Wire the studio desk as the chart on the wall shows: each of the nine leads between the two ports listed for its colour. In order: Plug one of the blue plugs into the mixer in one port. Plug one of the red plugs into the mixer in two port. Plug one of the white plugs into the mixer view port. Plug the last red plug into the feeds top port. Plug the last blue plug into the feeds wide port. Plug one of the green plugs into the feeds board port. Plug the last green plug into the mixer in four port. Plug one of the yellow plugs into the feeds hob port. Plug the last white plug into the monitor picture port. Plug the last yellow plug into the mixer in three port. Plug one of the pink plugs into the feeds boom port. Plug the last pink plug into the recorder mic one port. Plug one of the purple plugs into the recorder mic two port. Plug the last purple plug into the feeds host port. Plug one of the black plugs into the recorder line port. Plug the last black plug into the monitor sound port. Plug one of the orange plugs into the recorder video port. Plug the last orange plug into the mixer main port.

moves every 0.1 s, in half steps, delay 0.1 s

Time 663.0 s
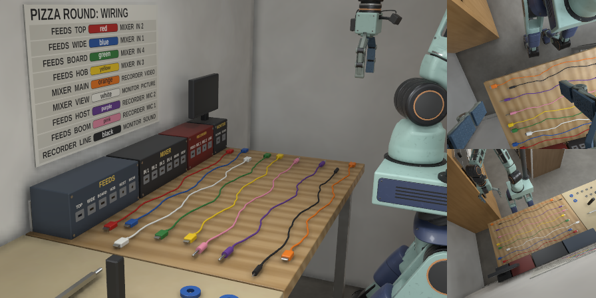C515 R606551661500600500458500409138e656473589

hold
B505499503
B515497511
B524496517
B523497516
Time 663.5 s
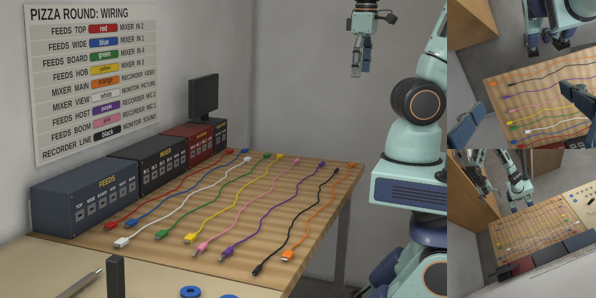C515 R601551663499600500460500408138e654473591

hold
hold
hold
hold
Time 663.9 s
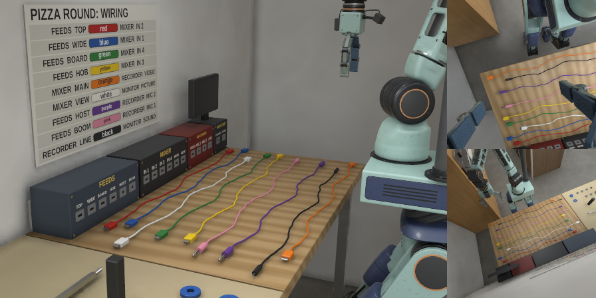C515 R595551665500600500462500408138e648473595

hold
hold
R489510513502508501460
R473522528506516502460
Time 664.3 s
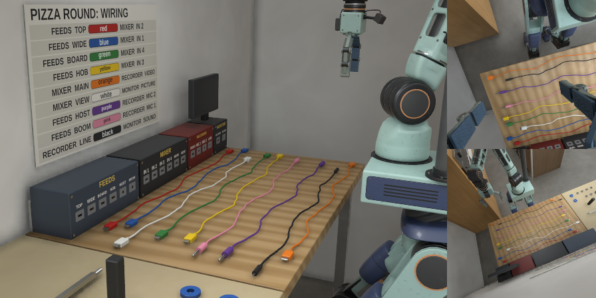C515 R595551665500600500461500408138e648473595

R457532542509524503460
R450538550511528504460
R453536547511528504460
R460530541509524503460
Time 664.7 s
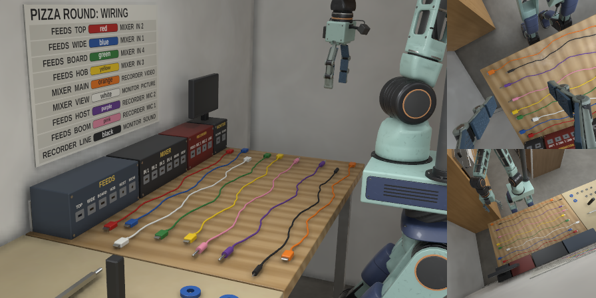C515 R585558674498600506444504417098e635469597

R465526536509520503460
R467518531509518503460e374494473
R473516526508514503470e379504477
R479518528506514502500e408510494
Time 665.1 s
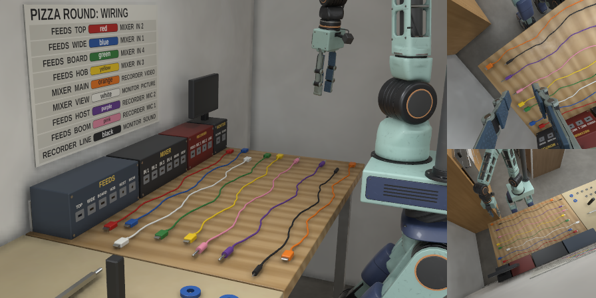C515 R579563680497599511433507426047e611466594

R480520527506514502500e438510505
R476516523506512502500e454508504
R471520528508516503500e444514507
R458532544511524504500e420526515
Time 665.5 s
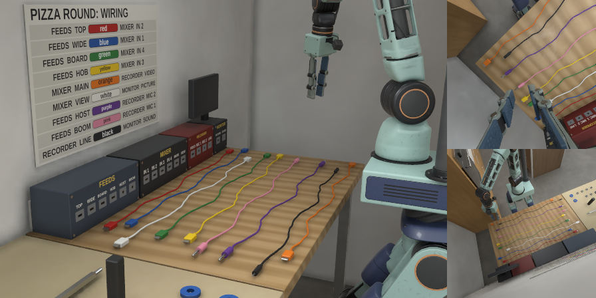C515 R573568687498599516425509435031e594469594

R443542556511530504500
R440546559513534505500
R441546561513534505500
R439544561514534507500
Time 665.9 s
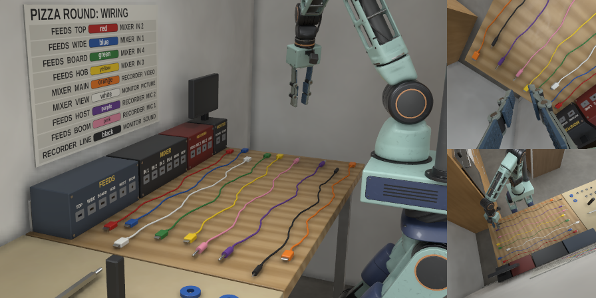C515 R562577699500597524411511455031e574476599

R437546562514534507500
R436548564515534506500
R436548564513532505500
R436546564513532505500e429582529
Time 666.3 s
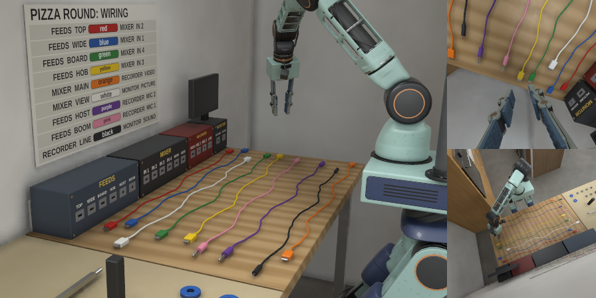C515 R548588713504594533402511481031e557490607

R433548567515534506500e433590531
R431548566515534506500e441594532
R433548565514532507500e453596536
R433550567514532507500
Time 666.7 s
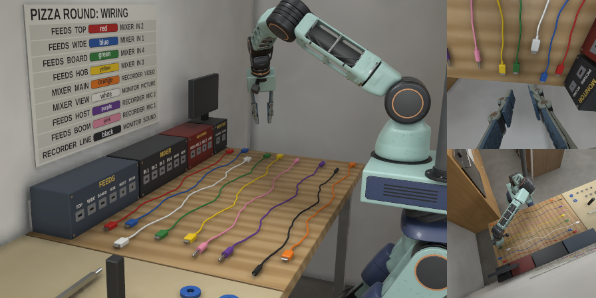C515 R536598725510592538400509504031e542509615

R441552561515532506500
R453558553515532506500
R470556540513526505500
R488548526509520503500
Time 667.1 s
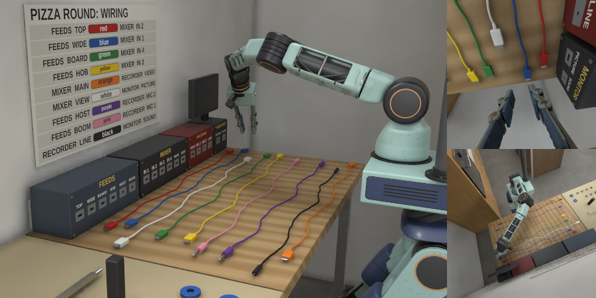C515 R523612739518588544405503532031e536532625

R498532512507512505500
R500514504
R500500500502500501500
R498498499
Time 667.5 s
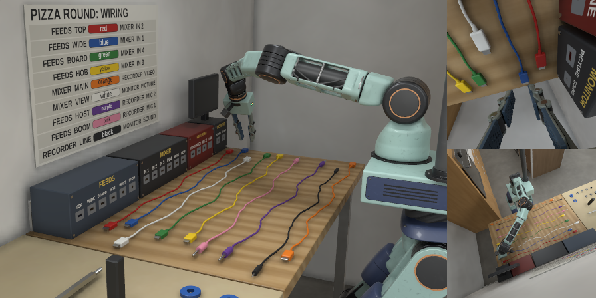C515 R523618742520587545408500540031e536540629

hold
R497506503
R493522508
R490538511
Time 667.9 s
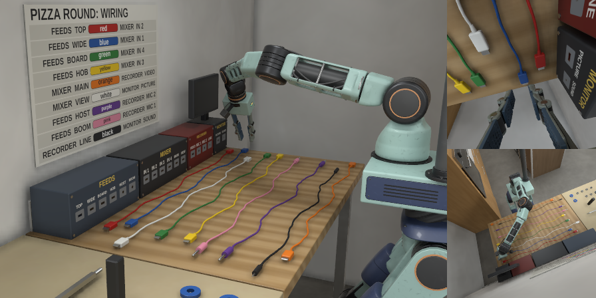C515 R522619742520587546408500540031e536541629

R492546510
R495540507502500501500
R497534503
R497522501
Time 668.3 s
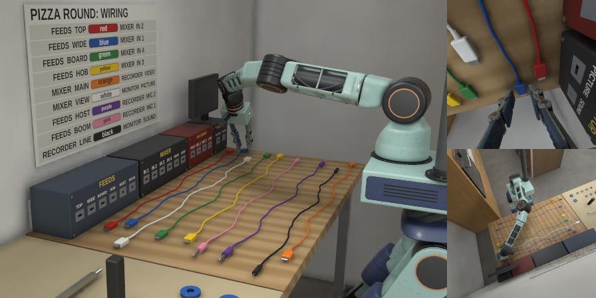C515 R520628744520586546408500540031e537547632

hold
R500502500
hold
R500502500500500500469
hold
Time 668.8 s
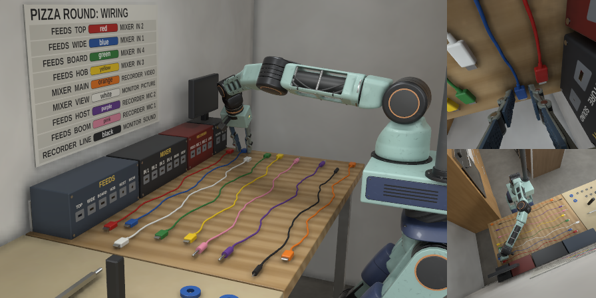C515 R520630744520586546408500540031e537549632

hold
hold
hold
hold
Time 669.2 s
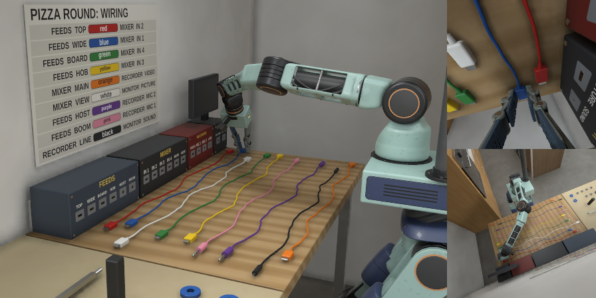C515 R520630744520586546408500540020e537549632

R501490498
R500468496
R492448482500494500500e489466472
R481446453500486500500
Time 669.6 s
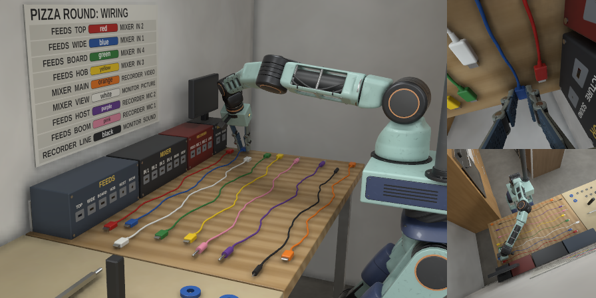C515 R520627744520586546408500540020e537546631

R471454428500478500500
R465466410498470499500
R464476406499468497500
R463478403499466497500e497436409
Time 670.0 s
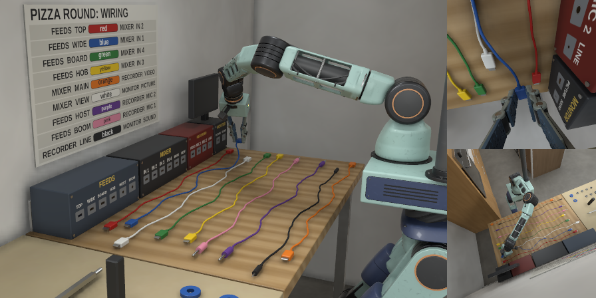C515 R515617730511586549403499524020e532532615

R463476403498468499500
R462478405498468499500
R462480405498468499500
R461482403498468499500
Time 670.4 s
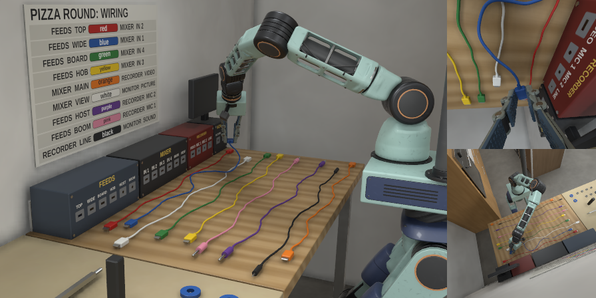C515 R507612708499586551400499498020e534517596

R461484404498466499500
R459486404498466499500
R458488406498468499500
R455490402500468500500e531464456
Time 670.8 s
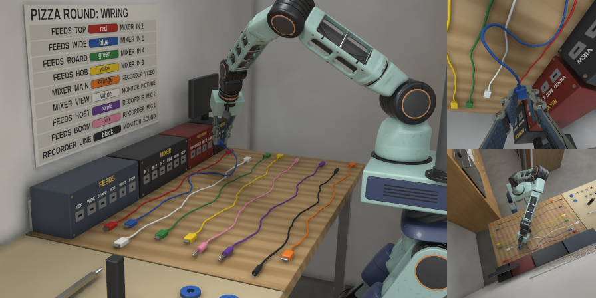C515 R499608690487586549403500476020e541504585

R455494402500468500500e530468460
R454496404500468500500e530470471
R454498406498468499500e527474478
R454502406498468499500e524478481
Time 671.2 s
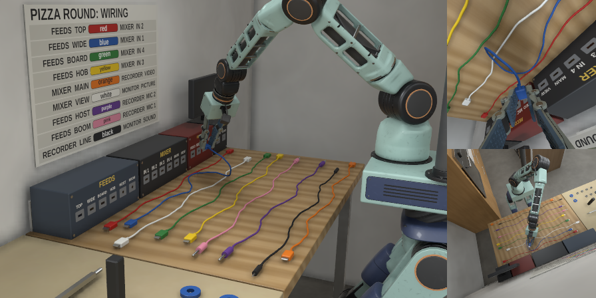C515 R488606665474586544414500450020e548496576

R452504405500468500500
R452506404500468500500
R452506405498468499500
R452506405498468499500
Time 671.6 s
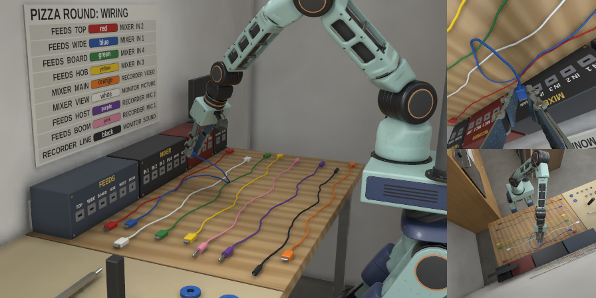C515 R478607644465586537428500430020e552492571

R450506409499468502500
R450508409499468502500
R453516425498470499500
R455530454498476499500
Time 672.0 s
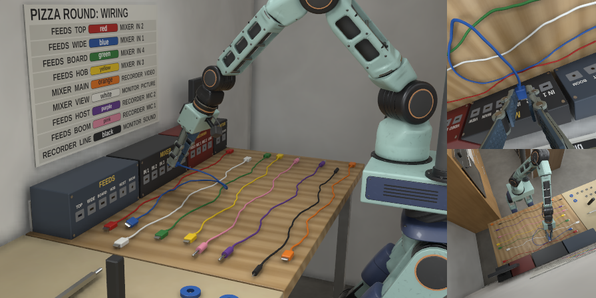C515 R467609624457586527447500415020e554491570

R462538482499482502500
R470538500499488502500
R480526508499494502500
R492514505
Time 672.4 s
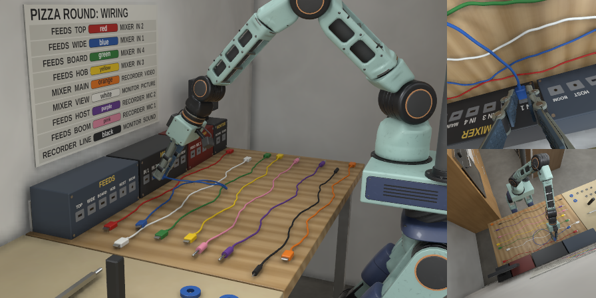C515 R459615617454586521459500409020e549495576

hold
hold
hold
R497502501
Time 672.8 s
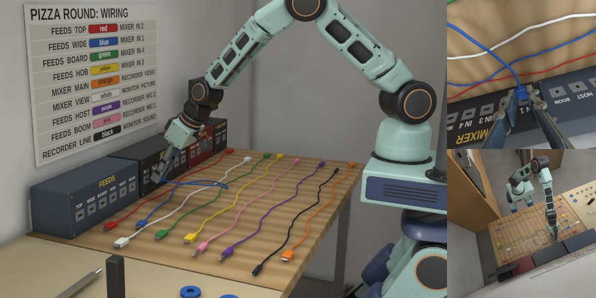C515 R458618618453586520461500408020e548496578

R495506502500498500500
R495506502
R495502502
hold
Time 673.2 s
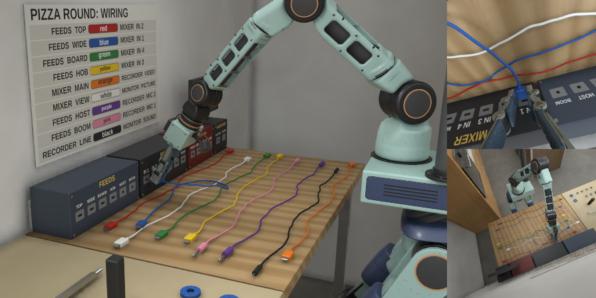C515 R457619619453586519461500408020e547497579

R497500501
R493500502
R490500503
R488498504
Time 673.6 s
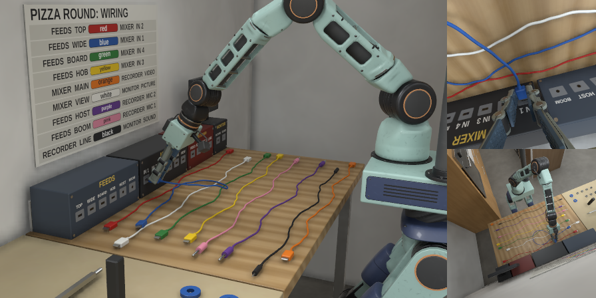C515 R456618619453586519461500408020e546497579

R485498507
R479498509500500500500
R477496511e489514494
R477498511
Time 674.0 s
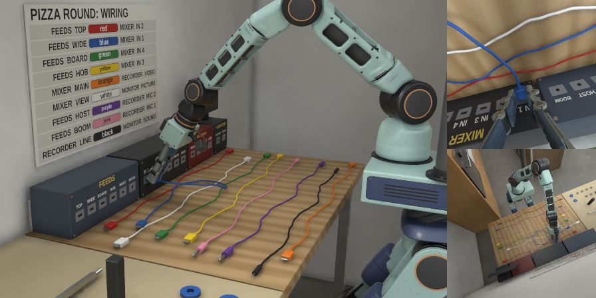C515 R454618619455587518462500408020e545499578

R486498508
R495498502
R504500500
R506500500
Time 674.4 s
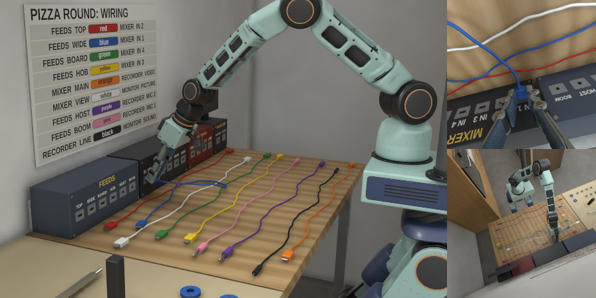C515 R454618620455587519461500408020e545500577

hold
R504498500
hold
hold
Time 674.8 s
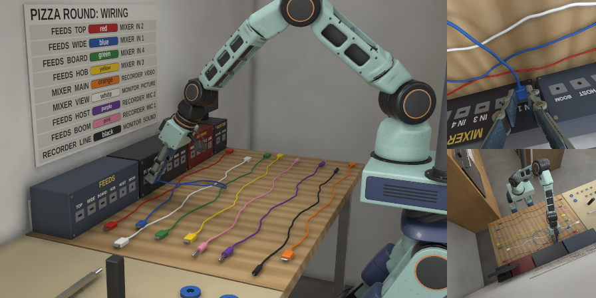C515 R454619620454587519462500408020e545499578

R500498500
hold
hold
hold
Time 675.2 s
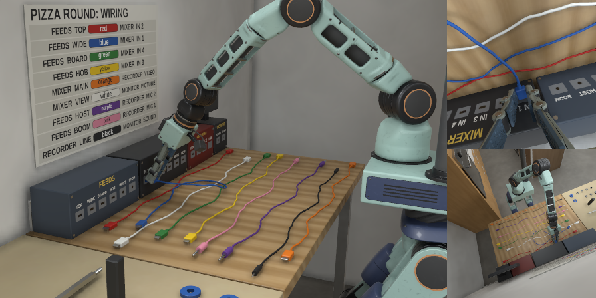C515 R454619620454587519461500408020e545499578

R502500501500500500511
hold
hold
R501500498
R501498498
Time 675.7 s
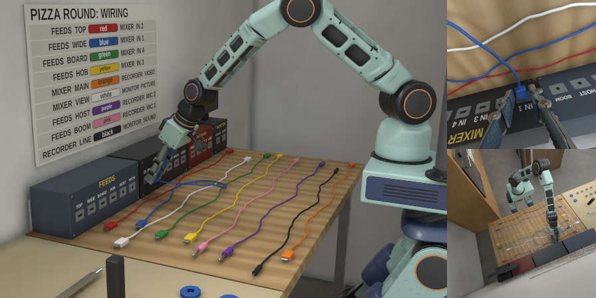C515 R454618620454587519461500408031e545499578

R512484496
R526464493
R540450506500508500500
R554448528498516499500
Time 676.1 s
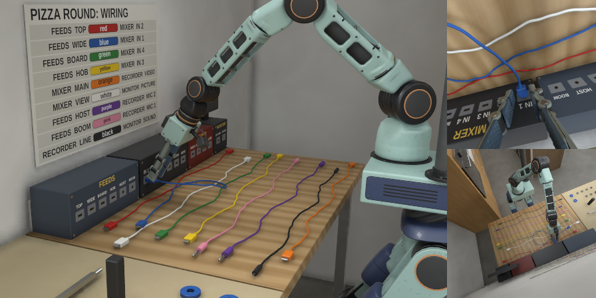C515 R456615619454587519461500408031e548496577

R558464557496526500500
R556482580496532500500
R556492591496536499500
R556492591496536499500
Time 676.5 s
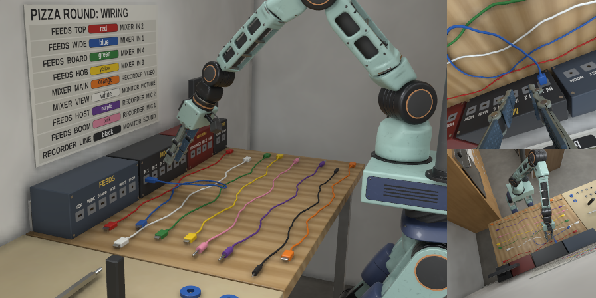C515 R468607630457587525446497416031e555489576

R555492593496536499500
R555492593496536499500e488510504
R555494593498536499500
R552494591498536499500
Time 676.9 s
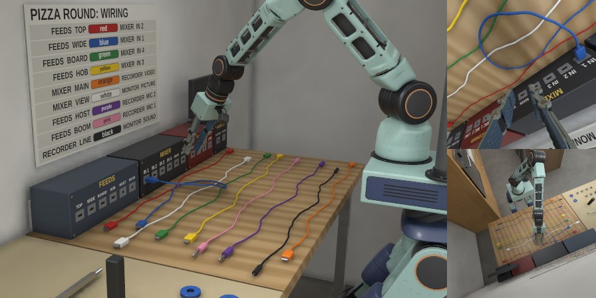C515 R481605651466588533425495434031e554490579

R550496595496536499500
R547498598496534500500
R547502598497534501500
R545502598498534499500
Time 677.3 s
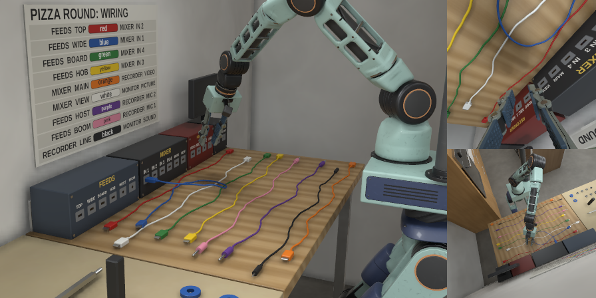C515 R492604671475589538410493457031e550493584

R541504596498534499500e465542538
R538506599498534499500e464548544
R536508599497532501500e469548555
R536510599497530501500
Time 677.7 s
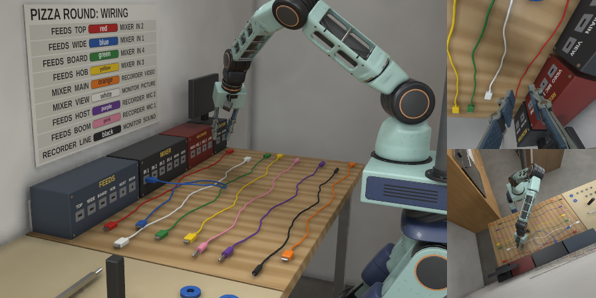C515 R500605691485590541403493479031e543502594

R535510600498530499500
R532510599498530499500
R531512601497532501500
R530516603497532501500
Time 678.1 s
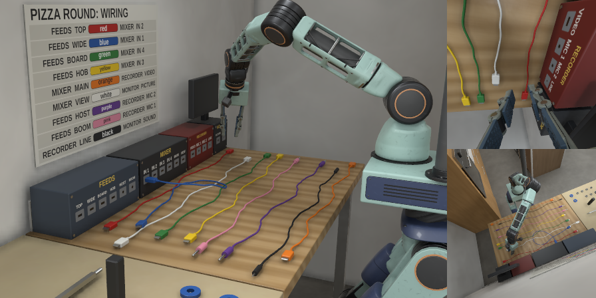C515 R507607712495591541400493502031e538513609

R517528594497530501500
R501544577499528502500
R489548553499524502500
R483542530499516502500
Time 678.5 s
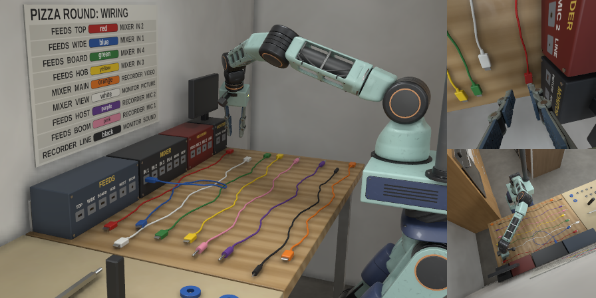C515 R512613735505593537405494529031e539530629

R487524512502506501500
R494508504
hold
hold
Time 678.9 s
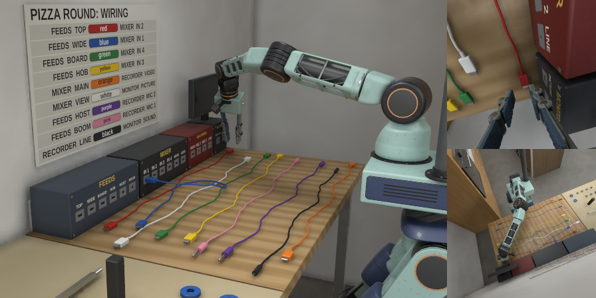C515 R510619740508593537407494536031e540539635

R493514502500502504500
R487528506502504507500
R489538507502504505500
R492538504503502503500
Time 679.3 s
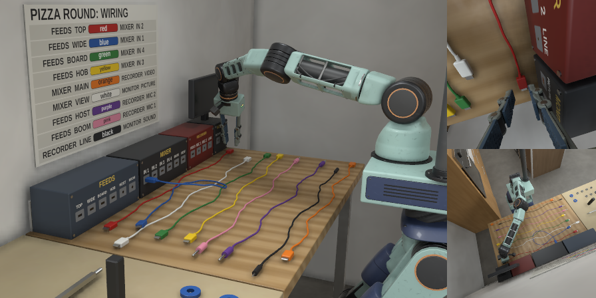C515 R508622740506593537408491538031e540541636

R495530502e494524498
R497522501
R500512500
R500504500
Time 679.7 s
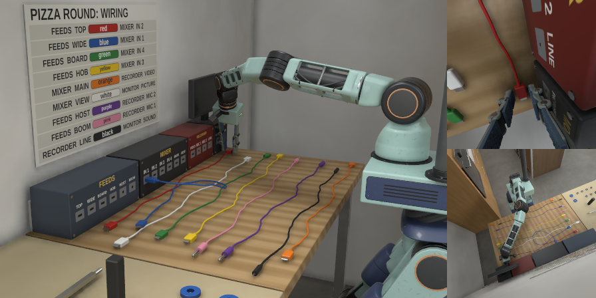C515 R507629741505592538408489538031e540546636

hold
R500504500500500500469
hold
hold
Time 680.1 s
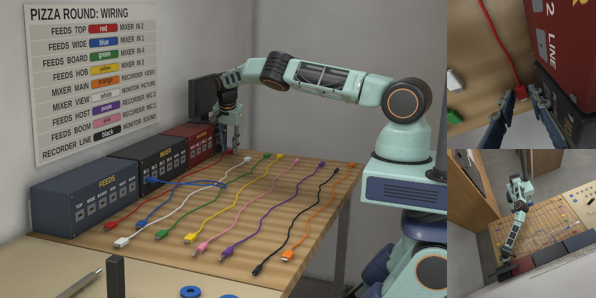C515 R507629741506592539408489538027e540546636

hold
hold
hold
R500498500
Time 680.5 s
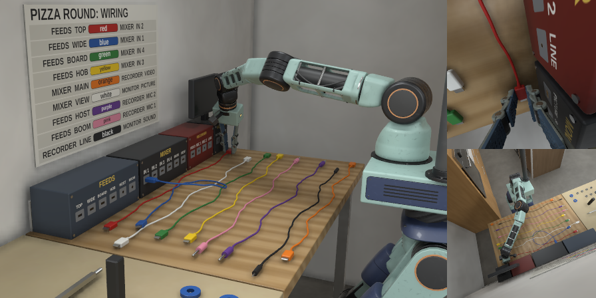C515 R507629741505592539408489538020e540546636

R499480497
R497456490500498500500
R493444466500490500500
R490446441501480498500
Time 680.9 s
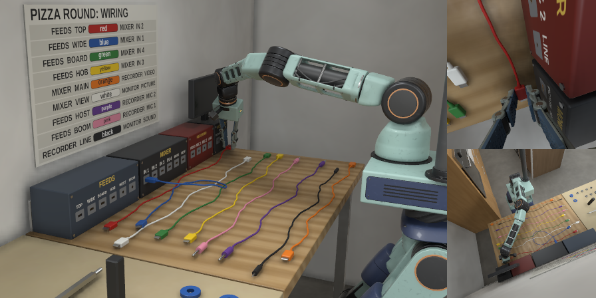C515 R507623739504592539408489536020e539542634

R485460420501472496500
R483472408500466496500
R484476405500466496500e497430420
R482476404500466496500e504434425
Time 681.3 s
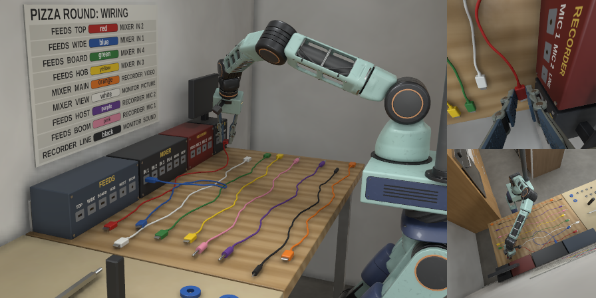C515 R504615721496592540402490514020e536525617

R480478403500464496500e512436432
R480478405500464496500
R479482407499466497500
R475484406499466497500
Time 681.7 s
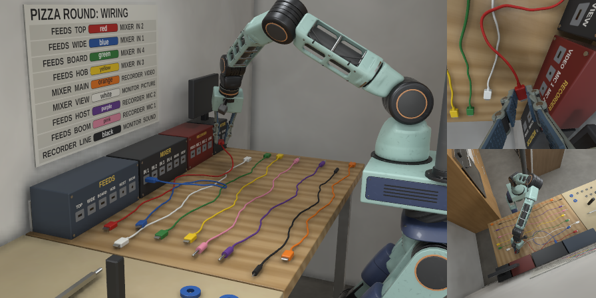C515 R499610700488591539401492487020e538510601

R471486406500464496500
R468488407500464496500
R466492407499464497500e525468460
R466494408499466497500e522472463
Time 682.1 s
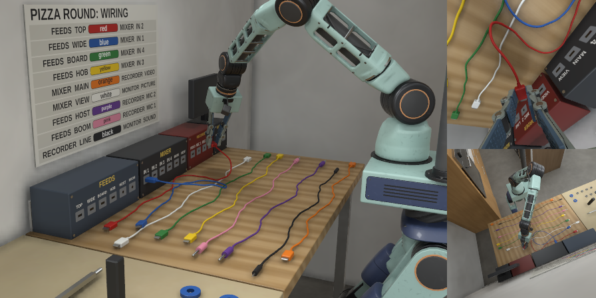C515 R494607681481592535407494464020e545498591

R461498409501466496500e520476469
R457500408500464496500e519482473
R453504408499464497500e515488476
R454506411499466497500
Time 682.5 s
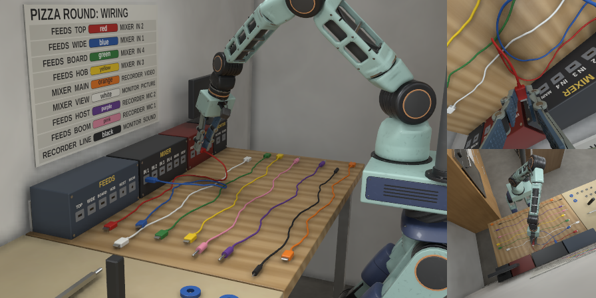C515 R485607661474592530420497440020e550493583

R450506409501464498500
R451508407501464498500
R451510414501466498500
R450514422501466498500
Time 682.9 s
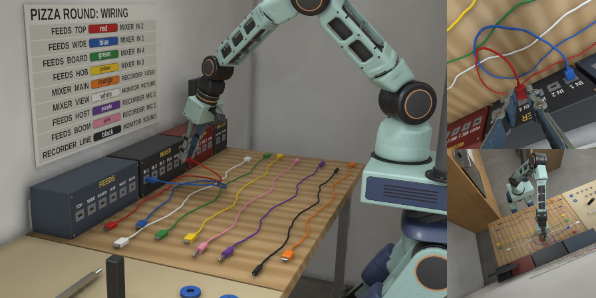C515 R475608641469592522439499421020e551492579

R454526447498472499500
R460536475498480499500
R467538496500486500500
R476532506499492502500
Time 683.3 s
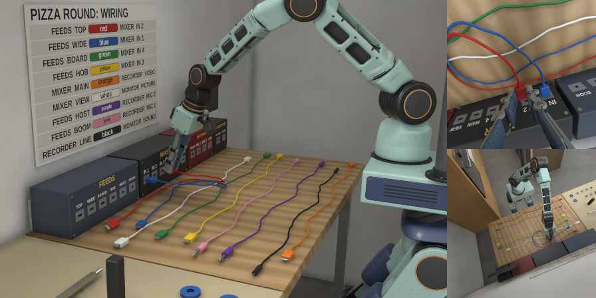C515 R465614628466593515457500410020e548496579

R487518506499496502500
hold
hold
hold
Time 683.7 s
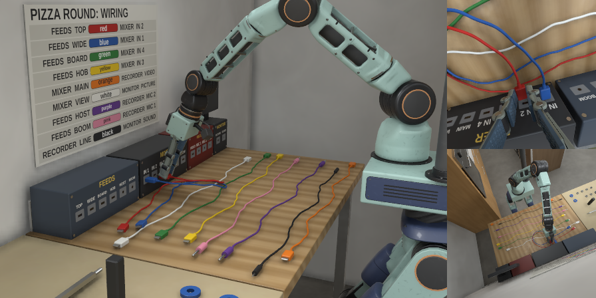C515 R462618629465593514461499408020e545499582

hold
hold
R499502502497500501500
R497502503492498504500
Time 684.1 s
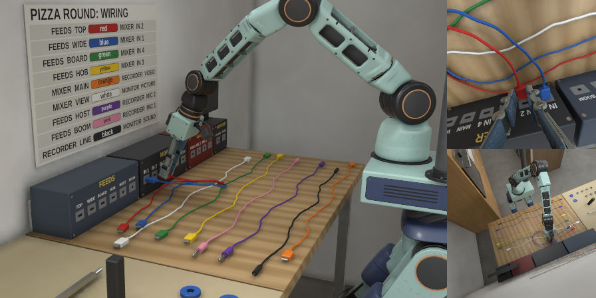C515 R462618629465593514461499408020e545499582

R497500503490498505500
R497500503490498505500e503494527
R493500502494498504500
R490500503
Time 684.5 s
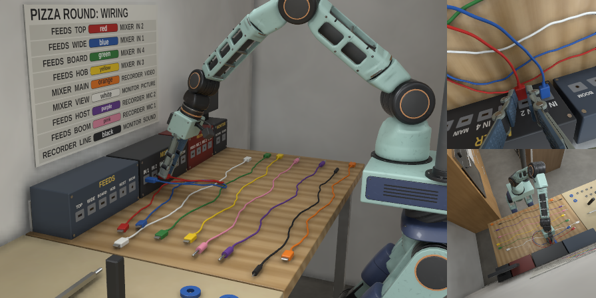C515 R461618630462592508462492408020e545498588

R492500505
R492500505
R489500507
R484498509
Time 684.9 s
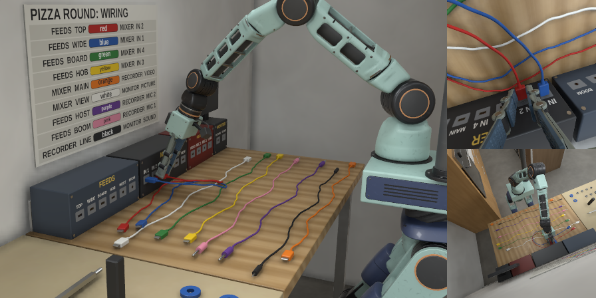C515 R459618630462592507463491408020e544499589

R479498509
R477498511
R477498511
R487498506
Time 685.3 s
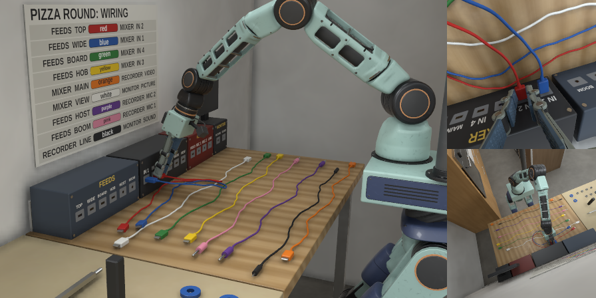C515 R457618631463593506463491408020e543501589

R495500502
R504500500
R505500498
hold
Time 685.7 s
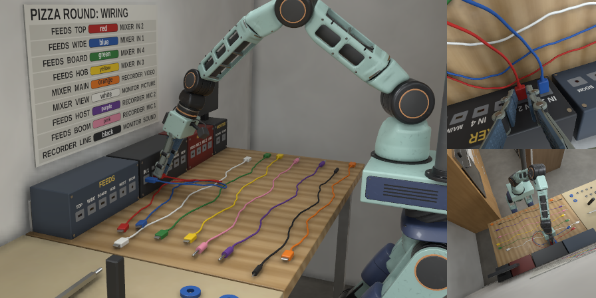C515 R457618631461592507463491408020e544500590

hold
R500500500500500500500
hold
hold
hold
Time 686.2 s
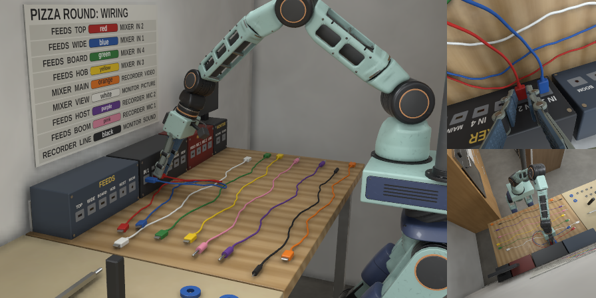C515 R457618631461592507463491408020e544500590

R501500498500500500511
hold
R500498500
hold
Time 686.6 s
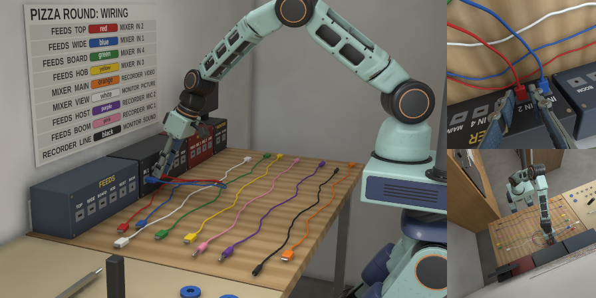C515 R457618631461592507463491408031e544500590

R504492500
R517476494
R526458482500496500500
R526448463500488500500
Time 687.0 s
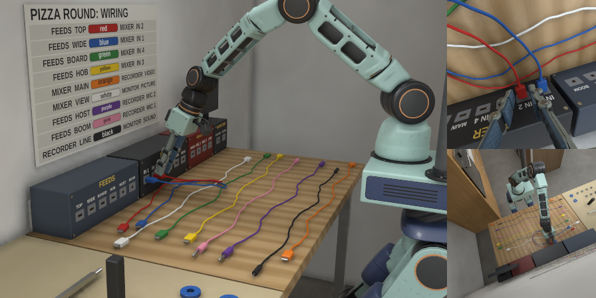C515 R459616630461592507463491408031e546498589

R517454447502480501500
R503472435501470503500
R491488431501466503500
R489494432501464503500
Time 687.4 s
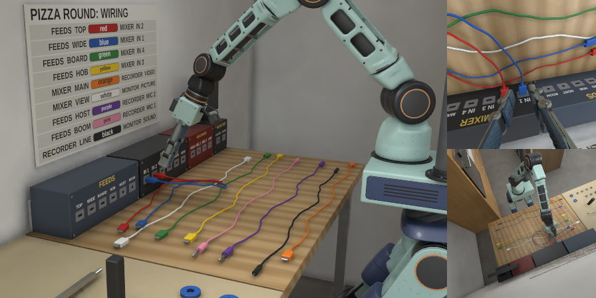C515 R462606618458591500481492402031e554489587

R488494428499464502500
R488492428499464504500
R488492429500464504500e502498501
R488494429500464504500e499500497
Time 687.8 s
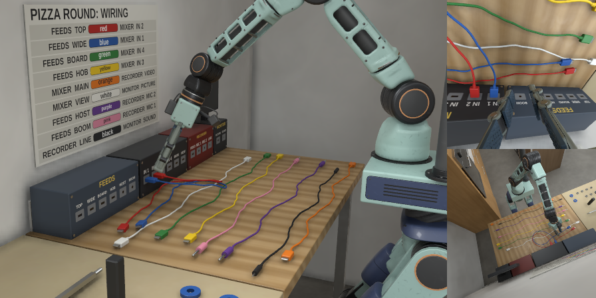C515 R460605602458590489508492401031e556488588

R486496427500464504500
R484500428500464504500
R482500427500464504500
R481502425501464503500
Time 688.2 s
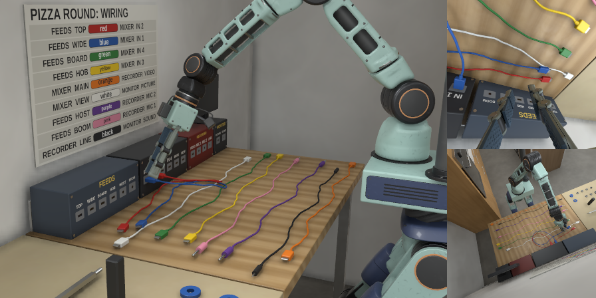C515 R457604586459589479535494407031e555488588

R481504425501464503500
R478508426499464504500
R474508425499464504500
R476510427500466504500
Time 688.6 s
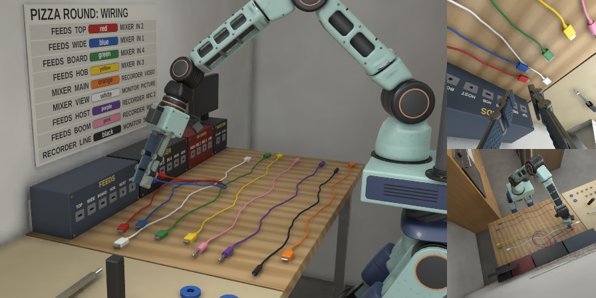C515 R453605571464588470557495418031e550493587

R475512423500464504500
R474516426500464504500e468542482
R474522431500466504500
R479532437500468504500
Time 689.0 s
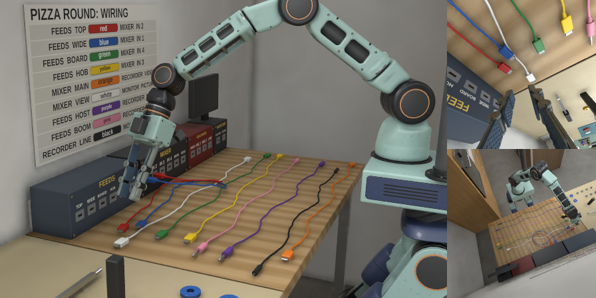C515 R447608553472587460579498439031e543501584

R484540451500470504500
R489544472499478504500
R493536489499486504500
R497520497
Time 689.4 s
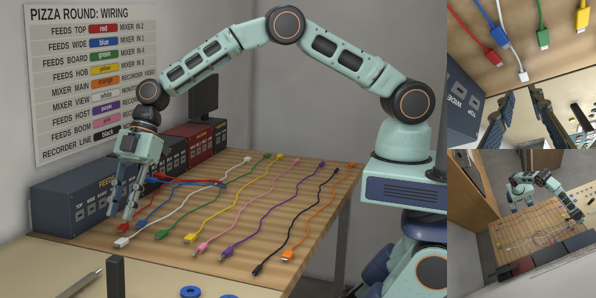C515 R443617544478587456590500456031e536512582

hold
hold
hold
R506514496
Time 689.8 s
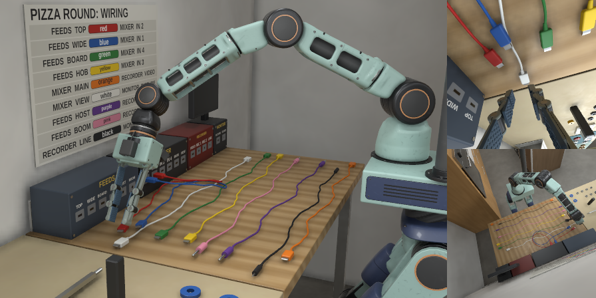C515 R443618544478587455590501457031e535514583

R512528492501498498500
R512540492
R507538494500498500500
R504532495
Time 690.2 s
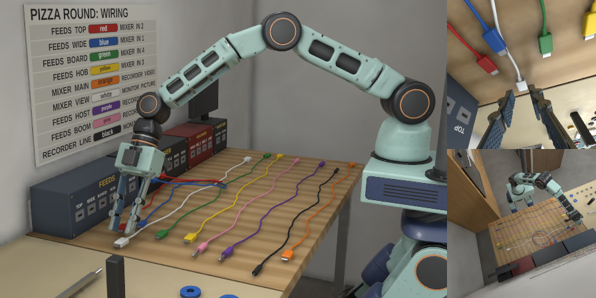C515 R445625542479587455591500458031e534516583

R501524498
R500512500
hold
hold
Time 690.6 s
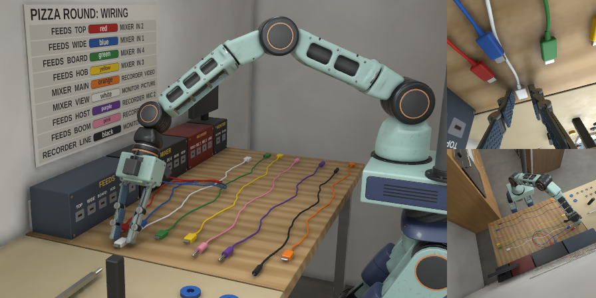C515 R445629542479587455591500458031e532519583

R500500500500500500469
hold
hold
hold
hold
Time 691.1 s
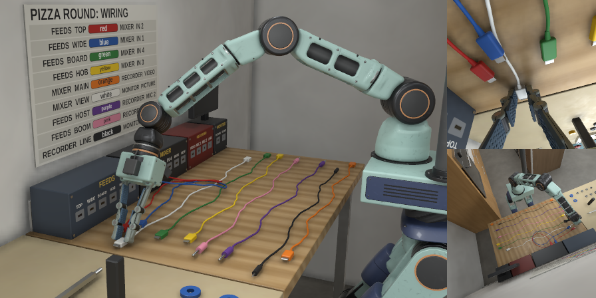C515 R445629542479587455591500458020e532519583

hold
R501488503
R502464505
R508448524500506500500
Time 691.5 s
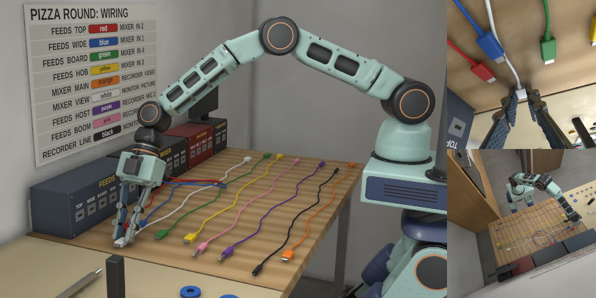C515 R446628542479587455591500458020e533518583

R518446556500518500500
R525456582498528499500e541432528
R531466595498532499500
R532476599501534498500
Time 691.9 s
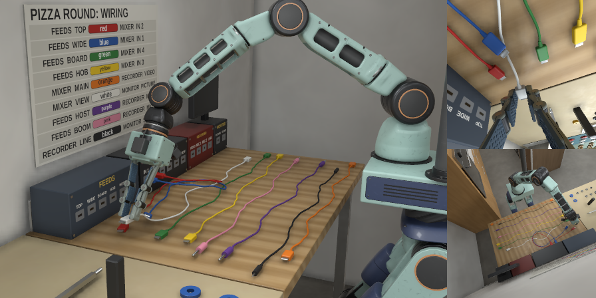C515 R448618550475587457587501450020e539506588

R533478602501536498500
R532478599500536500500
R533478602500536500500
R533480602501534498500
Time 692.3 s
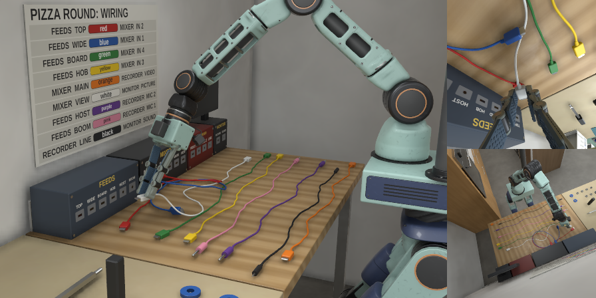C515 R455612572464586465570500429020e549494595

R532482604501534498500e536470513
R534486604501536498500
R534490600501534498500
R532492604500534500500
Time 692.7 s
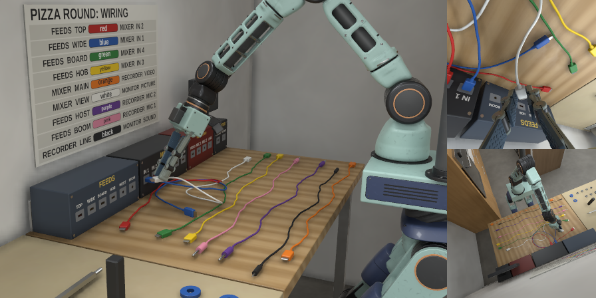C515 R463608598455586477545500411020e557487600

R532494605500536500500
R534498604500536500500
R534500604501534498500
R534502604501534498500e510496512
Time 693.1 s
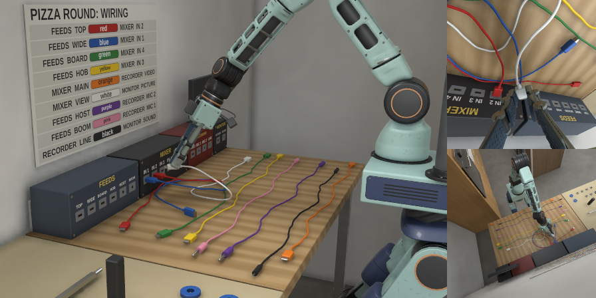C515 R470607620451586490520500402020e563484605

R534506604502534501500e506500513
R534508604502534501500e504502518
R535508602500534500500e501506520
R531510601500534500500e497508520
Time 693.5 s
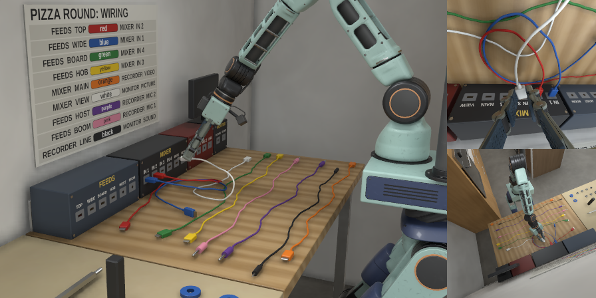C515 R477607641450586501498500400020e565484609

R529510600502532501500e492512521
R519518586502530501500e485518518
R502532565501524498500e474528518
R485538541501518498500e468532516
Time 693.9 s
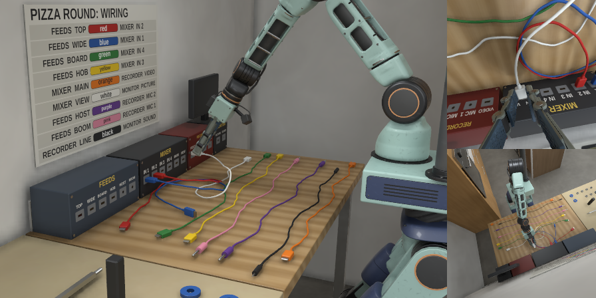C515 R484611665452586515470499405020e563487614

R479538522502512501500e469530510
R483526506502506501500e481520506
Re492510504
hold
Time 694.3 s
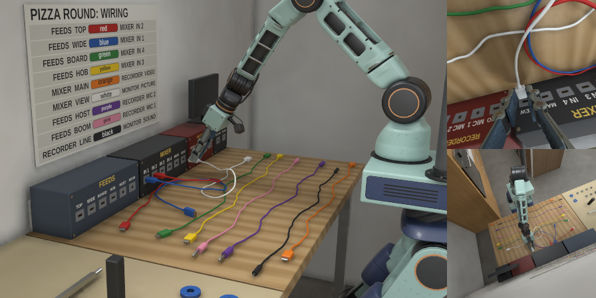C515 R481618671454587519461500408020e557493616

hold
R500500500
hold
hold
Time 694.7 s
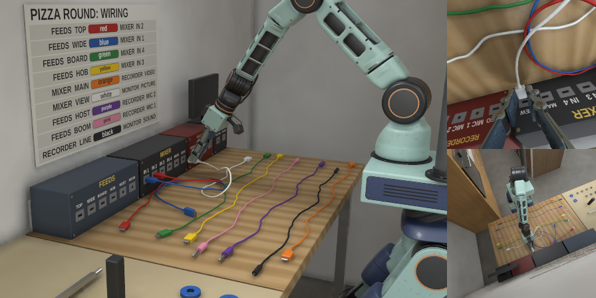C515 R480618671454587520461500408020e557493616

hold
hold
hold
R496500500497502501500
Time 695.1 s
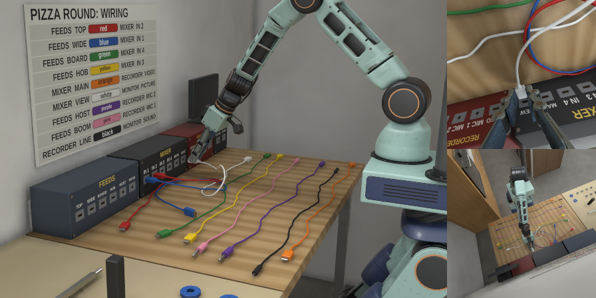C515 R480618671454587520461500408020e557493616

R491500501
R490500505
R488500504
R490500505
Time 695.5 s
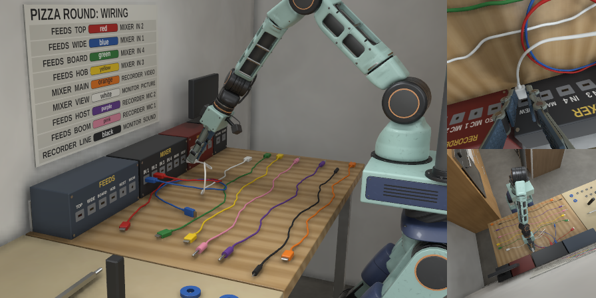C515 R479618671454587519460499408020e556494616

R490498505
R487498506
R483498506
R478498509
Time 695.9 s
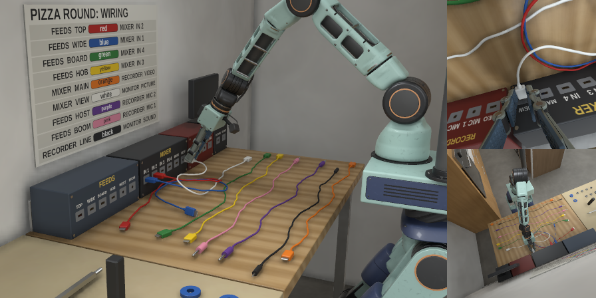C515 R477618672454587519460499408020e554496615

R475498510
R478498509
hold
R492500504
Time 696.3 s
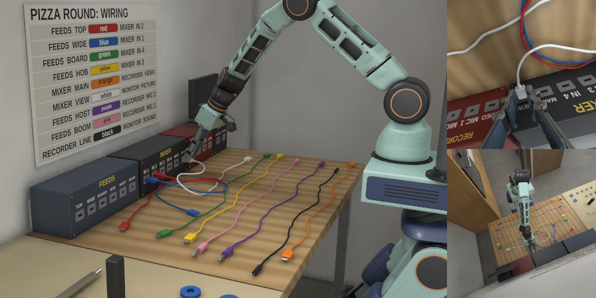C515 R476618673456588518460499408020e552497614

R501500498
R503500499
hold
hold
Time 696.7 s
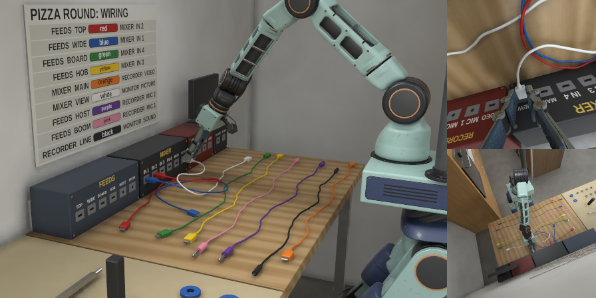C515 R476618673454587519460499408020e554496616

R501500498500500500511
hold
hold
hold
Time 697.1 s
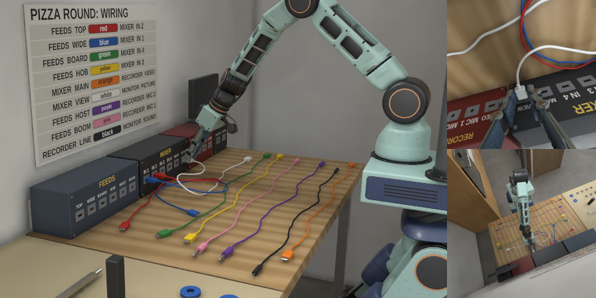C515 R476618672454587519460499408031e554496616

R507490498
R517472494
R522456480500496500500e524466475
R521448461500486500500e533458469
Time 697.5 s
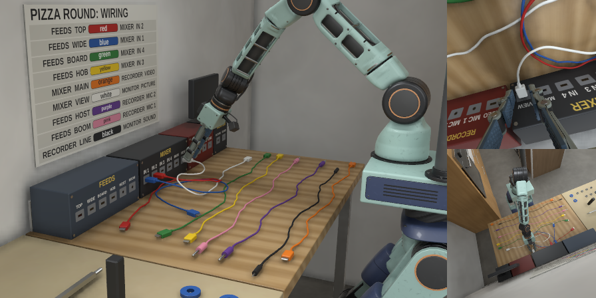C515 R478615672454587519460499408031e556494615

R511458442501476498500
R498478437501470498500
R487492431501466498500
R483494430503466499500
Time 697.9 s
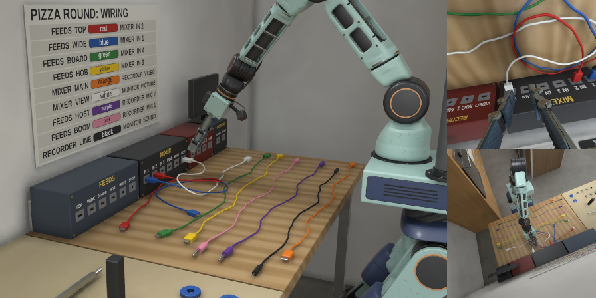C515 R480607661452587512475500403031e562486610

R484494428503464499500
R484494428500464500500
R483494430500464500500
R485494431501466498500
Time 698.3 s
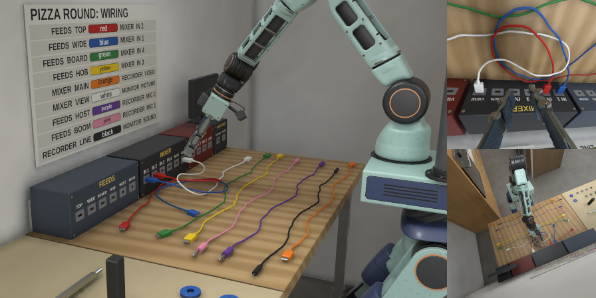C515 R476605645450587500502502400031e565484609

R482494427501464498500
R479496428500464500500
R478498432502466501500
R477498430503466499500
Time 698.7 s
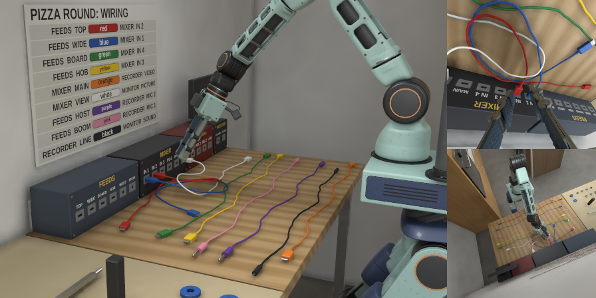C515 R473604629452587488529502404031e564484608

R476500427501464498500e480510484
R473502428500464500500
R472502430502466501500
R471502429502466501500
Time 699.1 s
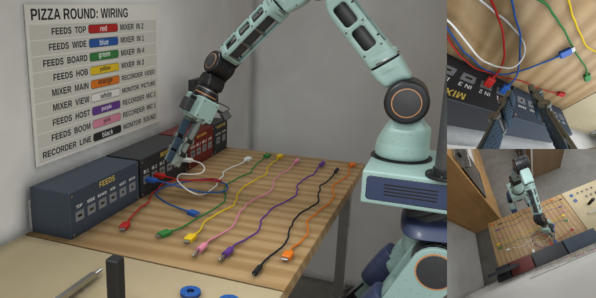C515 R467604613458588477553503415031e560486605

R467504428501466498500
R464506429501466498500
R463508427502464501500
R462510429502464501500
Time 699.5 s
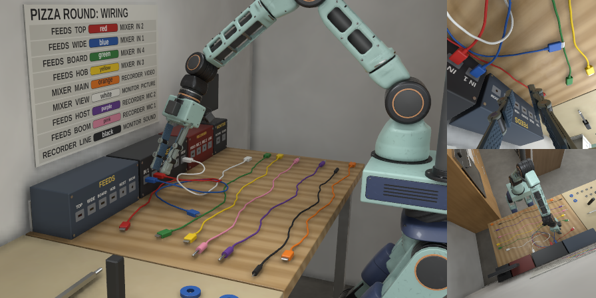C515 R460605598466588468574504432031e553491603

R460510428502464501500
R460510428502466501500e458544476
R462510430502466501500e457550473
R461514432502466501500
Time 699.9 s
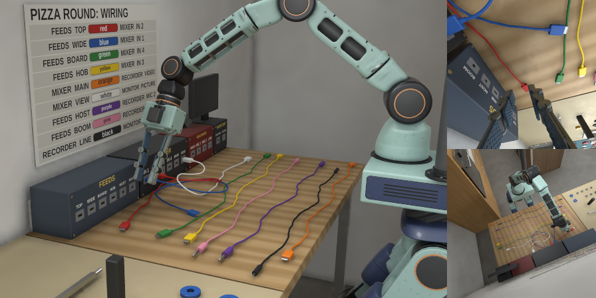C515 R452607582476589461589505455031e544501598

R460524441502466501500
R462536452500468500500
R469542467500472500500
R480540486500480500500
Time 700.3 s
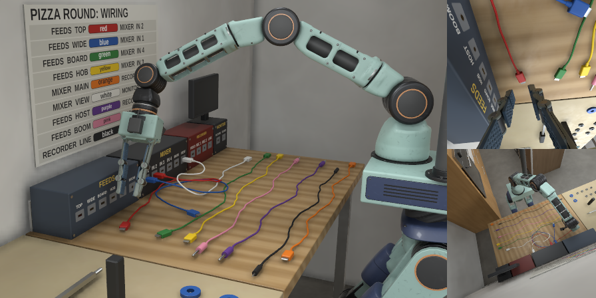C515 R443612568487589457598505480031e534516594

R489528496499488502500
hold
hold
hold
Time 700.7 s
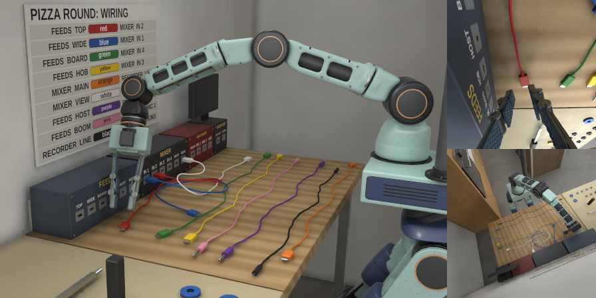C515 R440618567492589456599505491031e529527594

hold
hold
R498500499
hold
R498500499
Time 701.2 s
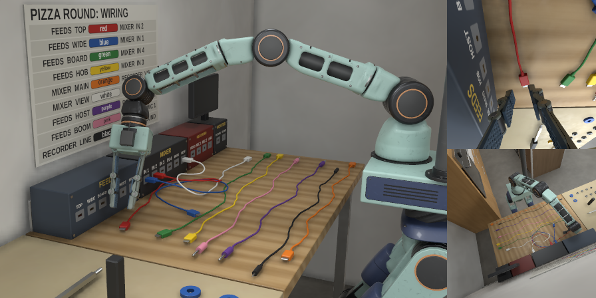C515 R440618567491589456599505490031e529526594

hold
hold
hold
R505514498496502500500
R510530495493502502500
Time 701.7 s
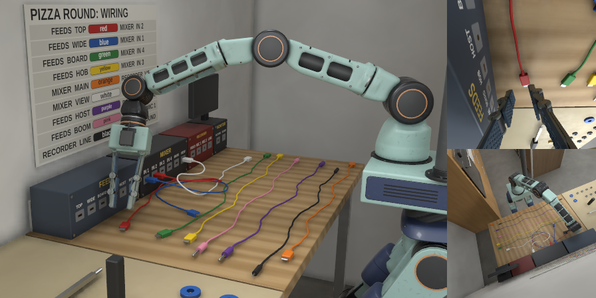C515 R440618567491589456599505490031e529527594

R512538496493502502500
R510538497494502500500
R505534498
R501526498
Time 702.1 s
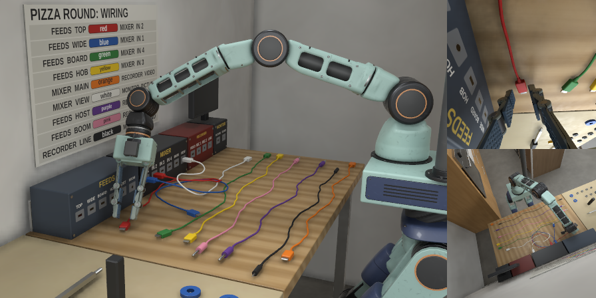C515 R442625566490587452599505488031e529528597

R500512500
hold
R499502502500500500469
hold
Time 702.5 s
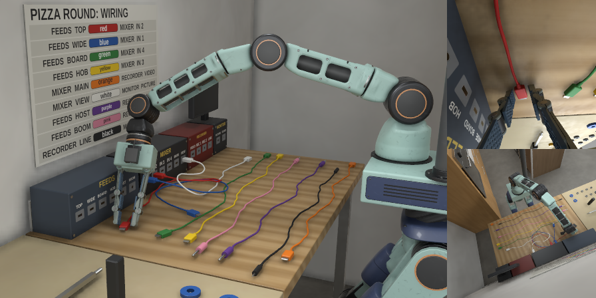C515 R442629565490587451599505488031e529530597

hold
hold
hold
hold
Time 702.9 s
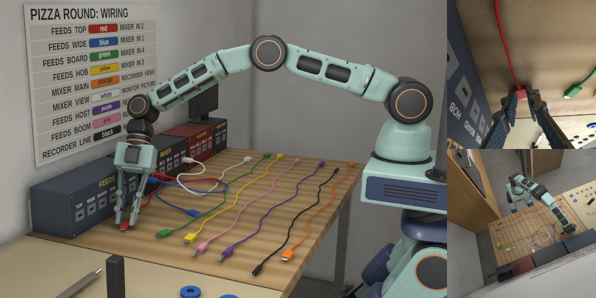C515 R442629566490587451599505488020e529530597

R500496500
R499476502
R501454503500504500500
R501444498500516500500
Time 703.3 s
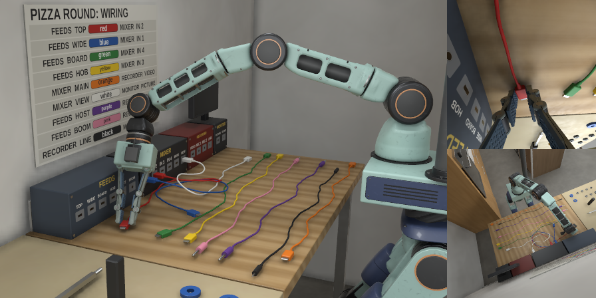C515 R442627566490587451599505488020e529529597

R502450490498530499500
R502462484498536499500
R501472481498536499500e526444471
R501478481501536498500e523452466
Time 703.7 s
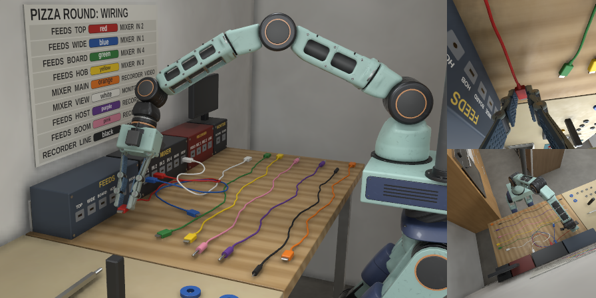C515 R443617564481586453595505469020e534515596

R498480482501538498500e524456468
R500480483498538499500e524460468
R501480481498536499500
R498482482500536500500
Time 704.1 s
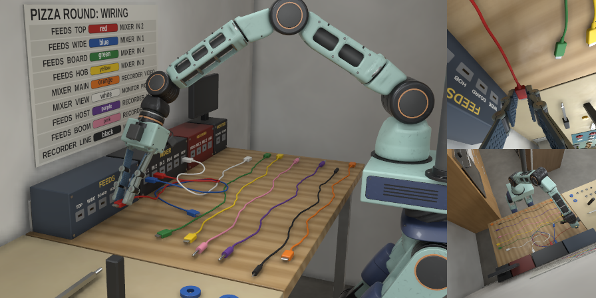C515 R443612560469586460582503444020e539506588

R496482482500538500500
R498486482500538500500
R495488483500538500500
R494490483498538499500
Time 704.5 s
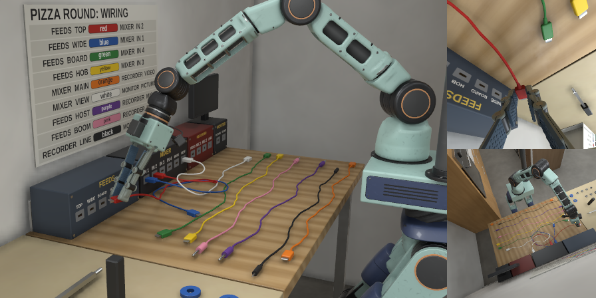C515 R442608556459586470563503423020e544500580

R494492483498536499500
R493494485500536500500
R493498485500536500500
R491500484500538500500
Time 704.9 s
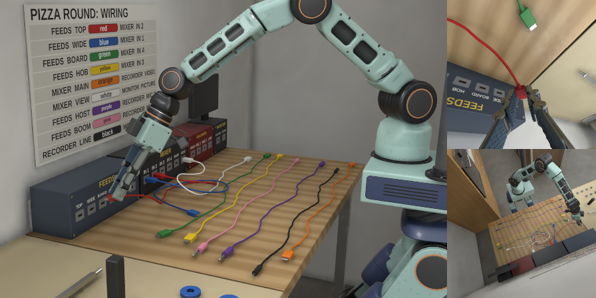C515 R441607553453586482539502408020e548498567

R490502486500538500500
R488504485500538500500
R486506486498538499500
R486508486500538500500
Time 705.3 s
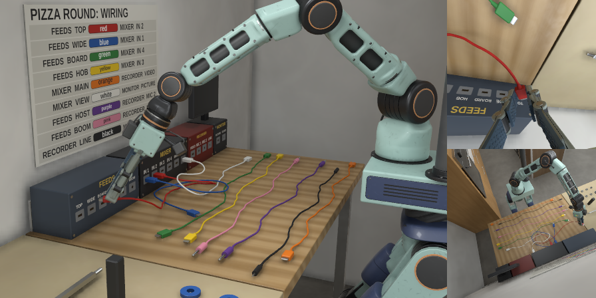C515 R439607550450587495511501401020e550503552

R486510486500538500500
R484512486500538500500
R483516489500536500500
R478524496499532502500
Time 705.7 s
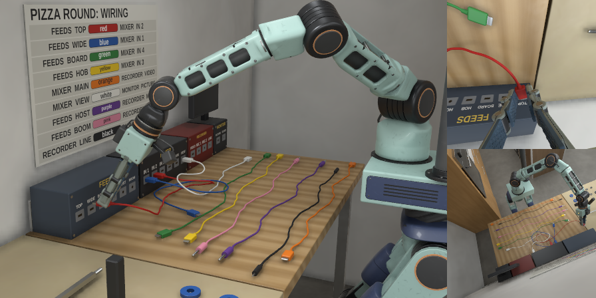C515 R435609547452587509483501401020e550514538

R476532502497528501500
R476536506498520499500
R478534509500510500500
R487520506e490530498
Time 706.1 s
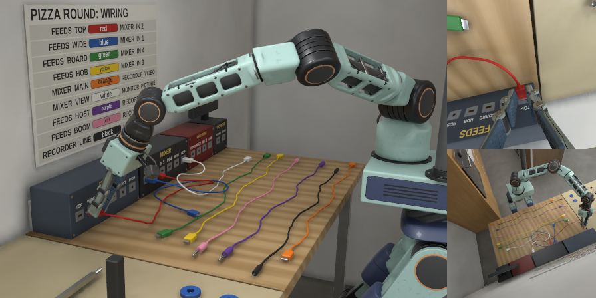C515 R430616547455587518463500407020e546528535

Re500510496
R500498500499500502500
hold
hold
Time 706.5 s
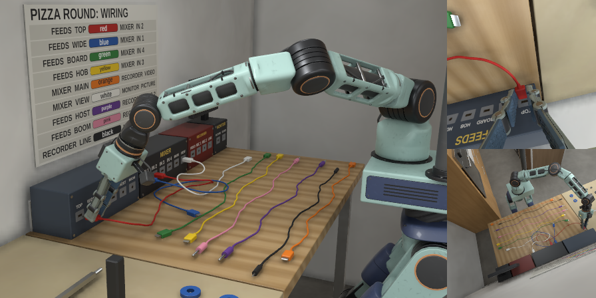C515 R429618548454587519462500408020e545531534

R496502500503504499500
R490504503505508498500
R487506506
R487502506502500501500
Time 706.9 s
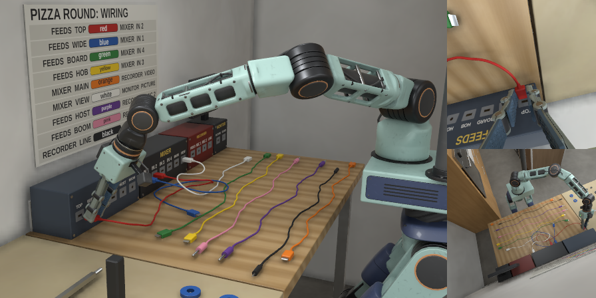C515 R428619548456587522459502409020e543535535

R490498505
R490498503
R487500506
R484500509
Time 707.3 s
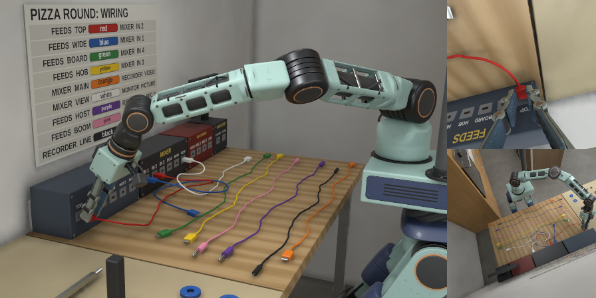C515 R426619549456587523459503409020e542537536

R479500509
R477500511501500503500
R477500511
R487500506
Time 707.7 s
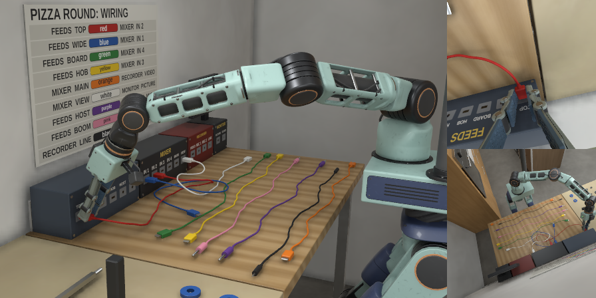C515 R424619549457588523458503409020e539539539

R495500502
R503502499
R504502500
hold
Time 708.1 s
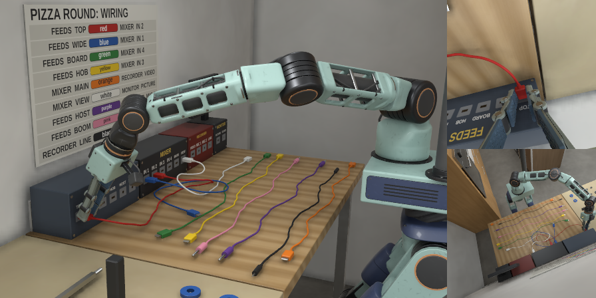C515 R424619550456587523459503409020e540538538

hold
R503500499501502498511
hold
R500500500500500500500
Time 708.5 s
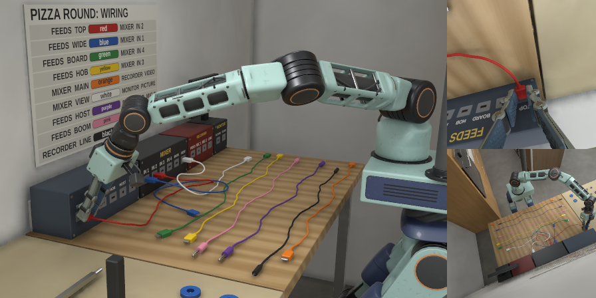C515 R424619550456587523458503409023e540538538

hold
R503496499
R513480494
R522462491500498500500
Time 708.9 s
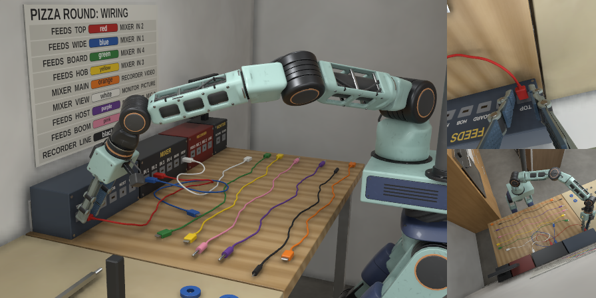C515 R424619550456587523458503409031e541537538

R532450495500490500500
R535454502500478500500
R533468510501470498500
R526484516499466497500
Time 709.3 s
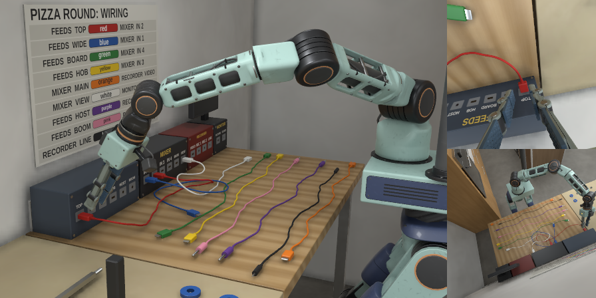C515 R429611549454586520464503407031e547524535

R520494520499464497500
R519496518501466498500
R521496518501466498500
R521494518499464497500e501452562
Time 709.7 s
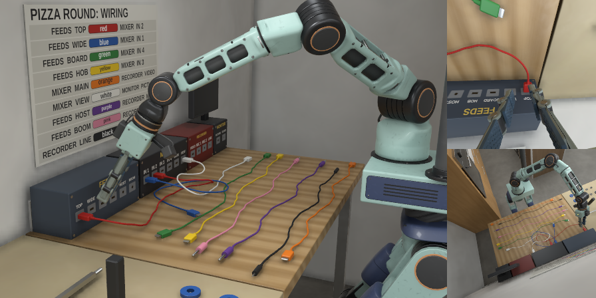C515 R436607552451587506492503400031e550510543

R520494520498464499500
R521496518500464500500
R520494520501462498500
R519494518499464497500
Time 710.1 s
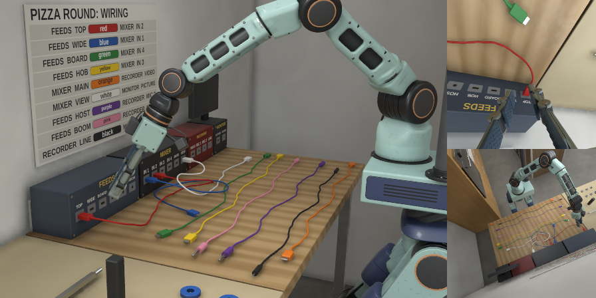C515 R440606556451587494516503401031e550500558

R518496520499464497500
R521498518499464497500
R523496519498464499500
R523496519500462500500
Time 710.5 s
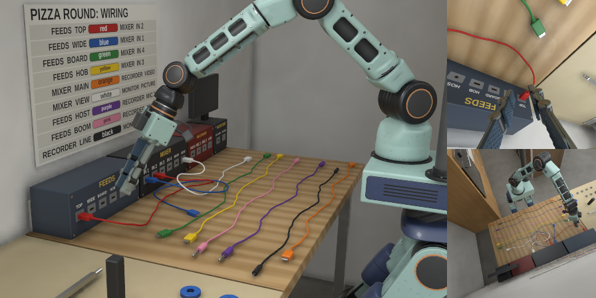C515 R445605560456587479546502411031e549495573

R522498521500464500500
R520500520499464497500
R523500519499464497500
R523500519500464500500
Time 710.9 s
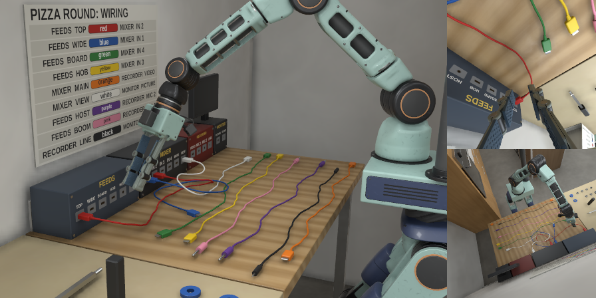C515 R449604565463587468568502427031e549494585

R522500521500464500500
R522502521499464497500e490514526
R522504521499464497500
R524504522501464498500
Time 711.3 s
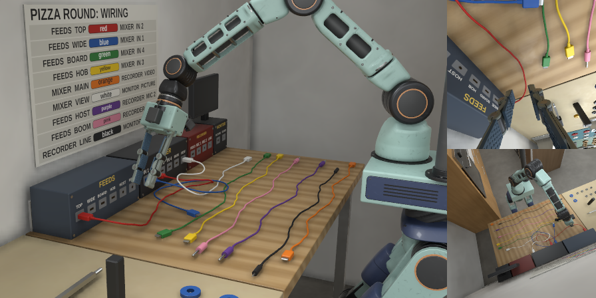C515 R454604569474587459586502449031e547496592

R524502522500464500500
R523504519498464499500
R524506522499464497500
R523506524501464498500
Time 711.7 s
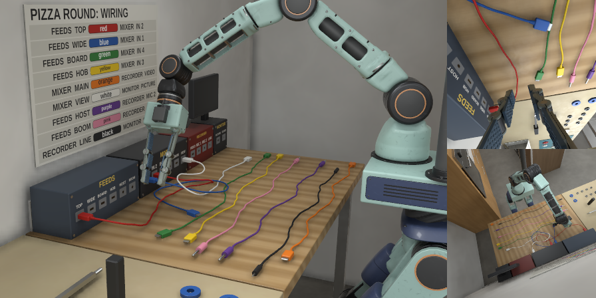C515 R460604573486587453597501474031e545500598

R524506522501466498500
R524506522500466500500
R526506522500464500500
R526506522501464498500
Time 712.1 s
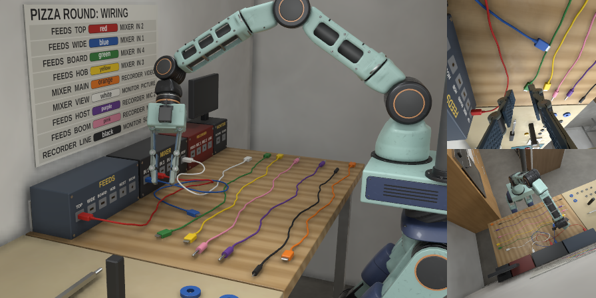C515 R464606578498587451600501498031e543504602

R524508522499464497500
R522510521499464497500
R522512521501464498500
R523512519500464500500
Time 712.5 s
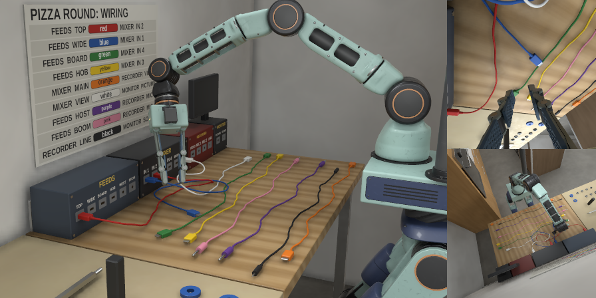C515 R470607583512587452597500525031e540509605

R524516517500464500500
R522520515501464498500
R516528508501466498500e481530489
R515538501500468500500
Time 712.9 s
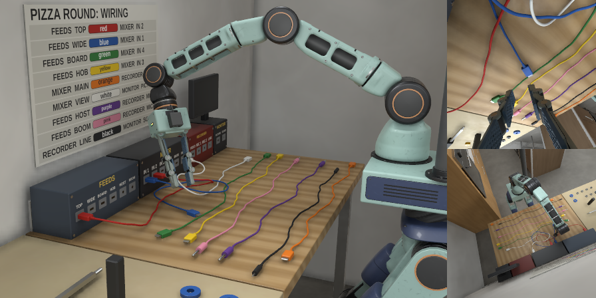C515 R475611587526587458584500554031e537514606

R511536498500474500500
R507528498500484500500
R503516497500492500500
hold
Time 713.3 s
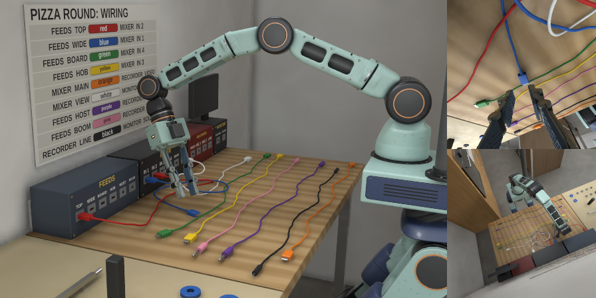C515 R478617587534587463573500568031e533520604

hold
hold
R506514500
R512530502501498498500
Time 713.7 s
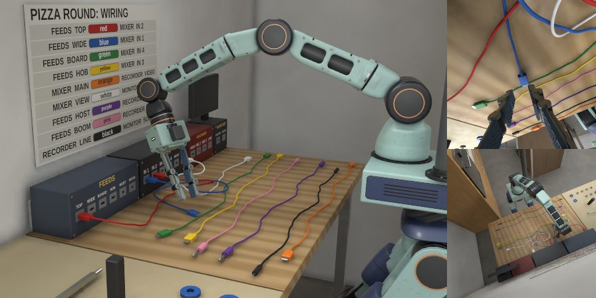C515 R478619587535587464571500570031e533521604

R512536502
R509538499
R506532500
R502524501
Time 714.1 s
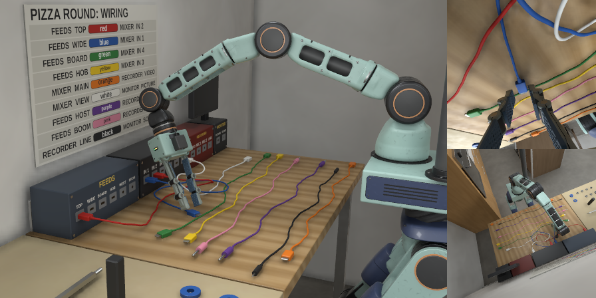C515 R480626587536587465571500571031e532523604

R500514500
hold
R500502500500498500469
hold
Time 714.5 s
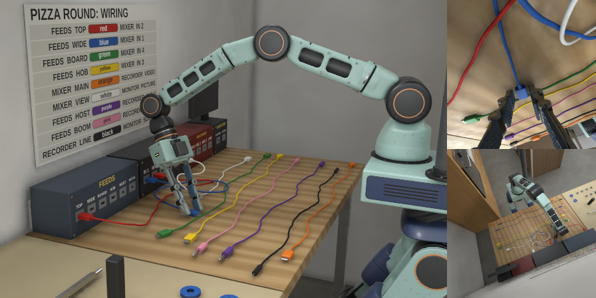C515 R481629587535587465571500570031e532525605

R500502500500500500500
hold
hold
hold
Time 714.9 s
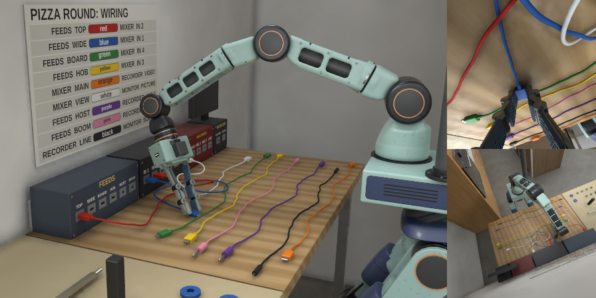C515 R480629587536586465571500571020e532525605

R500498500
R499478502
R495456502500504500500
R488450498500516500500
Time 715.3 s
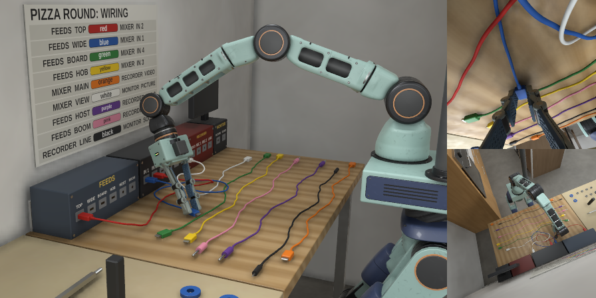C515 R480628587536586465571500571020e532524605

R482456491500528500500
R481468487500534500500
R480478484500534500500
R480484484498536499500
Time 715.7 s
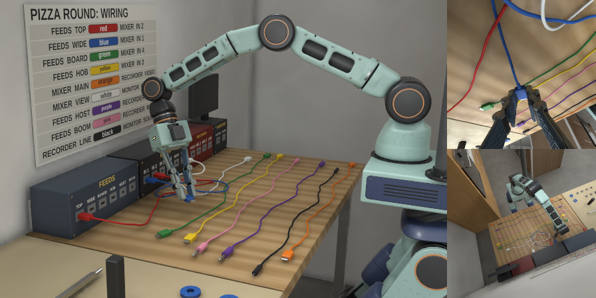C515 R478619586530587460580500560020e535517606

R480488484499536502500e512474496
R481486487499536502500e514472492
R482486485500536500500
R480486484500536500500
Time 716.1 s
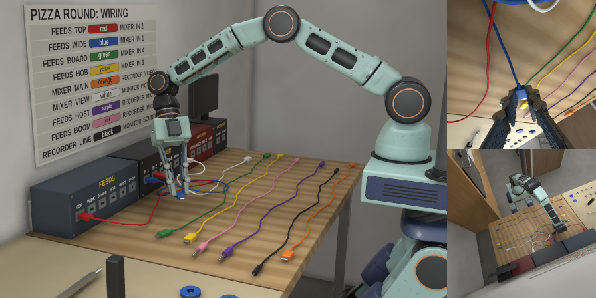C515 R473615582516587453595500532020e538512605

R480486484500536500500
R481486487500534500500
R480488486500536500500
R480488484499536502500
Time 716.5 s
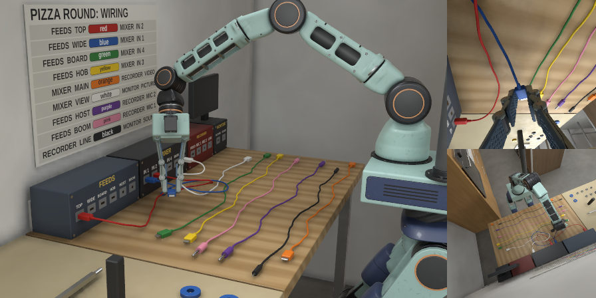C515 R469612579504586450600499506020e541506604

R482488485499536502500
R482488485500536500500
R480490486500536500500
R480492484502536501500
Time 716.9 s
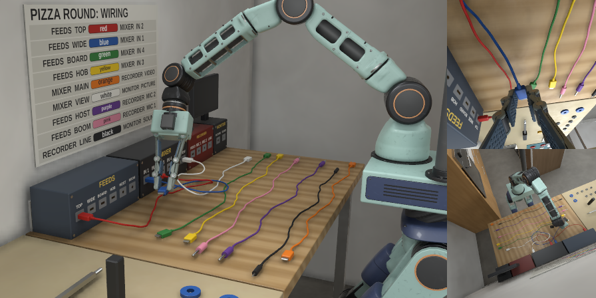C515 R465610576491586450598499481020e545501601

R482492485502534501500
R480492484500534500500
R480494486500536500500
R480494486499538502500
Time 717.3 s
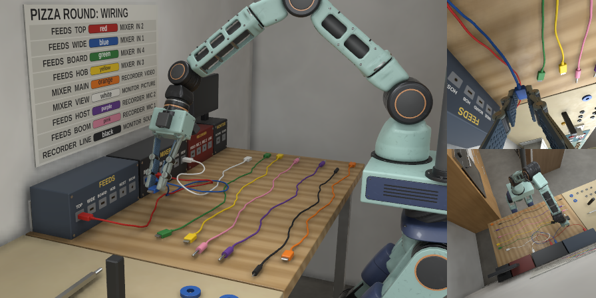C515 R460608572477587456588499453020e548496597

R480496484500536500500
R480496484500536500500
R480498484502534501500
R480498484502534501500e507492453
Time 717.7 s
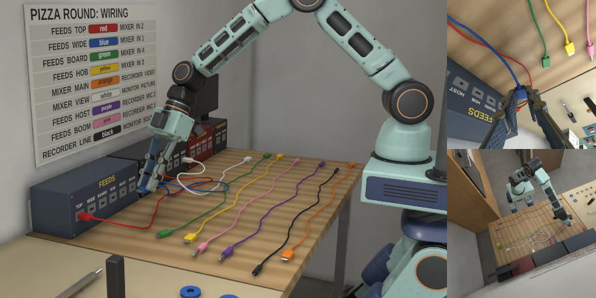C515 R456607569466587464571499430020e550493591

R480498484500536500500e503496450
R480500484500536500500
R480502486500536500500
R480504484502536501500
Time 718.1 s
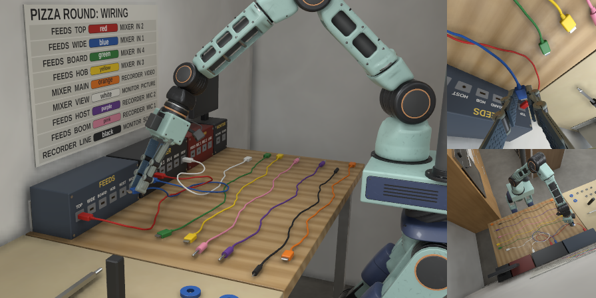C515 R451607566458587475550499413020e551492580

R480504484501536503500
R480504484499536502500
R480506484500536500500
R480506484500536500500
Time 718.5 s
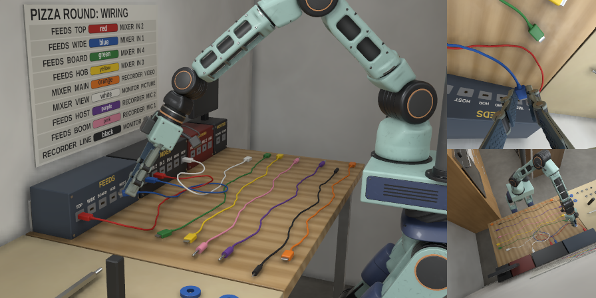C515 R447608563452587487524499403020e551494568

R480506484502536501500
R480506486502536501500
R478508485500536500500
R477512487500538500500
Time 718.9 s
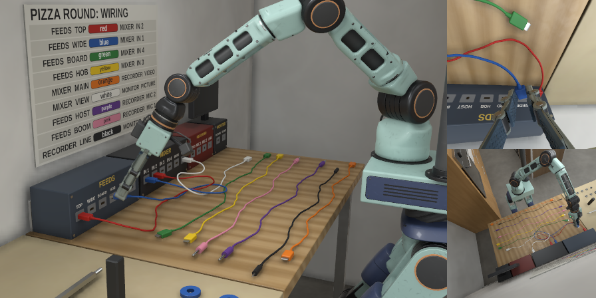C515 R442609560451587501498500400020e551502551

R476516489502536501500
R474522495501530503500
R475528499499526502500
R476532506499520502500
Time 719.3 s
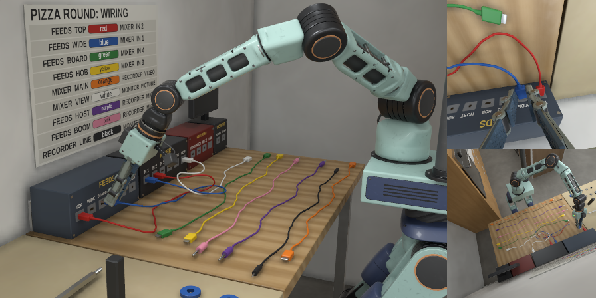C515 R437613557453587514472500404020e550516538

R480532508500514500500
R487520506
hold
R500498500499500502500
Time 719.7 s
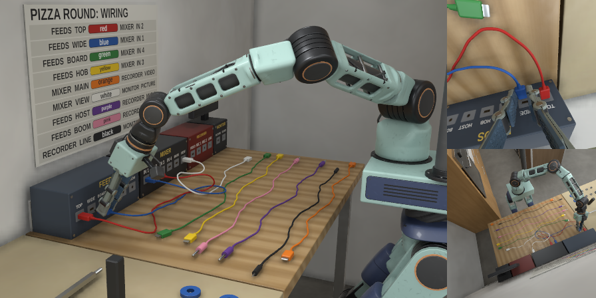C515 R433619559455587519461500408020e546525536

hold
hold
hold
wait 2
R496500500501502498500
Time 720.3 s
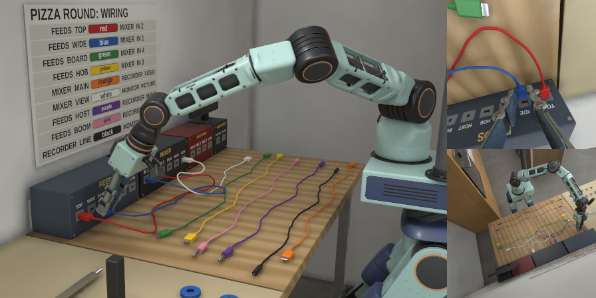C515 R433619559454587519461500408020e546525536

R493500502503504497500
R490500505
R488500504e493516502
R487500506
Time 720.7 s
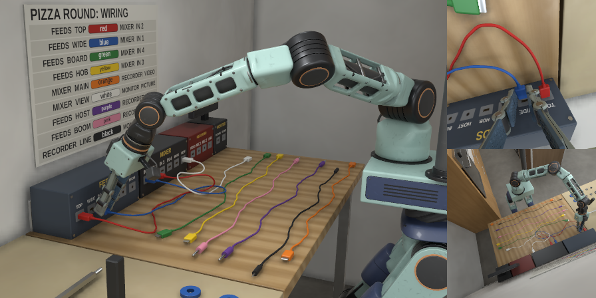C515 R431619559456587521459502409020e545528536

R490500503
R487498506
R483498506
R479498509
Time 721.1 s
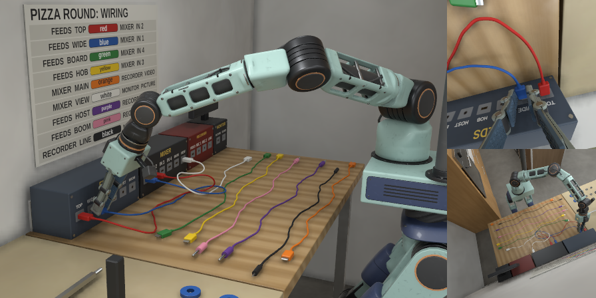C515 R429619560457588521459502409020e543530538

R477498511
hold
hold
R495500502
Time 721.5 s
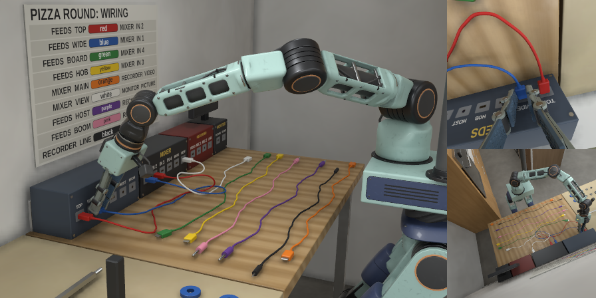C515 R428619561457588521460502409020e541532540

R504500500
R505500498
hold
R504500500
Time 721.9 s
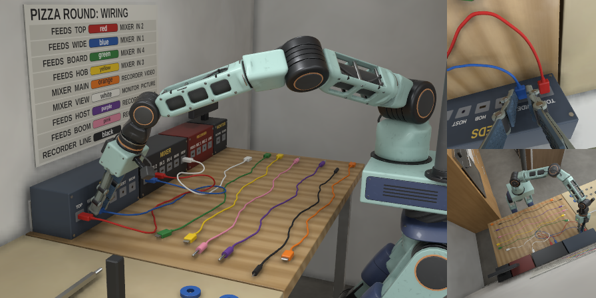C515 R428619561455587521460501409020e542530538

hold
R504500500500500500511
hold
hold
hold
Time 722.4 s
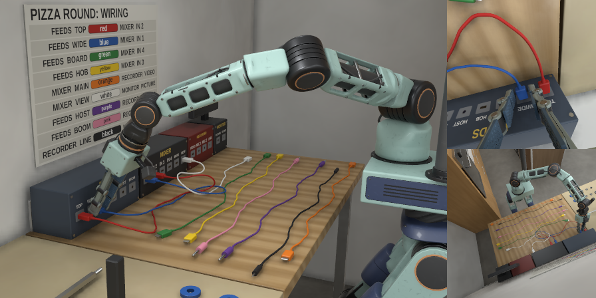C515 R429619560455587521460501408031e543530538

R503496499
R512480496
R522460491
R536448488500490500500
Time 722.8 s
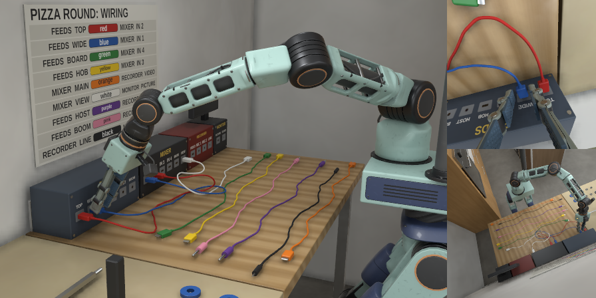C515 R430616560455587521460501408031e544528537

R545450489501480498500
R544464495499472497500
R539478499498466499500
R535488502500464500500e519434541
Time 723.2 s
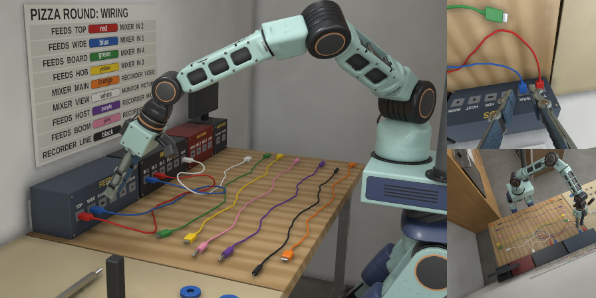C515 R440607558452587512476501403031e552512538

R536490500501464498500
R536492500501464498500
R535494502498464499500
R536496500498464499500
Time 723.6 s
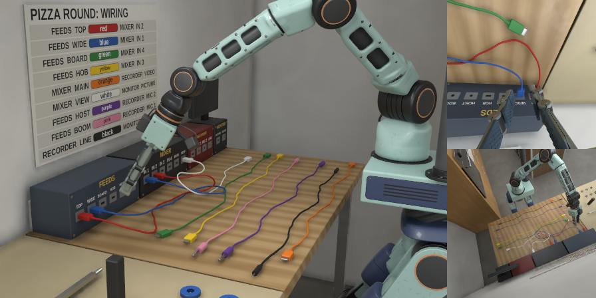C515 R447605558451587501500501400031e556498549

R536498500501464498500
R538502501501464498500
R539506499498464499500
R540510502498464499500
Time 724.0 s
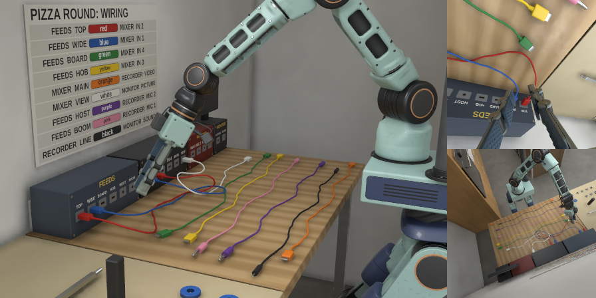C515 R456604558453587486531501405031e558489564

R540512502498464499500
R539518499498464499500
R539522499501464498500
R531534497501464498500e484512539
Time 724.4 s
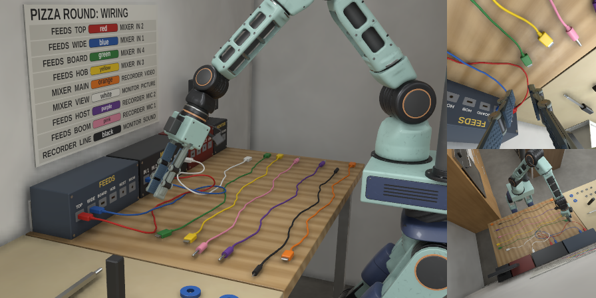C515 R465607558458587473555501417031e558486580

R522544493498468499500e474522535
R509546493498476499500e470528529
R498540493500486500500
R496524494500494500500
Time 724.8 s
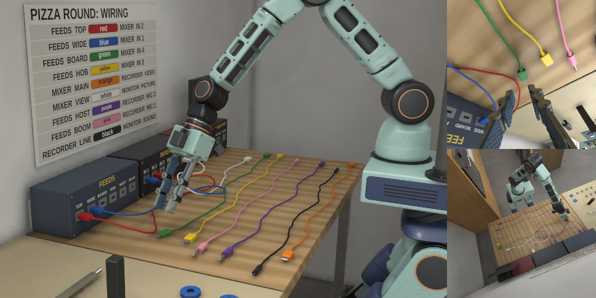C515 R468616557465587465571500430031e553490587

R498508499
hold
hold
R505516493500498500500
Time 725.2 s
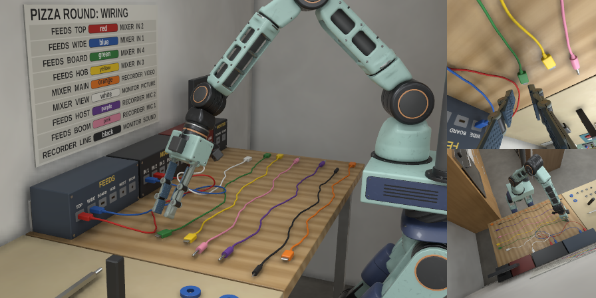C515 R468618556465587464572500431031e551492588

R509530488500496500500
R509540488500496500500
R507540492
R506534496
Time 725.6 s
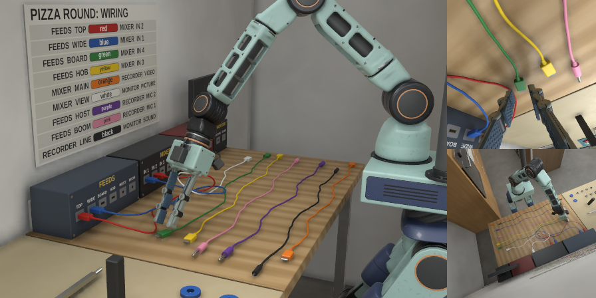C515 R469625554466587463574500433031e548495590

R503524499
R499514504
R494504504
R494504504
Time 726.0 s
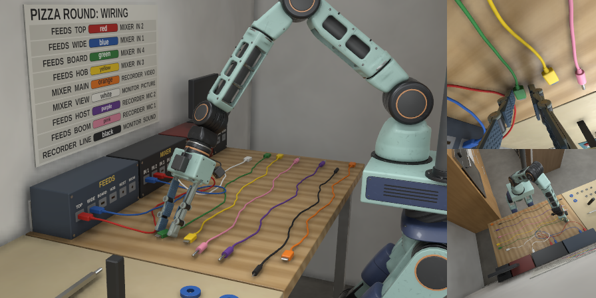C515 R470629554466587463574500433031e545498593

hold
hold
R497504503500500500469
hold
R497504503502500501500
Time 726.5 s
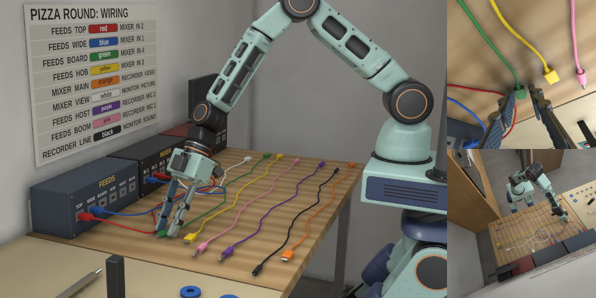C515 R469629554467587463574500433031e545499593

hold
R500502500
hold
R499498502
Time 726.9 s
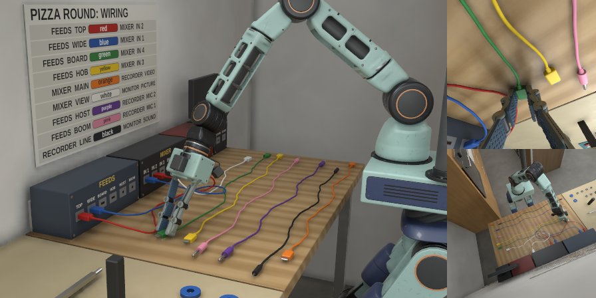C515 R469629554467587463574500433020e545499593

R501478503
R500454504500504500500
R493440508500516500500
R483440513500528500500
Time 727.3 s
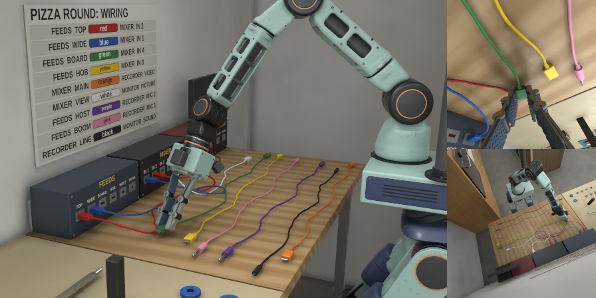C515 R469624555466587463573500432020e548495591

R474452512500534500500
R471464510500536500500
R471470510500536500500
R472472511500536500500
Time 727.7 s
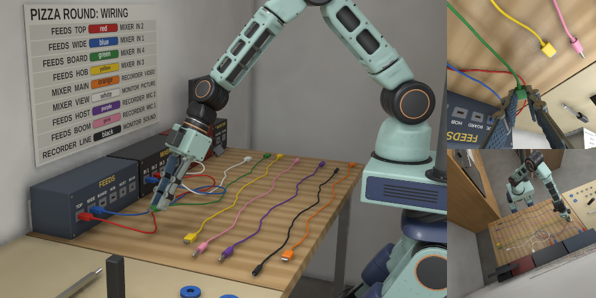C515 R464614558458587472555500417020e554489583

R471474510502538501500
R471478510502538501500
R471486510500538500500
R470490512500538500500
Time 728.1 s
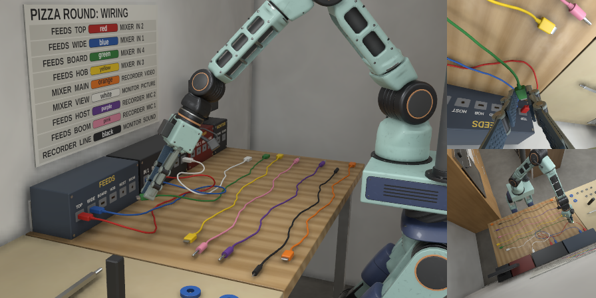C515 R458608560453587485530500405020e557489570

R470496512502538501500e499528421
R470500512502538501500e497536420
R470506512501538503500e493546425
R470510512499536502500e491554431
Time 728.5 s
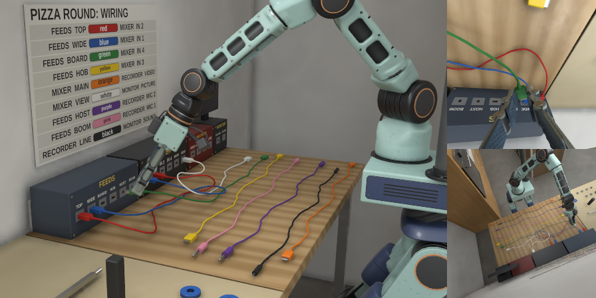C515 R451607563451587499501500400020e556495554

R467514514500536500500e487562436
R465520513502536501500e480570444
R465530515502532501500
R465536515499524502500
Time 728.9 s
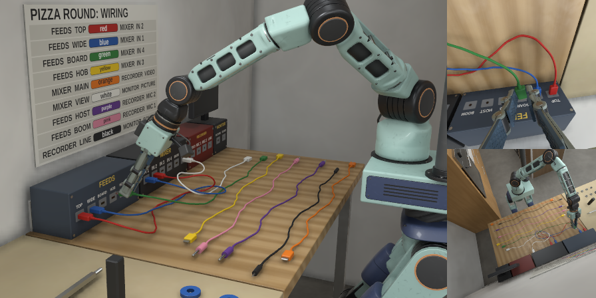C515 R445609566452587511478500403020e553508540

R469538514499516502500
R477534511499508502500
R488520504
hold
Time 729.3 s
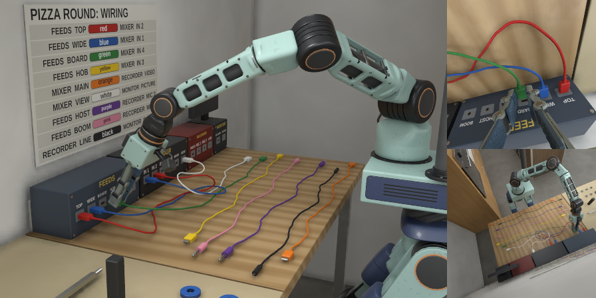C515 R438618569454587519462500408020e547520538

R500500500500500500500
R500500500
hold
hold
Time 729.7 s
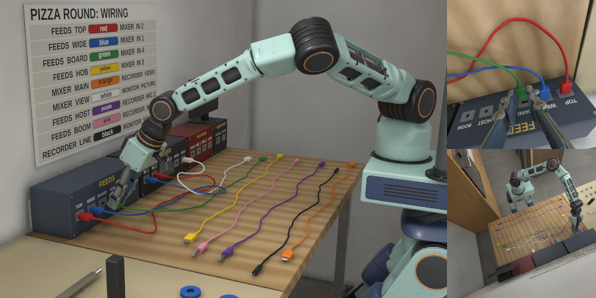C515 R437619569454587519461500408020e547521538

R497500501500502500500
R493500502502504501500
R490500505
R490500505
R489498507
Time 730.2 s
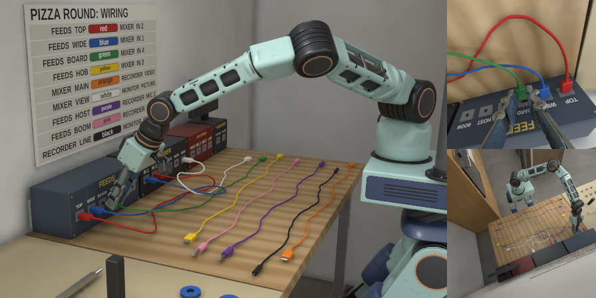C515 R436619570454586521460501408020e546523537

R490500505
R487498506
R485498507
R479498509
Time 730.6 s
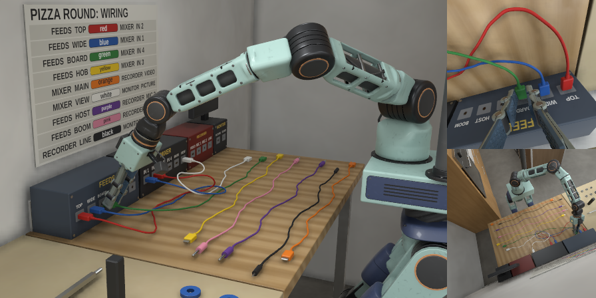C515 R434619570455587520460501408020e545524539

R477498511500500504500
R477498511
R487498506
R495498502
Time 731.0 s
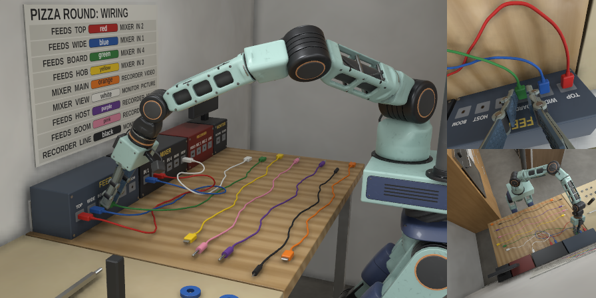C515 R433619571455587520460501408020e543525540

R504500500
R504500500
hold
R504498500
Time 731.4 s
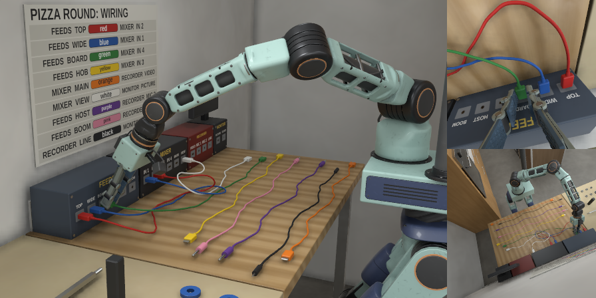C515 R433619571453586520460500408020e544524539

hold
R500500500500500500500
hold
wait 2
R501500498500500500511
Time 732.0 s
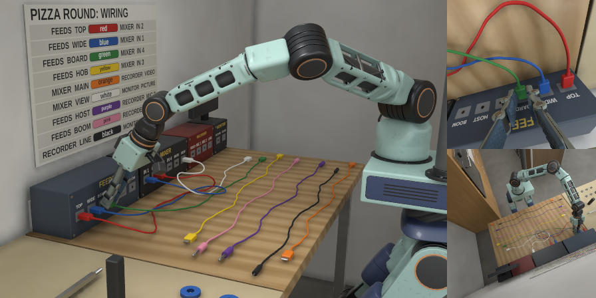C515 R433619571453586520460500408020e544524539

hold
hold
hold
R501498503
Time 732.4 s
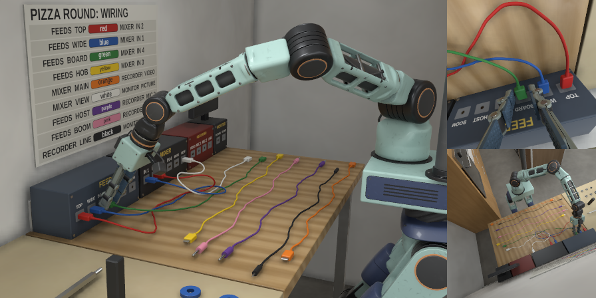C515 R433619571453586520460500408031e544524539

R511484498
R524464492
R539450504500506500500
R551448523501512498500
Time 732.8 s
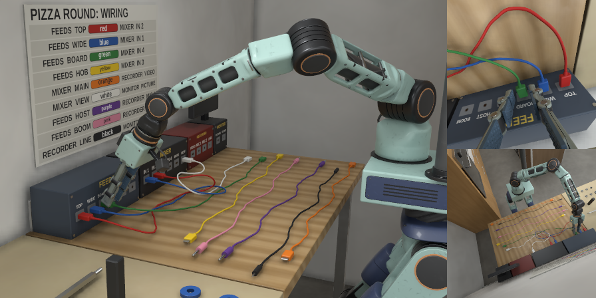C515 R435615570453586520460500408031e547520538

R556464550501518498500
R560482575500524500500
R558494585500526500500e515480501
R559494588499526497500e510484502
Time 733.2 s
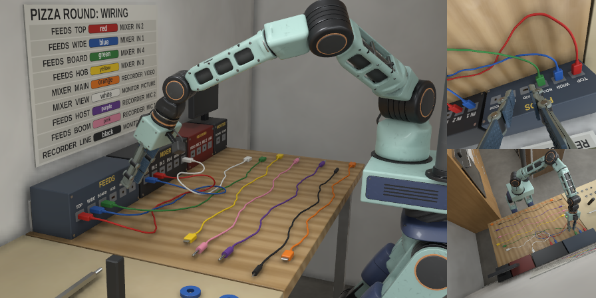C515 R446607578456586525451500413031e554511537

R558492585501526498500
R556492585501526498500
R557494587501526498500
R557494587500526500500
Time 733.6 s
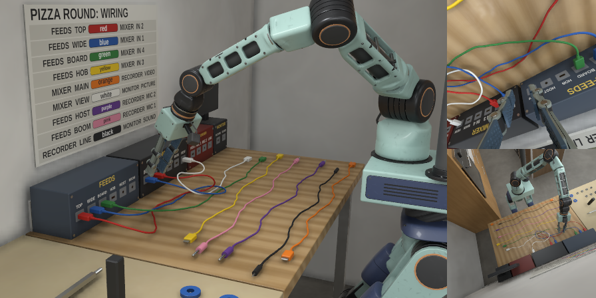C515 R460606599462586534433500426031e556506538

R558496585500526500500
R559496588501528498500e494500511
R558496585501526498500e491502512
R560498586501526498500e487500517
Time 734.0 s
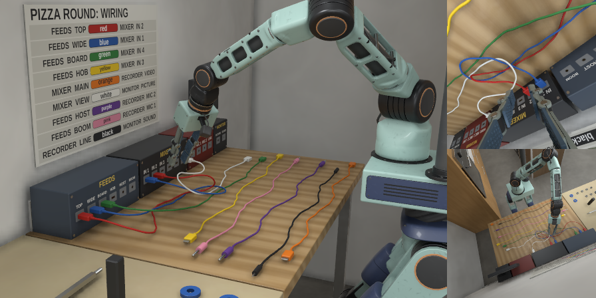C515 R471604616468586539421499438031e555504542

R558498585500524500500e485498522
R558500585500524500500e484500526
R558500585501524498500e481500529
R558500585501524498500
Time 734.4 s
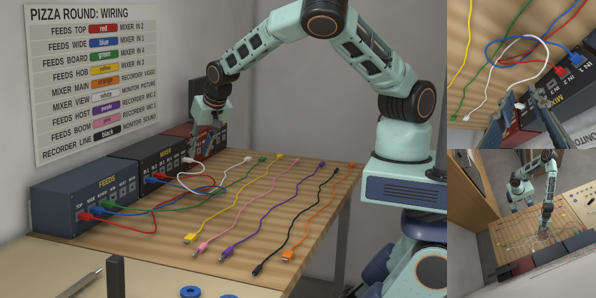C515 R486604638478587545410499456031e553503547

R558504585501524498500
R558504585500524500500
R560504586502524501500
R559504583502522501500
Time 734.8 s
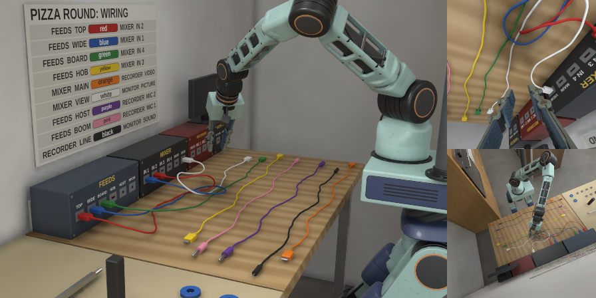C515 R499604657487587548404500474031e548503557

R559506583501522498500e472516547
R556508585500522500500e471520549
R556508585500522500500e475516557
R560508586500522500500
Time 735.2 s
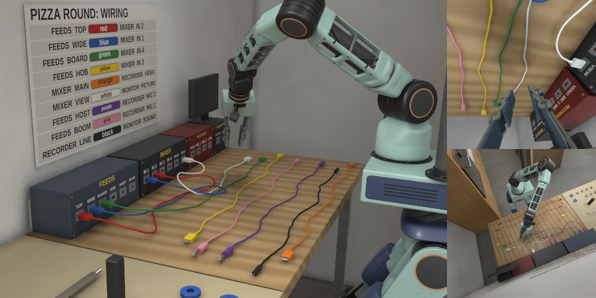C515 R511606675495587550400500491031e542505568

R557508583500522500500
R558508585503522499500
R556508585503522499500
R558510585502524501500
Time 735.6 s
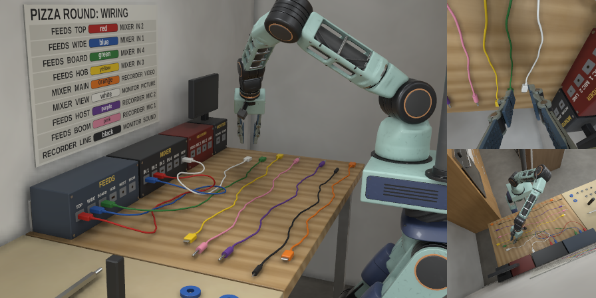C515 R523607692503587549400500506031e538509582

R555524578500524500500e480544567
R543540563500524500500
R526546544502522501500
R511542521502516501500
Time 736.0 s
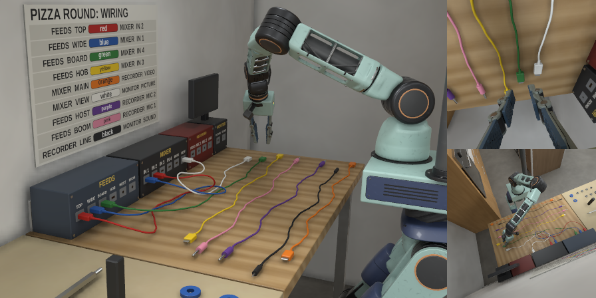C515 R535612710512587548403501524031e533518597

R504528508502508501500
hold
R500500500500500500500
hold
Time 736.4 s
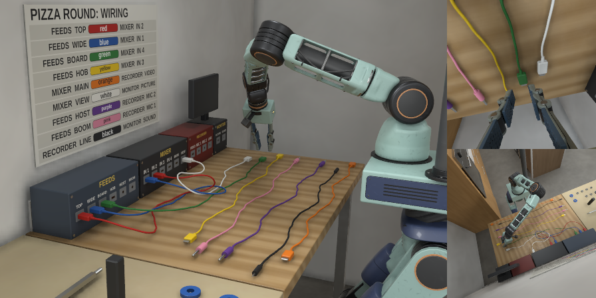C515 R537619714517587547406500533031e531524601

hold
R497516503500504500500
R493530506500506500500
R492540505500506500500
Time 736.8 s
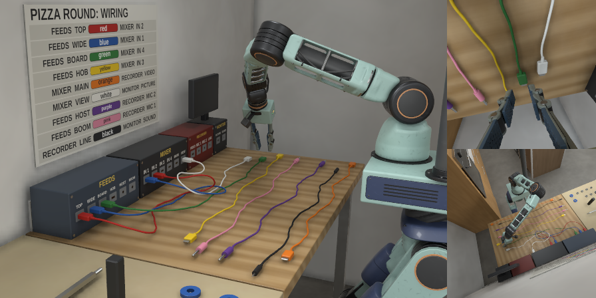C515 R537619714517587547406500534031e531525601

R494538504502504501500
R497532503502502501500
R500524500
R500512500
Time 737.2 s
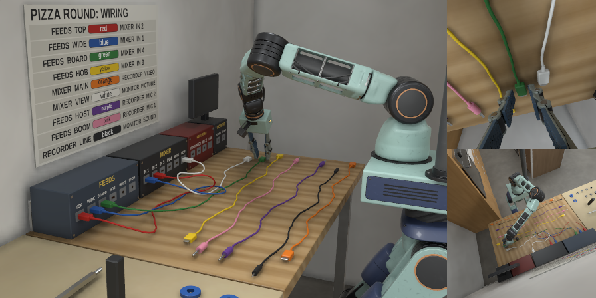C515 R536628715519586547407500538031e529532603

hold
hold
R500504500498500499490
R500504500498500499490
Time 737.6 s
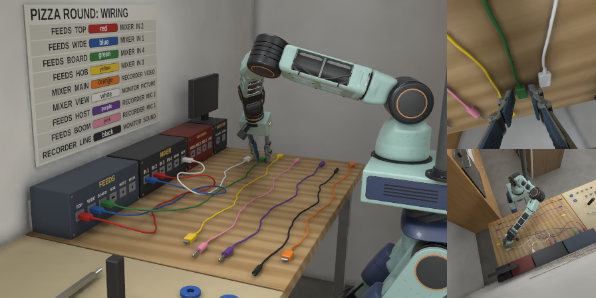C515 R536630715519586547407500538031e529532603

R500504500500500500490
R503504499500500500479
hold
hold
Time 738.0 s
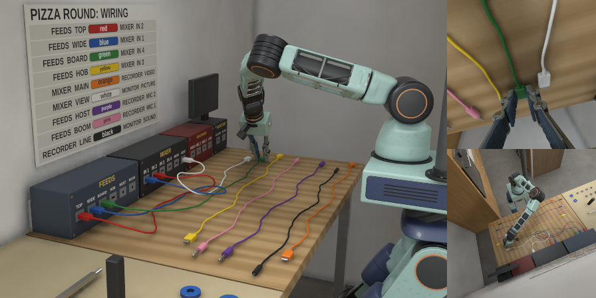C515 R535630715519586547407500538021e529532603

hold
hold
R501492498
R500470496
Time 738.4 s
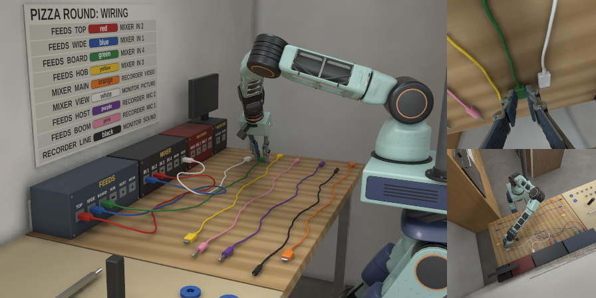C515 R536630715519586547407500538020e529532603

R490450486500494500500e505470476
R476444468500482500500e510450461
R463450456500474500500e515442452
R457464450500468500500e519444454
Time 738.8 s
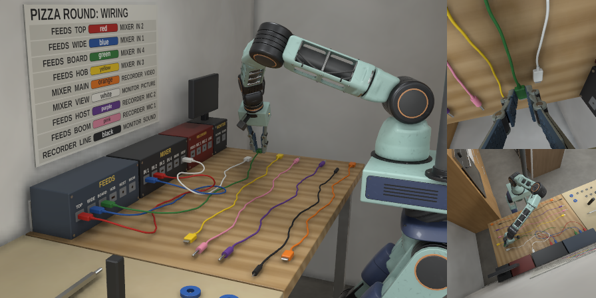C515 R532619710514586548404500529020e530525598

R455476449498466499500
R453476449498466499500
R454476447500464500500
R454476447500464500500
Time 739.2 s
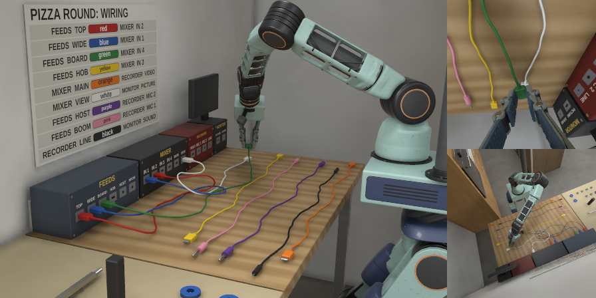C515 R522613699502587550400500503020e535513589

R454480447498466499500
R453482449498466499500
R455484449500466500500
R454488447500464500500
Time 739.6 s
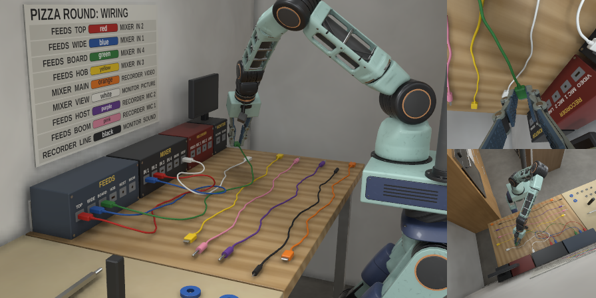C515 R512609687489586549403500477020e543501585

R450490445498464499500
R452492446497466501500
R452496444497464501500e529468508
R452498444500464500500e526474512
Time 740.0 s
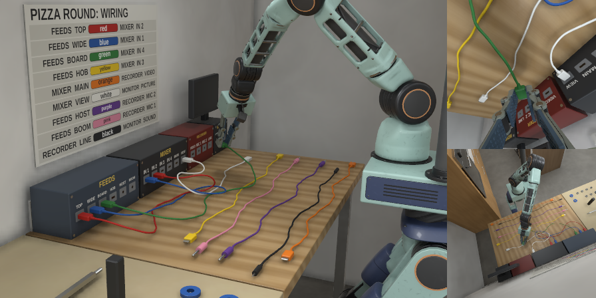C515 R501607675476587543413500451020e551492585

R450504443500466500500e525478520
R452504446499466502500e523482525
R450506443499464502500e519484528
R450508443498464499500e516488532
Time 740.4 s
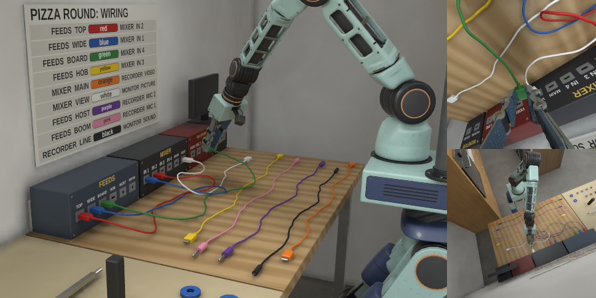C515 R490607663465587536429500430020e556487588

R448508445498464499500e511494534
R449512447497466501500e504500536
R451520459499470502500e496508541
R455532477500474500500
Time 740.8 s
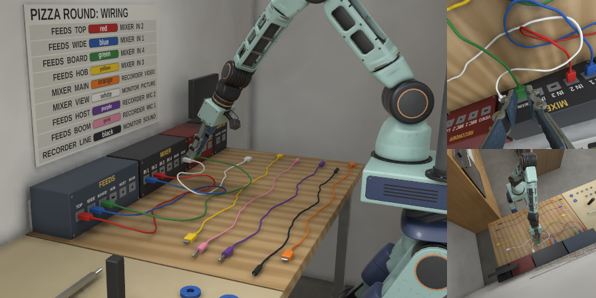C515 R479610651457587525449500414020e557486594

R464538493500482500500
R473534505499490502500
R483524506499494502500
R492510504
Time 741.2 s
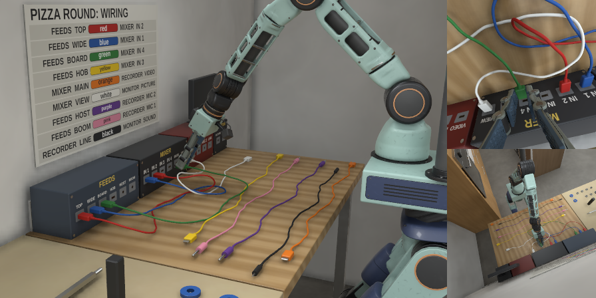C515 R472617649455587520460500408020e554491602

R500502500
hold
hold
hold
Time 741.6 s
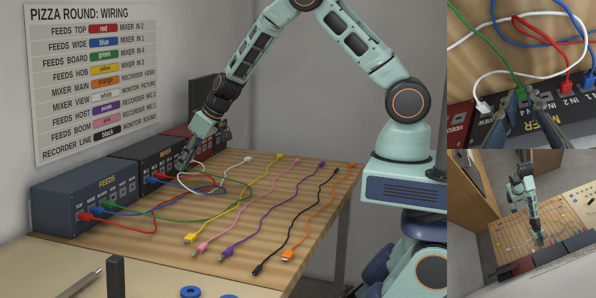C515 R471618650454587519461500408020e553492605

hold
hold
R502500501
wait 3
R494502500502500501500
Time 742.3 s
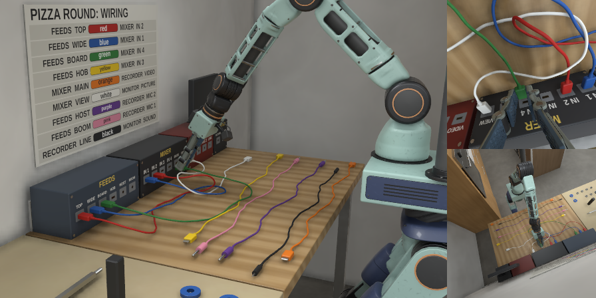C515 R472618650454587519461500408020e553492605

R489502502
R487500501502500501500
R488500504
R490500505
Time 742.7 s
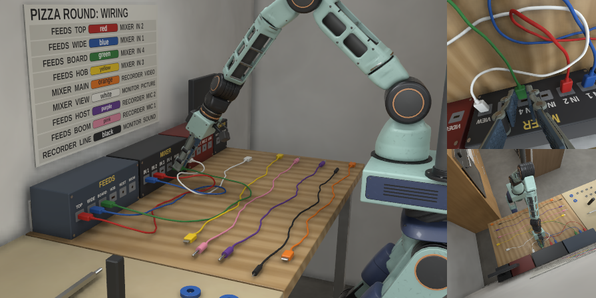C515 R469618650454586520461501408020e552493604

R490500505
R487498506
R483498506
R478498509
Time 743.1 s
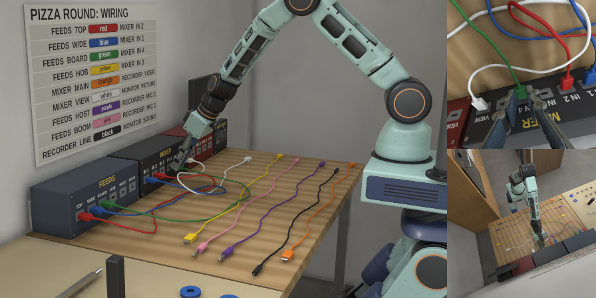C515 R468618651454587520461501408020e550494603

R475498510
hold
hold
R495500502
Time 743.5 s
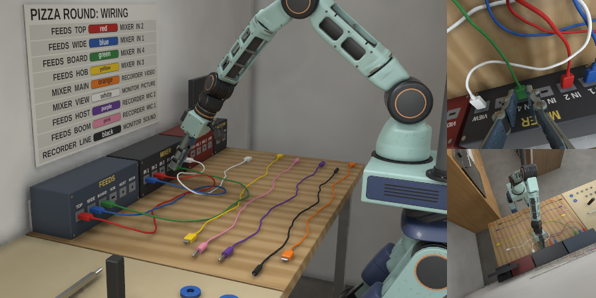C515 R466618652455587520461501408020e549496602

R503500499
R503500497
hold
hold
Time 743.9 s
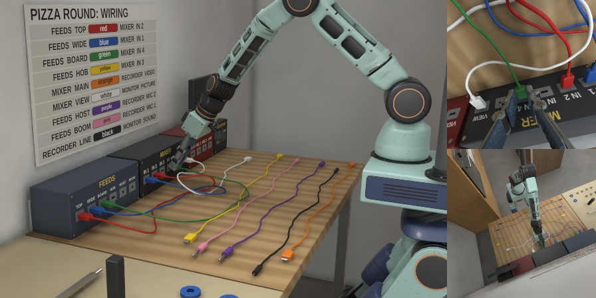C515 R466619652454586521461501408020e550495603

R503500499500500500511
hold
hold
hold
R508490496
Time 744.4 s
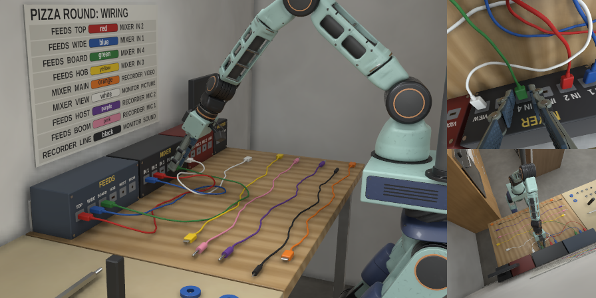C515 R467619651454586521461501408031e550495603

R517472494
R525454479500496500500
R530448460498488499500
R527456444500478500500
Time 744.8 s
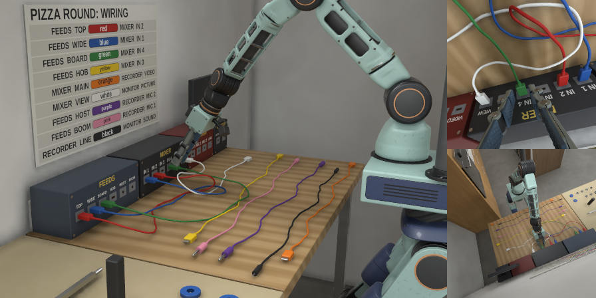C515 R470613649453586520462501408031e554490601

R518474434500470500500
R508490431499466497500
R505494427499464497500
R505492427500464500500e521488508
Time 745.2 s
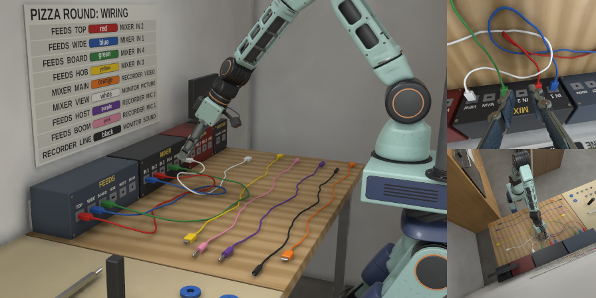C515 R474606637450586512478501402031e564483602

R507494428500464500500
R506494426498466499500
R508494426498466499500
R507494424500464500500
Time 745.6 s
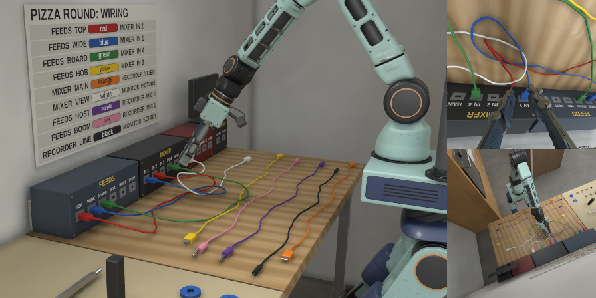C515 R476605619450586497509501400031e568480603

R507498424500464500500
R507500422498464499500
R507500422499464497500
R508502420501464498500
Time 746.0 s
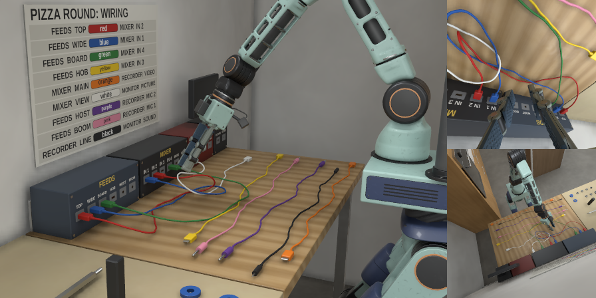C515 R478604602452586483535501406031e570479604

R507506417500464500500
R509508418498464499500
R509508418498466499500
R508510415498466499500
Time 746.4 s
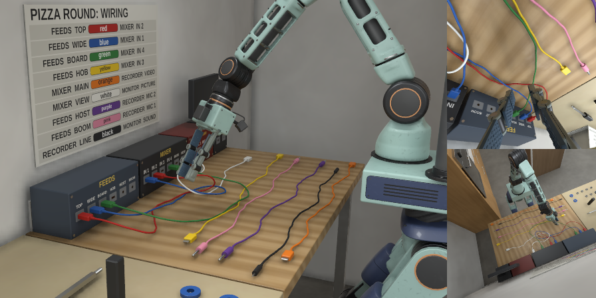C515 R480605584459587471559501419031e568480603

R508512414500464500500
R506512419500466500500
R508514420500466500500e473516481
R508524426500466500500e465522485
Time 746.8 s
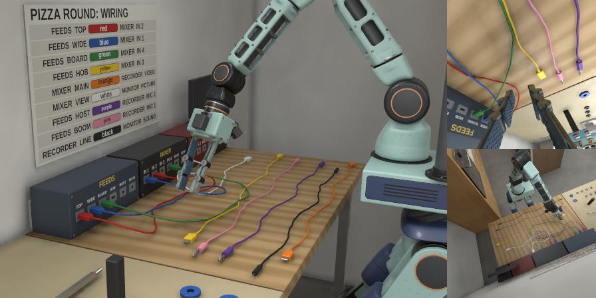C515 R481607566469587461578501438031e563483601

R504536437498468499500e457532495
R499544457498472499500
R498544476500480500500
R498532489500488500500
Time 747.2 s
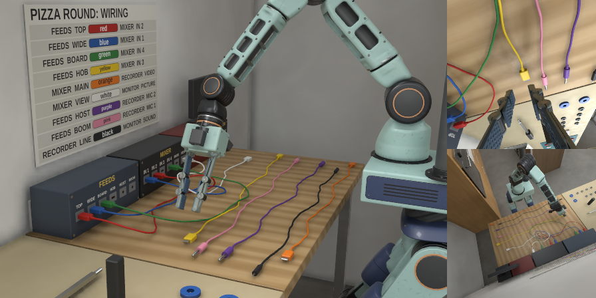C515 R482613553478587455590500456031e555489598

R499514497
hold
hold
hold
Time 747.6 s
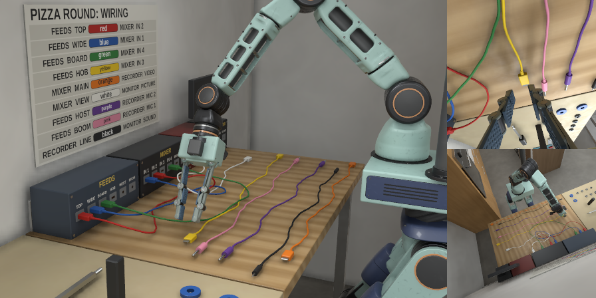C515 R482619551482587454593500464031e551492599

R504514495
R510528491
R512536492499502502500
R506534496
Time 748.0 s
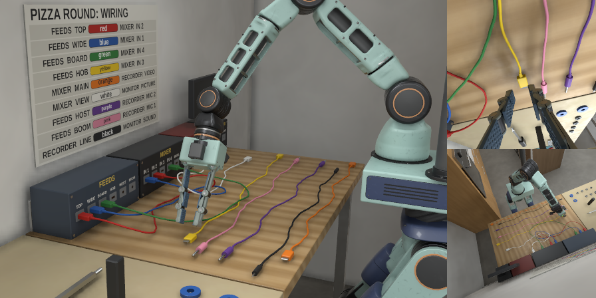C515 R483622550482587454593500464031e550494599

R503530499
R500524500
R501512498
hold
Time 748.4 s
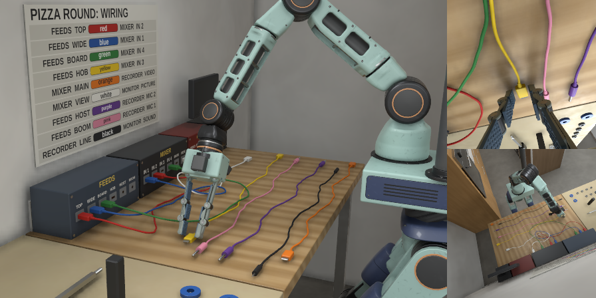C515 R484629549481586454593501463031e547498602

hold
R500502500500500500469
hold
hold
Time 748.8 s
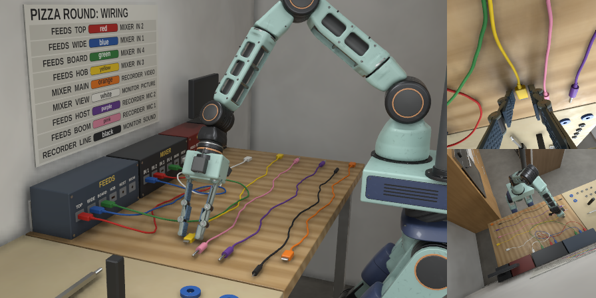C515 R484629549481586453593500463029e547498602

hold
R500500500
hold
R501488503
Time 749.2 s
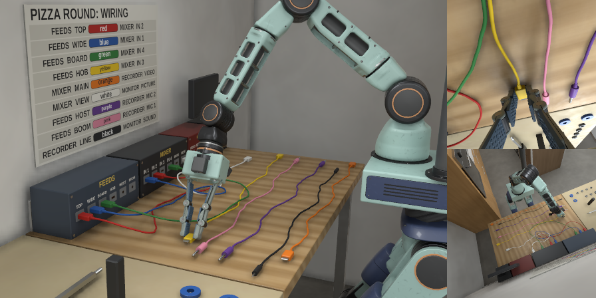C515 R484629549481586453593501463020e547498602

R500466504
R497448509500508500500
R486444516501520498500
R475452521501530498500
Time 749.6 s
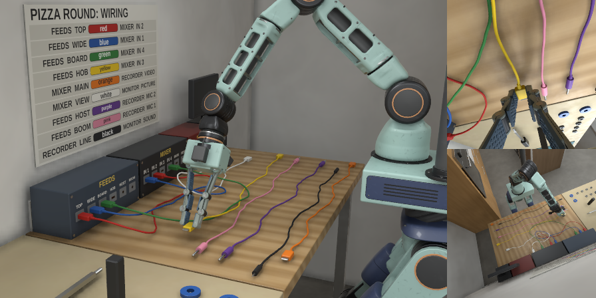C515 R484621551478586455591501458020e551494601

R473466522500534500500
R472476519499534502500
R471478521500536500500
R469478521500536500500
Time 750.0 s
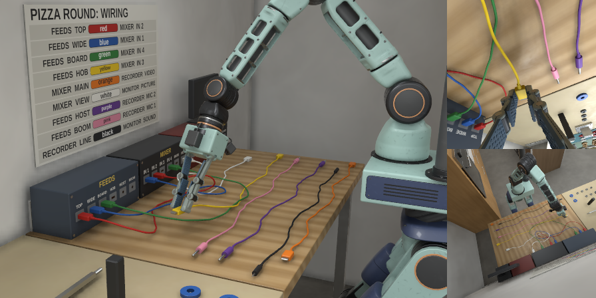C515 R478614555469586460580500439020e556488597

R470478519500534500500
R471480521500536500500
R471482521502536501500
R471486521502536501500
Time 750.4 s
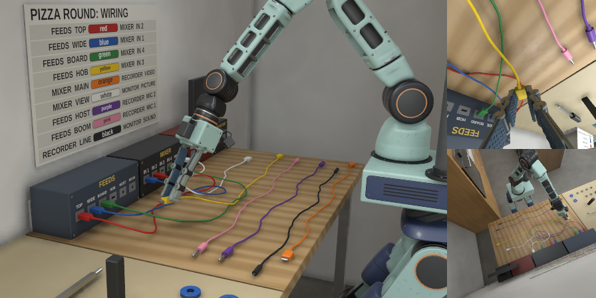C515 R472610559460587470560500420020e559485591

R468488522500536500500
R468492522500536500500
R471494521502536501500
R471496521502536501500
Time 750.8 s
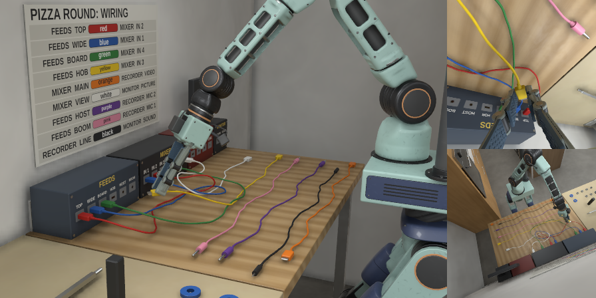C515 R464607565453587483533500406020e560484581

R470498523501536503500
R470504523500534500500
R469506521500536500500
R469508521502536501500e488538423
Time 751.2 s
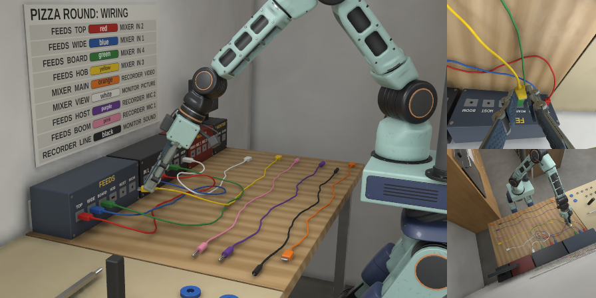C515 R457607570451587496507500400020e558487568

R470508523502536501500e487544425
R468510524502536501500e483550430
R466516524501534503500e479558437
R465524521501532503500e476562449
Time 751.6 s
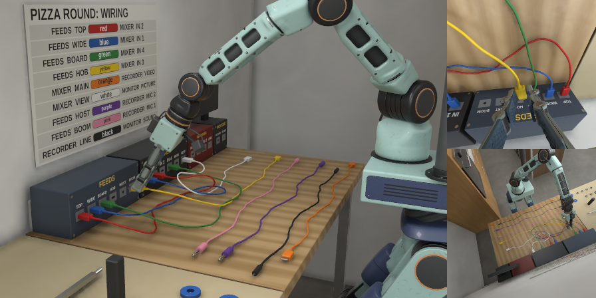C515 R450609575452587511479501402020e555497553

R465530519499526502500e471562464
R470532517500518500500e472554479
R476534513500512500500
R484526509
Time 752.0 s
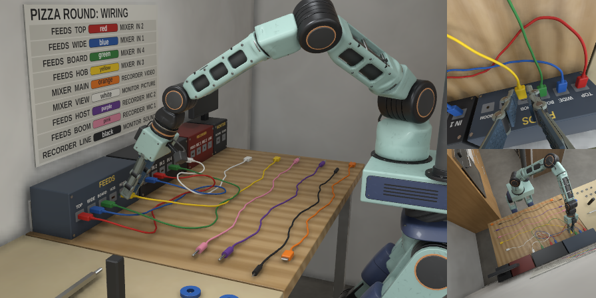C515 R444615579454587518463500407020e549510544

R492512504
hold
hold
hold
hold
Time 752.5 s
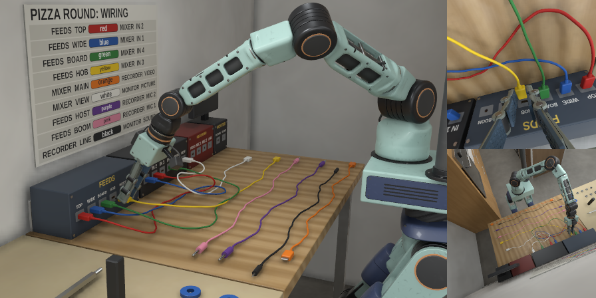C515 R442619580454587520461500408020e547514544

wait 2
R497500503500502500500
R493502506499504502500
R492502505
R490500505
R490500505
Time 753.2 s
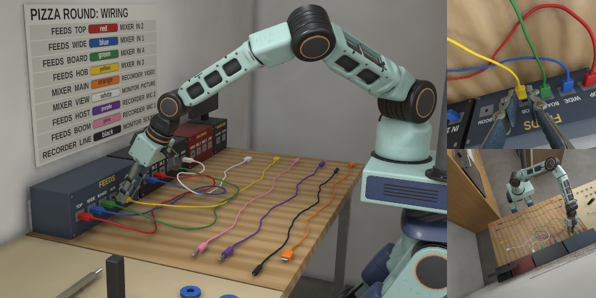C515 R441619581454586520460500409020e546515544

R490500505
R487498506
R483498506500500500500
R479498509
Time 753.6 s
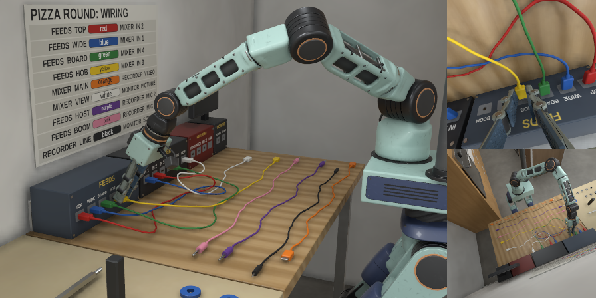C515 R439619581454587520460500408020e544516545

R477498511
R477498511
R486498508
R494500504
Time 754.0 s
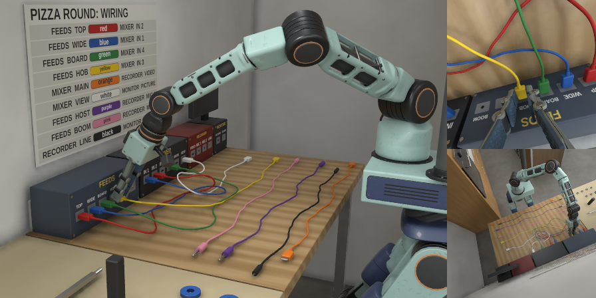C515 R437619582456588519460500408020e543518547

R504500500
R504500500
R504500500
hold
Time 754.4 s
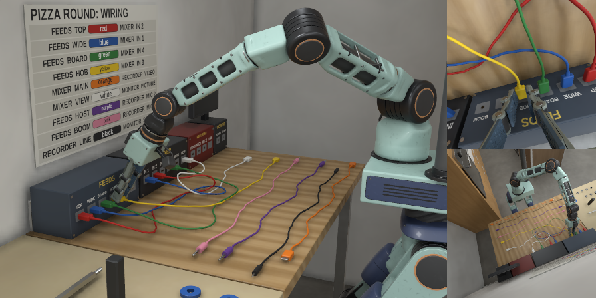C515 R437619582454586520460500408020e544516546

hold
R504500500501502498511
hold
R504500500500500500500
hold
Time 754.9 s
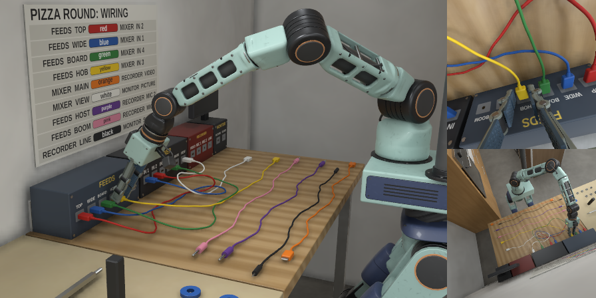C515 R438619582454587520459500409031e544517546

R505490498
R515470493
R532454501500504500500
R547448522500512500500
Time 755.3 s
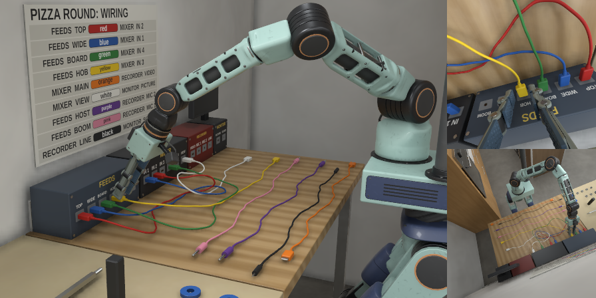C515 R439616581454587520460500408031e546514545

R555458548500520500500
R557476572501526498500e522480493
R553490588499530497500e508494496
R553494592500532500500e504494501
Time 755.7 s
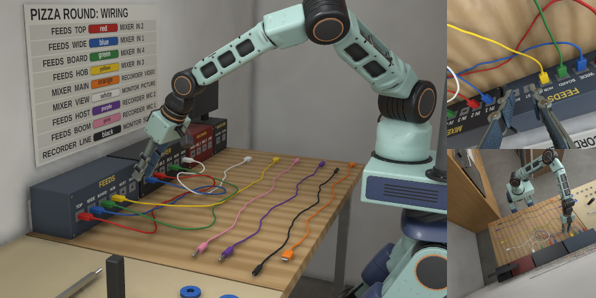C515 R452607593458587527446500416031e553506543

R555492595500532500500e500494504
R556492591501532498500e498498506
R554494590501532498500e493502506
R555494593501532498500
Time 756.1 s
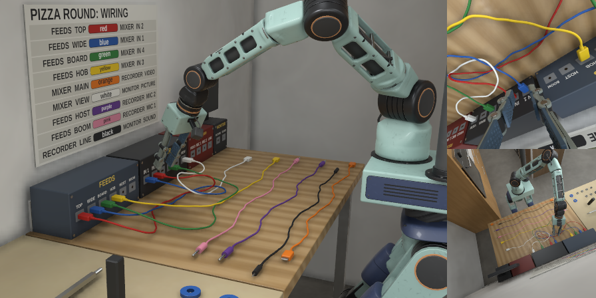C515 R464605613465587536427499431031e553504545

R555496593501530498500
R554496590503530499500
R553496588502530501500
R555500588500530500500
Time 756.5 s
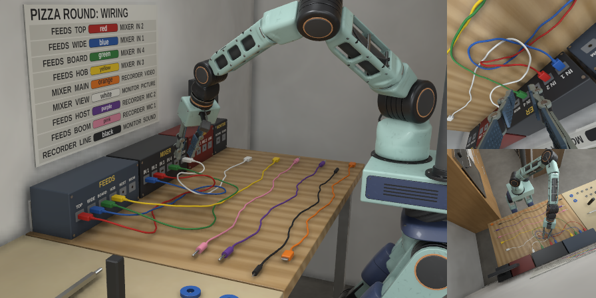C515 R476604633475587543413500450031e551504548

R555500593500530500500e476514525
R555502593501530498500
R556502591501528498500
R556504591500528500500
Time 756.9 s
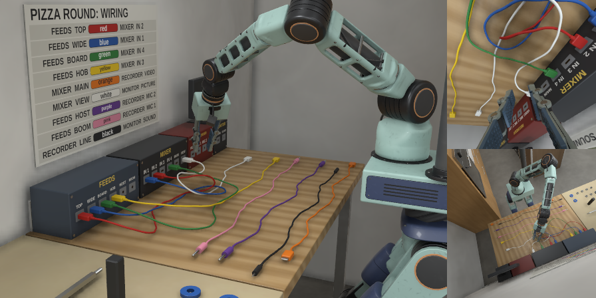C515 R488604653485587547404500471031e546506555

R556506591502528501500
R553506588503528499500
R554506590501528498500e469528550
R555508593500526500500e470528557
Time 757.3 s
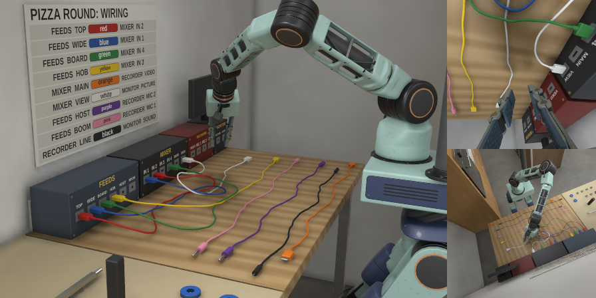C515 R500605673496587550400500492031e540509565

R554510590502526501500
R555510588502526501500
R553510588500526500500
R557510589500528500500
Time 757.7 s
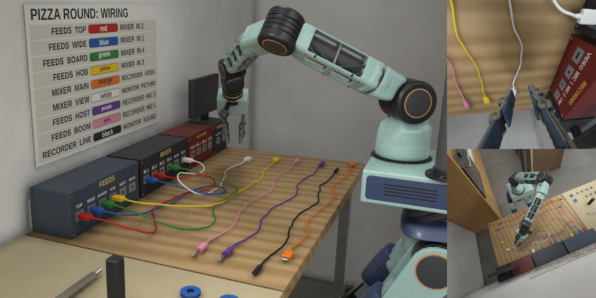C515 R512608693506587550401500512031e534515578

R552520585502528501500
R544536576502528501500e481556568
R531546554500526500500e483562553
R517546530502520501500
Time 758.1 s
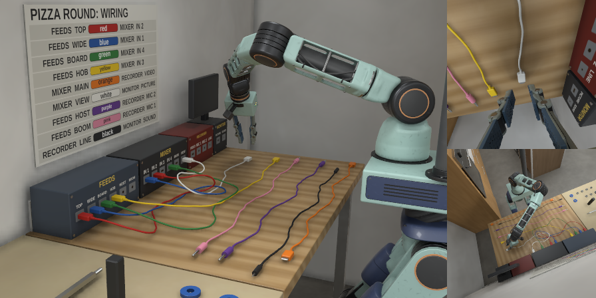C515 R523614711517587547406500533031e530525595

R505532510502510501500
R501516503
hold
hold
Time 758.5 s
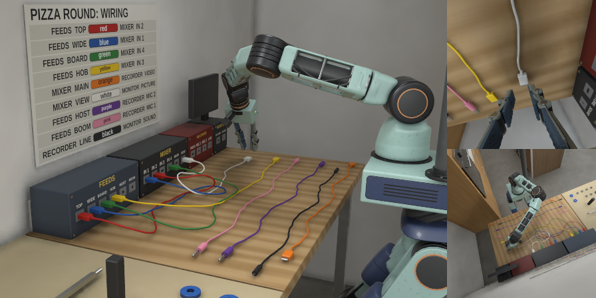C515 R524620713520587546408500540031e528532600

R499500497500500500500
hold
R497506503500502500500
R493520506500506500500
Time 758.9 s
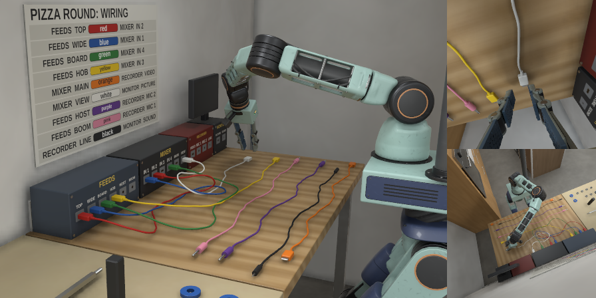C515 R524620713520587546408500540031e528532599

R493532508500508500500
R493536508
R496534505500502500500
R497528501
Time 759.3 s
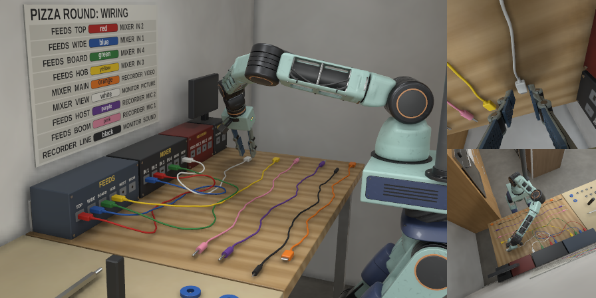C515 R522625715522587545410500544031e527538602

R500518500
hold
hold
hold
R500500500500500500469
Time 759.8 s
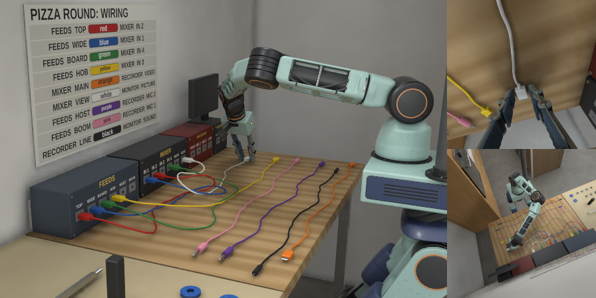C515 R522630715522587545410500544031e527540603

hold
hold
hold
hold
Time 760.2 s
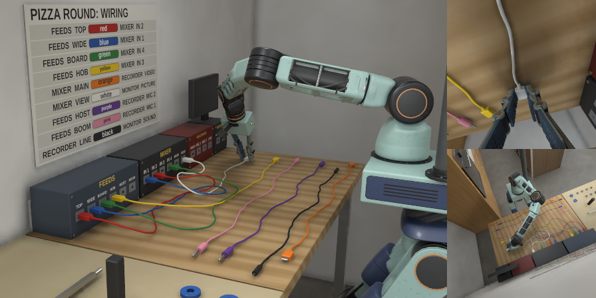C515 R522630715522587545410500544020e527540603

hold
R499488497
R497466497
R496448499500492500500
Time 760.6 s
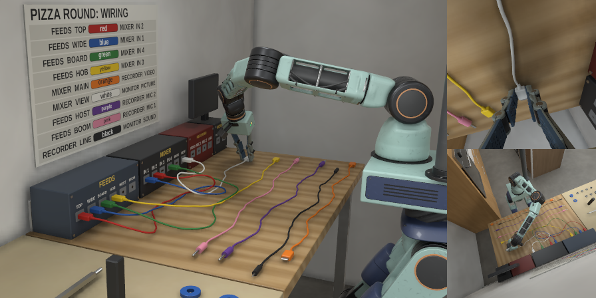C515 R522629715522587545410500544020e527540603

R494444504500478500500
R494452511500470500500e514448492
R494466515500466500500
R494472517500464500500
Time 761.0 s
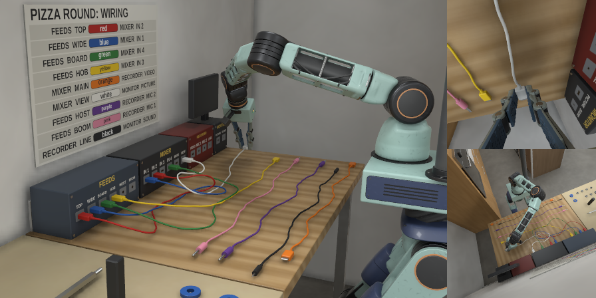C515 R521618715516587548405500531020e529530601

R494476517500464500500
R494478517500464500500
R494478517500464500500
R494480515500464500500
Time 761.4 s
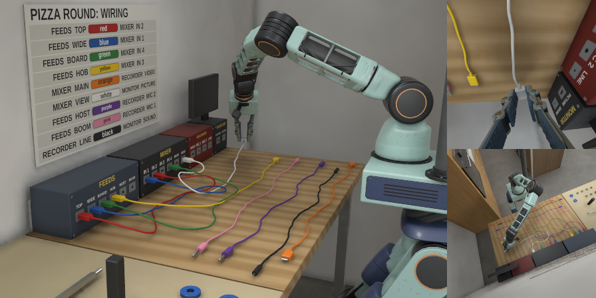C515 R519612719502586550400500504020e535517605

R494482515500466500500
R494484517499464502500
R494488517499464502500
R494490515500464500500e547466545
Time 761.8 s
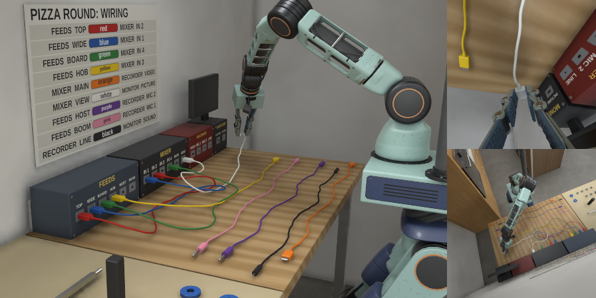C515 R518608723489586549403500477020e544506613

R493492514500464500500e545474546
R494496517500462500500e547478551
R494498517500462500500
R494502517500464500500
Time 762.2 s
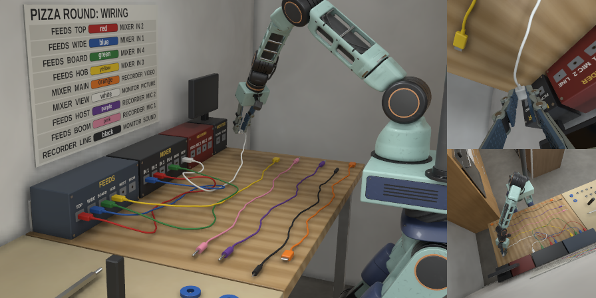C515 R516607726476586544413500451020e554500623

R494502517499464502500
R494508515497464501500
R494508517500464500500
R490512516500464500500
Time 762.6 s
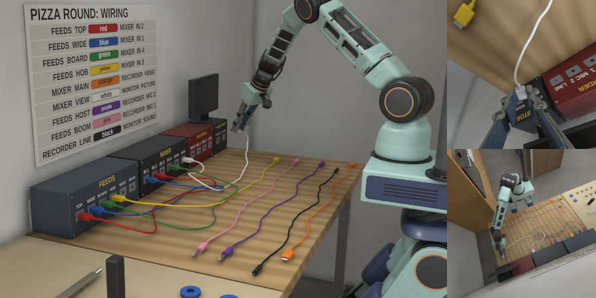C515 R515607730464587535429500429020e563499635

R489514517500464500500
R487522519500466500500
R481530517499472502500
R478536513501480503500
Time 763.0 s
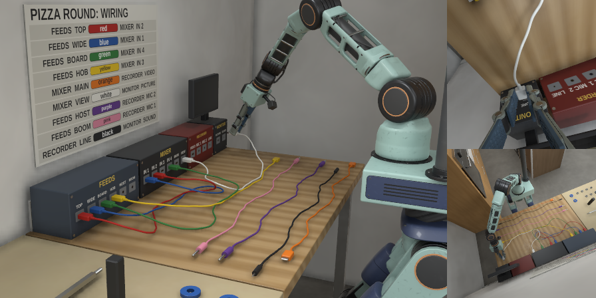C515 R512611733457587524451500413020e568505645

R477534511502488501500
R483524506500494500500
R491512501500498500500
hold
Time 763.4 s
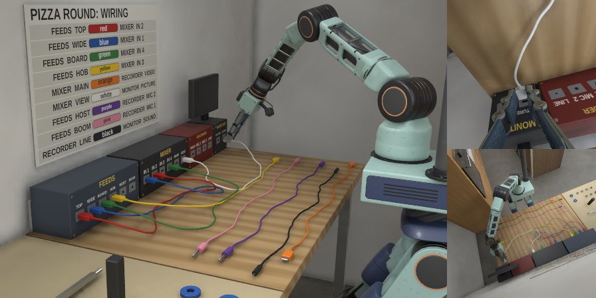C515 R508617736454587520460500408020e567513651

hold
R500500500
hold
R497502501
R494502504
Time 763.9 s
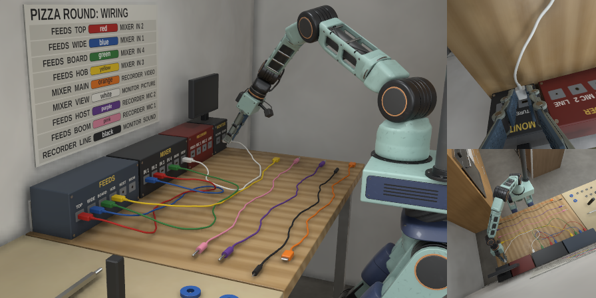C515 R507618736454586520461500408020e567514651

R492502505
R490500505
R488500504
R490500505
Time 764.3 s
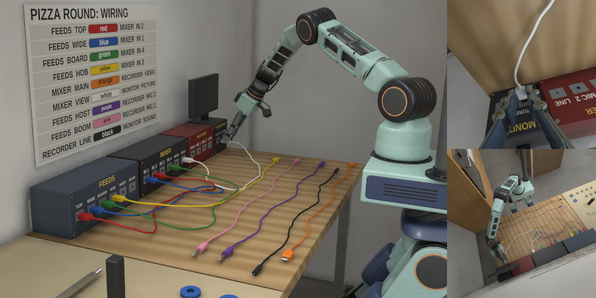C515 R506618737454586520461500408020e566515651

R489500507
R485500507500500500500
R480498508
R477498511
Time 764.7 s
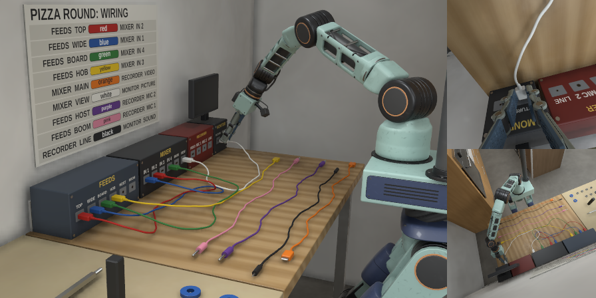C515 R504618737454587519461500408020e565517652

R477498511
R480500508
R490500505503500503500
R499500502
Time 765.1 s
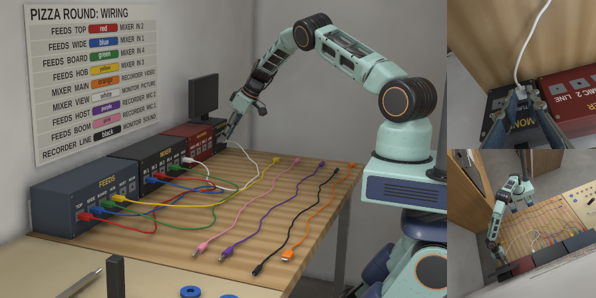C515 R503618738455587519461499408020e564519652

R503500499
R503500499
R503500499
hold
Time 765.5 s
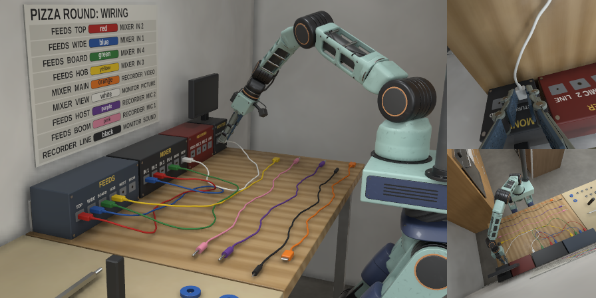C515 R503618738454586520461500408020e565518652

hold
R503500499498500499511
hold
hold
hold
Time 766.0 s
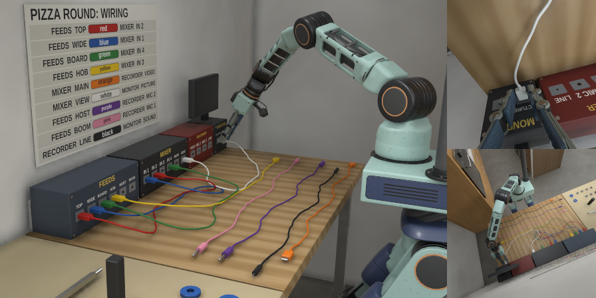C515 R503618738454587519461500408031e565518652

R505490498
R517472494e503474486
R531454486500506500500
R542448479500514500500
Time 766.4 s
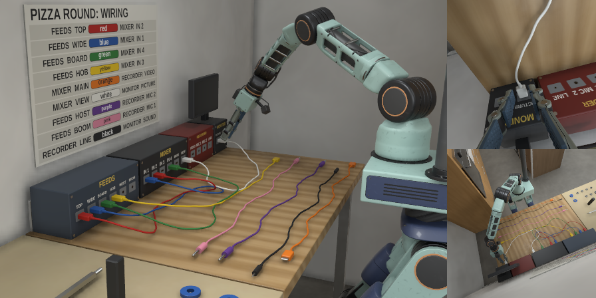C515 R506614737454587520460500408031e566515651

R542456477500524500500
R538474478500530500500
R534486478500534500500
R531490479498536499500
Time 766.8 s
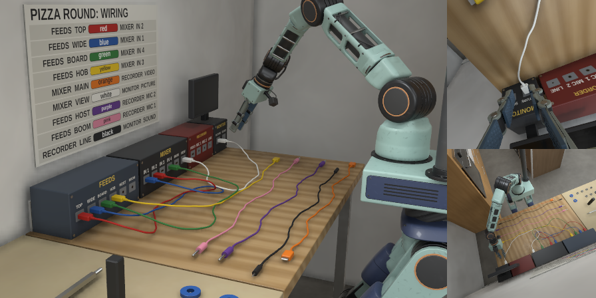C515 R514607732457586527446500416031e568502642

R533490480498536499500
R533492480501534498500
R533494480501536498500
R531496479498534499500
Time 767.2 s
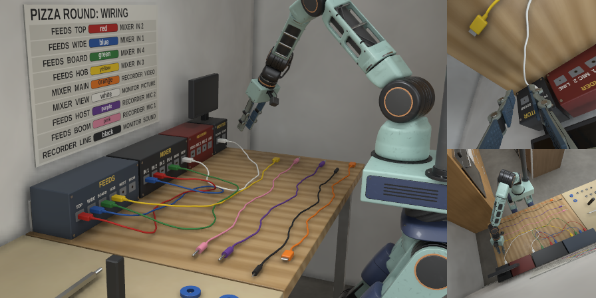C515 R521605728466586537426500433031e566495632

R531500479498534499500
R533500480501536498500
R534502478501536498500
R536504477498534499500
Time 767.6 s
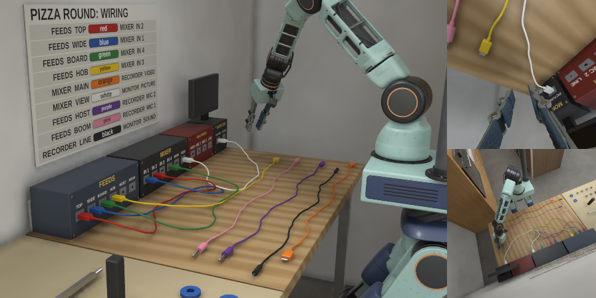C515 R529604723477586545410500456031e561492622

R536508477498534499500
R536510477501536498500
R534512476501536498500e452528450
R537514475500534500500e453534455
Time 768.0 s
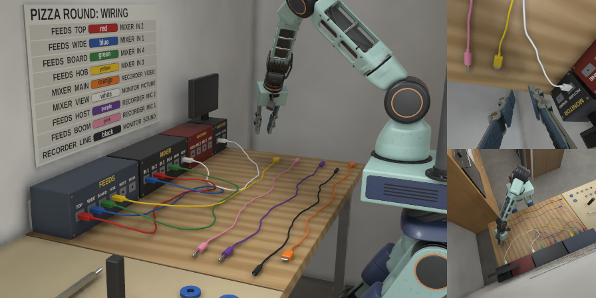C515 R537605718490587549402500481031e554494613

R538518478500536500500e453538459
R535520479499536497500
R532526484499534497500
R529538490501532498500
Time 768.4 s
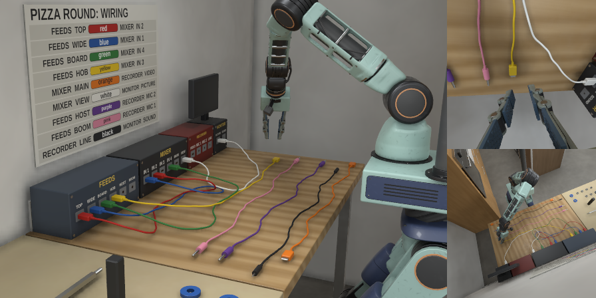C515 R546609713505587549401500511031e544502604

R522544498500528500500
R511544504500520500500
R504534506500512500500
hold
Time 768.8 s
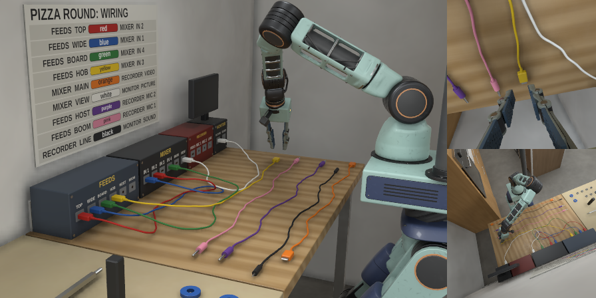C515 R550618713514587548404500529031e537513603

R500502500
hold
hold
R495514502500502500500
R490528505500506500500
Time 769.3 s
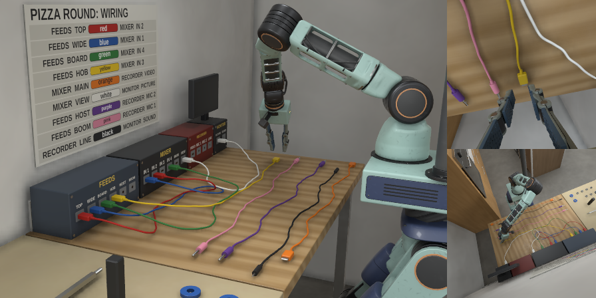C515 R550619713515587548405500530031e536515604

R490536505501506498500
R492536504501504498500
R495530502500502500500
R500524500
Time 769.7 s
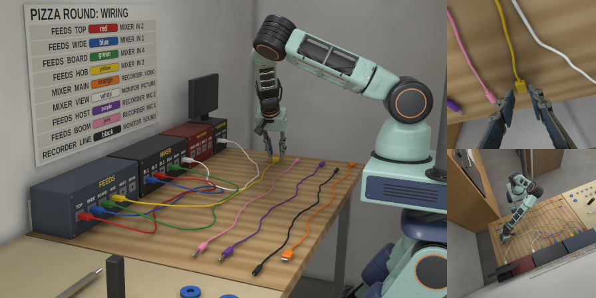C515 R548626714518586547406501534031e533522605

hold
R500504500
hold
R500502500500500500469
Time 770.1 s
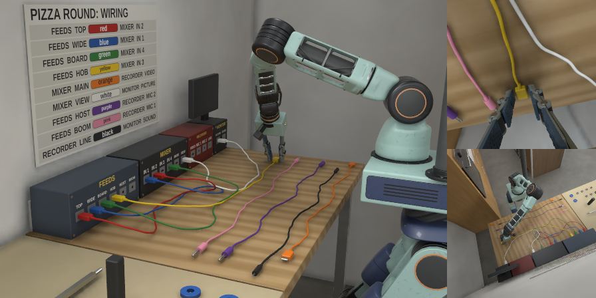C515 R548629714518587547406500534031e532523606

hold
hold
hold
hold
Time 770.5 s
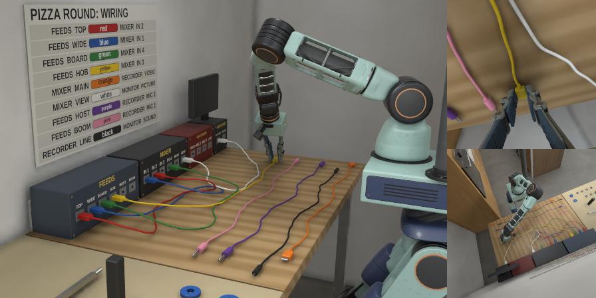C515 R548630714517587547406500534020e532523606

hold
R500496500
R499478497
R495458492500498500500
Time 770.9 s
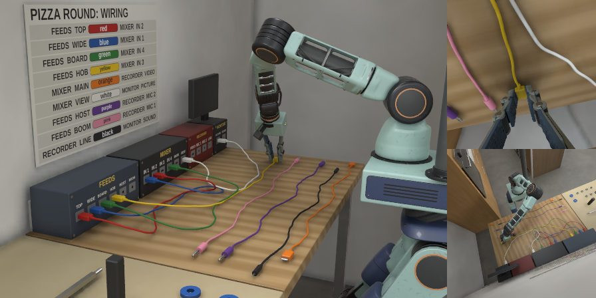C515 R548629714518587547406501534020e533523606

R479448475500490500500e509464463
R461448460500480500500e514452450
R450458450500472500500e519448447
R442470443500466500500
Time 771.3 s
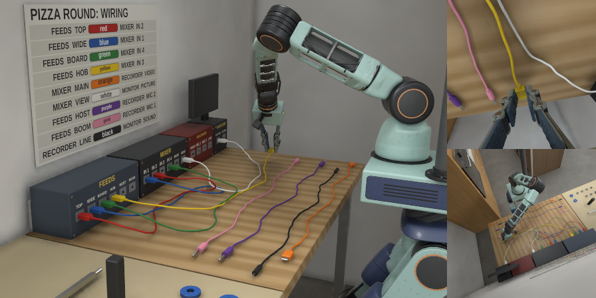C515 R542618707512586549403500524020e535515599

R441476440500466500500
R439476439500466500500
R439478439500464500500
R440480442500466500500
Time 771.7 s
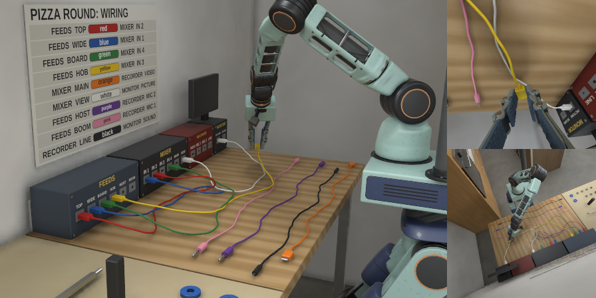C515 R529612694499586551400500497020e541503589

R441480440498466499500
R441482440498466499500
R439486439500466500500
R437490439500464500500
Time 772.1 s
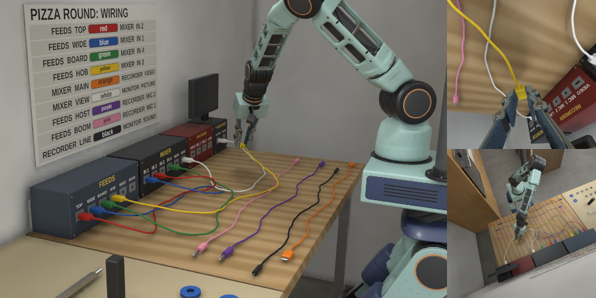C515 R515608681486586548404500471020e549494583

R437492439499466502500
R436494436497464501500
R437498434500464500500
R438500437500466500500
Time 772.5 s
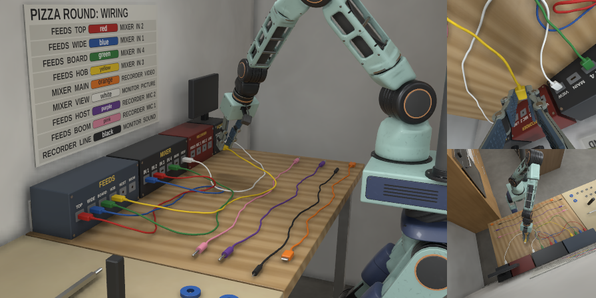C515 R503607668475586544414500449020e556487582

R436504436500466500500
R436506436499464502500e507494515
R435506433499464502500e504496518
R437508434498466499500
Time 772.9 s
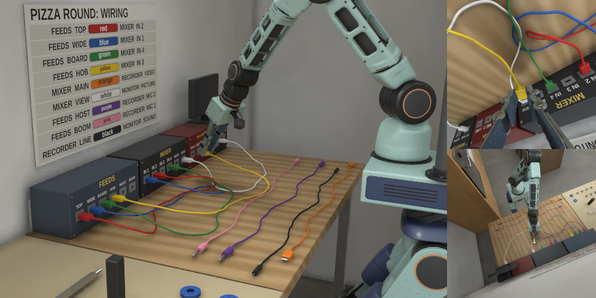C515 R489608654464586536430501428020e558486584

R435510438498466499500
R437516445499466502500
R445526465499472502500
R454536485499480502500
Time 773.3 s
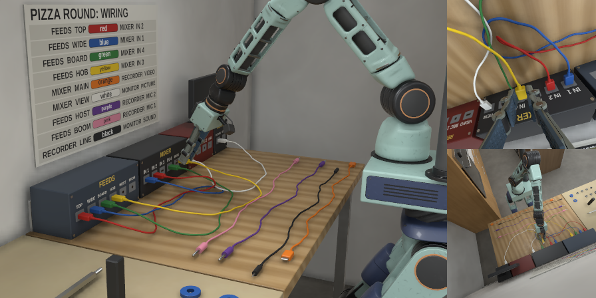C515 R474611639456586524453501411020e556487588

R466536500499488502500
R478530507500492500500
R490518505
hold
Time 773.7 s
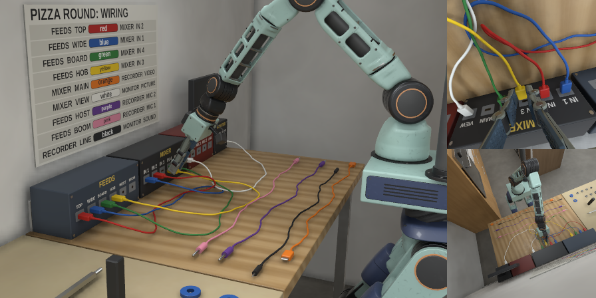C515 R467618639454586520461501408020e551492596

hold
hold
R497500503498500499500
R492500504
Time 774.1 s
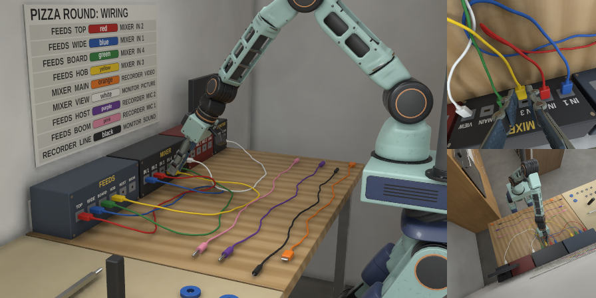C515 R467618639454586520461501408020e551492597

R492502505498502499500
R490502503
R490500503
R490498505
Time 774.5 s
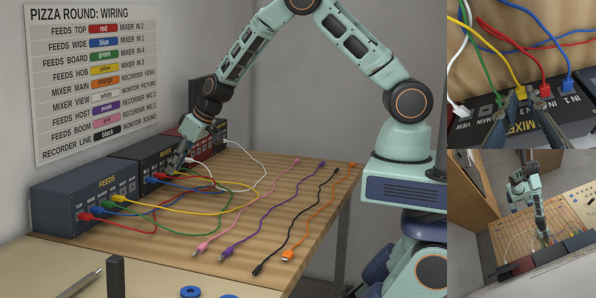C515 R465619640454587519461499408020e550494597

R487498506
R483498506
R479498509
R477498511
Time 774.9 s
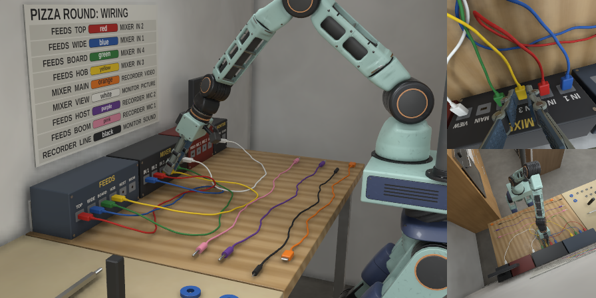C515 R464618640455587518461499408020e548495596

R477498511
R486498508
R494500504502500505500
R504500500
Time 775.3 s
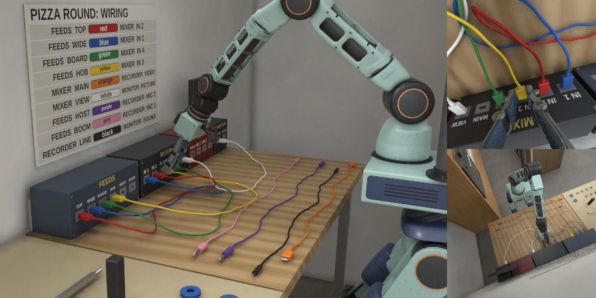C515 R462618641455587518461500408020e547496595

hold
R504498500
hold
hold
R500500500
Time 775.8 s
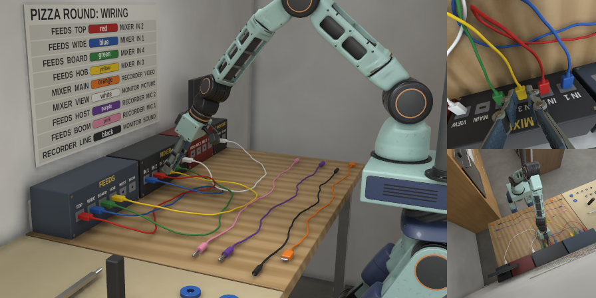C515 R462619641454586519461500408020e549495597

hold
hold
hold
R502500501500500500511
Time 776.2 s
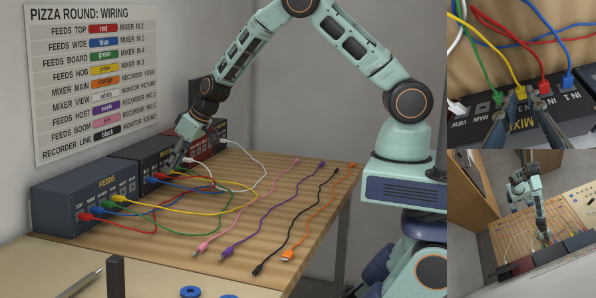C515 R462619641454587519461500408020e548495597

hold
hold
hold
R505492498
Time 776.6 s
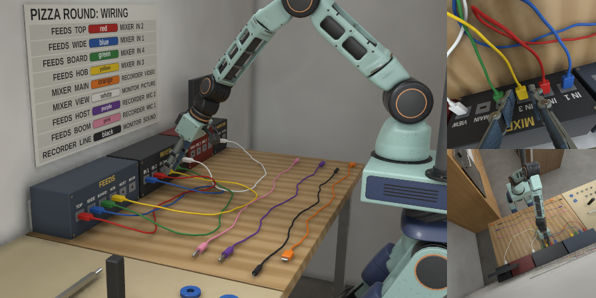C515 R463619641454586519461500408031e549495597

R518472492
R528454481500496500494
R534448459500488500500
R535456440500478500500
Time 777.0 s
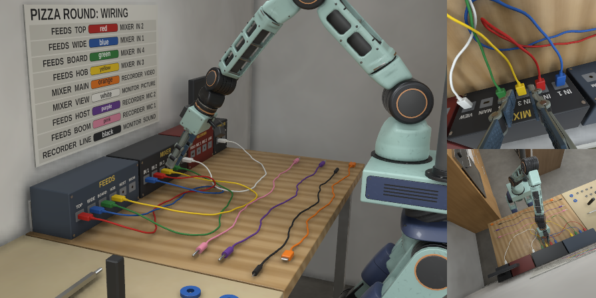C515 R467611638453586518463500407025e553490595

R528474425501468498500
R521488420499462497500
R516492416498462499500
R518492417500462500500
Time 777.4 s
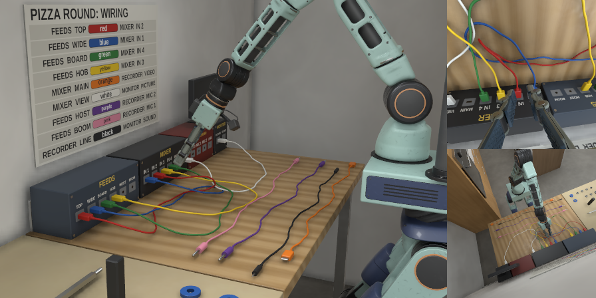C515 R473606621450587506487500401025e564482597

R518492417500462500500
R518494415498462499500
R518494415498462499500
R518496415499462497500
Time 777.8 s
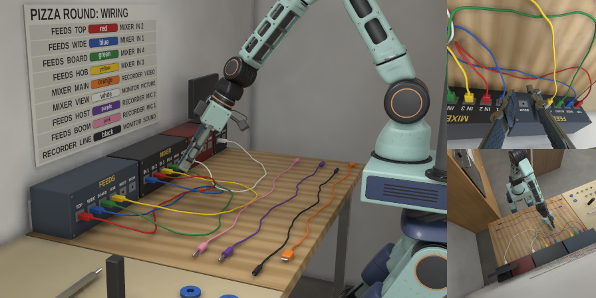C515 R477604603450586492515500401025e570479600

R520498411498462499500e507496498
R520500411498464499500e503498499
R520502411500462500500e498500499
R521506410500462500500e494504500
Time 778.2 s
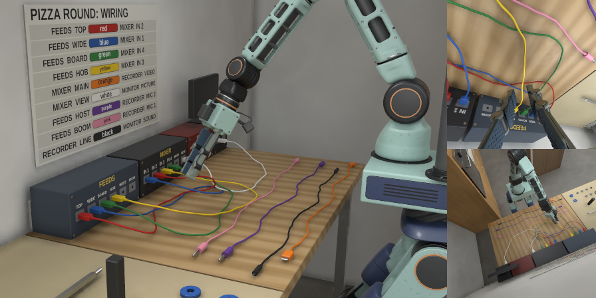C515 R482604583455587479543500410025e572477600

R521508408498462499500
R521508408498462499500
R519510407500464500500
R521512403500462500500
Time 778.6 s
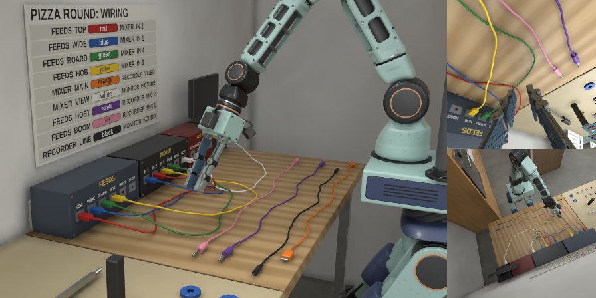C515 R486605566462587468564500423025e570479600

R522514406500462500500
R520520411498464499500
R516534423498464499500
R507542441500468500500
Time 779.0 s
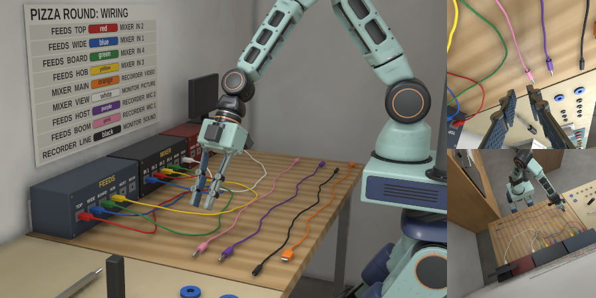C515 R491610543474587457585500448025e564482597

R501546468500478500500
R499538485500486500500
R497520497
hold
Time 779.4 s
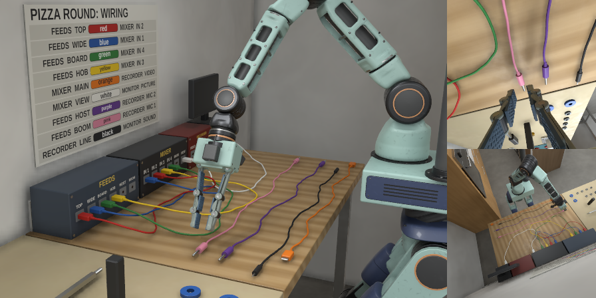C515 R491618536481587454592500461025e554490597

hold
hold
R503514499
R503528497
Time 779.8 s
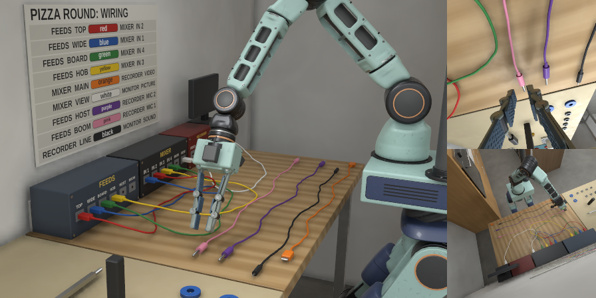C515 R491619536481587454592500461025e553490597

R501536496
R501536498499500502500
R500530500
R500524500
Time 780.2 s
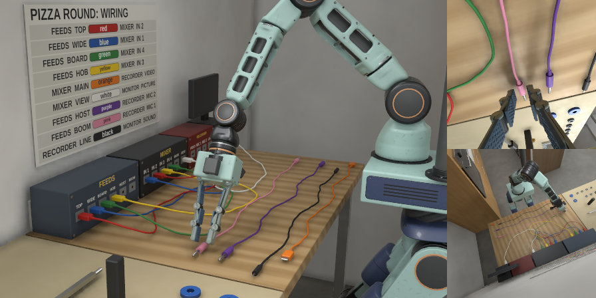C515 R492626536481587454592500461025e549495599

R500512500
hold
hold
R500500500500500500475
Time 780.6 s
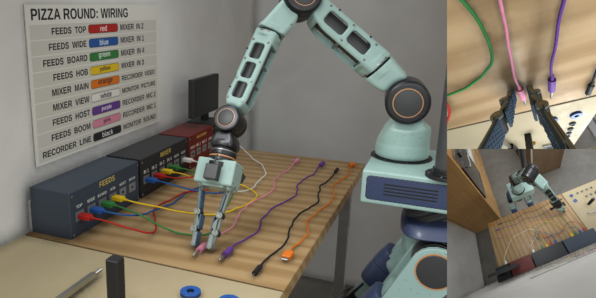C515 R492629536480586454592500461025e547497600

hold
hold
hold
hold
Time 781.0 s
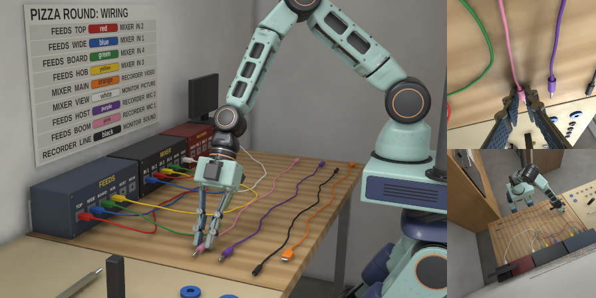C515 R492629536480586454592500461014e547497600

hold
R500496500
R501476503
R502456507500502500500
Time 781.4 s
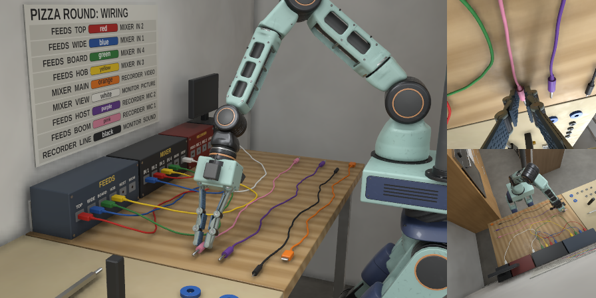C515 R492628536480586454592500461013e547497600

R494448521500512500500
R484448537500524500500e542458490
R479458546498532499500e538464490
R477472545498534499500e529474491
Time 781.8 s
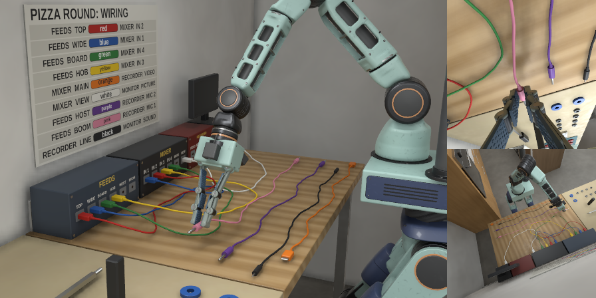C515 R490617542474586456587500450013e555489599

R475478546500536500500e524480492
R475478546501536498500e524480487
R475478546502536501500e524482481
R474478548502534501500e521482478
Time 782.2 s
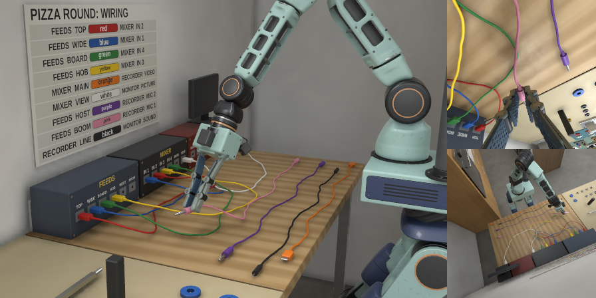C515 R485612551466586463572499431013e561484597

R476482549500534500500e518484475
R476484547500536500500e513488471
R475488546500536500500
R474490548502536501500
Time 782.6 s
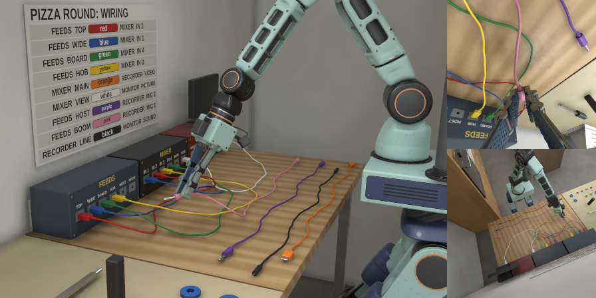C515 R479608562456586475548499412013e565481592

R476494549502536501500
R476494549500536500500
R476498549500534500500
R475502550502534501500
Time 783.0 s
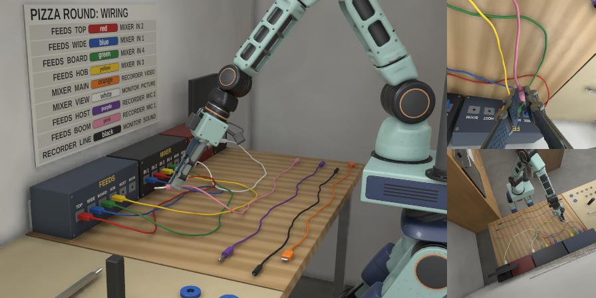C515 R473607573451587488523499403013e566480585

R475506550502536501500
R476508549500536500500
R473508550500536500500
R475510550503534499500
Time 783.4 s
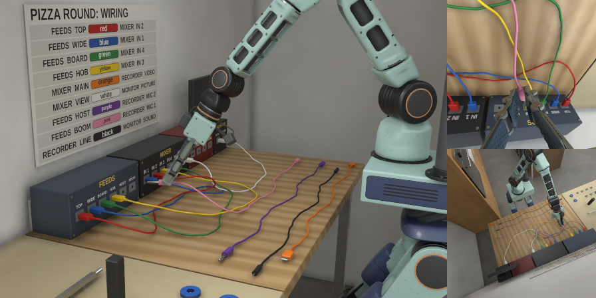C515 R468608584450587501496499400013e563483576

R471512551502536501500
R469518548502534501500
R470528540502528501500
R470534529502522501500
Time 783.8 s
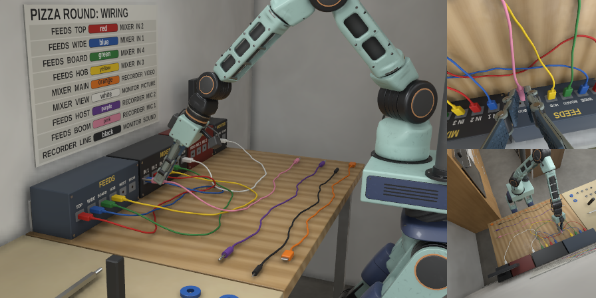C515 R461611595453587514471500404013e557490564

R474534518500514500500
R479530511499508502500
R487518506
hold
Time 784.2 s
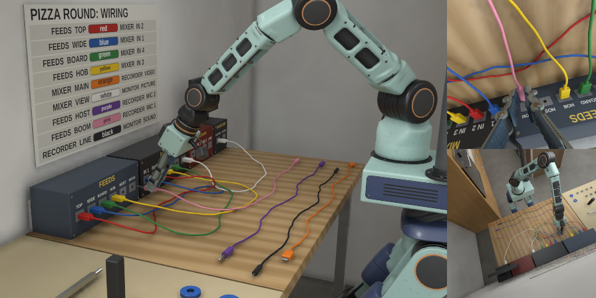C515 R456619599454587519461500408013e549499559

hold
hold
R497502501
R494502504500502500500
R492502505
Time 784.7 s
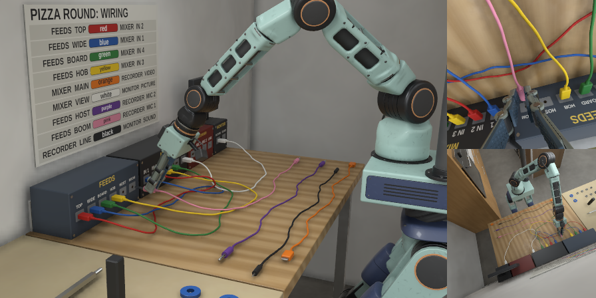C515 R455619599454587519461500408013e548500560

R490502503
R492500504
R490500503
R488498504
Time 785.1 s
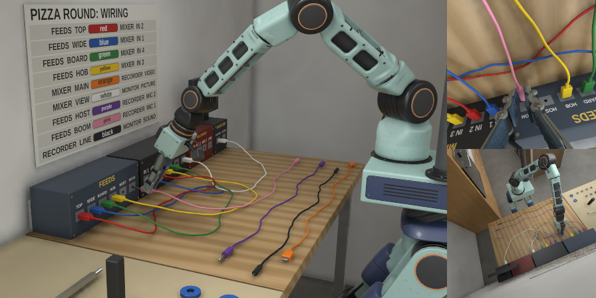C515 R453619600454587520460500408013e547502560

R485498507
R485498507
R485498507
R481498510
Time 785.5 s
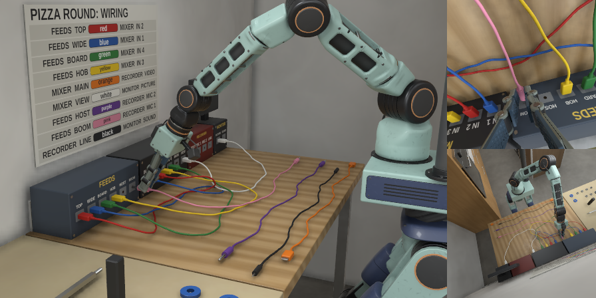C515 R451619601454587519460500408013e546503560

R477500511
R479498509
R474498512
R469498514e487518500
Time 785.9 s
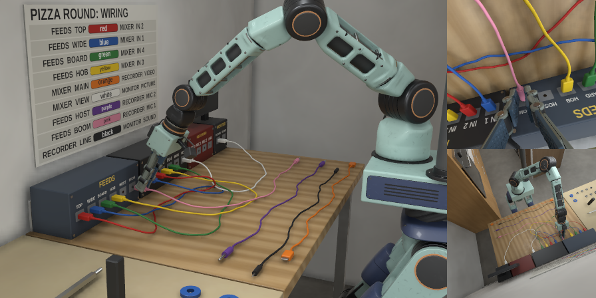C515 R449619602455587519460500408013e544505560

R474498512e490516498
R482498508e493510502
Re497504503
R492500504
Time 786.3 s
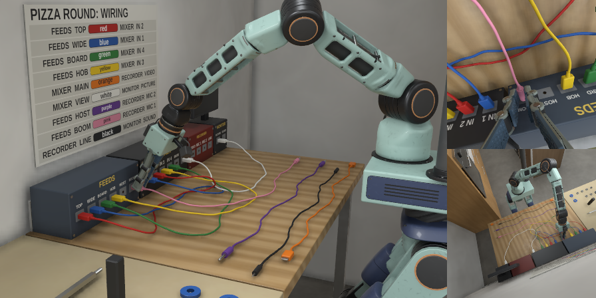C515 R446619603456588519460500408013e543508560

R500500500
R503500499
hold
R502500501
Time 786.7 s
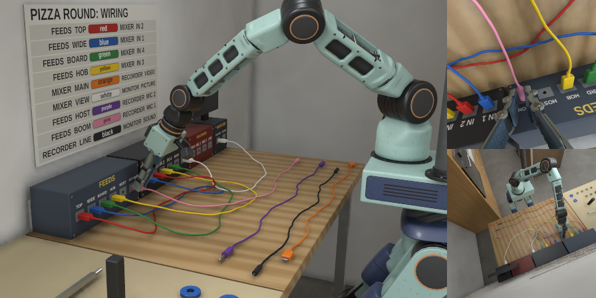C515 R447619603454587519460500408013e544507560

hold
R502500501501500498512
hold
R500500500500500500500
hold
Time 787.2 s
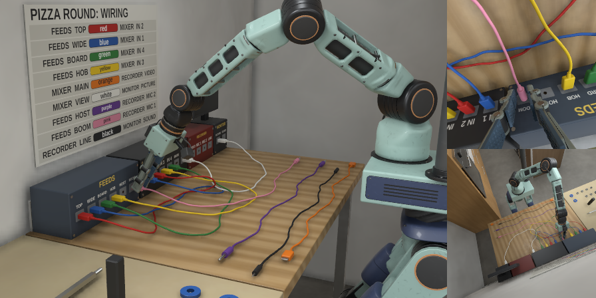C515 R447619603455587520460500408026e544507559

R503498499
R512480496
R524460494
R543450505500508500500
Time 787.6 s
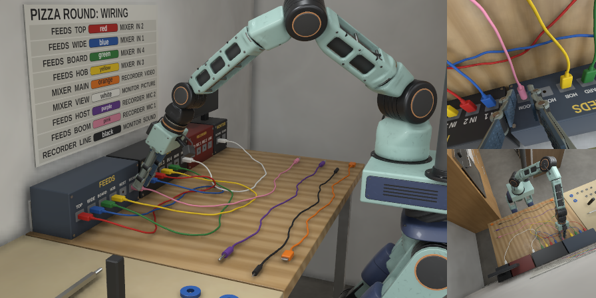C515 R449616602454587519460500408025e545505559

R562452523500516500500
R573468546500522500500
R574484566500528500500
R575492574501532498500
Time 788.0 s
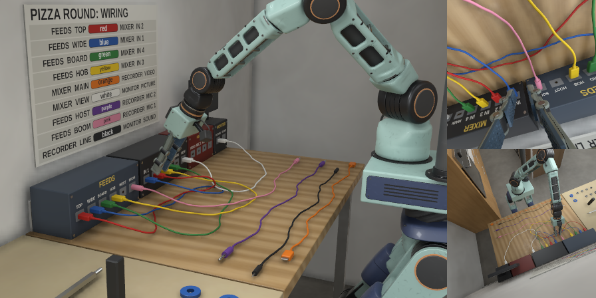C515 R462607609457586525449499414025e554496557

R575494574501532498500
R575494574501530498500
R575492574501530498500
R577492575501532498500e505498493
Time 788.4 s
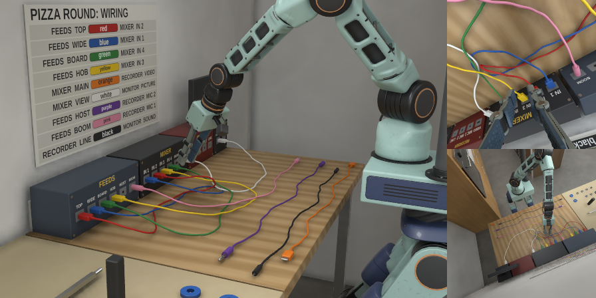C515 R477606624463587533433500426025e558492557

R576494573500532500500e500502494
R576496573500532500500e497502501
R576498573501530498500
R577498575501530498500
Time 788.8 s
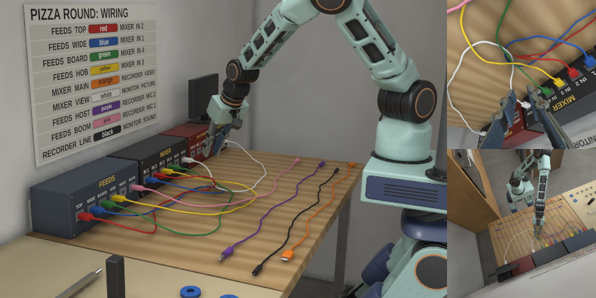C515 R493604640472587541417499444025e559490558

R577500575501530498500
R577502573501530498500
R576502573501528498500
R577504573501528498500
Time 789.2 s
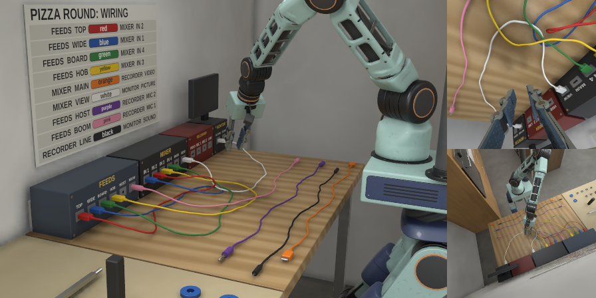C515 R510604656482587546407500464025e557490563

R576504573500528500500e479510533
R576504573500528500500
R576506573503528499500
R577508575503528499500
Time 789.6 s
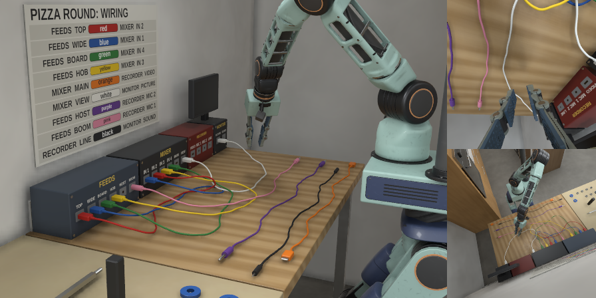C515 R529605675494587549401500488025e553491571

R576510573500526500500
R576508573500526500500
R577508573501526498500
R576510573501526498500
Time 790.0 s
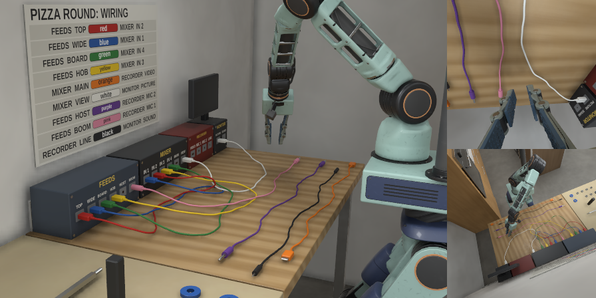C515 R546607691504587549400500508026e549494584

R573514569502528501500e477532562
R566528565502528501500e469546561
R554542556500528500500e465558560
R532546535500522500500e470554542
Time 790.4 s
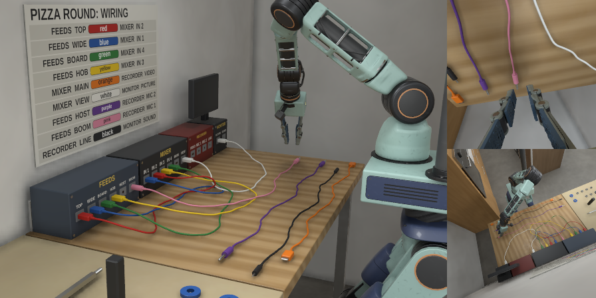C515 R561612706514587547404500529025e543501598

R513540516503516499500e476544523
R502522505503508499500e488524508
hold
hold
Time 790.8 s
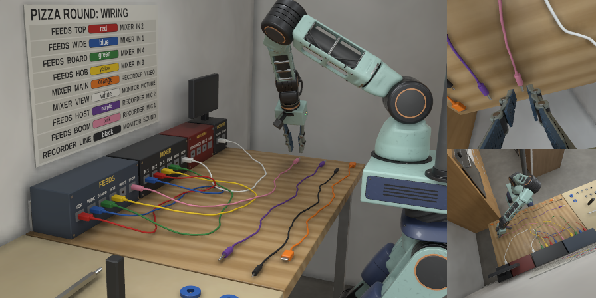C515 R564619710520587546408501539025e538511605

R498500499
hold
hold
R503514499
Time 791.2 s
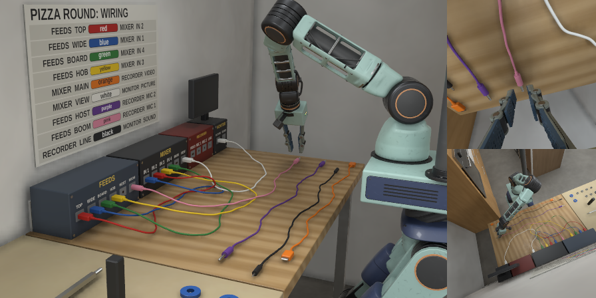C515 R564619710520587546408501539025e538511605

R503530499
R503536499499502502500
R500536500
R500530500
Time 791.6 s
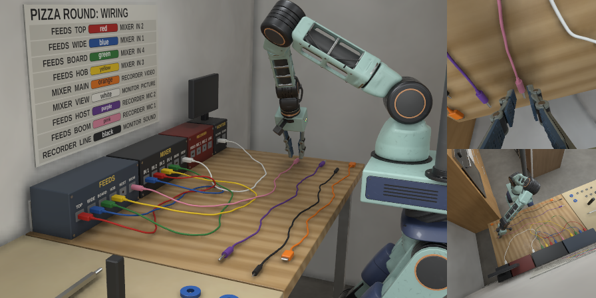C515 R565624709520587546408500539025e538512607

R500522500
R500512500
hold
R500502500500500500490
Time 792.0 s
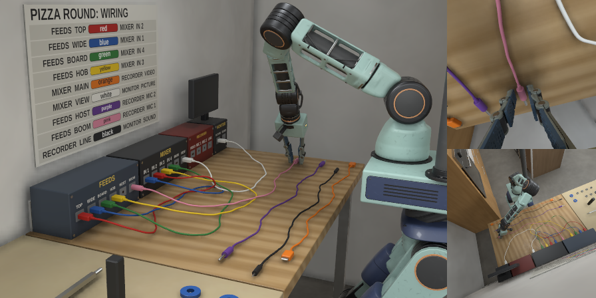C515 R565629709520587546408500539026e538514610

R500500500500500500490
R500500500500500500490
R500500500500500500481
hold
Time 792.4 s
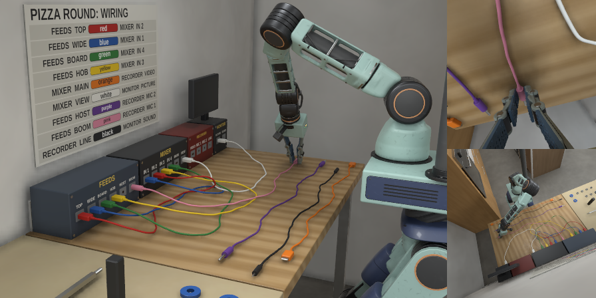C515 R565629709520587546408500539015e538514610

hold
hold
hold
R500496500
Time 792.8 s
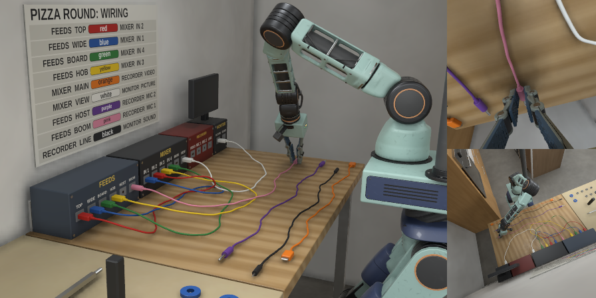C515 R565630709520587546408500539014e538514610

R499478497
R494458493500498500500
R480446491500486500500
R466448489500476500500
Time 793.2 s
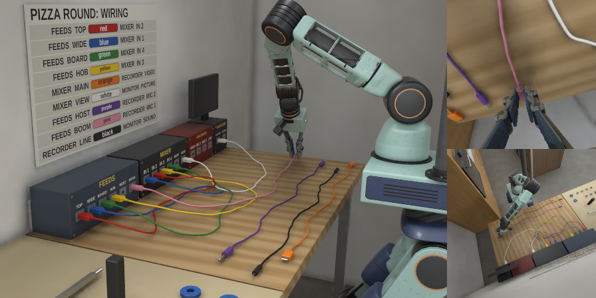C515 R564625709519587546408500539013e539511607

R455458488500470500500
R451472488500466500500
R450478490500464500500e537454499
R452476491500464500500e539456504
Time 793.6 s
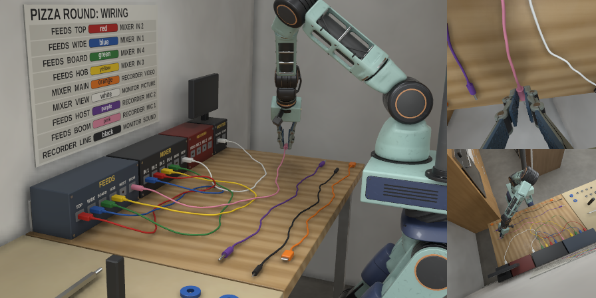C515 R555616706509587549402500518013e546500603

R451476488500464500500e546454508
R453478489500464500500
R450482490500464500500
R450484490499466502500
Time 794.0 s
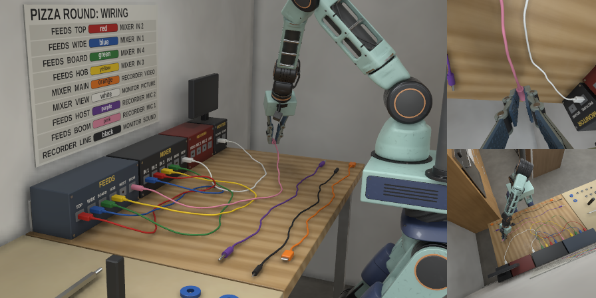C515 R543610703494587550401501487013e555490605

R448486490499466502500
R449488488500464500500
R449492488500464500500
R449494488499464502500
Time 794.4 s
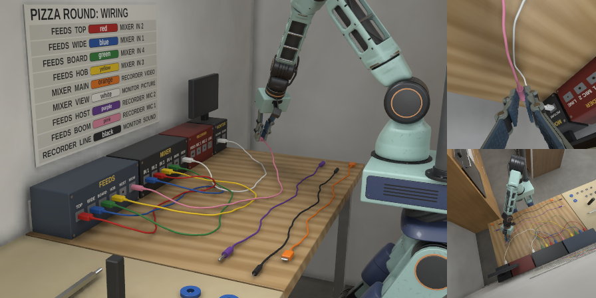C515 R533608701482587547407500464013e564485609

R448496490497464501500
R449500488498464499500
R447504487500464500500
R449506488499466502500
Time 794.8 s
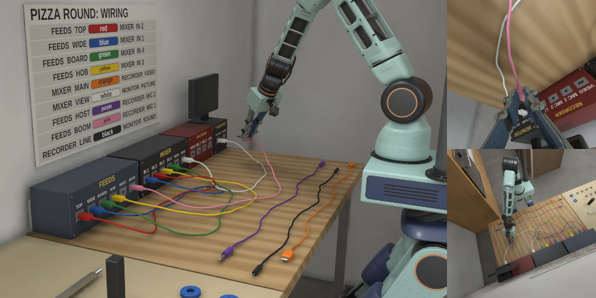C515 R520607698470587539422500437013e570483616

R447506489499466502500
R447510487500464500500
R447514489500464500500
R446518491499466502500
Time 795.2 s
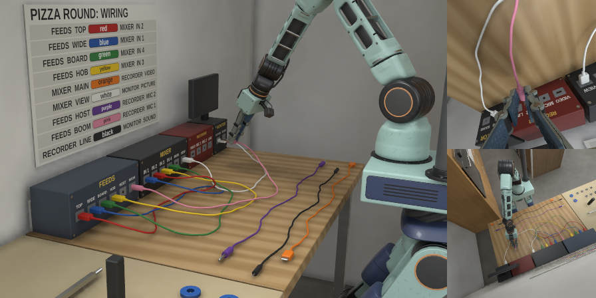C515 R509609695460587529442500419013e573485624

R449526498499472502500
R458534504500480500500e481534534
R468536507500486500500e481534527
R476532506501490503500e487528525
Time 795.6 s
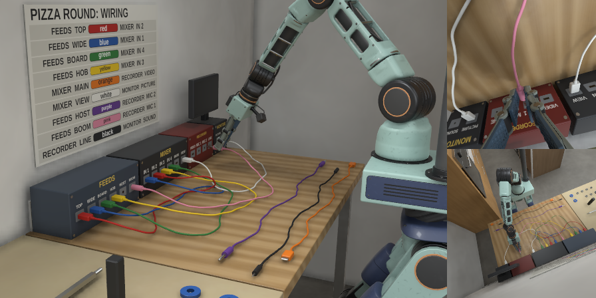C515 R498615695456587520458500409013e570492632

R490516505e496514516
Re502504507
hold
hold
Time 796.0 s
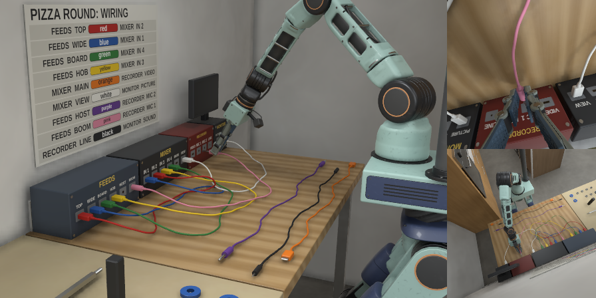C515 R496619696454587519461500408013e569495635

R494500500499500497500
R490500498497498497500
R489502500
R490500505
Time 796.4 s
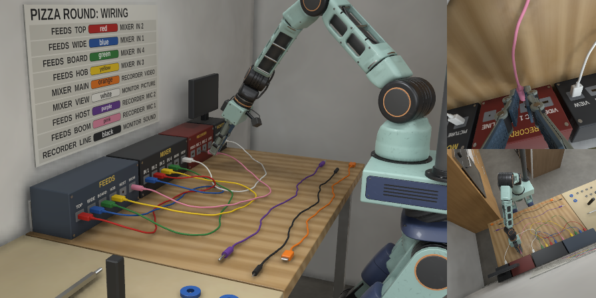C515 R495619696455587518462499408013e567496634

R491500507
R490500505
R486500503
R485498505
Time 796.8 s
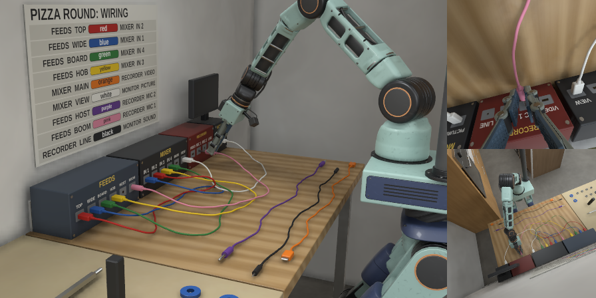C515 R493619697455587518462499408014e565497634

R483498505
R483498506
R480498508
R478498509
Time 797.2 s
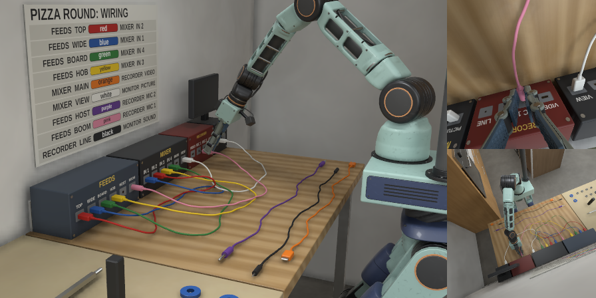C515 R490619698455588518462499408013e562499634

R478498507
R473498509
R470498512
R473498509
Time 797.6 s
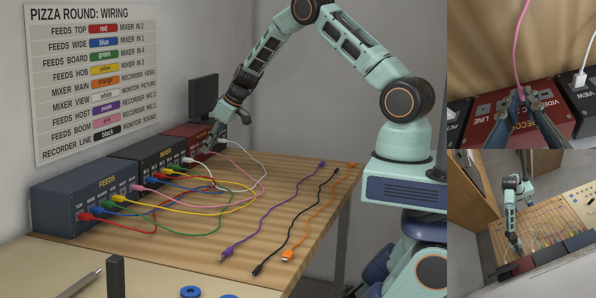C515 R488619699456588517462499408013e560501633

R480498508
R481498506
R490498503
R501500498
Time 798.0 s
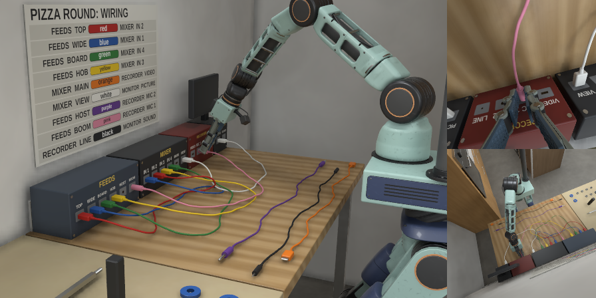C515 R487619700456588517462499408013e559502633

hold
R501500498
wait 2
R501498498500500500511
hold
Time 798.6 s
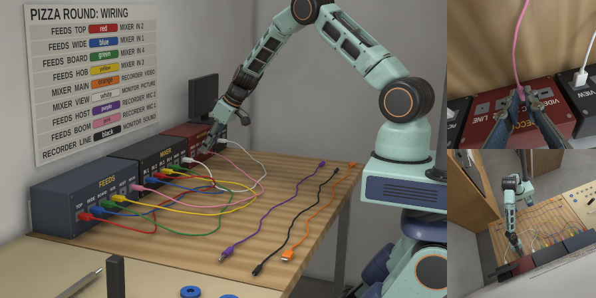C515 R487619700455587518461499408013e560501634

hold
hold
hold
hold
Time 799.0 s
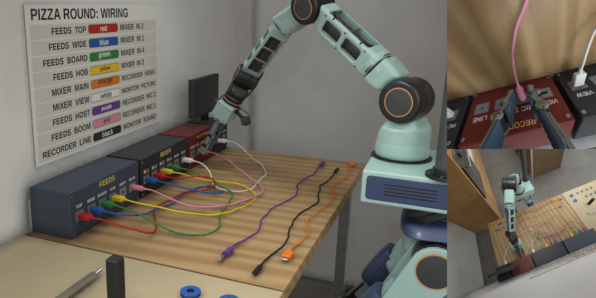C515 R487619699455588518461499408025e560501634

R505490498
R517472494
R535456492500504500500
R553448490500512500500
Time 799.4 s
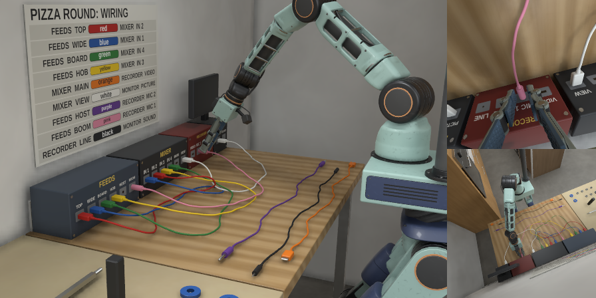C515 R488616699455587518461499408025e562499632

R565456492500522500500
R570474496500530500500
R570488500498534499500
R568492501498536499500
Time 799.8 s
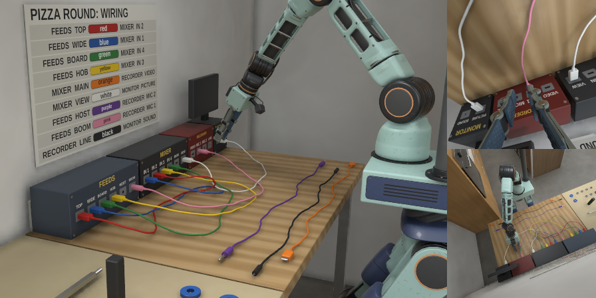C515 R502607697458587525448500415025e569488625

R570492502501536498500
R570492502501534498500
R570494502500534500500
R571496503500536500500
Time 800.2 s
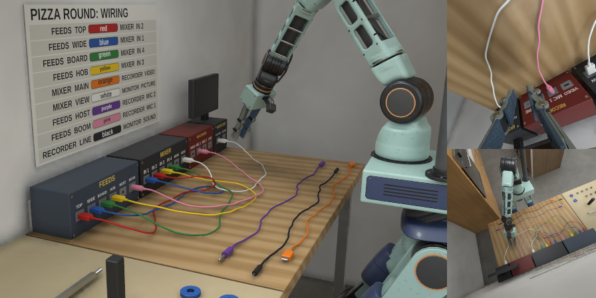C515 R515605697465587534429499429025e572483618

R570496502499536497500
R570496500499534497500
R572500501501534498500
R576502502501536498500
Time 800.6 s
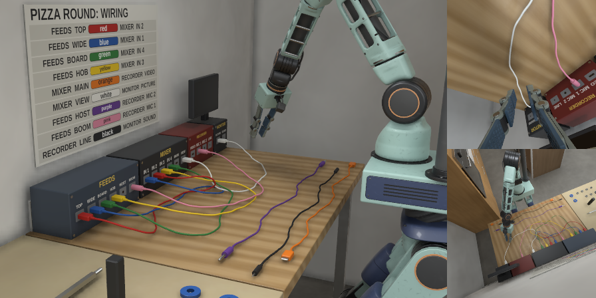C515 R533604698477587543412499453025e572480611

R576504502501536498500
R578506501500536500500
R578508501500536500500
R580510502501536498500
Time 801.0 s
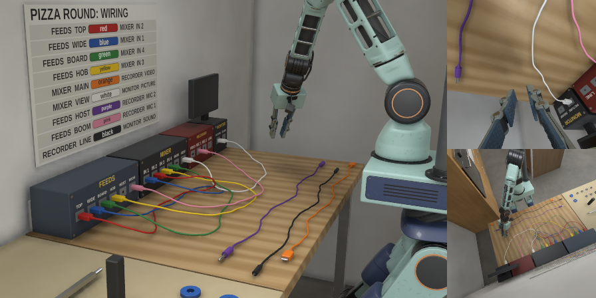C515 R549604698489587548402499479025e570480605

R578512501501536498500
R582512503501536498500e467520492
R580514502501534498500e465522498
R578518501498536499500e466526507
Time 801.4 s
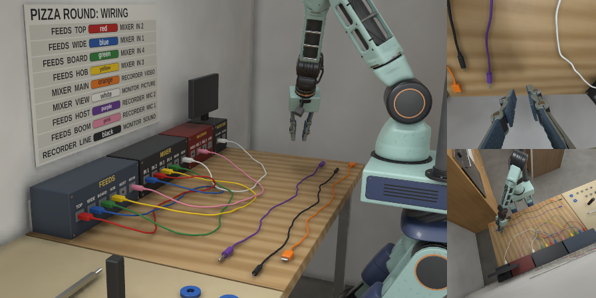C515 R567606699502587549400500506025e565482603

R571526505500534500500e464532517
R559538509501534498500e461540526
R539544510501528498500e461544530
R520544509501520498500e464542529
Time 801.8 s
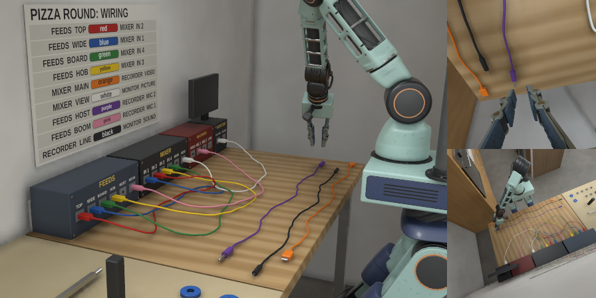C515 R583612700515587547405500532025e558488607

R504532506500510500500e476530519
R501516503500504500500e488514508
Re499502502
R498498499500500500500
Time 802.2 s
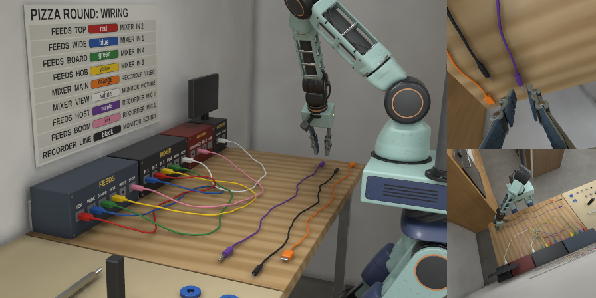C515 R585619701520587545409500541025e553495612

hold
R500500500
R502508501
R502522501500502500500
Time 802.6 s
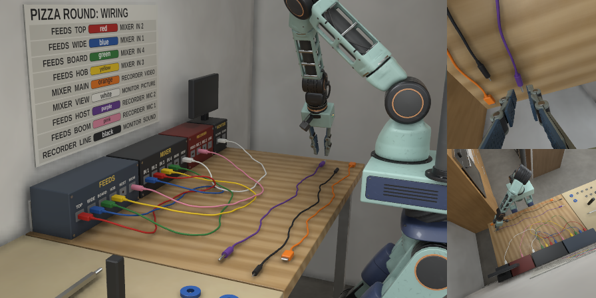C515 R585619701520587545409500541025e553495611

R501532503
R501538503502502501500
R502532501502502501500
R501524498
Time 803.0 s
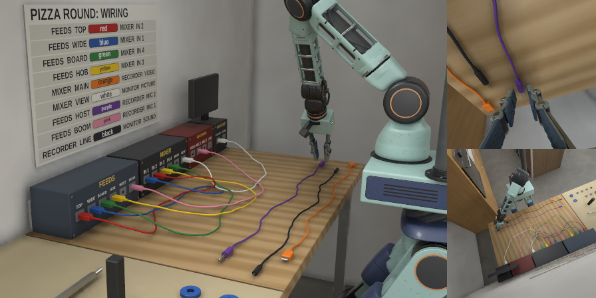C515 R585625702521587545409500542025e554496618

R498516499
hold
hold
hold
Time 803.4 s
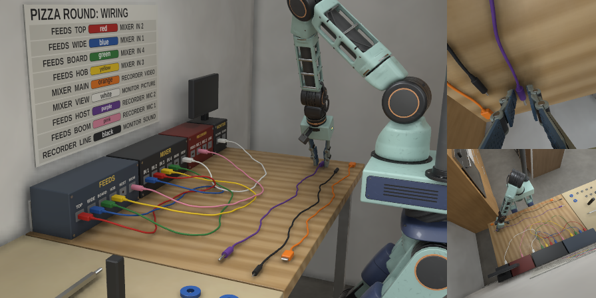C515 R585629702521587545410500543025e556497621

R502500501500500500475
hold
hold
hold
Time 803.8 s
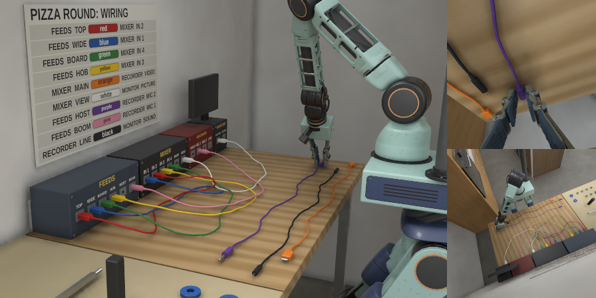C515 R586629702521587545410500543019e556496622

hold
hold
R499488497
R498466495
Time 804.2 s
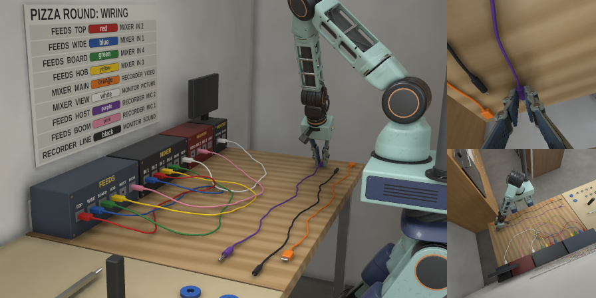C515 R586629702521587545410500543013e556496622

R485450494500492500500
R465448498500480500500
R449456500501472498500
R442466502501466498500
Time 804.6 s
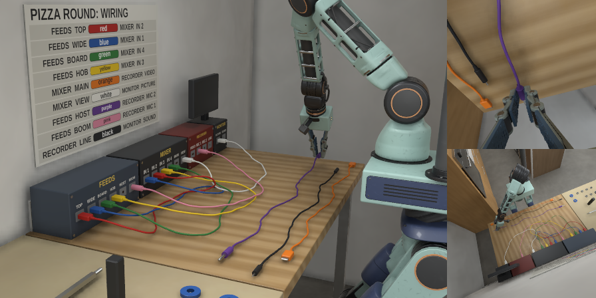C515 R583621701519587546408499538013e556492613

R439474503500464500500
R438476505500464500500
R438478505500464500500
R437478504500464500500
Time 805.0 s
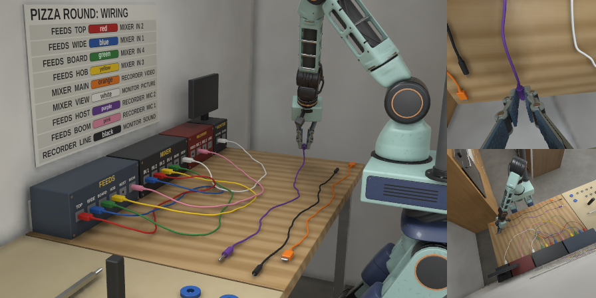C515 R569613701505586550400500510013e563486610

R439478503499464502500
R437480502499464502500
R437484504499464502500
R437488504500464500500
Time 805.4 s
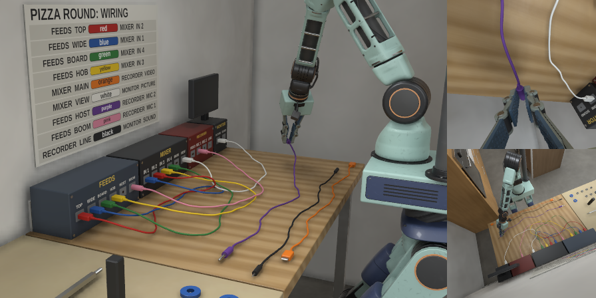C515 R555609702492586549402500483013e571481612

R437490504500464500500
R435494502500462500500
R435496504499462502500
R435498504499464502500
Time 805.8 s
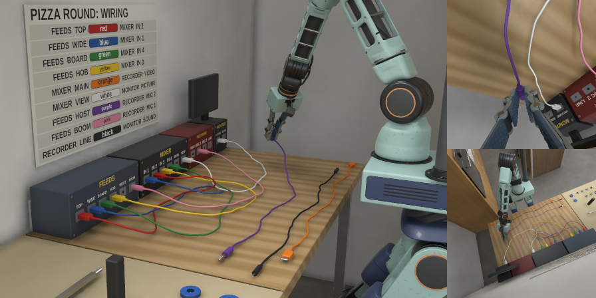C515 R542607703480587546409501459013e577480618

R433500503499464502500
R433504503500464500500
R435508504500464500500e500520536
R433510503500464500500e497522537
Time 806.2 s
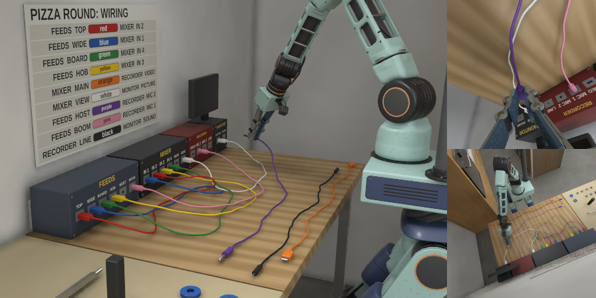C515 R528607703468587538423500436013e580482626

R433510503499464502500e497526542
R434514506499464502500
R438522507499466502500
R445532510502474501500
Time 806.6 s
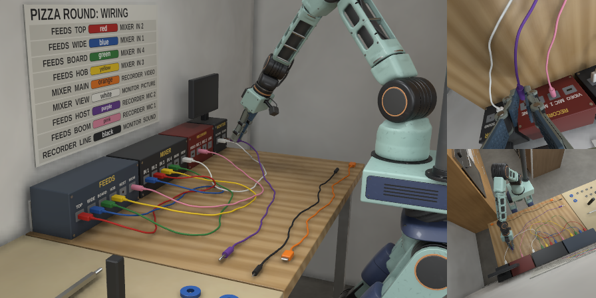C515 R513609704459587528444500417013e578488634

R458536510502482501500
R469536508499488502500
R483524506499494502500
R492510504
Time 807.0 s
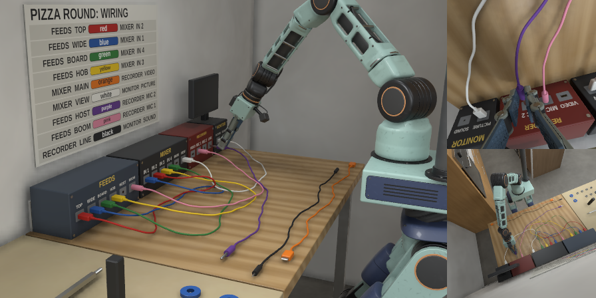C515 R501617706455587519460500408013e575497642

hold
hold
hold
R496500500
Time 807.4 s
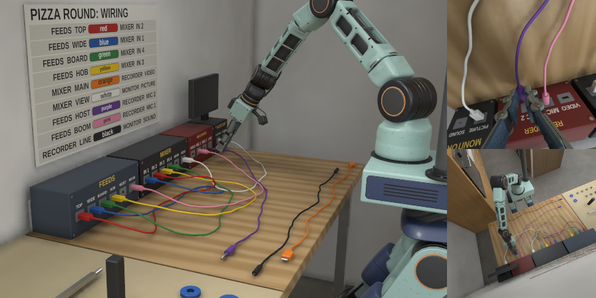C515 R500619707454587519461500408013e574498643

R491500501
R489500502
R490500505
R490500505
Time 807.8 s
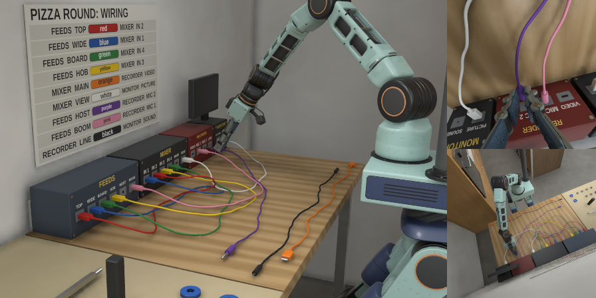C515 R499618707454587519461500408013e573499643

R490500505
R488500504
R485498505
R485498507
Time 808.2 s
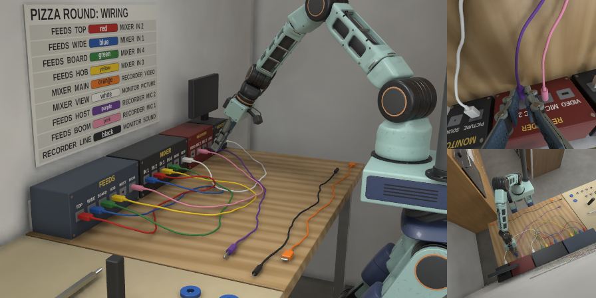C515 R496618708454587519461499408013e571500643

R485498507
R482498508
R479498509
R479498509
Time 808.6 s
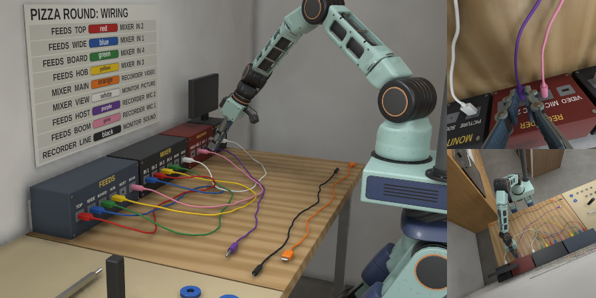C515 R494618709454587519461499408013e569502643

R474498512
R470498512
R472498513
hold
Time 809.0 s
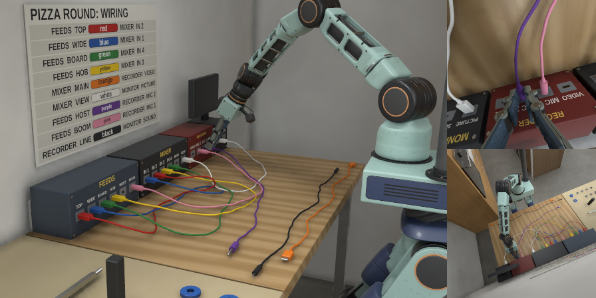C515 R491618710455588518461499408013e566504643

hold
R492498504
R501500498
R503500499
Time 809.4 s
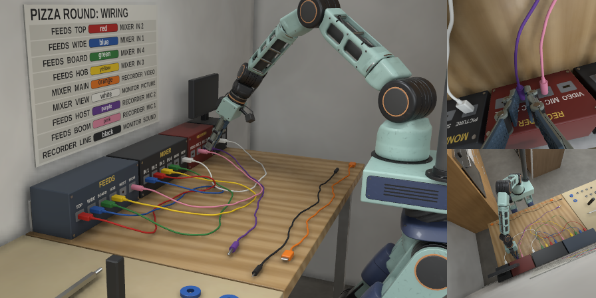C515 R491618710455588518461499408013e566505643

hold
hold
R503500499500500500511
hold
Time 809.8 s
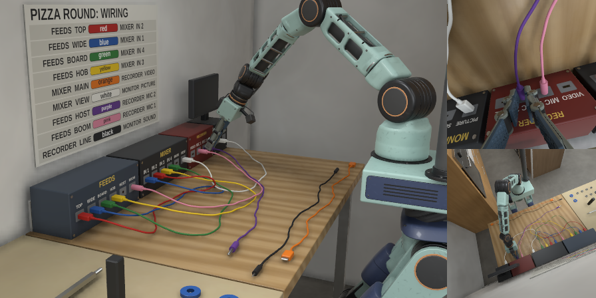C515 R491619710454587519461500408013e567504643

hold
hold
R505488498
R517468494
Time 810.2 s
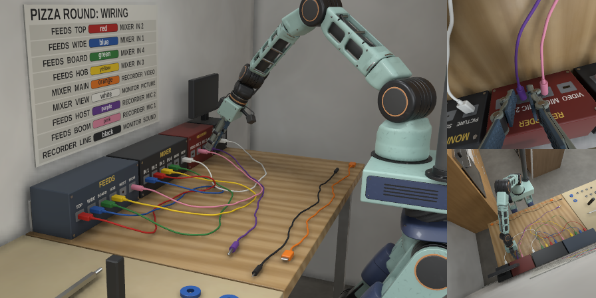C515 R491618710454587519461500408025e568504643

R528454476500496500500
R531450450498488499500
R525460426498480499500
R515478407500474500500
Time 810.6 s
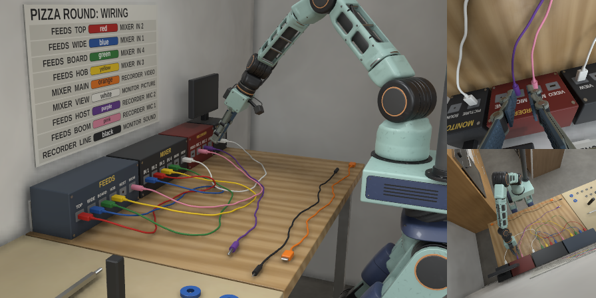C515 R497608702453587516467500406025e574495639

R508492396500470500500
R506494391498468499500e525468473
R506494391498468499500e521472472
R506494391498468499500e524476477
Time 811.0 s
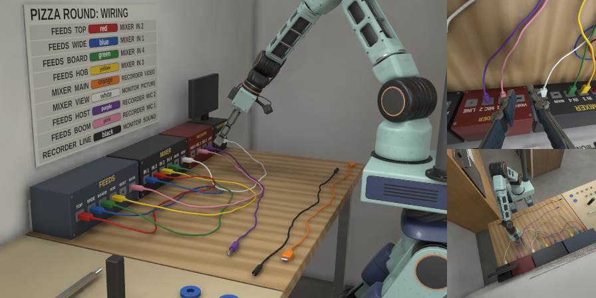C515 R499606683450586508485500401025e581486633

R508494392499468497500
R506494396498468499500
R507496394498468499500
R509496395498468499500
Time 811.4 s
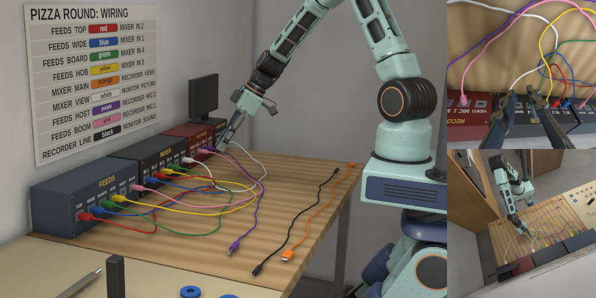C515 R501605656450587494512500401025e586481628

R506496391500468500500
R505498393500470500500
R507500394498470499500
R507500394498470499500
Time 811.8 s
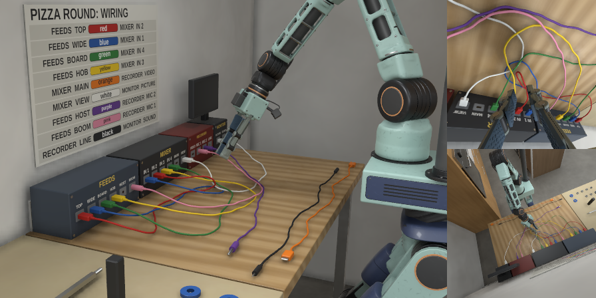C515 R503604633453587483535501406025e589477622

R508500392498470499500
R508502392498472499500
R508504392498472499500
R508504392500470500500
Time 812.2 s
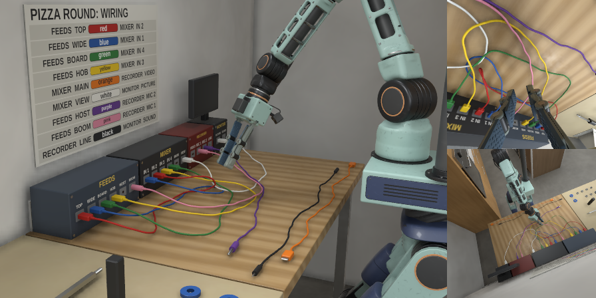C515 R505604609458587473554500416025e589475618

R506504396500472500500
R507506394497472501500
R509506395497472501500
R510508393500472500500
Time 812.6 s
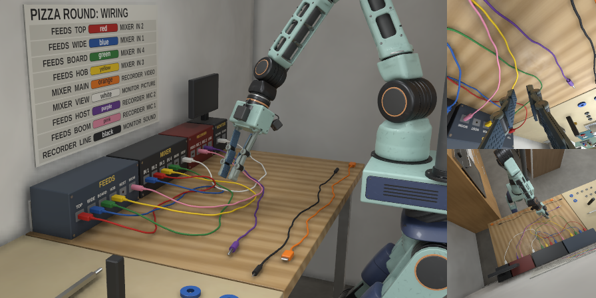C515 R506605586464587465571500430025e586475615

R508508392500474500500
R507508394498474499500
R506508396498472499500
R506508396500472500500e459510466
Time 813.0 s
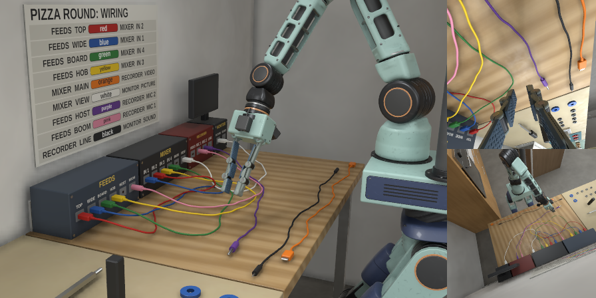C515 R508607565472587459582500443025e579476610

R507518400500472500500e452516469
R505532412499470502500e439530480
R502544437499472502500e436538494
R500546466500480500500
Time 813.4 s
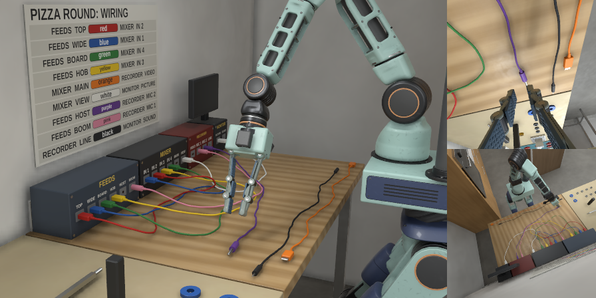C515 R510613541483587454594501466025e568480604

R498534489500488500500
R499516497
hold
hold
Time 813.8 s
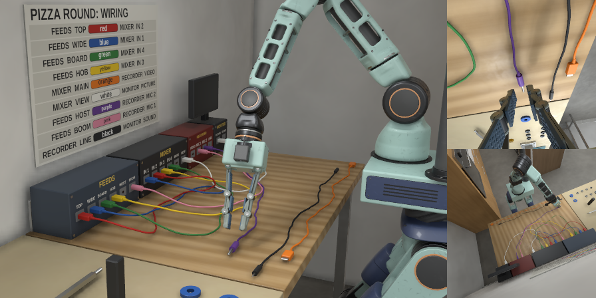C515 R510618538486587452596501473025e560486604

hold
R499514497498502499500
R500528496498506499500
R499536497498506499500
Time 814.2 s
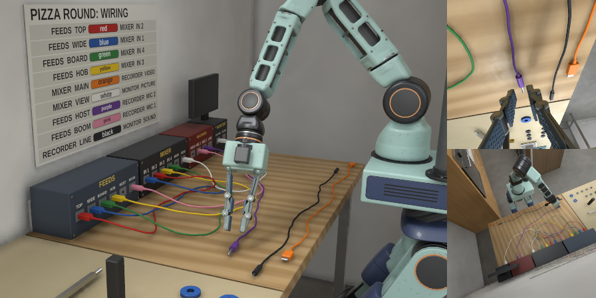C515 R510620538486587452596500472025e559487605

R501536498500504500500
R500532500
R500524500
R500512500
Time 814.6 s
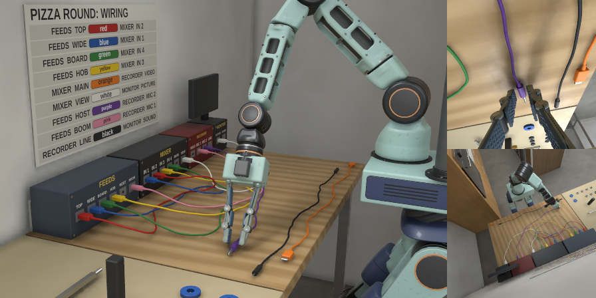C515 R510627538485586452595500469025e553493608

hold
hold
R500500500500500500475
hold
hold
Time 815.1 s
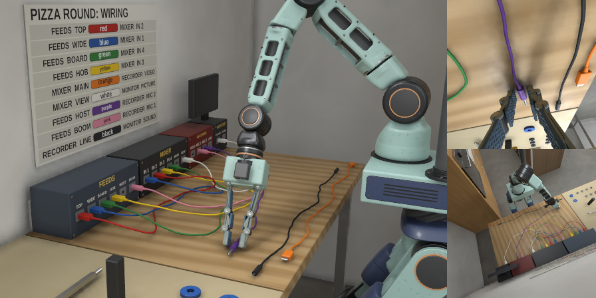C515 R510629538485586452595500469022e552495608

hold
hold
hold
R500496500
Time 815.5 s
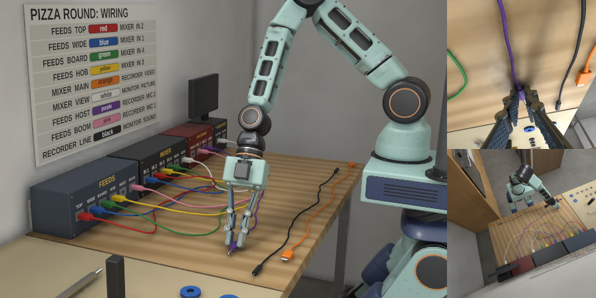C515 R510629538485586452595500469013e552495608

R500476504
R499454508500504500500
R486444520500514500500
R472448530500526500500
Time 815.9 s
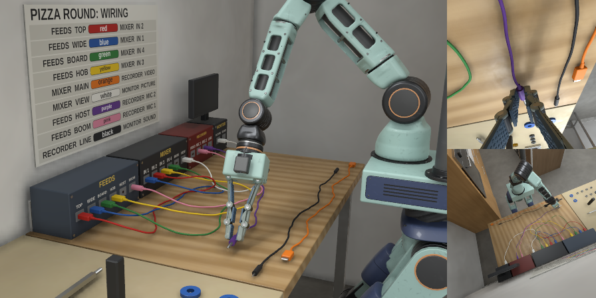C515 R509624539484586452595500468013e556490607

R463462536498534499500
R459474536498536499500
R456478537500538500500
R457478535502536501500
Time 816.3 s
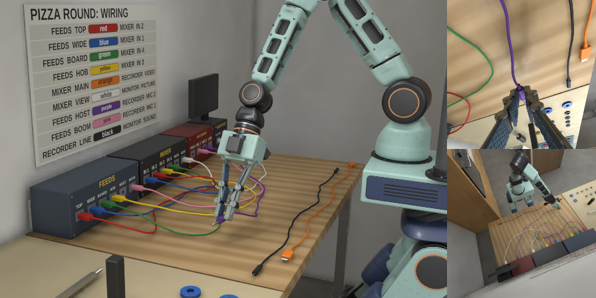C515 R503615545475586456587500450013e564484606

R460478534502536501500
R460480534500536500500
R457482535500538500500
R456484537500538500500
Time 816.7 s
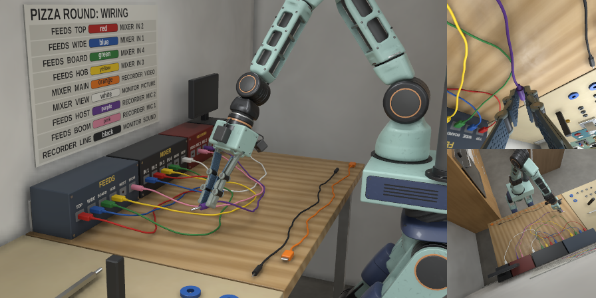C515 R493610554463587466567500426013e568480600

R456486537502538501500
R458488538502536501500
R458492538500536500500
R456496537499538502500
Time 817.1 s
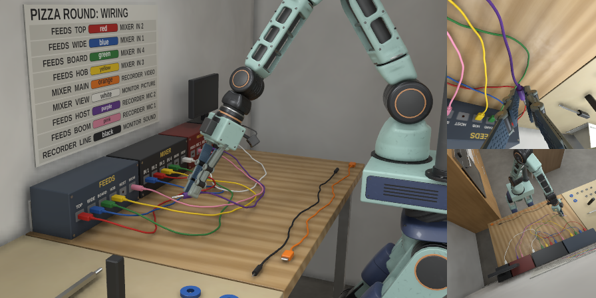C515 R483607562455587478543500410013e569478590

R456500537502538501500
R456502539502538501500
R456504539502538501500
R458506540502536501500
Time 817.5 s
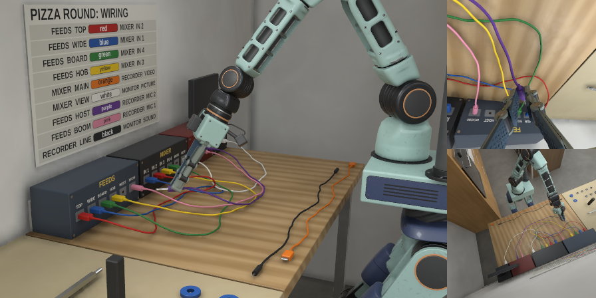C515 R474607570451587491516499401013e566480578

R458508538502536501500e478534421
R456510539502538501500e474542420
R454512538502536501500e472550426
R453518540502536501500e465560432
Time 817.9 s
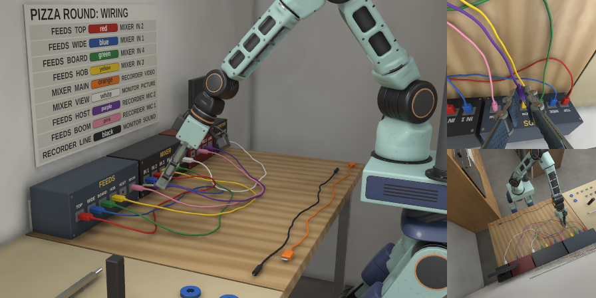C515 R464609579451587506488500401013e561487562

R456526533499530502500e464562446
R461534526499524502500e463560461
R467536520501516503500e467550479
R476532513502510501500e474538490
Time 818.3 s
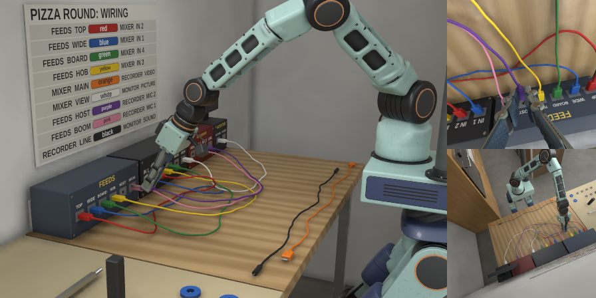C515 R455613586453587516467500405013e553501550

R489520507e484520496
hold
R500500500
hold
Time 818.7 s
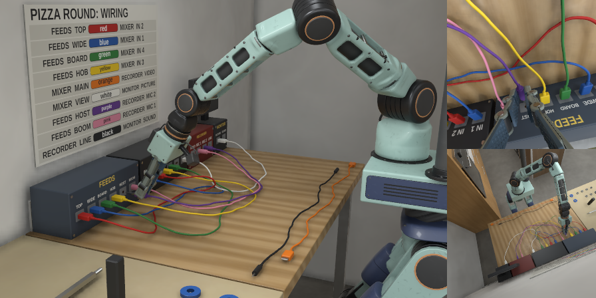C515 R451619588454587520461500408013e549506549

hold
R497500501498502499500
R494502504497504501500
R489502507
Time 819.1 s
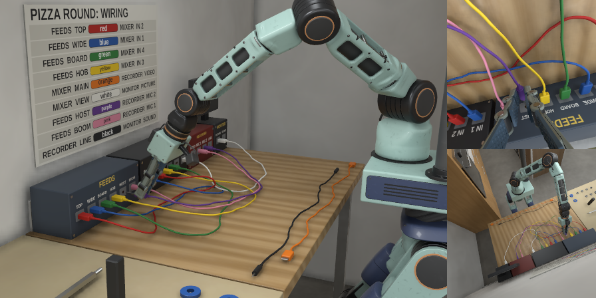C515 R451619588454587519461500408013e549506549

R490500505
R490500505
R490500505
R487498506
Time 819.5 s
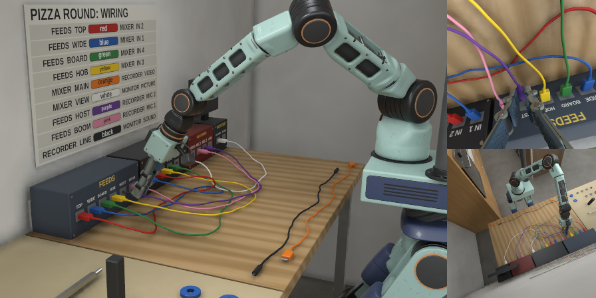C515 R448619590454587519460499408013e547508550

R485498505
R485498507
R485498507
R480498508
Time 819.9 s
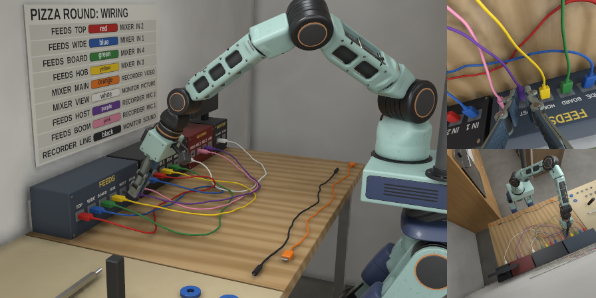C515 R446619591454587519460499408013e546509550

R479500509
R479498509
R474498512
R470498512
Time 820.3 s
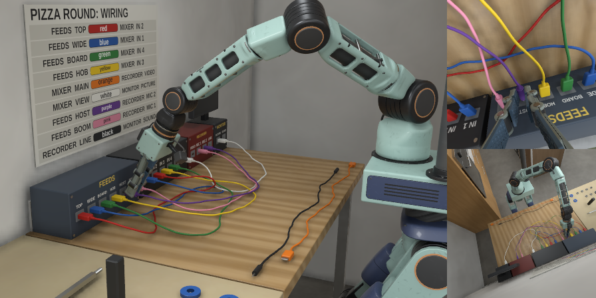C515 R444619591455588519460499408013e544511551

R474498512
hold
hold
R492500504
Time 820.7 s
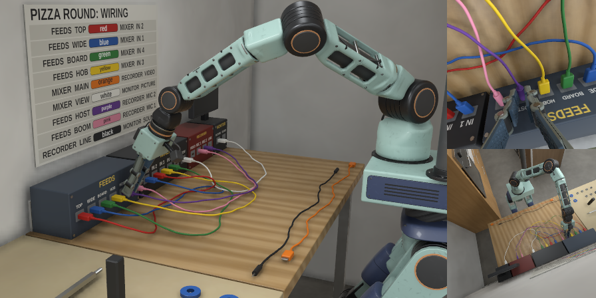C515 R442619592456588518460499408013e543513552

R500500500
R503500499
hold
hold
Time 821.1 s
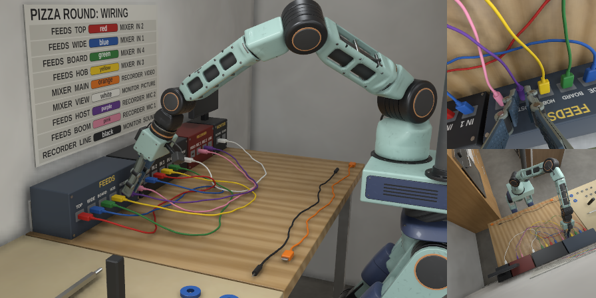C515 R442619592454587519460499408013e543512552

R502500501500500500511
hold
hold
hold
R506490496
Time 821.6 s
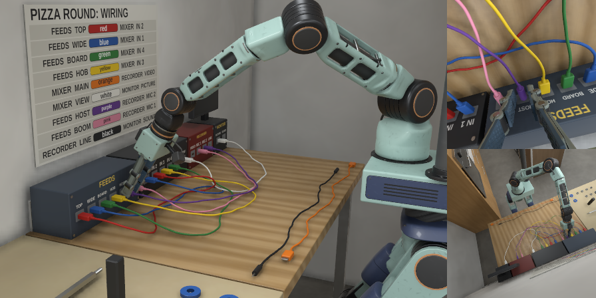C515 R442619592454587519460499408025e543511552

R518468492
R533452480500496500500
R552448464500486500500
R558460451501476498497
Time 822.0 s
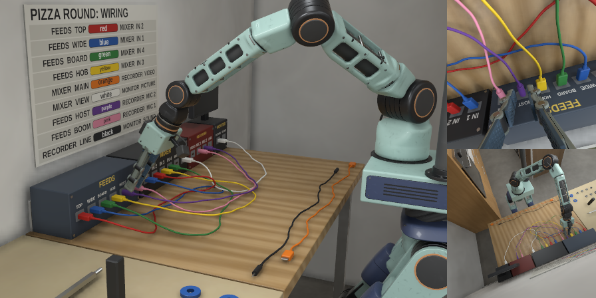C515 R446613590453587518461499408025e548506551

R562476442501468498500e554436520
R561488437501464498500
R560492437500464500500
R560490437500462500500
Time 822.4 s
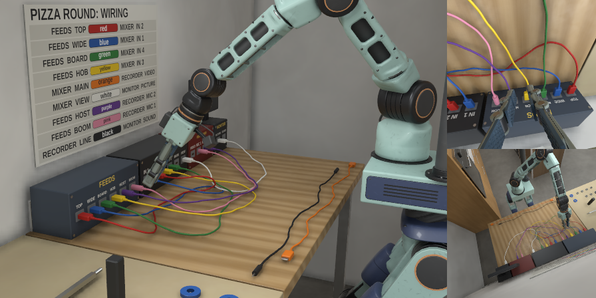C515 R459607578450586508483499401025e560491556

R561490437499462497500
R562492435499462497500
R563496434499462497500
R563498434498464499500
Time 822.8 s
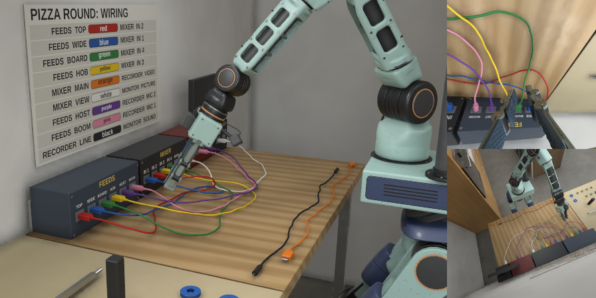C515 R471605566450586496508500400022e569480567

R563498432500462500500
R565500434501462498500
R566502431499462497500
R566504431498462499500
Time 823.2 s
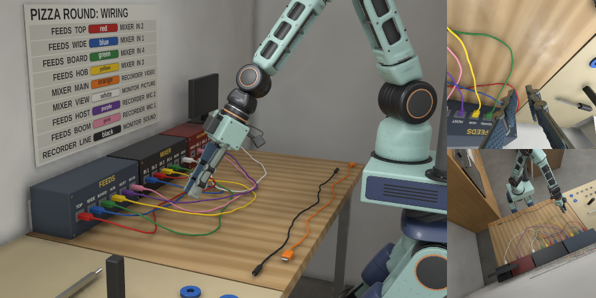C515 R485604551453586482536500407022e574476576

R569506429498462499500
R572510426499462497500
R570512426501462498500
R570514426500462500500
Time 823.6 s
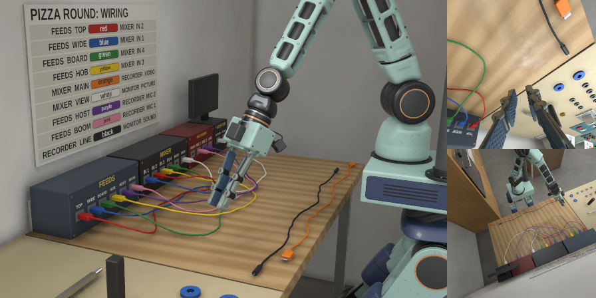C515 R501605535460586469561500421022e576475583

R572516426498462499500
R563522434498464499500
R550534440498464499500
R530542453499468497500
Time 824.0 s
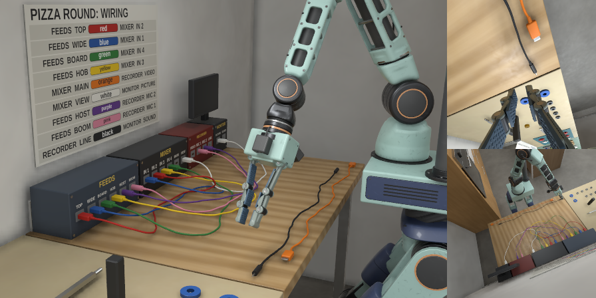C515 R518609518471586459582501443022e571477585

R508544473501478498500
R500536487500486500500
R499516497
hold
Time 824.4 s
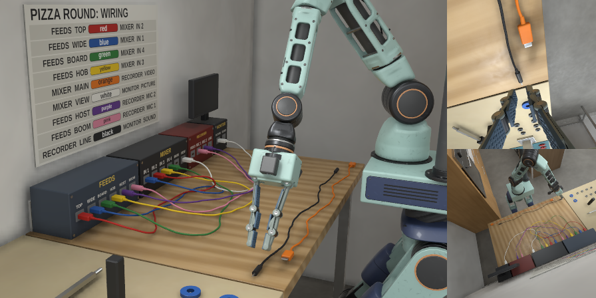C515 R522618511480587454591500460022e560484586

hold
hold
R499516502
R500532500500498500500
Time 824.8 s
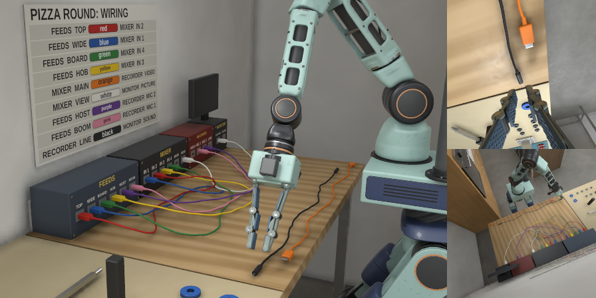C515 R522618511480586454592500460022e559485587

R500538500e458536515
R501538503e460536515
R502532501e468532512
R500524500e478524509
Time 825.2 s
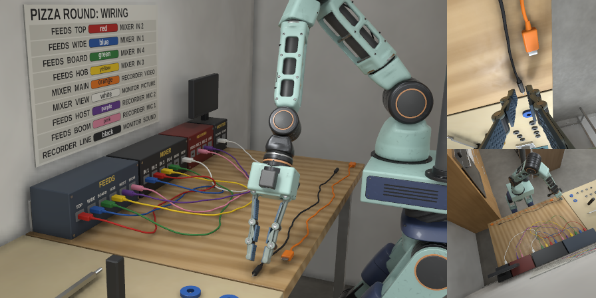C515 R522624511480587454592500461022e551491589

R500512500e488512504
Re496502500
hold
R499500502500500500478
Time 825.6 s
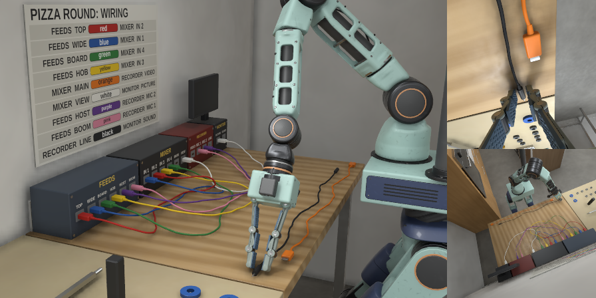C515 R522629511480586454592500461022e548495590

hold
hold
hold
hold
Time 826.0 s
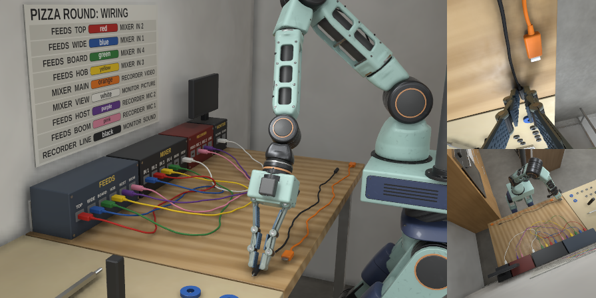C515 R522629511480586454592500461011e548495590

hold
R500496500
R499476502
R498456512500502500500
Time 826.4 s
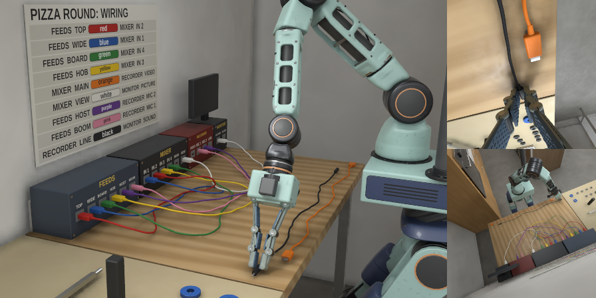C515 R522628511480586454592500461010e548494590

R493456547501510498500
R489466583501516498500
R484478601500520500500
R484482603500522500500
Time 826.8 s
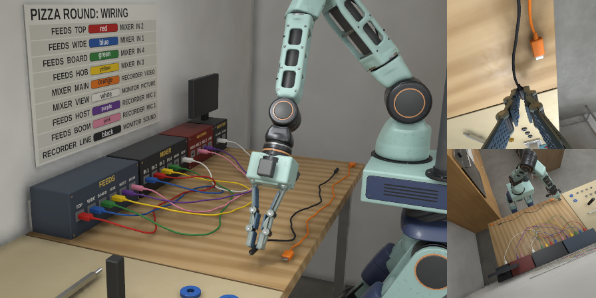C515 R521621518478587455590500456010e558486595

R483484605500522500500
R484486607500522500500
R484486607500524500500
R484484607500524500500
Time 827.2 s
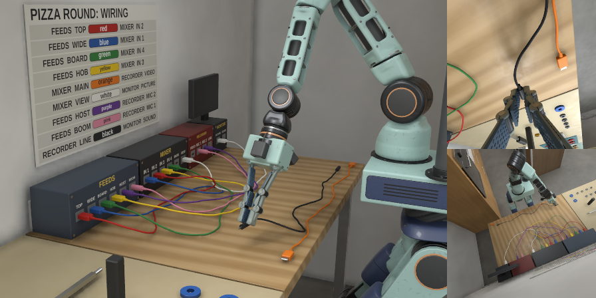C515 R516616544470586460580500440010e568482610

R485484605501522498500
R484484607503522499500
R484486607502522501500
R484486607500522500500e543490516
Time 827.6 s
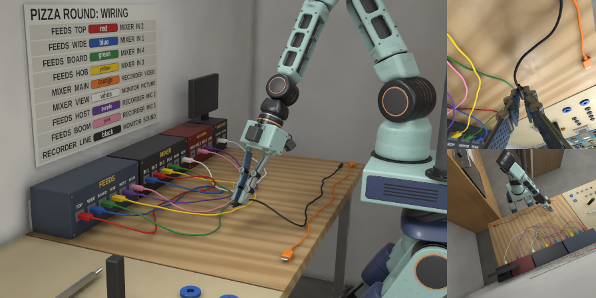C515 R513612568464587466568500427010e580479619

R486488608500524500500
R487488606502524501500
R488488608502524501500
R490490607501522498500
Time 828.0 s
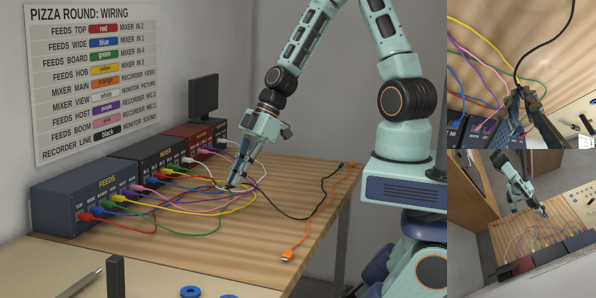C515 R509609591458586472554500416010e589477623

R492492608501522498500
R492494608502524501500
R492494608502524501500
R493494606500522500500
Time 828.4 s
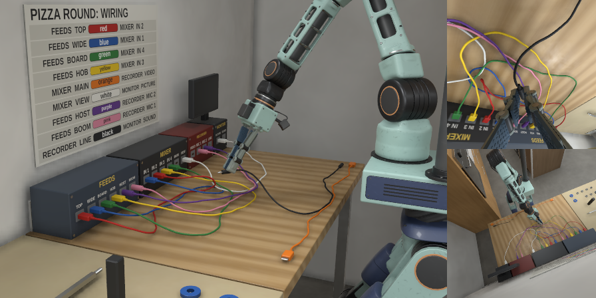C515 R507608612455587479541499409010e593477625

R494496609500524500500
R496498609502524501500
R499500608502524501500
R500500611503524499500
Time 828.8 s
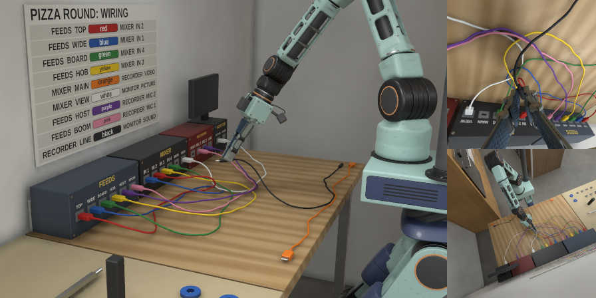C515 R506607639451587488523499403010e594479629

R500502611503524499500
R500502609500522500500
R502502610502522501500
R502504610502524501500e484520522
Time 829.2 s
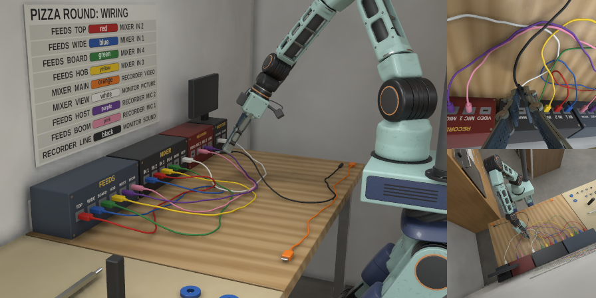C515 R506607663451587497505499400010e592483634

R503506608502524501500e480522520
R502504610502524501500e480526525
R502504610502524501500
R503504608502524501500
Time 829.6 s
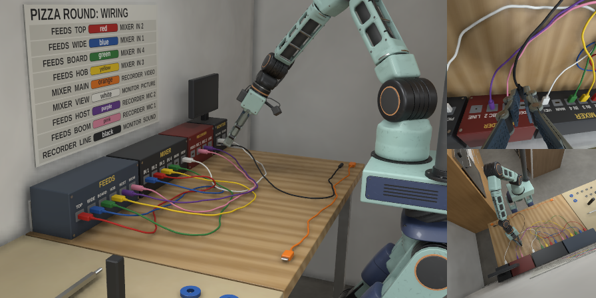C515 R506608687451587506488499401010e589488640

R502508605502524501500
R498512597500522500500
R488522574502520501500
R479532552502516501500
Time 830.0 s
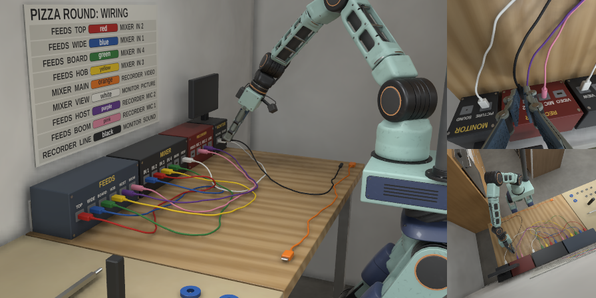C515 R506610708452587513473499404010e584496646

R476536530503512499500
R477534515502510501500
R488520504
hold
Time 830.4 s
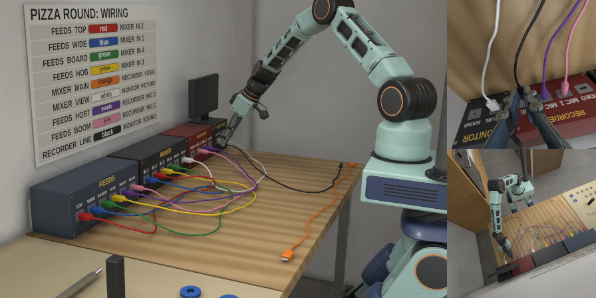C515 R501618718454587519462499408010e577504650

R501500498
hold
hold
hold
R496500500498502499500
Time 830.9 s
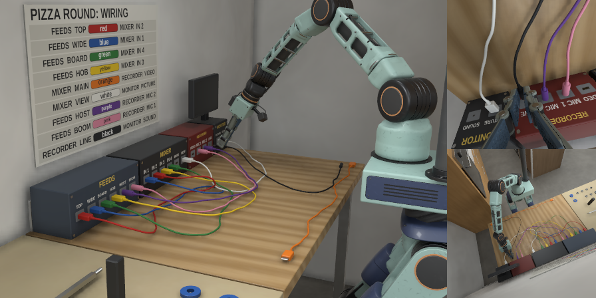C515 R501618718454586519461500408010e577504650

R492500504498504499500
R490500503
R490500503
R490500505
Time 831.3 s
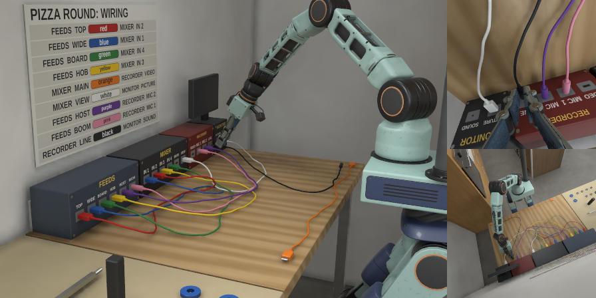C515 R499618719454587519459499409010e575505650

R490500505
R490498505
R485498507
R482498508
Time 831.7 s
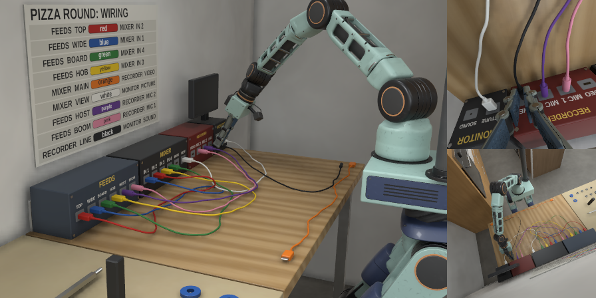C515 R498618720455587519459499409010e574506650

R480498508
R479498509
R475498510
hold
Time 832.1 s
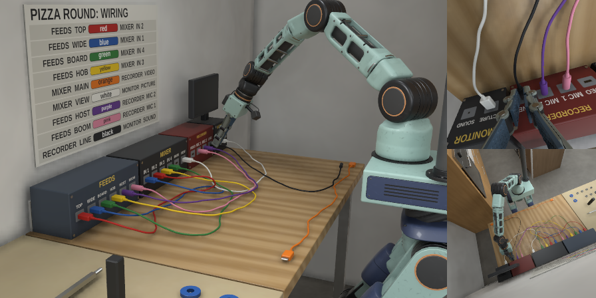C515 R496618720456588518460499409010e571508650

R485498507
R492500504
R500500500
R503500499
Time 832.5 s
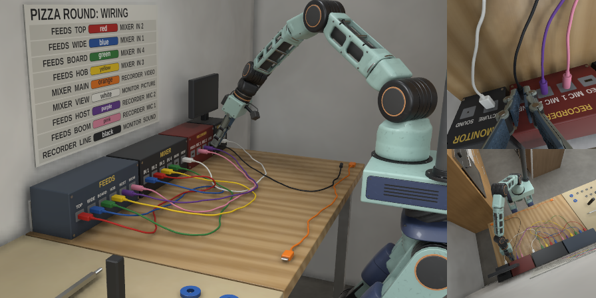C515 R496618721455587519459499409010e571508650

hold
hold
R501500498500500500511
hold
hold
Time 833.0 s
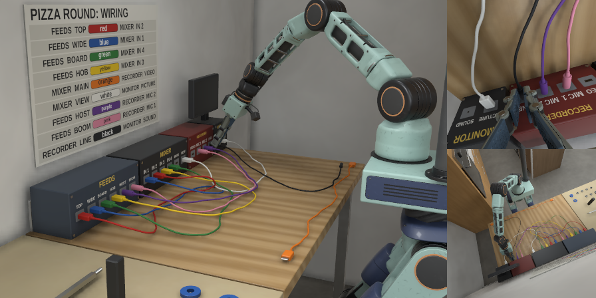C515 R496618721454587520459499409010e572507650

hold
R502496501
R512480496
R524464492
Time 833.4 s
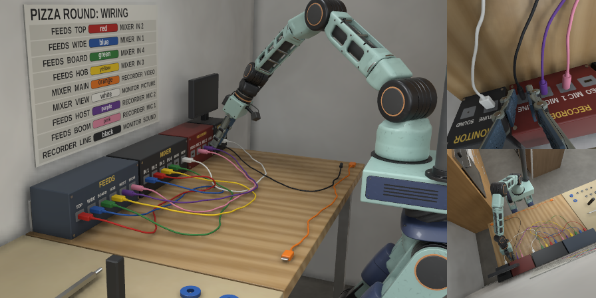C515 R496618720454587520459499409022e572507650

R543450486500506500500
R561450480500514500500
R576464479500524500500
R582482481498532499500
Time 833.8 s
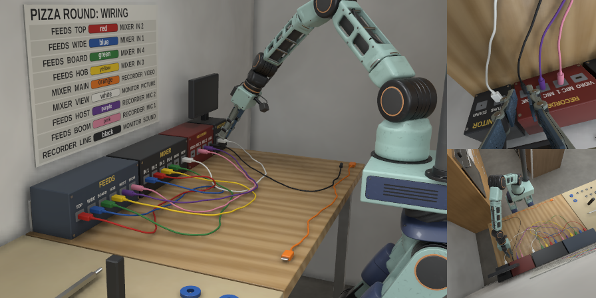C515 R505608717455587522455500411022e579496644

R583492484498534499500
R583492484498534499500
R583492482498534499500
R584492480500536500500
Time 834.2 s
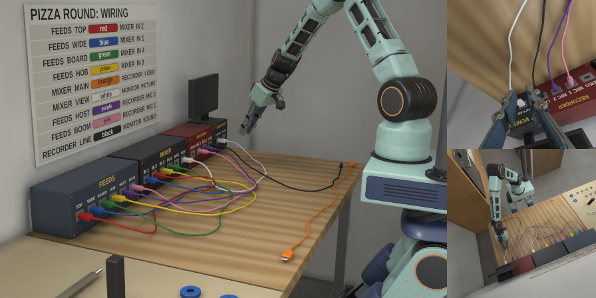C515 R523605714462587532434499425022e585486635

R585494482501536498500
R590496482499534497500
R588498481498534499500
R590500482500536500500
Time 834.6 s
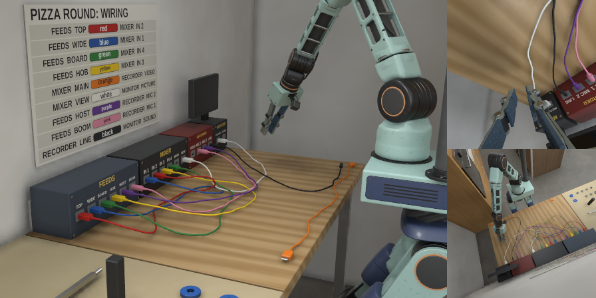C515 R542604709472587541417499445022e589479626

R590504480499536497500
R593506479499534497500
R592508481501534498500
R597510480501534498500
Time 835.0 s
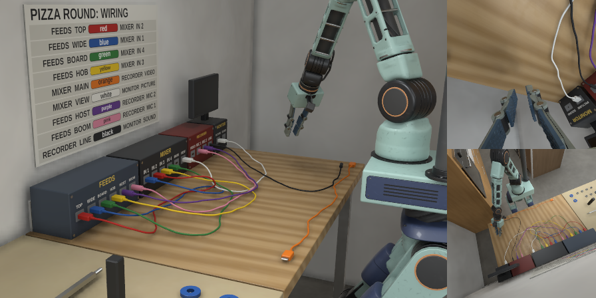C515 R562604705484587547405499469022e590475619

R596514478498534499500
R599516479498536499500
R599518481499536497500
R592520481499534497500
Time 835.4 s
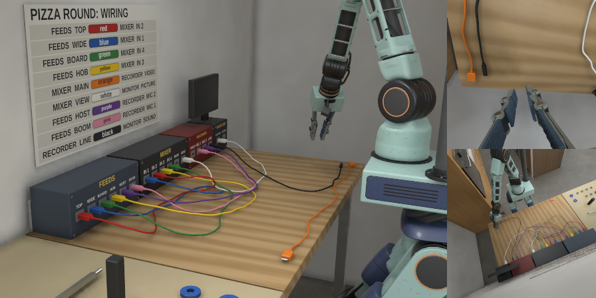C515 R584606700497587550400499495022e592473615

R579534489501534498500
R560548499501530498500
R533550504498522499500
R511542506500514500500e492524544
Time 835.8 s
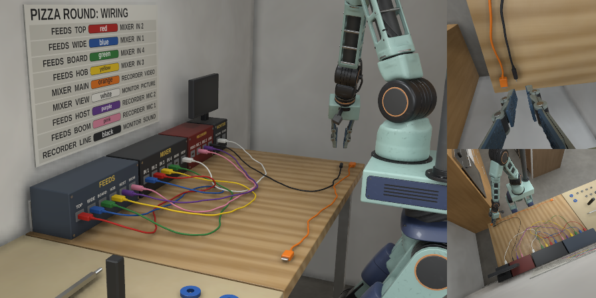C515 R600611698508587549402500517022e592476621

R502524505500508500500e495514526
Re497504508
hold
hold
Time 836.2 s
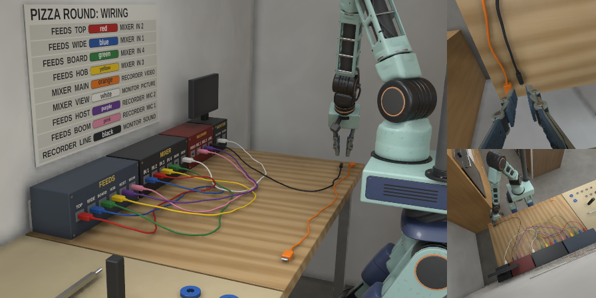C515 R602619699513587548404500527022e591479627

R497514501501498498500
R496530500
R497538501
R497536501
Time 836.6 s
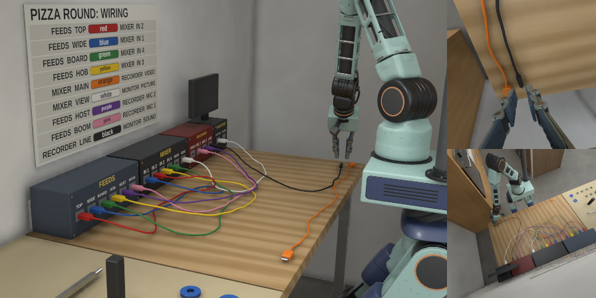C515 R602621699513587548403501526022e591481630

R498530499502500501500
R500522500
R501512498
hold
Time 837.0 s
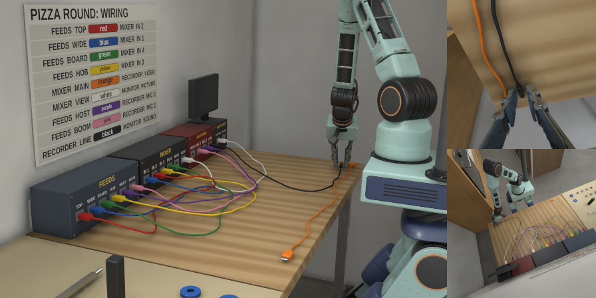C515 R602629699514586549403501526022e592485637

hold
R500500500500500500478
hold
hold
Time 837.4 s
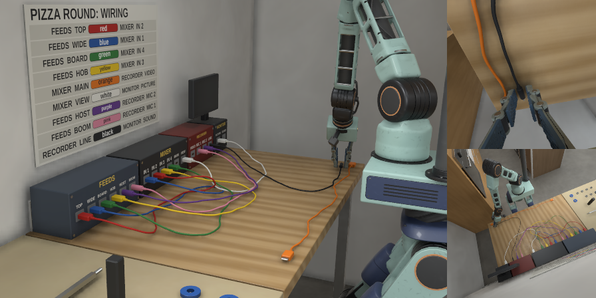C515 R602629699513586549403500526022e592485637

hold
hold
hold
R500496500
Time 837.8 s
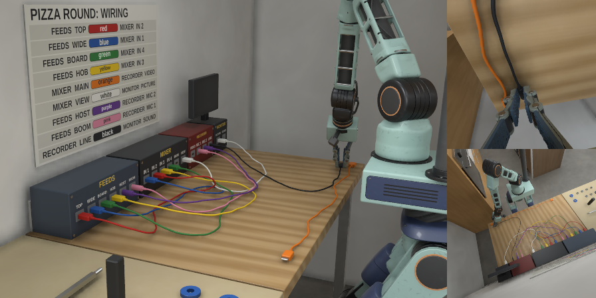C515 R602629699514586549403500526011e592485638

R499476497
R494456498500498500500
R474446507500488500500
R451448523498476499500
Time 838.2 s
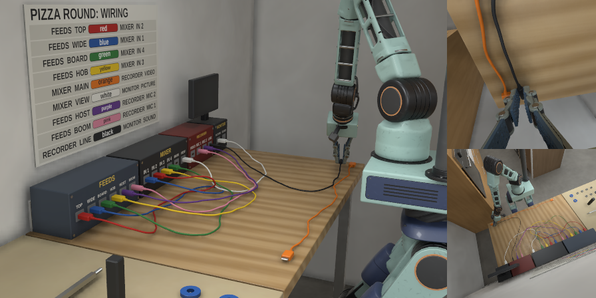C515 R601624699513586549403500525010e592482632

R437458537498470499500
R431468543500466500500
R431474543502464501500
R428474544502462501500
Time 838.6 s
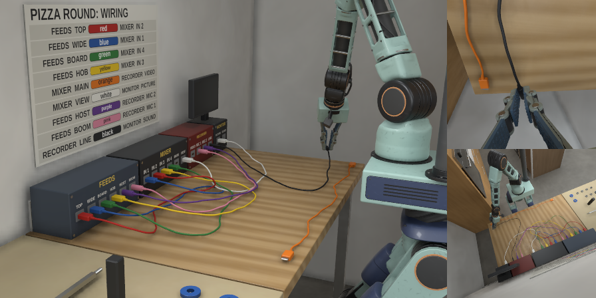C515 R588615705503587550400501504010e590479626

R427476541500464500500
R427478541500464500500
R427480543500464500500
R428482544502464501500
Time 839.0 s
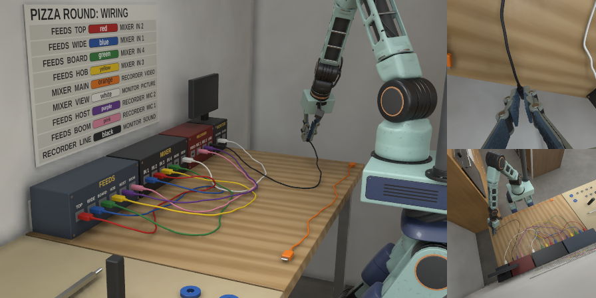C515 R574610714491587549402501480010e592479628

R426486545501464503500
R426492545499464502500
R426496545500464500500
R424498544502464501500e502534546
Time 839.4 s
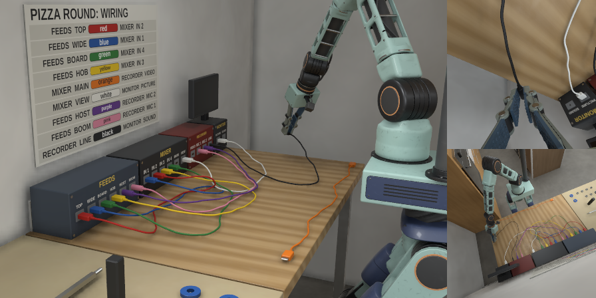C515 R556607725476587543413501451010e595483636

R424502544501464503500e499540549
R424504544501464503500e498546552
R423508546502464501500
R424510544500464500500
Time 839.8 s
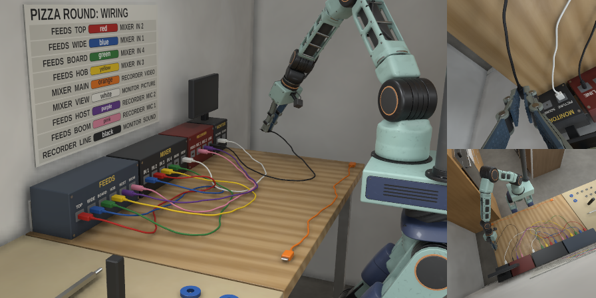C515 R539607734465587535430500429010e594492647

R423512542499466502500
R427518543501466503500
R438528535502474501500
R451534524502482501500
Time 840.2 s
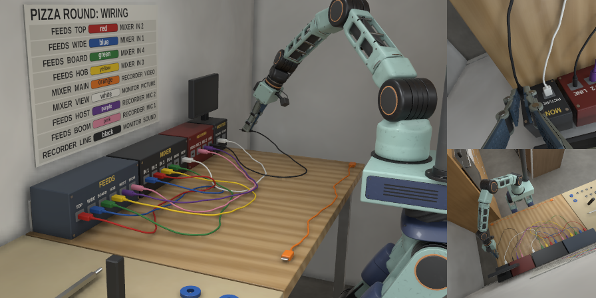C515 R522610744457587524452500413010e590508659

R465536515502488501500
R477532511502494501500
R487518506501498503500
hold
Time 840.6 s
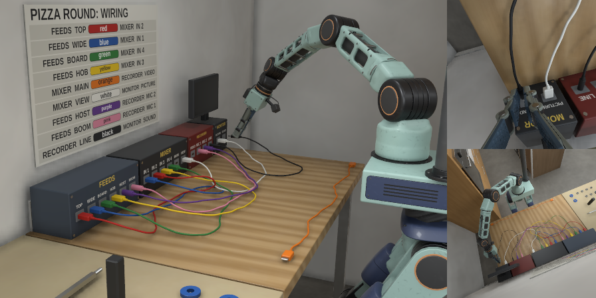C515 R515616748455587520461500408010e585520664

hold
R500500500
hold
hold
R496500500498498499500
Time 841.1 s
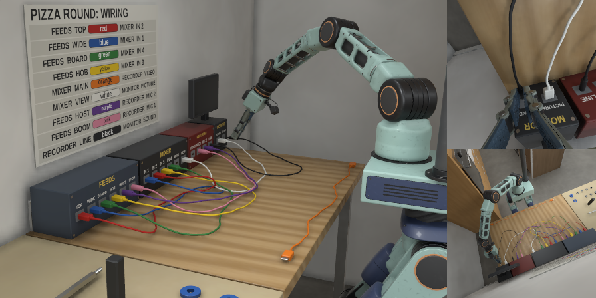C515 R513618748454586520461500408010e585521665

R493502502497498501500
R491502501
R490500503
R489500502
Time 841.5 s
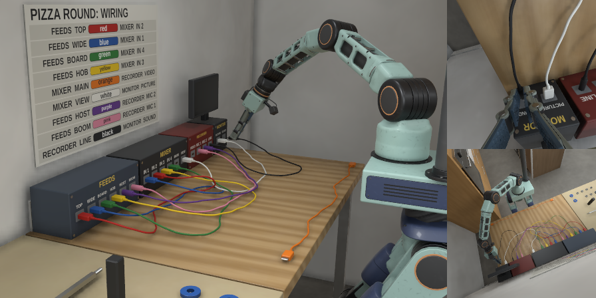C515 R512618749453586518462499408010e585523665

R490500505
R490498505
R487498506
R483498506
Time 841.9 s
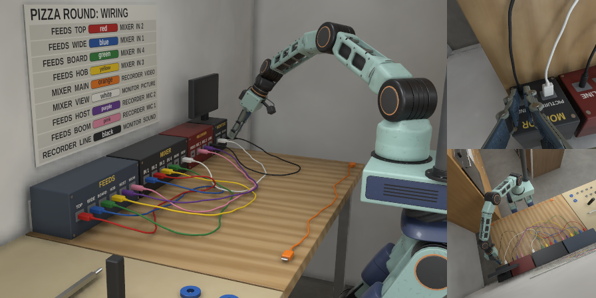C515 R510618749453586518462499408010e583525665

R480498508
R480498508
R478498509
R478498509
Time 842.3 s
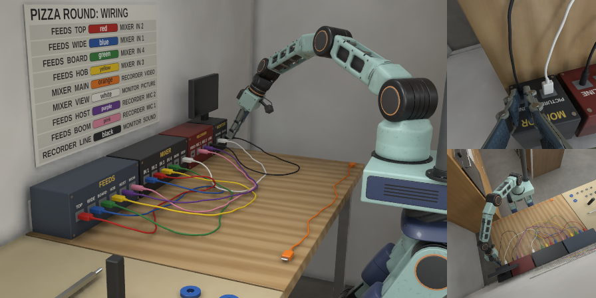C515 R509618750454587518462499408010e581528666

R485498505
R495500502
R503500499
R505500498
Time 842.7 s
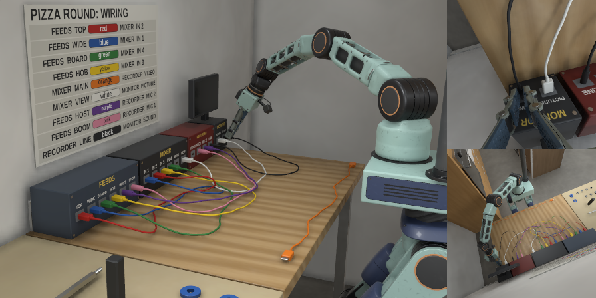C515 R508618750454587518462499408011e581528666

hold
hold
R500498500500500500500
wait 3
R502500501500500500511
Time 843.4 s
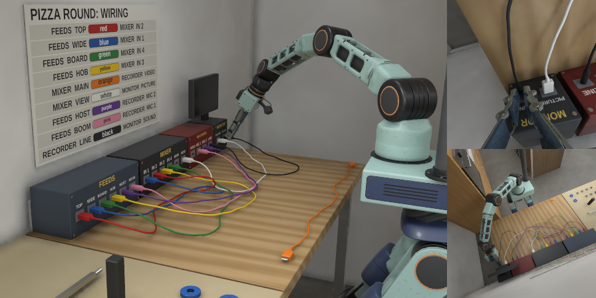C515 R508618750453586519462499408011e582527666

hold
hold
R501500498
R501498498
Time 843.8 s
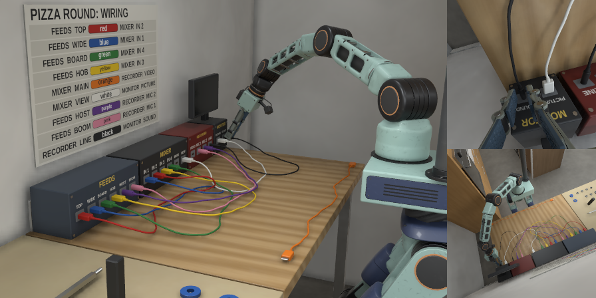C515 R508618750453586519462499408022e582527666

R510484495
R523466489500498500509
R543452482500504500500
R559448473498514499500
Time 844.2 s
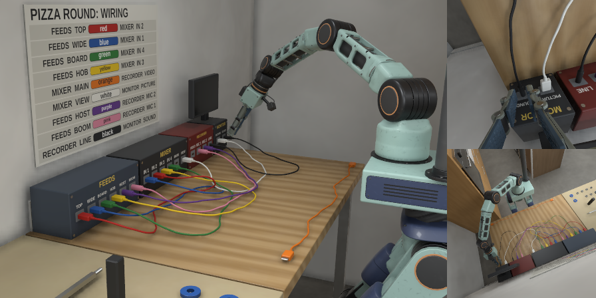C515 R512613749453586519462500408024e584523665

R568460465498524499500
R571480464500530500500
R573492463498534499500
R578492463498536499500
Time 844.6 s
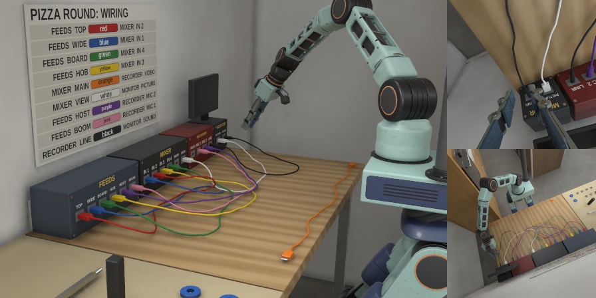C515 R526606741457586528444499417031e592503656

R576492462498534499500
R576494462498536499500
R574494461498536499500
R574494461499534497500
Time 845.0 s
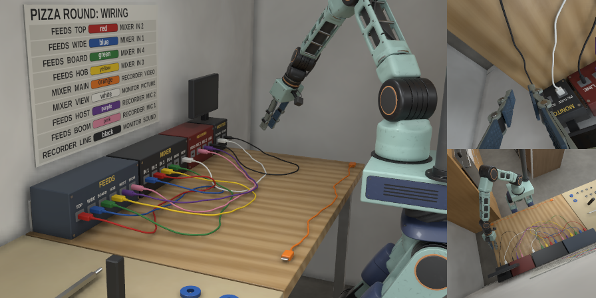C515 R544605733466586538424499435031e596490645

R576496462499534497500
R578498461498536499500
R578500461498536499500
R581502459499534497500
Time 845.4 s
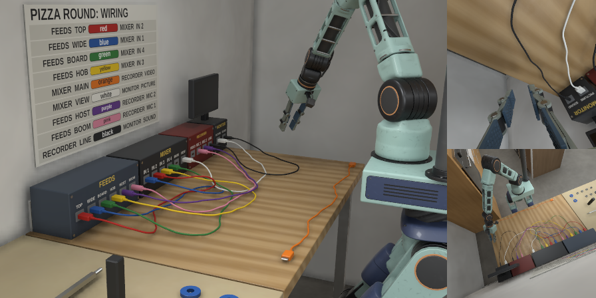C515 R561604724478586545409499458031e596482635

R581504459499534497500
R582506458498536499500
R584508458498536499500
R586510457499536497500
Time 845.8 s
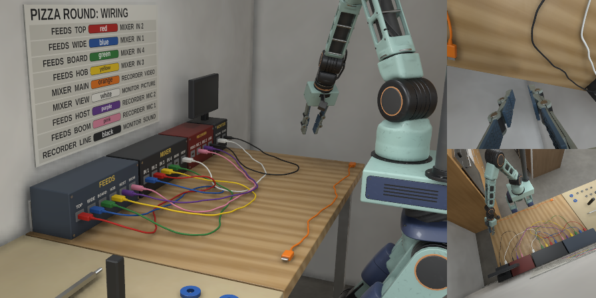C515 R579604715491587549401499484031e595477626

R586512457499536497500
R587514455499536497500
R586516457500536500500
R583518460500534500500
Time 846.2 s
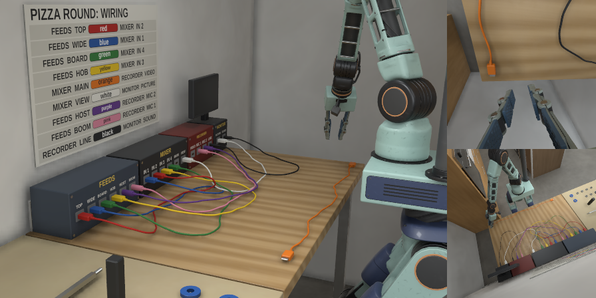C515 R598607705505587550401499511031e593475620

R573530469499534497500
R556542480499532497500
R534548495499526497500
R516546504498518499500
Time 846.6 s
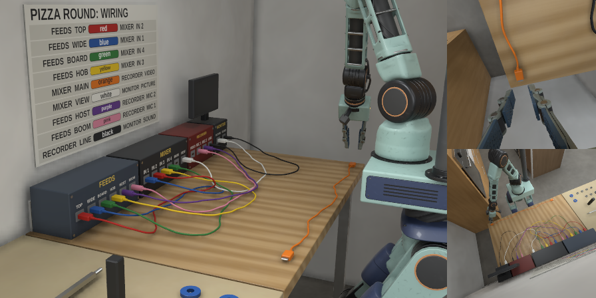C515 R612614699517587547406500535031e591476622

R504528506500510500500
R501510503
hold
hold
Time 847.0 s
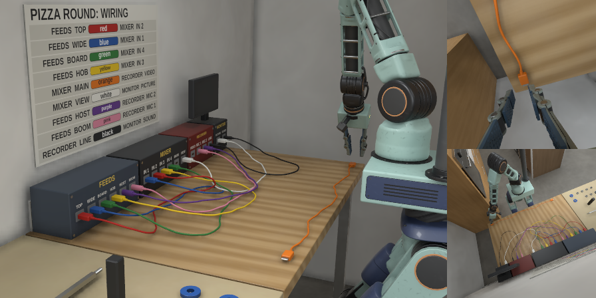C515 R614619700520587546409500541031e588481628

hold
hold
R494514504500498500500
R490528509
R492536510501498498500
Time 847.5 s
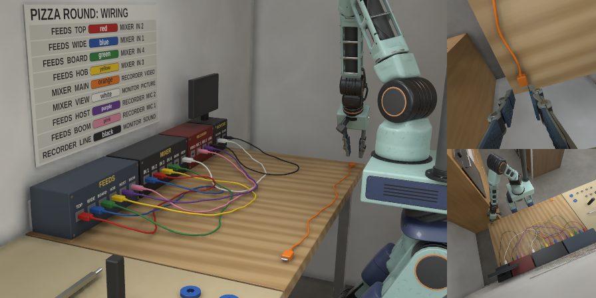C515 R613621701520587546408500540031e588481630

R495536507
R497532501500498500500e518516532
R500524500
R500512500
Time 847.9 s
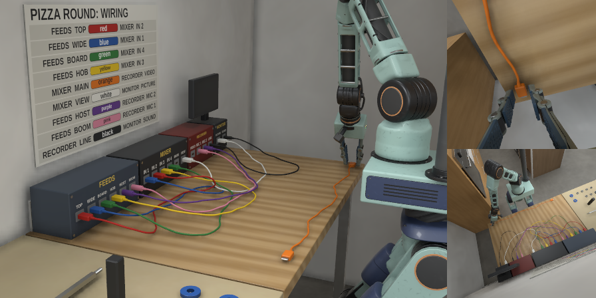C515 R612628702520586546408501539031e589486637

hold
hold
R500500500499500502469
hold
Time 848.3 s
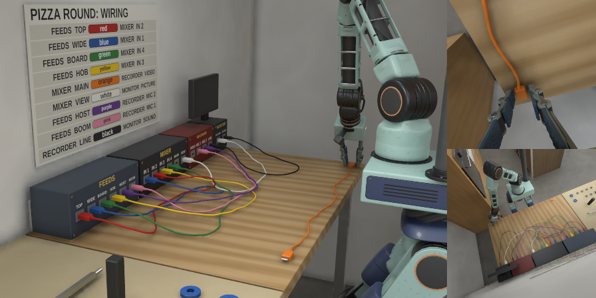C515 R612629702520587546408500539031e590487639

R500500500500500500500
R500500500
hold
hold
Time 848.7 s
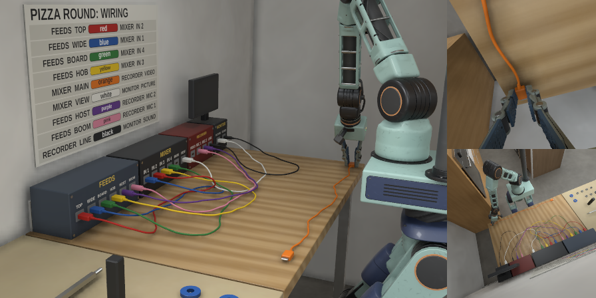C515 R612629702519587546408500539020e590487639

R500496500
R499476497
R492456493500498500500
R466448489500488500500
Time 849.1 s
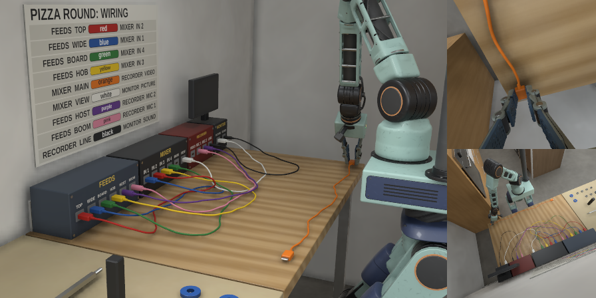C515 R611626702519587546408500539020e590485637

R438450488501478498500
R419462487499470497500
R409474488500466500500
R403476490500464500500
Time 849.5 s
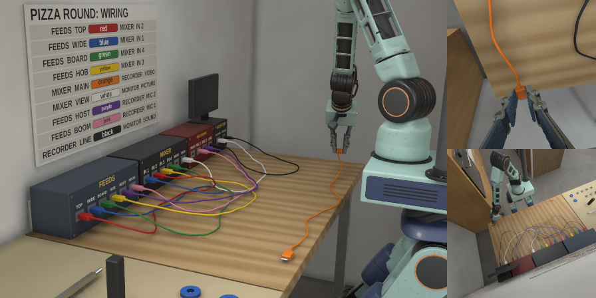C515 R597616699511587549402501521020e586479624

R402476489500464500500
R404476488500464500500
R404478488499462502500
R402480487499462502500
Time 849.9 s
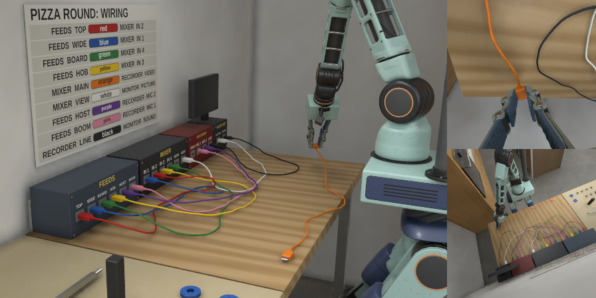C515 R579612697500587550400501497020e584476616

R402482487500464500500
R400484487500464500500
R400488487501464503500
R400492487499462502500
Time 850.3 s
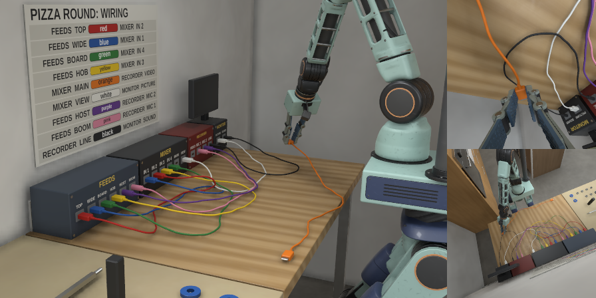C515 R555608693484587547406501467020e584475613

R400494489499462502500
R398496488499464502500
R400500487502464501500
R397504485502464501500
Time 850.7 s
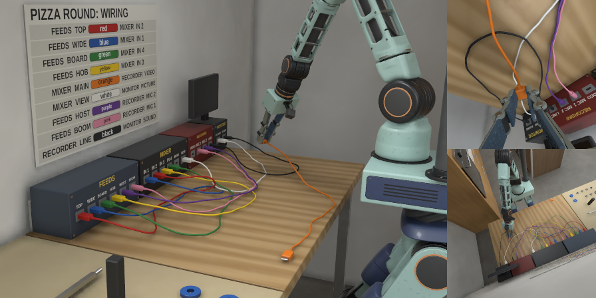C515 R535607691473587542417500445020e584477616

R397506485499464502500
R396506487499464502500
R399508486499464502500
R404512488499466502500
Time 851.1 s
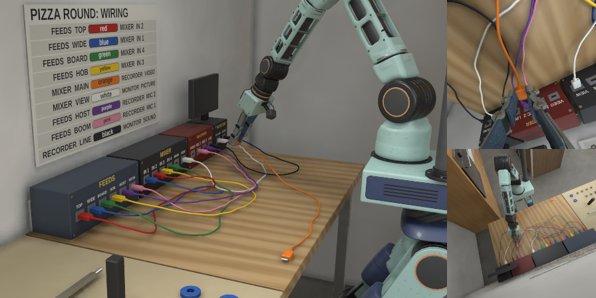C515 R512608688462587533435501424020e580481623

R409516492499468502500
R426526498502474501500
R447534504502482501500
R463536508499486502500
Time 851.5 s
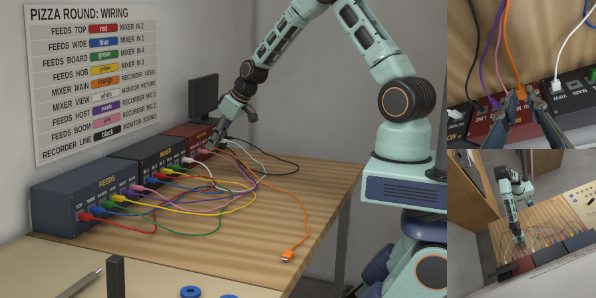C515 R491613686455587522456501410020e574489632

R477534511499492502500
R487520506
hold
hold
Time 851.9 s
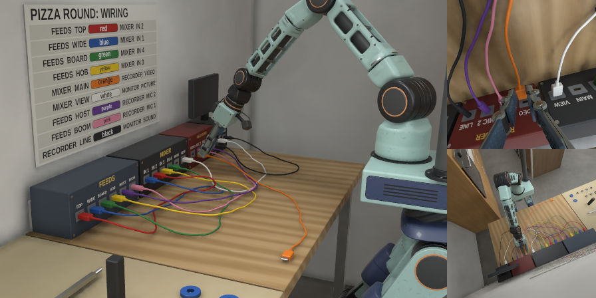C515 R487618687454586520461500408020e571496638

hold
R497500501498498499500
R493500502496496500500
R490500503
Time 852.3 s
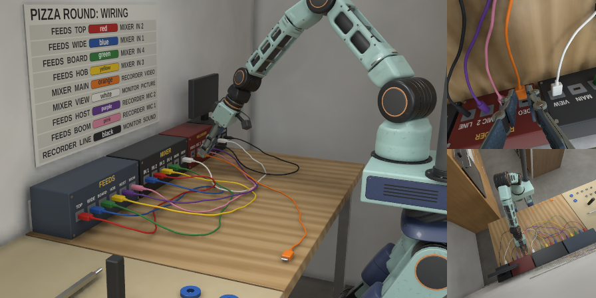C515 R486618687454587519462499408020e571496638

R492500504
R490500503
R490502503
R488500504
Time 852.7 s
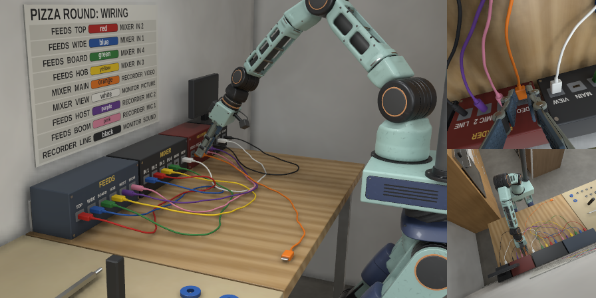C515 R484618688453587517462498407020e571497640

R485498507
R479498509
R477498511
R477498511
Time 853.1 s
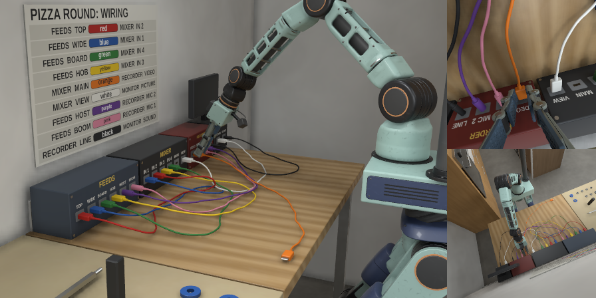C515 R483618689454587516463498407020e569499639

R487498506
R495500502
R504500500
R505500498
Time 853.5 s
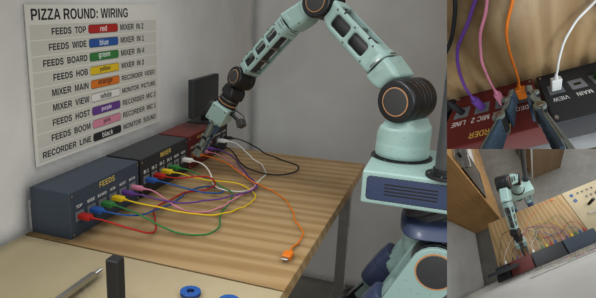C515 R482618689453587517462498407020e569499639

hold
hold
R500500500500500500500
hold
hold
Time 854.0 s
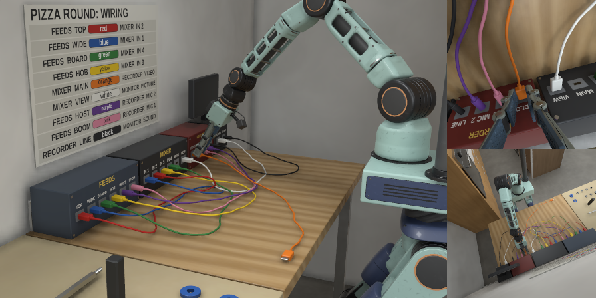C515 R482618689453586518462498407020e569499640

hold
R502500501500500500511
hold
hold
hold
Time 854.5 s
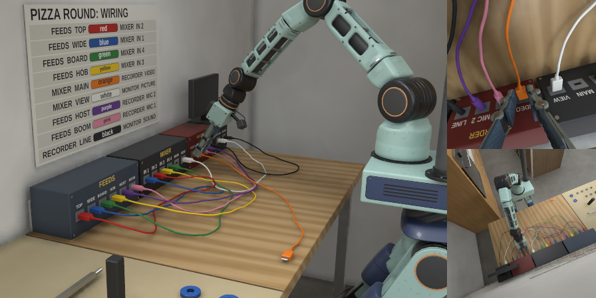C515 R483618689453586518462498407029e569499640

R503492497
R516474491
R531456479500498500500
R538450461501490498500
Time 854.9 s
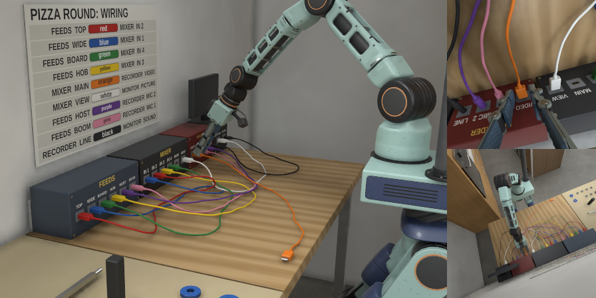C515 R484616688453586518462498407031e571496638

R537458439499480497500
R533476421499470497500
R531490411500464496500
R528496408500462496500
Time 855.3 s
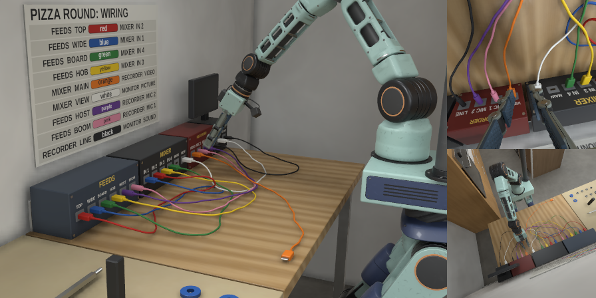C515 R492607676452587512475499403031e582487634

R526494407499462497500
R528494408499464497500
R528496408500464496500
R528496406498462495500
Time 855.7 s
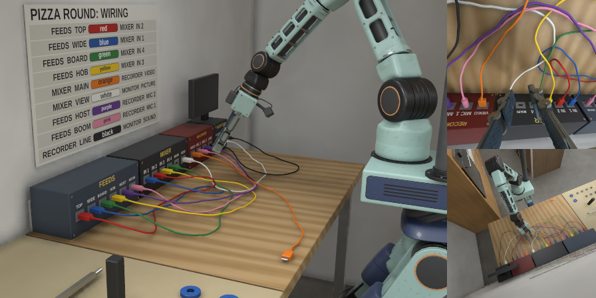C515 R499605655452588499503500400031e590482632

R529496404497462497500
R530496402499464497500
R530496400499464497500
R531498398500464496500
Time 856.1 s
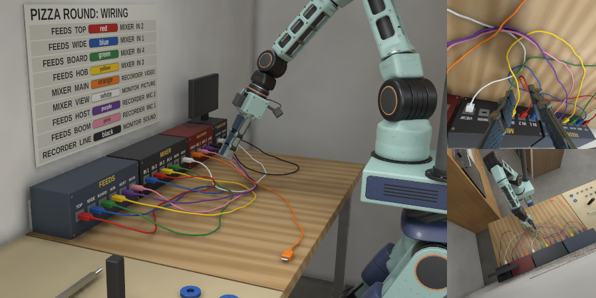C515 R505604634456589486530500405031e595479629

R530498400500466496500
R530500396499466497500
R531500398499468497500
R531502398497470497500
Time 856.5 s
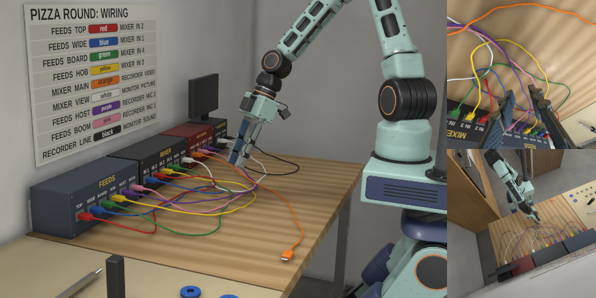C515 R512604612463590476554500416031e597476625

R531502398497470497500
R531504398499472497500
R531506398499474497500
R531506398499476497500
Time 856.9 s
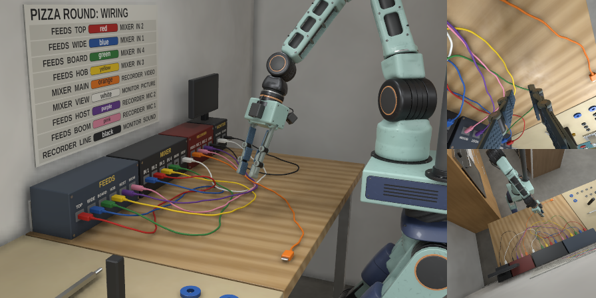C515 R519604590471591469571498430031e596474620

R530506400499476497500
R531508398499476497500
R531508398498478499500
R531508398498478499500
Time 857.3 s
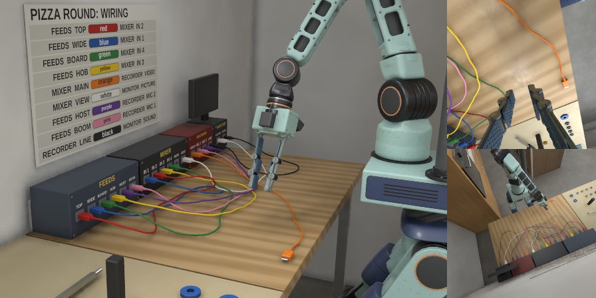C515 R526606567479591464583497444031e591473614

R530508400498478499500
R531510398499478497500
R530514402499480497500
R524528413499484497500
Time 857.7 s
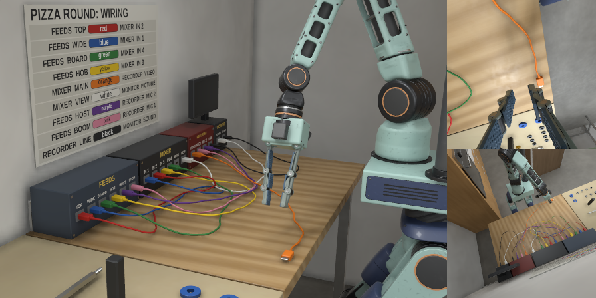C515 R534608545486591461591496458031e583474606

R515540429498488499500
R507544458
R500536483500498500500
R499518497
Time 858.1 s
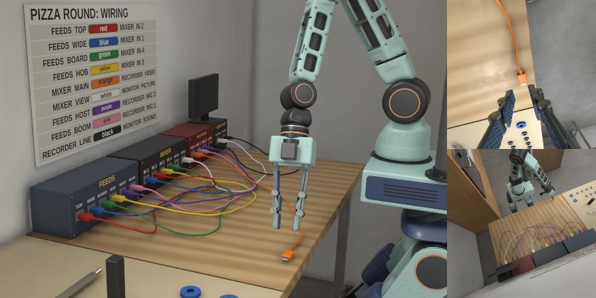C515 R537616530491591460594495467031e571478598

hold
hold
hold
hold
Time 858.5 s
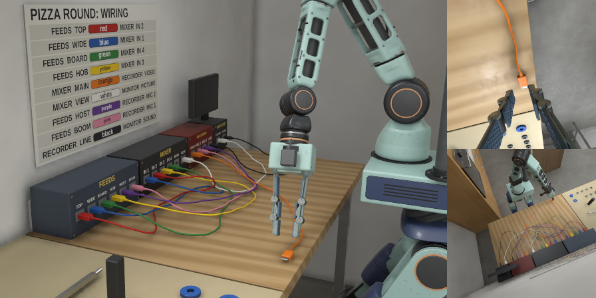C515 R537618530491591460594495467031e568479597

R502514494502504501500
R506528489504508501500
R509536488506508502500
R507538494504508501500
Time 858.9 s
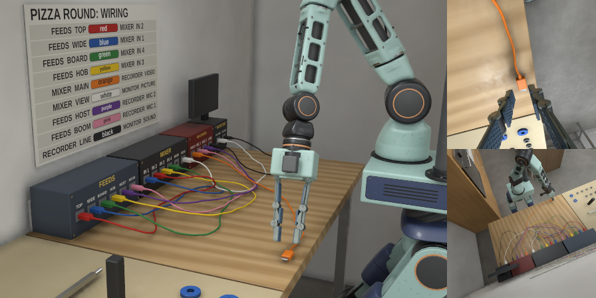C515 R538622528489592462593496464031e566480593

R503532497
R500524500
R500512500502500501500
hold
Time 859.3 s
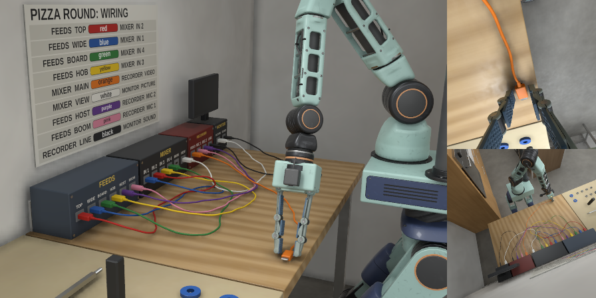C515 R539629528488592464592497461031e561483587

hold
R500500500500500500469
hold
hold
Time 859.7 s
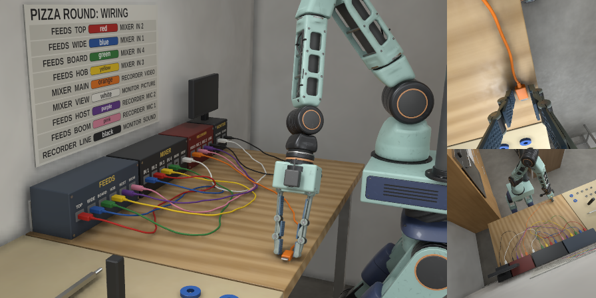C515 R539629528488593464592497461029e561483586

hold
hold
hold
R500496500
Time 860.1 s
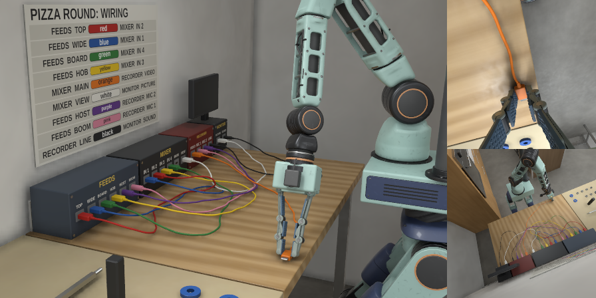C515 R539629528488593464592497461020e561483586

R499476502
R494456511500502500500
R478454541500512500500
R461464571500524500500
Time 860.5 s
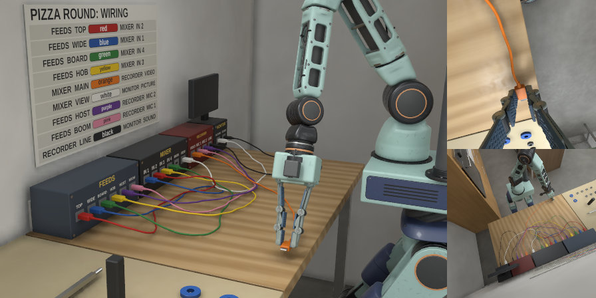C515 R538622530487593465591498459020e566480588

R450472588500528500500
R449476592500530500500
R449478592500530500500
R449480592502530501500
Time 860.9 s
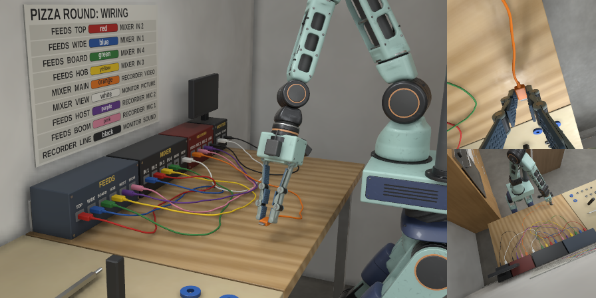C515 R528617546480593467582497443020e575476599

R448480594503532499500
R451480593503530499500
R451480593502530501500e519492505
R450480597502532501500
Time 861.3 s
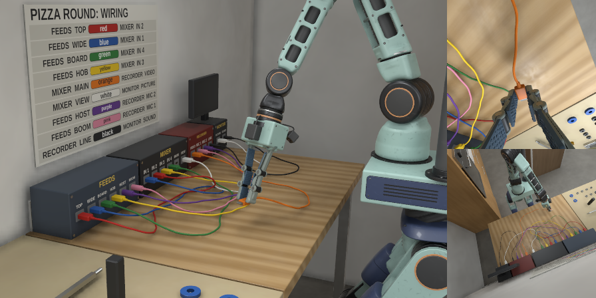C515 R517612566474593473567497426020e580474605

R451482597502532501500
R455486599502532501500
R458488597502532501500
R456490597504534501500
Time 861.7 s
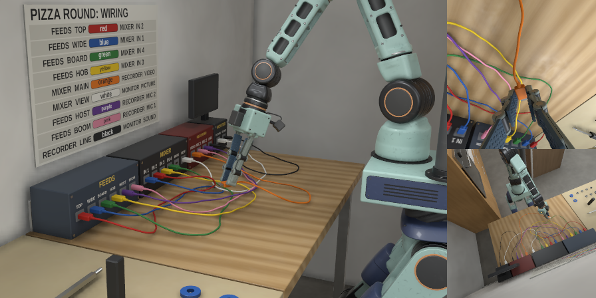C515 R506608587469593480547497412020e582474607

R457494599504534501500
R460496598502532501500
R463498601502534501500
R465500602502536501500
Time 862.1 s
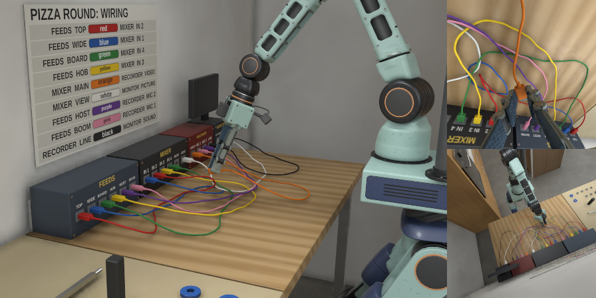C515 R496607612464593491520498402020e580476609

R465502600502534501500
R466504603504534501500
R468506603504536501500
R468508603501536503500
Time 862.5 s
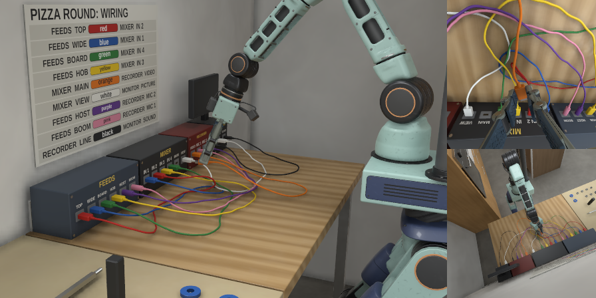C515 R488608635463593502494499400020e574480612

R467510596501534503500
R466514592502532501500
R467524567502526501500
R468534546504518501500
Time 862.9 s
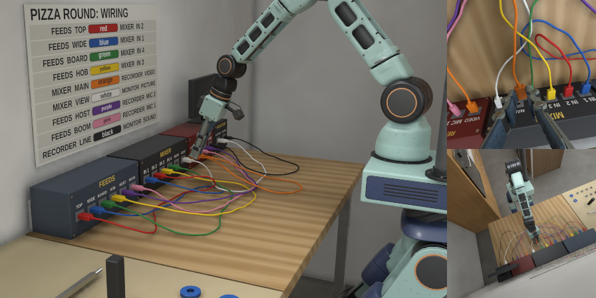C515 R481610655465593511470499405020e565486616

R471538526504512501500
R476534513502508501500
R486520503
R497506501500502500500
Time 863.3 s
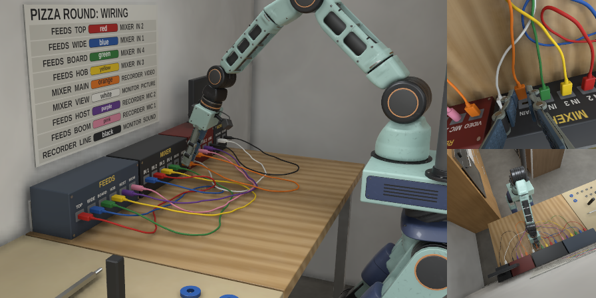C515 R475618660466593515462500408020e556494617

hold
hold
hold
hold
R496498500497500501500
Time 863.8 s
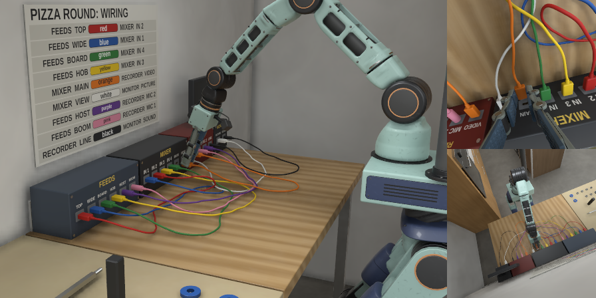C515 R475618660466593515461500408020e556495617

R490498503495502502500
R490500505495502502500
R488502504497500501500
R488500504
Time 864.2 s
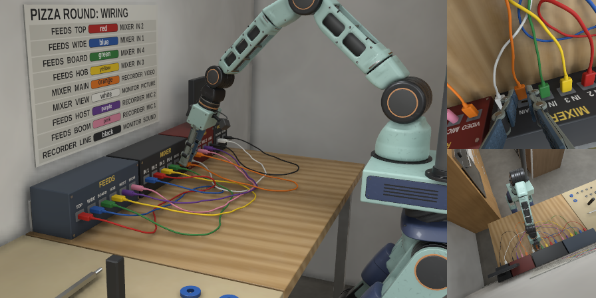C515 R473618661465593512460497408020e556495619

R490498505
R489498507
R483498506
R479498509
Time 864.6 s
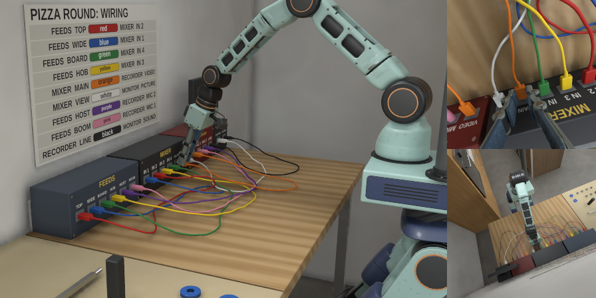C515 R471618662465593512461497408020e555497620

R475498510
hold
R485498505
R495498502
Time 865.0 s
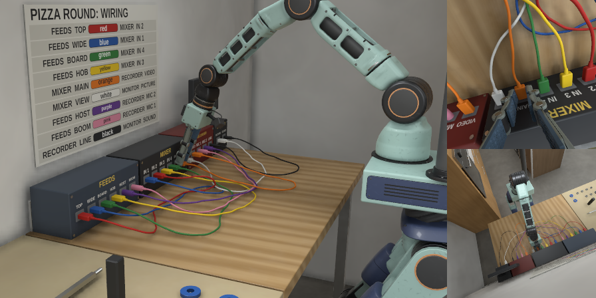C515 R470618662466593511461497408020e553499620

R503500497
R505500498
hold
hold
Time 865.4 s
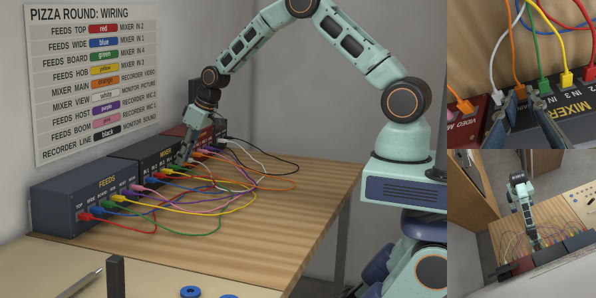C515 R470618662464593512461497408020e554497620

R500500500500500500500
hold
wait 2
R500500500500500500511
hold
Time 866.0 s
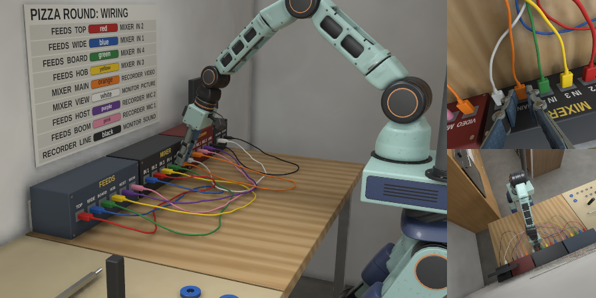C515 R470618662464593512461497408020e554498620

hold
hold
R505492498
R518474492
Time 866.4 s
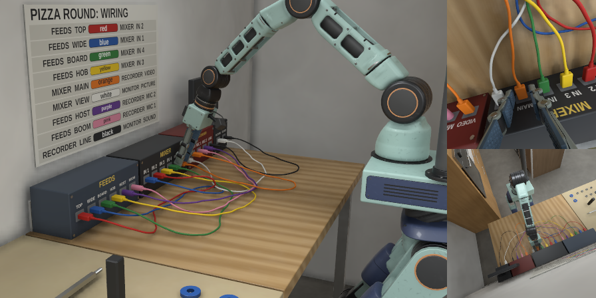C515 R470618662464593512461497408031e554498620

R532452484500500500539
R544432478
R556424474
R565424468
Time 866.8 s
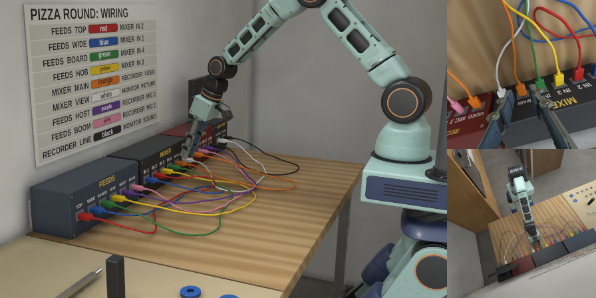C515 R475611660464592513461497408034e561489616

R566430465
R566432465
R559438468
R542456477
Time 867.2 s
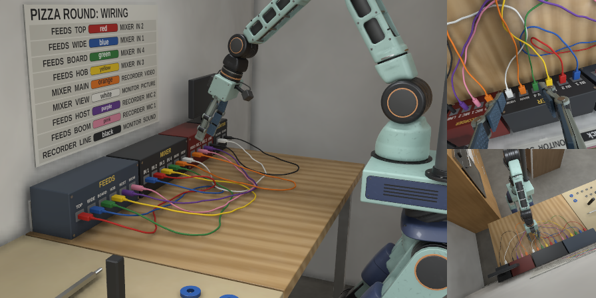C515 R489594653464592513461497408070e578476607

R529472485
R513488494
hold
hold
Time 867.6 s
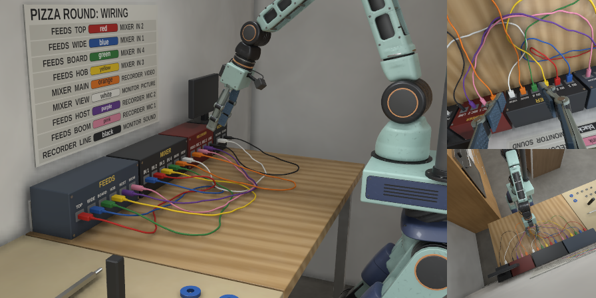C515 R497585648464592513461497408070e586472603

R500500500
hold
hold
hold
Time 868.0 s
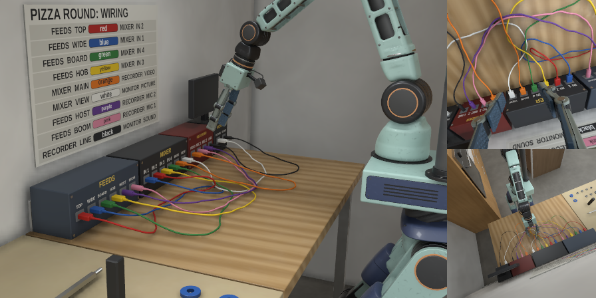C515 R497586649464593512461497408070e585472603

hold
hold
hold
hold
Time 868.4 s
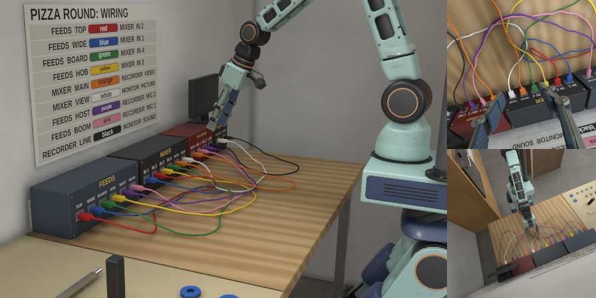C515 R497586649464593512461497408070e585472603

hold
hold
hold
hold
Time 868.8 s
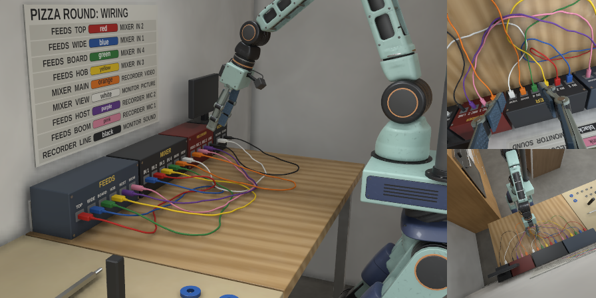C515 R497586649464593512461497408070e585472603

done
